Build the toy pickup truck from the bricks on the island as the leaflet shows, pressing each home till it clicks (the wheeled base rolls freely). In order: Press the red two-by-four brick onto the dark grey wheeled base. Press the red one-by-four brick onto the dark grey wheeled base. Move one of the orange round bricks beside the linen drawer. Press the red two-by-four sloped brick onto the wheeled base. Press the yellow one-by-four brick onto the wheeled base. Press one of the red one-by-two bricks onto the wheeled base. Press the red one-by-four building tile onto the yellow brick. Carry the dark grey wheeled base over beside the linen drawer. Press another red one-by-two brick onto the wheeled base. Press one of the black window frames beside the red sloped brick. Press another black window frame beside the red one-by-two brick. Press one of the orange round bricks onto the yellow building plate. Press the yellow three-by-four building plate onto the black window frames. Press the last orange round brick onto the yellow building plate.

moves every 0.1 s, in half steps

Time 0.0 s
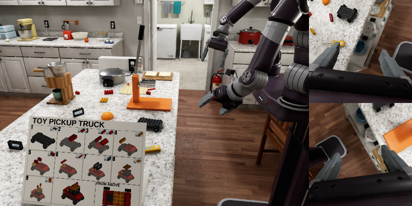C525 R576585559467590471412482544094e645491554 L557605461457573553590542515094e610502444

R502498501 L502498501
R492500502496504502500 L489492498501494498500
R478500506493512505500 L470480496501486494500
R462502513489520507500 L448466498504478489500
R451504520485526510500 L431452499505472487500
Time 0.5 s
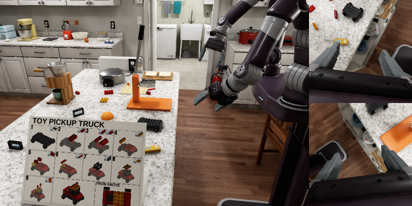C525 R571586560461587469418482554094e642491555 L549600460456575549590536526094e610500445

R445506526484530512500 L422440503507466488500
R446506533486532513500 L422432508508464493500
R450508538487532511500 L426426512511464497500
R453510545487534511500 L431420515513464498500
R458512548488534512500 L435416520514464499500
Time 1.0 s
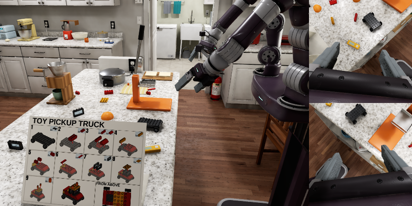C525 R557588570445579472438484577094e632494561 L529582462446574540578527556094e612496451

R462514554490536510500 L438412524517466503500
R465516556491536508500 L443408527520466505500
R470520559492536507500 L450406531522468506500
R475522562493536505500 L454402531524470507500
R481524565493538505500 L459400534525472508500
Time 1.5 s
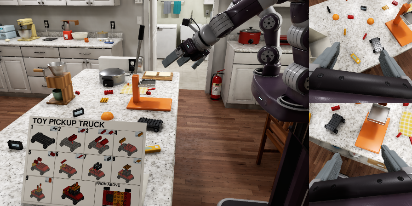C525 R548594585434573484466489593094e625498568 L514558470432564535557517580094e617494455

R485528565494538503500 L465400535527474509500
R491530567495538501500 L470400536529476510500
R497532565495536501500 L478410534527480509500
R503536567493536500500 L484424528523484509500
R508538565494538499500 L492448518515490506500
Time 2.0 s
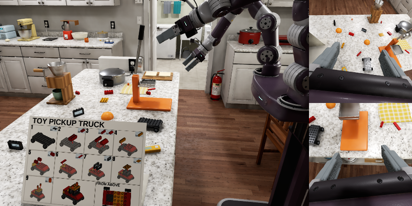C525 R546603602431572501498496600094e619505576 L508536479421551534541501591094e621492458

R512538563495538497500 L498476508508496502500
R515536553495532497500
R516532544495526497500
R513520529497518498500
R509508512500510500500
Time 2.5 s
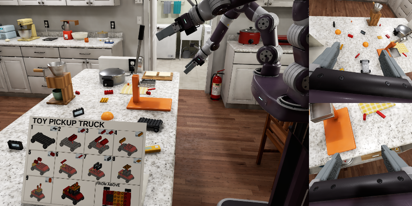C525 R549612614434574513521501598094e616510581 L507535479421550535540499592094e621492458

R503498502
hold
hold
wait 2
L504498498
R504496498
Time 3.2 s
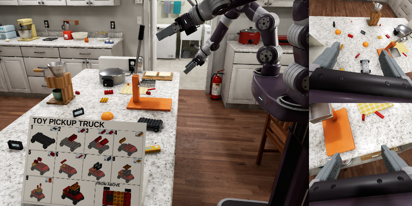C525 R549611614434574514521500598094e616510581 L507535479421550535540500592094e621492458

hold
L504498498
hold
R501500498
R501508498e496508502 L503508499e500508500
R503522499e496520502 L503522499e500524500
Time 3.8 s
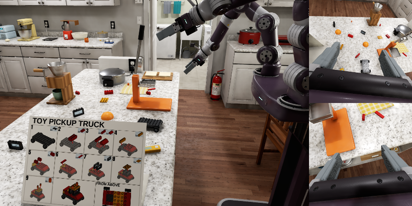C525 R549612614434574514521500598094e616511581 L508535479421550535540500592094e621492458

R503536499e499536502 L503538499e500538500
R501548498e497548501 L502548497e498544499
R501550498500500500500e496550502 L502552497e498544499
R503546499e497546501 L502546497e500544500
R503540499e500544500 L503542499e500542500
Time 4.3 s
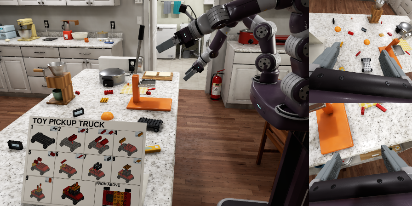C525 R549624614435574514521500598094e615522582 L507547479421550535540500592094e621503458

R504540498e500542500 L504540500e500542500
R501538498e500540500 L503540499e500542500
R501538498e500540500 L504538498e500542500
R501540498e500542500 L502540497e500542500
R503538499e500542500 L501540498e500542500
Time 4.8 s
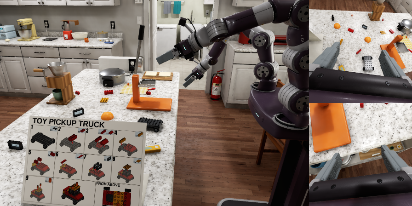C525 R549635614435574514521500598094e615533582 L508558479421550535540500592094e621514458

R503532499e504538498 L503534499e500542500
R501520498e505526496 L503520499e503534499
hold
hold
R503498499
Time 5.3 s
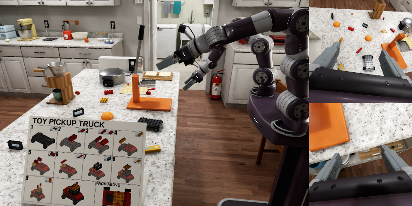C525 R549640614434574514521500598094e616538581 L508563479421550535540500592094e621521458

hold
hold
B500502501
B501507504
B501515509
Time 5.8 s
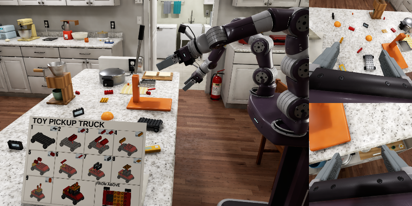C525 R548640612434574514521500598094e615539580 L508563477421550534539500592094e621521457

B501524515
B502533520
B503542525
B503549530
B503554534
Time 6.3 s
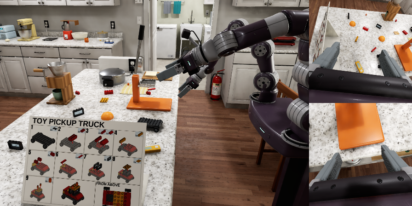C525 R536640581434574508512500599094e607538558 L507563443418550527531500595094e622521436

B503560537
B503566540
B502570542
B503572544
B503573545
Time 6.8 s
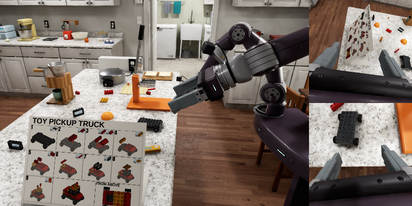C525 R522640527433574498497500600094e595538516 L514563386415550515517500599094e628521397

B503575546
B503573545
B503571543
B503568541
B503565539
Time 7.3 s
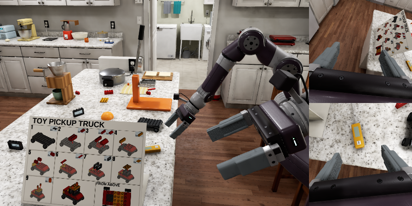C525 R515640468434574488482500598094e590539468 L530563328413550501501499600094e641521357

B502560537
B502554533
B502547529
B503539524
B502531519
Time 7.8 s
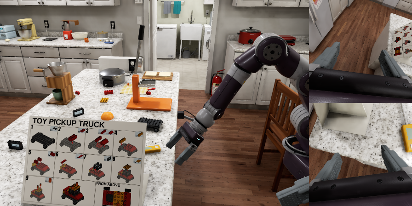C525 R517639428436574481471500596094e590539434 L546563289414550492491499600094e654521329

B501522514
B501513508
hold
hold
L500498504
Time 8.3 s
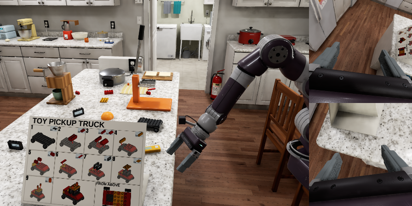C525 R517640421436574479469500595094e591539426 L549563284414550490489500599094e658521323

hold
hold
R508480502502508501500
R510462510502518501462
R514442524501526503500
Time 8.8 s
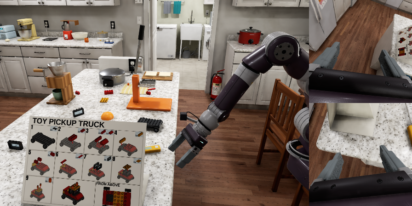C525 R518635423434574485477499597071e594536425 L549563284414550490488500599094e658521323

R518432536502532504500
R520420549503536502500
R517414554503536502500
R510414562502538501500
R506416566500538500500
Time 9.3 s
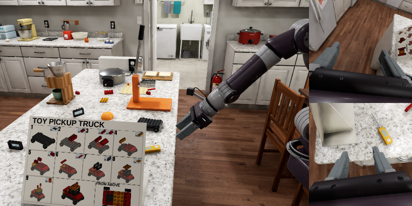C525 R522614436431572508509498600056e611527422 L549563283414550490489500599094e658521323

R498424566500536500500
R494436561498536499500
R491446555498536496500
R492456549498536496500
R493474535498532499500
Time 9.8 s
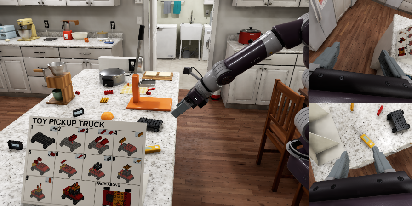C525 R520601450438574526539500592056e614522422 L549563284414550490489500599094e658521323

R496488523500524500500
R500496512500514500500
hold
R502498501
hold
hold
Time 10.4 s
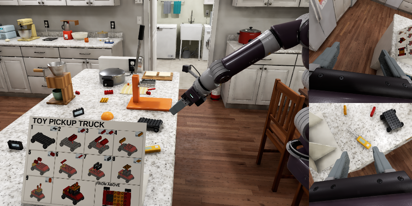C525 R519600452441574531547500588056e613523422 L549563284414550490489500599094e658521323

B500496499
B500489496
B500480493
B499472490
B499464487
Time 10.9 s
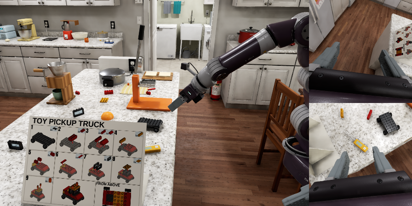C525 R518600460441574533548500587056e611523430 L545563292414550492490499600094e654521330

B499457484
B499451481
B499445479
B498439478
B498435476
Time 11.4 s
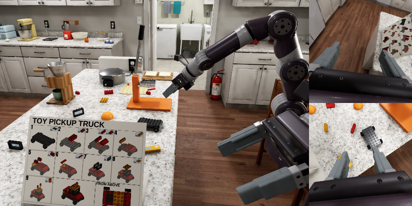C525 R514600495444574536554500584056e605523458 L529563325414550498497499600094e641521355

B498430474
B498428473
B497427473
B497426473
B498426473
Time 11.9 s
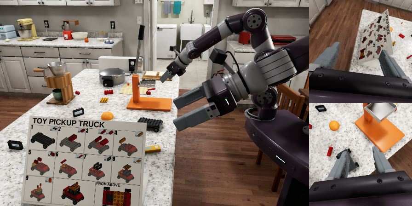C525 R513600545447574541562500578056e600523498 L511563374414550506507500600094e626521393

B498426473
B497429474
B497433475
B498437476
B499442478
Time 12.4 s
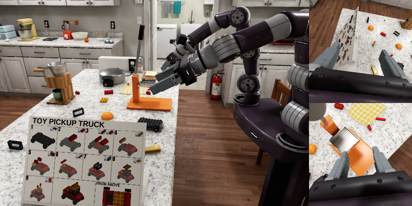C525 R516601593451574546569500572056e598523538 L499563423415550514516500599094e614521430

B499446480
B499454483
B499461486
B499468489
B499476491
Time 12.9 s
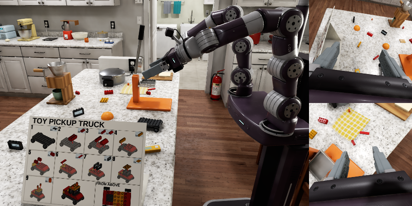C525 R520601621454574549573500568056e599523564 L493563452416550519521500598094e609521455

B500485494
B500492497
B500493502
B500486510
R503498502 B501475519
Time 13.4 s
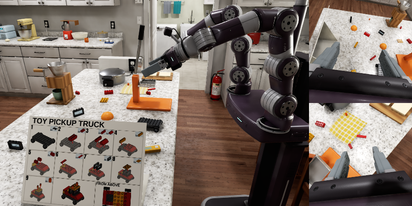C525 R521600628454574549574500568056e599523570 L492563459416550520522499597094e608521461

B501462526
B501452533
B502444538
B502438543
B502435545
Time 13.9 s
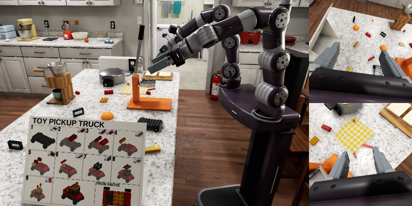C525 R503600639449574543565500576056e588523590 L497563468414550509510500600094e611521483

B503433547
B503434545
B502438543
B502445538
B502453533
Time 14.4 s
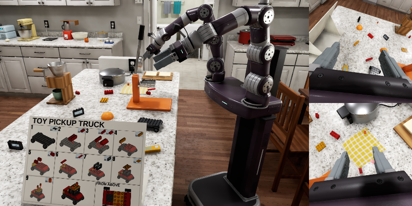C525 R480601649443574534552500586056e572523614 L500563480414550495494500600094e611521512

B501462526
B500474518
B500486509
hold
hold
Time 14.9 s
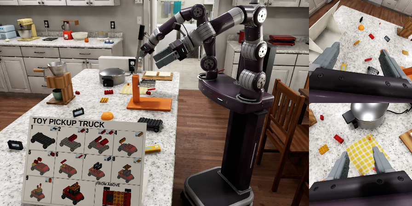C525 R471600651441574531547500588056e565523622 L501563484414550490488500599094e610521522

hold
hold
hold
hold
hold
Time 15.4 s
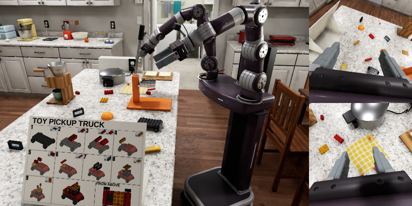C525 R471600651441574531547500588056e565523622 L501563483414550490488500599094e610521522

hold
R486500496501494505500
R468504495505490512500
R449514491505486515500
R436524486505482515500
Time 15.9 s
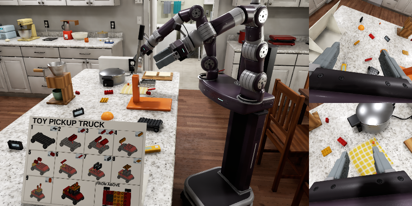C525 R467601650436570530543501590056e561525622 L501563483414550490488500599094e610521522

R422536483505478515500
R413546479504472514500
R410554475500468512500
R410558475500464507500
R411560474501462503500
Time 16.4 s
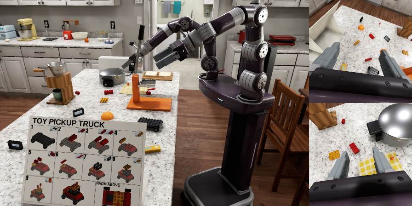C525 R442615645423563513517501598056e545542626 L501563483414550490488500599094e610521522

R413562475500462500500
R415564476499464497500
R416566477500468496500
R421570477502472492500
R428572477502474492500
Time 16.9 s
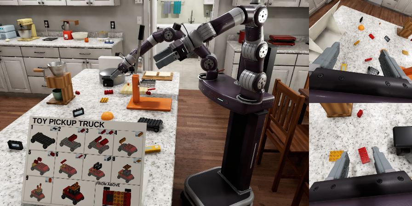C525 R420634638427567490488501599056e521559632 L501563483414550490488500599094e610521522

R446566482502478492500
R463554488503484495500
R482530494503490499500
R495508497
hold
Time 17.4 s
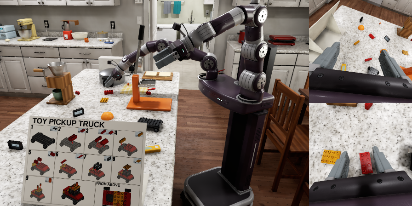C525 R412646636432571483475500597056e513575633 L501563483414550490488500599094e610520522

hold
hold
hold
R504516505
R507534511
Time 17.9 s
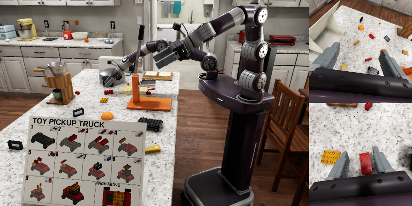C525 R411647636432571483475500597056e513576633 L501563483414550490488500599094e610520522

R507548511
R506550506
R504544500
R503530499
R504514500
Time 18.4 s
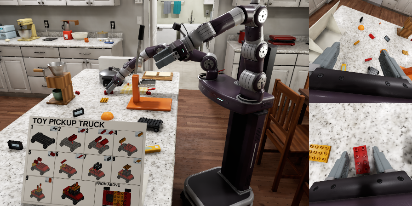C525 R412659638432571483475500597056e511584635 L501563483414550490488500599094e610521522

hold
hold
R503496499500500500460
R501496498500500500460
R502496497500500500460
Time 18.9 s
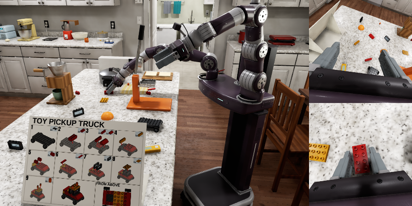C525 R412659638432571483475500597031e511585635 L501563483414550490488500599094e610521522

R504498498499500502469
hold
hold
hold
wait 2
R517478494501498498500
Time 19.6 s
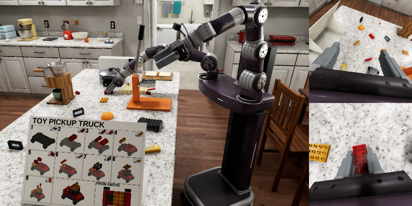C525 R412659638431571482475500597031e511584635 L501563483414550490488500599094e610521522

R535460488
R562450476500498496500
R584452468502498492500
R596454463502498492500
R597456461
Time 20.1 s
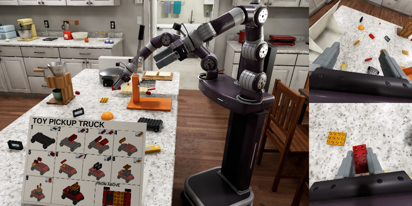C525 R430648631434573483474499597031e520564631 L501563483414550490488500599094e610520522

R597456461499496497500
R591458463498494499500
R579466467498492503500
R562474473497492505500
R535486483
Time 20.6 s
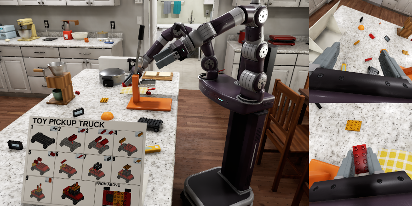C525 R449639623432571479470500595031e536550627 L501563483414550490488500599094e610521522

hold
hold
R503498499
hold
hold
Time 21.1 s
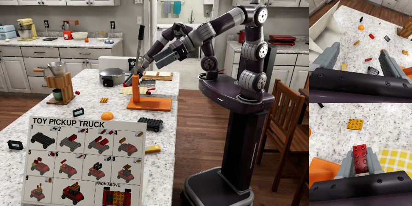C525 R449639623433571478469500595031e537549627 L501563483414550490488500599094e610521522

hold
hold
B500500497
B499500487
B498500472
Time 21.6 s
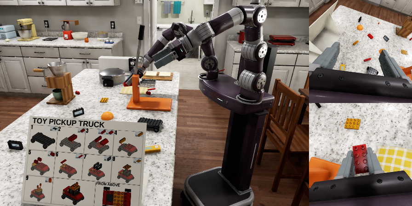C525 R450639627432571480472500596031e538549628 L499563486414550492491500600094e609521523

B498500457
B497501445
B496501436
B496501428
B496501424
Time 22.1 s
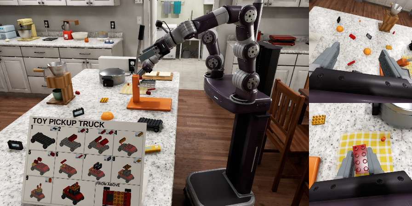C525 R467639663430571495493500600031e551549644 L483563515414550511513500599094e599521526

B495501424
B495500427
B496500433
B497500442
B498501453
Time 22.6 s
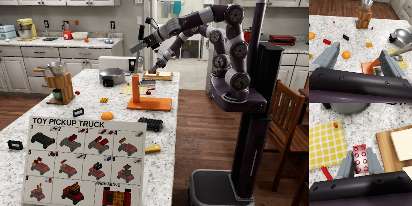C525 R493639698430571512517500599031e571549660 L474563551419550531536500593094e589521534

B498501467
R501496498502500501500 B499500482
hold
hold
R501500498
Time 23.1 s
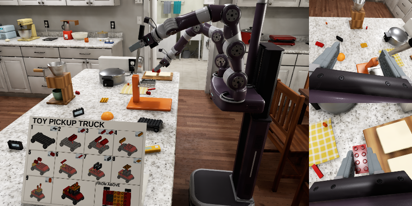C525 R499639704431570516522500598031e577550663 L473563557421550535540500592094e586521536

hold
hold
hold
R508486486500492500500
R514476471499482497500
R527474449499472495500
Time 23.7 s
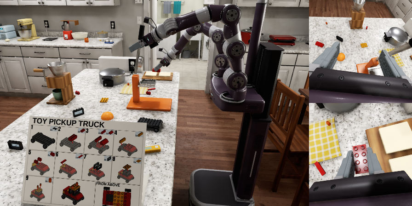C525 R500637702430571512516500599031e578547662 L473563557421550535540500592094e586521536

R536478426498464492500
R542482409497460489500
R543486395497460489500
R542490388499464490500
R540492384500466493500
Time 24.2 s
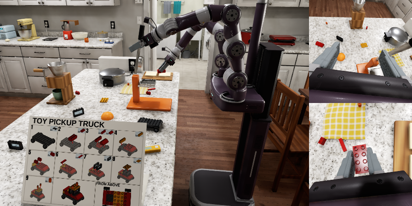C525 R509633679436576490485500599031e584538655 L473563557421550535540500592094e586521536

R538494383500468493500
R533496383500472493500
R531496384499474495500
R526498383498476496500
R522500383498478499500
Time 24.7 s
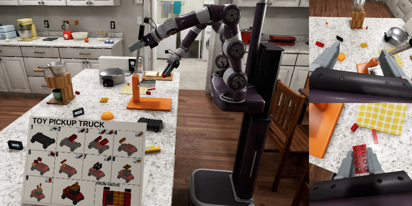C525 R517632649444579476462501592031e589533643 L473563557421550535540500592094e586521536

R519500384498480499500
R516500382498480499500e507492465
R511500382498482499500e499492467
R507500384497482501500e494496466
R505502385496484502500e494504466
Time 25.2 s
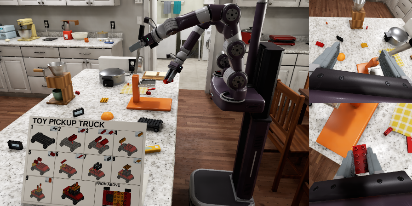C525 R519632619449579468448501585031e591531632 L473563557421550535540500592094e586520536

R501504383496484502500e491508464
R497504382498484503500
R491504384498484503500
R489504385495484504500
R486504385495484504500
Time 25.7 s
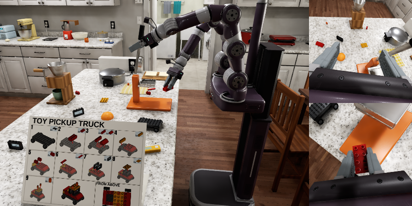C525 R517634589452578460437501577031e587535622 L473563557421550535540500592094e586520536

R483506386495484504500
R480508387495484504500
R478508387495482504500
R474508390495482504500
R469508390495480504500
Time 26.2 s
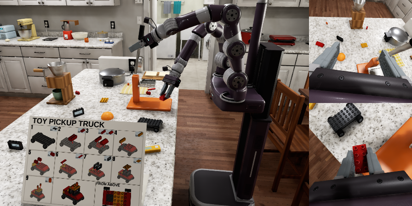C525 R511637560456575451426501567031e578542610 L473563557421550535540500592094e586520536

R467510390494478506500
R464510391494476506500
R460512394495474504500
R459514395495472504500
R458518401494468503500
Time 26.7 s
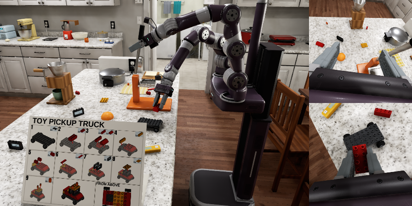C525 R501641531466573440413500549031e564553595 L473563557421550535540500592094e586520536

R457518410494466503500
R469518438496470502500
R483516465497476501500
R493510484497486501500
R499504495499492502500
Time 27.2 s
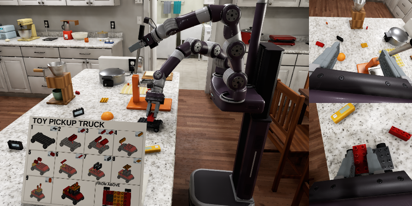C525 R494646517481571433404501528031e554568589 L473563557421550535540499592094e587520536

R500498500499498502500
hold
hold
R503500502
hold
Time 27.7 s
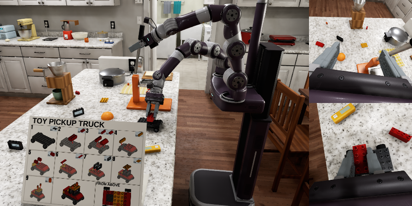C525 R494646517481571432404500527031e554568589 L473563557421550535540499592094e586520536

R503500502
R508510507
R511522509497500501500
R509520508
R504512505
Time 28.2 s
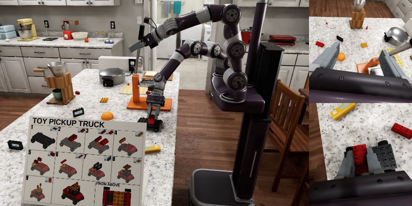C525 R495650518481570431404500527031e554569589 L473563557421550535540499592094e586520536

R502506501
R502508501
hold
R503506502
hold
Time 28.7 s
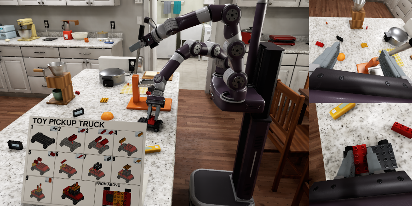C525 R495651518481570431404500527031e554570589 L473563557421550535540500592094e586520536

hold
R503512499503500499500
R503518499
R503522499505500499500
R503526499508500498500
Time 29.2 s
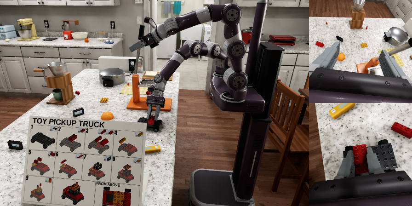C525 R495651518481570432404499527031e553571588 L473563557421550535540500592094e586520536

R505528499504500498500
R505526499496500500500
R504520500498500499500
hold
R504518500505500499500
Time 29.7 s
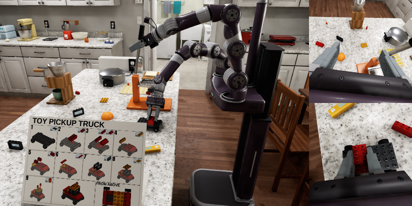C525 R495652518481570431404500527031e553572588 L473563557421550535540500592094e586520536

hold
hold
hold
hold
R504508500503500499500
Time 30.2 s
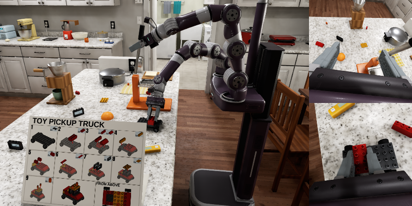C525 R495652518481570431404500527031e553572588 L473563557421550535540500592094e586520536

R504502500500500500500
R504500500
R503500499500500500516
hold
hold
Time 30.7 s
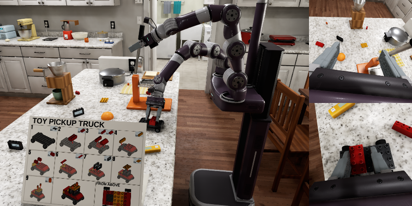C525 R495652517481570431404500527047e554571588 L473563557421550535540499592094e586520536

hold
R502496501 L500502500
R502474501 L497514489497492501500
R502448504 L491530476496484500490
R512430516502504501500 L484550463495480501500
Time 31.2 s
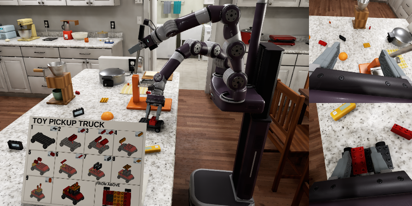C525 R495648517481570432404500527047e555568589 L471566554419551530535501594083e586521536

R521422528504510500509 L480572451493478500500
R531422546507510500500 L479586444492476498500
R540424563509510501500 L479590441492474493500
R544430576509508501500 L480592442494472490500
R544434583509508501500 L482592443495472488500
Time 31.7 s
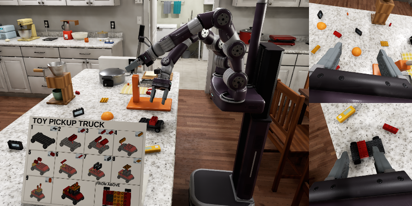C525 R503628530474573437406497535056e566546597 L465588540417555510515505599084e575525535

R539440588506508501500 L484592444496472484500
R537444591504508500500 L484592444497470482500
R532452595503508502500 L483592446499468481500
R529454598501510503500 L482590448501468482500
R521458603499514502500 L484590449502468480500
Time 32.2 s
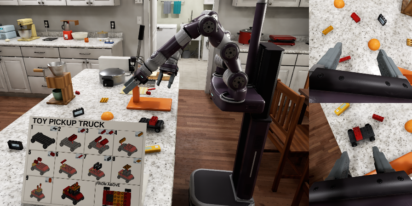C525 R511614553467574441410494543056e581530612 L460612525427568489490505599084e559534534

R516464604498518503500 L486588453504468481500
R508470606497520505500 L486590453508468482500
R499474608495522504500 L486590453509468484500
R487482610494526506500 L487590455509468484500
R475490610494530506500 L488586461510470487500
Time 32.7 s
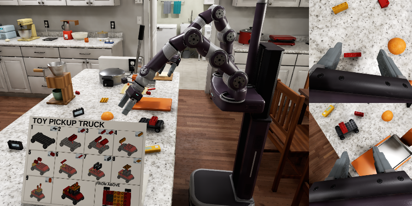C525 R512607581453569445420492559056e593525624 L456637513444580476463502593084e543548531

R466500610494534506500 L493568473508472491500
R459506606494536506500 L497546482506478494500
R453512600494538506500 L500520493502488497500
R447518594495540504500
R441524589498540503500
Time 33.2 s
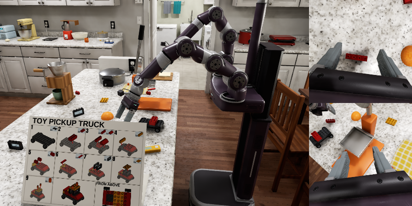C525 R500609607435564459442494581056e591527630 L455648508453584472449500586084e536556530

R440528583499540502500
R440530576500540500500
R439534569499540497500
R438536566499542497500
R439538562500540496500
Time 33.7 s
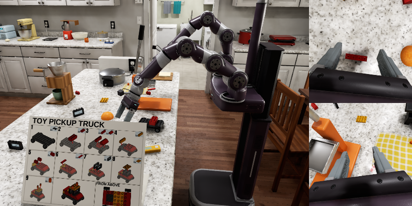C525 R484618626426565482473496596056e580535632 L455648508453584472449500586084e536556530

R440538555500540493500
R440540551498540492500
R443542546498538492500
R445544542498538492500
R448544537498538492500
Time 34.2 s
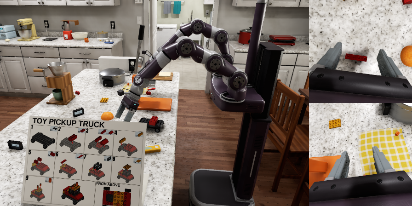C525 R469629638429571505506499600056e565546632 L455648508453584472449500586084e536556530

R454544531498538492500
R466538522499532495500
R479530516499526497500e476554490 Le497504501
R492516507500516500500
R499504502
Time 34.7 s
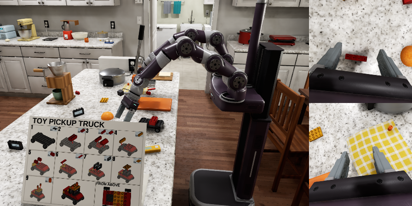C525 R461639643436574520531500595056e557559630 L455648508453584472449500586084e537556530

hold
R502498501500500500500
hold
hold
hold
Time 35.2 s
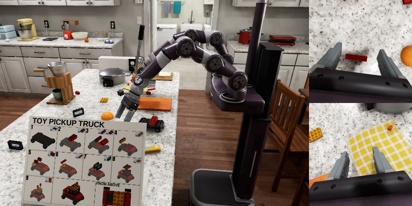C525 R460639643436574521531500595056e557559630 L455648508453584472449500586084e537556530

hold
R503498502 L503496502
R504500505
hold
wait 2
L505516499502498501500
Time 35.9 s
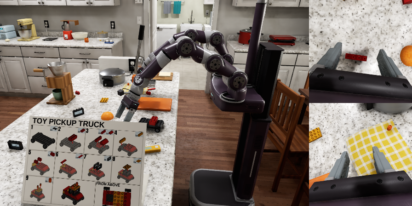C525 R461639644436574521531500595056e557559630 L455648509453584472449500586084e537556530

L507534495
R503498499 L507546495500498500500
L505548496
L503540499
L504528500
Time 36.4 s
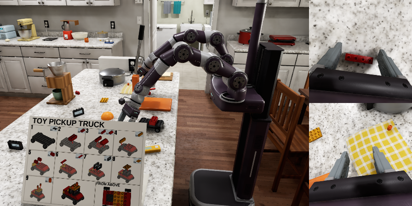C525 R461639643436574521531500595056e557559630 L456659507454584472448500585084e533563529

L503512502
hold
hold
L502496501500500500460
L502498501500500500460
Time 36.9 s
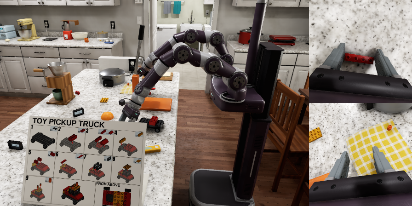C525 R461639643436574521531500595056e557559630 L456660508453584472448500585070e533564529

L503498499500500500460
L503498499500500500490
L503498499500500500490
L503498502500500500490
L503498502
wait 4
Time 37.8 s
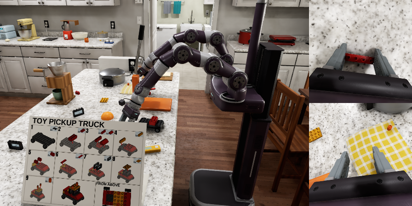C525 R461639643436574521531500595056e557559630 L456660508454584472448500585063e533564529

L507478504499508502500
L514458508499516502500
L527446513499526502500
L537448519499532502500
L546452524497536501500
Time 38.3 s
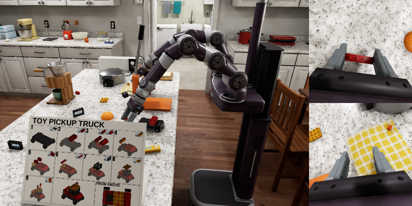C525 R461639643436574521531500595056e557559630 L461650511447583481466500594063e539554529

L551458527497538501500
L556466528500538500500
L560474528502538501500
L562480529503536499500
L565486531501536498500
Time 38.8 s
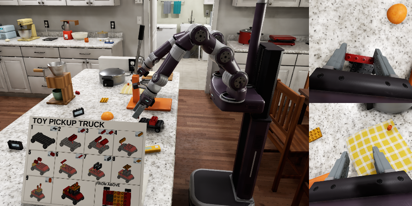C525 R461639643436574521531500595056e557559630 L474641518444583498499501600063e550542527

L565496531502538497500
L560506528502536497500
L546514520502530497500
L528518512502522497500
L517514507502514497500
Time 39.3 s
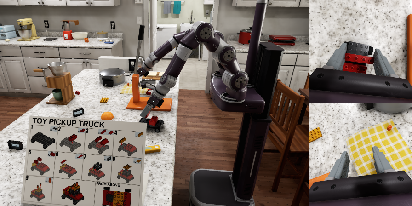C525 R461639643436574521531500595056e557559630 L485644523447584514525500597063e554538525

L507506504
L504502500500502500500
hold
hold
hold
L510504494
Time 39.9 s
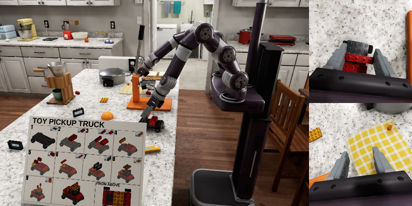C525 R461639643436574521531500595056e557559630 L485645523448584515526500596063e554539524

L516510488499498502500
L512516491
L506518497
L504518500
L504516500
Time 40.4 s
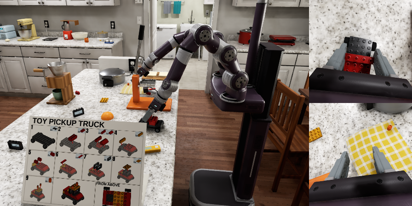C525 R461639643436574521531500595056e557559630 L487649521447584514525500597063e553541523

L504512500
L504508500
L502508501
L502510501
hold
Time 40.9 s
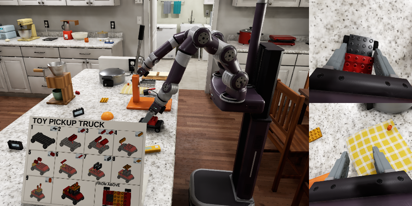C525 R461639643436574521531500595056e557559630 L487652521447584514526500597063e551543522

L504504500
hold
hold
hold
L502510501
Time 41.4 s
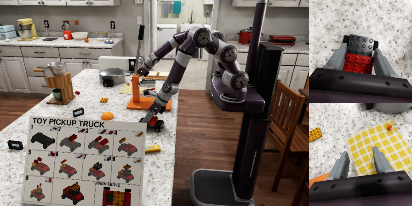C525 R461639644436574521531500595056e557559630 L488652521447584514526500597063e551543522

L502514501
L504518500501500498500
L504518500504500498500
L503518502498500499500
L503518502494500499500
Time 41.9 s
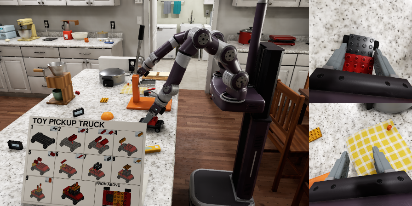C525 R461639644436574521531500595056e556559630 L488653521446583514526501597064e551544522

L503516502497500498500
L504516500502500497500
hold
hold
hold
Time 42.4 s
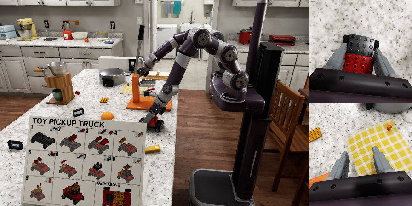C525 R461639644436574521531500595056e556559630 L487653521446583513526501597063e551545522

hold
R498490515502500508500 L504506500501500498500
R495484532504496516484 L504500500500500500500
R488486553503488523500
R483492569501480522500 L503498502500500500516
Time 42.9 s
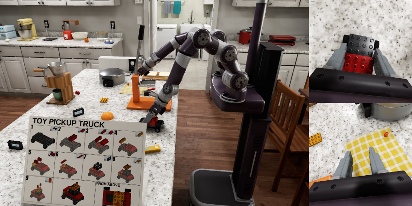C525 R459637650429568520528501596040e560562633 L488653521446583513526501597063e551544522

R476502574500474516500
R471506569500472507500 L499494502
R470510559502476501500 L500470500
R472512548501482498500 L502444497501500503500
R476514541500490496500 L507432476502494508500
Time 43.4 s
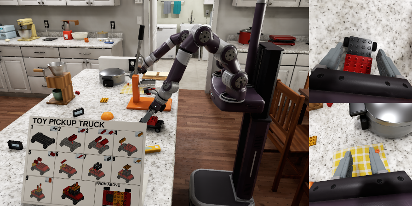C525 R452639666423564505507501600040e552563647 L487648521446583513526501597079e554540523

R478514538500496493500 L512436451505486515505
R478512534500500493500 L516452421503478518500
R478514526501504494500 L519472404503472515500
R478514522501506494500 L516492410503474511500
R482514519501508494500 L512504431501478505500
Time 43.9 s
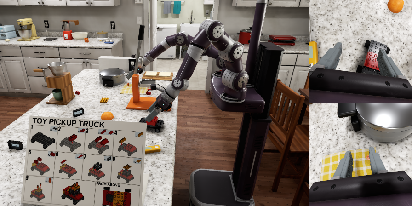C525 R446644674428569504507501600040e545568653 L491638503434575505507500600084e563536516

R485516517502508497500 L508506463501486503500
R490518513501506498500 L505502487
R496510507e496518500 Le490498497
R500502504
hold
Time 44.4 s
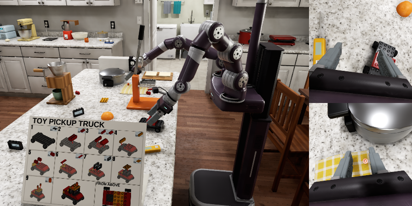C525 R443647677430571508511500599040e543574653 L492639498433574501501499600084e563536514

hold
hold
hold
R504514505
R506532510
R506542510
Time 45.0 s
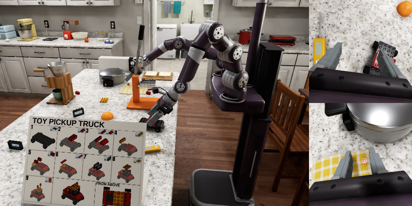C525 R444650678430571508511500599040e542576654 L492639498433574501501499600084e563536514

R505542507
R505536503
R504524500
R503512499
hold
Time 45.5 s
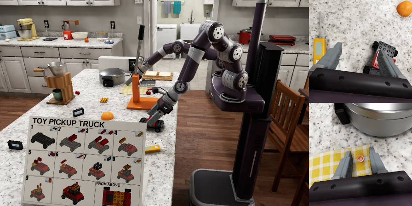C525 R444659679430571508511500599040e541582655 L492639498433574501501499600084e563536514

hold
R503496499501500498460
hold
R504498500
hold
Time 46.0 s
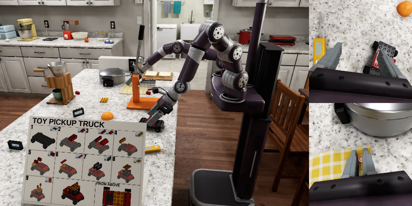C525 R444659678430571508511500599014e541582655 L492639498433574501501499600084e563536514

hold
hold
R503492499 L484488491
R503484499 L464480482
R503476499 L444484472
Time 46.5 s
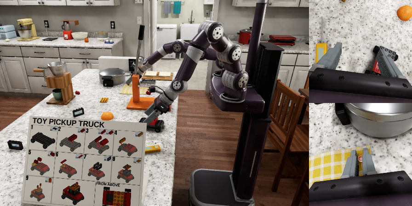C525 R444657679430571508511500599014e541581655 L487636495433574501501500600084e562537513

R505468499 L436494467
R512454495 L443508471
R521438491502498501500 L459516479
R539430488503496502500 L479512488
R554430487
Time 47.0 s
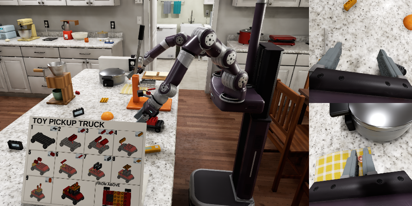C525 R448643677429570508510498600014e545568653 L476639489433575501501499600084e554543510

R565434492
R566440494499500497500
R556458500498502496500
R542476504497504498500
R525490505
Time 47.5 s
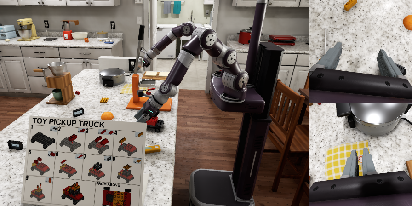C525 R461631676429570509511499599014e555551651 L476639489433574501501500600084e554543510

R512498503498500499500
hold
hold
hold
B498503495
B495509488
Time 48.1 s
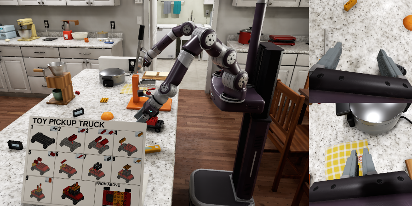C525 R462631677430571508512500599014e556551652 L476639490433574501502500600084e554543510

R504496500 L503498499500502500500 B491515479
L505498496 B488522470
L505500496500500500500 B484528461
B481535452
B479540445
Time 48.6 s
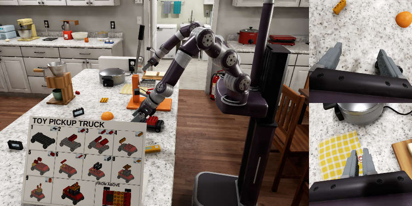C525 R479631683431571516523500597014e570550646 L471639495434574509514500599084e551543505

B476546438
B474550432
B472554426
L502498497 B471557422
B470560419
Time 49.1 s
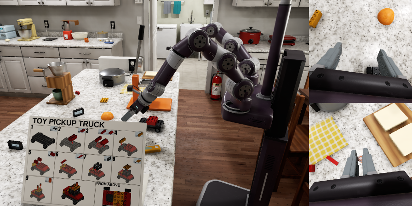C525 R518631687437571533546500589014e597551629 L464639508438574525538500593084e544543498

B470562416
B469563414
B469563414
B469563415
B469563415
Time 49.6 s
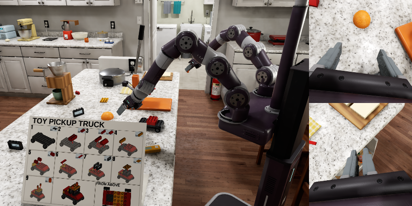C525 R565631680450571550571500570014e622551601 L458639525449574543564500576084e531543491

B470559419
B470558421
B472554426
B474551430
B477545437
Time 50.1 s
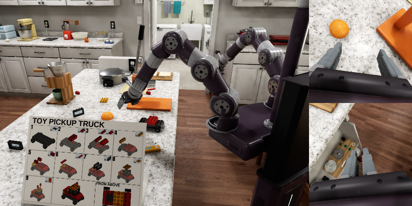C525 R603631660466571562588500548014e637551569 L459639541463574555583500556084e520543489

B478541444
B481535452
B484529460
B487523468
B491517477
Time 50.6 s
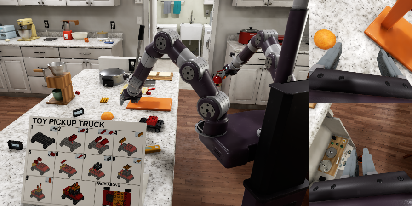C525 R623631644477571567595500533014e642551549 L461639551473574561591500541084e513543489

B495510486
hold
hold
hold
hold
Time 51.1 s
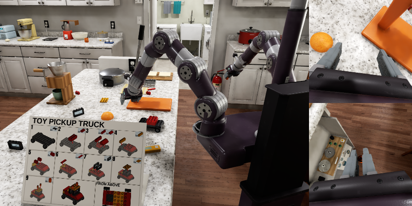C525 R626631642479571567595500530014e642551546 L461639553474575561592500539084e512543489

hold
hold
hold
R501500498
hold
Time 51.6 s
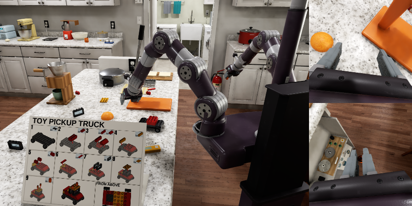C525 R626631642479571567595500530014e642551546 L461639553474574561592500539084e512543489

hold
L476498486502496501500
L451498474503492502500
L425500458505488503500
L411504450505488503500
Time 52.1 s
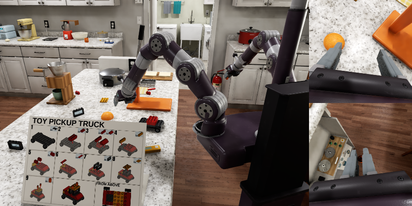C525 R626631642479571567595500530014e642551546 L453639548470573562590500543084e508545487

L401508447502486504500
L401510447502484504500
L400508444501482503500
L403508444502482501500
L400508444502480501500
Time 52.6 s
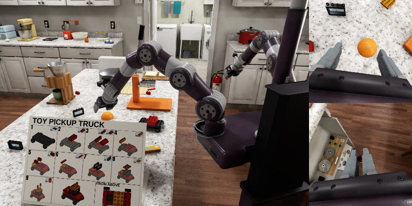C525 R626631642479571567595500530014e642551546 L424642532461571558583500556084e496553480

L400510442501478503500
L401510443499478502500
L401510443500480500500
L401510443502480501500
L408512444501480503500
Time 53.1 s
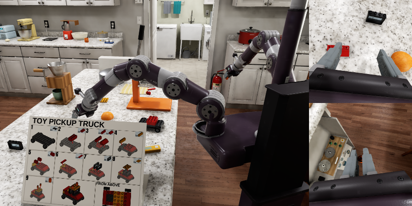C525 R626631642479571567595500530014e642551546 L399646518451571550571499570084e485566474

L423514453501480503500
L441514463501482503500
L468506479501488503500
L491500492
hold
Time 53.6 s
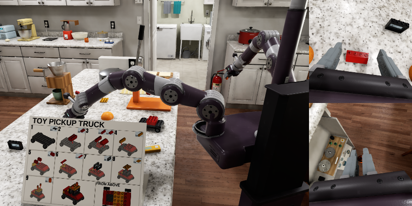C525 R626631642479571567595500530014e642551546 L388649511446571545564500577084e480576471

hold
hold
hold
L504498500
hold
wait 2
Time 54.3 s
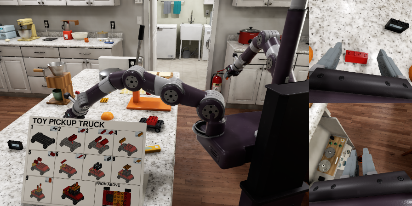C525 R626631642479571567595500530014e642551546 L388649511445571545564500577084e480576472

L500514496500498500500
L501530491
L502540492500498500500
L501538494
L502532497
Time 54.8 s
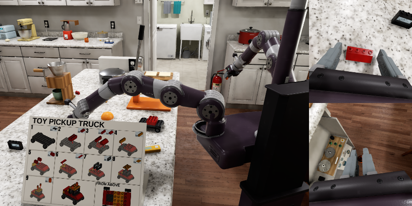C525 R626631642479571567595500530014e642551546 L388658510445571544563500578084e479581472

L504522498
L503510499
hold
L503498499500498500460
L503498499500500500460
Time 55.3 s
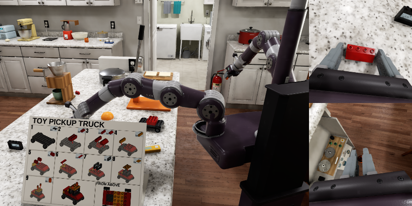C525 R626631642479571567595500530014e642551546 L388660510445571544562500578064e479584472

L503496499500500500460
L503496499502500501490
L503496499502500501490
L504498498500500500490
hold
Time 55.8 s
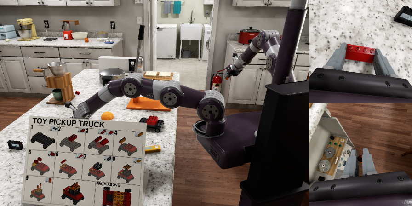C525 R626631642479571567595500530014e642551546 L388660510445571544563500578063e479584472

hold
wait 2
L517476507
L534458517499498497500
L561450531499496495500
L583456544497496494500
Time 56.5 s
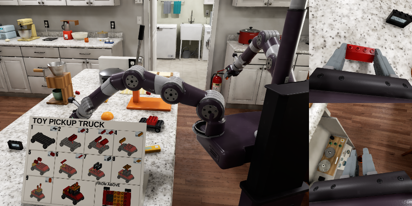C525 R626631642479571567595500530014e642551546 L394654514445572543561499579063e482574474

L595464551495498493500
L598470555495500493500
L600474556496502491500
L601478557496502491500
L600478558497504494500
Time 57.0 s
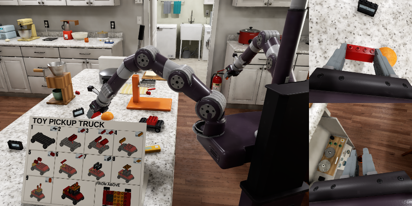C525 R626631642479571567595500530014e642551546 L415647527449576541561498580063e494557483

L600480558498504496500
L599480557498506496500
L599482557498506496500
L596482558499506497500
L596484558500506500500
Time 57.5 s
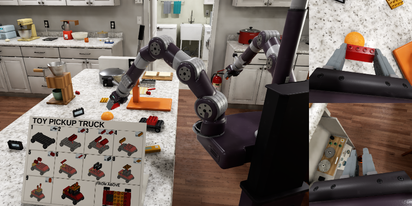C525 R626631642479571567595500530014e642551546 L441641545453578541564498577063e509548491

L595484560501504503500
L597484561502504504500
L594486562505502507500
Re499500502 L588490560507502508500e567528504
L570500550507502508500
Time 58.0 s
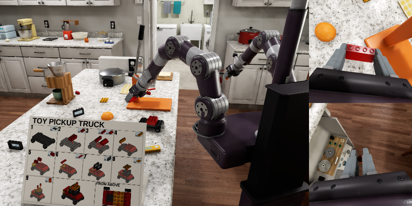C525 R626631642479571567595500530014e642551546 L464638562449574544566500576063e526550494

L552508537507500508500
L528506519
L510500506
L501498498
hold
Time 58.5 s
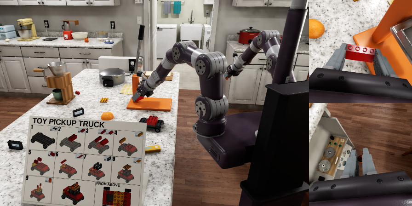C525 R626631642479571567595500530014e642550546 L471639567447571546565500576063e532555494

hold
hold
L499498497
L498498496
hold
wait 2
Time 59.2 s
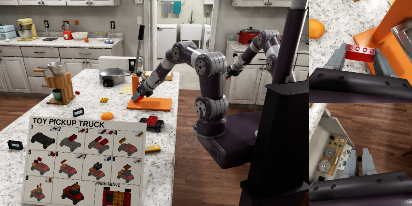C525 R626631642479571567595500530014e642550546 L471639567447571546566500576063e531555494

B496501504
B485505515
L501498494 B470511530
B457515542
B451516547
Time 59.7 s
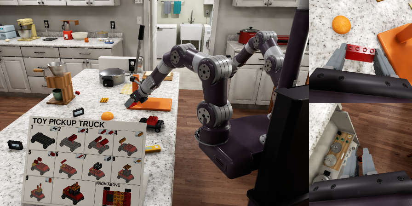C525 R608631629473571565592500539014e635550536 L461639540442571541558500581063e529555476

B454515544
B465512535
B480507520
B490505513
B486510522
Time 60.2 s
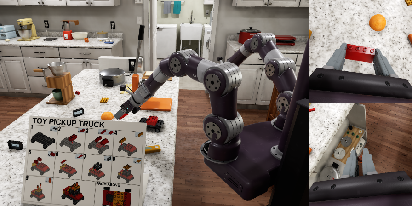C525 R591632615466571562588500548014e625551523 L453639512439571535550500586063e526555452

B474519539
B465526551
B462527555
B468523547
B478516532
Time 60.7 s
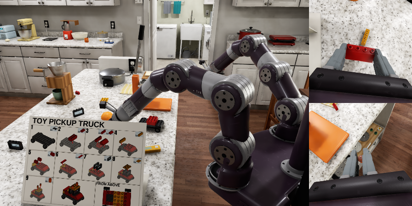C525 R557629586457570556579499562014e607550505 L438638461434571526535499594063e521555418

hold
hold
hold
hold
hold
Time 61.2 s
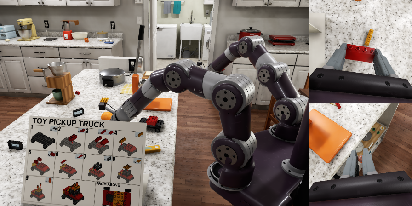C525 R556632588456571555578500563014e605551503 L438639461433571524534500594063e521555415

hold
hold
hold
hold
hold
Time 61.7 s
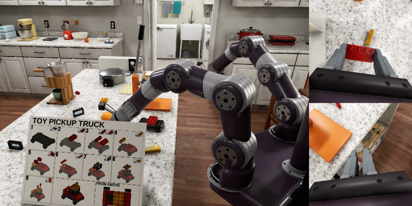C525 R556631587456571555578500563014e605551503 L438639461434571524534500594063e521555414

L519494511
L541490529500498500500
L561492547500496500500
L572496558
L578500564500498500500
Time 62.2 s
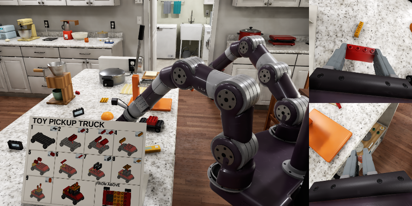C525 R556631587456571555578500563014e605550503 L451638472433570523532500595063e527554418

L579502562
L579504562500498500500
L579504562
L578504564500498500500
L579504562
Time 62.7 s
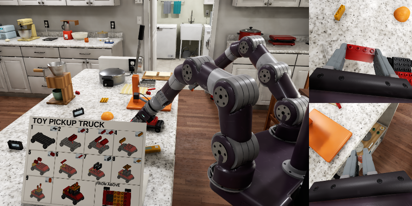C525 R556631587456571555578500563014e605550503 L472639489432570521530500596063e536555428

L578504564501498498500
L579506562501498498500
L578506564
L577506563500498500500
L577508563
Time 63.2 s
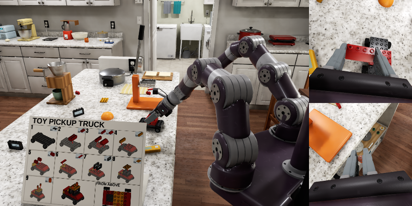C525 R556631587456571555578500563014e605550503 L490640505432570519528500596063e545559439

L574512559500498500500
L559514546
L542516531500498500500
L522510518
L511504509
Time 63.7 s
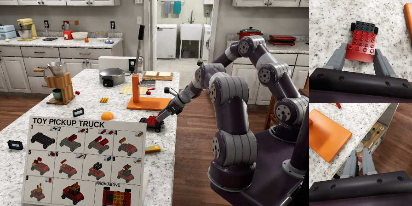C525 R556631587456571555578500563014e605550503 L504644516431570517525501597063e551566448

L504500500503500499500
hold
hold
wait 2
L498498496
hold
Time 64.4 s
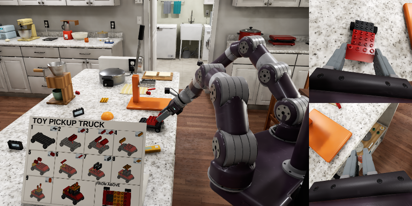C525 R556631587456571555578500563014e605550503 L504644517431570518526500597063e552566448

L498498496
hold
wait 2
L496502502
L493506508502500501500
L494514506
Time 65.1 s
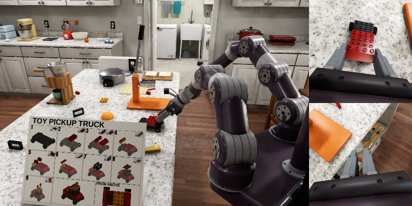C525 R556631587456571555578500563014e605550503 L503646518431570518525500597063e551568449

L496516502
L498518499
L498514499
L499510497
L499508497
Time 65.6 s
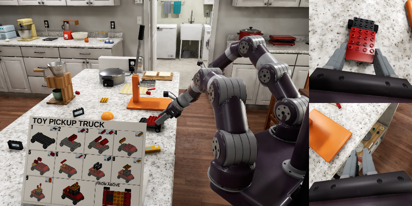C525 R556631587456571555578500563014e605550503 L503650519431570519525499597063e551571450

L499510497
L499510497
L500506496
hold
hold
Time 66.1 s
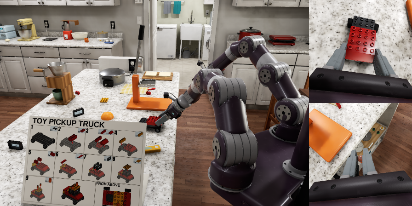C525 R556631587456571555578500563014e605550503 L503651519431570519525499597063e551572451

hold
hold
hold
hold
L500510496499500497500
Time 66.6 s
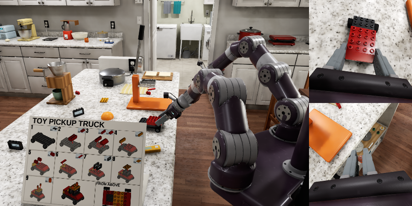C525 R556631587456571555578500563014e605551503 L503651519431570519525499597063e551572451

L500516496
L499522495501500494500
L499526495
L498526496494500494500
L500522496490500497500
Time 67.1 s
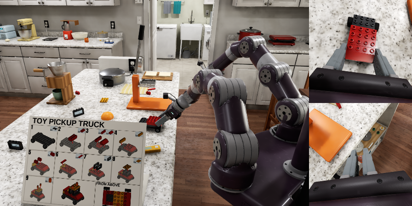C525 R556631587456571555578500563014e605551503 L503652519432571518525499597063e550573451

hold
L499522495498500496500
hold
hold
hold
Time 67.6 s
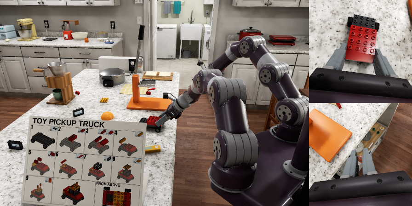C525 R556631587456571555578500563014e605551503 L503652519432571518525499597063e550573451

hold
hold
hold
L499510495499500497500
L499500495500500500500
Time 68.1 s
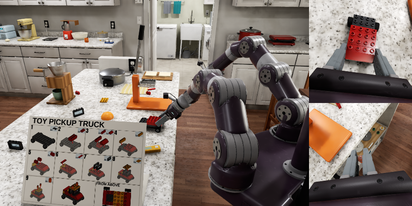C525 R556631587456571555578500563014e605551503 L503652519432571518525499597063e550573451

L498496496
L499490495
L500482496
L502476497502502501500
L501474498500512500500
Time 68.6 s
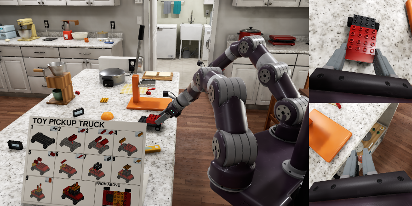C525 R556631587456571555578500563014e605550503 L503649518432571519526499596063e550570450

L498472499498524499500
L497474498498532496500
L495480497499536495500
L494484494499538495500
L495486493499540495500
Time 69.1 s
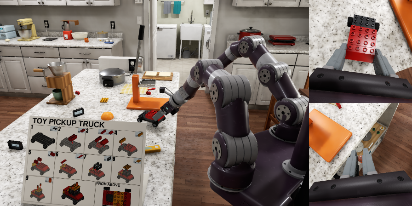C525 R556631587456571555578500563014e605550503 L502644518444574537555500584063e547561443

L495490488496540495500
L494492487496538495500
L492492486498538496500
L491494483499540497500
L493494480498540499500
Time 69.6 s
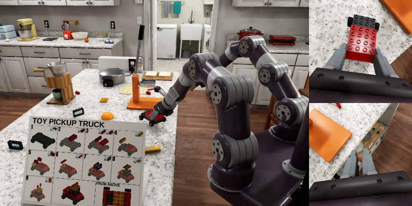C525 R556631587456571555578500563014e605550503 L500642515463577552581500558063e541554435

L491496479500538500500
L492498477500538500500
L492498474500540500500
L492498474502538501500
L491502472503538499500
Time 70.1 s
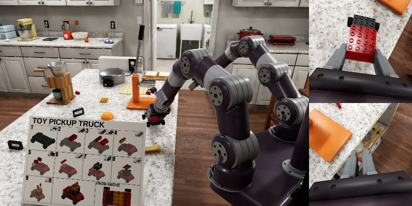C525 R556631587456571555578500563014e605550503 L498642509482576562596501526063e534550431

L492502470504538500500
L493504468504540500500
L493508468507540500500
L493510468507538500500
L494512471507538500500
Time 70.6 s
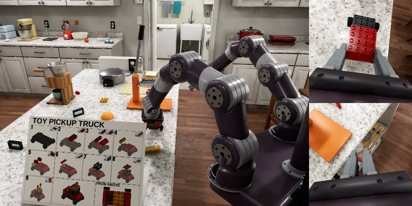C525 R556631587456571555578500563014e605550503 L496645501506574567600501491063e525551426

L497516473507538500500
L499518481505532499500
L503520488503526499500
L501518494501514498500
L502516497
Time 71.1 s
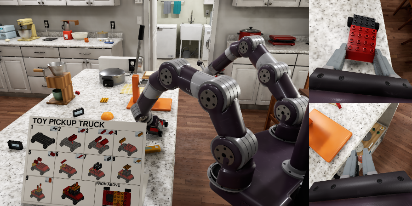C525 R556631587456571555578500563014e605550503 L496649498522572566595500468063e517557427

L501512498
L501510498
L501508498
L499506497
L501502498502500501500
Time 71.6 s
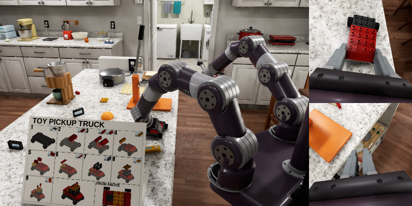C525 R556631587456571555578500563014e605550503 L496652498522571566595500468063e516559428

hold
hold
hold
hold
hold
R509480492501504503500 L499500497
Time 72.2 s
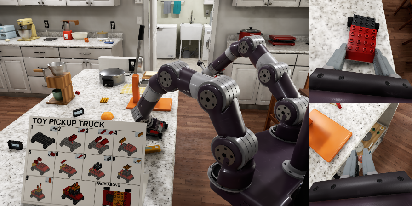C525 R556631587456571555578500563014e605550503 L496652498522571567595501468063e516559427

R517458482501506505500 L498498496500500500519
R527440469
R532434461501498503500 L500494496
R536430454500494500500 L501472498
R535434451498494499500 L499446497500498500500
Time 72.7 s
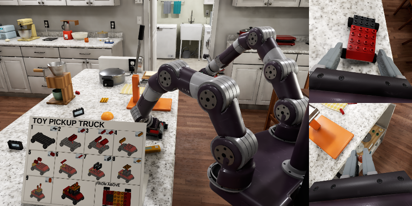C525 R562617580454569557579501562014e611539493 L496650498522571567595501468082e517558427

R530448457498496496500 L493430492499490502500
R523464465497500494500 L484422484497482501500
R512484479 L474414478497476501500
R503494490 L468408472496474500500
L467406469494472499500
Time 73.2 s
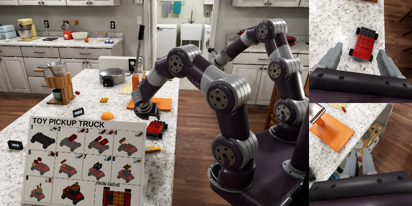C525 R567609573456571555578500563014e615532486 L491630493510573568599501484082e524543418

L468404467494472499500
L470404464496472500500
L469404461496470500500
L471404462496470500500
L471404462496472500500
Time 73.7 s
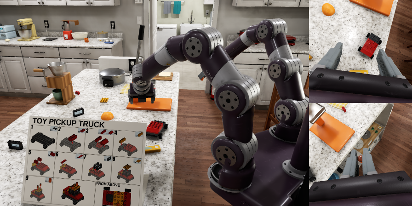C525 R567609573456571555578500563014e615532486 L483605484493575566599500511082e534529407

L474404462496474500500
L475404463498476499500
L478404462500476500500
L478406462502476501500
L484424468502478501500
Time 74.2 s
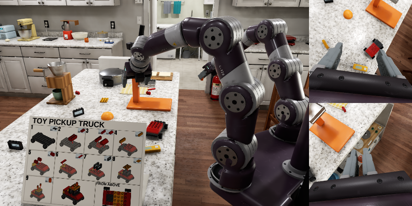C525 R567609573456571555578500563014e615532486 L477581475478575562594500533082e543522397

L490448478502482501500
L494472487502488501500
hold
hold
hold
hold
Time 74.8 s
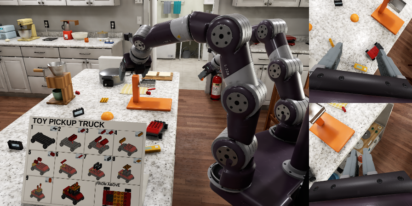C525 R567609573456571555578500563014e615532486 L475574472472574561591500541082e546521395

hold
R500498496 L503498499
hold
R499498497
hold
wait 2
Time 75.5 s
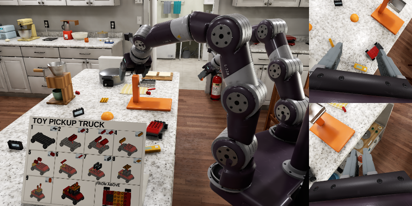C525 R566609573456571555578500563014e615532486 L475574472472574561591500541082e546521395

B500499505
B501497514
B502494525
B502491535
L503500499 B503488545
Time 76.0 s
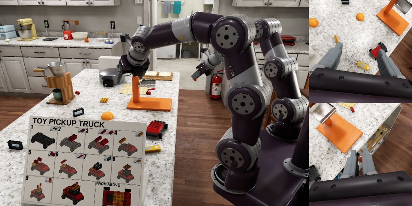C525 R557609572452571552574500568014e611532488 L472574465468574559588500547082e548521393

B504486554
B505485562
B505484568
B505482575
B506480578
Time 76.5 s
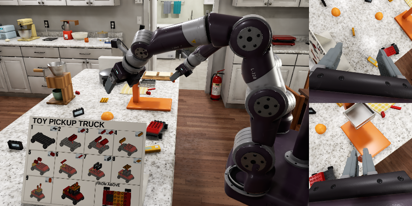C525 R524609564442571540556500583014e596532495 L466574441456574550575500566082e556521388

B506479581
B506479584
B506480584
B507480582
B507480580
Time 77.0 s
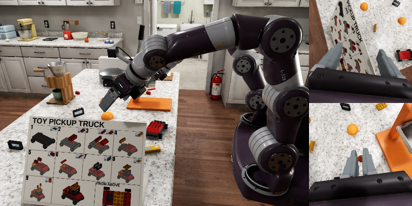C525 R483609541432571519527500596014e575532498 L468574406442574534550500587082e568521384

L501498498 B506481577
B505483572
B504484565
B504486557
B504488549
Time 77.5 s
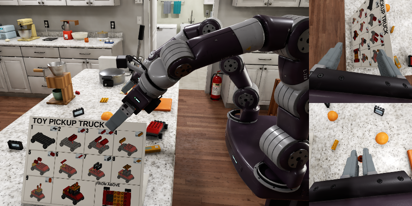C525 R458609515429571502503500600014e557532496 L476574381436574519528500596082e579521384

B503490540
B502492530
B501495519
B500498509
B498495507
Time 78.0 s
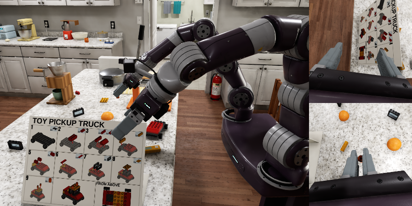C525 R452609506430571497495500600014e551532494 L480574373434574513520500598082e583521385

B494487515
B489476528
B485465541
B482455552
B479448560
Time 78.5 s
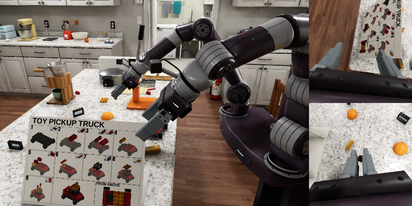C525 R450608501431571487482500598014e550532501 L496574373433574505507500600082e595521396

B477442566
R500500500 B476438572
B476436575
B475434576
B476437573
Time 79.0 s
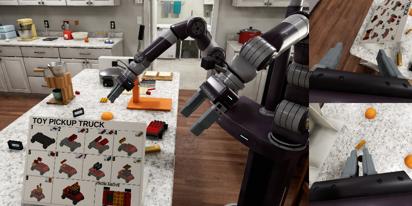C525 R447609490436571470457500590014e544532516 L525574379434574487481500598082e614521426

B478442568
B479447561
B481454553
B485464542
B489474531
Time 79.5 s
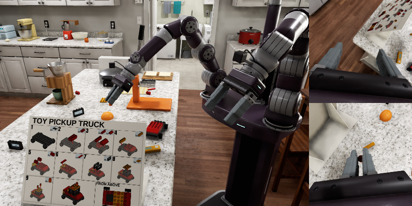C525 R447609483443571458440500580014e536532527 L545574389438574474462500593082e624521454

B494485518
hold
hold
hold
hold
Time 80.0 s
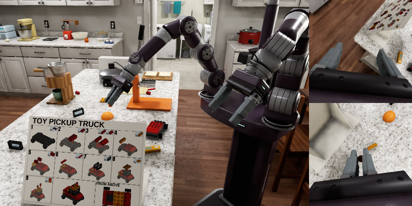C525 R447609481444571457439500579014e535532528 L547574389439574473460500592082e625521458

hold
hold
hold
hold
R481510512500504500500
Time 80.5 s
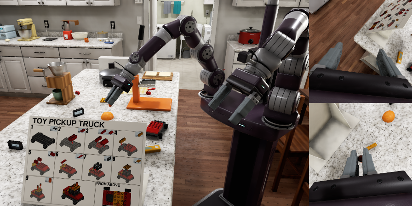C525 R447609482444571457439500579014e535532528 L547574389439574473460500592082e625521458

R459526527500508500500
R436544539500512500500
R424556546499512502500
R419564548499510502500
R421566549499510502500
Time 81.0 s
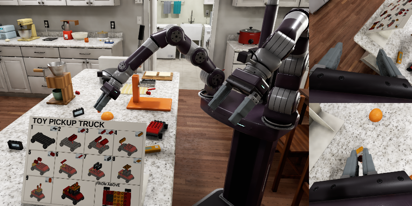C525 R429623492442571462446501584014e522542529 L547574389439574473460500592082e625521458

R421566549501510503500
R422564547501510503500
R420566546501510503500
R420568546499510502500
R422570547499512502500
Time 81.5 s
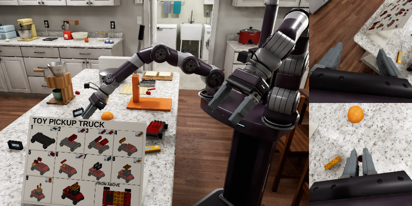C525 R409642504439572467453501588014e505564533 L547574389439574473460500592082e625521458

R426568543501512503500
R440560535501512503500
R460546525500510504500
R478526515
R490512506499504502500
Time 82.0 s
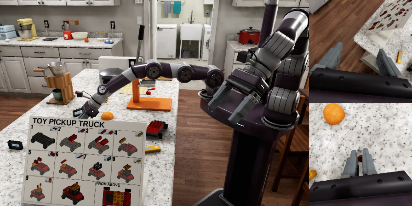C525 R397654511436571471459500591014e498586535 L547574389439574473460500592082e625521458

R497508501
R503516499
R503516499
R503512499
R502506501
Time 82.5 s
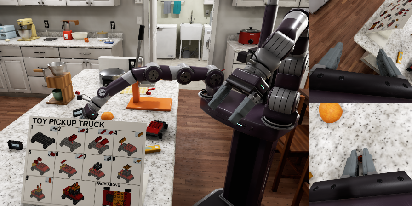C525 R396658511436571472460500592014e497590535 L547574389439574473460500592082e625521458

R504504500
hold
R504500500
hold
hold
R502498501
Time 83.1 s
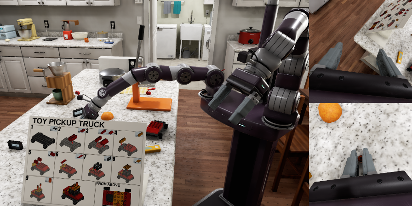C525 R396659511435571472460500592014e497591535 L547574389439574473460500592082e625521458

R502498501500500500517
hold
hold
hold
R503492499
R503474499
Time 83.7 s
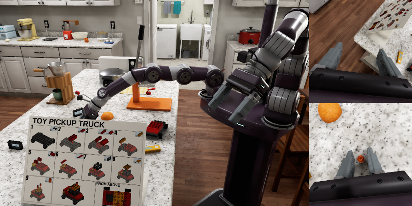C525 R396659511436571472460500592031e497591535 L547574389439574473460500592082e625521458

R506454497499498502500
R517446482500488500500
R532448465500478500540
R548462442501470498540
R560476424501464498540
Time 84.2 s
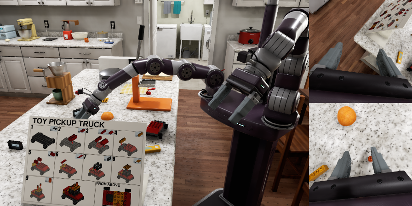C525 R401648505439571464449500586063e500579534 L547574389439574473460500592082e625521458

R568488410501460498521
R569492406500460500500
R567500405500462500500
R562504406498462499500
R548512426498466499500
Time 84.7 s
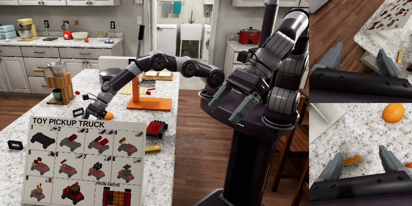C525 R416647483453571448425499566084e503573527 L547574389439574473460500592082e625521458

R532514454497474501500
R518510478497484501500
hold
hold
hold
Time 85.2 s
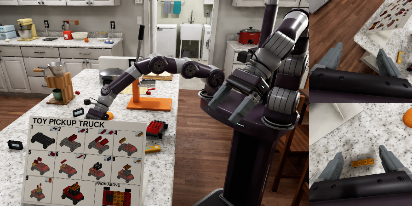C525 R421649474462571440416500554084e503575525 L547574389439574473460500592082e625521458

R505514503
R506532506
R506544506
R504542505
R503534502
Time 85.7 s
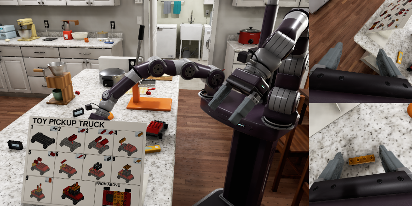C525 R422657475462571440416500554084e501580525 L547574389439574473460500592082e625521458

R503524502
R504510500
hold
hold
R502498501500500500460
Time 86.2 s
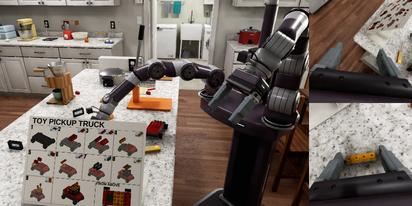C525 R422661475462570440416500554084e501582525 L547574389439574473460500592082e625521458

R502498501500500500460
R503498499501500498460
R503498499501500498490
R504498500500500500490
R503498502500500500490
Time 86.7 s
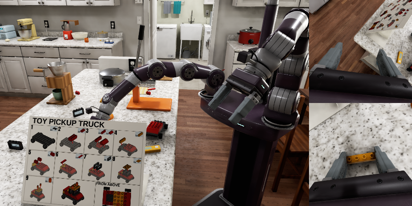C525 R422661475462571441416500554063e501583525 L547574389439574473460500592082e625521458

hold
hold
hold
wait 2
R521484491500494500500
R544468480500490500500
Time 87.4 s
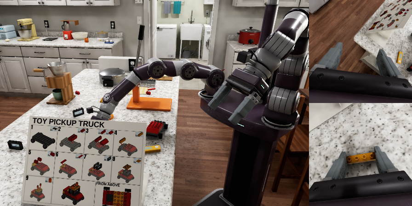C525 R424659474464571440414500552063e501581525 L547574389439574473460500592082e625521458

R569458469500486500500
R588456461503484499500
R595458456503484499500
R597458452501484498500
R596460450501484498500
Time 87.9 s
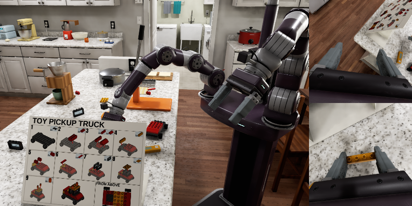C525 R444650465470571437409499542063e510563520 L547574389439574473460500592082e625521458

R596462450501482498500
R597464448501482498500
R597464448501480498500
R596464447501480498500
R594464446501480498500e542458476 Le498502499
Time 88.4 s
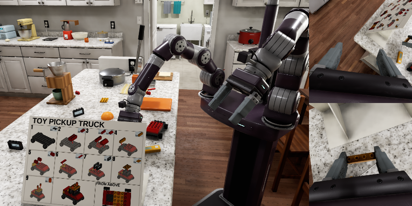C525 R468641451480572434404500528063e522551514 L547574389439574473460500592082e625521458

R594464446501480498500
R594464446501480498500
R595464444500480500500
R593464443500480500500
R592466442498480499500
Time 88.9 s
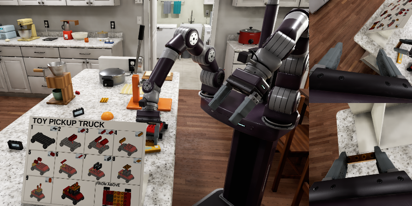C525 R494631435493573432400500510063e534542509 L547574389439574473460500592082e625521458

R592466442498480499500
R590466444498480499500
R590466444498480499500
R590468441496480500500
R585468441496480500500
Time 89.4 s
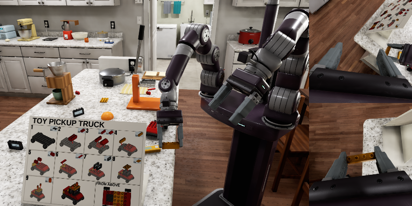C525 R517624420505572431400500493063e545538504 L547574389439574473460500592082e625521458

R571476453497480498500
R552484466497480498500
R529492482
hold
R502498504500498500500
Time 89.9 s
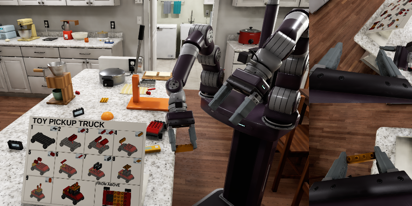C525 R526621413513571431402500482063e548539500 L547574389439574473460500592082e625521458

hold
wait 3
R499498502
hold
hold
hold
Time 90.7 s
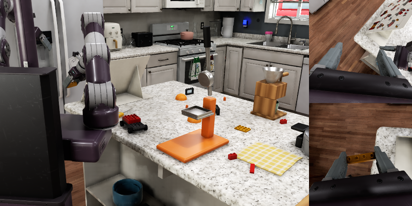C519 R387608642440571536552500585063e437525567 L354560643521574563595500468082e354508538

R502498498 B498498497
B493493486
B486485471
B479478457
B472471444
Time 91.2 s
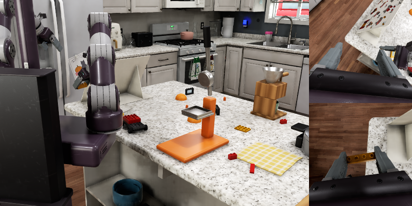C519 R406608636444571542560500580063e446525558 L373561640527574561591500459082e361508536

B467467434
B463463427
B462463425
B463463426
B464465429
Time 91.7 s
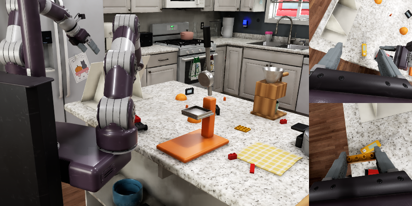C519 R456608609456571555579500562063e474525525 L426560620542574552578500437082e386508524

B468468437
B474474448
B481480460
B489488475
hold
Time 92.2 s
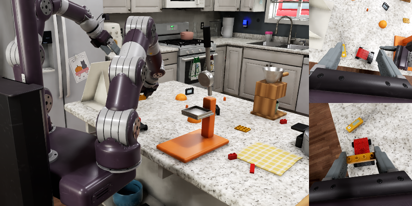C519 R481607587465571561587500549063e487525499 L452560603549574546567501426082e401508514

hold
hold
hold
hold
R502522491 L509520492498504502500
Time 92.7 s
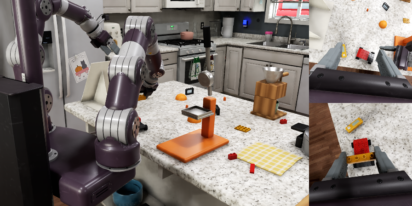C519 R480608588465571561587500550063e487525499 L452561604549574545567500426082e401508514

R501554494 L518550496497506505460
R501584496 L525578501495508505460
R503596495 L529594502495508505460
R503588493502502500500 L531600500495508505460
R500566492 L530598496495508507462
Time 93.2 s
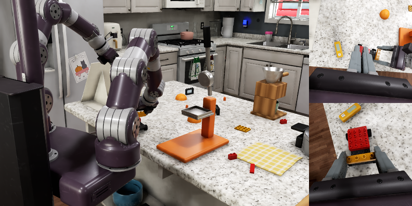C519 R480629588465571561587500549063e489535507 L459583606548579538562500421000e405512522

R501538494 L529600494495508507500
R501518496 L530600496497508507500
L530602498497508507500
R500500498 L529602500495510507500
L529600500495510507500
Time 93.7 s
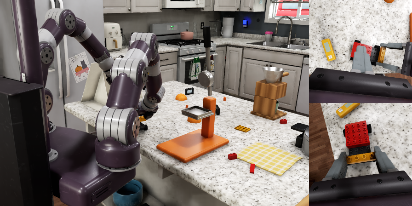C519 R480633587465571562587500549063e490539509 L467610606546584530555500417000e414521536

L526596499495510507500
L522586497497510507500
L516566497499508504500
L507536496498506502500
hold
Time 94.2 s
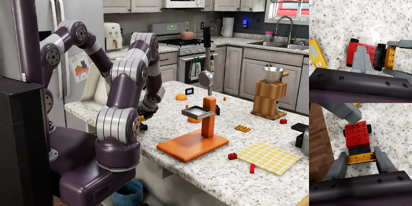C519 R480633587465571562587500549063e490539509 L471627606543587524549500413000e421531545

hold
hold
hold
hold
L502498500
hold
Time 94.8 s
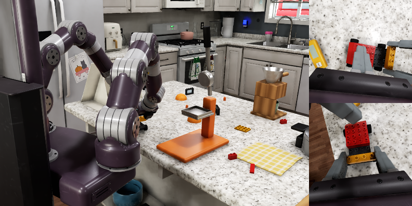C519 R480633587465571562587500549063e490539509 L471627606544587524549500413000e421532545

L502498498
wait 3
L494508499
L488518501502498502500
L486526501
L492526500
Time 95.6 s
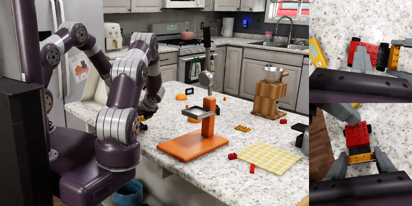C519 R480633587465571562587500549063e490539509 L470630606543587525550501413000e421533546

L496524499
L498516498
L500506498
L499506496
hold
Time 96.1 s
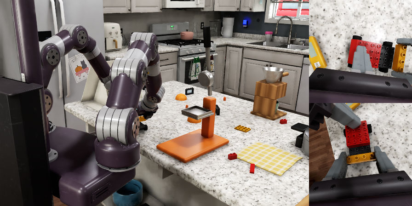C519 R480633587465571562587500549063e490539509 L469634607543586526550501413000e421536547

hold
hold
hold
hold
R495510497502500502500
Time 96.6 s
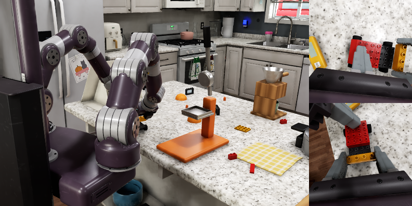C519 R480633587465571562587500549063e490539509 L469634607543586526550501413000e421536547

R491522496506502501500
R491522498
R495512497
R500510498
R500510498
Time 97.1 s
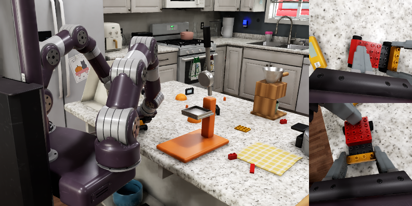C519 R479638587466569564588499548063e490542510 L469634607543586526550501413000e421536547

R500506498
hold
hold
hold
R500510498498500498500
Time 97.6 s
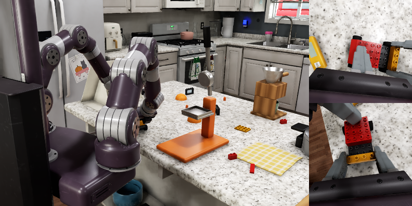C519 R479638587466569564588499548063e490542510 L469634607543586526550501413000e421536547

R500514498496500499500
R500518498494500499500
R500518498494500501500
R500518498497500496500
R500518498499500494500
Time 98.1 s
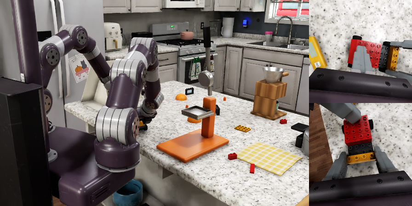C519 R479639587466570563588499548063e490543511 L469634607543586526550502413000e421536548

hold
R500518498497500496500
R500518498498500498500
hold
hold
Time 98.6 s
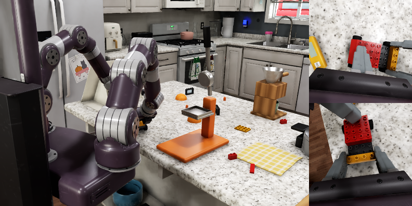C519 R479639587466570563588499548063e490543511 L469634607543586526550502413000e421536548

R500508498498500500500
R500500498500500500500
R500498498
R500498498500500500516
hold
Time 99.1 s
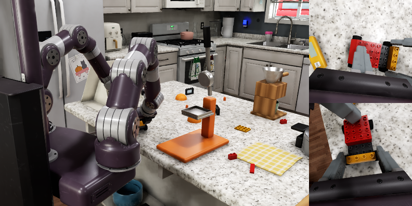C519 R479639587466570563588499548079e490543511 L469634607543586526550501413000e421536547

hold
hold
R500494498 L501502496
R500472498 L501486496500500500500
R501446494 L500466498502498500500
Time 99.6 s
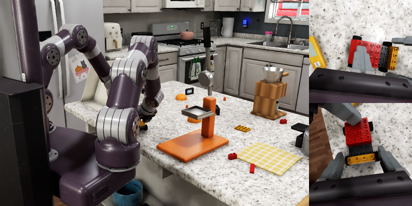C519 R479635587466570563588499548079e489541510 L469632607543586526550501413000e421535547

R505432474500506498500 L491454506506488499500
R510432449495514495463 L482458510505476497500
R515436425490516492500 L468468521503468495500
R522446410487516488500 L455476530503464493500
R528454400483516489500 L446484536505462495500
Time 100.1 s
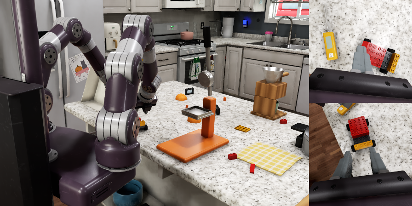C519 R483619571478575562593496538042e486524494 L461623612539584539569501428000e418529543

R533460395481516490500 L443488539507462494500
R539464396481516490500 L439490541507462494500
R546468396481518490500 L435492542505460497500
R549476402480518492500 L435494540507462496500
R552480407480520494500 L435498540507462496500
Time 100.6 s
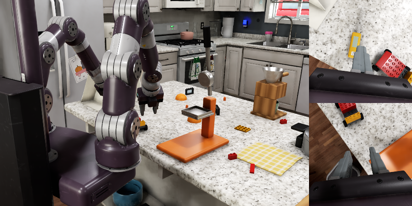C519 R494610545493585552597494524042e483510473 L445622623527579555590501456000e413528544

R559486412480524494500 L439500539508462498500
R566488415481528496500 L440502537508462498500
R575494419481534498500 L445506532508462498500
R582498422481538498500 L452506526508462498500
R588502431485540499500 L467512517506466501500
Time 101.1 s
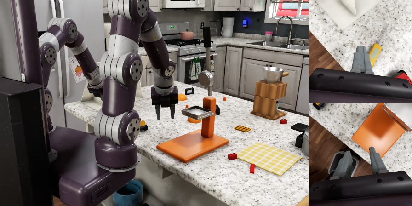C519 R513608525507592539600494497042e482506461 L431623632508575565599500488000e412530547

R588506443490540500500 L480512510506474501500
R589512455494540499500 L490508502504486501500
R589516465498540498500
R587518476502540500500 L500498498
R586520482506540499500
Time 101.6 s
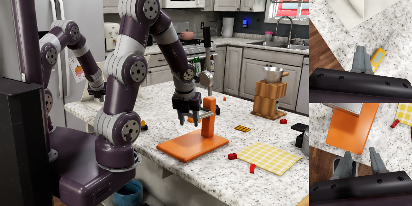C519 R533610517517593533594495467042e489507463 L429624633502574567600500497000e413532549

R584524491509540496500
R583526497511538494500
R576526502511536492500
R569524506512534491500
R561524508514530491500
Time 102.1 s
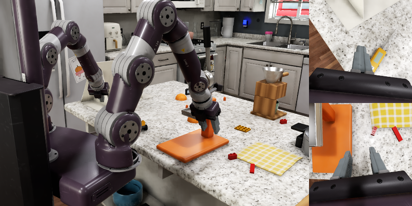C519 R555618517532588534577497436042e501512469 L430624633502574567600501496000e413532549

R555522507512526489500
R549522508512524489500
R549522510512526489500
R554526515514528487500
R557532519515530483500
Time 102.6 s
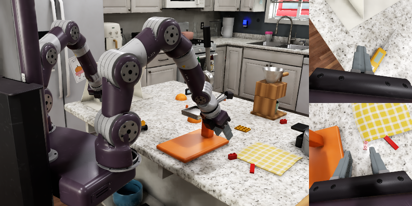C519 R569624521548581534559498420042e504524471 L430624633502574567600500496000e413532549

R557538519515534483500e509572523
R551538518515534483500
R538538515511530485500
R522534508506524489500
R508522500503514493500
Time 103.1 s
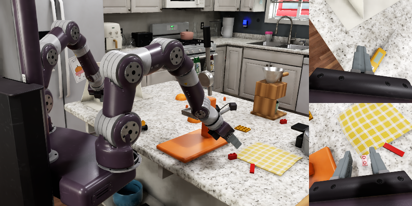C519 R579634525565571526537500407042e507540478 L430624633502574567600501496000e413532548

R502508500
hold
hold
R501514494
R502532491500498500500
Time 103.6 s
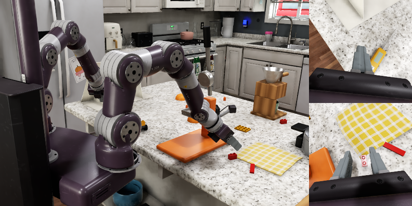C519 R579637524566571526536500407042e508542479 L429624633502574567600500497000e413532548

R503542493
R501542496
R499534496
R498524498
R498510498
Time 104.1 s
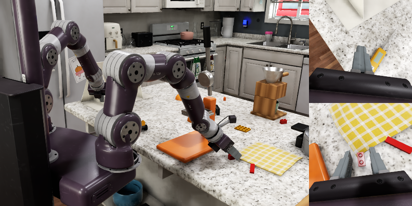C519 R580646524565571526537500407042e510550479 L430624633502574567600501497000e413532548

hold
hold
R498498498500500500460
R500498498500500500460
R500498498500500500460
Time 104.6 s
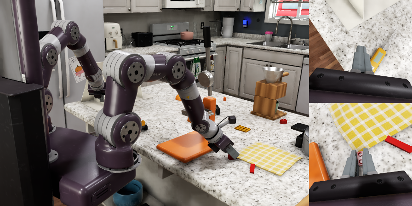C519 R580646523566571526537500407015e510550480 L430624633502574567600501497000e413532548

hold
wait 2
R498488498
R498474498500498500500
R489454496498490502500
R478442492497480507500
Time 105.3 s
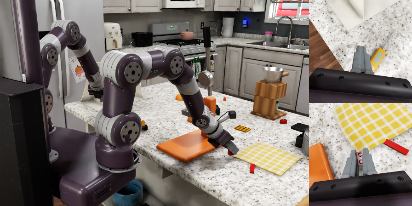C519 R578639523564572529542500409015e508546478 L430625633502574567600501497000e413532548

R461444488494472511500
R448452486491468514500
R440458486489464515500
R434464487487464515500
R427470491487464515500
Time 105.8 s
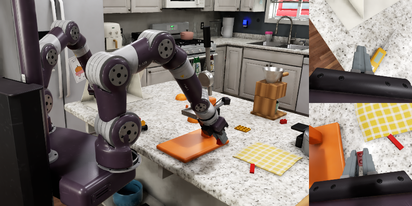C519 R564628520545581538566498425015e500533468 L429624633502574567600501497000e413532549

R421474494484464513500
R418474497484464512500
R412476500484464512500
R408478509486464511500
R403480516488464509500e478460505 Le500500498
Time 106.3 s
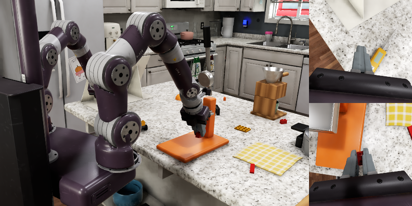C519 R542622522526589538586496450015e494521466 L430625633502574567600501497000e413532549

R399482525489462506500
R395484536491462506500
R395488545493462506500
R399488554496464503500
R401492562502466502500
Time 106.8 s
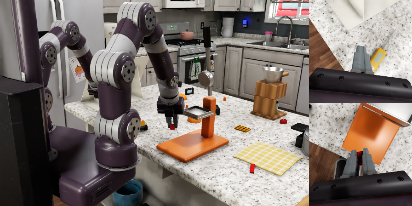C519 R516619533512592538598496480015e487515469 L429625633502574567600501497000e413532548

R406494569506468501500e488506511 Le504494507
R410496576509468502500e482514530 Le503494505
R415498581511470504500
R418502587515472503500
R420504588517472503500
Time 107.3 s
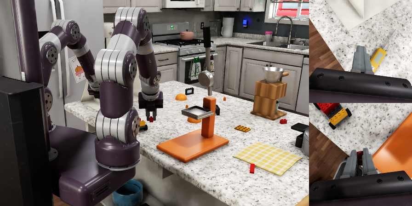C519 R494619554500588547600497506015e483518477 L429625633502574567600501497000e413531549

R425506591519472504500
R430508594522472506500
R434512596522470510500
R439516597524470509500
R446520593525470511500
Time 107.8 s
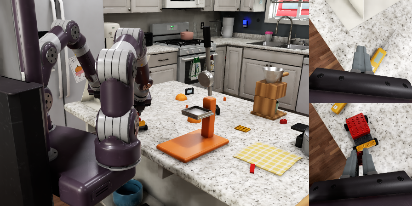C519 R477623578482579559595499530015e480533488 L429625633502574567600500497000e413531549

R452524582523470512500
R467526556518472508500
R482524530511478506500
R493516514507486505500
R497508505
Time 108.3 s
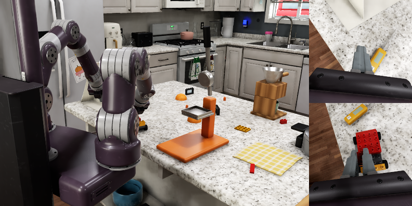C519 R471629590466571562588501548015e482549497 L429625633502574567600500496000e413531549

hold
hold
hold
R501506494502500500500
R502514491504500499500
R501514494
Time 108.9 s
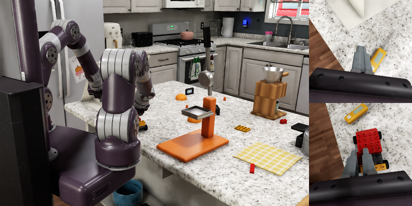C519 R471631589466570563588500548015e482551496 L429625633502574567600500497000e413531549

R501510496
R499510496
R500512498
hold
hold
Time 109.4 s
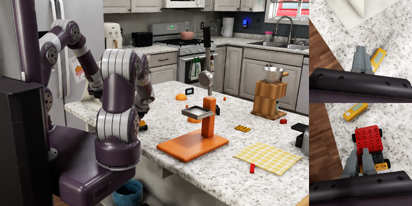C519 R471634589466570563588499548015e482553497 L429625633502574567600500497000e413531549

hold
hold
R501506496
R502514498
R502518498
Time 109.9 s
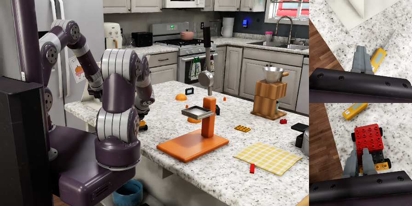C519 R471636589466570563588499548015e482555497 L429625633502574567600500497000e413531549

R500512498
R499506496
hold
hold
hold
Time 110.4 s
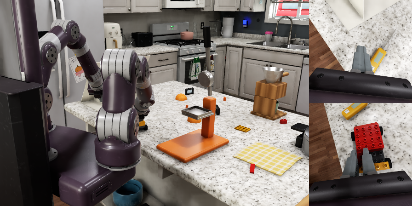C519 R471637589466569563588499548015e482556497 L429625633502574567600500496000e413531549

R500506498
R500510498498498500500
R500512498496498499500
R502512498495500497500
R501512496500500500500
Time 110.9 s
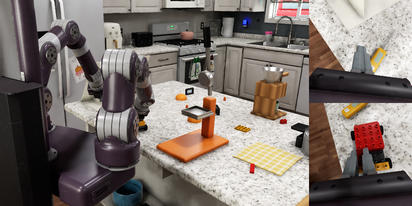C519 R471638590466570562587499549015e482556499 L429624633502574568600500497000e413531549

R501512496505500503500
R501512496502500502500
R501512496497500496500
R501512496495500497500
hold
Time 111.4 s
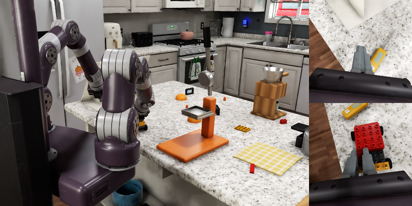C519 R471638590465569563587499549015e483557498 L429625633502574567600500497000e413531549

hold
hold
R503506495
R503500495500500500500
R501498496
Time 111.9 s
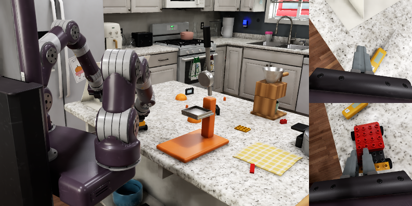C519 R471638589465569563587500549015e483557498 L429625633502574567600500496000e413531549

R501498496502500500511
hold
hold
R500498498
R500494498
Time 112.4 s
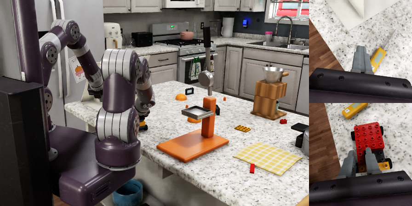C519 R471638589465569564587499549026e483557497 L429625633502574567600500496000e413531549

R500476498
R503456493500502500500
R517460472498512500500
R534476448498522500500
R548484427496528501500
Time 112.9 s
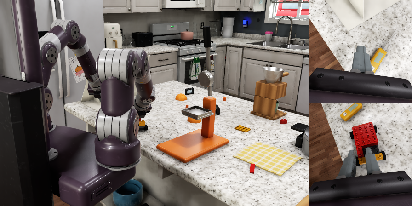C519 R476630582472569567592499540026e482550491 L429625633502574567600500496000e413531549

R560486414496528501500
R567488410496526501500
R569490412496524501500
R571490411496524501500
R572492413494522501500
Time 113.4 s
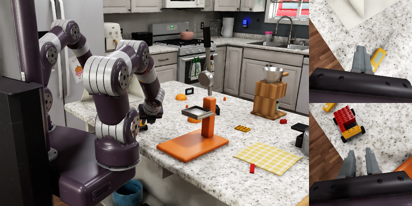C519 R493627560486570570598501518026e483541473 L429624633502574567600500496000e413531549

R576494417494520501500
R579496420496516501500
R579496420496516499500
R582496422496516499500
R584498425496514501500
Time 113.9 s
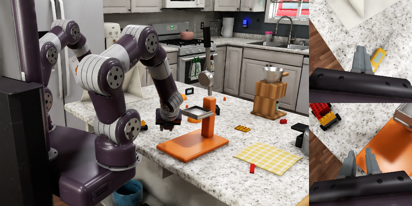C519 R514626540496572569600502503026e489530467 L429624633502574567600500496000e413531549

R588502431496512501500
R590504432496512499500
R591504436496512499500
R594506439498512500500
R596508441498512500500
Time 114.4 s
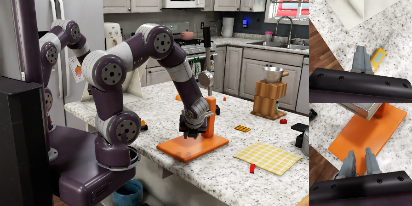C519 R537627523502573568600503493026e499529463 L429624633502574567600500496000e413531549

R599510445500510498500
R600512448500510498500
R601514454500510498500
R604514458500512498500
R605516464501512496500
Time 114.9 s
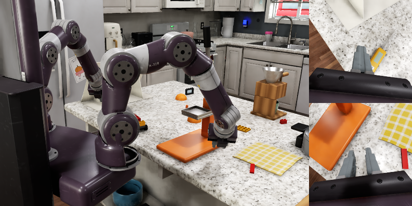C519 R564630512509573567599503484026e514534460 L430624633502574567600500496000e413531549

R608518467501514496500
R607520473503514495500
R604522480504516497500
R585520486503518495500
R564514493503520495500
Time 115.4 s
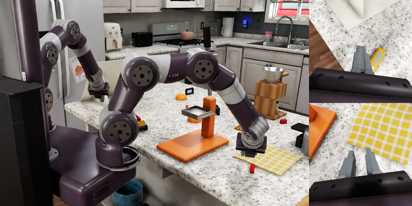C519 R589636507519571567596501472026e529544458 L430624633502574568600501496000e413531549

R534504497
R512500498502506498500
hold
hold
R501514496
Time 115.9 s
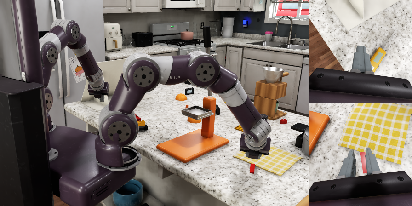C519 R592636506522570567595500468026e531546458 L430624633502574567600501496000e413531549

R503530493
R501540494
R499540496
R499534496
R497524496
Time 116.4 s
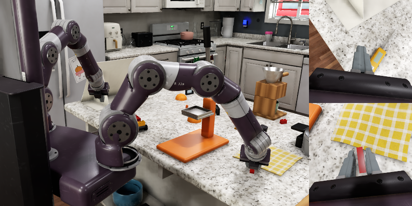C519 R592647505522571567595501468026e534553458 L430624633502574567600501496000e413531549

R498510498
hold
hold
R498500500500500500474
hold
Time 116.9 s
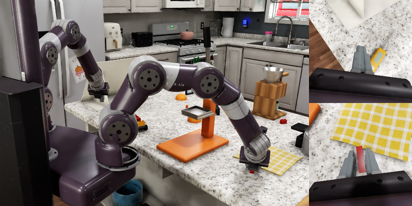C519 R592647505523570567595500468014e534554458 L430624633502574567600501496000e413531549

hold
hold
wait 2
R495496497 L516496487502494500500
R494492493 L535496470504488501540
R496480489 L554498454505482503540
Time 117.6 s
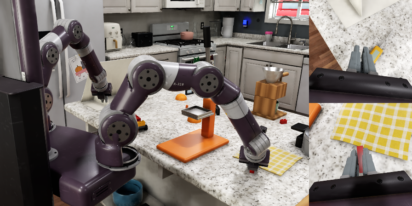C519 R592646504523570567595500468015e534554458 L435624629498572569600501502024e416531548

R495468487 L566502443504478501540
R499450494500508500500 L573504440504472501540
R501438506498516500500 L573506440504470501534
R505430525498524500500 L573506440504466501500
R507432542500528500500 L574506442502466502500
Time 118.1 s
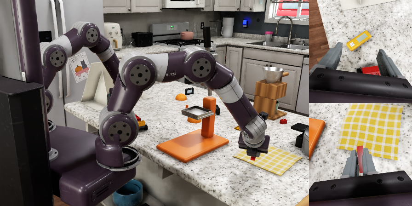C519 R593632506531571563590500456015e528543458 L454625614479569569596501529082e434533541

R505440554500530500500 L576508441500468500500
R502452559500528500500 L574510442500470500500
R500474547500524500500 L560512453500474498500
R500494529500518500500 L540514467500480498500
R497502513502510500500 L519510484500490498500
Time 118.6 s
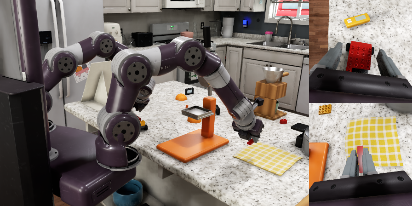C519 R594625518543571555578501438015e521537466 L470629602464570562587500550082e449541536

L505504493500496498500
R496496499
hold
hold
hold
R496498501 L495498503
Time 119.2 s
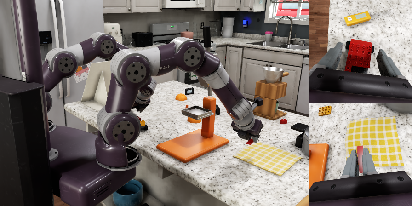C519 R594625518544570556578501437015e520538466 L471629602464570562586500551082e450542536

R494498501
L494500501
hold
hold
hold
L500510500
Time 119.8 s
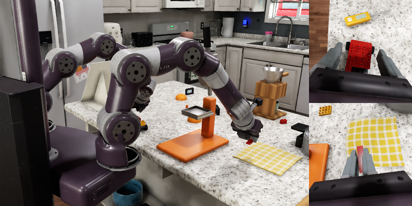C519 R594625518544570556578501437015e520538466 L470629602464570562586500550082e450542536

L504524499500502500500
L502532500
L500530500
L498526500
L498518498
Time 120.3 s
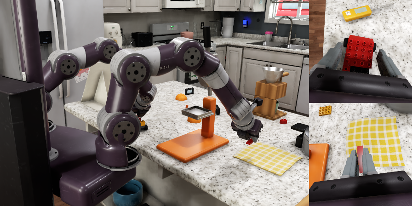C519 R594625518544570556578501437015e520538466 L471636603464570562587500550082e452547538

L498508498
hold
hold
L496498501500500500460
L496498501500500500460
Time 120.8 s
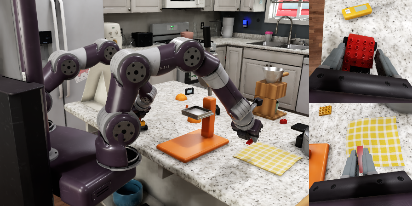C519 R594625518544570556578501437015e520538466 L471637603464570562587500550063e452548538

L498500498500500500460
L498500498500500500490
L498500498500500500490
L496500501500500500490
hold
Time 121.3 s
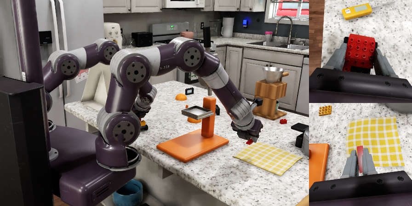C519 R594625518544570556578501437015e520538466 L471637602464570562587500550063e452548538

hold
hold
hold
L498500498
hold
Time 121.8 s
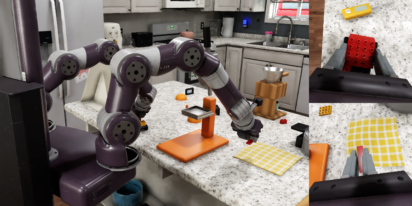C519 R594625518544570556578501437015e520538466 L471637602464570562587500550063e452548538

hold
hold
R499476484498506500500 L496494501
R500452469496512501500 L496488501
R498428453496516503500 L498478498
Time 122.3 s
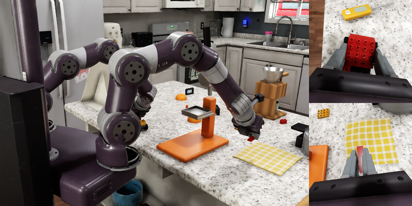C519 R594619514547571552575500433015e518534465 L471636603464570562587500550063e452547538

R498418441496516503500 L494468499500500498500
R499412435496516503500 L475452505498496498500
R497414435496516503500 L450442513498494498500
R497410437496514503500 L428436519500492498500
R497410437498514502500 L414434520500492498500
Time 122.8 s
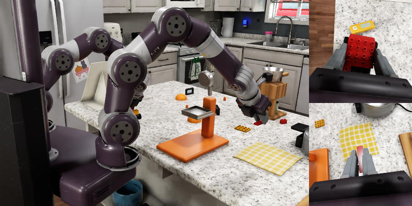C519 R594597498552573544565500424015e509517458 L460623605463571560585499553063e444537537

R497410437498514500500 L408434521498492500500
R497412437500512500500 L409434523498492500500
R497410437500512500500 L409436523498492500500
R497410437500510498500 L407436524498494498500
R497410437502510498500 L407438524500494498500
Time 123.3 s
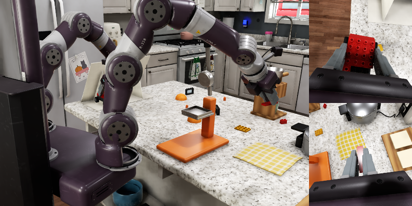C519 R594577484556573539557500418015e498508451 L439609611461573557582500557063e428524536

R497412439502510498500 L407436524500494500500
R497424447501510496500 L406436522500492500500
R498444460501508496500 L408436521500492500500
R497468476 L409436523500494500500
L409436523500494500500
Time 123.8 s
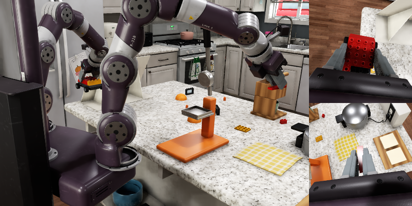C519 R593560473560571536552500414015e491506448 L413591617459573554579499562063e413515532

L409436523500494500500
L408436521500494502500
L406434522502492502500
L406434522502492502500
L406436522502492502500
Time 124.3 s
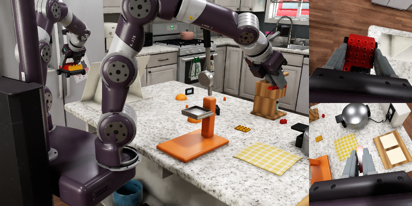C519 R593560473560571536552500414015e490506448 L389575622455573551575499566063e403511529

L408436521503494504500
L408436521503492504500
L410438521503492504500
L420448517503490504500
L435460514503490505500
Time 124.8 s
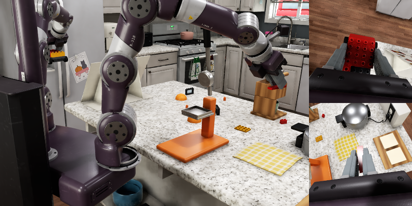C519 R593560473560571536552500414015e490506448 L367561627450571549570500572063e397510530

R500498498 L463478508503494504500
L486490503
hold
hold
hold
hold
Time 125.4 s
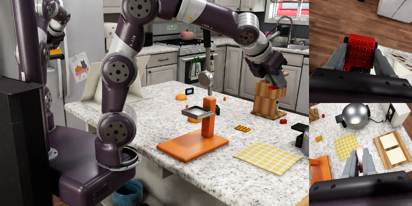C519 R593560473560571536552500414015e490506448 L364559628448570548568500573063e396511532

R499498496 L499500496
hold
hold
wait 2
B500501499
B500503498
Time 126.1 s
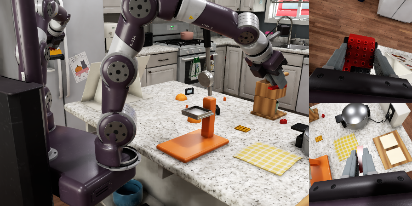C519 R593560472560571536552500414015e490506448 L364560628448570548568500573063e396511531

L500498498 B500504498
B500505498
B500506497
B499508496
B499509496
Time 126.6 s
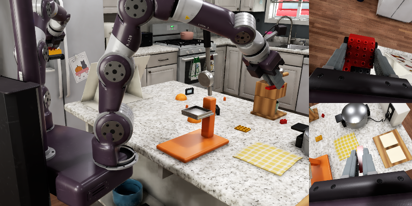C519 R591560472561571536551500414015e488506449 L364559630449570549569500572063e394511533

B500509496
B500509495
B500510495
B499511495
B500511495
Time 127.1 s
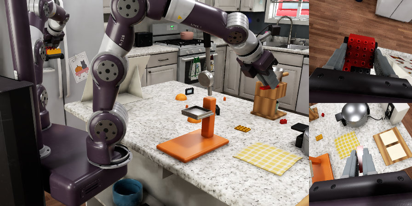C519 R587560472561571535549500413015e483506451 L362559634449570550570500571063e391511536

B500511494
B500511495
B499511495
B499510495
B499509495
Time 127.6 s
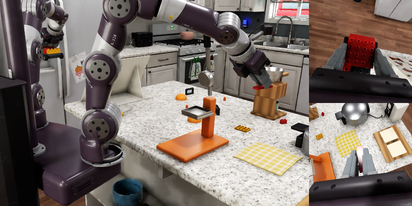C519 R582560472562571533548500412015e478506453 L361560638450570551572500570063e387511540

R499498496 B500509496
B500508496
B500507497
B500505498
B500504498
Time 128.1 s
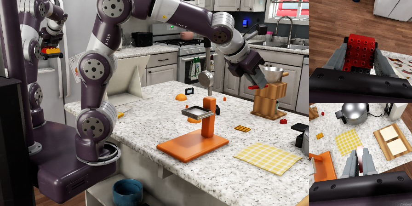C519 R579560472563571533547500411015e475506454 L359560641451570551573500569063e385511543

hold
B500501499
hold
B500502499
B500503499
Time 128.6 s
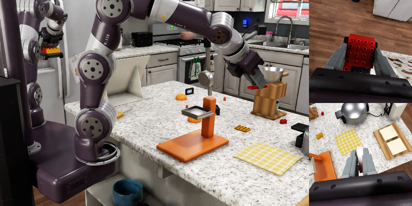C519 R578560472563571532546500411015e474506454 L360559641451570552573500568063e385511543

B500504498
B500505497
B499507497
B499508497
B500509496
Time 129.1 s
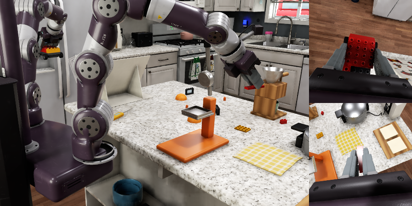C519 R576560472563571532545500411015e471506455 L359559643452570552573500568063e383511545

B500509495
B500510495
B499511495
B499511495
B499511494
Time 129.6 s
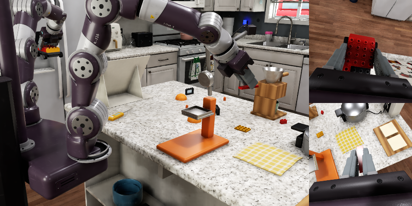C519 R571560472563571531544500410015e467506457 L357560647453570553575500566063e380511549

B500511494
B500511495
B500510495
B500510495
B500509496
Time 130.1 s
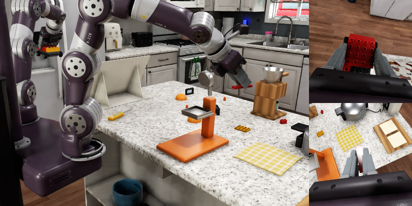C519 R567560472564571529542500409015e462506459 L356560652454570554576500565063e377511552

B499508496
B499507497
B500506497
B500504498
B500503498
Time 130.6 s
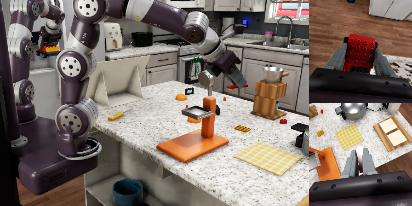C519 R564560472564571529541500409015e459506461 L355560654454570554577500564063e375511555

hold
hold
B500501500
B500503499
B500504498
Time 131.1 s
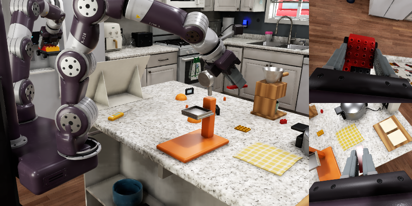C519 R564560472564571529541500409015e458506461 L356559655454570555577500564063e375511555

B500505497
B500506497
B499507497
B499508496
B500509495
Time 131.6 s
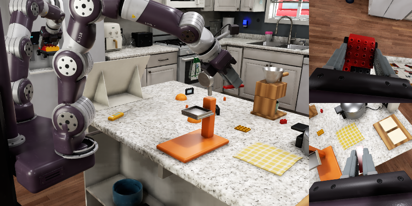C519 R561560472565571528540500408015e456506462 L355560657455570555578500563063e373511558

B500510495
B500511495
B499511495
B499511495
B500511495
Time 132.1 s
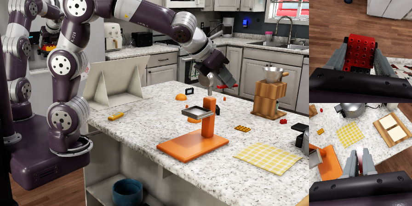C519 R556560473565571527538500407015e451506465 L354560662456570556579500562063e370511561

B500511495
B500510495
B499510495
B500509495
B500508496
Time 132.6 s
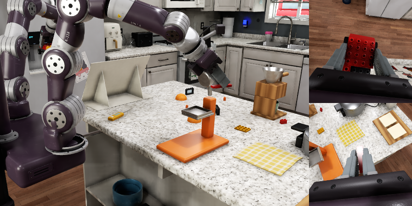C519 R552560473566571525536500407015e447506467 L353560666457570557580500560063e367511565

B500507496
B499506497
B500505498
B500504498
hold
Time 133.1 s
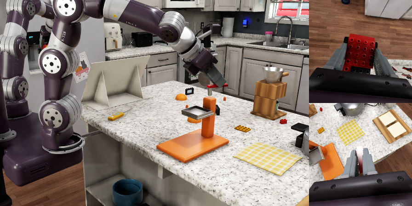C519 R549560474566571525535500406015e444506469 L352560668458570557581500559063e366511567

hold
B500501500
B500502499
B500504498
B500505498
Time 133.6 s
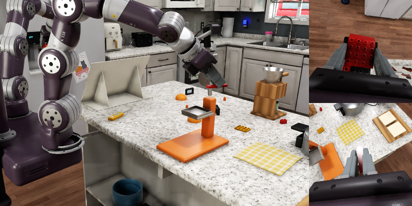C519 R549560473566571525535500406015e443506469 L353559668458570557581500559063e365511568

B500506497
B499507497
B499508496
B500509496
B500510495
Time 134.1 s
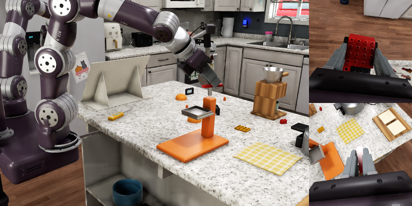C519 R545560474566571524534500406015e440506471 L352559671459570558581500558063e363511571

B500511495
B499511494
B500511494
B500511495
B500511495
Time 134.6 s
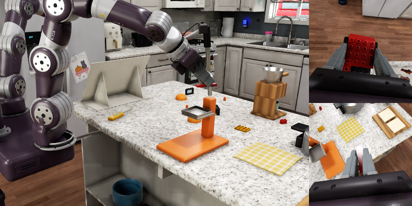C519 R541560475567571522532500405015e435506474 L351559676460570559583500556063e361511575

B499510495
B499510495
B500509496
B500508496
B500507497
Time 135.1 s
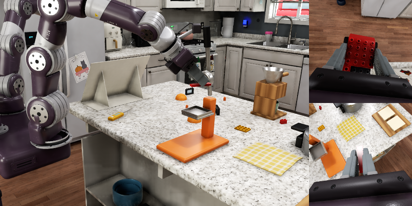C519 R537560475567571521530500405015e432506476 L350560680461570559583500555063e359511579

B500506497
B500504498
B499503498
L499496496
hold
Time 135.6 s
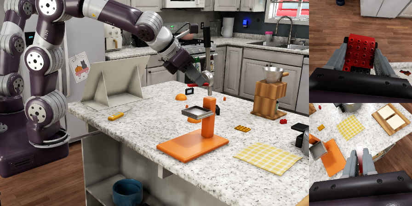C519 R535560476567571521530500404015e430506477 L350560681461570559584500554063e358511580

B500501500
B500502499
B500504498
B500505497
B500507497
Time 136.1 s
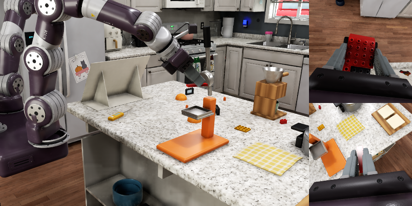C519 R534560476567571520529500404015e429506478 L350559682461570560584500554063e357511581

B500508497
B500508496
B500509495
B500510495
B499511495
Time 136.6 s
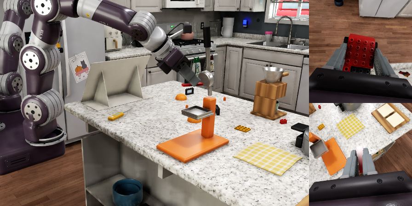C519 R531560476568571519528500404015e425506480 L350559686462570560585500553063e355511585

B499511495
B500511495
B500511495
B499510495
B499510495
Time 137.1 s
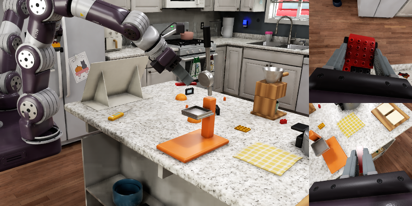C519 R526560478568571518526500403015e421506483 L349560690463570561586500551063e352511589

B500510495
B500510495
B500509496
B500507496
B500506497
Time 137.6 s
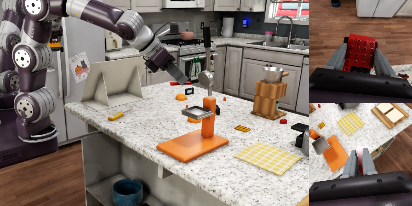C519 R522560479568571517524500403015e417506486 L349560694465571561587500550063e351511593

B500505497
B500504498
B500503498
hold
hold
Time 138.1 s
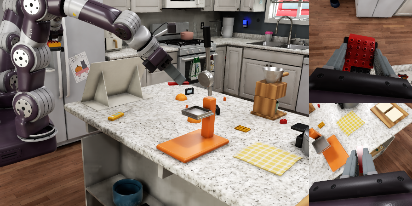C519 R521560479569571517524500403015e416506487 L349559696465570562587500549063e350511594

B499502500
B499503499
B500504498
B500505497
B500507497
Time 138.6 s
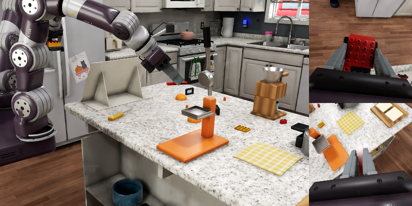C519 R519560479569571516523500403015e414506487 L349559697465570562587500549063e349511595

B500508496
B500509496
B499509495
B499510495
B500511495
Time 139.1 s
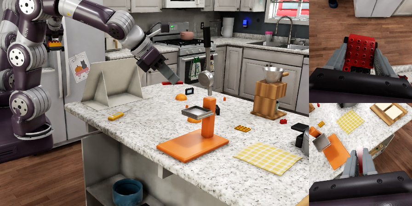C519 R516560480569571515522500402015e411506490 L348559700466570562588500547063e347511599

B500511495
B500511495
B499511495
B499510495
B500510495
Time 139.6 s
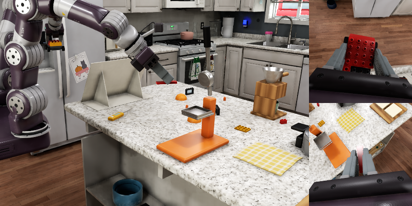C519 R511560481569571514520500402015e406506493 L348560705467570563589500546063e345511603

B500509495
B500509496
B500508496
B500507497
B499505497
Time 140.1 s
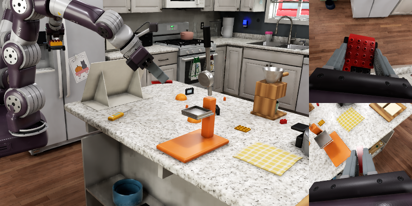C519 R508560483569571513518500402015e403506496 L348560708468570564590500544063e344511607

B499503498
B500502499
hold
B500501499
B500502499
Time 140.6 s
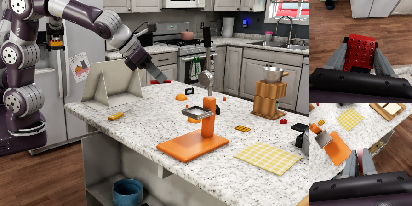C519 R507560482569571513518500402015e402506497 L348559709469570564590500544063e343511608

B500503499
B500505498
B500506497
B500507496
B499508496
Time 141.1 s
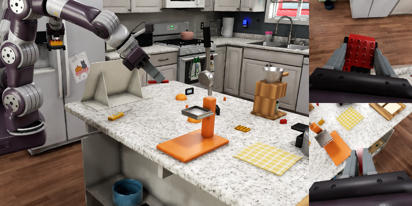C519 R505560483569571512517500401015e401506498 L348559711469570564590500543063e342511610

B499509496
B500509496
B500510495
B500511495
B500511495
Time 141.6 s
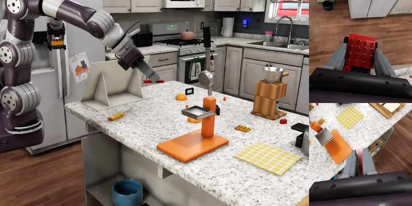C519 R501560484570571511515500401015e397506501 L348559715470570564591500542063e341511614

B500511495
B499511494
B499511494
B499510495
B500509496
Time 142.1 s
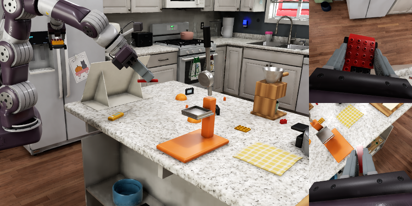C519 R497560486570571509514500401015e393506505 L348559719472570565592500540063e339511618

B500508496
B500508496
B500507496
B500506497
B500504498
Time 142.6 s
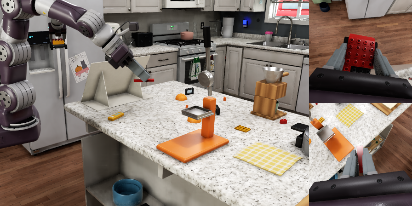C519 R494560487570571508512500401015e390506507 L348560723472570565592500539063e338511622

B500503499
hold
hold
B499501499
B499503499
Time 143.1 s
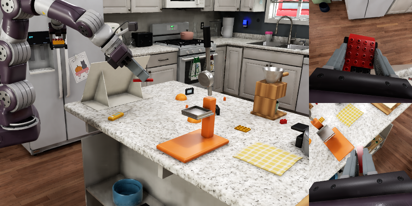C519 R493560487570571508512500401015e390506508 L348559723473570565592500538063e337511622

B500504498
B500505497
B500506497
B500508497
B500509496
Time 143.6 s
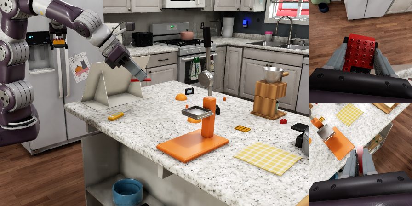C519 R491560488570571508511500401015e388506510 L348559725473570566593500538063e336511625

B499509495
B499510495
B500511495
B500511495
B500511495
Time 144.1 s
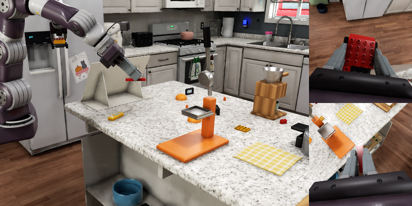C519 R487560490570571507509500400015e384506513 L348559729474570566593500536063e335511629

B499511494
B500511494
B500510495
B500510495
B499509496
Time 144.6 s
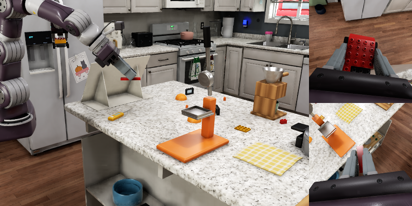C519 R483560492570571505507500400015e380506517 L349559734476570567594500534063e333511634

B499508496
B500507496
B500506497
B500505498
B500504498
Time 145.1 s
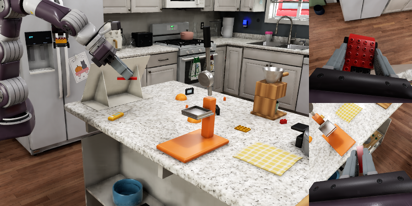C519 R480560493570571504506500400015e378506519 L349559737476570567594500533063e332511637

B500503499
hold
hold
hold
B500501499
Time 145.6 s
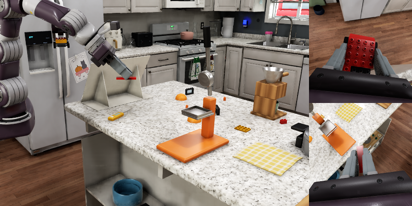C519 R479560493570571504506500400015e377506520 L349559737477570567594500533063e332511637

hold
B500502499
B500502499
B500503498
B500503498
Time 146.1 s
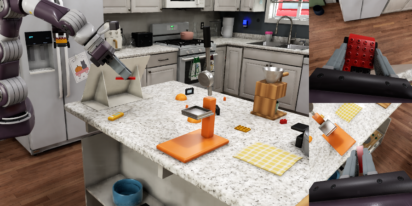C519 R479560493570571504505500400015e377506520 L349559738477570567595500532063e332511638

B500504498
B500504498
B499505498
B499505498
B500505498
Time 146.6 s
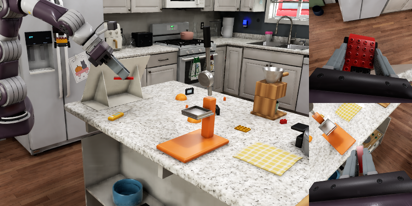C519 R477560494570571503505500400015e375506522 L350559740477570567595500532063e331511640

B500506497
B500506497
B500506497
B500507497
B499508496
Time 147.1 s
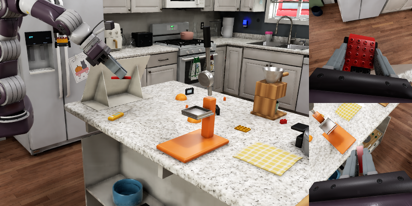C519 R475560495570571503504500400015e373506524 L350559742478570568595500531063e331511643

B499508496
B500508496
B500509496
B500509496
B500509495
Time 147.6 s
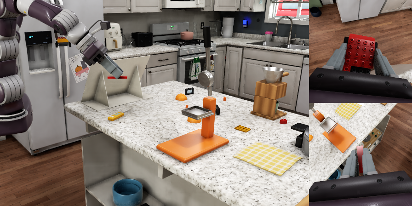C519 R471560497570571501502500400015e370506527 L350559746479570568596500529063e329511646

B500509495
B499510495
B499511495
B500511495
B500511494
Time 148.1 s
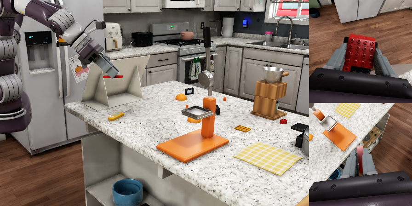C519 R467560499571571500500500400015e367506531 L351559749480570568596500528063e328511651

B500512494
B499512494
B499512494
B499512494
B500513494
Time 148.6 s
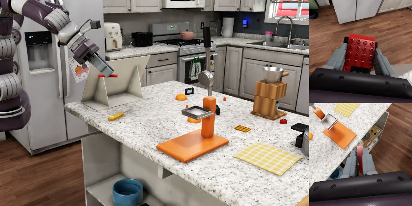C519 R463560501571571499498500400015e363506535 L352559754482570569597500525063e327511656

B500514494
B500514493
B499514493
B499514493
B499514493
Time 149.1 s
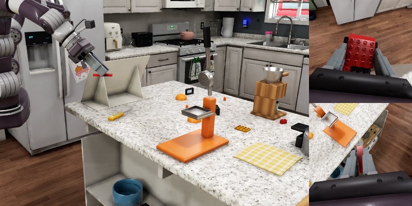C519 R458560504570571497496500400015e359506541 L353560760483570569597500523063e326511662

B500515493
B500515493
B500515493
B499515492
B499516492
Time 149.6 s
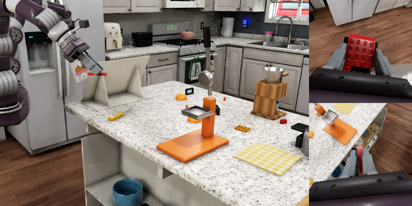C519 R452560507570571495493500400015e355506547 L354560766485570569598500520063e325511669

B499516492
B500516492
B500516492
B500517492
B499517492
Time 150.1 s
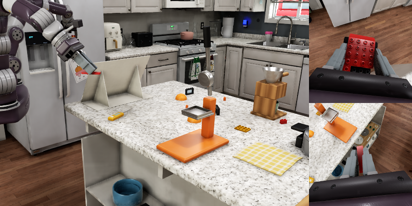C519 R447560510570571493491500400015e350506553 L356559772487570570598500518063e323511676

B499517492
B499517492
B499517492
B499518491
B500518491
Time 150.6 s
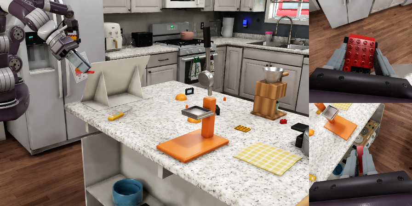C519 R440560515570571491487500401015e345506560 L358559779489570570599500515063e322511684

B500518491
B500518491
B499518491
B499518491
B499518491
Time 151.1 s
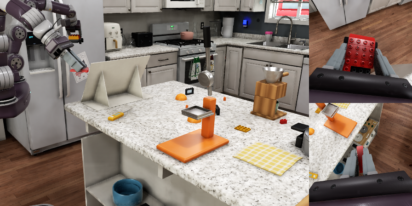C519 R434560520570571489484500401015e340506568 L360559786492570570599500511063e322511692

B500518491
B500519491
B499519491
B499519491
B499519491
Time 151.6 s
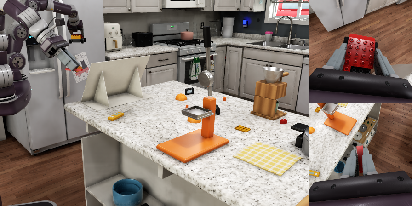C519 R428560525569571486481500402015e336506576 L363560793494570571600500508063e321511701

B500519491
B500519491
B499518491
B499519491
B499519491
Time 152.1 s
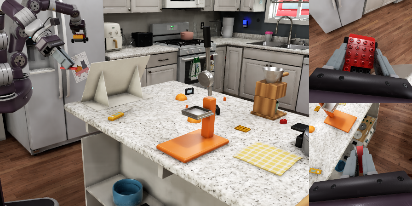C519 R422560529569571484478500402015e331506584 L365560800496570571600500505063e321511709

B500519491
B499519491
B499519491
B499519490
B500519490
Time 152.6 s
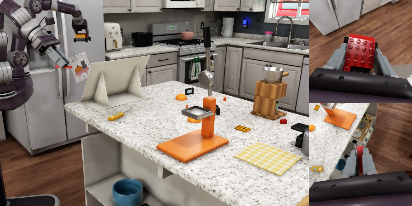C519 R415560535568571482474500403015e327506592 L368559808499570571600500502063e321511718

B500519491
B500519491
B499518491
B499518491
B499518491
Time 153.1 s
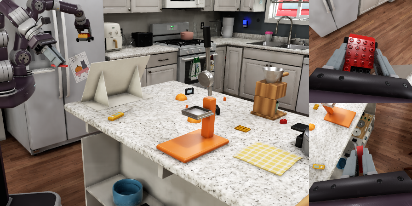C519 R410560540568571480471500404015e323506601 L371560814501570571600500499063e321511727

B500519491
B500519491
B499518491
B499518491
B499518492
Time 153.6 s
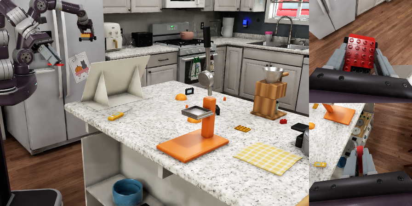C519 R404560546567571477468500405015e320506609 L375560821503570571600500495063e322511735

B500517492
B499517491
B499517491
B499518492
B500517492
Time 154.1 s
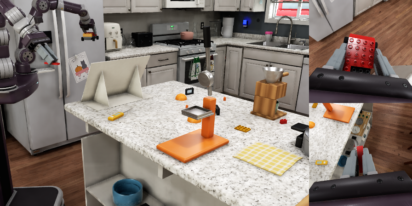C519 R399560551566571475465500406015e316506617 L378559827506570571600500492063e322511743

B500517492
B500516492
B499516492
B499516492
B499516492
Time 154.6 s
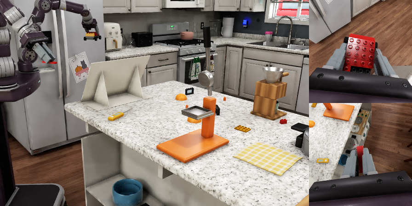C519 R395560557565571473462500407015e314506625 L382559833508570571599500489063e323511750

B500516492
B500516493
B499515493
B499515493
B500514493
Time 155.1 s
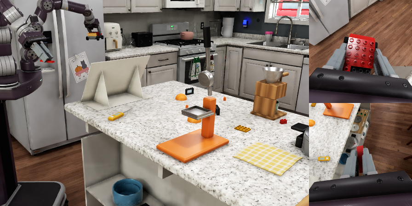C519 R390560562565571472460500408015e311506632 L385560839509570570599500486063e324511757

B500514493
B499514493
B499514493
B500513493
B500513494
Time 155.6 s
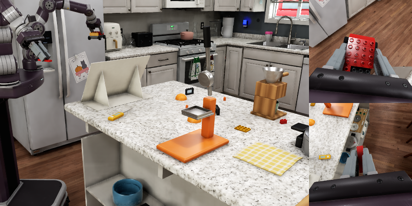C519 R387560567564571470458500409015e310506638 L388559843511570570599500484063e326511763

B499513494
B499512494
B500512494
B500512494
B500512494
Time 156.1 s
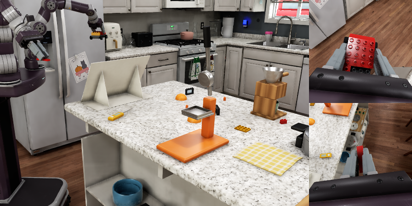C519 R383560571563571469456500410015e308506644 L391559847513570570598500482063e327511769

B499511495
B499511495
B500510495
B500510495
B500509495
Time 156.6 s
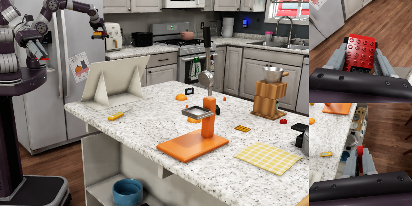C519 R381560574563571467454500411015e307506649 L394559851514570570598500480063e328511774

B500509495
B500509496
B499509496
B499508496
B500507496
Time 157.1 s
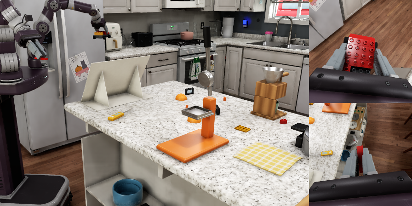C519 R379560578562571466453500412015e306506654 L396560854515570569598500478063e329511777

B500507497
B500507497
B500507497
B500506497
B499505497
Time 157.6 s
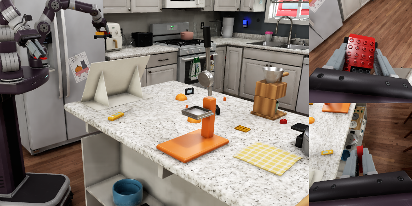C519 R377560580562571466452500412015e305506657 L398559856516570569597500477063e330511780

B499505497
B500505498
B500504498
B500504498
hold
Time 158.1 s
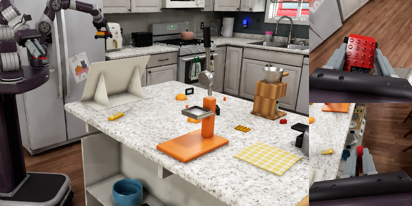C519 R376560581561571465451500413015e305506659 L399559857517570569597500476063e330511782

B500503499
hold
B500503499
hold
B500502499
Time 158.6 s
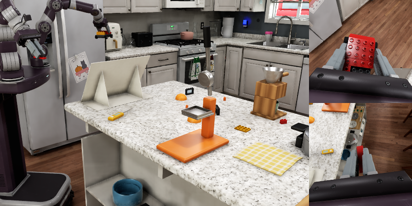C519 R376560582561571465451500413015e305506660 L399559858517570569597500476063e330511784

hold
hold
hold
B500501499
B501503498
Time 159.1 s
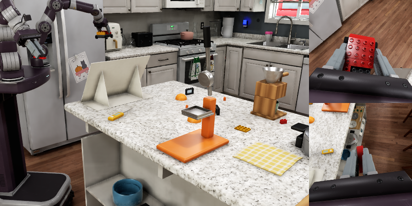C519 R375560582561571465450500413015e304506661 L399559858517570569597500476063e331511784

B502505497
B502506497
B502507497
B502507496
B503508495
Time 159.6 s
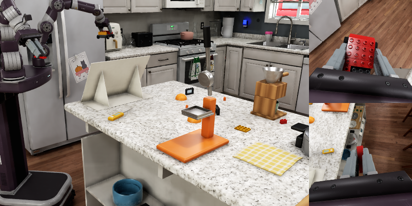C519 R375560585561571464449500414015e305506663 L403560860518570569597500475063e333511786

B503509495
B503510495
B504510495
B504511495
B504511495
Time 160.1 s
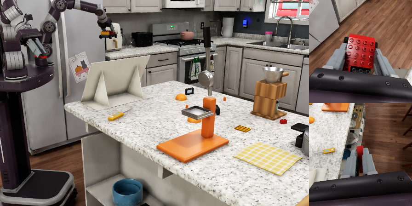C519 R375560588560571463448500415015e306506668 L407559863519570568596500473063e336511790

B503510494
B503509495
B503509495
B503509495
B503508496
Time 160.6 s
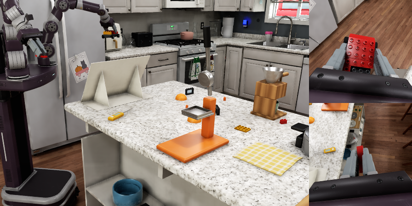C519 R374560591559571462446500416015e307506672 L412559865520570568596500471063e339511794

B502507497
B502506497
B501505497
B501503498
B501502499
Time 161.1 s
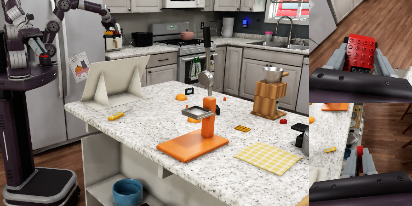C519 R374560593559571461445500416015e308506675 L414560867521570568595500470063e341511796

hold
hold
B500502499
B501504498
B502505497
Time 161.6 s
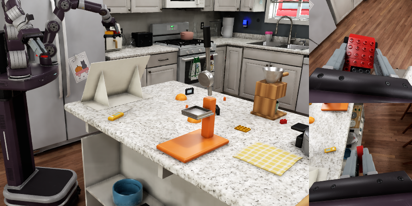C519 R374560593559571461445500416015e308506676 L415559867521570568595500470063e342511797

B502506497
B502507497
B503508496
B503509495
B503509495
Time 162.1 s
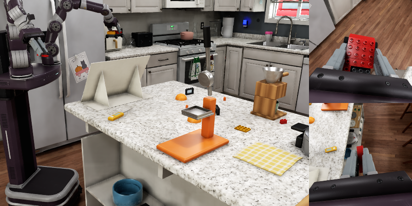C519 R374560596558571460444500417015e309506679 L419559869522570567595500468063e344511800

B503510495
B503510495
B504511494
B504510494
B503510495
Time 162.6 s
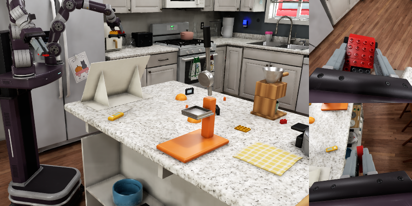C519 R373560599558571459442500418015e310506684 L424559871524570567594500467063e348511804

B503509495
B503509495
B503509496
B502508496
B502507496
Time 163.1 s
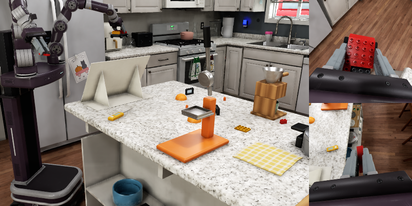C519 R373560603557571458441500419015e311506688 L428560874525570567594500465063e351511807

B502505497
B502504498
B501503499
hold
hold
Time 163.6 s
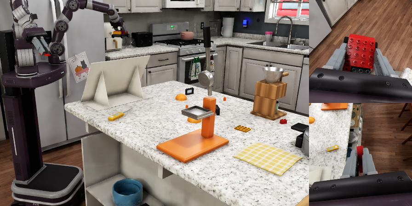C519 R373560604557571458441500420015e312506689 L430560875525570566594500465063e353511809

B501501499
B501503498
B501504498
B502505497
B502506497
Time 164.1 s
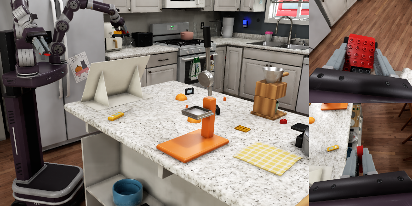C519 R373560605556571458440500420015e312506691 L432559875526570566593500464063e354511810

B502508496
B503509496
B503509495
B503509495
B503510495
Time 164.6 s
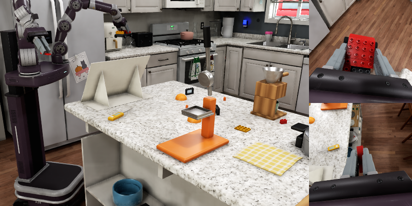C519 R373560608556571457439500421015e314506695 L436559877527570566593500462063e357511813

B504511495
B504511494
B504510494
B503510495
B503509495
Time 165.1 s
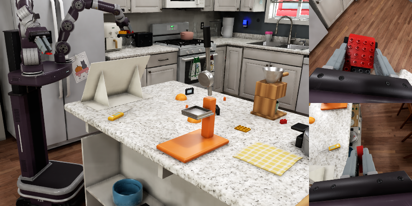C519 R373560611555571456437500422015e315506699 L441560879528570565592500461063e361511817

B503508495
B503508496
B502507497
B502506497
B501504498
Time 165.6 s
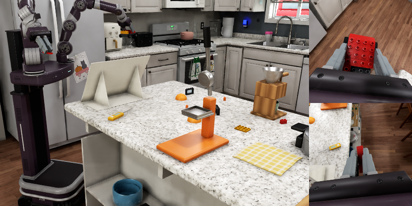C519 R373560614554571455436500423015e317506703 L445560881529570565591500459063e364511819

B501503498
hold
hold
B500501500
B501503499
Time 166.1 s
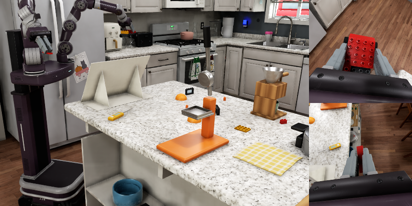C519 R373560614554571455436500423015e317506703 L445559881529570565591500459063e364511820

B501504498
B502505497
B502506497
B502508496
B502508496
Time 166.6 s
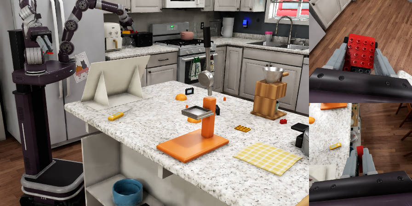C519 R373560616553571454435500424015e318506706 L449559882530570565591500458063e367511822

B503509495
B504509495
B504510495
B503510495
B503511494
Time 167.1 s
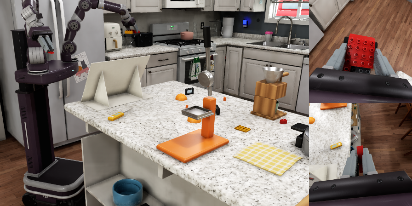C519 R373560619553571453434500425015e319506710 L454560884531570564590500456063e370511825

B504511494
B504510495
B503509495
B503509495
B503508496
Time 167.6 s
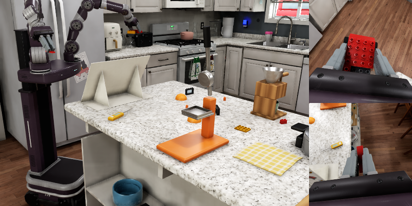C519 R373560623552571452432500427015e321506714 L459559886532570563589500455063e374511829

B502508496
B502506497
B502505497
B501504498
B500503499
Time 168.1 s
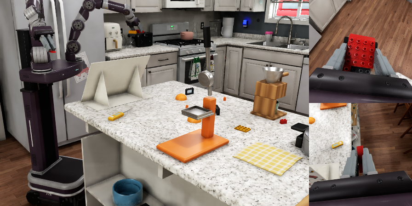C519 R373560625551571452431500427015e322506717 L461560887533570563589500454063e377511831

hold
B501501500
B501501499
B501503498
B501504498
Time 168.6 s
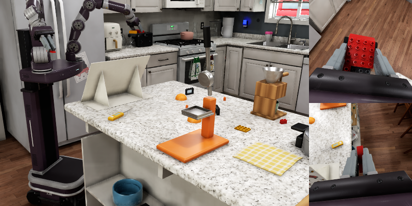C519 R373560625551571452431500427015e323506718 L462559887533570563589500453063e378511831

B502506497
B502506496
B502507496
B503508496
B503510495
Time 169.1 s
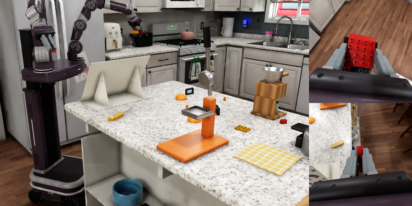C519 R373560627550571451430500428015e324506720 L466559888534570562588500452063e380511833

B503510495
B504510495
B504510495
B503510494
B503510494
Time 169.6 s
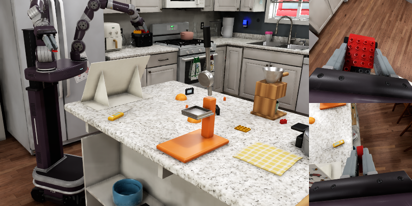C519 R374560631549571450429500430015e326506725 L472560890535570562587500451063e385511837

B503510495
B503510495
B503509495
B503508496
B503507497
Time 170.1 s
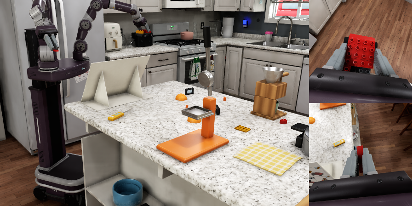C519 R374560634549571449428500431015e328506729 L476560891536570561586500449063e389511839

B502506497
B501505497
B501504498
hold
hold
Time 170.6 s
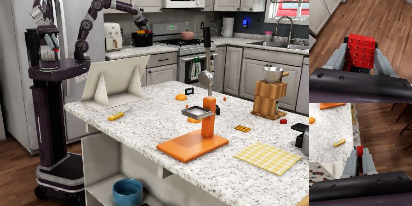C519 R374560636548571449427500431015e329506731 L478560892536571561586500449063e390511841

B500501500
B501502499
B501503498
B502504497
B502506497
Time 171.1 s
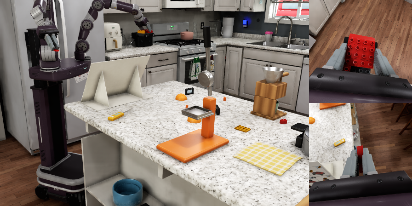C519 R374560636548571448427500432015e330506732 L480559892537570561585500448063e391511841

B502507497
B502508496
B503509495
B503509495
B504510495
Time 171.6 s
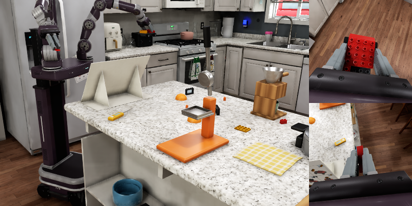C519 R375560639547571448426500433015e332506735 L484559893538570560585500447063e395511844

B504510495
B504510494
B503510494
B503510495
B503510495
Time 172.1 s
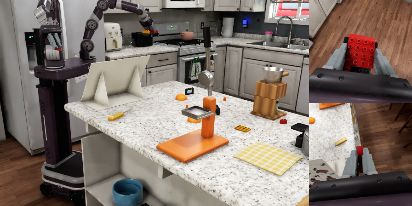C519 R375560642546571447424500434015e334506739 L489559894539570559584500445063e400511847

B503510495
B503509495
B503508496
B502506497
B502505497
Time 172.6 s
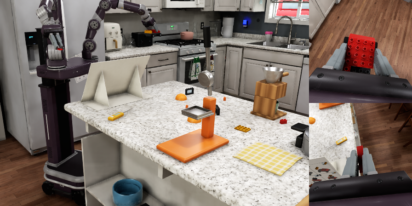C519 R376560645545571446423500436015e336506743 L494560895540571559583500444063e403511849

B501504498
B501504498
hold
hold
B500501500
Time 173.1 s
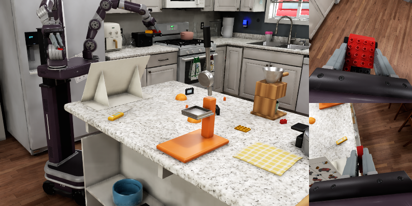C519 R376560646545571446423500436015e337506744 L495560896540570559582500443063e404511850

B501502499
B501504498
B502505497
B502506497
B503507496
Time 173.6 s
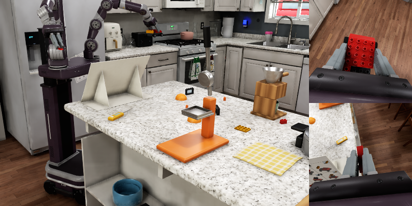C519 R376560647545571445423500437015e338506745 L497559896540570558582500443063e406511851

B503508496
B503509495
B503510495
B503511495
B503510495
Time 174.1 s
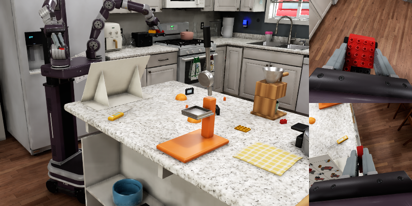C519 R377560651544571445422500438015e340506749 L503559897542570558581500441063e410511854

B504510494
B504510494
B503510495
B503509496
B503509496
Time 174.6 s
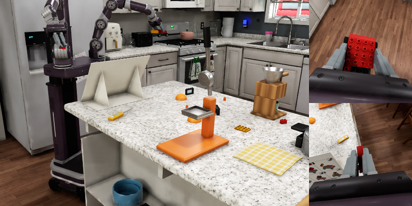C519 R378560654543571444420500439015e343506753 L508559898543570557580500440063e415511856

B503508496
B502507496
B502506497
B501504497
B501503498
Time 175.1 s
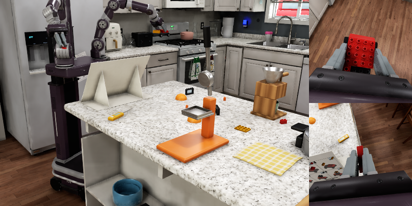C519 R378560656542571443420500440015e344506756 L511560898543571556579500439063e418511858

hold
hold
B500501500
B501502499
B501504498
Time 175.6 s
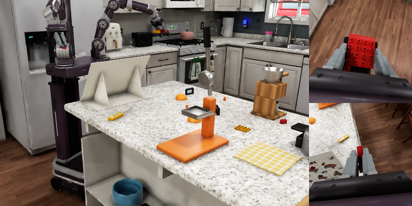C519 R378560656542571443420500441015e345506756 L512559898544570556579500439063e419511858

B502505497
B502506497
B502507496
B503509496
B503509495
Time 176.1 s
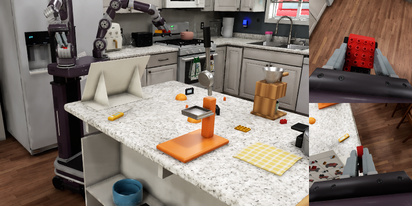C519 R379560659541571443419500442015e347506759 L516559899544570556578500438063e422511860

B503509495
B503510495
B504511495
B504511494
B503510494
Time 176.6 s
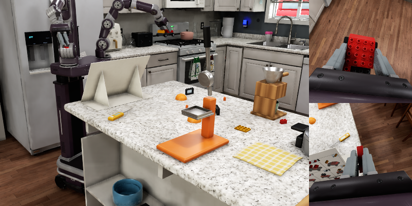C519 R380560662540571442418500443015e350506763 L522559900545570555577500436063e427511862

B503510495
B503509495
B503509495
B503508496
B503508497
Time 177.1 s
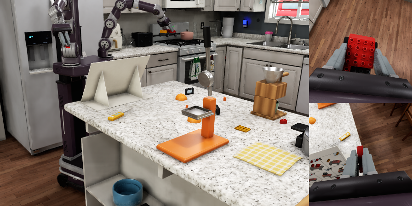C519 R381560665539571441417500445015e352506766 L526559900546570554576500435063e431511864

B502506497
B501505497
B501504498
hold
hold
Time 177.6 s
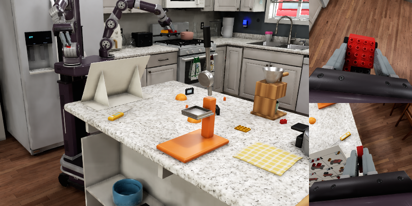C519 R381560666538571441416500445015e354506768 L528560901547570554575500434063e433511866

B500500499
B501501499
hold
B501502499
hold
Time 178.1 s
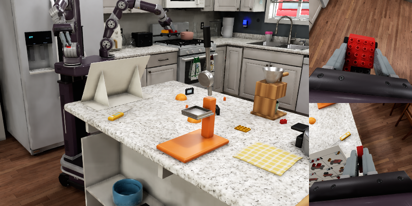C519 R381560666538571441416500446015e354506768 L529559900547570553575500434063e434511866

B501503499
B501503498
B501504498
B501504498
B501505498
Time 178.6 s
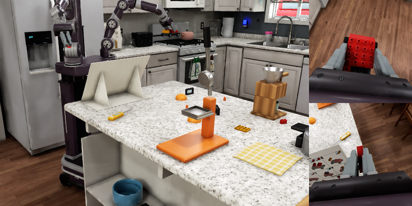C519 R382560668538571441416500446015e355506769 L531559900547570553575500434063e435511866

B502505497
B502506497
B502506497
B502507496
B503507496
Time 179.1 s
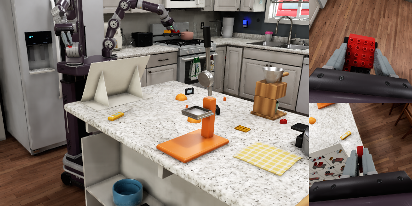C519 R382560670537571440415500447015e357506772 L534559900548570553574500433063e438511868

B503508496
B503508496
B502509495
B503509495
B503510495
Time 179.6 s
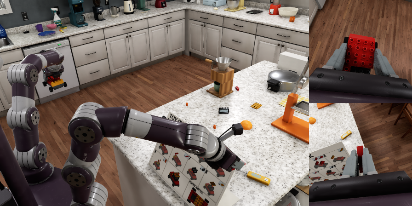C532 R558654393564571530543500410015e453600379 L345653569453570553575500566063e367605470

B503510495
B503510495
B504510494
B504511494
B504512494
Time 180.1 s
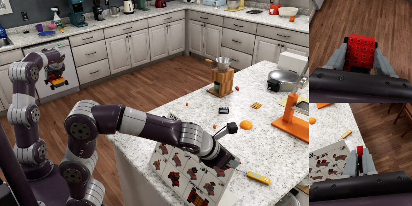C532 R555654395564571529542500409015e450600382 L345653575454570554576500565063e365605475

B504512494
B504513493
B504513493
B505513493
B505513493
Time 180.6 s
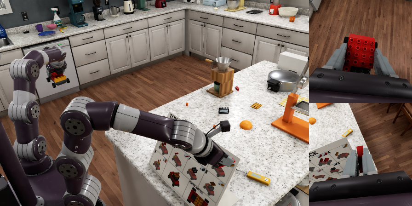C532 R550654396565571528539500408015e446600387 L346653582455570555578500563063e363605482

B505514493
B504514493
B505515493
B505515492
B505515492
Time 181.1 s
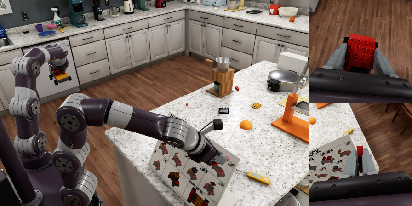C532 R546654399566571526537500407015e441600392 L346654590457570556580500561063e361605489

B505515492
B505515492
B505516492
B505516492
B506516491
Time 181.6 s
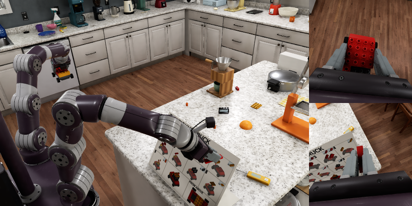C532 R542654402566571524534500406015e437600398 L347654599458570558581500558063e359605497

B506516491
B506517491
B506517491
B506517491
B506517491
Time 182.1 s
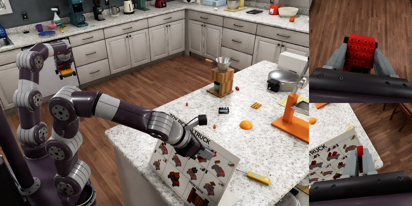C532 R537654405567571522531500405015e432600404 L349654608460570559583500556063e358605506

B505517491
B506518491
B506518491
B506518491
B506518491
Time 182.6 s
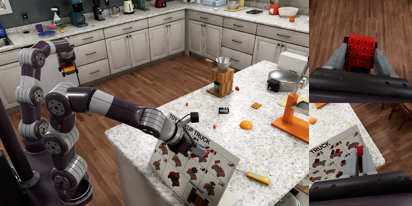C532 R532654408568571519528500404015e427600411 L351654617462570560585500553063e356605515

B506518490
B506518490
B506518491
B506518491
B506517491
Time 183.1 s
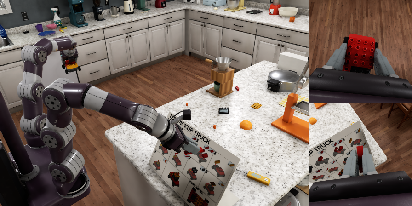C532 R527654411568571517525500403015e422600418 L353654626464570561587500550063e355605525

B506517490
B506518490
B506518491
B506518491
B506518491
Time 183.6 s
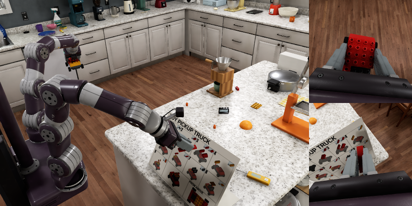C532 R522654415569571515521500402015e418600425 L356654636467570563588500547063e354605534

B506518491
B506517491
B506517491
B506517491
B506517491
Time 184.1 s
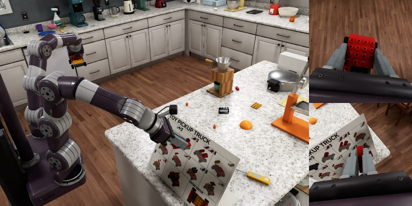C532 R518654419569571513518500402015e414600432 L359654645469570564590500544063e354605543

B506517491
B505517491
B505517491
B505516491
B506516492
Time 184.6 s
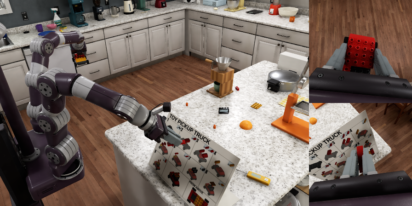C532 R513654422570571510515500401015e410600439 L362654654471570565591500541063e354605552

B506516492
B505516492
B505515492
B505515492
B505515492
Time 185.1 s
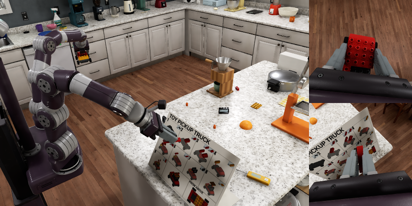C532 R510654426570571508512500401015e406600446 L364654661472570565592500539063e354605560

B505515492
B505514492
B505514493
B504514493
B504513493
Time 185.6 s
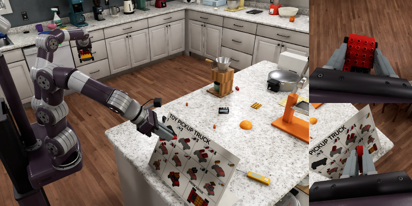C532 R506654430570571506509500400015e403600452 L368654669474570566593500536063e354605568

B504513493
B505512494
B504512494
B504512494
B504512494
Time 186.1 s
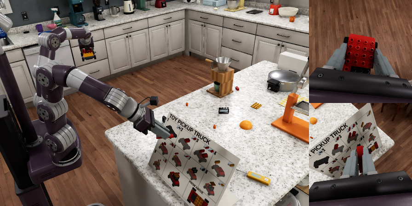C532 R503654432570571505507500400015e401600457 L370654675476570567594500534063e354605574

B504511494
B503510494
B503510495
B503510495
B503509495
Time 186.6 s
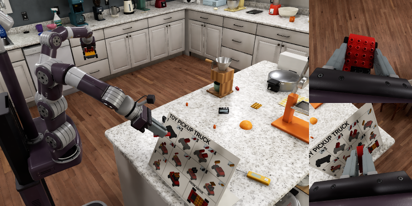C532 R501654435570571503505500400015e399600462 L373654680477570567595500532063e355605580

B503509495
B503508496
B503508496
B503507496
B502507496
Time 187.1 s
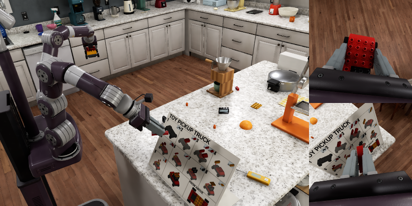C532 R499654437570571502503500400015e398600466 L375654684478570568595500530063e355605584

B502506497
B502506497
B502506497
B502505497
B501504498
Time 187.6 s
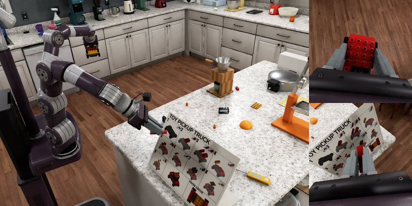C532 R498654438571571502502500400015e397600468 L376654687479570568596500529063e356605587

B501504498
B501504498
hold
B501502499
B501502499
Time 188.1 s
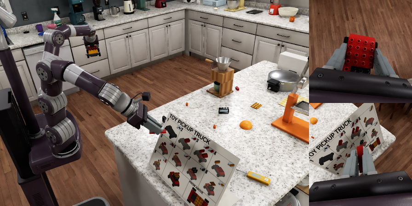C532 R497654439571571501502500400015e396600470 L377654688479570568596500529063e356605589

hold
hold
B500501499
hold
B500502499
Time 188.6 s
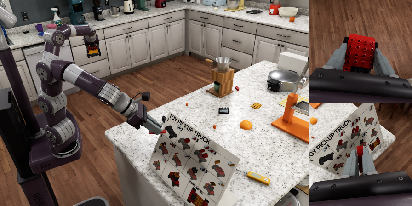C532 R497654439571571501502500400015e396600470 L377653689479570568596500529063e356605590

B500503498
B501505496
B501506495
B501507495
B500508494
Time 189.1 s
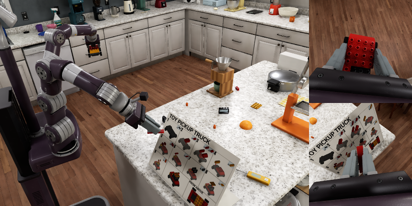C532 R495654440570571500500500400015e395600472 L379654691480570568596500527063e356605592

B500509493
B501509492
B501510492
B501511491
B501511491
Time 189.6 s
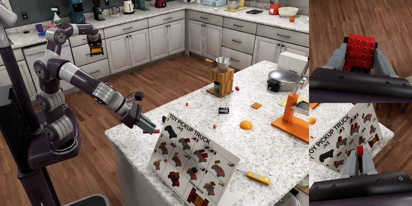C532 R491654440570571498497500400015e391600475 L382653695483570569597500524063e356605596

B501511491
B501511492
B501510492
B501510492
B501510492
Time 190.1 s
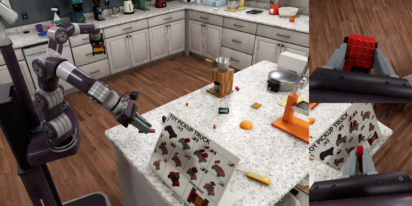C532 R486654441570571496494500400015e388600479 L386654699485570569598500521063e357605601

B501509492
B501508493
B500507494
B500506496
B500505496
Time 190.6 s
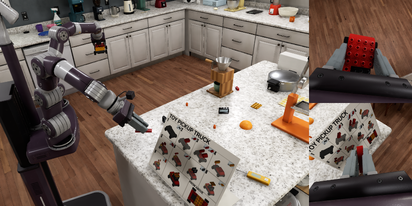C532 R483654442570571494492500400015e386600482 L388654701486570570598500519063e357605605

hold
B500502498
hold
hold
B500502499
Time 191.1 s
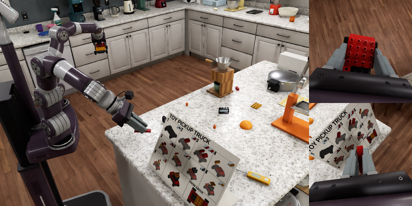C532 R483654442570571494491500400015e385600483 L389654702486570570598500519063e358605606

B501504497
B501505496
B501506495
B500507494
B500508494
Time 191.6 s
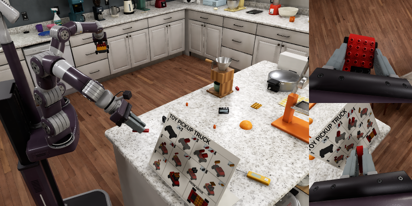C532 R481654442570571493490500401015e384600485 L391654704487570570598500517063e358605608

B501509493
B501510492
B501510491
B501510492
B501511492
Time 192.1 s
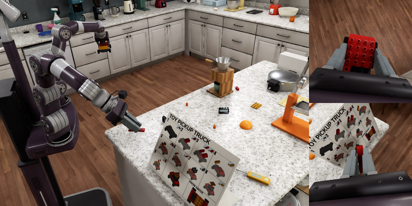C532 R476654443570571491487500401015e381600488 L395654708490570570599500514063e359605612

B501511491
B501511491
B501510492
B501510492
B501510492
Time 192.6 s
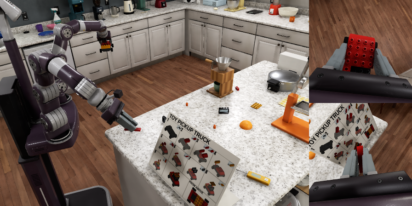C532 R472654444570571488484500401015e379600492 L399654711492570571599500511063e360605617

B500509493
B500507494
B500506495
B501505496
B501504497
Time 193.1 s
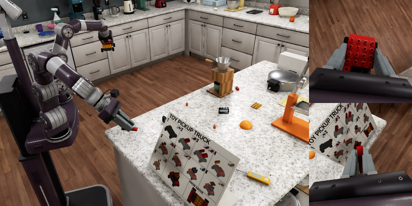C532 R469654445569571487482500402015e377600495 L401653713493570571600500509063e361605620

B500503498
hold
B500501499
B500501498
B500503498
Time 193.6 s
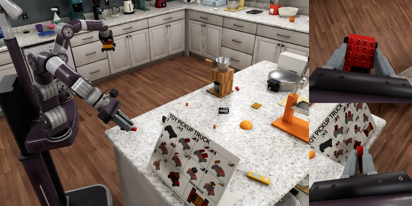C532 R469654445569571487481500402015e376600496 L402653714494570571600500509063e361605621

B501504497
B501506496
B501507494
B500508493
B500508493
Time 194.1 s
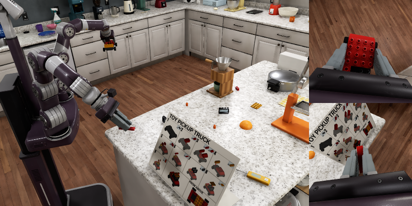C532 R466654446569571485480500402015e375600498 L404654716495570571600500507063e362605624

B501509493
B501510492
B501511491
B501511491
B501511491
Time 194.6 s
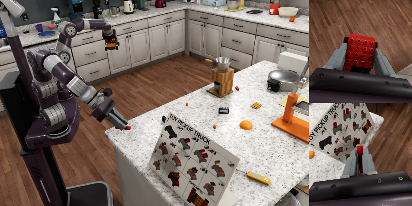C532 R462654448569571483477500403015e373600502 L409654719497570571600500504063e363605628

B501511491
B501511492
B501510492
B501510492
B501509493
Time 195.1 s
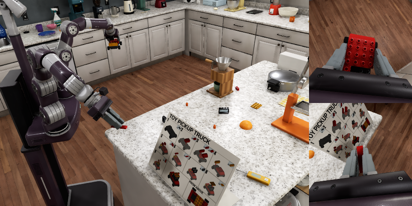C532 R458654449568571481474500404015e370600507 L413654722499570571600500501063e365605633

B500508494
B500506495
B500505495
B501504496
B501503498
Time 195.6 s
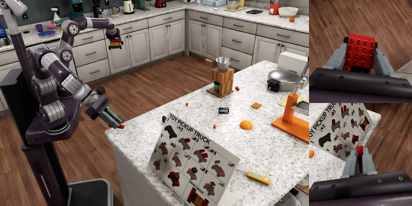C532 R456654450568571480472500404015e369600509 L415654724500570571600500499063e365605635

B500502499
hold
B500501499
B500503498
B500504497
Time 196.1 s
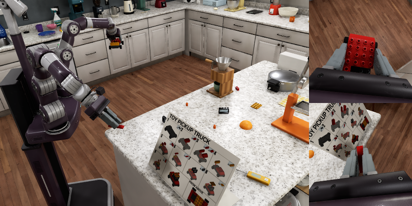C532 R455654450568571480472500404015e369600510 L415653724501570571600500499063e366605636

B501505496
B501506495
B501508493
B501509493
B501510493
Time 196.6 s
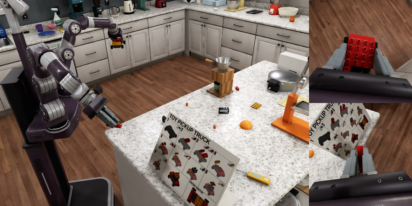C532 R453654452567571479470500405015e367600513 L419653726502570571600500497063e367605639

B500510492
B500510491
B501511491
B501511491
B501511491
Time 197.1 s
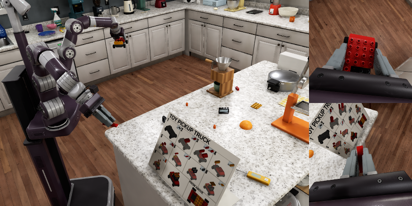C532 R449654454566571476467500406015e365600518 L423654729504570571600500493063e369605643

B501510492
B501510492
B501510493
B501509493
B501508494
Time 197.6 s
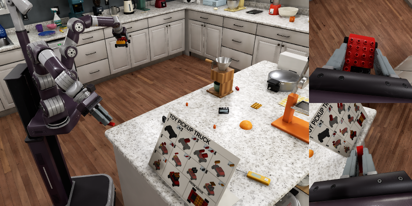C532 R445654456566571475464500407015e364600522 L428654732506570571600500491063e371605648

B500506495
B500505496
B500504496
B501503497
hold
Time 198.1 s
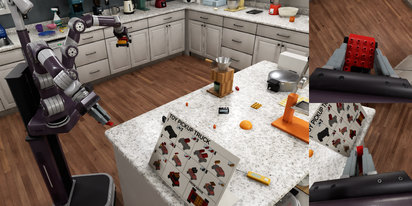C532 R443654457565571474463500407015e363600524 L430654733507570571599500489063e372605650

hold
B500502499
B500503498
B500504497
B500505496
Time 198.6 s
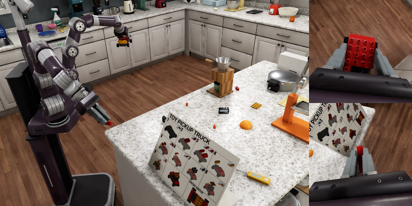C532 R443654457565571473462500407015e362600525 L431653733508570571599500489063e372605651

B500507494
B501508493
B501509493
B501509493
B501510492
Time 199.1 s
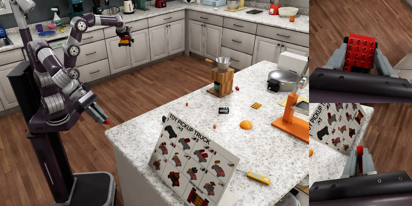C532 R440654459565571472460500408015e361600528 L435654735510570570599500486063e374605654

B501511491
B501511491
B501511492
B501511492
B501511491
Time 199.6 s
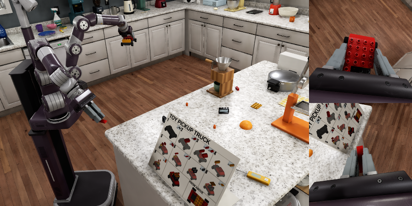C532 R436654461564571470457500410015e360600533 L439654738511570570599500484063e376605658

B501510491
B500509492
B500509493
B501508494
B501507494
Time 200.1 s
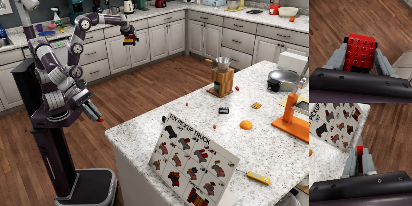C532 R433654463563571468455500411015e358600537 L443653740514570570598500481063e378605662

B501506495
B500505496
B500504497
hold
hold
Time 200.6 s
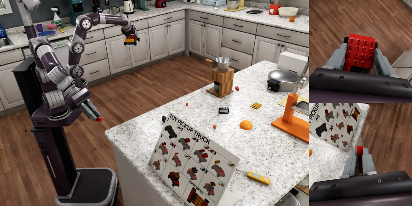C532 R431654464562571467454500411015e358600540 L445654741514570569598500479063e379605664

B500501499
B500502498
B500503498
B501504497
B501506495
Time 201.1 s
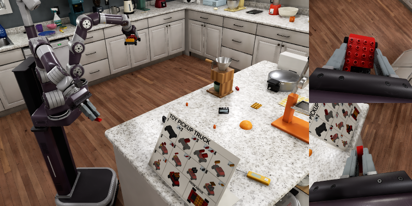C532 R430654465562571467453500412015e357600541 L447653741515570569598500479063e380605665

B501507494
B500508494
B501509493
B501510492
B501510492
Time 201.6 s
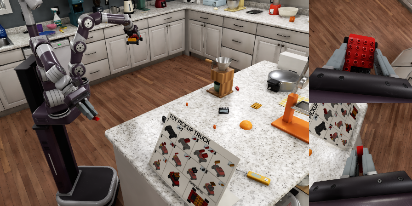C532 R428654467561571465451500413015e357600544 L451653743517570569597500476063e382605668

B500511492
B501511491
B501511491
B501511491
B501511491
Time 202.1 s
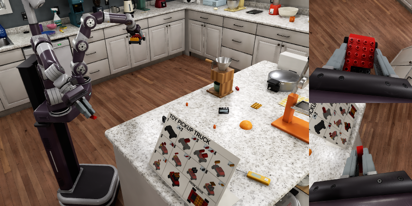C532 R424654470560571463448500415015e355600549 L456654745519570568596500473063e385605672

B501510492
B501509493
B501509493
B501508493
B500507494
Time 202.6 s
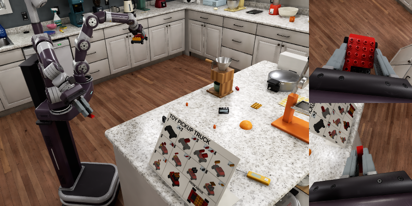C532 R421654472559571462446500416015e355600554 L460654746521570568596500471063e387605675

B500506495
B500505496
B500503498
B500502499
hold
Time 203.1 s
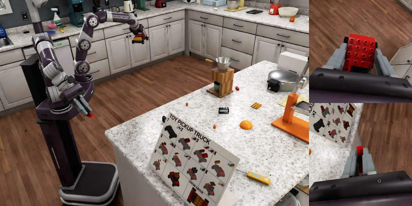C532 R420654473559571461445500417015e354600556 L462654747521570568595500470063e388605677

B500501499
B500502498
B501503497
B501505496
B501506495
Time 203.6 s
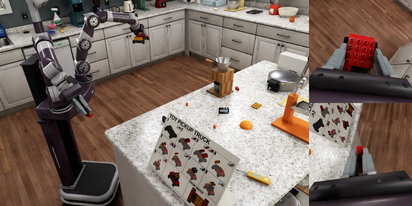C532 R419654474558571461444500417015e354600557 L464653747522570568595500469063e389605678

B500507495
B500508494
B501509493
B501510492
B501510492
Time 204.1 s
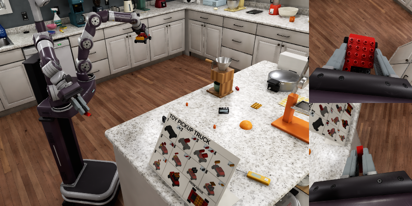C532 R416654476557571459442500418015e354600561 L468653748524570567594500466063e392605681

B501511491
B501511491
B501511491
B501510491
B501511491
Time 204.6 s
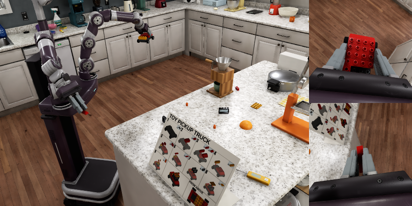C532 R413654480556571457439500420015e353600566 L473654750526570566593500463063e395605684

B501510492
B501509493
B500509493
B500508494
B501507495
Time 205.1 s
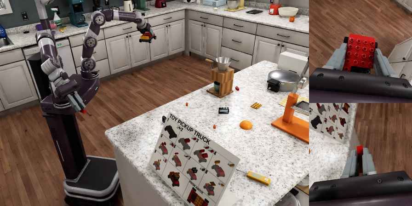C532 R411654482555571456438500422015e353600570 L477654751527570565592500461063e398605688

B501506495
B500505496
hold
B500501499
hold
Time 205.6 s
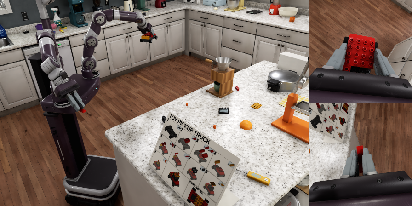C532 R410654483555571455437500423015e353600572 L479654751528570565592500460063e399605689

B500501499
B500503498
B501504497
B501505496
B501506495
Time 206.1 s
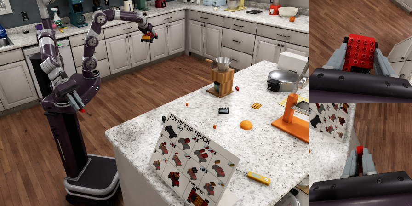C532 R409654484554571455436500423015e353600573 L481654751529570565591500459063e400605690

B500507494
B500508494
B501509493
B501510492
B501510491
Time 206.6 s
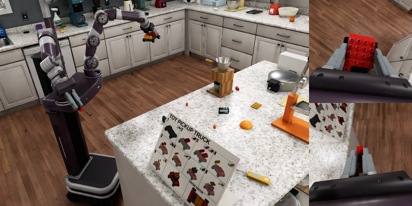C532 R406654487553571453434500425015e352600577 L485654752530570564590500457063e402605693

B501511491
B501511491
B501511492
B501511492
B501511491
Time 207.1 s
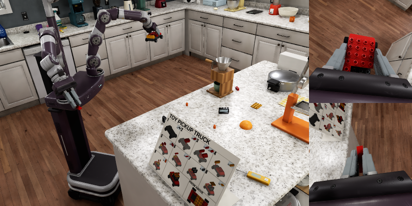C532 R404654490551571452432500427015e352600582 L491654753532570563589500454063e406605696

B501510491
B501509492
B501509493
B500508494
B500507495
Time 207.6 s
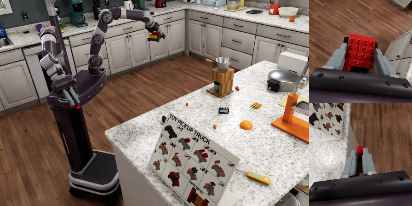C532 R401654493550571450430500429015e353600586 L495654753534570562588500452063e409605699

B500506495
B501505496
B501503497
B500502498
hold
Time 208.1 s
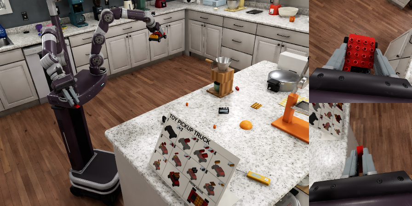C532 R400654494550571450429500430015e353600588 L497654753535570562587500451063e411605700

hold
hold
B500501500
B500502499
hold
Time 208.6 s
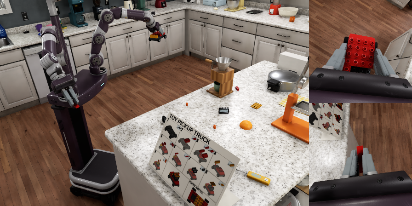C532 R400654495550571450429500430015e353600589 L497653754535570562587500451063e411605701

B500502498
B501502498
B501503498
B500503498
B500504497
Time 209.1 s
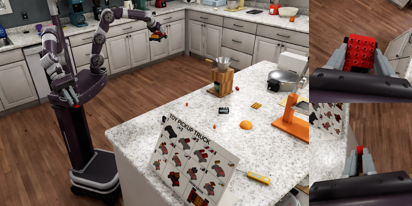C532 R400654495549571449428500430015e353600590 L499654754535570562587500450063e412605701

B500504497
B500504496
B500504496
B501505496
B501505496
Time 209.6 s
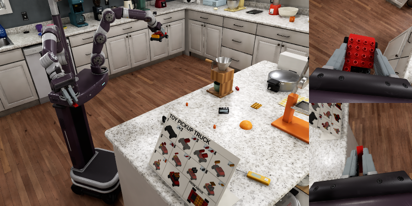C532 R398654497549571449427500431015e353600592 L501653754536570561586500449063e413605702

B501506496
B500506495
B500506495
B500507495
B501507494
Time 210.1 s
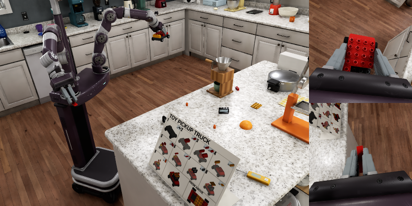C532 R397654499548571448426500432015e353600595 L504653754537570560585500447063e415605704

B501507494
B501508494
B501509494
B501508493
B500508493
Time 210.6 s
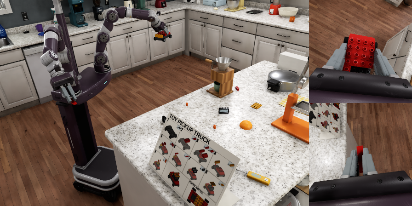C532 R395654502546571447425500434015e354600598 L508654754539570560584500445063e418605706

B500509493
B501510492
B501510492
B501510492
B501510492
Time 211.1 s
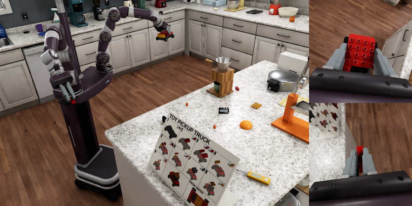C532 R393654505545571446423500436015e354600603 L513654754540570558582500443063e422605709

B501510492
B501511491
B501511491
B501511491
B501512491
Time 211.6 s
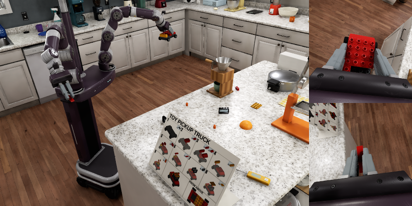C532 R390654509543571444421500439015e355600608 L519654754542570557580500440063e426605712

B501512490
B501512490
B501513490
B501513490
B501513489
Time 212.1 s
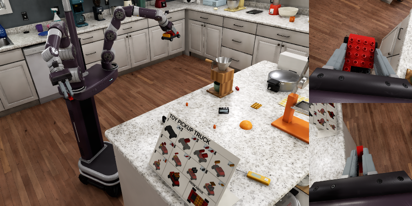C532 R388654513541571443419500441015e356600614 L524653754544570556578500438063e431605715

B501513489
B501514489
B501514489
B501514489
B502514488
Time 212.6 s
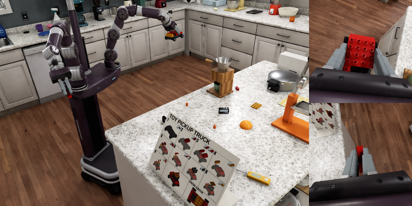C532 R385654519539571441416500445015e357600620 L532654754546570554576500434063e436605718

B502515488
B501515488
B501515488
B501515488
B501516488
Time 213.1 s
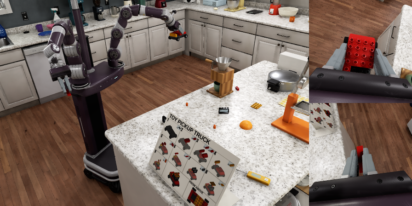C532 R383654525536571439414500449015e359600627 L539654752549570552573500431063e442605721

B501516487
B502516487
B502516487
B502516487
B501516487
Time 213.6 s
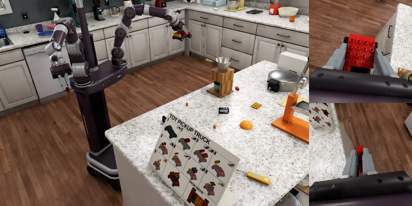C532 R380654531533571438412500453015e362600634 L548654751551570549569500428063e449605724

B501517487
B501517486
B502517486
B502517486
B502517486
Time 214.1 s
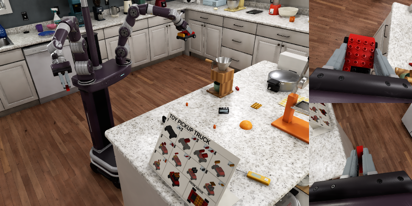C532 R378654537530571436410500457015e364600641 L556654749553570547566500424063e456605727

B501518486
B501518486
B502518486
B502518486
B502518486
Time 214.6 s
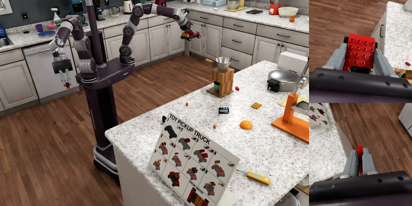C532 R376654545527571435407500462015e368600649 L565654747556570544562500421063e464605730

B502518485
B502518485
B501518485
B501518485
B502518485
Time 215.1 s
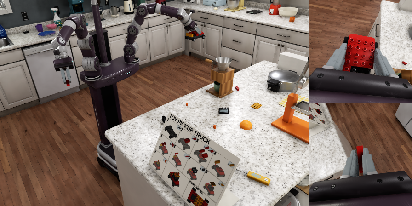C532 R374654552523571433406500467015e371600656 L573654744558570541557500418063e472605733

B502519485
B502519485
B501519485
B502519485
B502519485
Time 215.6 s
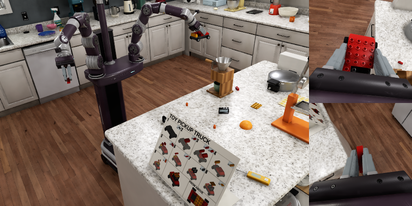C532 R373654559520571432404500472015e376600664 L581654740560570538553500415063e480605735

B502518485
B501519485
B502519485
B502519485
B502519485
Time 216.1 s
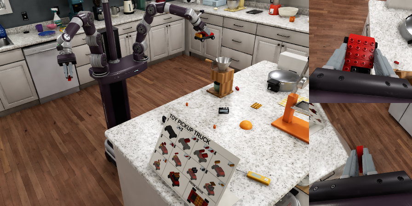C532 R372654567516571431403500478015e381600671 L591654736562570534548500412063e489605736

B501519485
B501518485
B502519485
B502519485
B502519485
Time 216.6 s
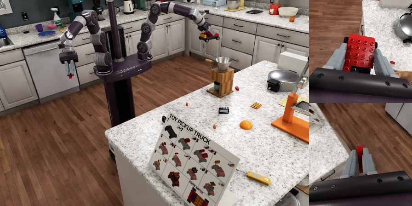C532 R371654574512571431402500482015e386600679 L598653732564570531544500410063e497605737

B502518485
B502519484
B501519485
B501519485
B502518485
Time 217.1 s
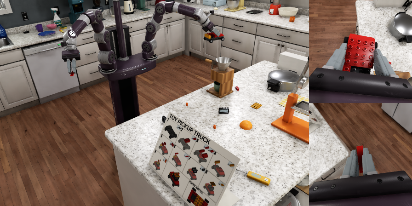C532 R371654583508571430401500488015e391600686 L608654727566570527538500408063e506605738

B502518485
B502519485
B502519485
B502518486
B501518486
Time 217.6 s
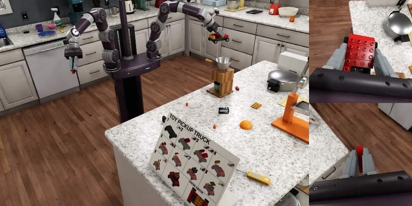C532 R372654590504571430400500494015e397600692 L615654721567570524533500406063e515605738

B501518485
B502518485
B502518486
B501518486
B501517486
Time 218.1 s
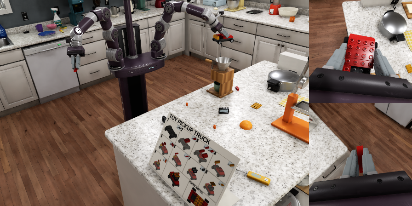C532 R372654597501571430400500498015e403600698 L622654716568570520529500404063e523605738

B502517486
B502517486
B502517486
B501517486
B501517486
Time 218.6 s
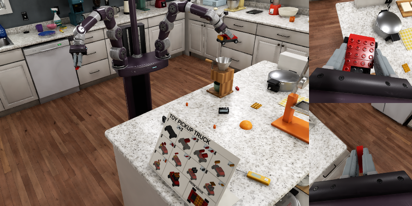C532 R373654605497571430400500504015e409600703 L629654710569570517523500403063e531605737

B501517486
B502517487
B502517487
B502516487
B501516487
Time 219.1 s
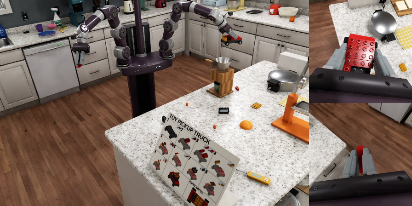C532 R375654612494571430400500509015e415600708 L635654704570570513518500402063e538605736

B501516487
B501515488
B502515488
B502515488
B501515488
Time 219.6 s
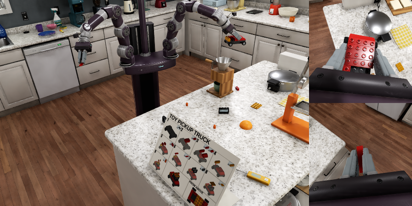C532 R376654618491571430401500513015e421600712 L641654699570570510514500401063e545605735

B501515488
B501515488
B501514489
B501514489
B501514489
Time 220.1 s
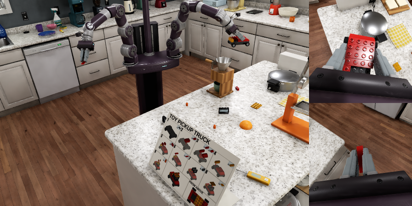C532 R378654623488571431401500517015e427600716 L645654694571570508510500401063e552605734

B501514489
B501513489
B502513490
B502512490
B501512490
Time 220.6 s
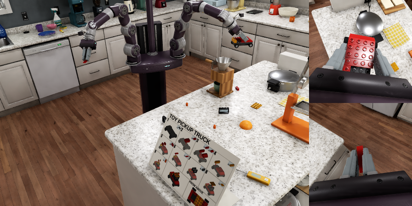C532 R380654628485571431402500521015e432600719 L649654689571570505507500400063e558605732

B501512490
B501512490
B501512491
B501511491
B501511491
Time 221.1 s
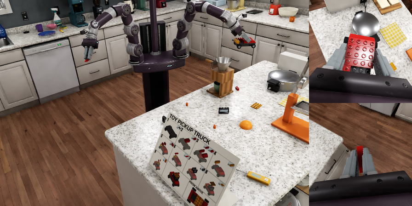C532 R381654633483571432403500525015e437600722 L653654684571570502503500400063e563605730

B501511491
B501511492
B501510492
B500509492
B500509493
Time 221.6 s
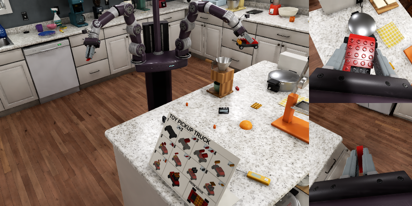C532 R383654637481571432404500527015e441600724 L656654679571570500500500400063e567605729

B501509493
B501509493
B501508493
B501508494
B501508494
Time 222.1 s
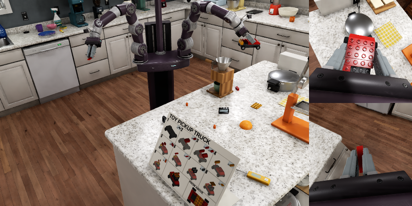C532 R384654640479571433404500530015e445600726 L659654676571570498497500400063e571605727

B500508494
B500507494
B500506494
B501506495
B501506495
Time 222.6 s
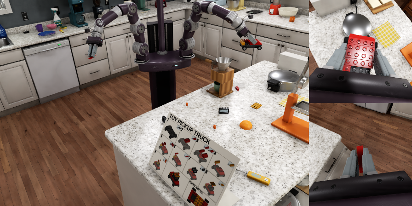C532 R385654643478571433405500532015e448600728 L660653673571570497495500400063e574605726

B501506496
B500506496
B500505496
B500505496
B501504497
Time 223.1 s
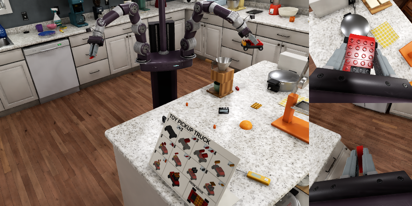C532 R387654645477571433406500533015e450600729 L662654671571570496494500400063e576605725

B501504497
B500503497
B500503497
B500503498
B500503498
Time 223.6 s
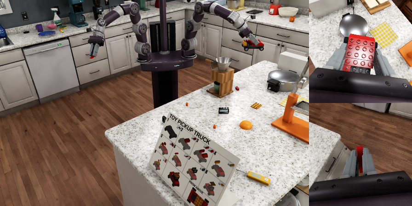C532 R387654646476571434406500534015e452600729 L663653670571570495493500400063e578605724

hold
B500502498
hold
hold
hold
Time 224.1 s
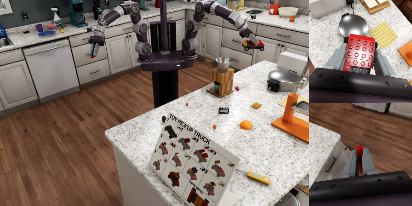C532 R387654646476571434406500534015e452600729 L663654669571570495492500400063e578605724

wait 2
L486478490499500498500
L471460473497498497500
L450458453494496495500
L433468439494496494500
L420478431494496494500
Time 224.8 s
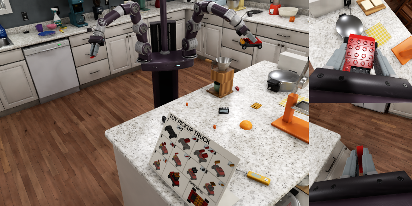C532 R387654647476571434406500534015e452600730 L654646660573568494495497400063e575605721

L416488430494496494500
L416500432494498495500
L412506433494502495500
L411514435497504497500
L412516437497506497500
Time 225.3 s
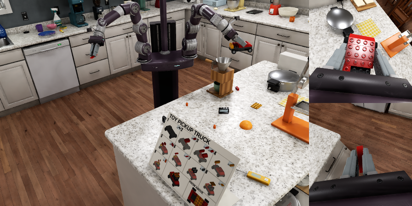C532 R387654646476571434406500534015e452600729 L632646641577564492495493400063e568608712

L410522440497508497500
L409528442496510499500
L410532444496512499500
L411536448498512501500
L410542452500514500500
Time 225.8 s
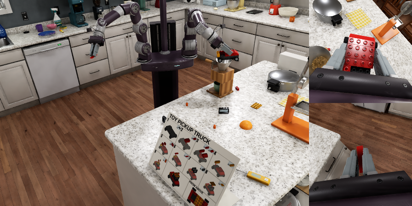C532 R387654646476571434406500534015e452600730 L608654626577562484487491401063e560613703

L410546452498516501500
L411550454499516503500
L410552459501516502500
L411556463501518502500
L414560466503518501500
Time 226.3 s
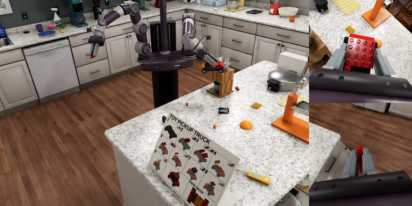C532 R387655646476571434406500534015e452600730 L584667613573562473474490404063e550619696

L413562468503518503500
L413566470503520503500
L417568475503520503500
L418572479503518501500
L419574481503516503500
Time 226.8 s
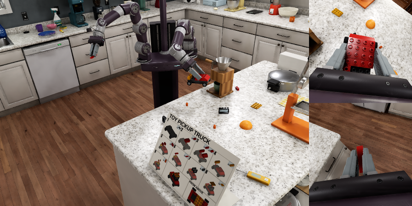C532 R387655646476571434406500534015e452600730 L562684605568564464459493409063e540628690

L420576485505516503500
L423580488505518503500
L426582489505516503500
L427586493505516503500
L430586497507514502500
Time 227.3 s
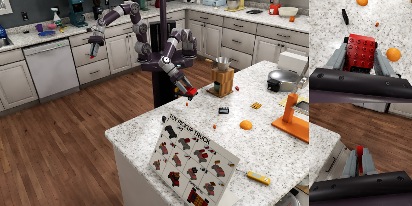C532 R387655646476571434406500534015e452600730 L541705601561567459447496415063e530641685

L435590501507514502500
L442590503506514500500
L456582505504512501500
L470568505503510501500
L486546502501508502500
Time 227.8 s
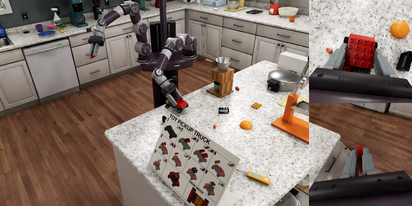C532 R387655646476571434406500534015e453600730 L527726601557569456439500421063e522656682

L497528503
L503514503
L503510503
L503508501
L501506502
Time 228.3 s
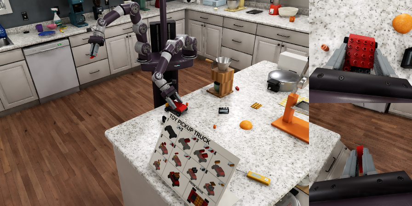C532 R387654646476571434406500534015e453600730 L526731601556570455437500422063e522659682

hold
L503506501
hold
hold
hold
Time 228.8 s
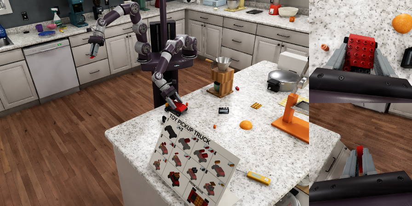C532 R387654647476571434406500534015e452600729 L526731601556570455437500422063e522659682

hold
L501502504
L499500504500500500519
L499500503
hold
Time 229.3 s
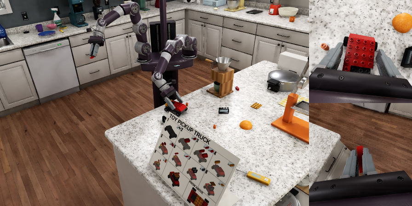C532 R387655646476571434406500534015e452600730 L526732601556570455437500422082e521659682

hold
L503492503
L503470503
L505446503
L516430499504502505500
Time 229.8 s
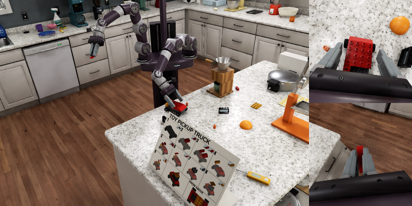C532 R387655646476571434406500534015e453600730 L526726601556569455437500422082e522655683

L534424496509502510462
L556422491512500513500
L572424490512498513500
L584428493512500511500
L591432495508500506500
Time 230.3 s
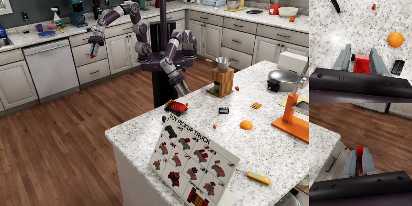C532 R387655646476571434406500534015e452600730 L541707599548578461436501423044e534640684

L595434496503502503500
L596438498499502498500
L601440500496504495500
L604442504493506492500
L602444506490508488500
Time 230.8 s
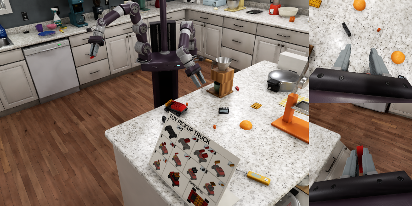C532 R387655646476571434406500534015e452600730 L566692599548577459433502425044e548628688

L605446507489510485500
L606450511486510483500
L607452513482512483500
L608454517480514483500
L607456521480516483500
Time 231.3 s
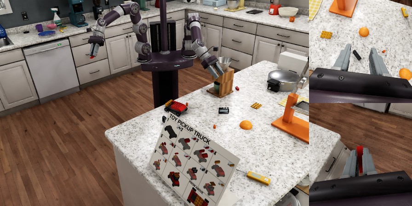C532 R387655646476571434406500534015e452600730 L590680601553565446427503432044e560618698

L606462526482516483500
L606466530483516486500
L603472535484518490500e545486543
L600476538487520493500
L597484543492520496500
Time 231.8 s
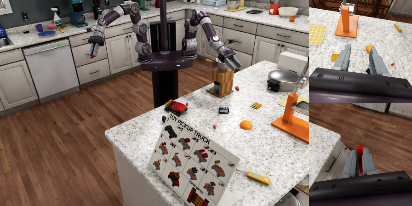C532 R387654646476571434406500534015e452600729 L620671609549549428416502445044e571614710

L597488550498520501500
L595498557506522506500
L589504558513522509500
L578510557523520512500
L565520555527518513500
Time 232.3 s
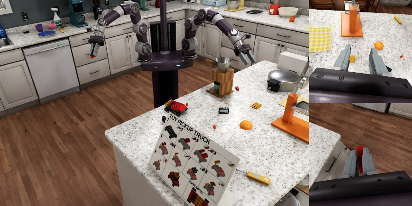C532 R387654647476571434406500534015e452600729 L643671623531557424407501462044e584615717

L546526547526516511500
L528526535521514508500
L519524534514514504500
L518528538508514500500
L517546549505514496500
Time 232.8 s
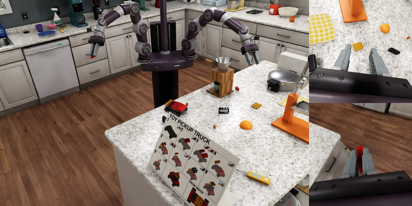C532 R387654646476571434406500534015e452600729 L652679633518571432403501475044e593617717

L512566559506514498500
L503578564504512499500
L495584564504508501500
Re500498500 L486584563504506501500e505524517
L477582560504504501500
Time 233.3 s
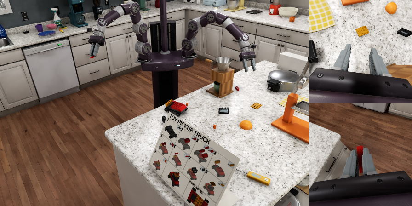C532 R388654646476571434406500534015e452600729 L652699649512574434401502485044e597621721

L467582556502502499500
L460580554500502500500
L455578550496504501500
L453574544494506502500
L458566534492508502500
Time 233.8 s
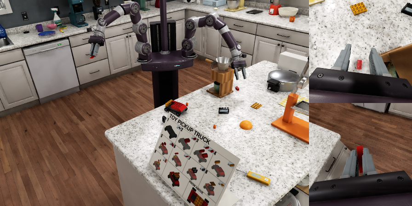C532 R387654647476571434406500534015e452600729 L642720662509572432401502488044e596629726

L467554523494508502500
L481532512
hold
hold
hold
Re503512501 L509514501
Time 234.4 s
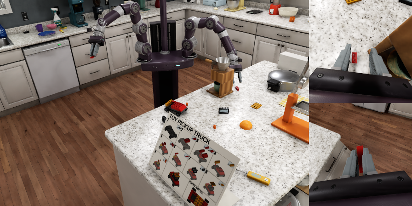C532 R387654646476571434406500534015e452600729 L638728665506571430400501492044e597633727

L518530503
L515540502
L507538502
L501536504
L499524503
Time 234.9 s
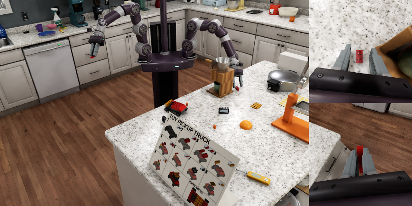C532 R388654646476571434406500534015e452601730 L640737665506571430400500492044e601641725

L499512503
hold
hold
L498498501500500500460
L498500501500500500460
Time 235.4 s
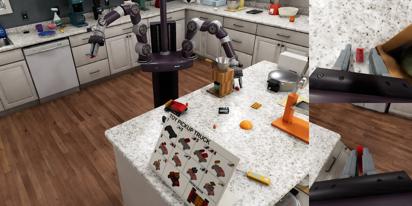C532 R387654647476571434406500534015e452601730 L640739665506571430400500492031e601642725

L500500500500500500469
hold
L501498502
hold
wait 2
L503482503
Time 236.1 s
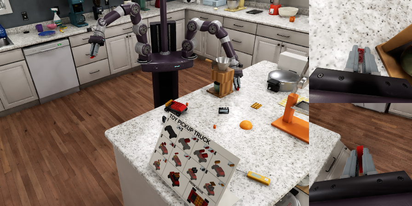C532 R387654646476571434406500534015e452601730 L640739665506571430400500492015e601642725

L506462506
L509438510
L510420512
L512402511
L510394512
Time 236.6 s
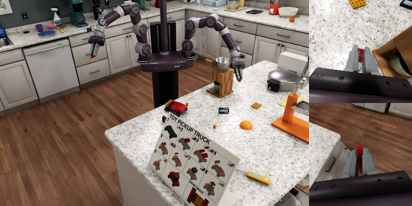C532 R387654647476571434406500534015e453601730 L643719667507571430400501491015e597631729

L505388511
L499388511499502503500
L492386507
L487388504
L487396500498500501500
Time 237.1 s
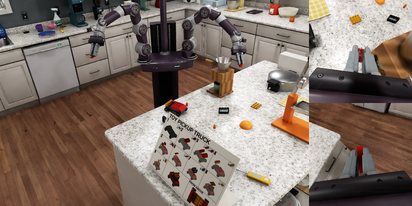C532 R387654647476571434406500534015e453601730 L642691670506570429400500492014e587615735

L486402494496498499500
Re501500502 L477402486491496499500e453460519
Re500502500 L464400478487494498500e448456520
L447406470482494497500e438460523
Re500498500 L432418462480494496500e437466526
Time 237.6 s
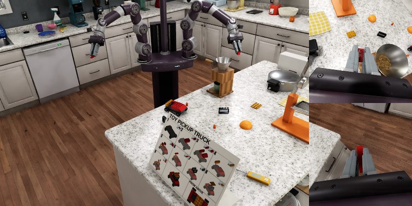C532 R387654647476571434406500534015e453601730 L632667664512562423401502486014e573605741

Re500502500 L422432457480494496500e435470528
Re500506500 L412448454482492497500e440480531
L410462452486492496500
L406474452489492497500
L404486452493490498500
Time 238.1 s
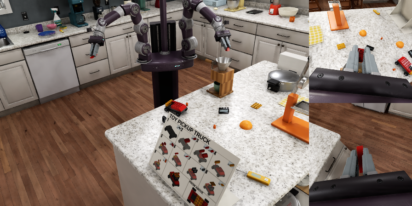C532 R387654647476571434406500534015e453602730 L612656653520552417402503479014e558601749

L404496452496488499500
L406506452497488499500
L406516452502488499500
L406524454504488501500
L406528454504488501500
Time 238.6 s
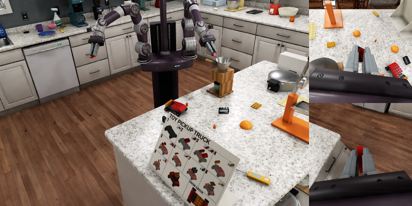C532 R387654647476571434406500534015e453602730 L585659638531551420406504466014e558601749

L407532456505488503500
L409538455505486503500
L411544456508486504500
L414548458508486504500
L416552459508486504500
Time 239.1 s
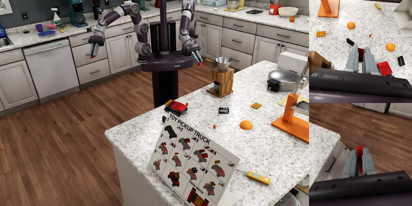C532 R387654646476571434406500534015e453602730 L561669626540556428411504454014e554604729

L419556460508484506500
L419560462506484506500
L419562462506486506500
L424566463506486506500
L426568464506486506500
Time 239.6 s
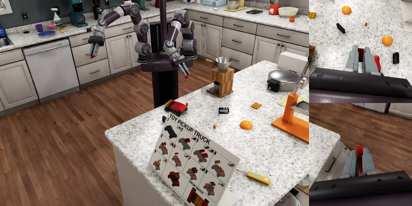C532 R387655646476571434406500534015e453602730 L540686616547564439419503441014e539615708

L429572466504484507500
L431574467504484507500
L434578468502486508500
L436580469502486508500
L441584470502484506500
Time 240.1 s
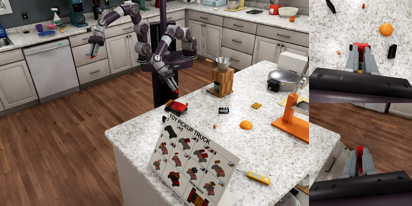C532 R387655646476571434406500534015e453602730 L522707607552569449429502430014e524636692

L450586474501484504500
L464576480499486504500
L479558488497490503500
L492534494499494503500
L499516498
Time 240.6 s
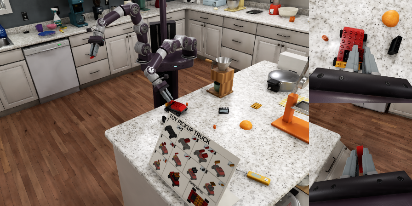C532 R387655646476571434406500534015e453602730 L514722603555570455436501423014e516658685

L502504499498498501500
hold
L503498501500500500500
hold
hold
hold
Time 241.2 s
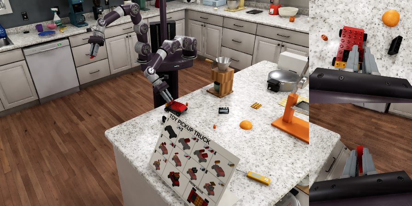C532 R387655646476571434406500534015e453602730 L514723603555570455437500423014e516660684

hold
L503496503
L505496503
hold
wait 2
L500504506496500499500
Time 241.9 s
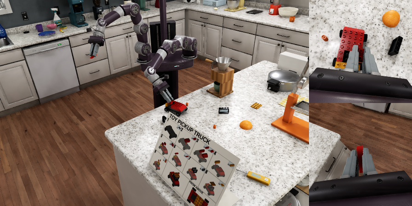C532 R387655646476571434406500534015e453602730 L515723603555570455437500422014e516659684

L499510509494500500500
L498510507
L501510504
L503510503
L503512503
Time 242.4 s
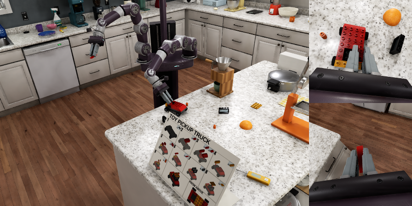C532 R387655646476571434406500534015e453602730 L514726604556569453437499423014e516660685

hold
hold
hold
hold
L501506502
L503514501
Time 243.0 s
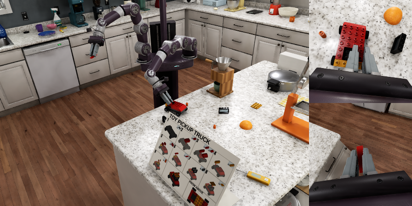C532 R387654646476571434406500534015e453602730 L514728604555569453437499423014e516661685

L503518501
L503514501
hold
L501504504
hold
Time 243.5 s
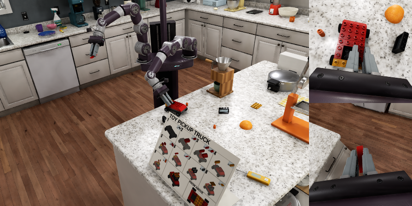C532 R387654647476571434406500534015e453602730 L514730604556569453437498423014e515663684

hold
hold
L503506501
L503510503501502502500
L503510501504502505500
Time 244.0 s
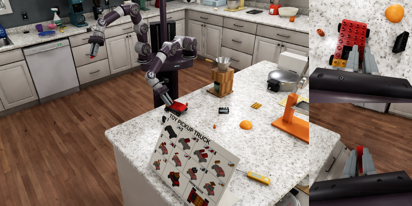C532 R387654647476571434406500534015e453602730 L514730604555569453436498423014e515663684

L503512501
L503512501500500500500
L503512503497500497500
L503512503499500498500
L504512501503500501500
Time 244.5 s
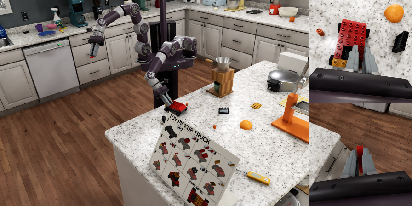C532 R387654647476571434406500534015e453602730 L514730604555568452436498423014e515663685

hold
L504512501503500503500
hold
hold
R518510484496502501500 L505506503501500502500
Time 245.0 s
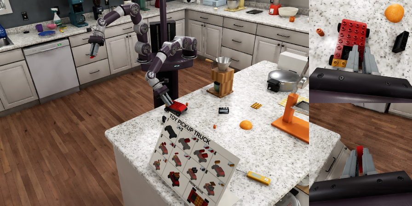C532 R387654647476571434406500534015e453602730 L514730604555569453436498423014e515663684

R538524467491504505500 L505500503500500500500
R555538456488506508500 L504498501
R566548450487506506500 L505498503500500500512
R573556450489506505500 L503498503
R571558451491506505500 L501494504
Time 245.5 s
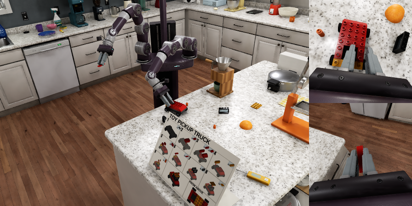C532 R402667633468563429408498540015e456603728 L514730604555569453436498423026e516662685

R573560452491508505500 L501476502
R573560452493510504500 L505458503500502500500
R576560454495510504500 L530454508503508501500
R576560454496512501500 L559460513506516505500
R578560453496512501500 L584472516506522505500
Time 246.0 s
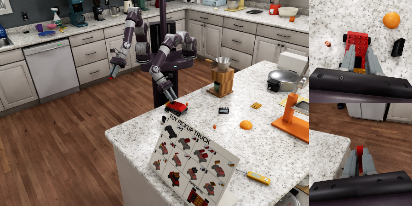C532 R418682622461559430412498548015e457606716 L520722604551570450432498427026e521650687

R576560456498514501500 L596482520504528505500
R576562456498514501500 L603488521503532501500
R576562456500514500500 L604490518503534501500
R577564457500514500500 L603492516502536499500
R577564457501516497500 L603492516500534500500
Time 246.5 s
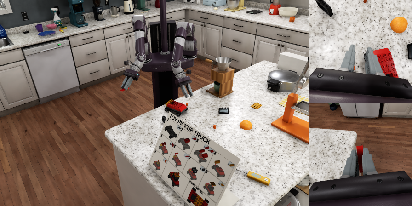C532 R439701609451559436420498560015e465616696 L548719609532572438412499453026e540631693

R577564459501516497500 L603492514502530499500
R577564459503514497500 L598494514504524499500
R578564461503514495500 L583498512504518501500
R578564461504514492500 L562502510504514501500
R578564461504514492500 L533500506
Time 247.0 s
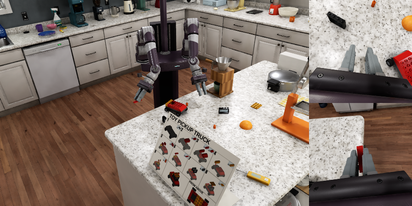C532 R460718598445564446429499571015e479632680 L569719612520574436404500471026e557627698

R576566462504514492500 L511498503502502499500
R577566464504512492500
R575566464503512491500
R561556473501512491500
R543542483500510494500
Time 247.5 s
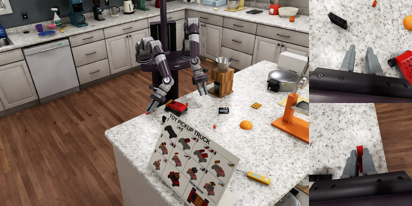C532 R477734589443569456439500579015e490654669 L570719612520574436404500471026e558627698

R524524490501506496500
R511512496
R502512499
R500514500
R499516503
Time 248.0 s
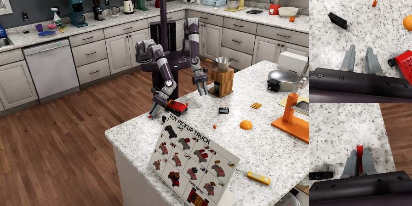C532 R480739588443570457440500580015e492661668 L569719612520574436404500471026e558627698

R501512502
R499508503
R499506503
hold
hold
hold
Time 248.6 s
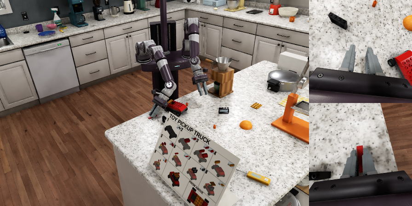C532 R480741588443570457440500580015e493663667 L569719612520574436404500471026e558627698

R499500503500502500500
hold
L498500501
L496500499
hold
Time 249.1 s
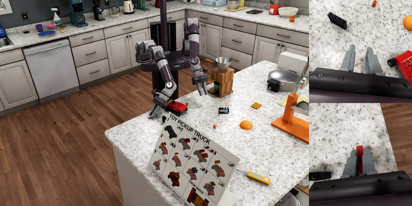C532 R480741588442570458441500581015e493663667 L569719611520574436404500471026e557627698

L499498503
hold
hold
R500498500
R500496500500500500517
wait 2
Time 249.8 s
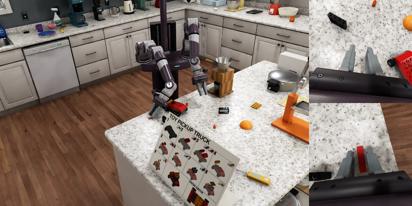C532 R480741588442570458441500581032e493664667 L569719611520574436404500471026e557627698

hold
R499494504
R499480503
R501466502500498500500
R500458500500488500500
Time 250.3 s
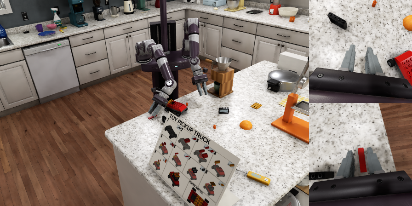C532 R480737588443570457440500580032e493661668 L569719611520574436404500471026e557627698

R500458500500478500540
R498464501499470498540
R501470502499464498540
R501478502501462497520
R501482502501462497500
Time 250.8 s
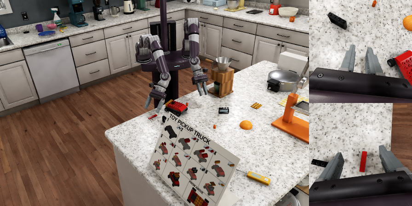C532 R480729587457570443421501561084e488646672 L569719611520574436404500471026e557627698

R501486502501462497500
R501486504503462497500
R501490504503464497500
R501490504504462499500
R501492504504462499500
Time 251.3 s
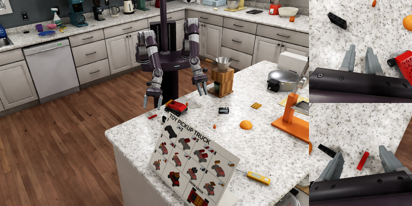C532 R481726588482572433404501528084e481638676 L569719611520574436404500471026e557627698

R501492502503462497500
R501496502504462499500
R501496502502462499500
R503496501500462500500
R503498501500462500500
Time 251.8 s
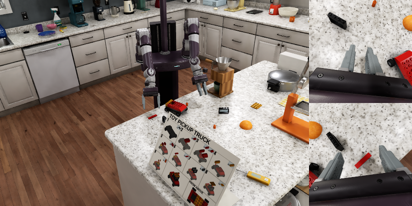C532 R482726587505574432400501493084e473637679 L569719611520574436404500471026e557627698

R503500501500462500500
R503500501497462499500
R503502501496462499500
R503504501495462497500
R504506501495462497500
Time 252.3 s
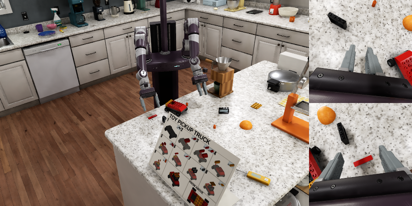C532 R482727587528572436408500460084e466645682 L569719611520574436404500471026e557627698

R504510501495464497500
R504512501497468499500
R503514503497474499500e486532488
R503508503499486498500e492524494
hold
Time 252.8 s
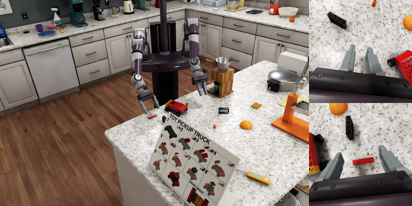C532 R483730587542571443419500441084e462652680 L569719611520575436404500471026e557627698

hold
R499498503498500501500
hold
hold
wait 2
R503496501
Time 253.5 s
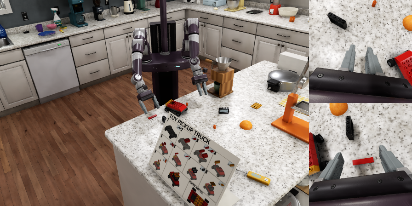C532 R483730587542570442419500441084e462653680 L569719611520574436404500471026e557627698

hold
hold
hold
R501514502
R501532502
R501544502
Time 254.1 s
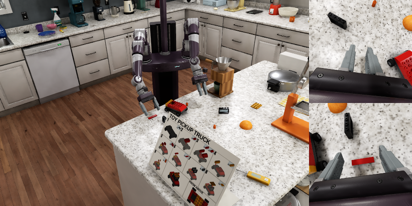C532 R483734587542570443419500441084e462655679 L569719612520574436404500471026e557627698

R499544503
R499536504500500500500
R499522504
R501510504
R501502502
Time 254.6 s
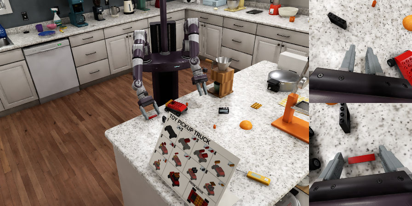C532 R483741587542570442419500441084e462661678 L569719612520574436404500471026e557627698

hold
R501500502502500499460
R501500502502500499460
R501500502500500500460
R503500503500500500490
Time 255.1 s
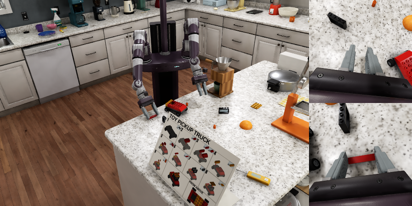C532 R483741587541570442419500441063e462661678 L569719611520574436404500471026e557627698

R501500504500500500490
R501500504502500499490
hold
hold
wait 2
R510476512499498498500 L494494500500510500500
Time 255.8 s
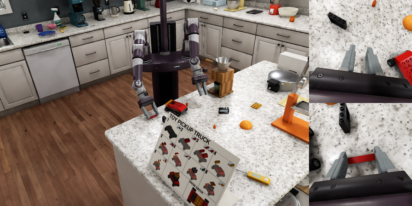C532 R483741588542571443419500441063e462661678 L569719611519574436404500471026e557627698

R524452522499498496500 L484490496500520500473
R540430536498496494500 L470488490498528501500
R557424549498494492500 L457490488498534501500
R568428558498490492500 L447492483500538500500
R578440562498484494500 L439494479501538502500
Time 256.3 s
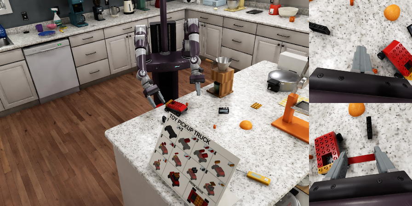C532 R496724599548567443422503437063e466648688 L559717608501574433400501499000e558628699

R583456564500478500500 L435496478499538503500
R585472564501476504500 L432498477499540503500
R569494554502476508500 L432496477498540501500
R549512537504480507500 L433498479498540501500
R527514521504488505500 L435500480499540503500
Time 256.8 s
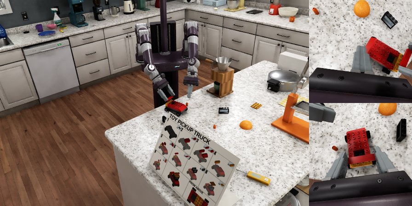C532 R513722611554570454435501424063e472641694 L542717602479574437406501533000e556633695

R514508510501494502500 L436504482501540502500
L443504484501538502500
R501498504500498500500 L451506490498536501500
L467508494499532503500
L480510498499526503500
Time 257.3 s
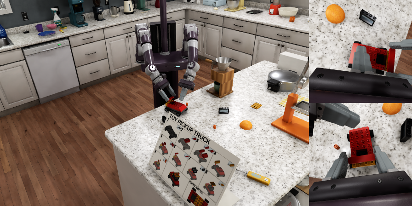C532 R514723612555571455436500423063e473642693 L530720598460575447420500560000e555639689

L492506500499516503500
L496502501
L499498503
L499498503500500500500
hold
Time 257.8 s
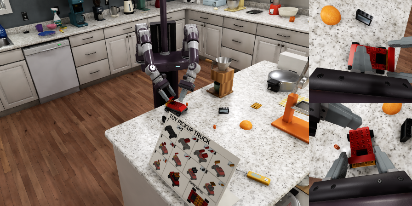C532 R514723612555571455436500423063e472642693 L529720598457574448423500564000e556641687

hold
L501518504
L504534505
L503538503
L501528502
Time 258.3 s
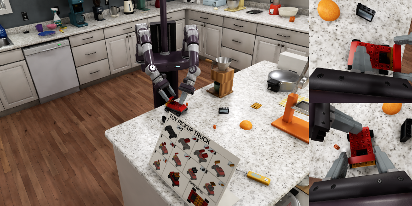C532 R514723611555571455436500423063e472642693 L530727598457574449423500564000e556645686

L501516504
L499508504
hold
hold
hold
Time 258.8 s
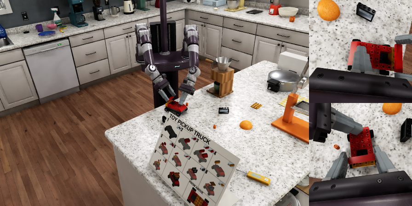C532 R514723612555571455436500423063e473642693 L529727598457574448423500564000e556646686

hold
hold
R494504506498502501500
R488510510497502499500
R490514509
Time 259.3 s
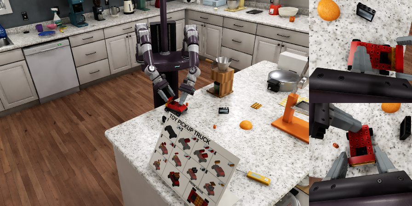C532 R512724613554570454435500424063e472642694 L529727598457574448423500564000e556646686

R495514504
R501514502
R501510502
R501508502
R500510500
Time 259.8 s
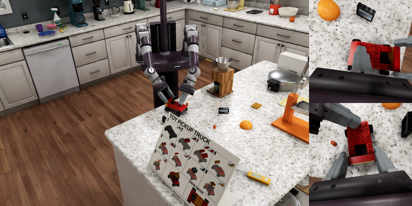C532 R512727613555570454436500423063e472645694 L530727598457574448423500564000e556646686

hold
hold
hold
R501508502
R501510502501500504500
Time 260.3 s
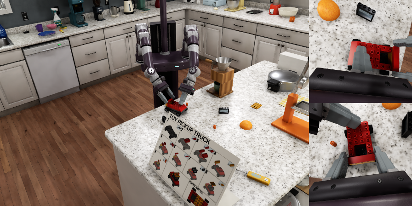C532 R512728613555570454435500424063e472645694 L529727598457574448423500564000e556646686

R501514502
R501514502
hold
hold
hold
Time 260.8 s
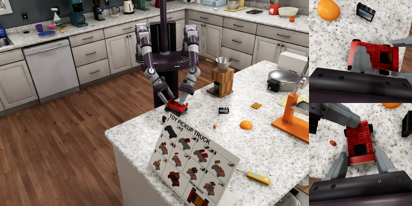C532 R512728613554570454436499424063e472646693 L529727598457574448423500564000e556646686

hold
R501506502
R501500502500500500500
hold
R501500502500500500516
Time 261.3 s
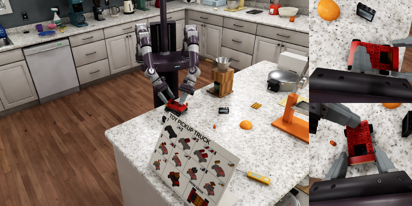C532 R512728613554570454436500424063e472646693 L530727598457574448423500564000e556646686

hold
hold
hold
R500494500 L501504504
R500482500 L499488503
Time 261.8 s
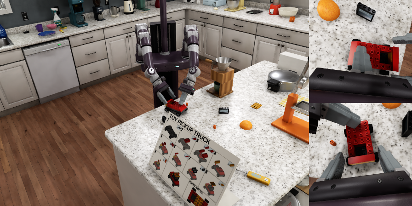C532 R512728612554570454436500424079e472645693 L529727598457574448423500564000e556646686

R499468503 L499466503
R499452511500508500500 L497434505501502497500
R496442522499516504489 L497418511505504494540e499456517
R496436541505514509500e503438545 L500422506501502497540e500466519
R494432556510504512500 L502438499497498503540
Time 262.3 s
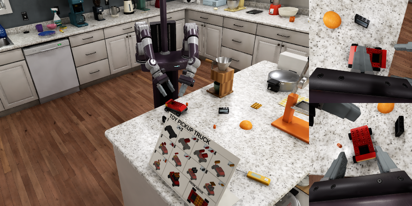C532 R511714618548573451430498429068e472635701 L529711599458575449424501565000e556637690

R494430562507492508500 L503464495495498504540
R496438560503486501500e487444546 L501488497499498503540e503500501
R496450547498488492500e487464540 L500498500500500500540
R497468532494492487500e488484529 L499498503500500500540
R499486517495496491500e494498514 L499500504500500500523
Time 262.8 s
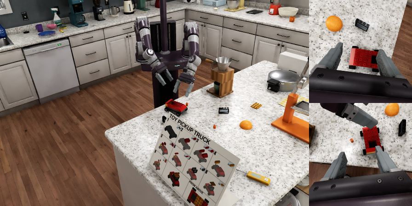C532 R510702630554570454435499424068e469623713 L529708598457574448423500564084e556636691

Re499500503
R503498501 L501498502
hold
hold
R499498503 B505495500
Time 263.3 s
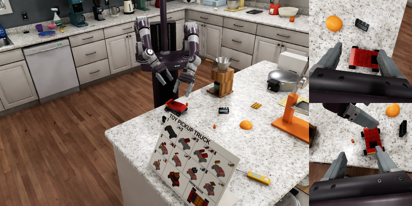C532 R511702630554570454436500423068e469622713 L529708598457574448423500564084e556636691

B513486501
B523475501
B531466501
B538459501
B542455502
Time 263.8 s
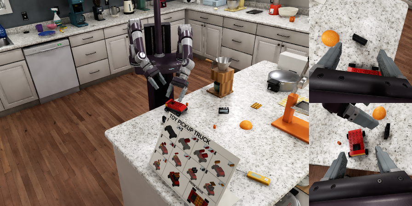C532 R496702614554570454436500423068e457623699 L515708582457574448423500564084e544636677

B544453502
B543454502
B540457501
B534463501
B526471501
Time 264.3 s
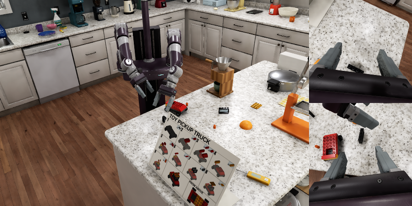C532 R477702591555570455436500423068e437622676 L496708559458574448422500563084e524636654

L504496507498500501500 B518480501
hold
hold
hold
hold
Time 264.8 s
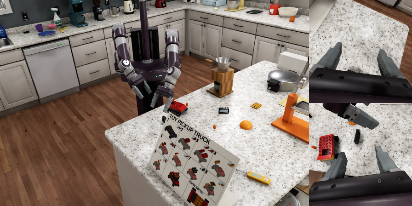C532 R475702588555570454437499423068e432622671 L494708557458574447422501563084e520635650

hold
hold
hold
L501496504
hold
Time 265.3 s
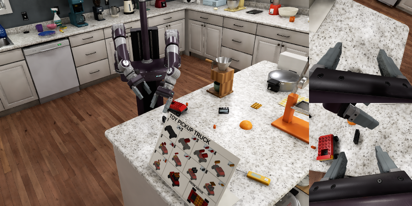C532 R475702588555570455437500423068e432622671 L494708556458574447422500563084e519636650

hold
hold
L505500509500506500500
L510502520499514503500
L517514535497522503500
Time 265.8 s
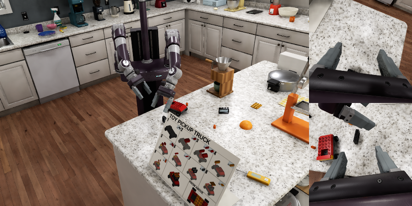C532 R475702588555570455437500423068e432622671 L495709559454573450427500568084e521636650

L523532547497526503500
L524544551499528503500
L520550550499528504500
L512548540499524504500
L508542527499520503500
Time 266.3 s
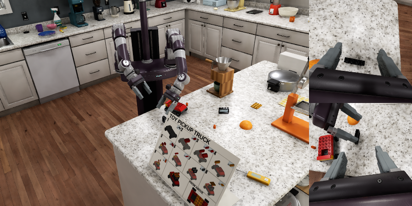C532 R475702588555570455437500423068e432622671 L500721570441571461444500583084e527641651

L502524514
hold
hold
hold
L508512498
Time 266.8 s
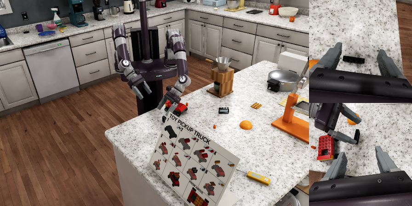C532 R475702588555570455436500423068e432622671 L500723571440571462447500585084e528643650

L515528493
L515540493
L510544497
L504544501
L501538502498498501500
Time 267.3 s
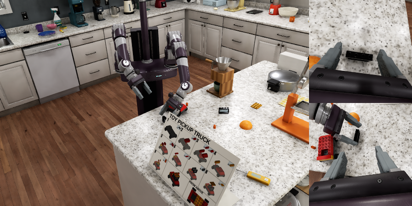C532 R475702588555570455436500423068e432622671 L503734569440571463447500585084e530651646

L501530502
L501522502
L501510502
hold
hold
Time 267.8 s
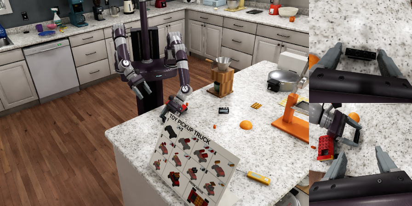C532 R475702588555570455436500423068e432622671 L503738569440570462446500584084e530654645

L499498503500500500460
L499498503500500500460
L501498502500500500460
L501498502500500500490
L501498502500500500490
L499498503500500500490
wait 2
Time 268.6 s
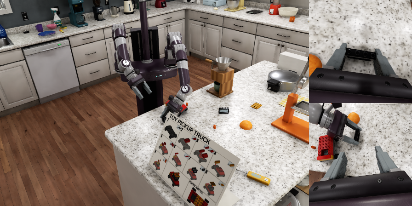C532 R475702588555570455436500423068e432622671 L503738569440571462446500584063e530654645

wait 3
L503484501500490500500
L507470502500480500500
L510464505501472497500
L513464507503466497500
L518464509503462497500
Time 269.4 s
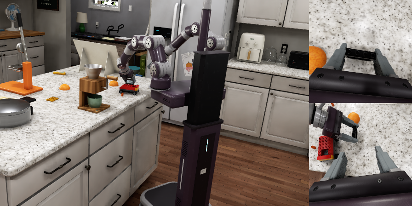C519 R499625823430570513518500598068e576545771 L464655825522571567595500470063e483569743

L488466481495460503500
L488470477493460503500
L489474473492462500500
L492476472490462500500
L492476470490462500500
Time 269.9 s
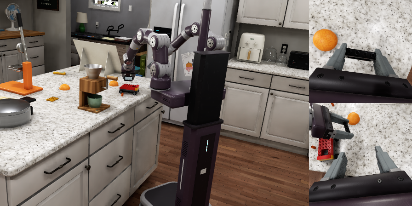C519 R499625823430570513518500598068e576545771 L461647819497575566600500505063e491558736

L492478470490462500500
L492478468492460500500
L495480466492460498500
L495482464492460498500
L498486463492462498500
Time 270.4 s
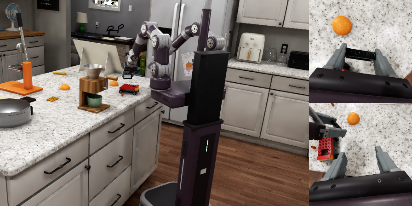C519 R499625823430570513518500598068e576545771 L459642811478579558593500536063e497548734

L498486461494460499500
L498488461498460500500
L498490461498460500500
L500492461500460502500
L500494461501460504500
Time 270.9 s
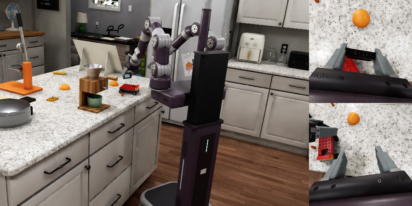C519 R499625823430570513518500598068e576545771 L458639801459580543572500569063e501541733

L502496464503460505500
L502498464503460507500
L501500465504462509500
L501504465504462511500
L502508470504462511500
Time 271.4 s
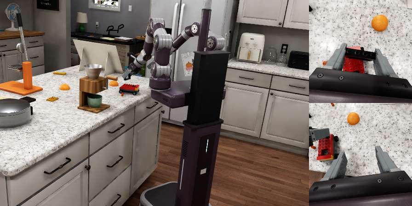C519 R499625823430570513518500598068e576545772 L458638792441575529544500590063e506543732

L501512474504462511500
L502516480502468509500
L501516486501476504500
L502512492500486502500
L501506496
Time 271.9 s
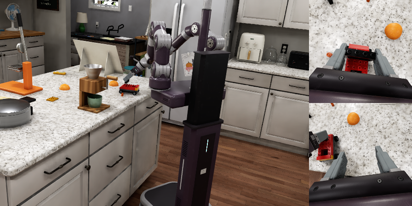C519 R499625823430570513518500598068e576545771 L459642787431571514520500598063e508547737

hold
L500498498502500500500
hold
L500498498
L502500498
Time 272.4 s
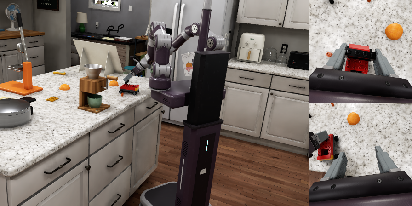C519 R499625823430570513518500598068e576545771 L459643787431571514519500598063e508548737

L511504496500498498500
L518508494501498494500
L515514495
L509516496
L502512498
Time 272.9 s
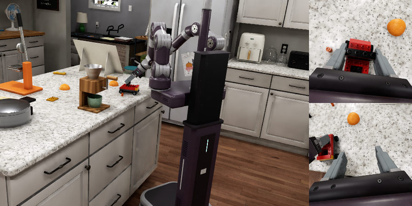C519 R499625823430570513518500598068e576545771 L461646787433573514519499598063e509549738

L500510498
L500510498
L501510496
hold
L500508498
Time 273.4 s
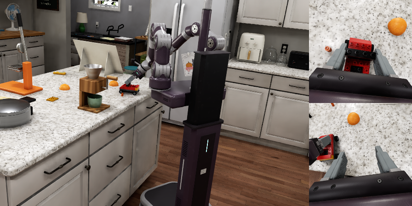C519 R499625823430570513518500598068e576545772 L462647787432572514518498598063e509550739

hold
L498506498
hold
hold
hold
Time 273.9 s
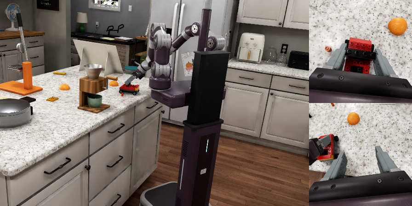C519 R499625823430570513518500598068e576546772 L462648787432572514518498598063e509550739

L500508498
L500514498498500498500
L500516498496500497500
L500520498495500497500
L498520498499500496500
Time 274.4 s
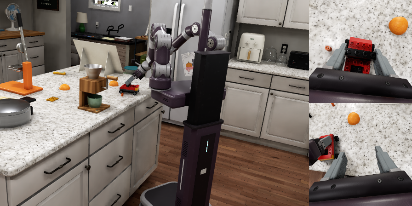C519 R499625823430570513518499598068e576545772 L462648787432572513518500598063e509551740

L498520498505500495500
L498516498503500496500
L498516498498500498500
hold
hold
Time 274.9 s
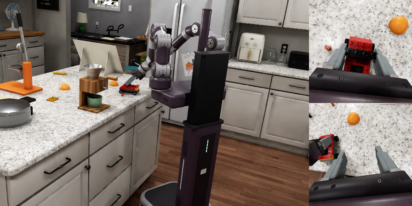C519 R499625823430570513518500598068e576546772 L462649787432572514518498598063e509551740

L498508498
L500500498500500500500
L500496498
L500490498
L500486498
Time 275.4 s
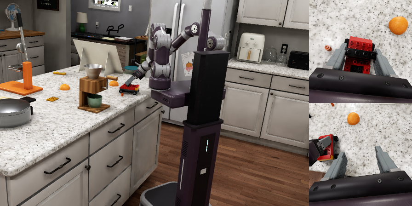C519 R499625823430570513518500598068e576546771 L462648787433573514518498598063e509550739

L500478498500502500500
L498456502500510500500
L495436505500520500500
L492428507498528500500
L491434506496534499500
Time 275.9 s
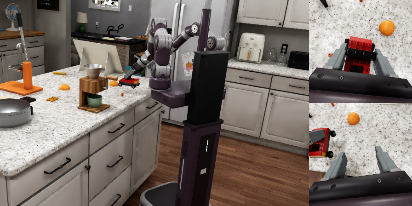C519 R499625823430570513518500598068e576545771 L461636788435573522531499595063e509542731

L490444510498536500500
L492456511498536500500
L494466509498536500500
L496472509498538500500
L498476508498538500500
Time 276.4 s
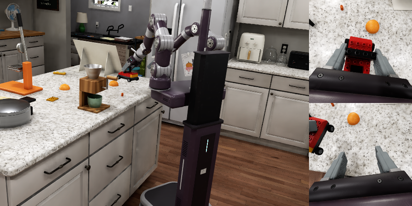C519 R499625823430570513518500598068e576545772 L459625791447574541563502578063e508535721

L502482509496536497500
L504486509496536497500
L505490507498536498500
L507494506498538500500
L509496506498538500500
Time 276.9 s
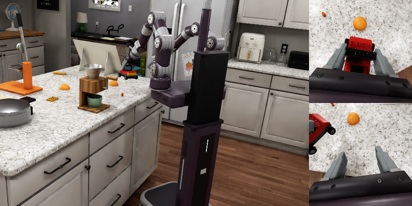C519 R499625823430570513518500598068e576545772 L460623793464576554585503552063e506532717

L511500506498536498500
L511504506498536498500
L513508507500536498500
R499498496500498500500 L515512505500536498500
R490500488500490502500 L520516504502538500500
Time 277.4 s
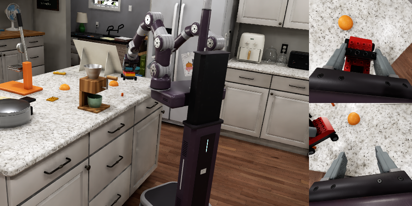C519 R499625823430570512517500599068e576545772 L463626795485578561598502522063e502533718

R478504477501482506460e485504511 L523522505502538498500
R458520458500472508460e470508526 L527530508504536499500
R441538443500464510460 L529542506505536497500
R434552435498462510464 L533556507507536495500
R438556436498462510500 L536566505509534494500
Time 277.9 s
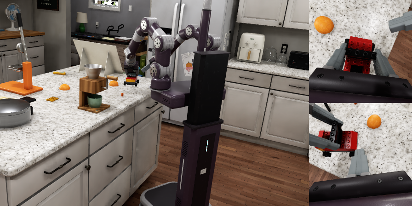C519 R485634811425565492489500599000e568551777 L470637797508575566599500488063e496542722

R454554447498468510500 L530564502509530496500
R473542464498474510500 L521550498507524497500
R490524481499484506500 L511532496
L505518497500504500500
R503498496 L502510498
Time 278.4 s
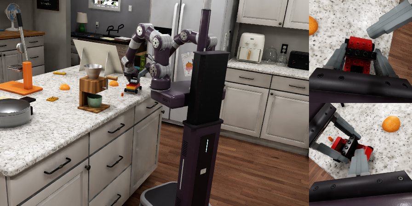C519 R480641805424562479474500596000e561559782 L473647798519572566597498474063e490551727

L502508498
hold
L500504498
hold
hold
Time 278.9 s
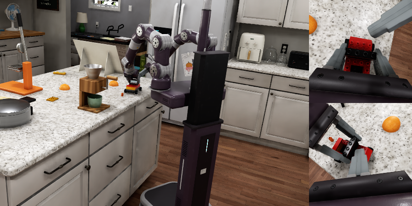C519 R480641805424562479474500596000e561559781 L473649797519572566597499474063e490552727

hold
hold
R502500500
hold
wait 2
R489508496
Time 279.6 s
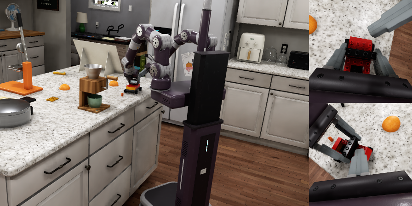C519 R480642805424562479474500597000e561559782 L473649797519572566597499474063e490552727

R477520493 L500498498
R471526490
R471524490502502502500
R477522491
R483520492
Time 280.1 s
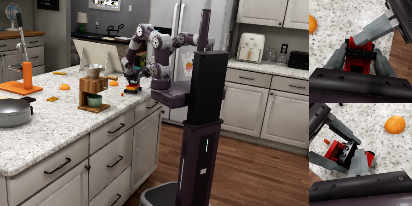C519 R473648803424561480474500597000e556565782 L473649797519573566597498474063e490552727

R491516496
R498516498
R500512500500500498500
R502516498501500494500
R502520498
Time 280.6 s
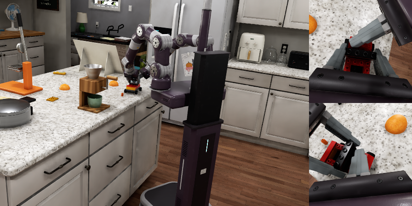C519 R471650803424562480474499597000e554567783 L474649797519573566597499474063e490552728

R505524497501500494500
hold
L498496498500500500500
L500494498501500504500
L500492498501500506500
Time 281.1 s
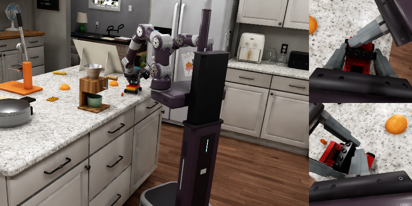C519 R471651803424562480474499597000e554567783 L474649797518572567597500474063e490552727

L498488498498500498500
L498486500496500489500
L498486500499500494500
L500488498501500504500
hold
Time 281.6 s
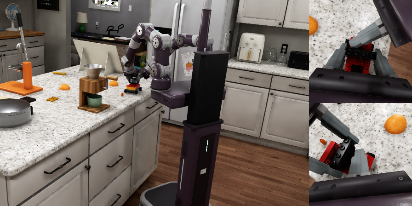C519 R471651803424562481474499597000e554567783 L473647797519573566597498474063e490551727

L502498498
hold
hold
hold
hold
L502498502
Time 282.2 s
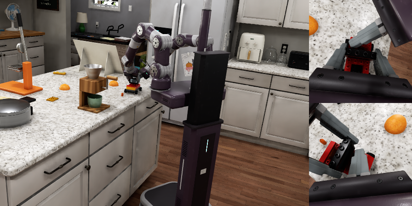C519 R471651803424562481474499597000e554567783 L473647797519573566597498474063e490550727

hold
hold
L502500500
hold
hold
R505510497498500498500
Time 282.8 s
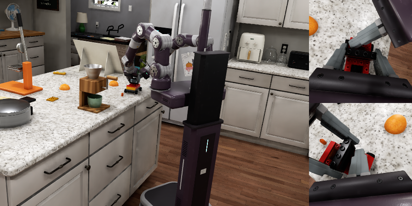C519 R471651803424562481474499597000e554567783 L473647797519573566597498474063e490550727

R502502498500500500500
R504494501
R510484502
R526466503 L502496498
R543452507 L502494498502500500500
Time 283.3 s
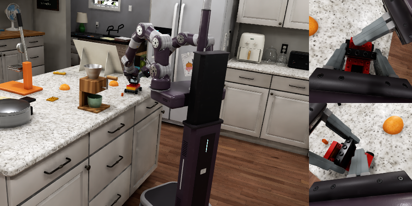C519 R474646804424562481475498597000e556565782 L473647798519573566597498474063e490550727

R557446512 L505490505
R558448514 L509490514502500502500
R541466509 L508492520
R516486503 L506494518502498502500
L504496511
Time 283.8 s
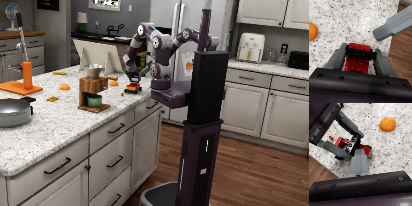C519 R483638807424562481475499597000e564556781 L475645802518572567597500475063e492550728

L503498505
L502498500
hold
hold
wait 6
L500506498
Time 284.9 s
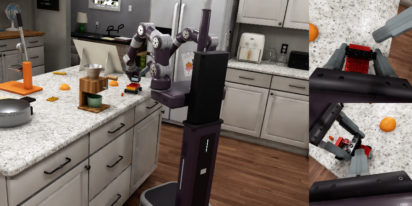C519 R483638807424562481474499597000e564556781 L475645802518572567597500475063e492550728

L502512498498502500500
L502514498
L502510498
L500508498
L501510496
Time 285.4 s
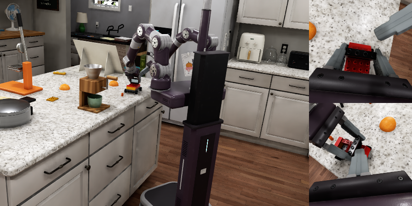C519 R483638807424562481474499597000e564556781 L475648802518573566597499474063e491552730

hold
hold
hold
L502510498498500502500
L500514498
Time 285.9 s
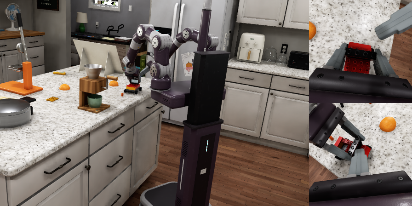C519 R483638806424562481474499597000e564556781 L475648802518572567597500474063e491552730

L500516498497500504500
L501516496
L500516498496500499500
L500516498495500495500
hold
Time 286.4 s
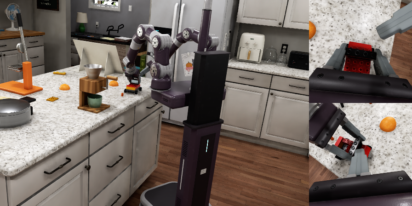C519 R483638806424562481474498597000e564556781 L475649802518573566596500474063e490553730

L500514498498500502500
hold
L500514498
hold
hold
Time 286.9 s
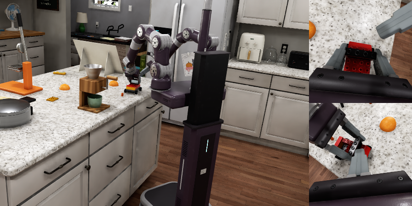C519 R483638806424562481474499597000e564556781 L475649802518573566596500474063e490553730

R505500505500508500500 L502506498498500500500
R512500511500516498540 L502500500500500500500
R525506518501526496540
R536512524501530494540 L502500498500500500516
R542514531499534494535
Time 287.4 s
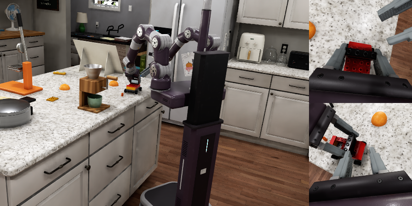C519 R488639810423564493490499600041e567555778 L475649802518573566596500474063e491553730

R544512536499534494500 L500492498
R545510540500534492500 L500458500
R546506544501534488500 L496428497
R543502546499532487500 L476438487496494501500
R540500545497530487500 L448466475491486502505
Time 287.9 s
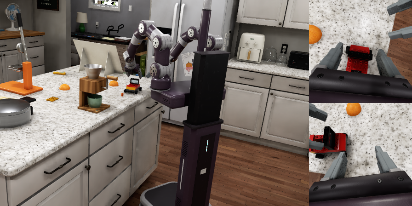C519 R498642820429569513517499598068e572552776 L474640801517573566597500474079e493546726

R527502536496526489500 L422490465489480502500
R515504524498522491500 L407500458489480502500
R508502510499514496500 L404506453489478502500
L402508451489476502500
R502498498 L404508451487476501500
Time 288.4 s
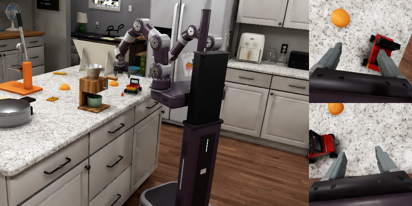C519 R503642827437574523535500594068e572550776 L450639790504579561600500493084e485544723

L406508454485476501500
L403510455485474501500
L402510453485474501500
L404510451486474499500
L404510449486474499500
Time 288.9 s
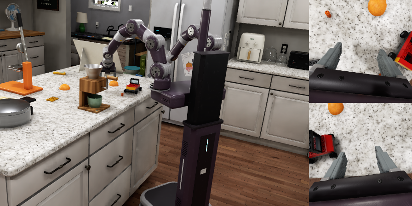C519 R503642827437574523535500594068e572550776 L425642778493586550599499515084e474546722

L404510449486474499500
L406510452486476499500
L408510452486478497500
L411512455486480497500
L429514460486482497500
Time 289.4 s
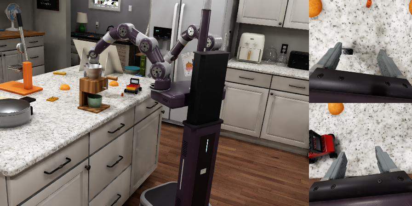C519 R503642827437574523535500594068e572550776 L401645766487592538594499534084e461554721

L451516471488484498500
L477508485492490498500
hold
hold
hold
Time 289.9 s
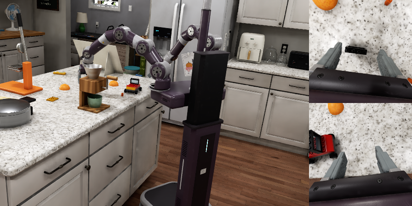C519 R503642827437574523535500594068e572550776 L394647762486594531591500541084e457558721

hold
hold
hold
L504498501
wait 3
L497510495500498500500
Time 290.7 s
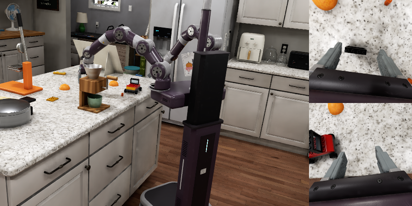C519 R503642827437574523535500594068e572550776 L394647762486594531591500541084e457558721

L492526490500496500500
L492540490500494500500
L495546493
L499542496
L502536498
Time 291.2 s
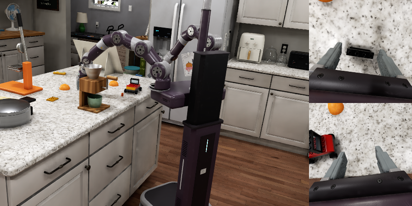C519 R503642827437574523535500594068e572550776 L392658760485594531590500544084e454564722

L502528498
L504520499
L502508500
hold
hold
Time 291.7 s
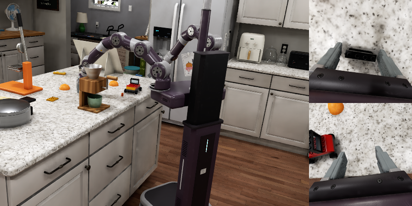C519 R503642827437574523535500594068e572550776 L392662760485594531590500544084e453567722

L502496498500500500460
L502496498500500500460
L502498498500500502460
L504498501500500502490
L504498501500500500490
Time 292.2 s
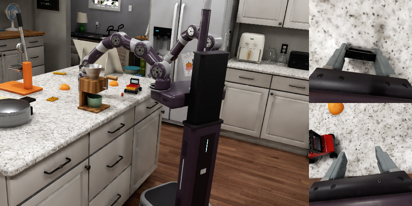C519 R503642827437574523535500594068e572550776 L392662760485594531590500544063e453566722

L502498498500500500490
hold
hold
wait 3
L517478506502506500500
L536458512502514500500
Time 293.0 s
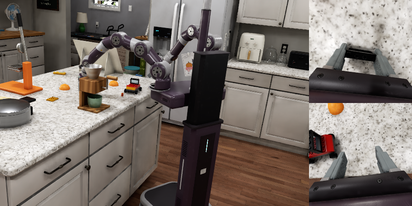C519 R503642827437574523535500594068e572550776 L393661760485594531590500543063e453565722

L565450520502520500500
R504498499 L588456527500524500500
L597462533500526500500
L601468536498526498500
L603472536499524496500
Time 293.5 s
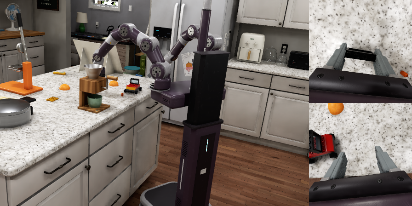C519 R503642827437574523535500594068e572550776 L411651767490594534597501526063e466552724

L603474536498524498500
L603476536498526498500
L604478538498526498500
L604480540498524498500
L602482540500524498500
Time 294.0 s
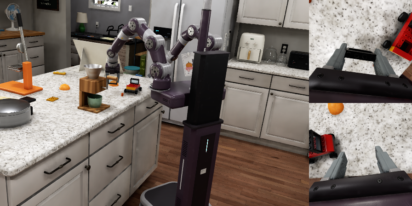C519 R503642827437574523535500594068e572550776 L439645778499594533600500503063e479543727

L604484542500524498500
L602486542500522498500
L599488543502522498500
L595492543504522499500
L578500535504520499500
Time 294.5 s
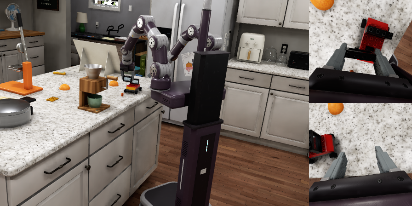C519 R503642827437574523535500594068e572550776 L465642790506594534598500483063e491540731

L554506524504516499500
L530506512502512498500
L515502505502506498500
hold
hold
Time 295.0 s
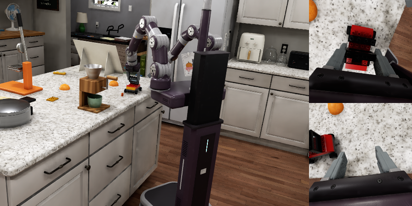C519 R503642827437574523535500594068e572550776 L472644794509593535597500474063e493540733

L502498498
hold
L502500500
L500510498
L498520498502502502500
L498518498
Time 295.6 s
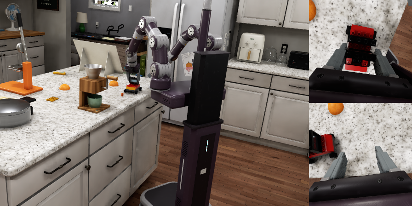C519 R503642827437574523535500594068e572550776 L472646794509593535596500474063e493542734

L500512498
L502508498
L502510498
hold
L501506496
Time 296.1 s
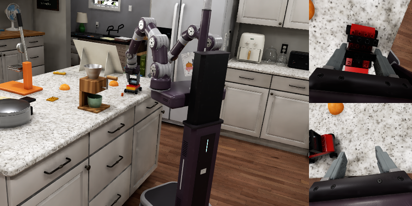C519 R503642827437574523535500594068e572550776 L472648794509593535596501473063e492543735

hold
hold
hold
L502500498
L502494498500500500500
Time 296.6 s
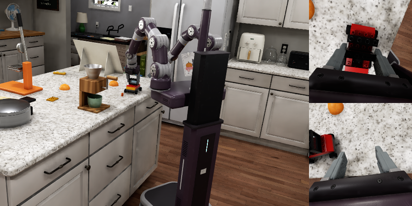C519 R503642827437574523535500594068e572550776 L472648794509593535596501473063e492543735

L502492498
hold
hold
L500500498
L500506498
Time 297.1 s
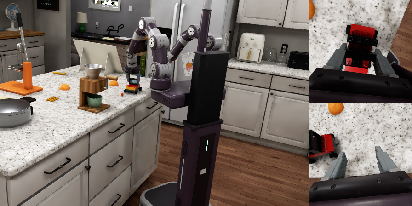C519 R503642827437574523535500594068e572550776 L472648794509593535596501473063e492542734

L500510498
hold
hold
hold
hold
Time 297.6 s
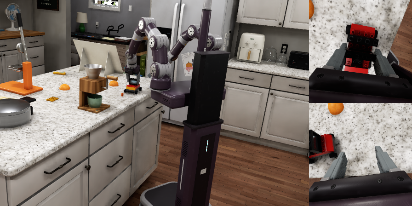C519 R503642827437574523535500594068e572550776 L472648794510593535596500474063e492543735

L502500498
L502494498500500500500
L502492498
L500492498
L500498498
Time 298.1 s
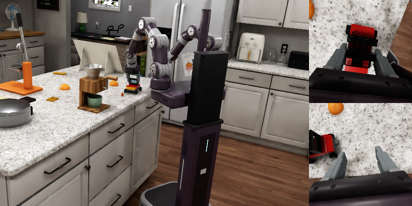C519 R503642827437574523535500594068e572550776 L472647794510593535596500474063e492542734

L500502498
L500506498500500502500
L500508498
hold
hold
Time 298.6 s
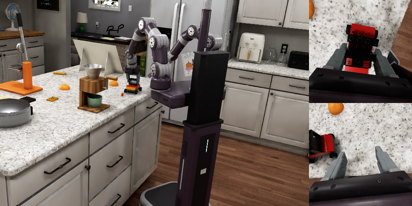C519 R503642827437574523535500594068e572550776 L472648794509593535596501474063e492543735

hold
L502506498
L502502498
L502496498
L502492498
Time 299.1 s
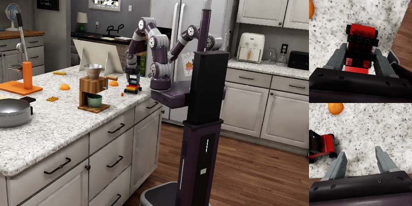C519 R503642827437574523535500594068e572550776 L472648794509593535596501474063e492543735

hold
hold
L501498496
L501502496
L500508498
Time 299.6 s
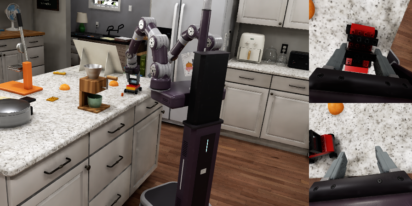C519 R503642827437574523535500594068e572550776 L472648793509593535596501473063e492542734

L502510498
hold
hold
hold
hold
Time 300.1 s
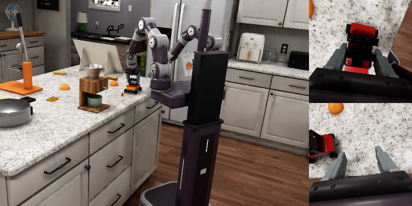C519 R503642827437574523535500594068e572550776 L472649793509593535596501474063e492543735

hold
L502508500
L502514502
L502518500500500502500
L502518498499500504500
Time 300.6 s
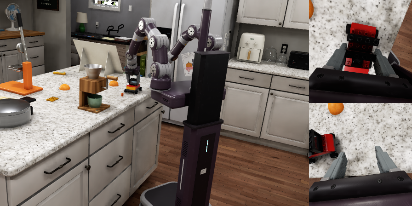C519 R503642827437574523535500594068e572550776 L472649794509593536596501474063e492544735

L500518498498500500500
L500516498497500495500
L502514498
L502514498500500500500
hold
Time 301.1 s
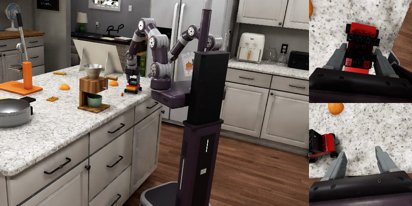C519 R503642827437574523535500594068e572550776 L472650794509593536596501474063e492544736

hold
L502514498498500500500
hold
hold
hold
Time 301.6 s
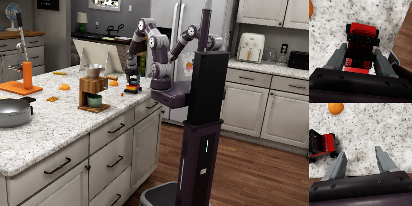C519 R503642827437574523535500594068e572550776 L472650794509593535596501474063e492544736

L501506496
L501500494500500500500
L501498496
L502498498500500500516
hold
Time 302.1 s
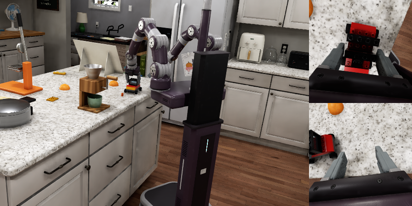C519 R503642827437574523535500594068e572550776 L472650793509593535596501474079e492544735

hold
hold
L500492498
L500462498
L498430500502498500500
L491428502504490499500
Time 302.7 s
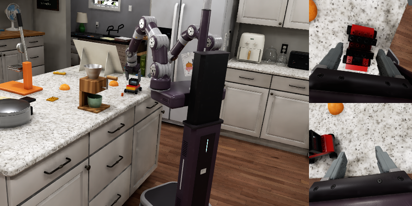C519 R503642827437574523535500594068e572550776 L472643794508593536597501474079e494540732

L478444506509480498477
L459466510513470497500
L442478514517466497500
L433490517516464499500
L427494515518464502500
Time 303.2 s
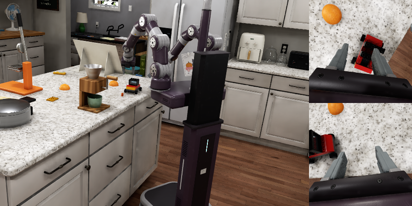C519 R503642827437574523535500594068e572550776 L460634797500588547600501499056e493538728

L421500514518464504500
L417504515515464505500
L417508515515464505500
L413510514515462505500
L413514514515462507500
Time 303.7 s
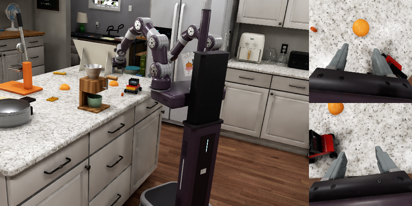C519 R503642827437574523535500594068e572550776 L439636801481580556595501531056e486544730

L412514512513462507500
L412516512511462506500
L412518512509462506500
L412522510507460508500
L414524509505460507500
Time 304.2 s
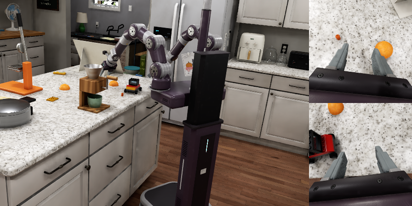C519 R503642827437574523535500594068e572550776 L416641804459574553579501561056e478554736

L416524509505460505500
L421524508504460503500
L429526506502460502500
L442528504502460502500
L461522502501466504500
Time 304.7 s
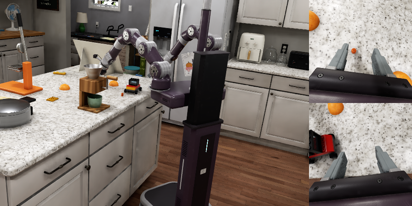C519 R503642827437574524535500594068e572550776 L396649805442572537553500585056e469563746

L480514500501474504500
L492504498501484504500
hold
hold
hold
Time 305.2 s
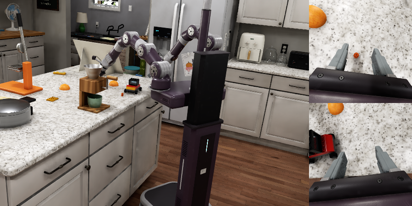C519 R503642827437574523535500594068e572550776 L393651805436571529542500591056e468567749

L493514496
L487532495
L489542496
L496542497
L500532498
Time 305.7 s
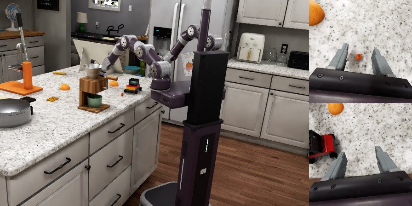C519 R503642827437574523535500594068e572550776 L391659805436571529542500591056e466573750

L502524498
L502512498
hold
hold
L502498498500500500460
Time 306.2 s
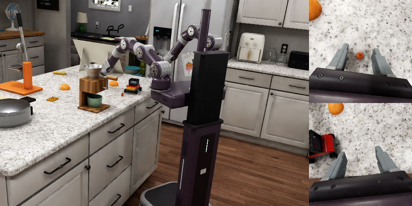C519 R503642827437574523535500594068e572550776 L391662805436571529542500591056e465576750

L502498498500500500460
L502498498500500500460
L502498498500500500482
hold
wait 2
L503496496
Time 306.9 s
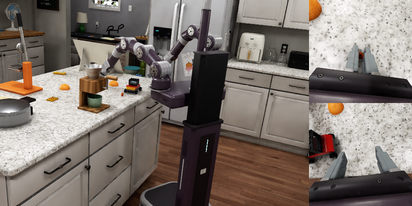C519 R503642827437574523535500594068e572550776 L391662805436571529542500591015e465576750

hold
hold
hold
R509492504500508498500 L499472487502506502500
R521484508498518498500 L497444477502512502500
R538478514497528495500 L492420460504518503500
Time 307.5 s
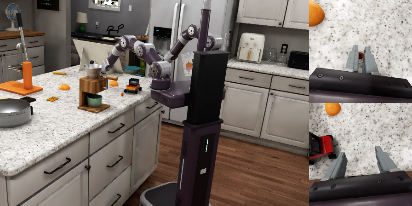C519 R505641828439575527540500591068e573549775 L390657803436570532545500589015e465571747

R555476522497534493500 L489412447504520503500
R570476529497536493500 L487408438504520503500
R578476535495538495500 L487406438504518503500
R588476539495540495500 L484406439502518500500
R594476540497540495500 L482406439500518500500
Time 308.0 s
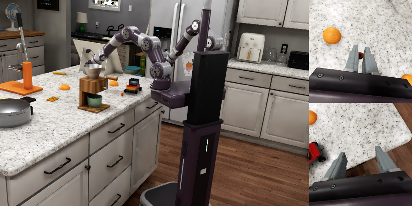C519 R522635836453578541567501574068e578540772 L386633789441567545560499580015e468556730

R596476539498540498500 L480406439500516500500e503444446
R598476537498538498500 L480404441500516500500e508456451
R600474537500538498500 L479404443498516498500
R602474538500540500500 L479406446497516495500
R602476540502542500500 L481422455495516495500
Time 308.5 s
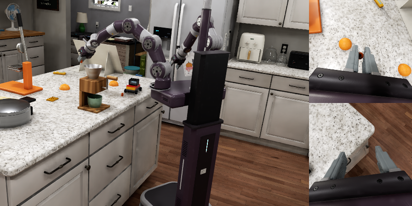C519 R547628845470579553588502547068e585533770 L381610774449569552571499571015e469544718

R602476538502540498500 L485442466495516497500
R604474538504540499500 L492468480
R605474536504540499500
R607474535506540499500 L502496498500502500500
R607474535506538499500
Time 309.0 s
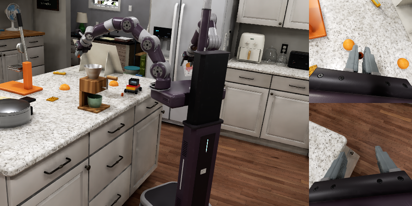C519 R573622855489577563599502514068e590530769 L379602769454571553576500565015e468543715

R609474535506540499500 L502496498500500500500
R608474533506540499500
R610472531507540497500
R612472532505540497500
R612472532505540497500
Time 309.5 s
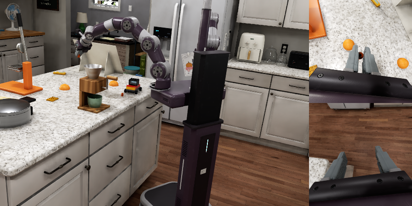C519 R601616864512574566598502480068e594529772 L379602769454571553576500565015e468543715

R614472532505540497500
R612472530505538497500
R613472528505538497500
R613470526503538496500
R613472526501538496500
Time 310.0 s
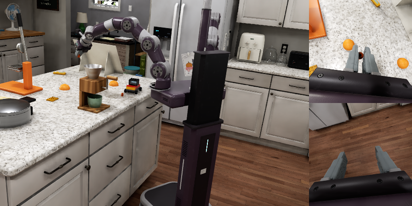C519 R626610870532572562588502452068e599529780 L379602769454571553576500565015e468543715

R611474525500538498500
R612474523500540498500
R608476521498540500500
R603478518496540499500
R589482515496538501500
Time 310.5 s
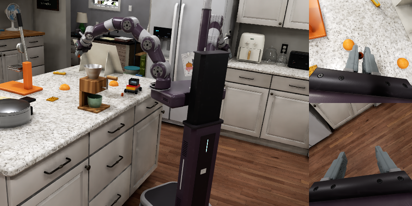C519 R657604877552573544564501423068e607534791 L379602769454571553576500565015e468543715

R573488511498536502500
R548494504500532500500
R527498499500526500500
R513498499500516498500
hold
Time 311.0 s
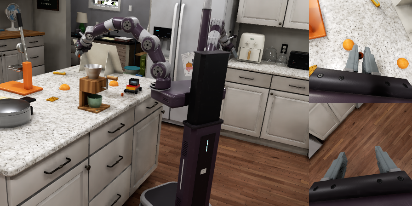C519 R668603879560575528542500409068e611540799 L379602769454571553576500565015e468543715

hold
R500498498500500500500
hold
hold
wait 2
R501498496 L498500498
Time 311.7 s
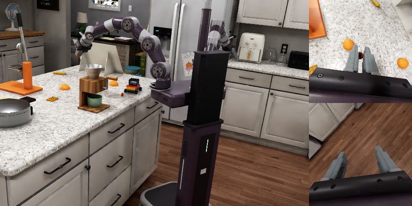C519 R668603879561574528542500409068e611540800 L379602769454571553576500565015e468543715

hold
hold
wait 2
B500502504
B499506512
B498510521
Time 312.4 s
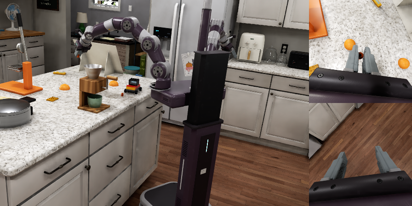C519 R665603880560574529543500410068e609540800 L377602766453571552575500567015e467543713

R495494493 B497515530
B496519538
B494523546
B493527554
B493530560
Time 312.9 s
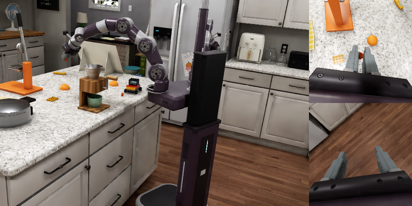C519 R637603884556574536554500416068e589540797 L366602735447571546566500575015e461543690

B492533567
B491535573
B490537577
B490539580
B490541583
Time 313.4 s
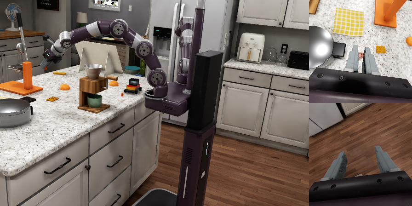C519 R580603882545574549574500432068e554540785 L355602670437571532545500589015e458543649

B489542586
R501496496 B488542586
B488542586
B489542585
B490541583
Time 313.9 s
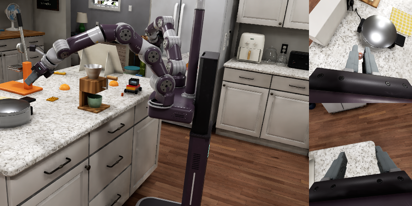C519 R508603857526574562592500461068e519540760 L367602582430571509512500599015e470543601

B490539580
B490537577
B491535573
B492533566
B493530560
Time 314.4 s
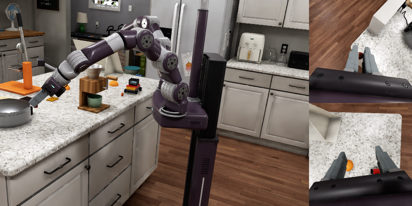C519 R459602821509574566599500487068e495540731 L397602518430571490485500599015e491543564

B494526553
B495522546
B495519538
B496515530
B498510520
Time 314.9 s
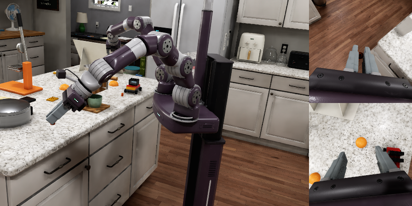C519 R436602794498574567600500503068e486540711 L422602485433571479470500595015e507543546

B499505512
B502503507
B511503513
B523507527
B535511543
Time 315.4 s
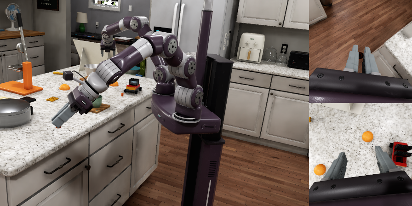C519 R428603788495574567600500507068e478540704 L428601478433570475465500594015e509543540

B546515556
B553518565
B558520571
B560521574
B559521573
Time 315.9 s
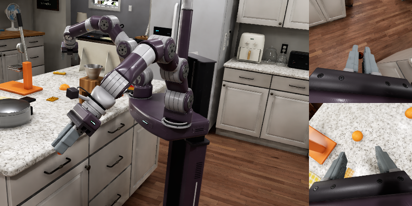C519 R367603734479574564595500531068e439540668 L443602434442571460443500582015e508543516

B553519567
B547517559
B537513546
B526508532
B512503516
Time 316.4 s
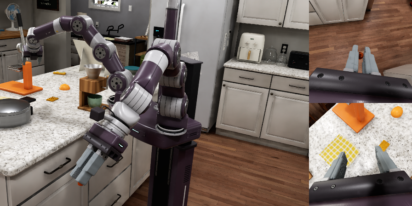C519 R334602686468574559588500548068e416540634 L463603405450571451429500571015e511543498

hold
hold
hold
hold
hold
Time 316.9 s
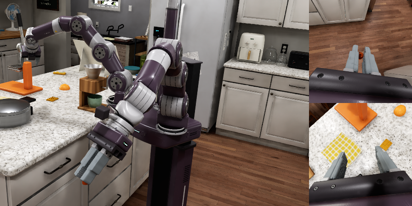C519 R331603683467574558587500550068e415540632 L465602404451571449428500570015e511543497

hold
hold
hold
hold
hold
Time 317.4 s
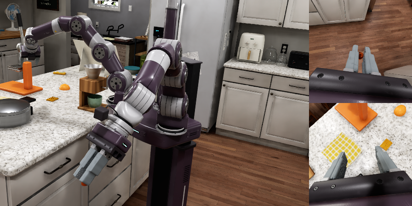C519 R331603683467574558587500550068e415540632 L465602404451571449428500570015e511543497

R506506509500510500500
R514518521500520498500
R522544541498530498500
R529568557498536498500
R533580564500538498500
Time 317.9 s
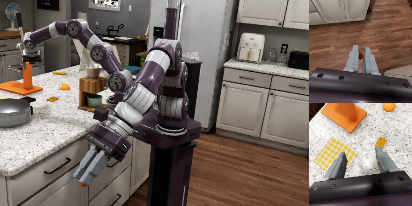C519 R335611690480575563595499532068e410546635 L465602403451571449428500570015e511543497

R535580565504538501500
R537580565504540501500
R537580565504540501500
R539580566506540501500
R541582566506538501500
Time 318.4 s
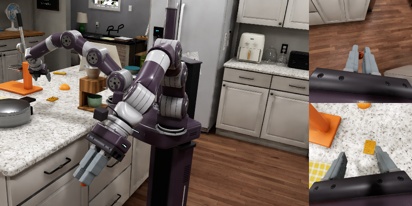C519 R344633707503574568600499497068e401562645 L465602404451571449428500570015e511543497

R541582566506536501500
R540580564506534501500
R532568550506530501500
R522550531506526501500
R511526515504514501500
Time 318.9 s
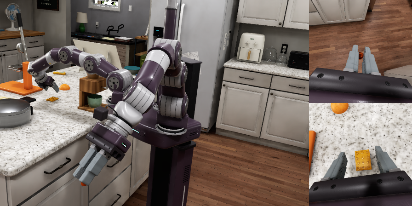C519 R352652721523571567595500468068e395583654 L465602404451571449428500570015e511543497

hold
R504496501500500500500
hold
R502498500
hold
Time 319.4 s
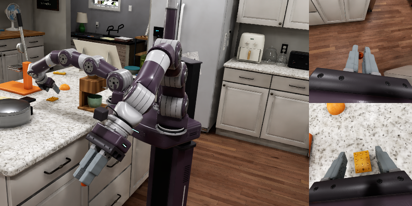C519 R353653721524571566594500466068e395585654 L465602404451571449428500570015e511543497

R500500500
R500514500
R500530502
R500540502
R500542502
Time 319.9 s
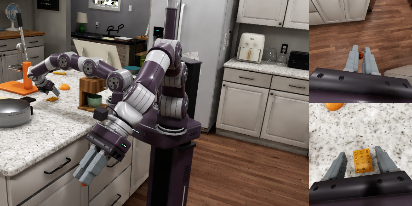C519 R352659722525571566594500466068e394590655 L465602404451571449428500570015e511543497

R502534500
R502524498
R502510498
hold
hold
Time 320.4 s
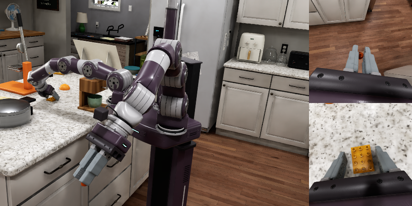C519 R352664722524571567594500466068e394595655 L465602404451571449428500570015e511543497

R504500501500500500460
R504500501500500500460
R504500501498500500460
R504500499498500500490
R504500499500500500490
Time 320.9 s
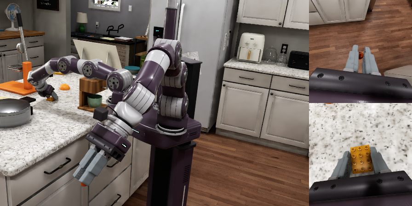C519 R352664722524571566594501466047e394594655 L465602404451571449428500570015e511543497

R504500499500500500490
hold
hold
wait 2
R497480493500492500500
R491458486500480500500
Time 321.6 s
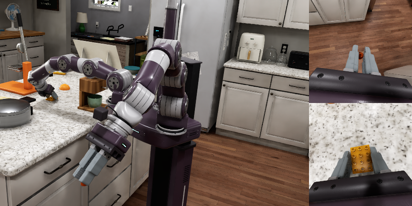C519 R351662721521570568595501470047e394592654 L465602404451571449428500570015e511543497

R482434470500470500500
R475424452498466500500
R468418438498464500500
R465418433498462500500
R462420429498462500500
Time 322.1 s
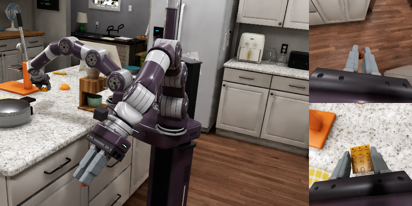C519 R343643707498571571600500502047e398568646 L465602404451571449428500570015e511543497

R460422428500462500500
R460428428500462500500
R461432431498462500500
R465442435498460500500
R468454446500462500500
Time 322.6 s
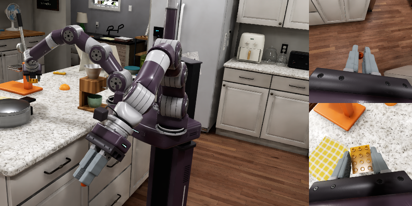C519 R334628690477571567595500532047e405553636 L465602404451571449428500570015e511543497

R477474463500466500500
R487492477498474500500
R494500491498484500500
hold
R502498500
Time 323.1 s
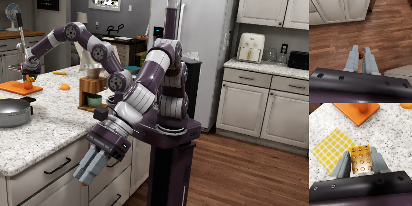C519 R330625684465571561587500550047e408549634 L465602404451571449428500570015e511543497

hold
B499500499
B494498492
B483494478
B471489462
B460486448
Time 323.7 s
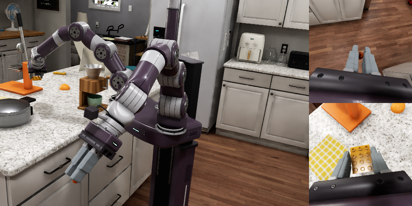C519 R339625699469571564589499545047e414548646 L457603411448571453433500574015e509543503

B451484437
B445483430
B442482426
B444483428
B448484432
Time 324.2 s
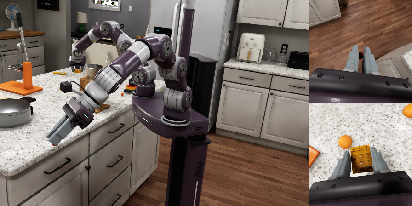C519 R388625762485571569598500522047e447548690 L432602454438571466453500588015e504543529

R501496494502500500500 B455485440
B464488452
B475491468
B488495484
B495496491
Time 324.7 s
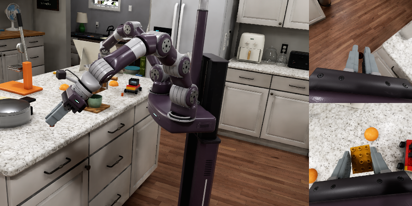C519 R424625793495571570600500507047e471548712 L422601481433571476466500594015e504543544

R493498494 B496492485
B491485473
B486477460
B481471449
B478466439
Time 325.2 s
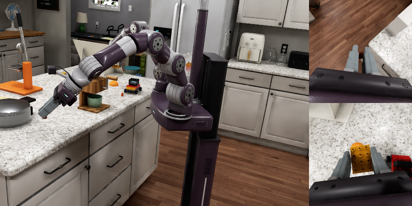C519 R445625814504570571600500495047e484549730 L408602505431571484477500597015e498542559

B474462431
B472459425
B471456421
B470456420
B470456421
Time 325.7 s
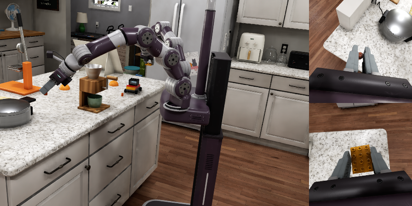C519 R507625857522571567595500469047e523548765 L389602569430571503504500600015e490543597

B471458423
B474461429
B477466437
B481471447
B485476458
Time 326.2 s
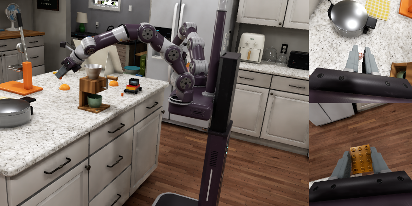C519 R573625880537571560585500447047e564548787 L388602629432571519528500596015e492543632

B489483470
B494490483
hold
hold
hold
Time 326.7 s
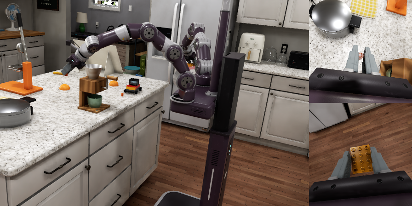C519 R589625883541571558582500442047e575548791 L390602643434571524533500594015e494543640

hold
hold
hold
hold
hold
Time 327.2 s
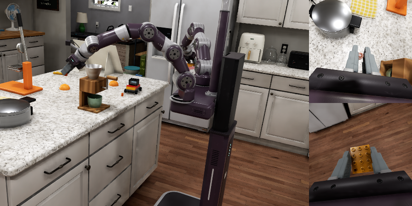C519 R589625883541571558582500442047e575549791 L390602643433571524533500594015e494543640

R491488494500492500500 L507476514502506502500
R482482490498482502500 L515452534503512505500
R468480479496472501500 L530444561505516507500
R453484470495466503500 L541452586505518507500
R438488463493462503500 L545462599505518505500
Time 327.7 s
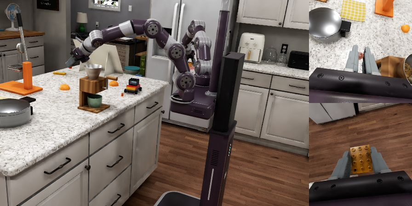C519 R582621879530572563591499458047e575543785 L395593655433567532542500591015e500538644

R431490457493462503500 L547474606505520503500
R426494452494462501500 L547482606504520501500
R423496447494460501500 L549486606502520500500
R424498445494460501500 L552492605500520498500
R424498443494462501500 L553496607501520496500
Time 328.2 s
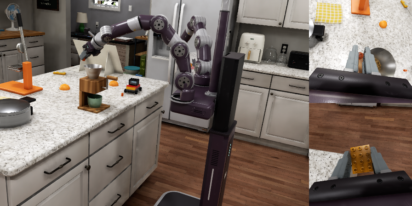C519 R562620867508575566600498491047e574536775 L407588683438565544557499582015e509533652

R424502443494462501500 L553500605501520496500
R423504441496460501500 L553504605499522496500
R423504441498460500500 L553510605497522495500
R423504437498460500500 L552514603497520495500
R422506434496462501500 L552516603497520495500
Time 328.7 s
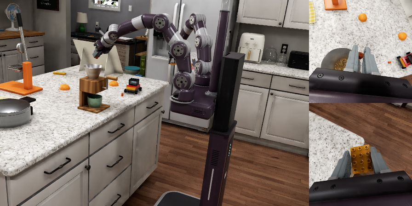C519 R542620853486577562597497525047e571532767 L419590711449569552570498571015e512532660

R422508433498462502500 L554518603497522495500
R420510432500460502500 L554520603495522495500
R421510428500460502500 L553526599495522497500
R420510424500460502500 L553530599496520497500
R418512423500460502500 L553532599498520498500
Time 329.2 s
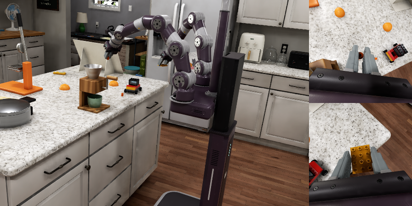C519 R521622836466577554582497557047e568530762 L432596738462573557582499557015e511535670

R416514421500460502500 L553534597498520498500
R415516417501460504500 L551538599500520500500
R418516415501462506500 L550544594500520502500
R418518415501464506500 L550548592502522502500
R420520414501466506500 L549554590504522503500
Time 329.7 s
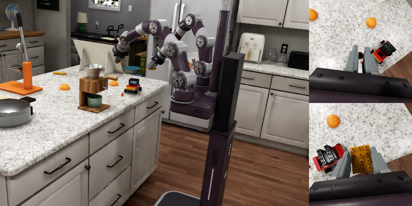C519 R499626816448575540559498580047e563533757 L445607764472574562591499541015e509542683

R422522416500466508500 L544560583505520503500
R426528417500466508500 L536562563507520504500
R433534422500466508500 L526556542507518504500
R453532441501470506500 L514534519504512501500
R477528464501476504500
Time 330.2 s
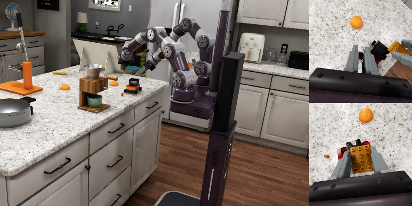C519 R482634797434571524534499594047e556540755 L453621779481571568596500527015e507552692

R491518484499484504500
R497508493
hold
hold
hold
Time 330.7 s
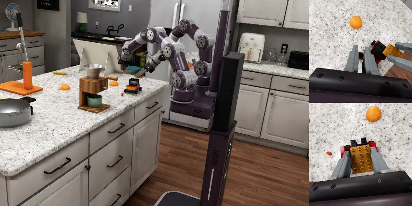C519 R480636795432570519528500596047e555542757 L453621779481571568596500526015e506552692

R478502499502498500500
R458506504
R458512505504500501500
R469516504
R486514499
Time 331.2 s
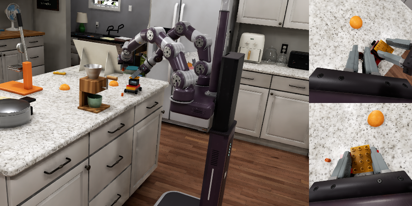C519 R472640797431570520527499596047e549546759 L453621779481571568596500526015e506552692

R496508497
R503508496
R502508498
R500506498
hold
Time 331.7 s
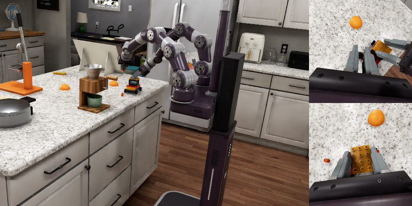C519 R472641797431569520527499596047e548548759 L453621778481571568596500526015e506552692

hold
hold
R500510500500500498500
R498516500499500496500
R496520499
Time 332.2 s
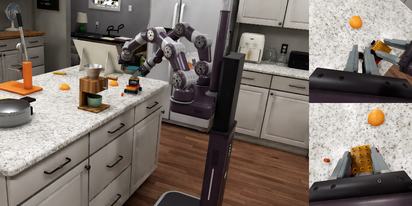C519 R472641797431570520527499596047e548548759 L453621778481571568596500526015e506552692

R496524499499500496500
hold
hold
hold
R498510498500500498500
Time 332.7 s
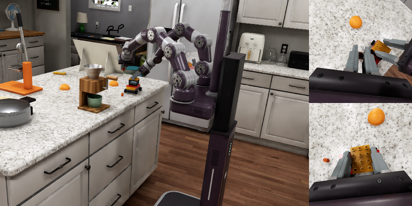C519 R472642797432570520527498596047e547548760 L453621778481571568596500526015e506552692

R501502496500500500500
R500500498
R500500498500500500516
hold
hold
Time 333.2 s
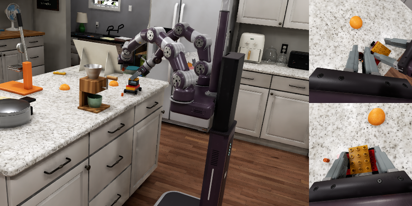C519 R471642796432570520527498596063e548548759 L453621779481571568596500526015e506552692

hold
R502494498
R502482498
R505470497
R516476493
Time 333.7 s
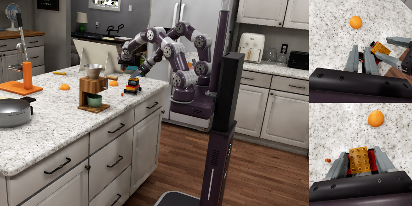C519 R472638796432570520527498596063e549546759 L453621779482571568596500526015e506552692

R527488489
R522498492
R509500496
hold
R500498498500500500460
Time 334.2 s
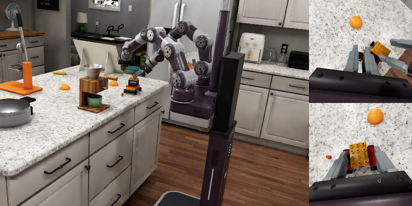C519 R475638795432570520527498596063e552544757 L453621779481571568596500526015e506552692

R502498498500500500460
R503498496500500500460
R501498496500500500483
hold
hold
hold
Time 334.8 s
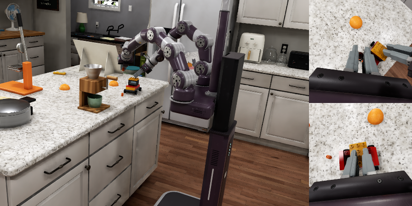C519 R475638795432570520527499596014e552544757 L453621779481571568596500526015e506552692

R502504498
R502510498e491506504
R500512498e489508506
R498514498500500498500e489510506
R498516498e489512504
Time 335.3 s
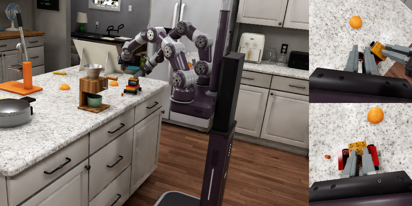C519 R475640795432570521527498596014e550545758 L453621778481571568596500526015e506552692

R496520499499500496500
R496520499
hold
hold
hold
R498510498500500498500
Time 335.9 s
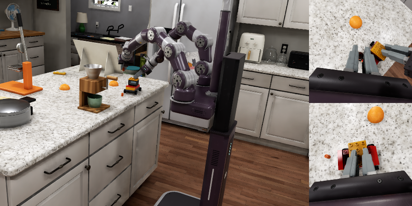C519 R475640795432570520527498596014e550546759 L453621778481571568596500526015e506552692

R501500496500500500500
R500486498
R506474501 L504500501
R528470514500508498500 L521510506498502500500
R553480532501514496540 L539524516495502497500
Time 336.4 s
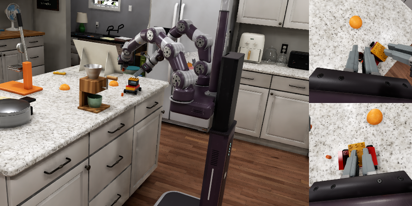C519 R476637796432571521527498596014e553542757 L453622779482571568596500526015e507552693

R572498548499518494540 L552538533495502497500
R579512560498520491522 L556544546
R582518566496520491500 L545538546502500502500
R582518566495518493500 L531528537505498503500
R581514564497516495500 L518514522505498503500
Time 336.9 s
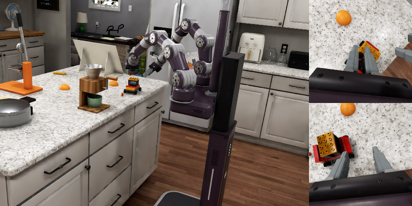C519 R497639812441575530544499590056e559540763 L465632790483572567597500526015e510557701

R575512561500514500500 L508504510
R563514552500510502500 L504498501
R548512543501508504500 L502498498502500500500
R528508524
hold
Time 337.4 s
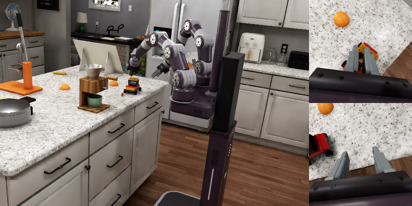C519 R511642824442574534551500586056e564542770 L466633792482571568597500526015e511559702

hold
hold
R500496498
L500500500
L498502512
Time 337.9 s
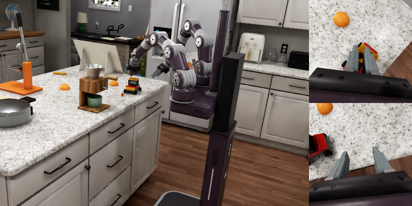C519 R511642825443574534551500586056e564542770 L466633792482571568597500526015e511559702

L495506523502500500500
L495512523
L497514516
L499510506502500500500
L500508498
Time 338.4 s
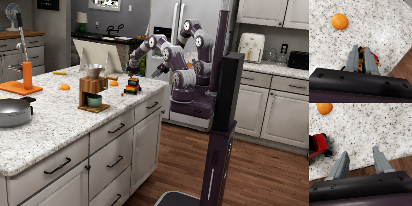C519 R511642825443574534551500586056e564542770 L465636797482570569597500526015e510563705

L501508496
L501508496
L501506496
L501504496
hold
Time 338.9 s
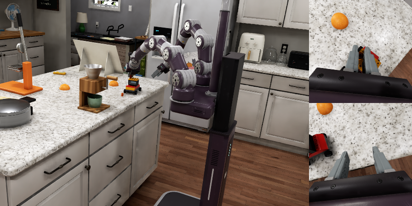C519 R511642824443574534551500586056e564542770 L465637797482570569597500526015e509565706

hold
hold
L500508498
L500512498498500500500
hold
hold
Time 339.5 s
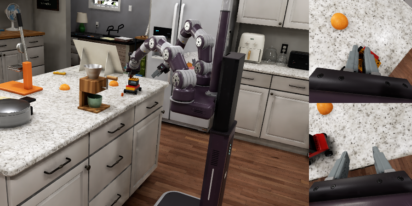C519 R511642824443574534551500586056e564542770 L465637797482570569597500526015e509565706

hold
L501506496
L501500496500500500500
L503494496
L501492496
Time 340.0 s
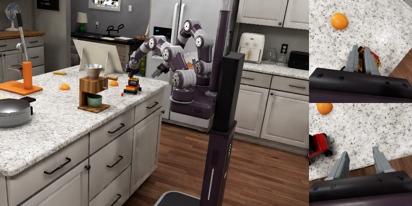C519 R511642825443574534551500586056e564542770 L465637797482570569597500526015e509565706

L503490496
hold
hold
L500498498
hold
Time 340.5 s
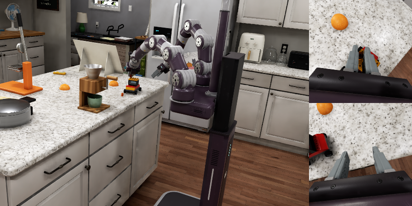C519 R511642825443574534551500586056e564542770 L465636797482570569597500526015e510564706

hold
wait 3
L501496494
hold
hold
hold
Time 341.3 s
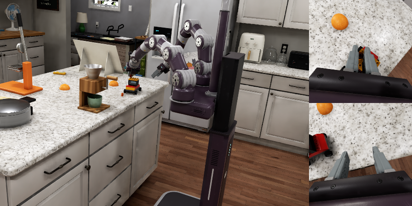C519 R511642824443574534551500586056e564542770 L465636797482570569597500526015e510564705

L500490498
L500482498
L501480496
L503484495
L507490477
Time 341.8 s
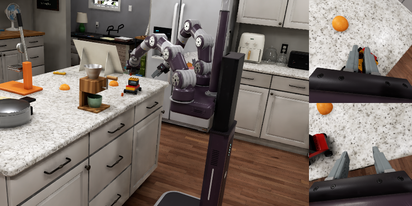C519 R511642825443574534551500586056e564542770 L465633797482570569597500526015e510562705

L510494461
L507494465
L505498478498500500500
hold
L503500496
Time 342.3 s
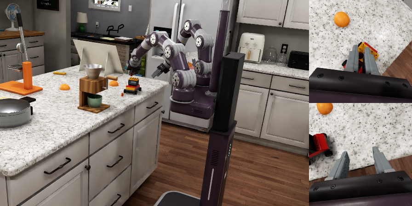C519 R511642824443574534551500586056e564542770 L467633791482570569597500526015e511558701

hold
hold
L497502514
L494508529
L493516531
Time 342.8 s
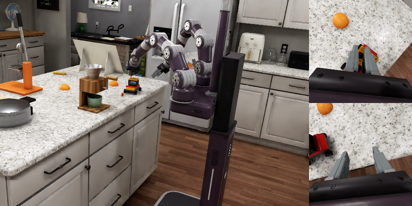C519 R511642824443574534551500586056e564542770 L466634795482571568597500526015e510560703

L495518522
L498514508
L500508498
L501508496
L501510496
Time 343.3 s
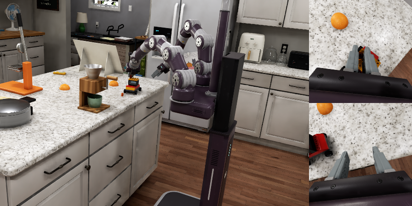C519 R511642824443574534551500586056e565542770 L465637797481570569597500526015e510564706

hold
hold
hold
hold
L501500496
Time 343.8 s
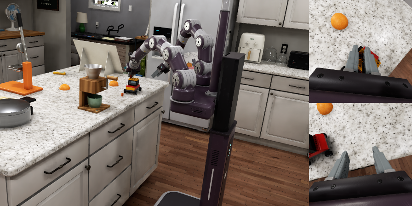C519 R511642824443574534551500586056e564542770 L465637797481570569597500526015e509565706

L501494496500500500500
L500492498
L500492500
hold
L500500498
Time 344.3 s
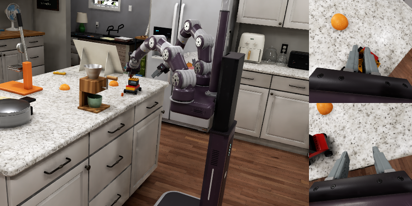C519 R511642824443574534551500586056e564542770 L465637798481570569597500526015e510564706

L501504496
L501508496
hold
L501506496
hold
hold
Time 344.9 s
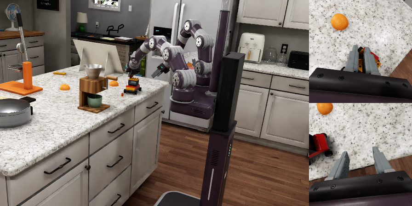C519 R511642824443574534551500586056e564542770 L465637798481570569597500526015e509565706

L501500496
L501494496
L501492496
hold
L503496496500500500500
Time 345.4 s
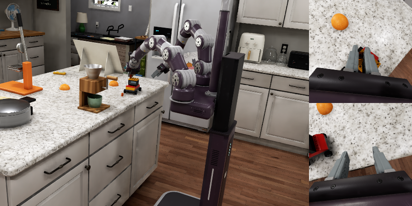C519 R511642825443574534551500586056e564542770 L465637798481570569597500526015e510564706

L501500496
L501506496
L501508496
L500506498
hold
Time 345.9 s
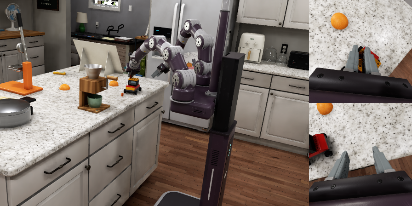C519 R511642824443574534551500586056e564542770 L465638798481570569597500526015e509565706

hold
L501502496
hold
hold
L501508496498500500500
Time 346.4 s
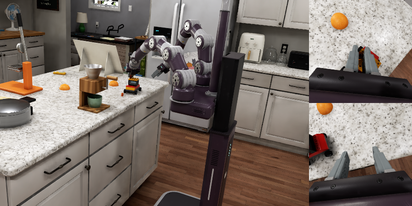C519 R511642824443574534551500586056e564542770 L465638798481570569597500526015e509565706

L501512496
hold
hold
hold
hold
L501504496
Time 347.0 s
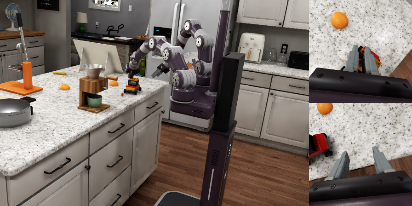C519 R511642824443574534551500586056e564542770 L465638797481570569597500526015e509565706

L501500494500500500500
hold
L501498496500500500511
hold
hold
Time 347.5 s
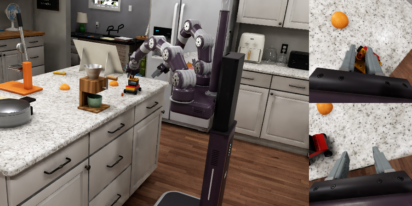C519 R511642825443574534551500586056e564542770 L465639797481570569597500526026e509565706

hold
R499494496 L503494496
R489480483498504500500 L503476496
R476462466496506497500 L500454492
R461454443493508494500 L491444467498494500500
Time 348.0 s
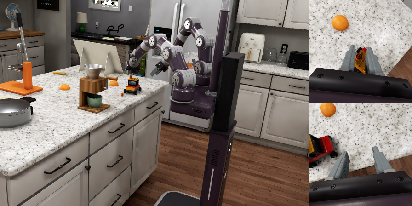C519 R507637820445576535554501584056e564539766 L465633796481570568597500526026e510562705

R446458425491508492500 L482446439496490497540
R436466417491508492500 L475452417495488497540
R432474414493506494500 L469456404493486496540
R430482414493504494500 L464458398493488496533
R431488412495502497500 L464458398495488497500
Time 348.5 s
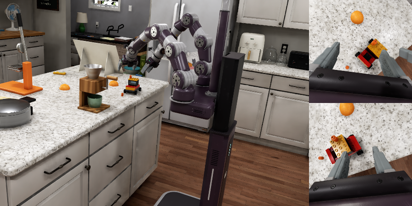C519 R490630799452581533559503581056e558532754 L457620774476574563593499537094e511547692

R428496413496502499500 L462460398495490497500
R428500413 L462458398495490497500
R428510415 L462456400496490499500
R426518417502500502500 L461454402498490500500
R426530423505500507500 L459454403498492500500
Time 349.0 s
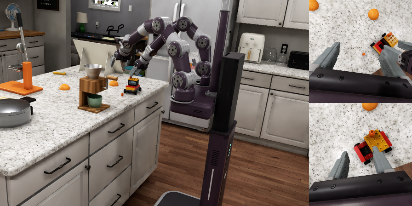C519 R471633778452581533560503580056e549538745 L447609749471575559589499545094e513537677

R427540427510500510500 L459456405500492502500
R434556437514502513500 L464462419500490502500
R441564449514506513500 L472474437500490502500
R458568467512506513500 L483486464500494502500
R477560483510504510500
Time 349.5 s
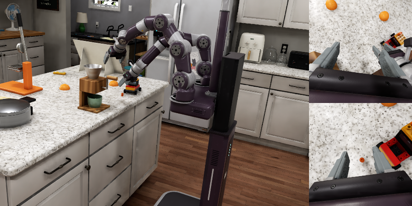C519 R456648765447572544563500577056e539558736 L440602733466574558586500550094e514532667

R493538494507502506500
hold
hold
hold
R502500500
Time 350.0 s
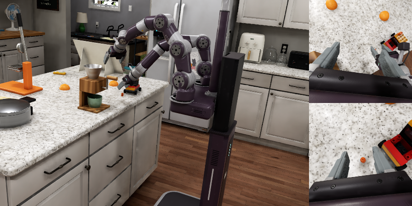C519 R455651764446571546564500577056e537563735 L440602733466575558586500551094e514532667

hold
R502500502 L502498502
R502500502
hold
L502498500
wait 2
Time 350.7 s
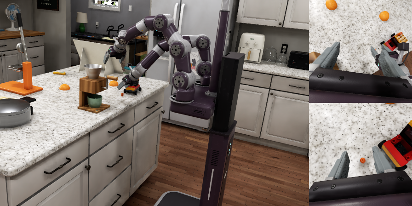C519 R455652765446571545564500577056e537563735 L440602733466575557586500551094e514532667

R500516502
R500532502
R500542502
R500540500
R502532500
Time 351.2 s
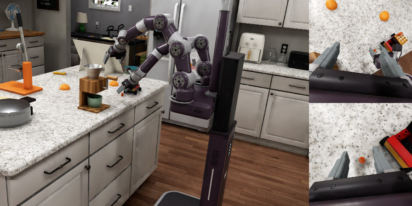C519 R454660765446571546564499577056e535570736 L440602733466575557586500551094e514532667

R504522499
R502512498
hold
R502498500
R502496500500500502460
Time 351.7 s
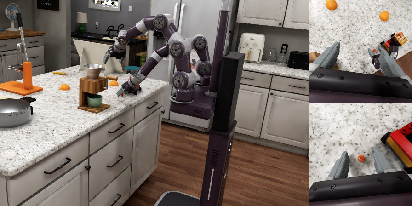C519 R454663765446571545564499577056e534572736 L440602733466575557586500551094e514532667

R502498500500500500460
R502498500500500500460
hold
hold
R502498498500500500464
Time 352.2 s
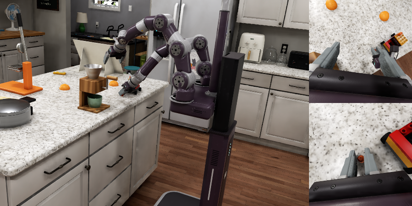C519 R454663765446571545564500577015e534572736 L440602733466575557586500551094e514532667

hold
hold
R502498500
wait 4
R502496498
hold
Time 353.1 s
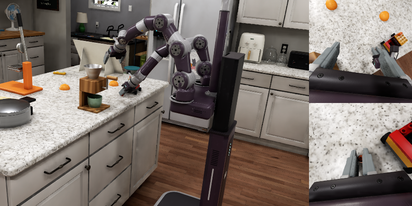C519 R455663765446571545564500577015e534572736 L440602733466575557586500551094e514532667

hold
hold
R505476503500502502500
R510452510502504502500
R522434523503504505500
R533428538505504505500
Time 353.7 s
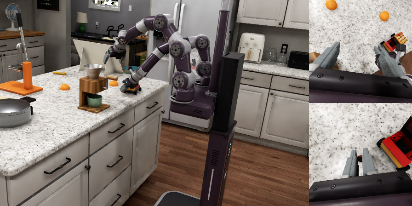C519 R456655767445569547565500576015e538567736 L440602733466575558586500550094e514532667

R543428550505502505500
R545434557
R547440559
R548444563
R552450566499504496500
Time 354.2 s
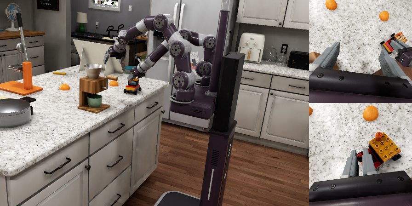C519 R466640780443567548565501576015e552555741 L440602733466575558586500550094e514532667

R552458566497508495500
R541474556497512495500
R532490543497514495500
R519500525
R510500510498504498500
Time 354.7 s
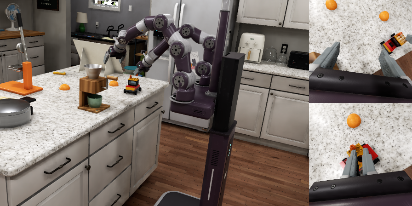C519 R477633794450570551571500570015e555548745 L440602734466575557586500551094e514532667

R507498504
R504496501500502500500
hold
R500498498
R500500498
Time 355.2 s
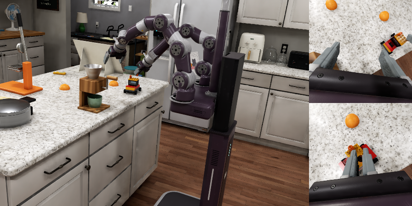C519 R477633795451571551572500569015e555547745 L440602733466575557586500551094e514532667

R501510496502500500500
R501520494504500501500
R501520494
R503514496
R502510498
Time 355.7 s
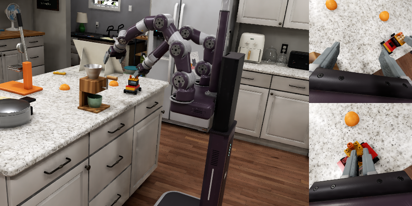C519 R477637794451569552572499569015e554551745 L440602733466575557586500551094e514532667

R502510498
hold
hold
hold
R500506500
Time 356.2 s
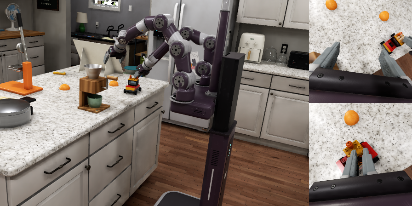C519 R477638794451569552572499569015e554552745 L440602733466575557586500551094e514532667

R500512500498500500500
hold
R500506500
hold
hold
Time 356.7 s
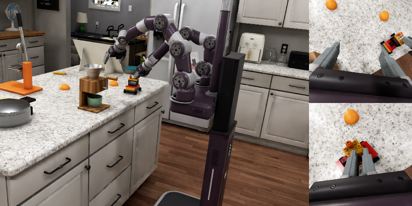C519 R477639794451570552572500569015e554553745 L440602733466575558586500551094e514532667

hold
R500502500
R500500498
hold
R502498500500500500511
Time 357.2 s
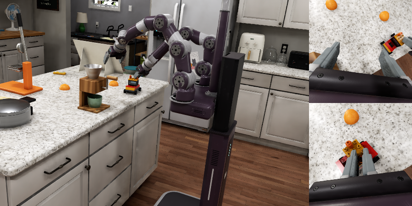C519 R477639794451570552572500569015e554552745 L440602733466575557586500551094e514532667

hold
hold
R500498498
R500494498
R502474498
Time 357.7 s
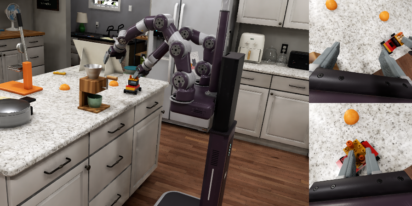C519 R477639794451570552572500569026e554552745 L440602733466575557586500551094e514532667

R502454498500498500500
R507450495498490500500
R510454490495482497540
R517456485491480494540
R520458482489484494540
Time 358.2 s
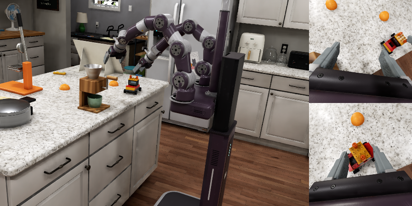C519 R479626792447573543564501577067e558541745 L440602733466575557586500551094e514532667

R522462482489492492536
R525464479491500492500
R535460471493512494500
R543452460496520497500
R547450453506522501500
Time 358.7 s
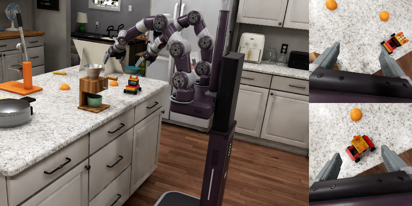C519 R487615784452577542569503572093e564527742 L440603734466575557586500551094e514532667

R542456454513518507500
R530474465515508507500
R515492477513500507500e521502488
R506500489e507502495
Re502500498
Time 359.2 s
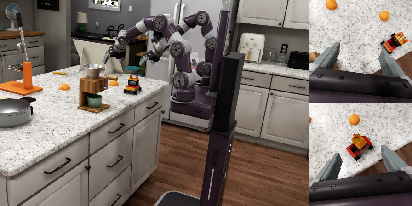C519 R492611778451570552572500569093e573526736 L440603733466575557586500551094e514532667

R502500498500500500500
hold
hold
hold
hold
hold
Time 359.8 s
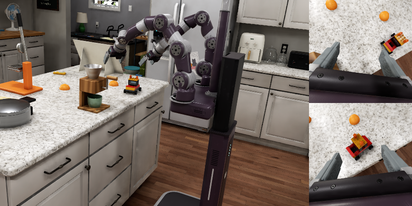C519 R492611778451570552572500569093e573526736 L440602733466575557586500551094e514533667

hold
hold
hold
hold
hold
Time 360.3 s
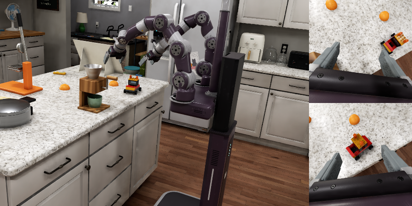C519 R493611778451570552572500569093e574526736 L440602733466575557586500551094e514532667

hold
hold
hold
hold
hold
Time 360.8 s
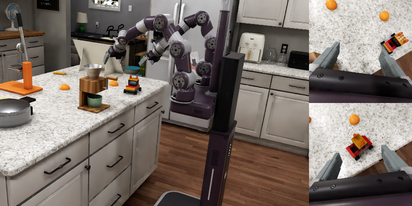C519 R492611778451570552572500569093e573526736 L440603733466575557586500551094e514533667

done
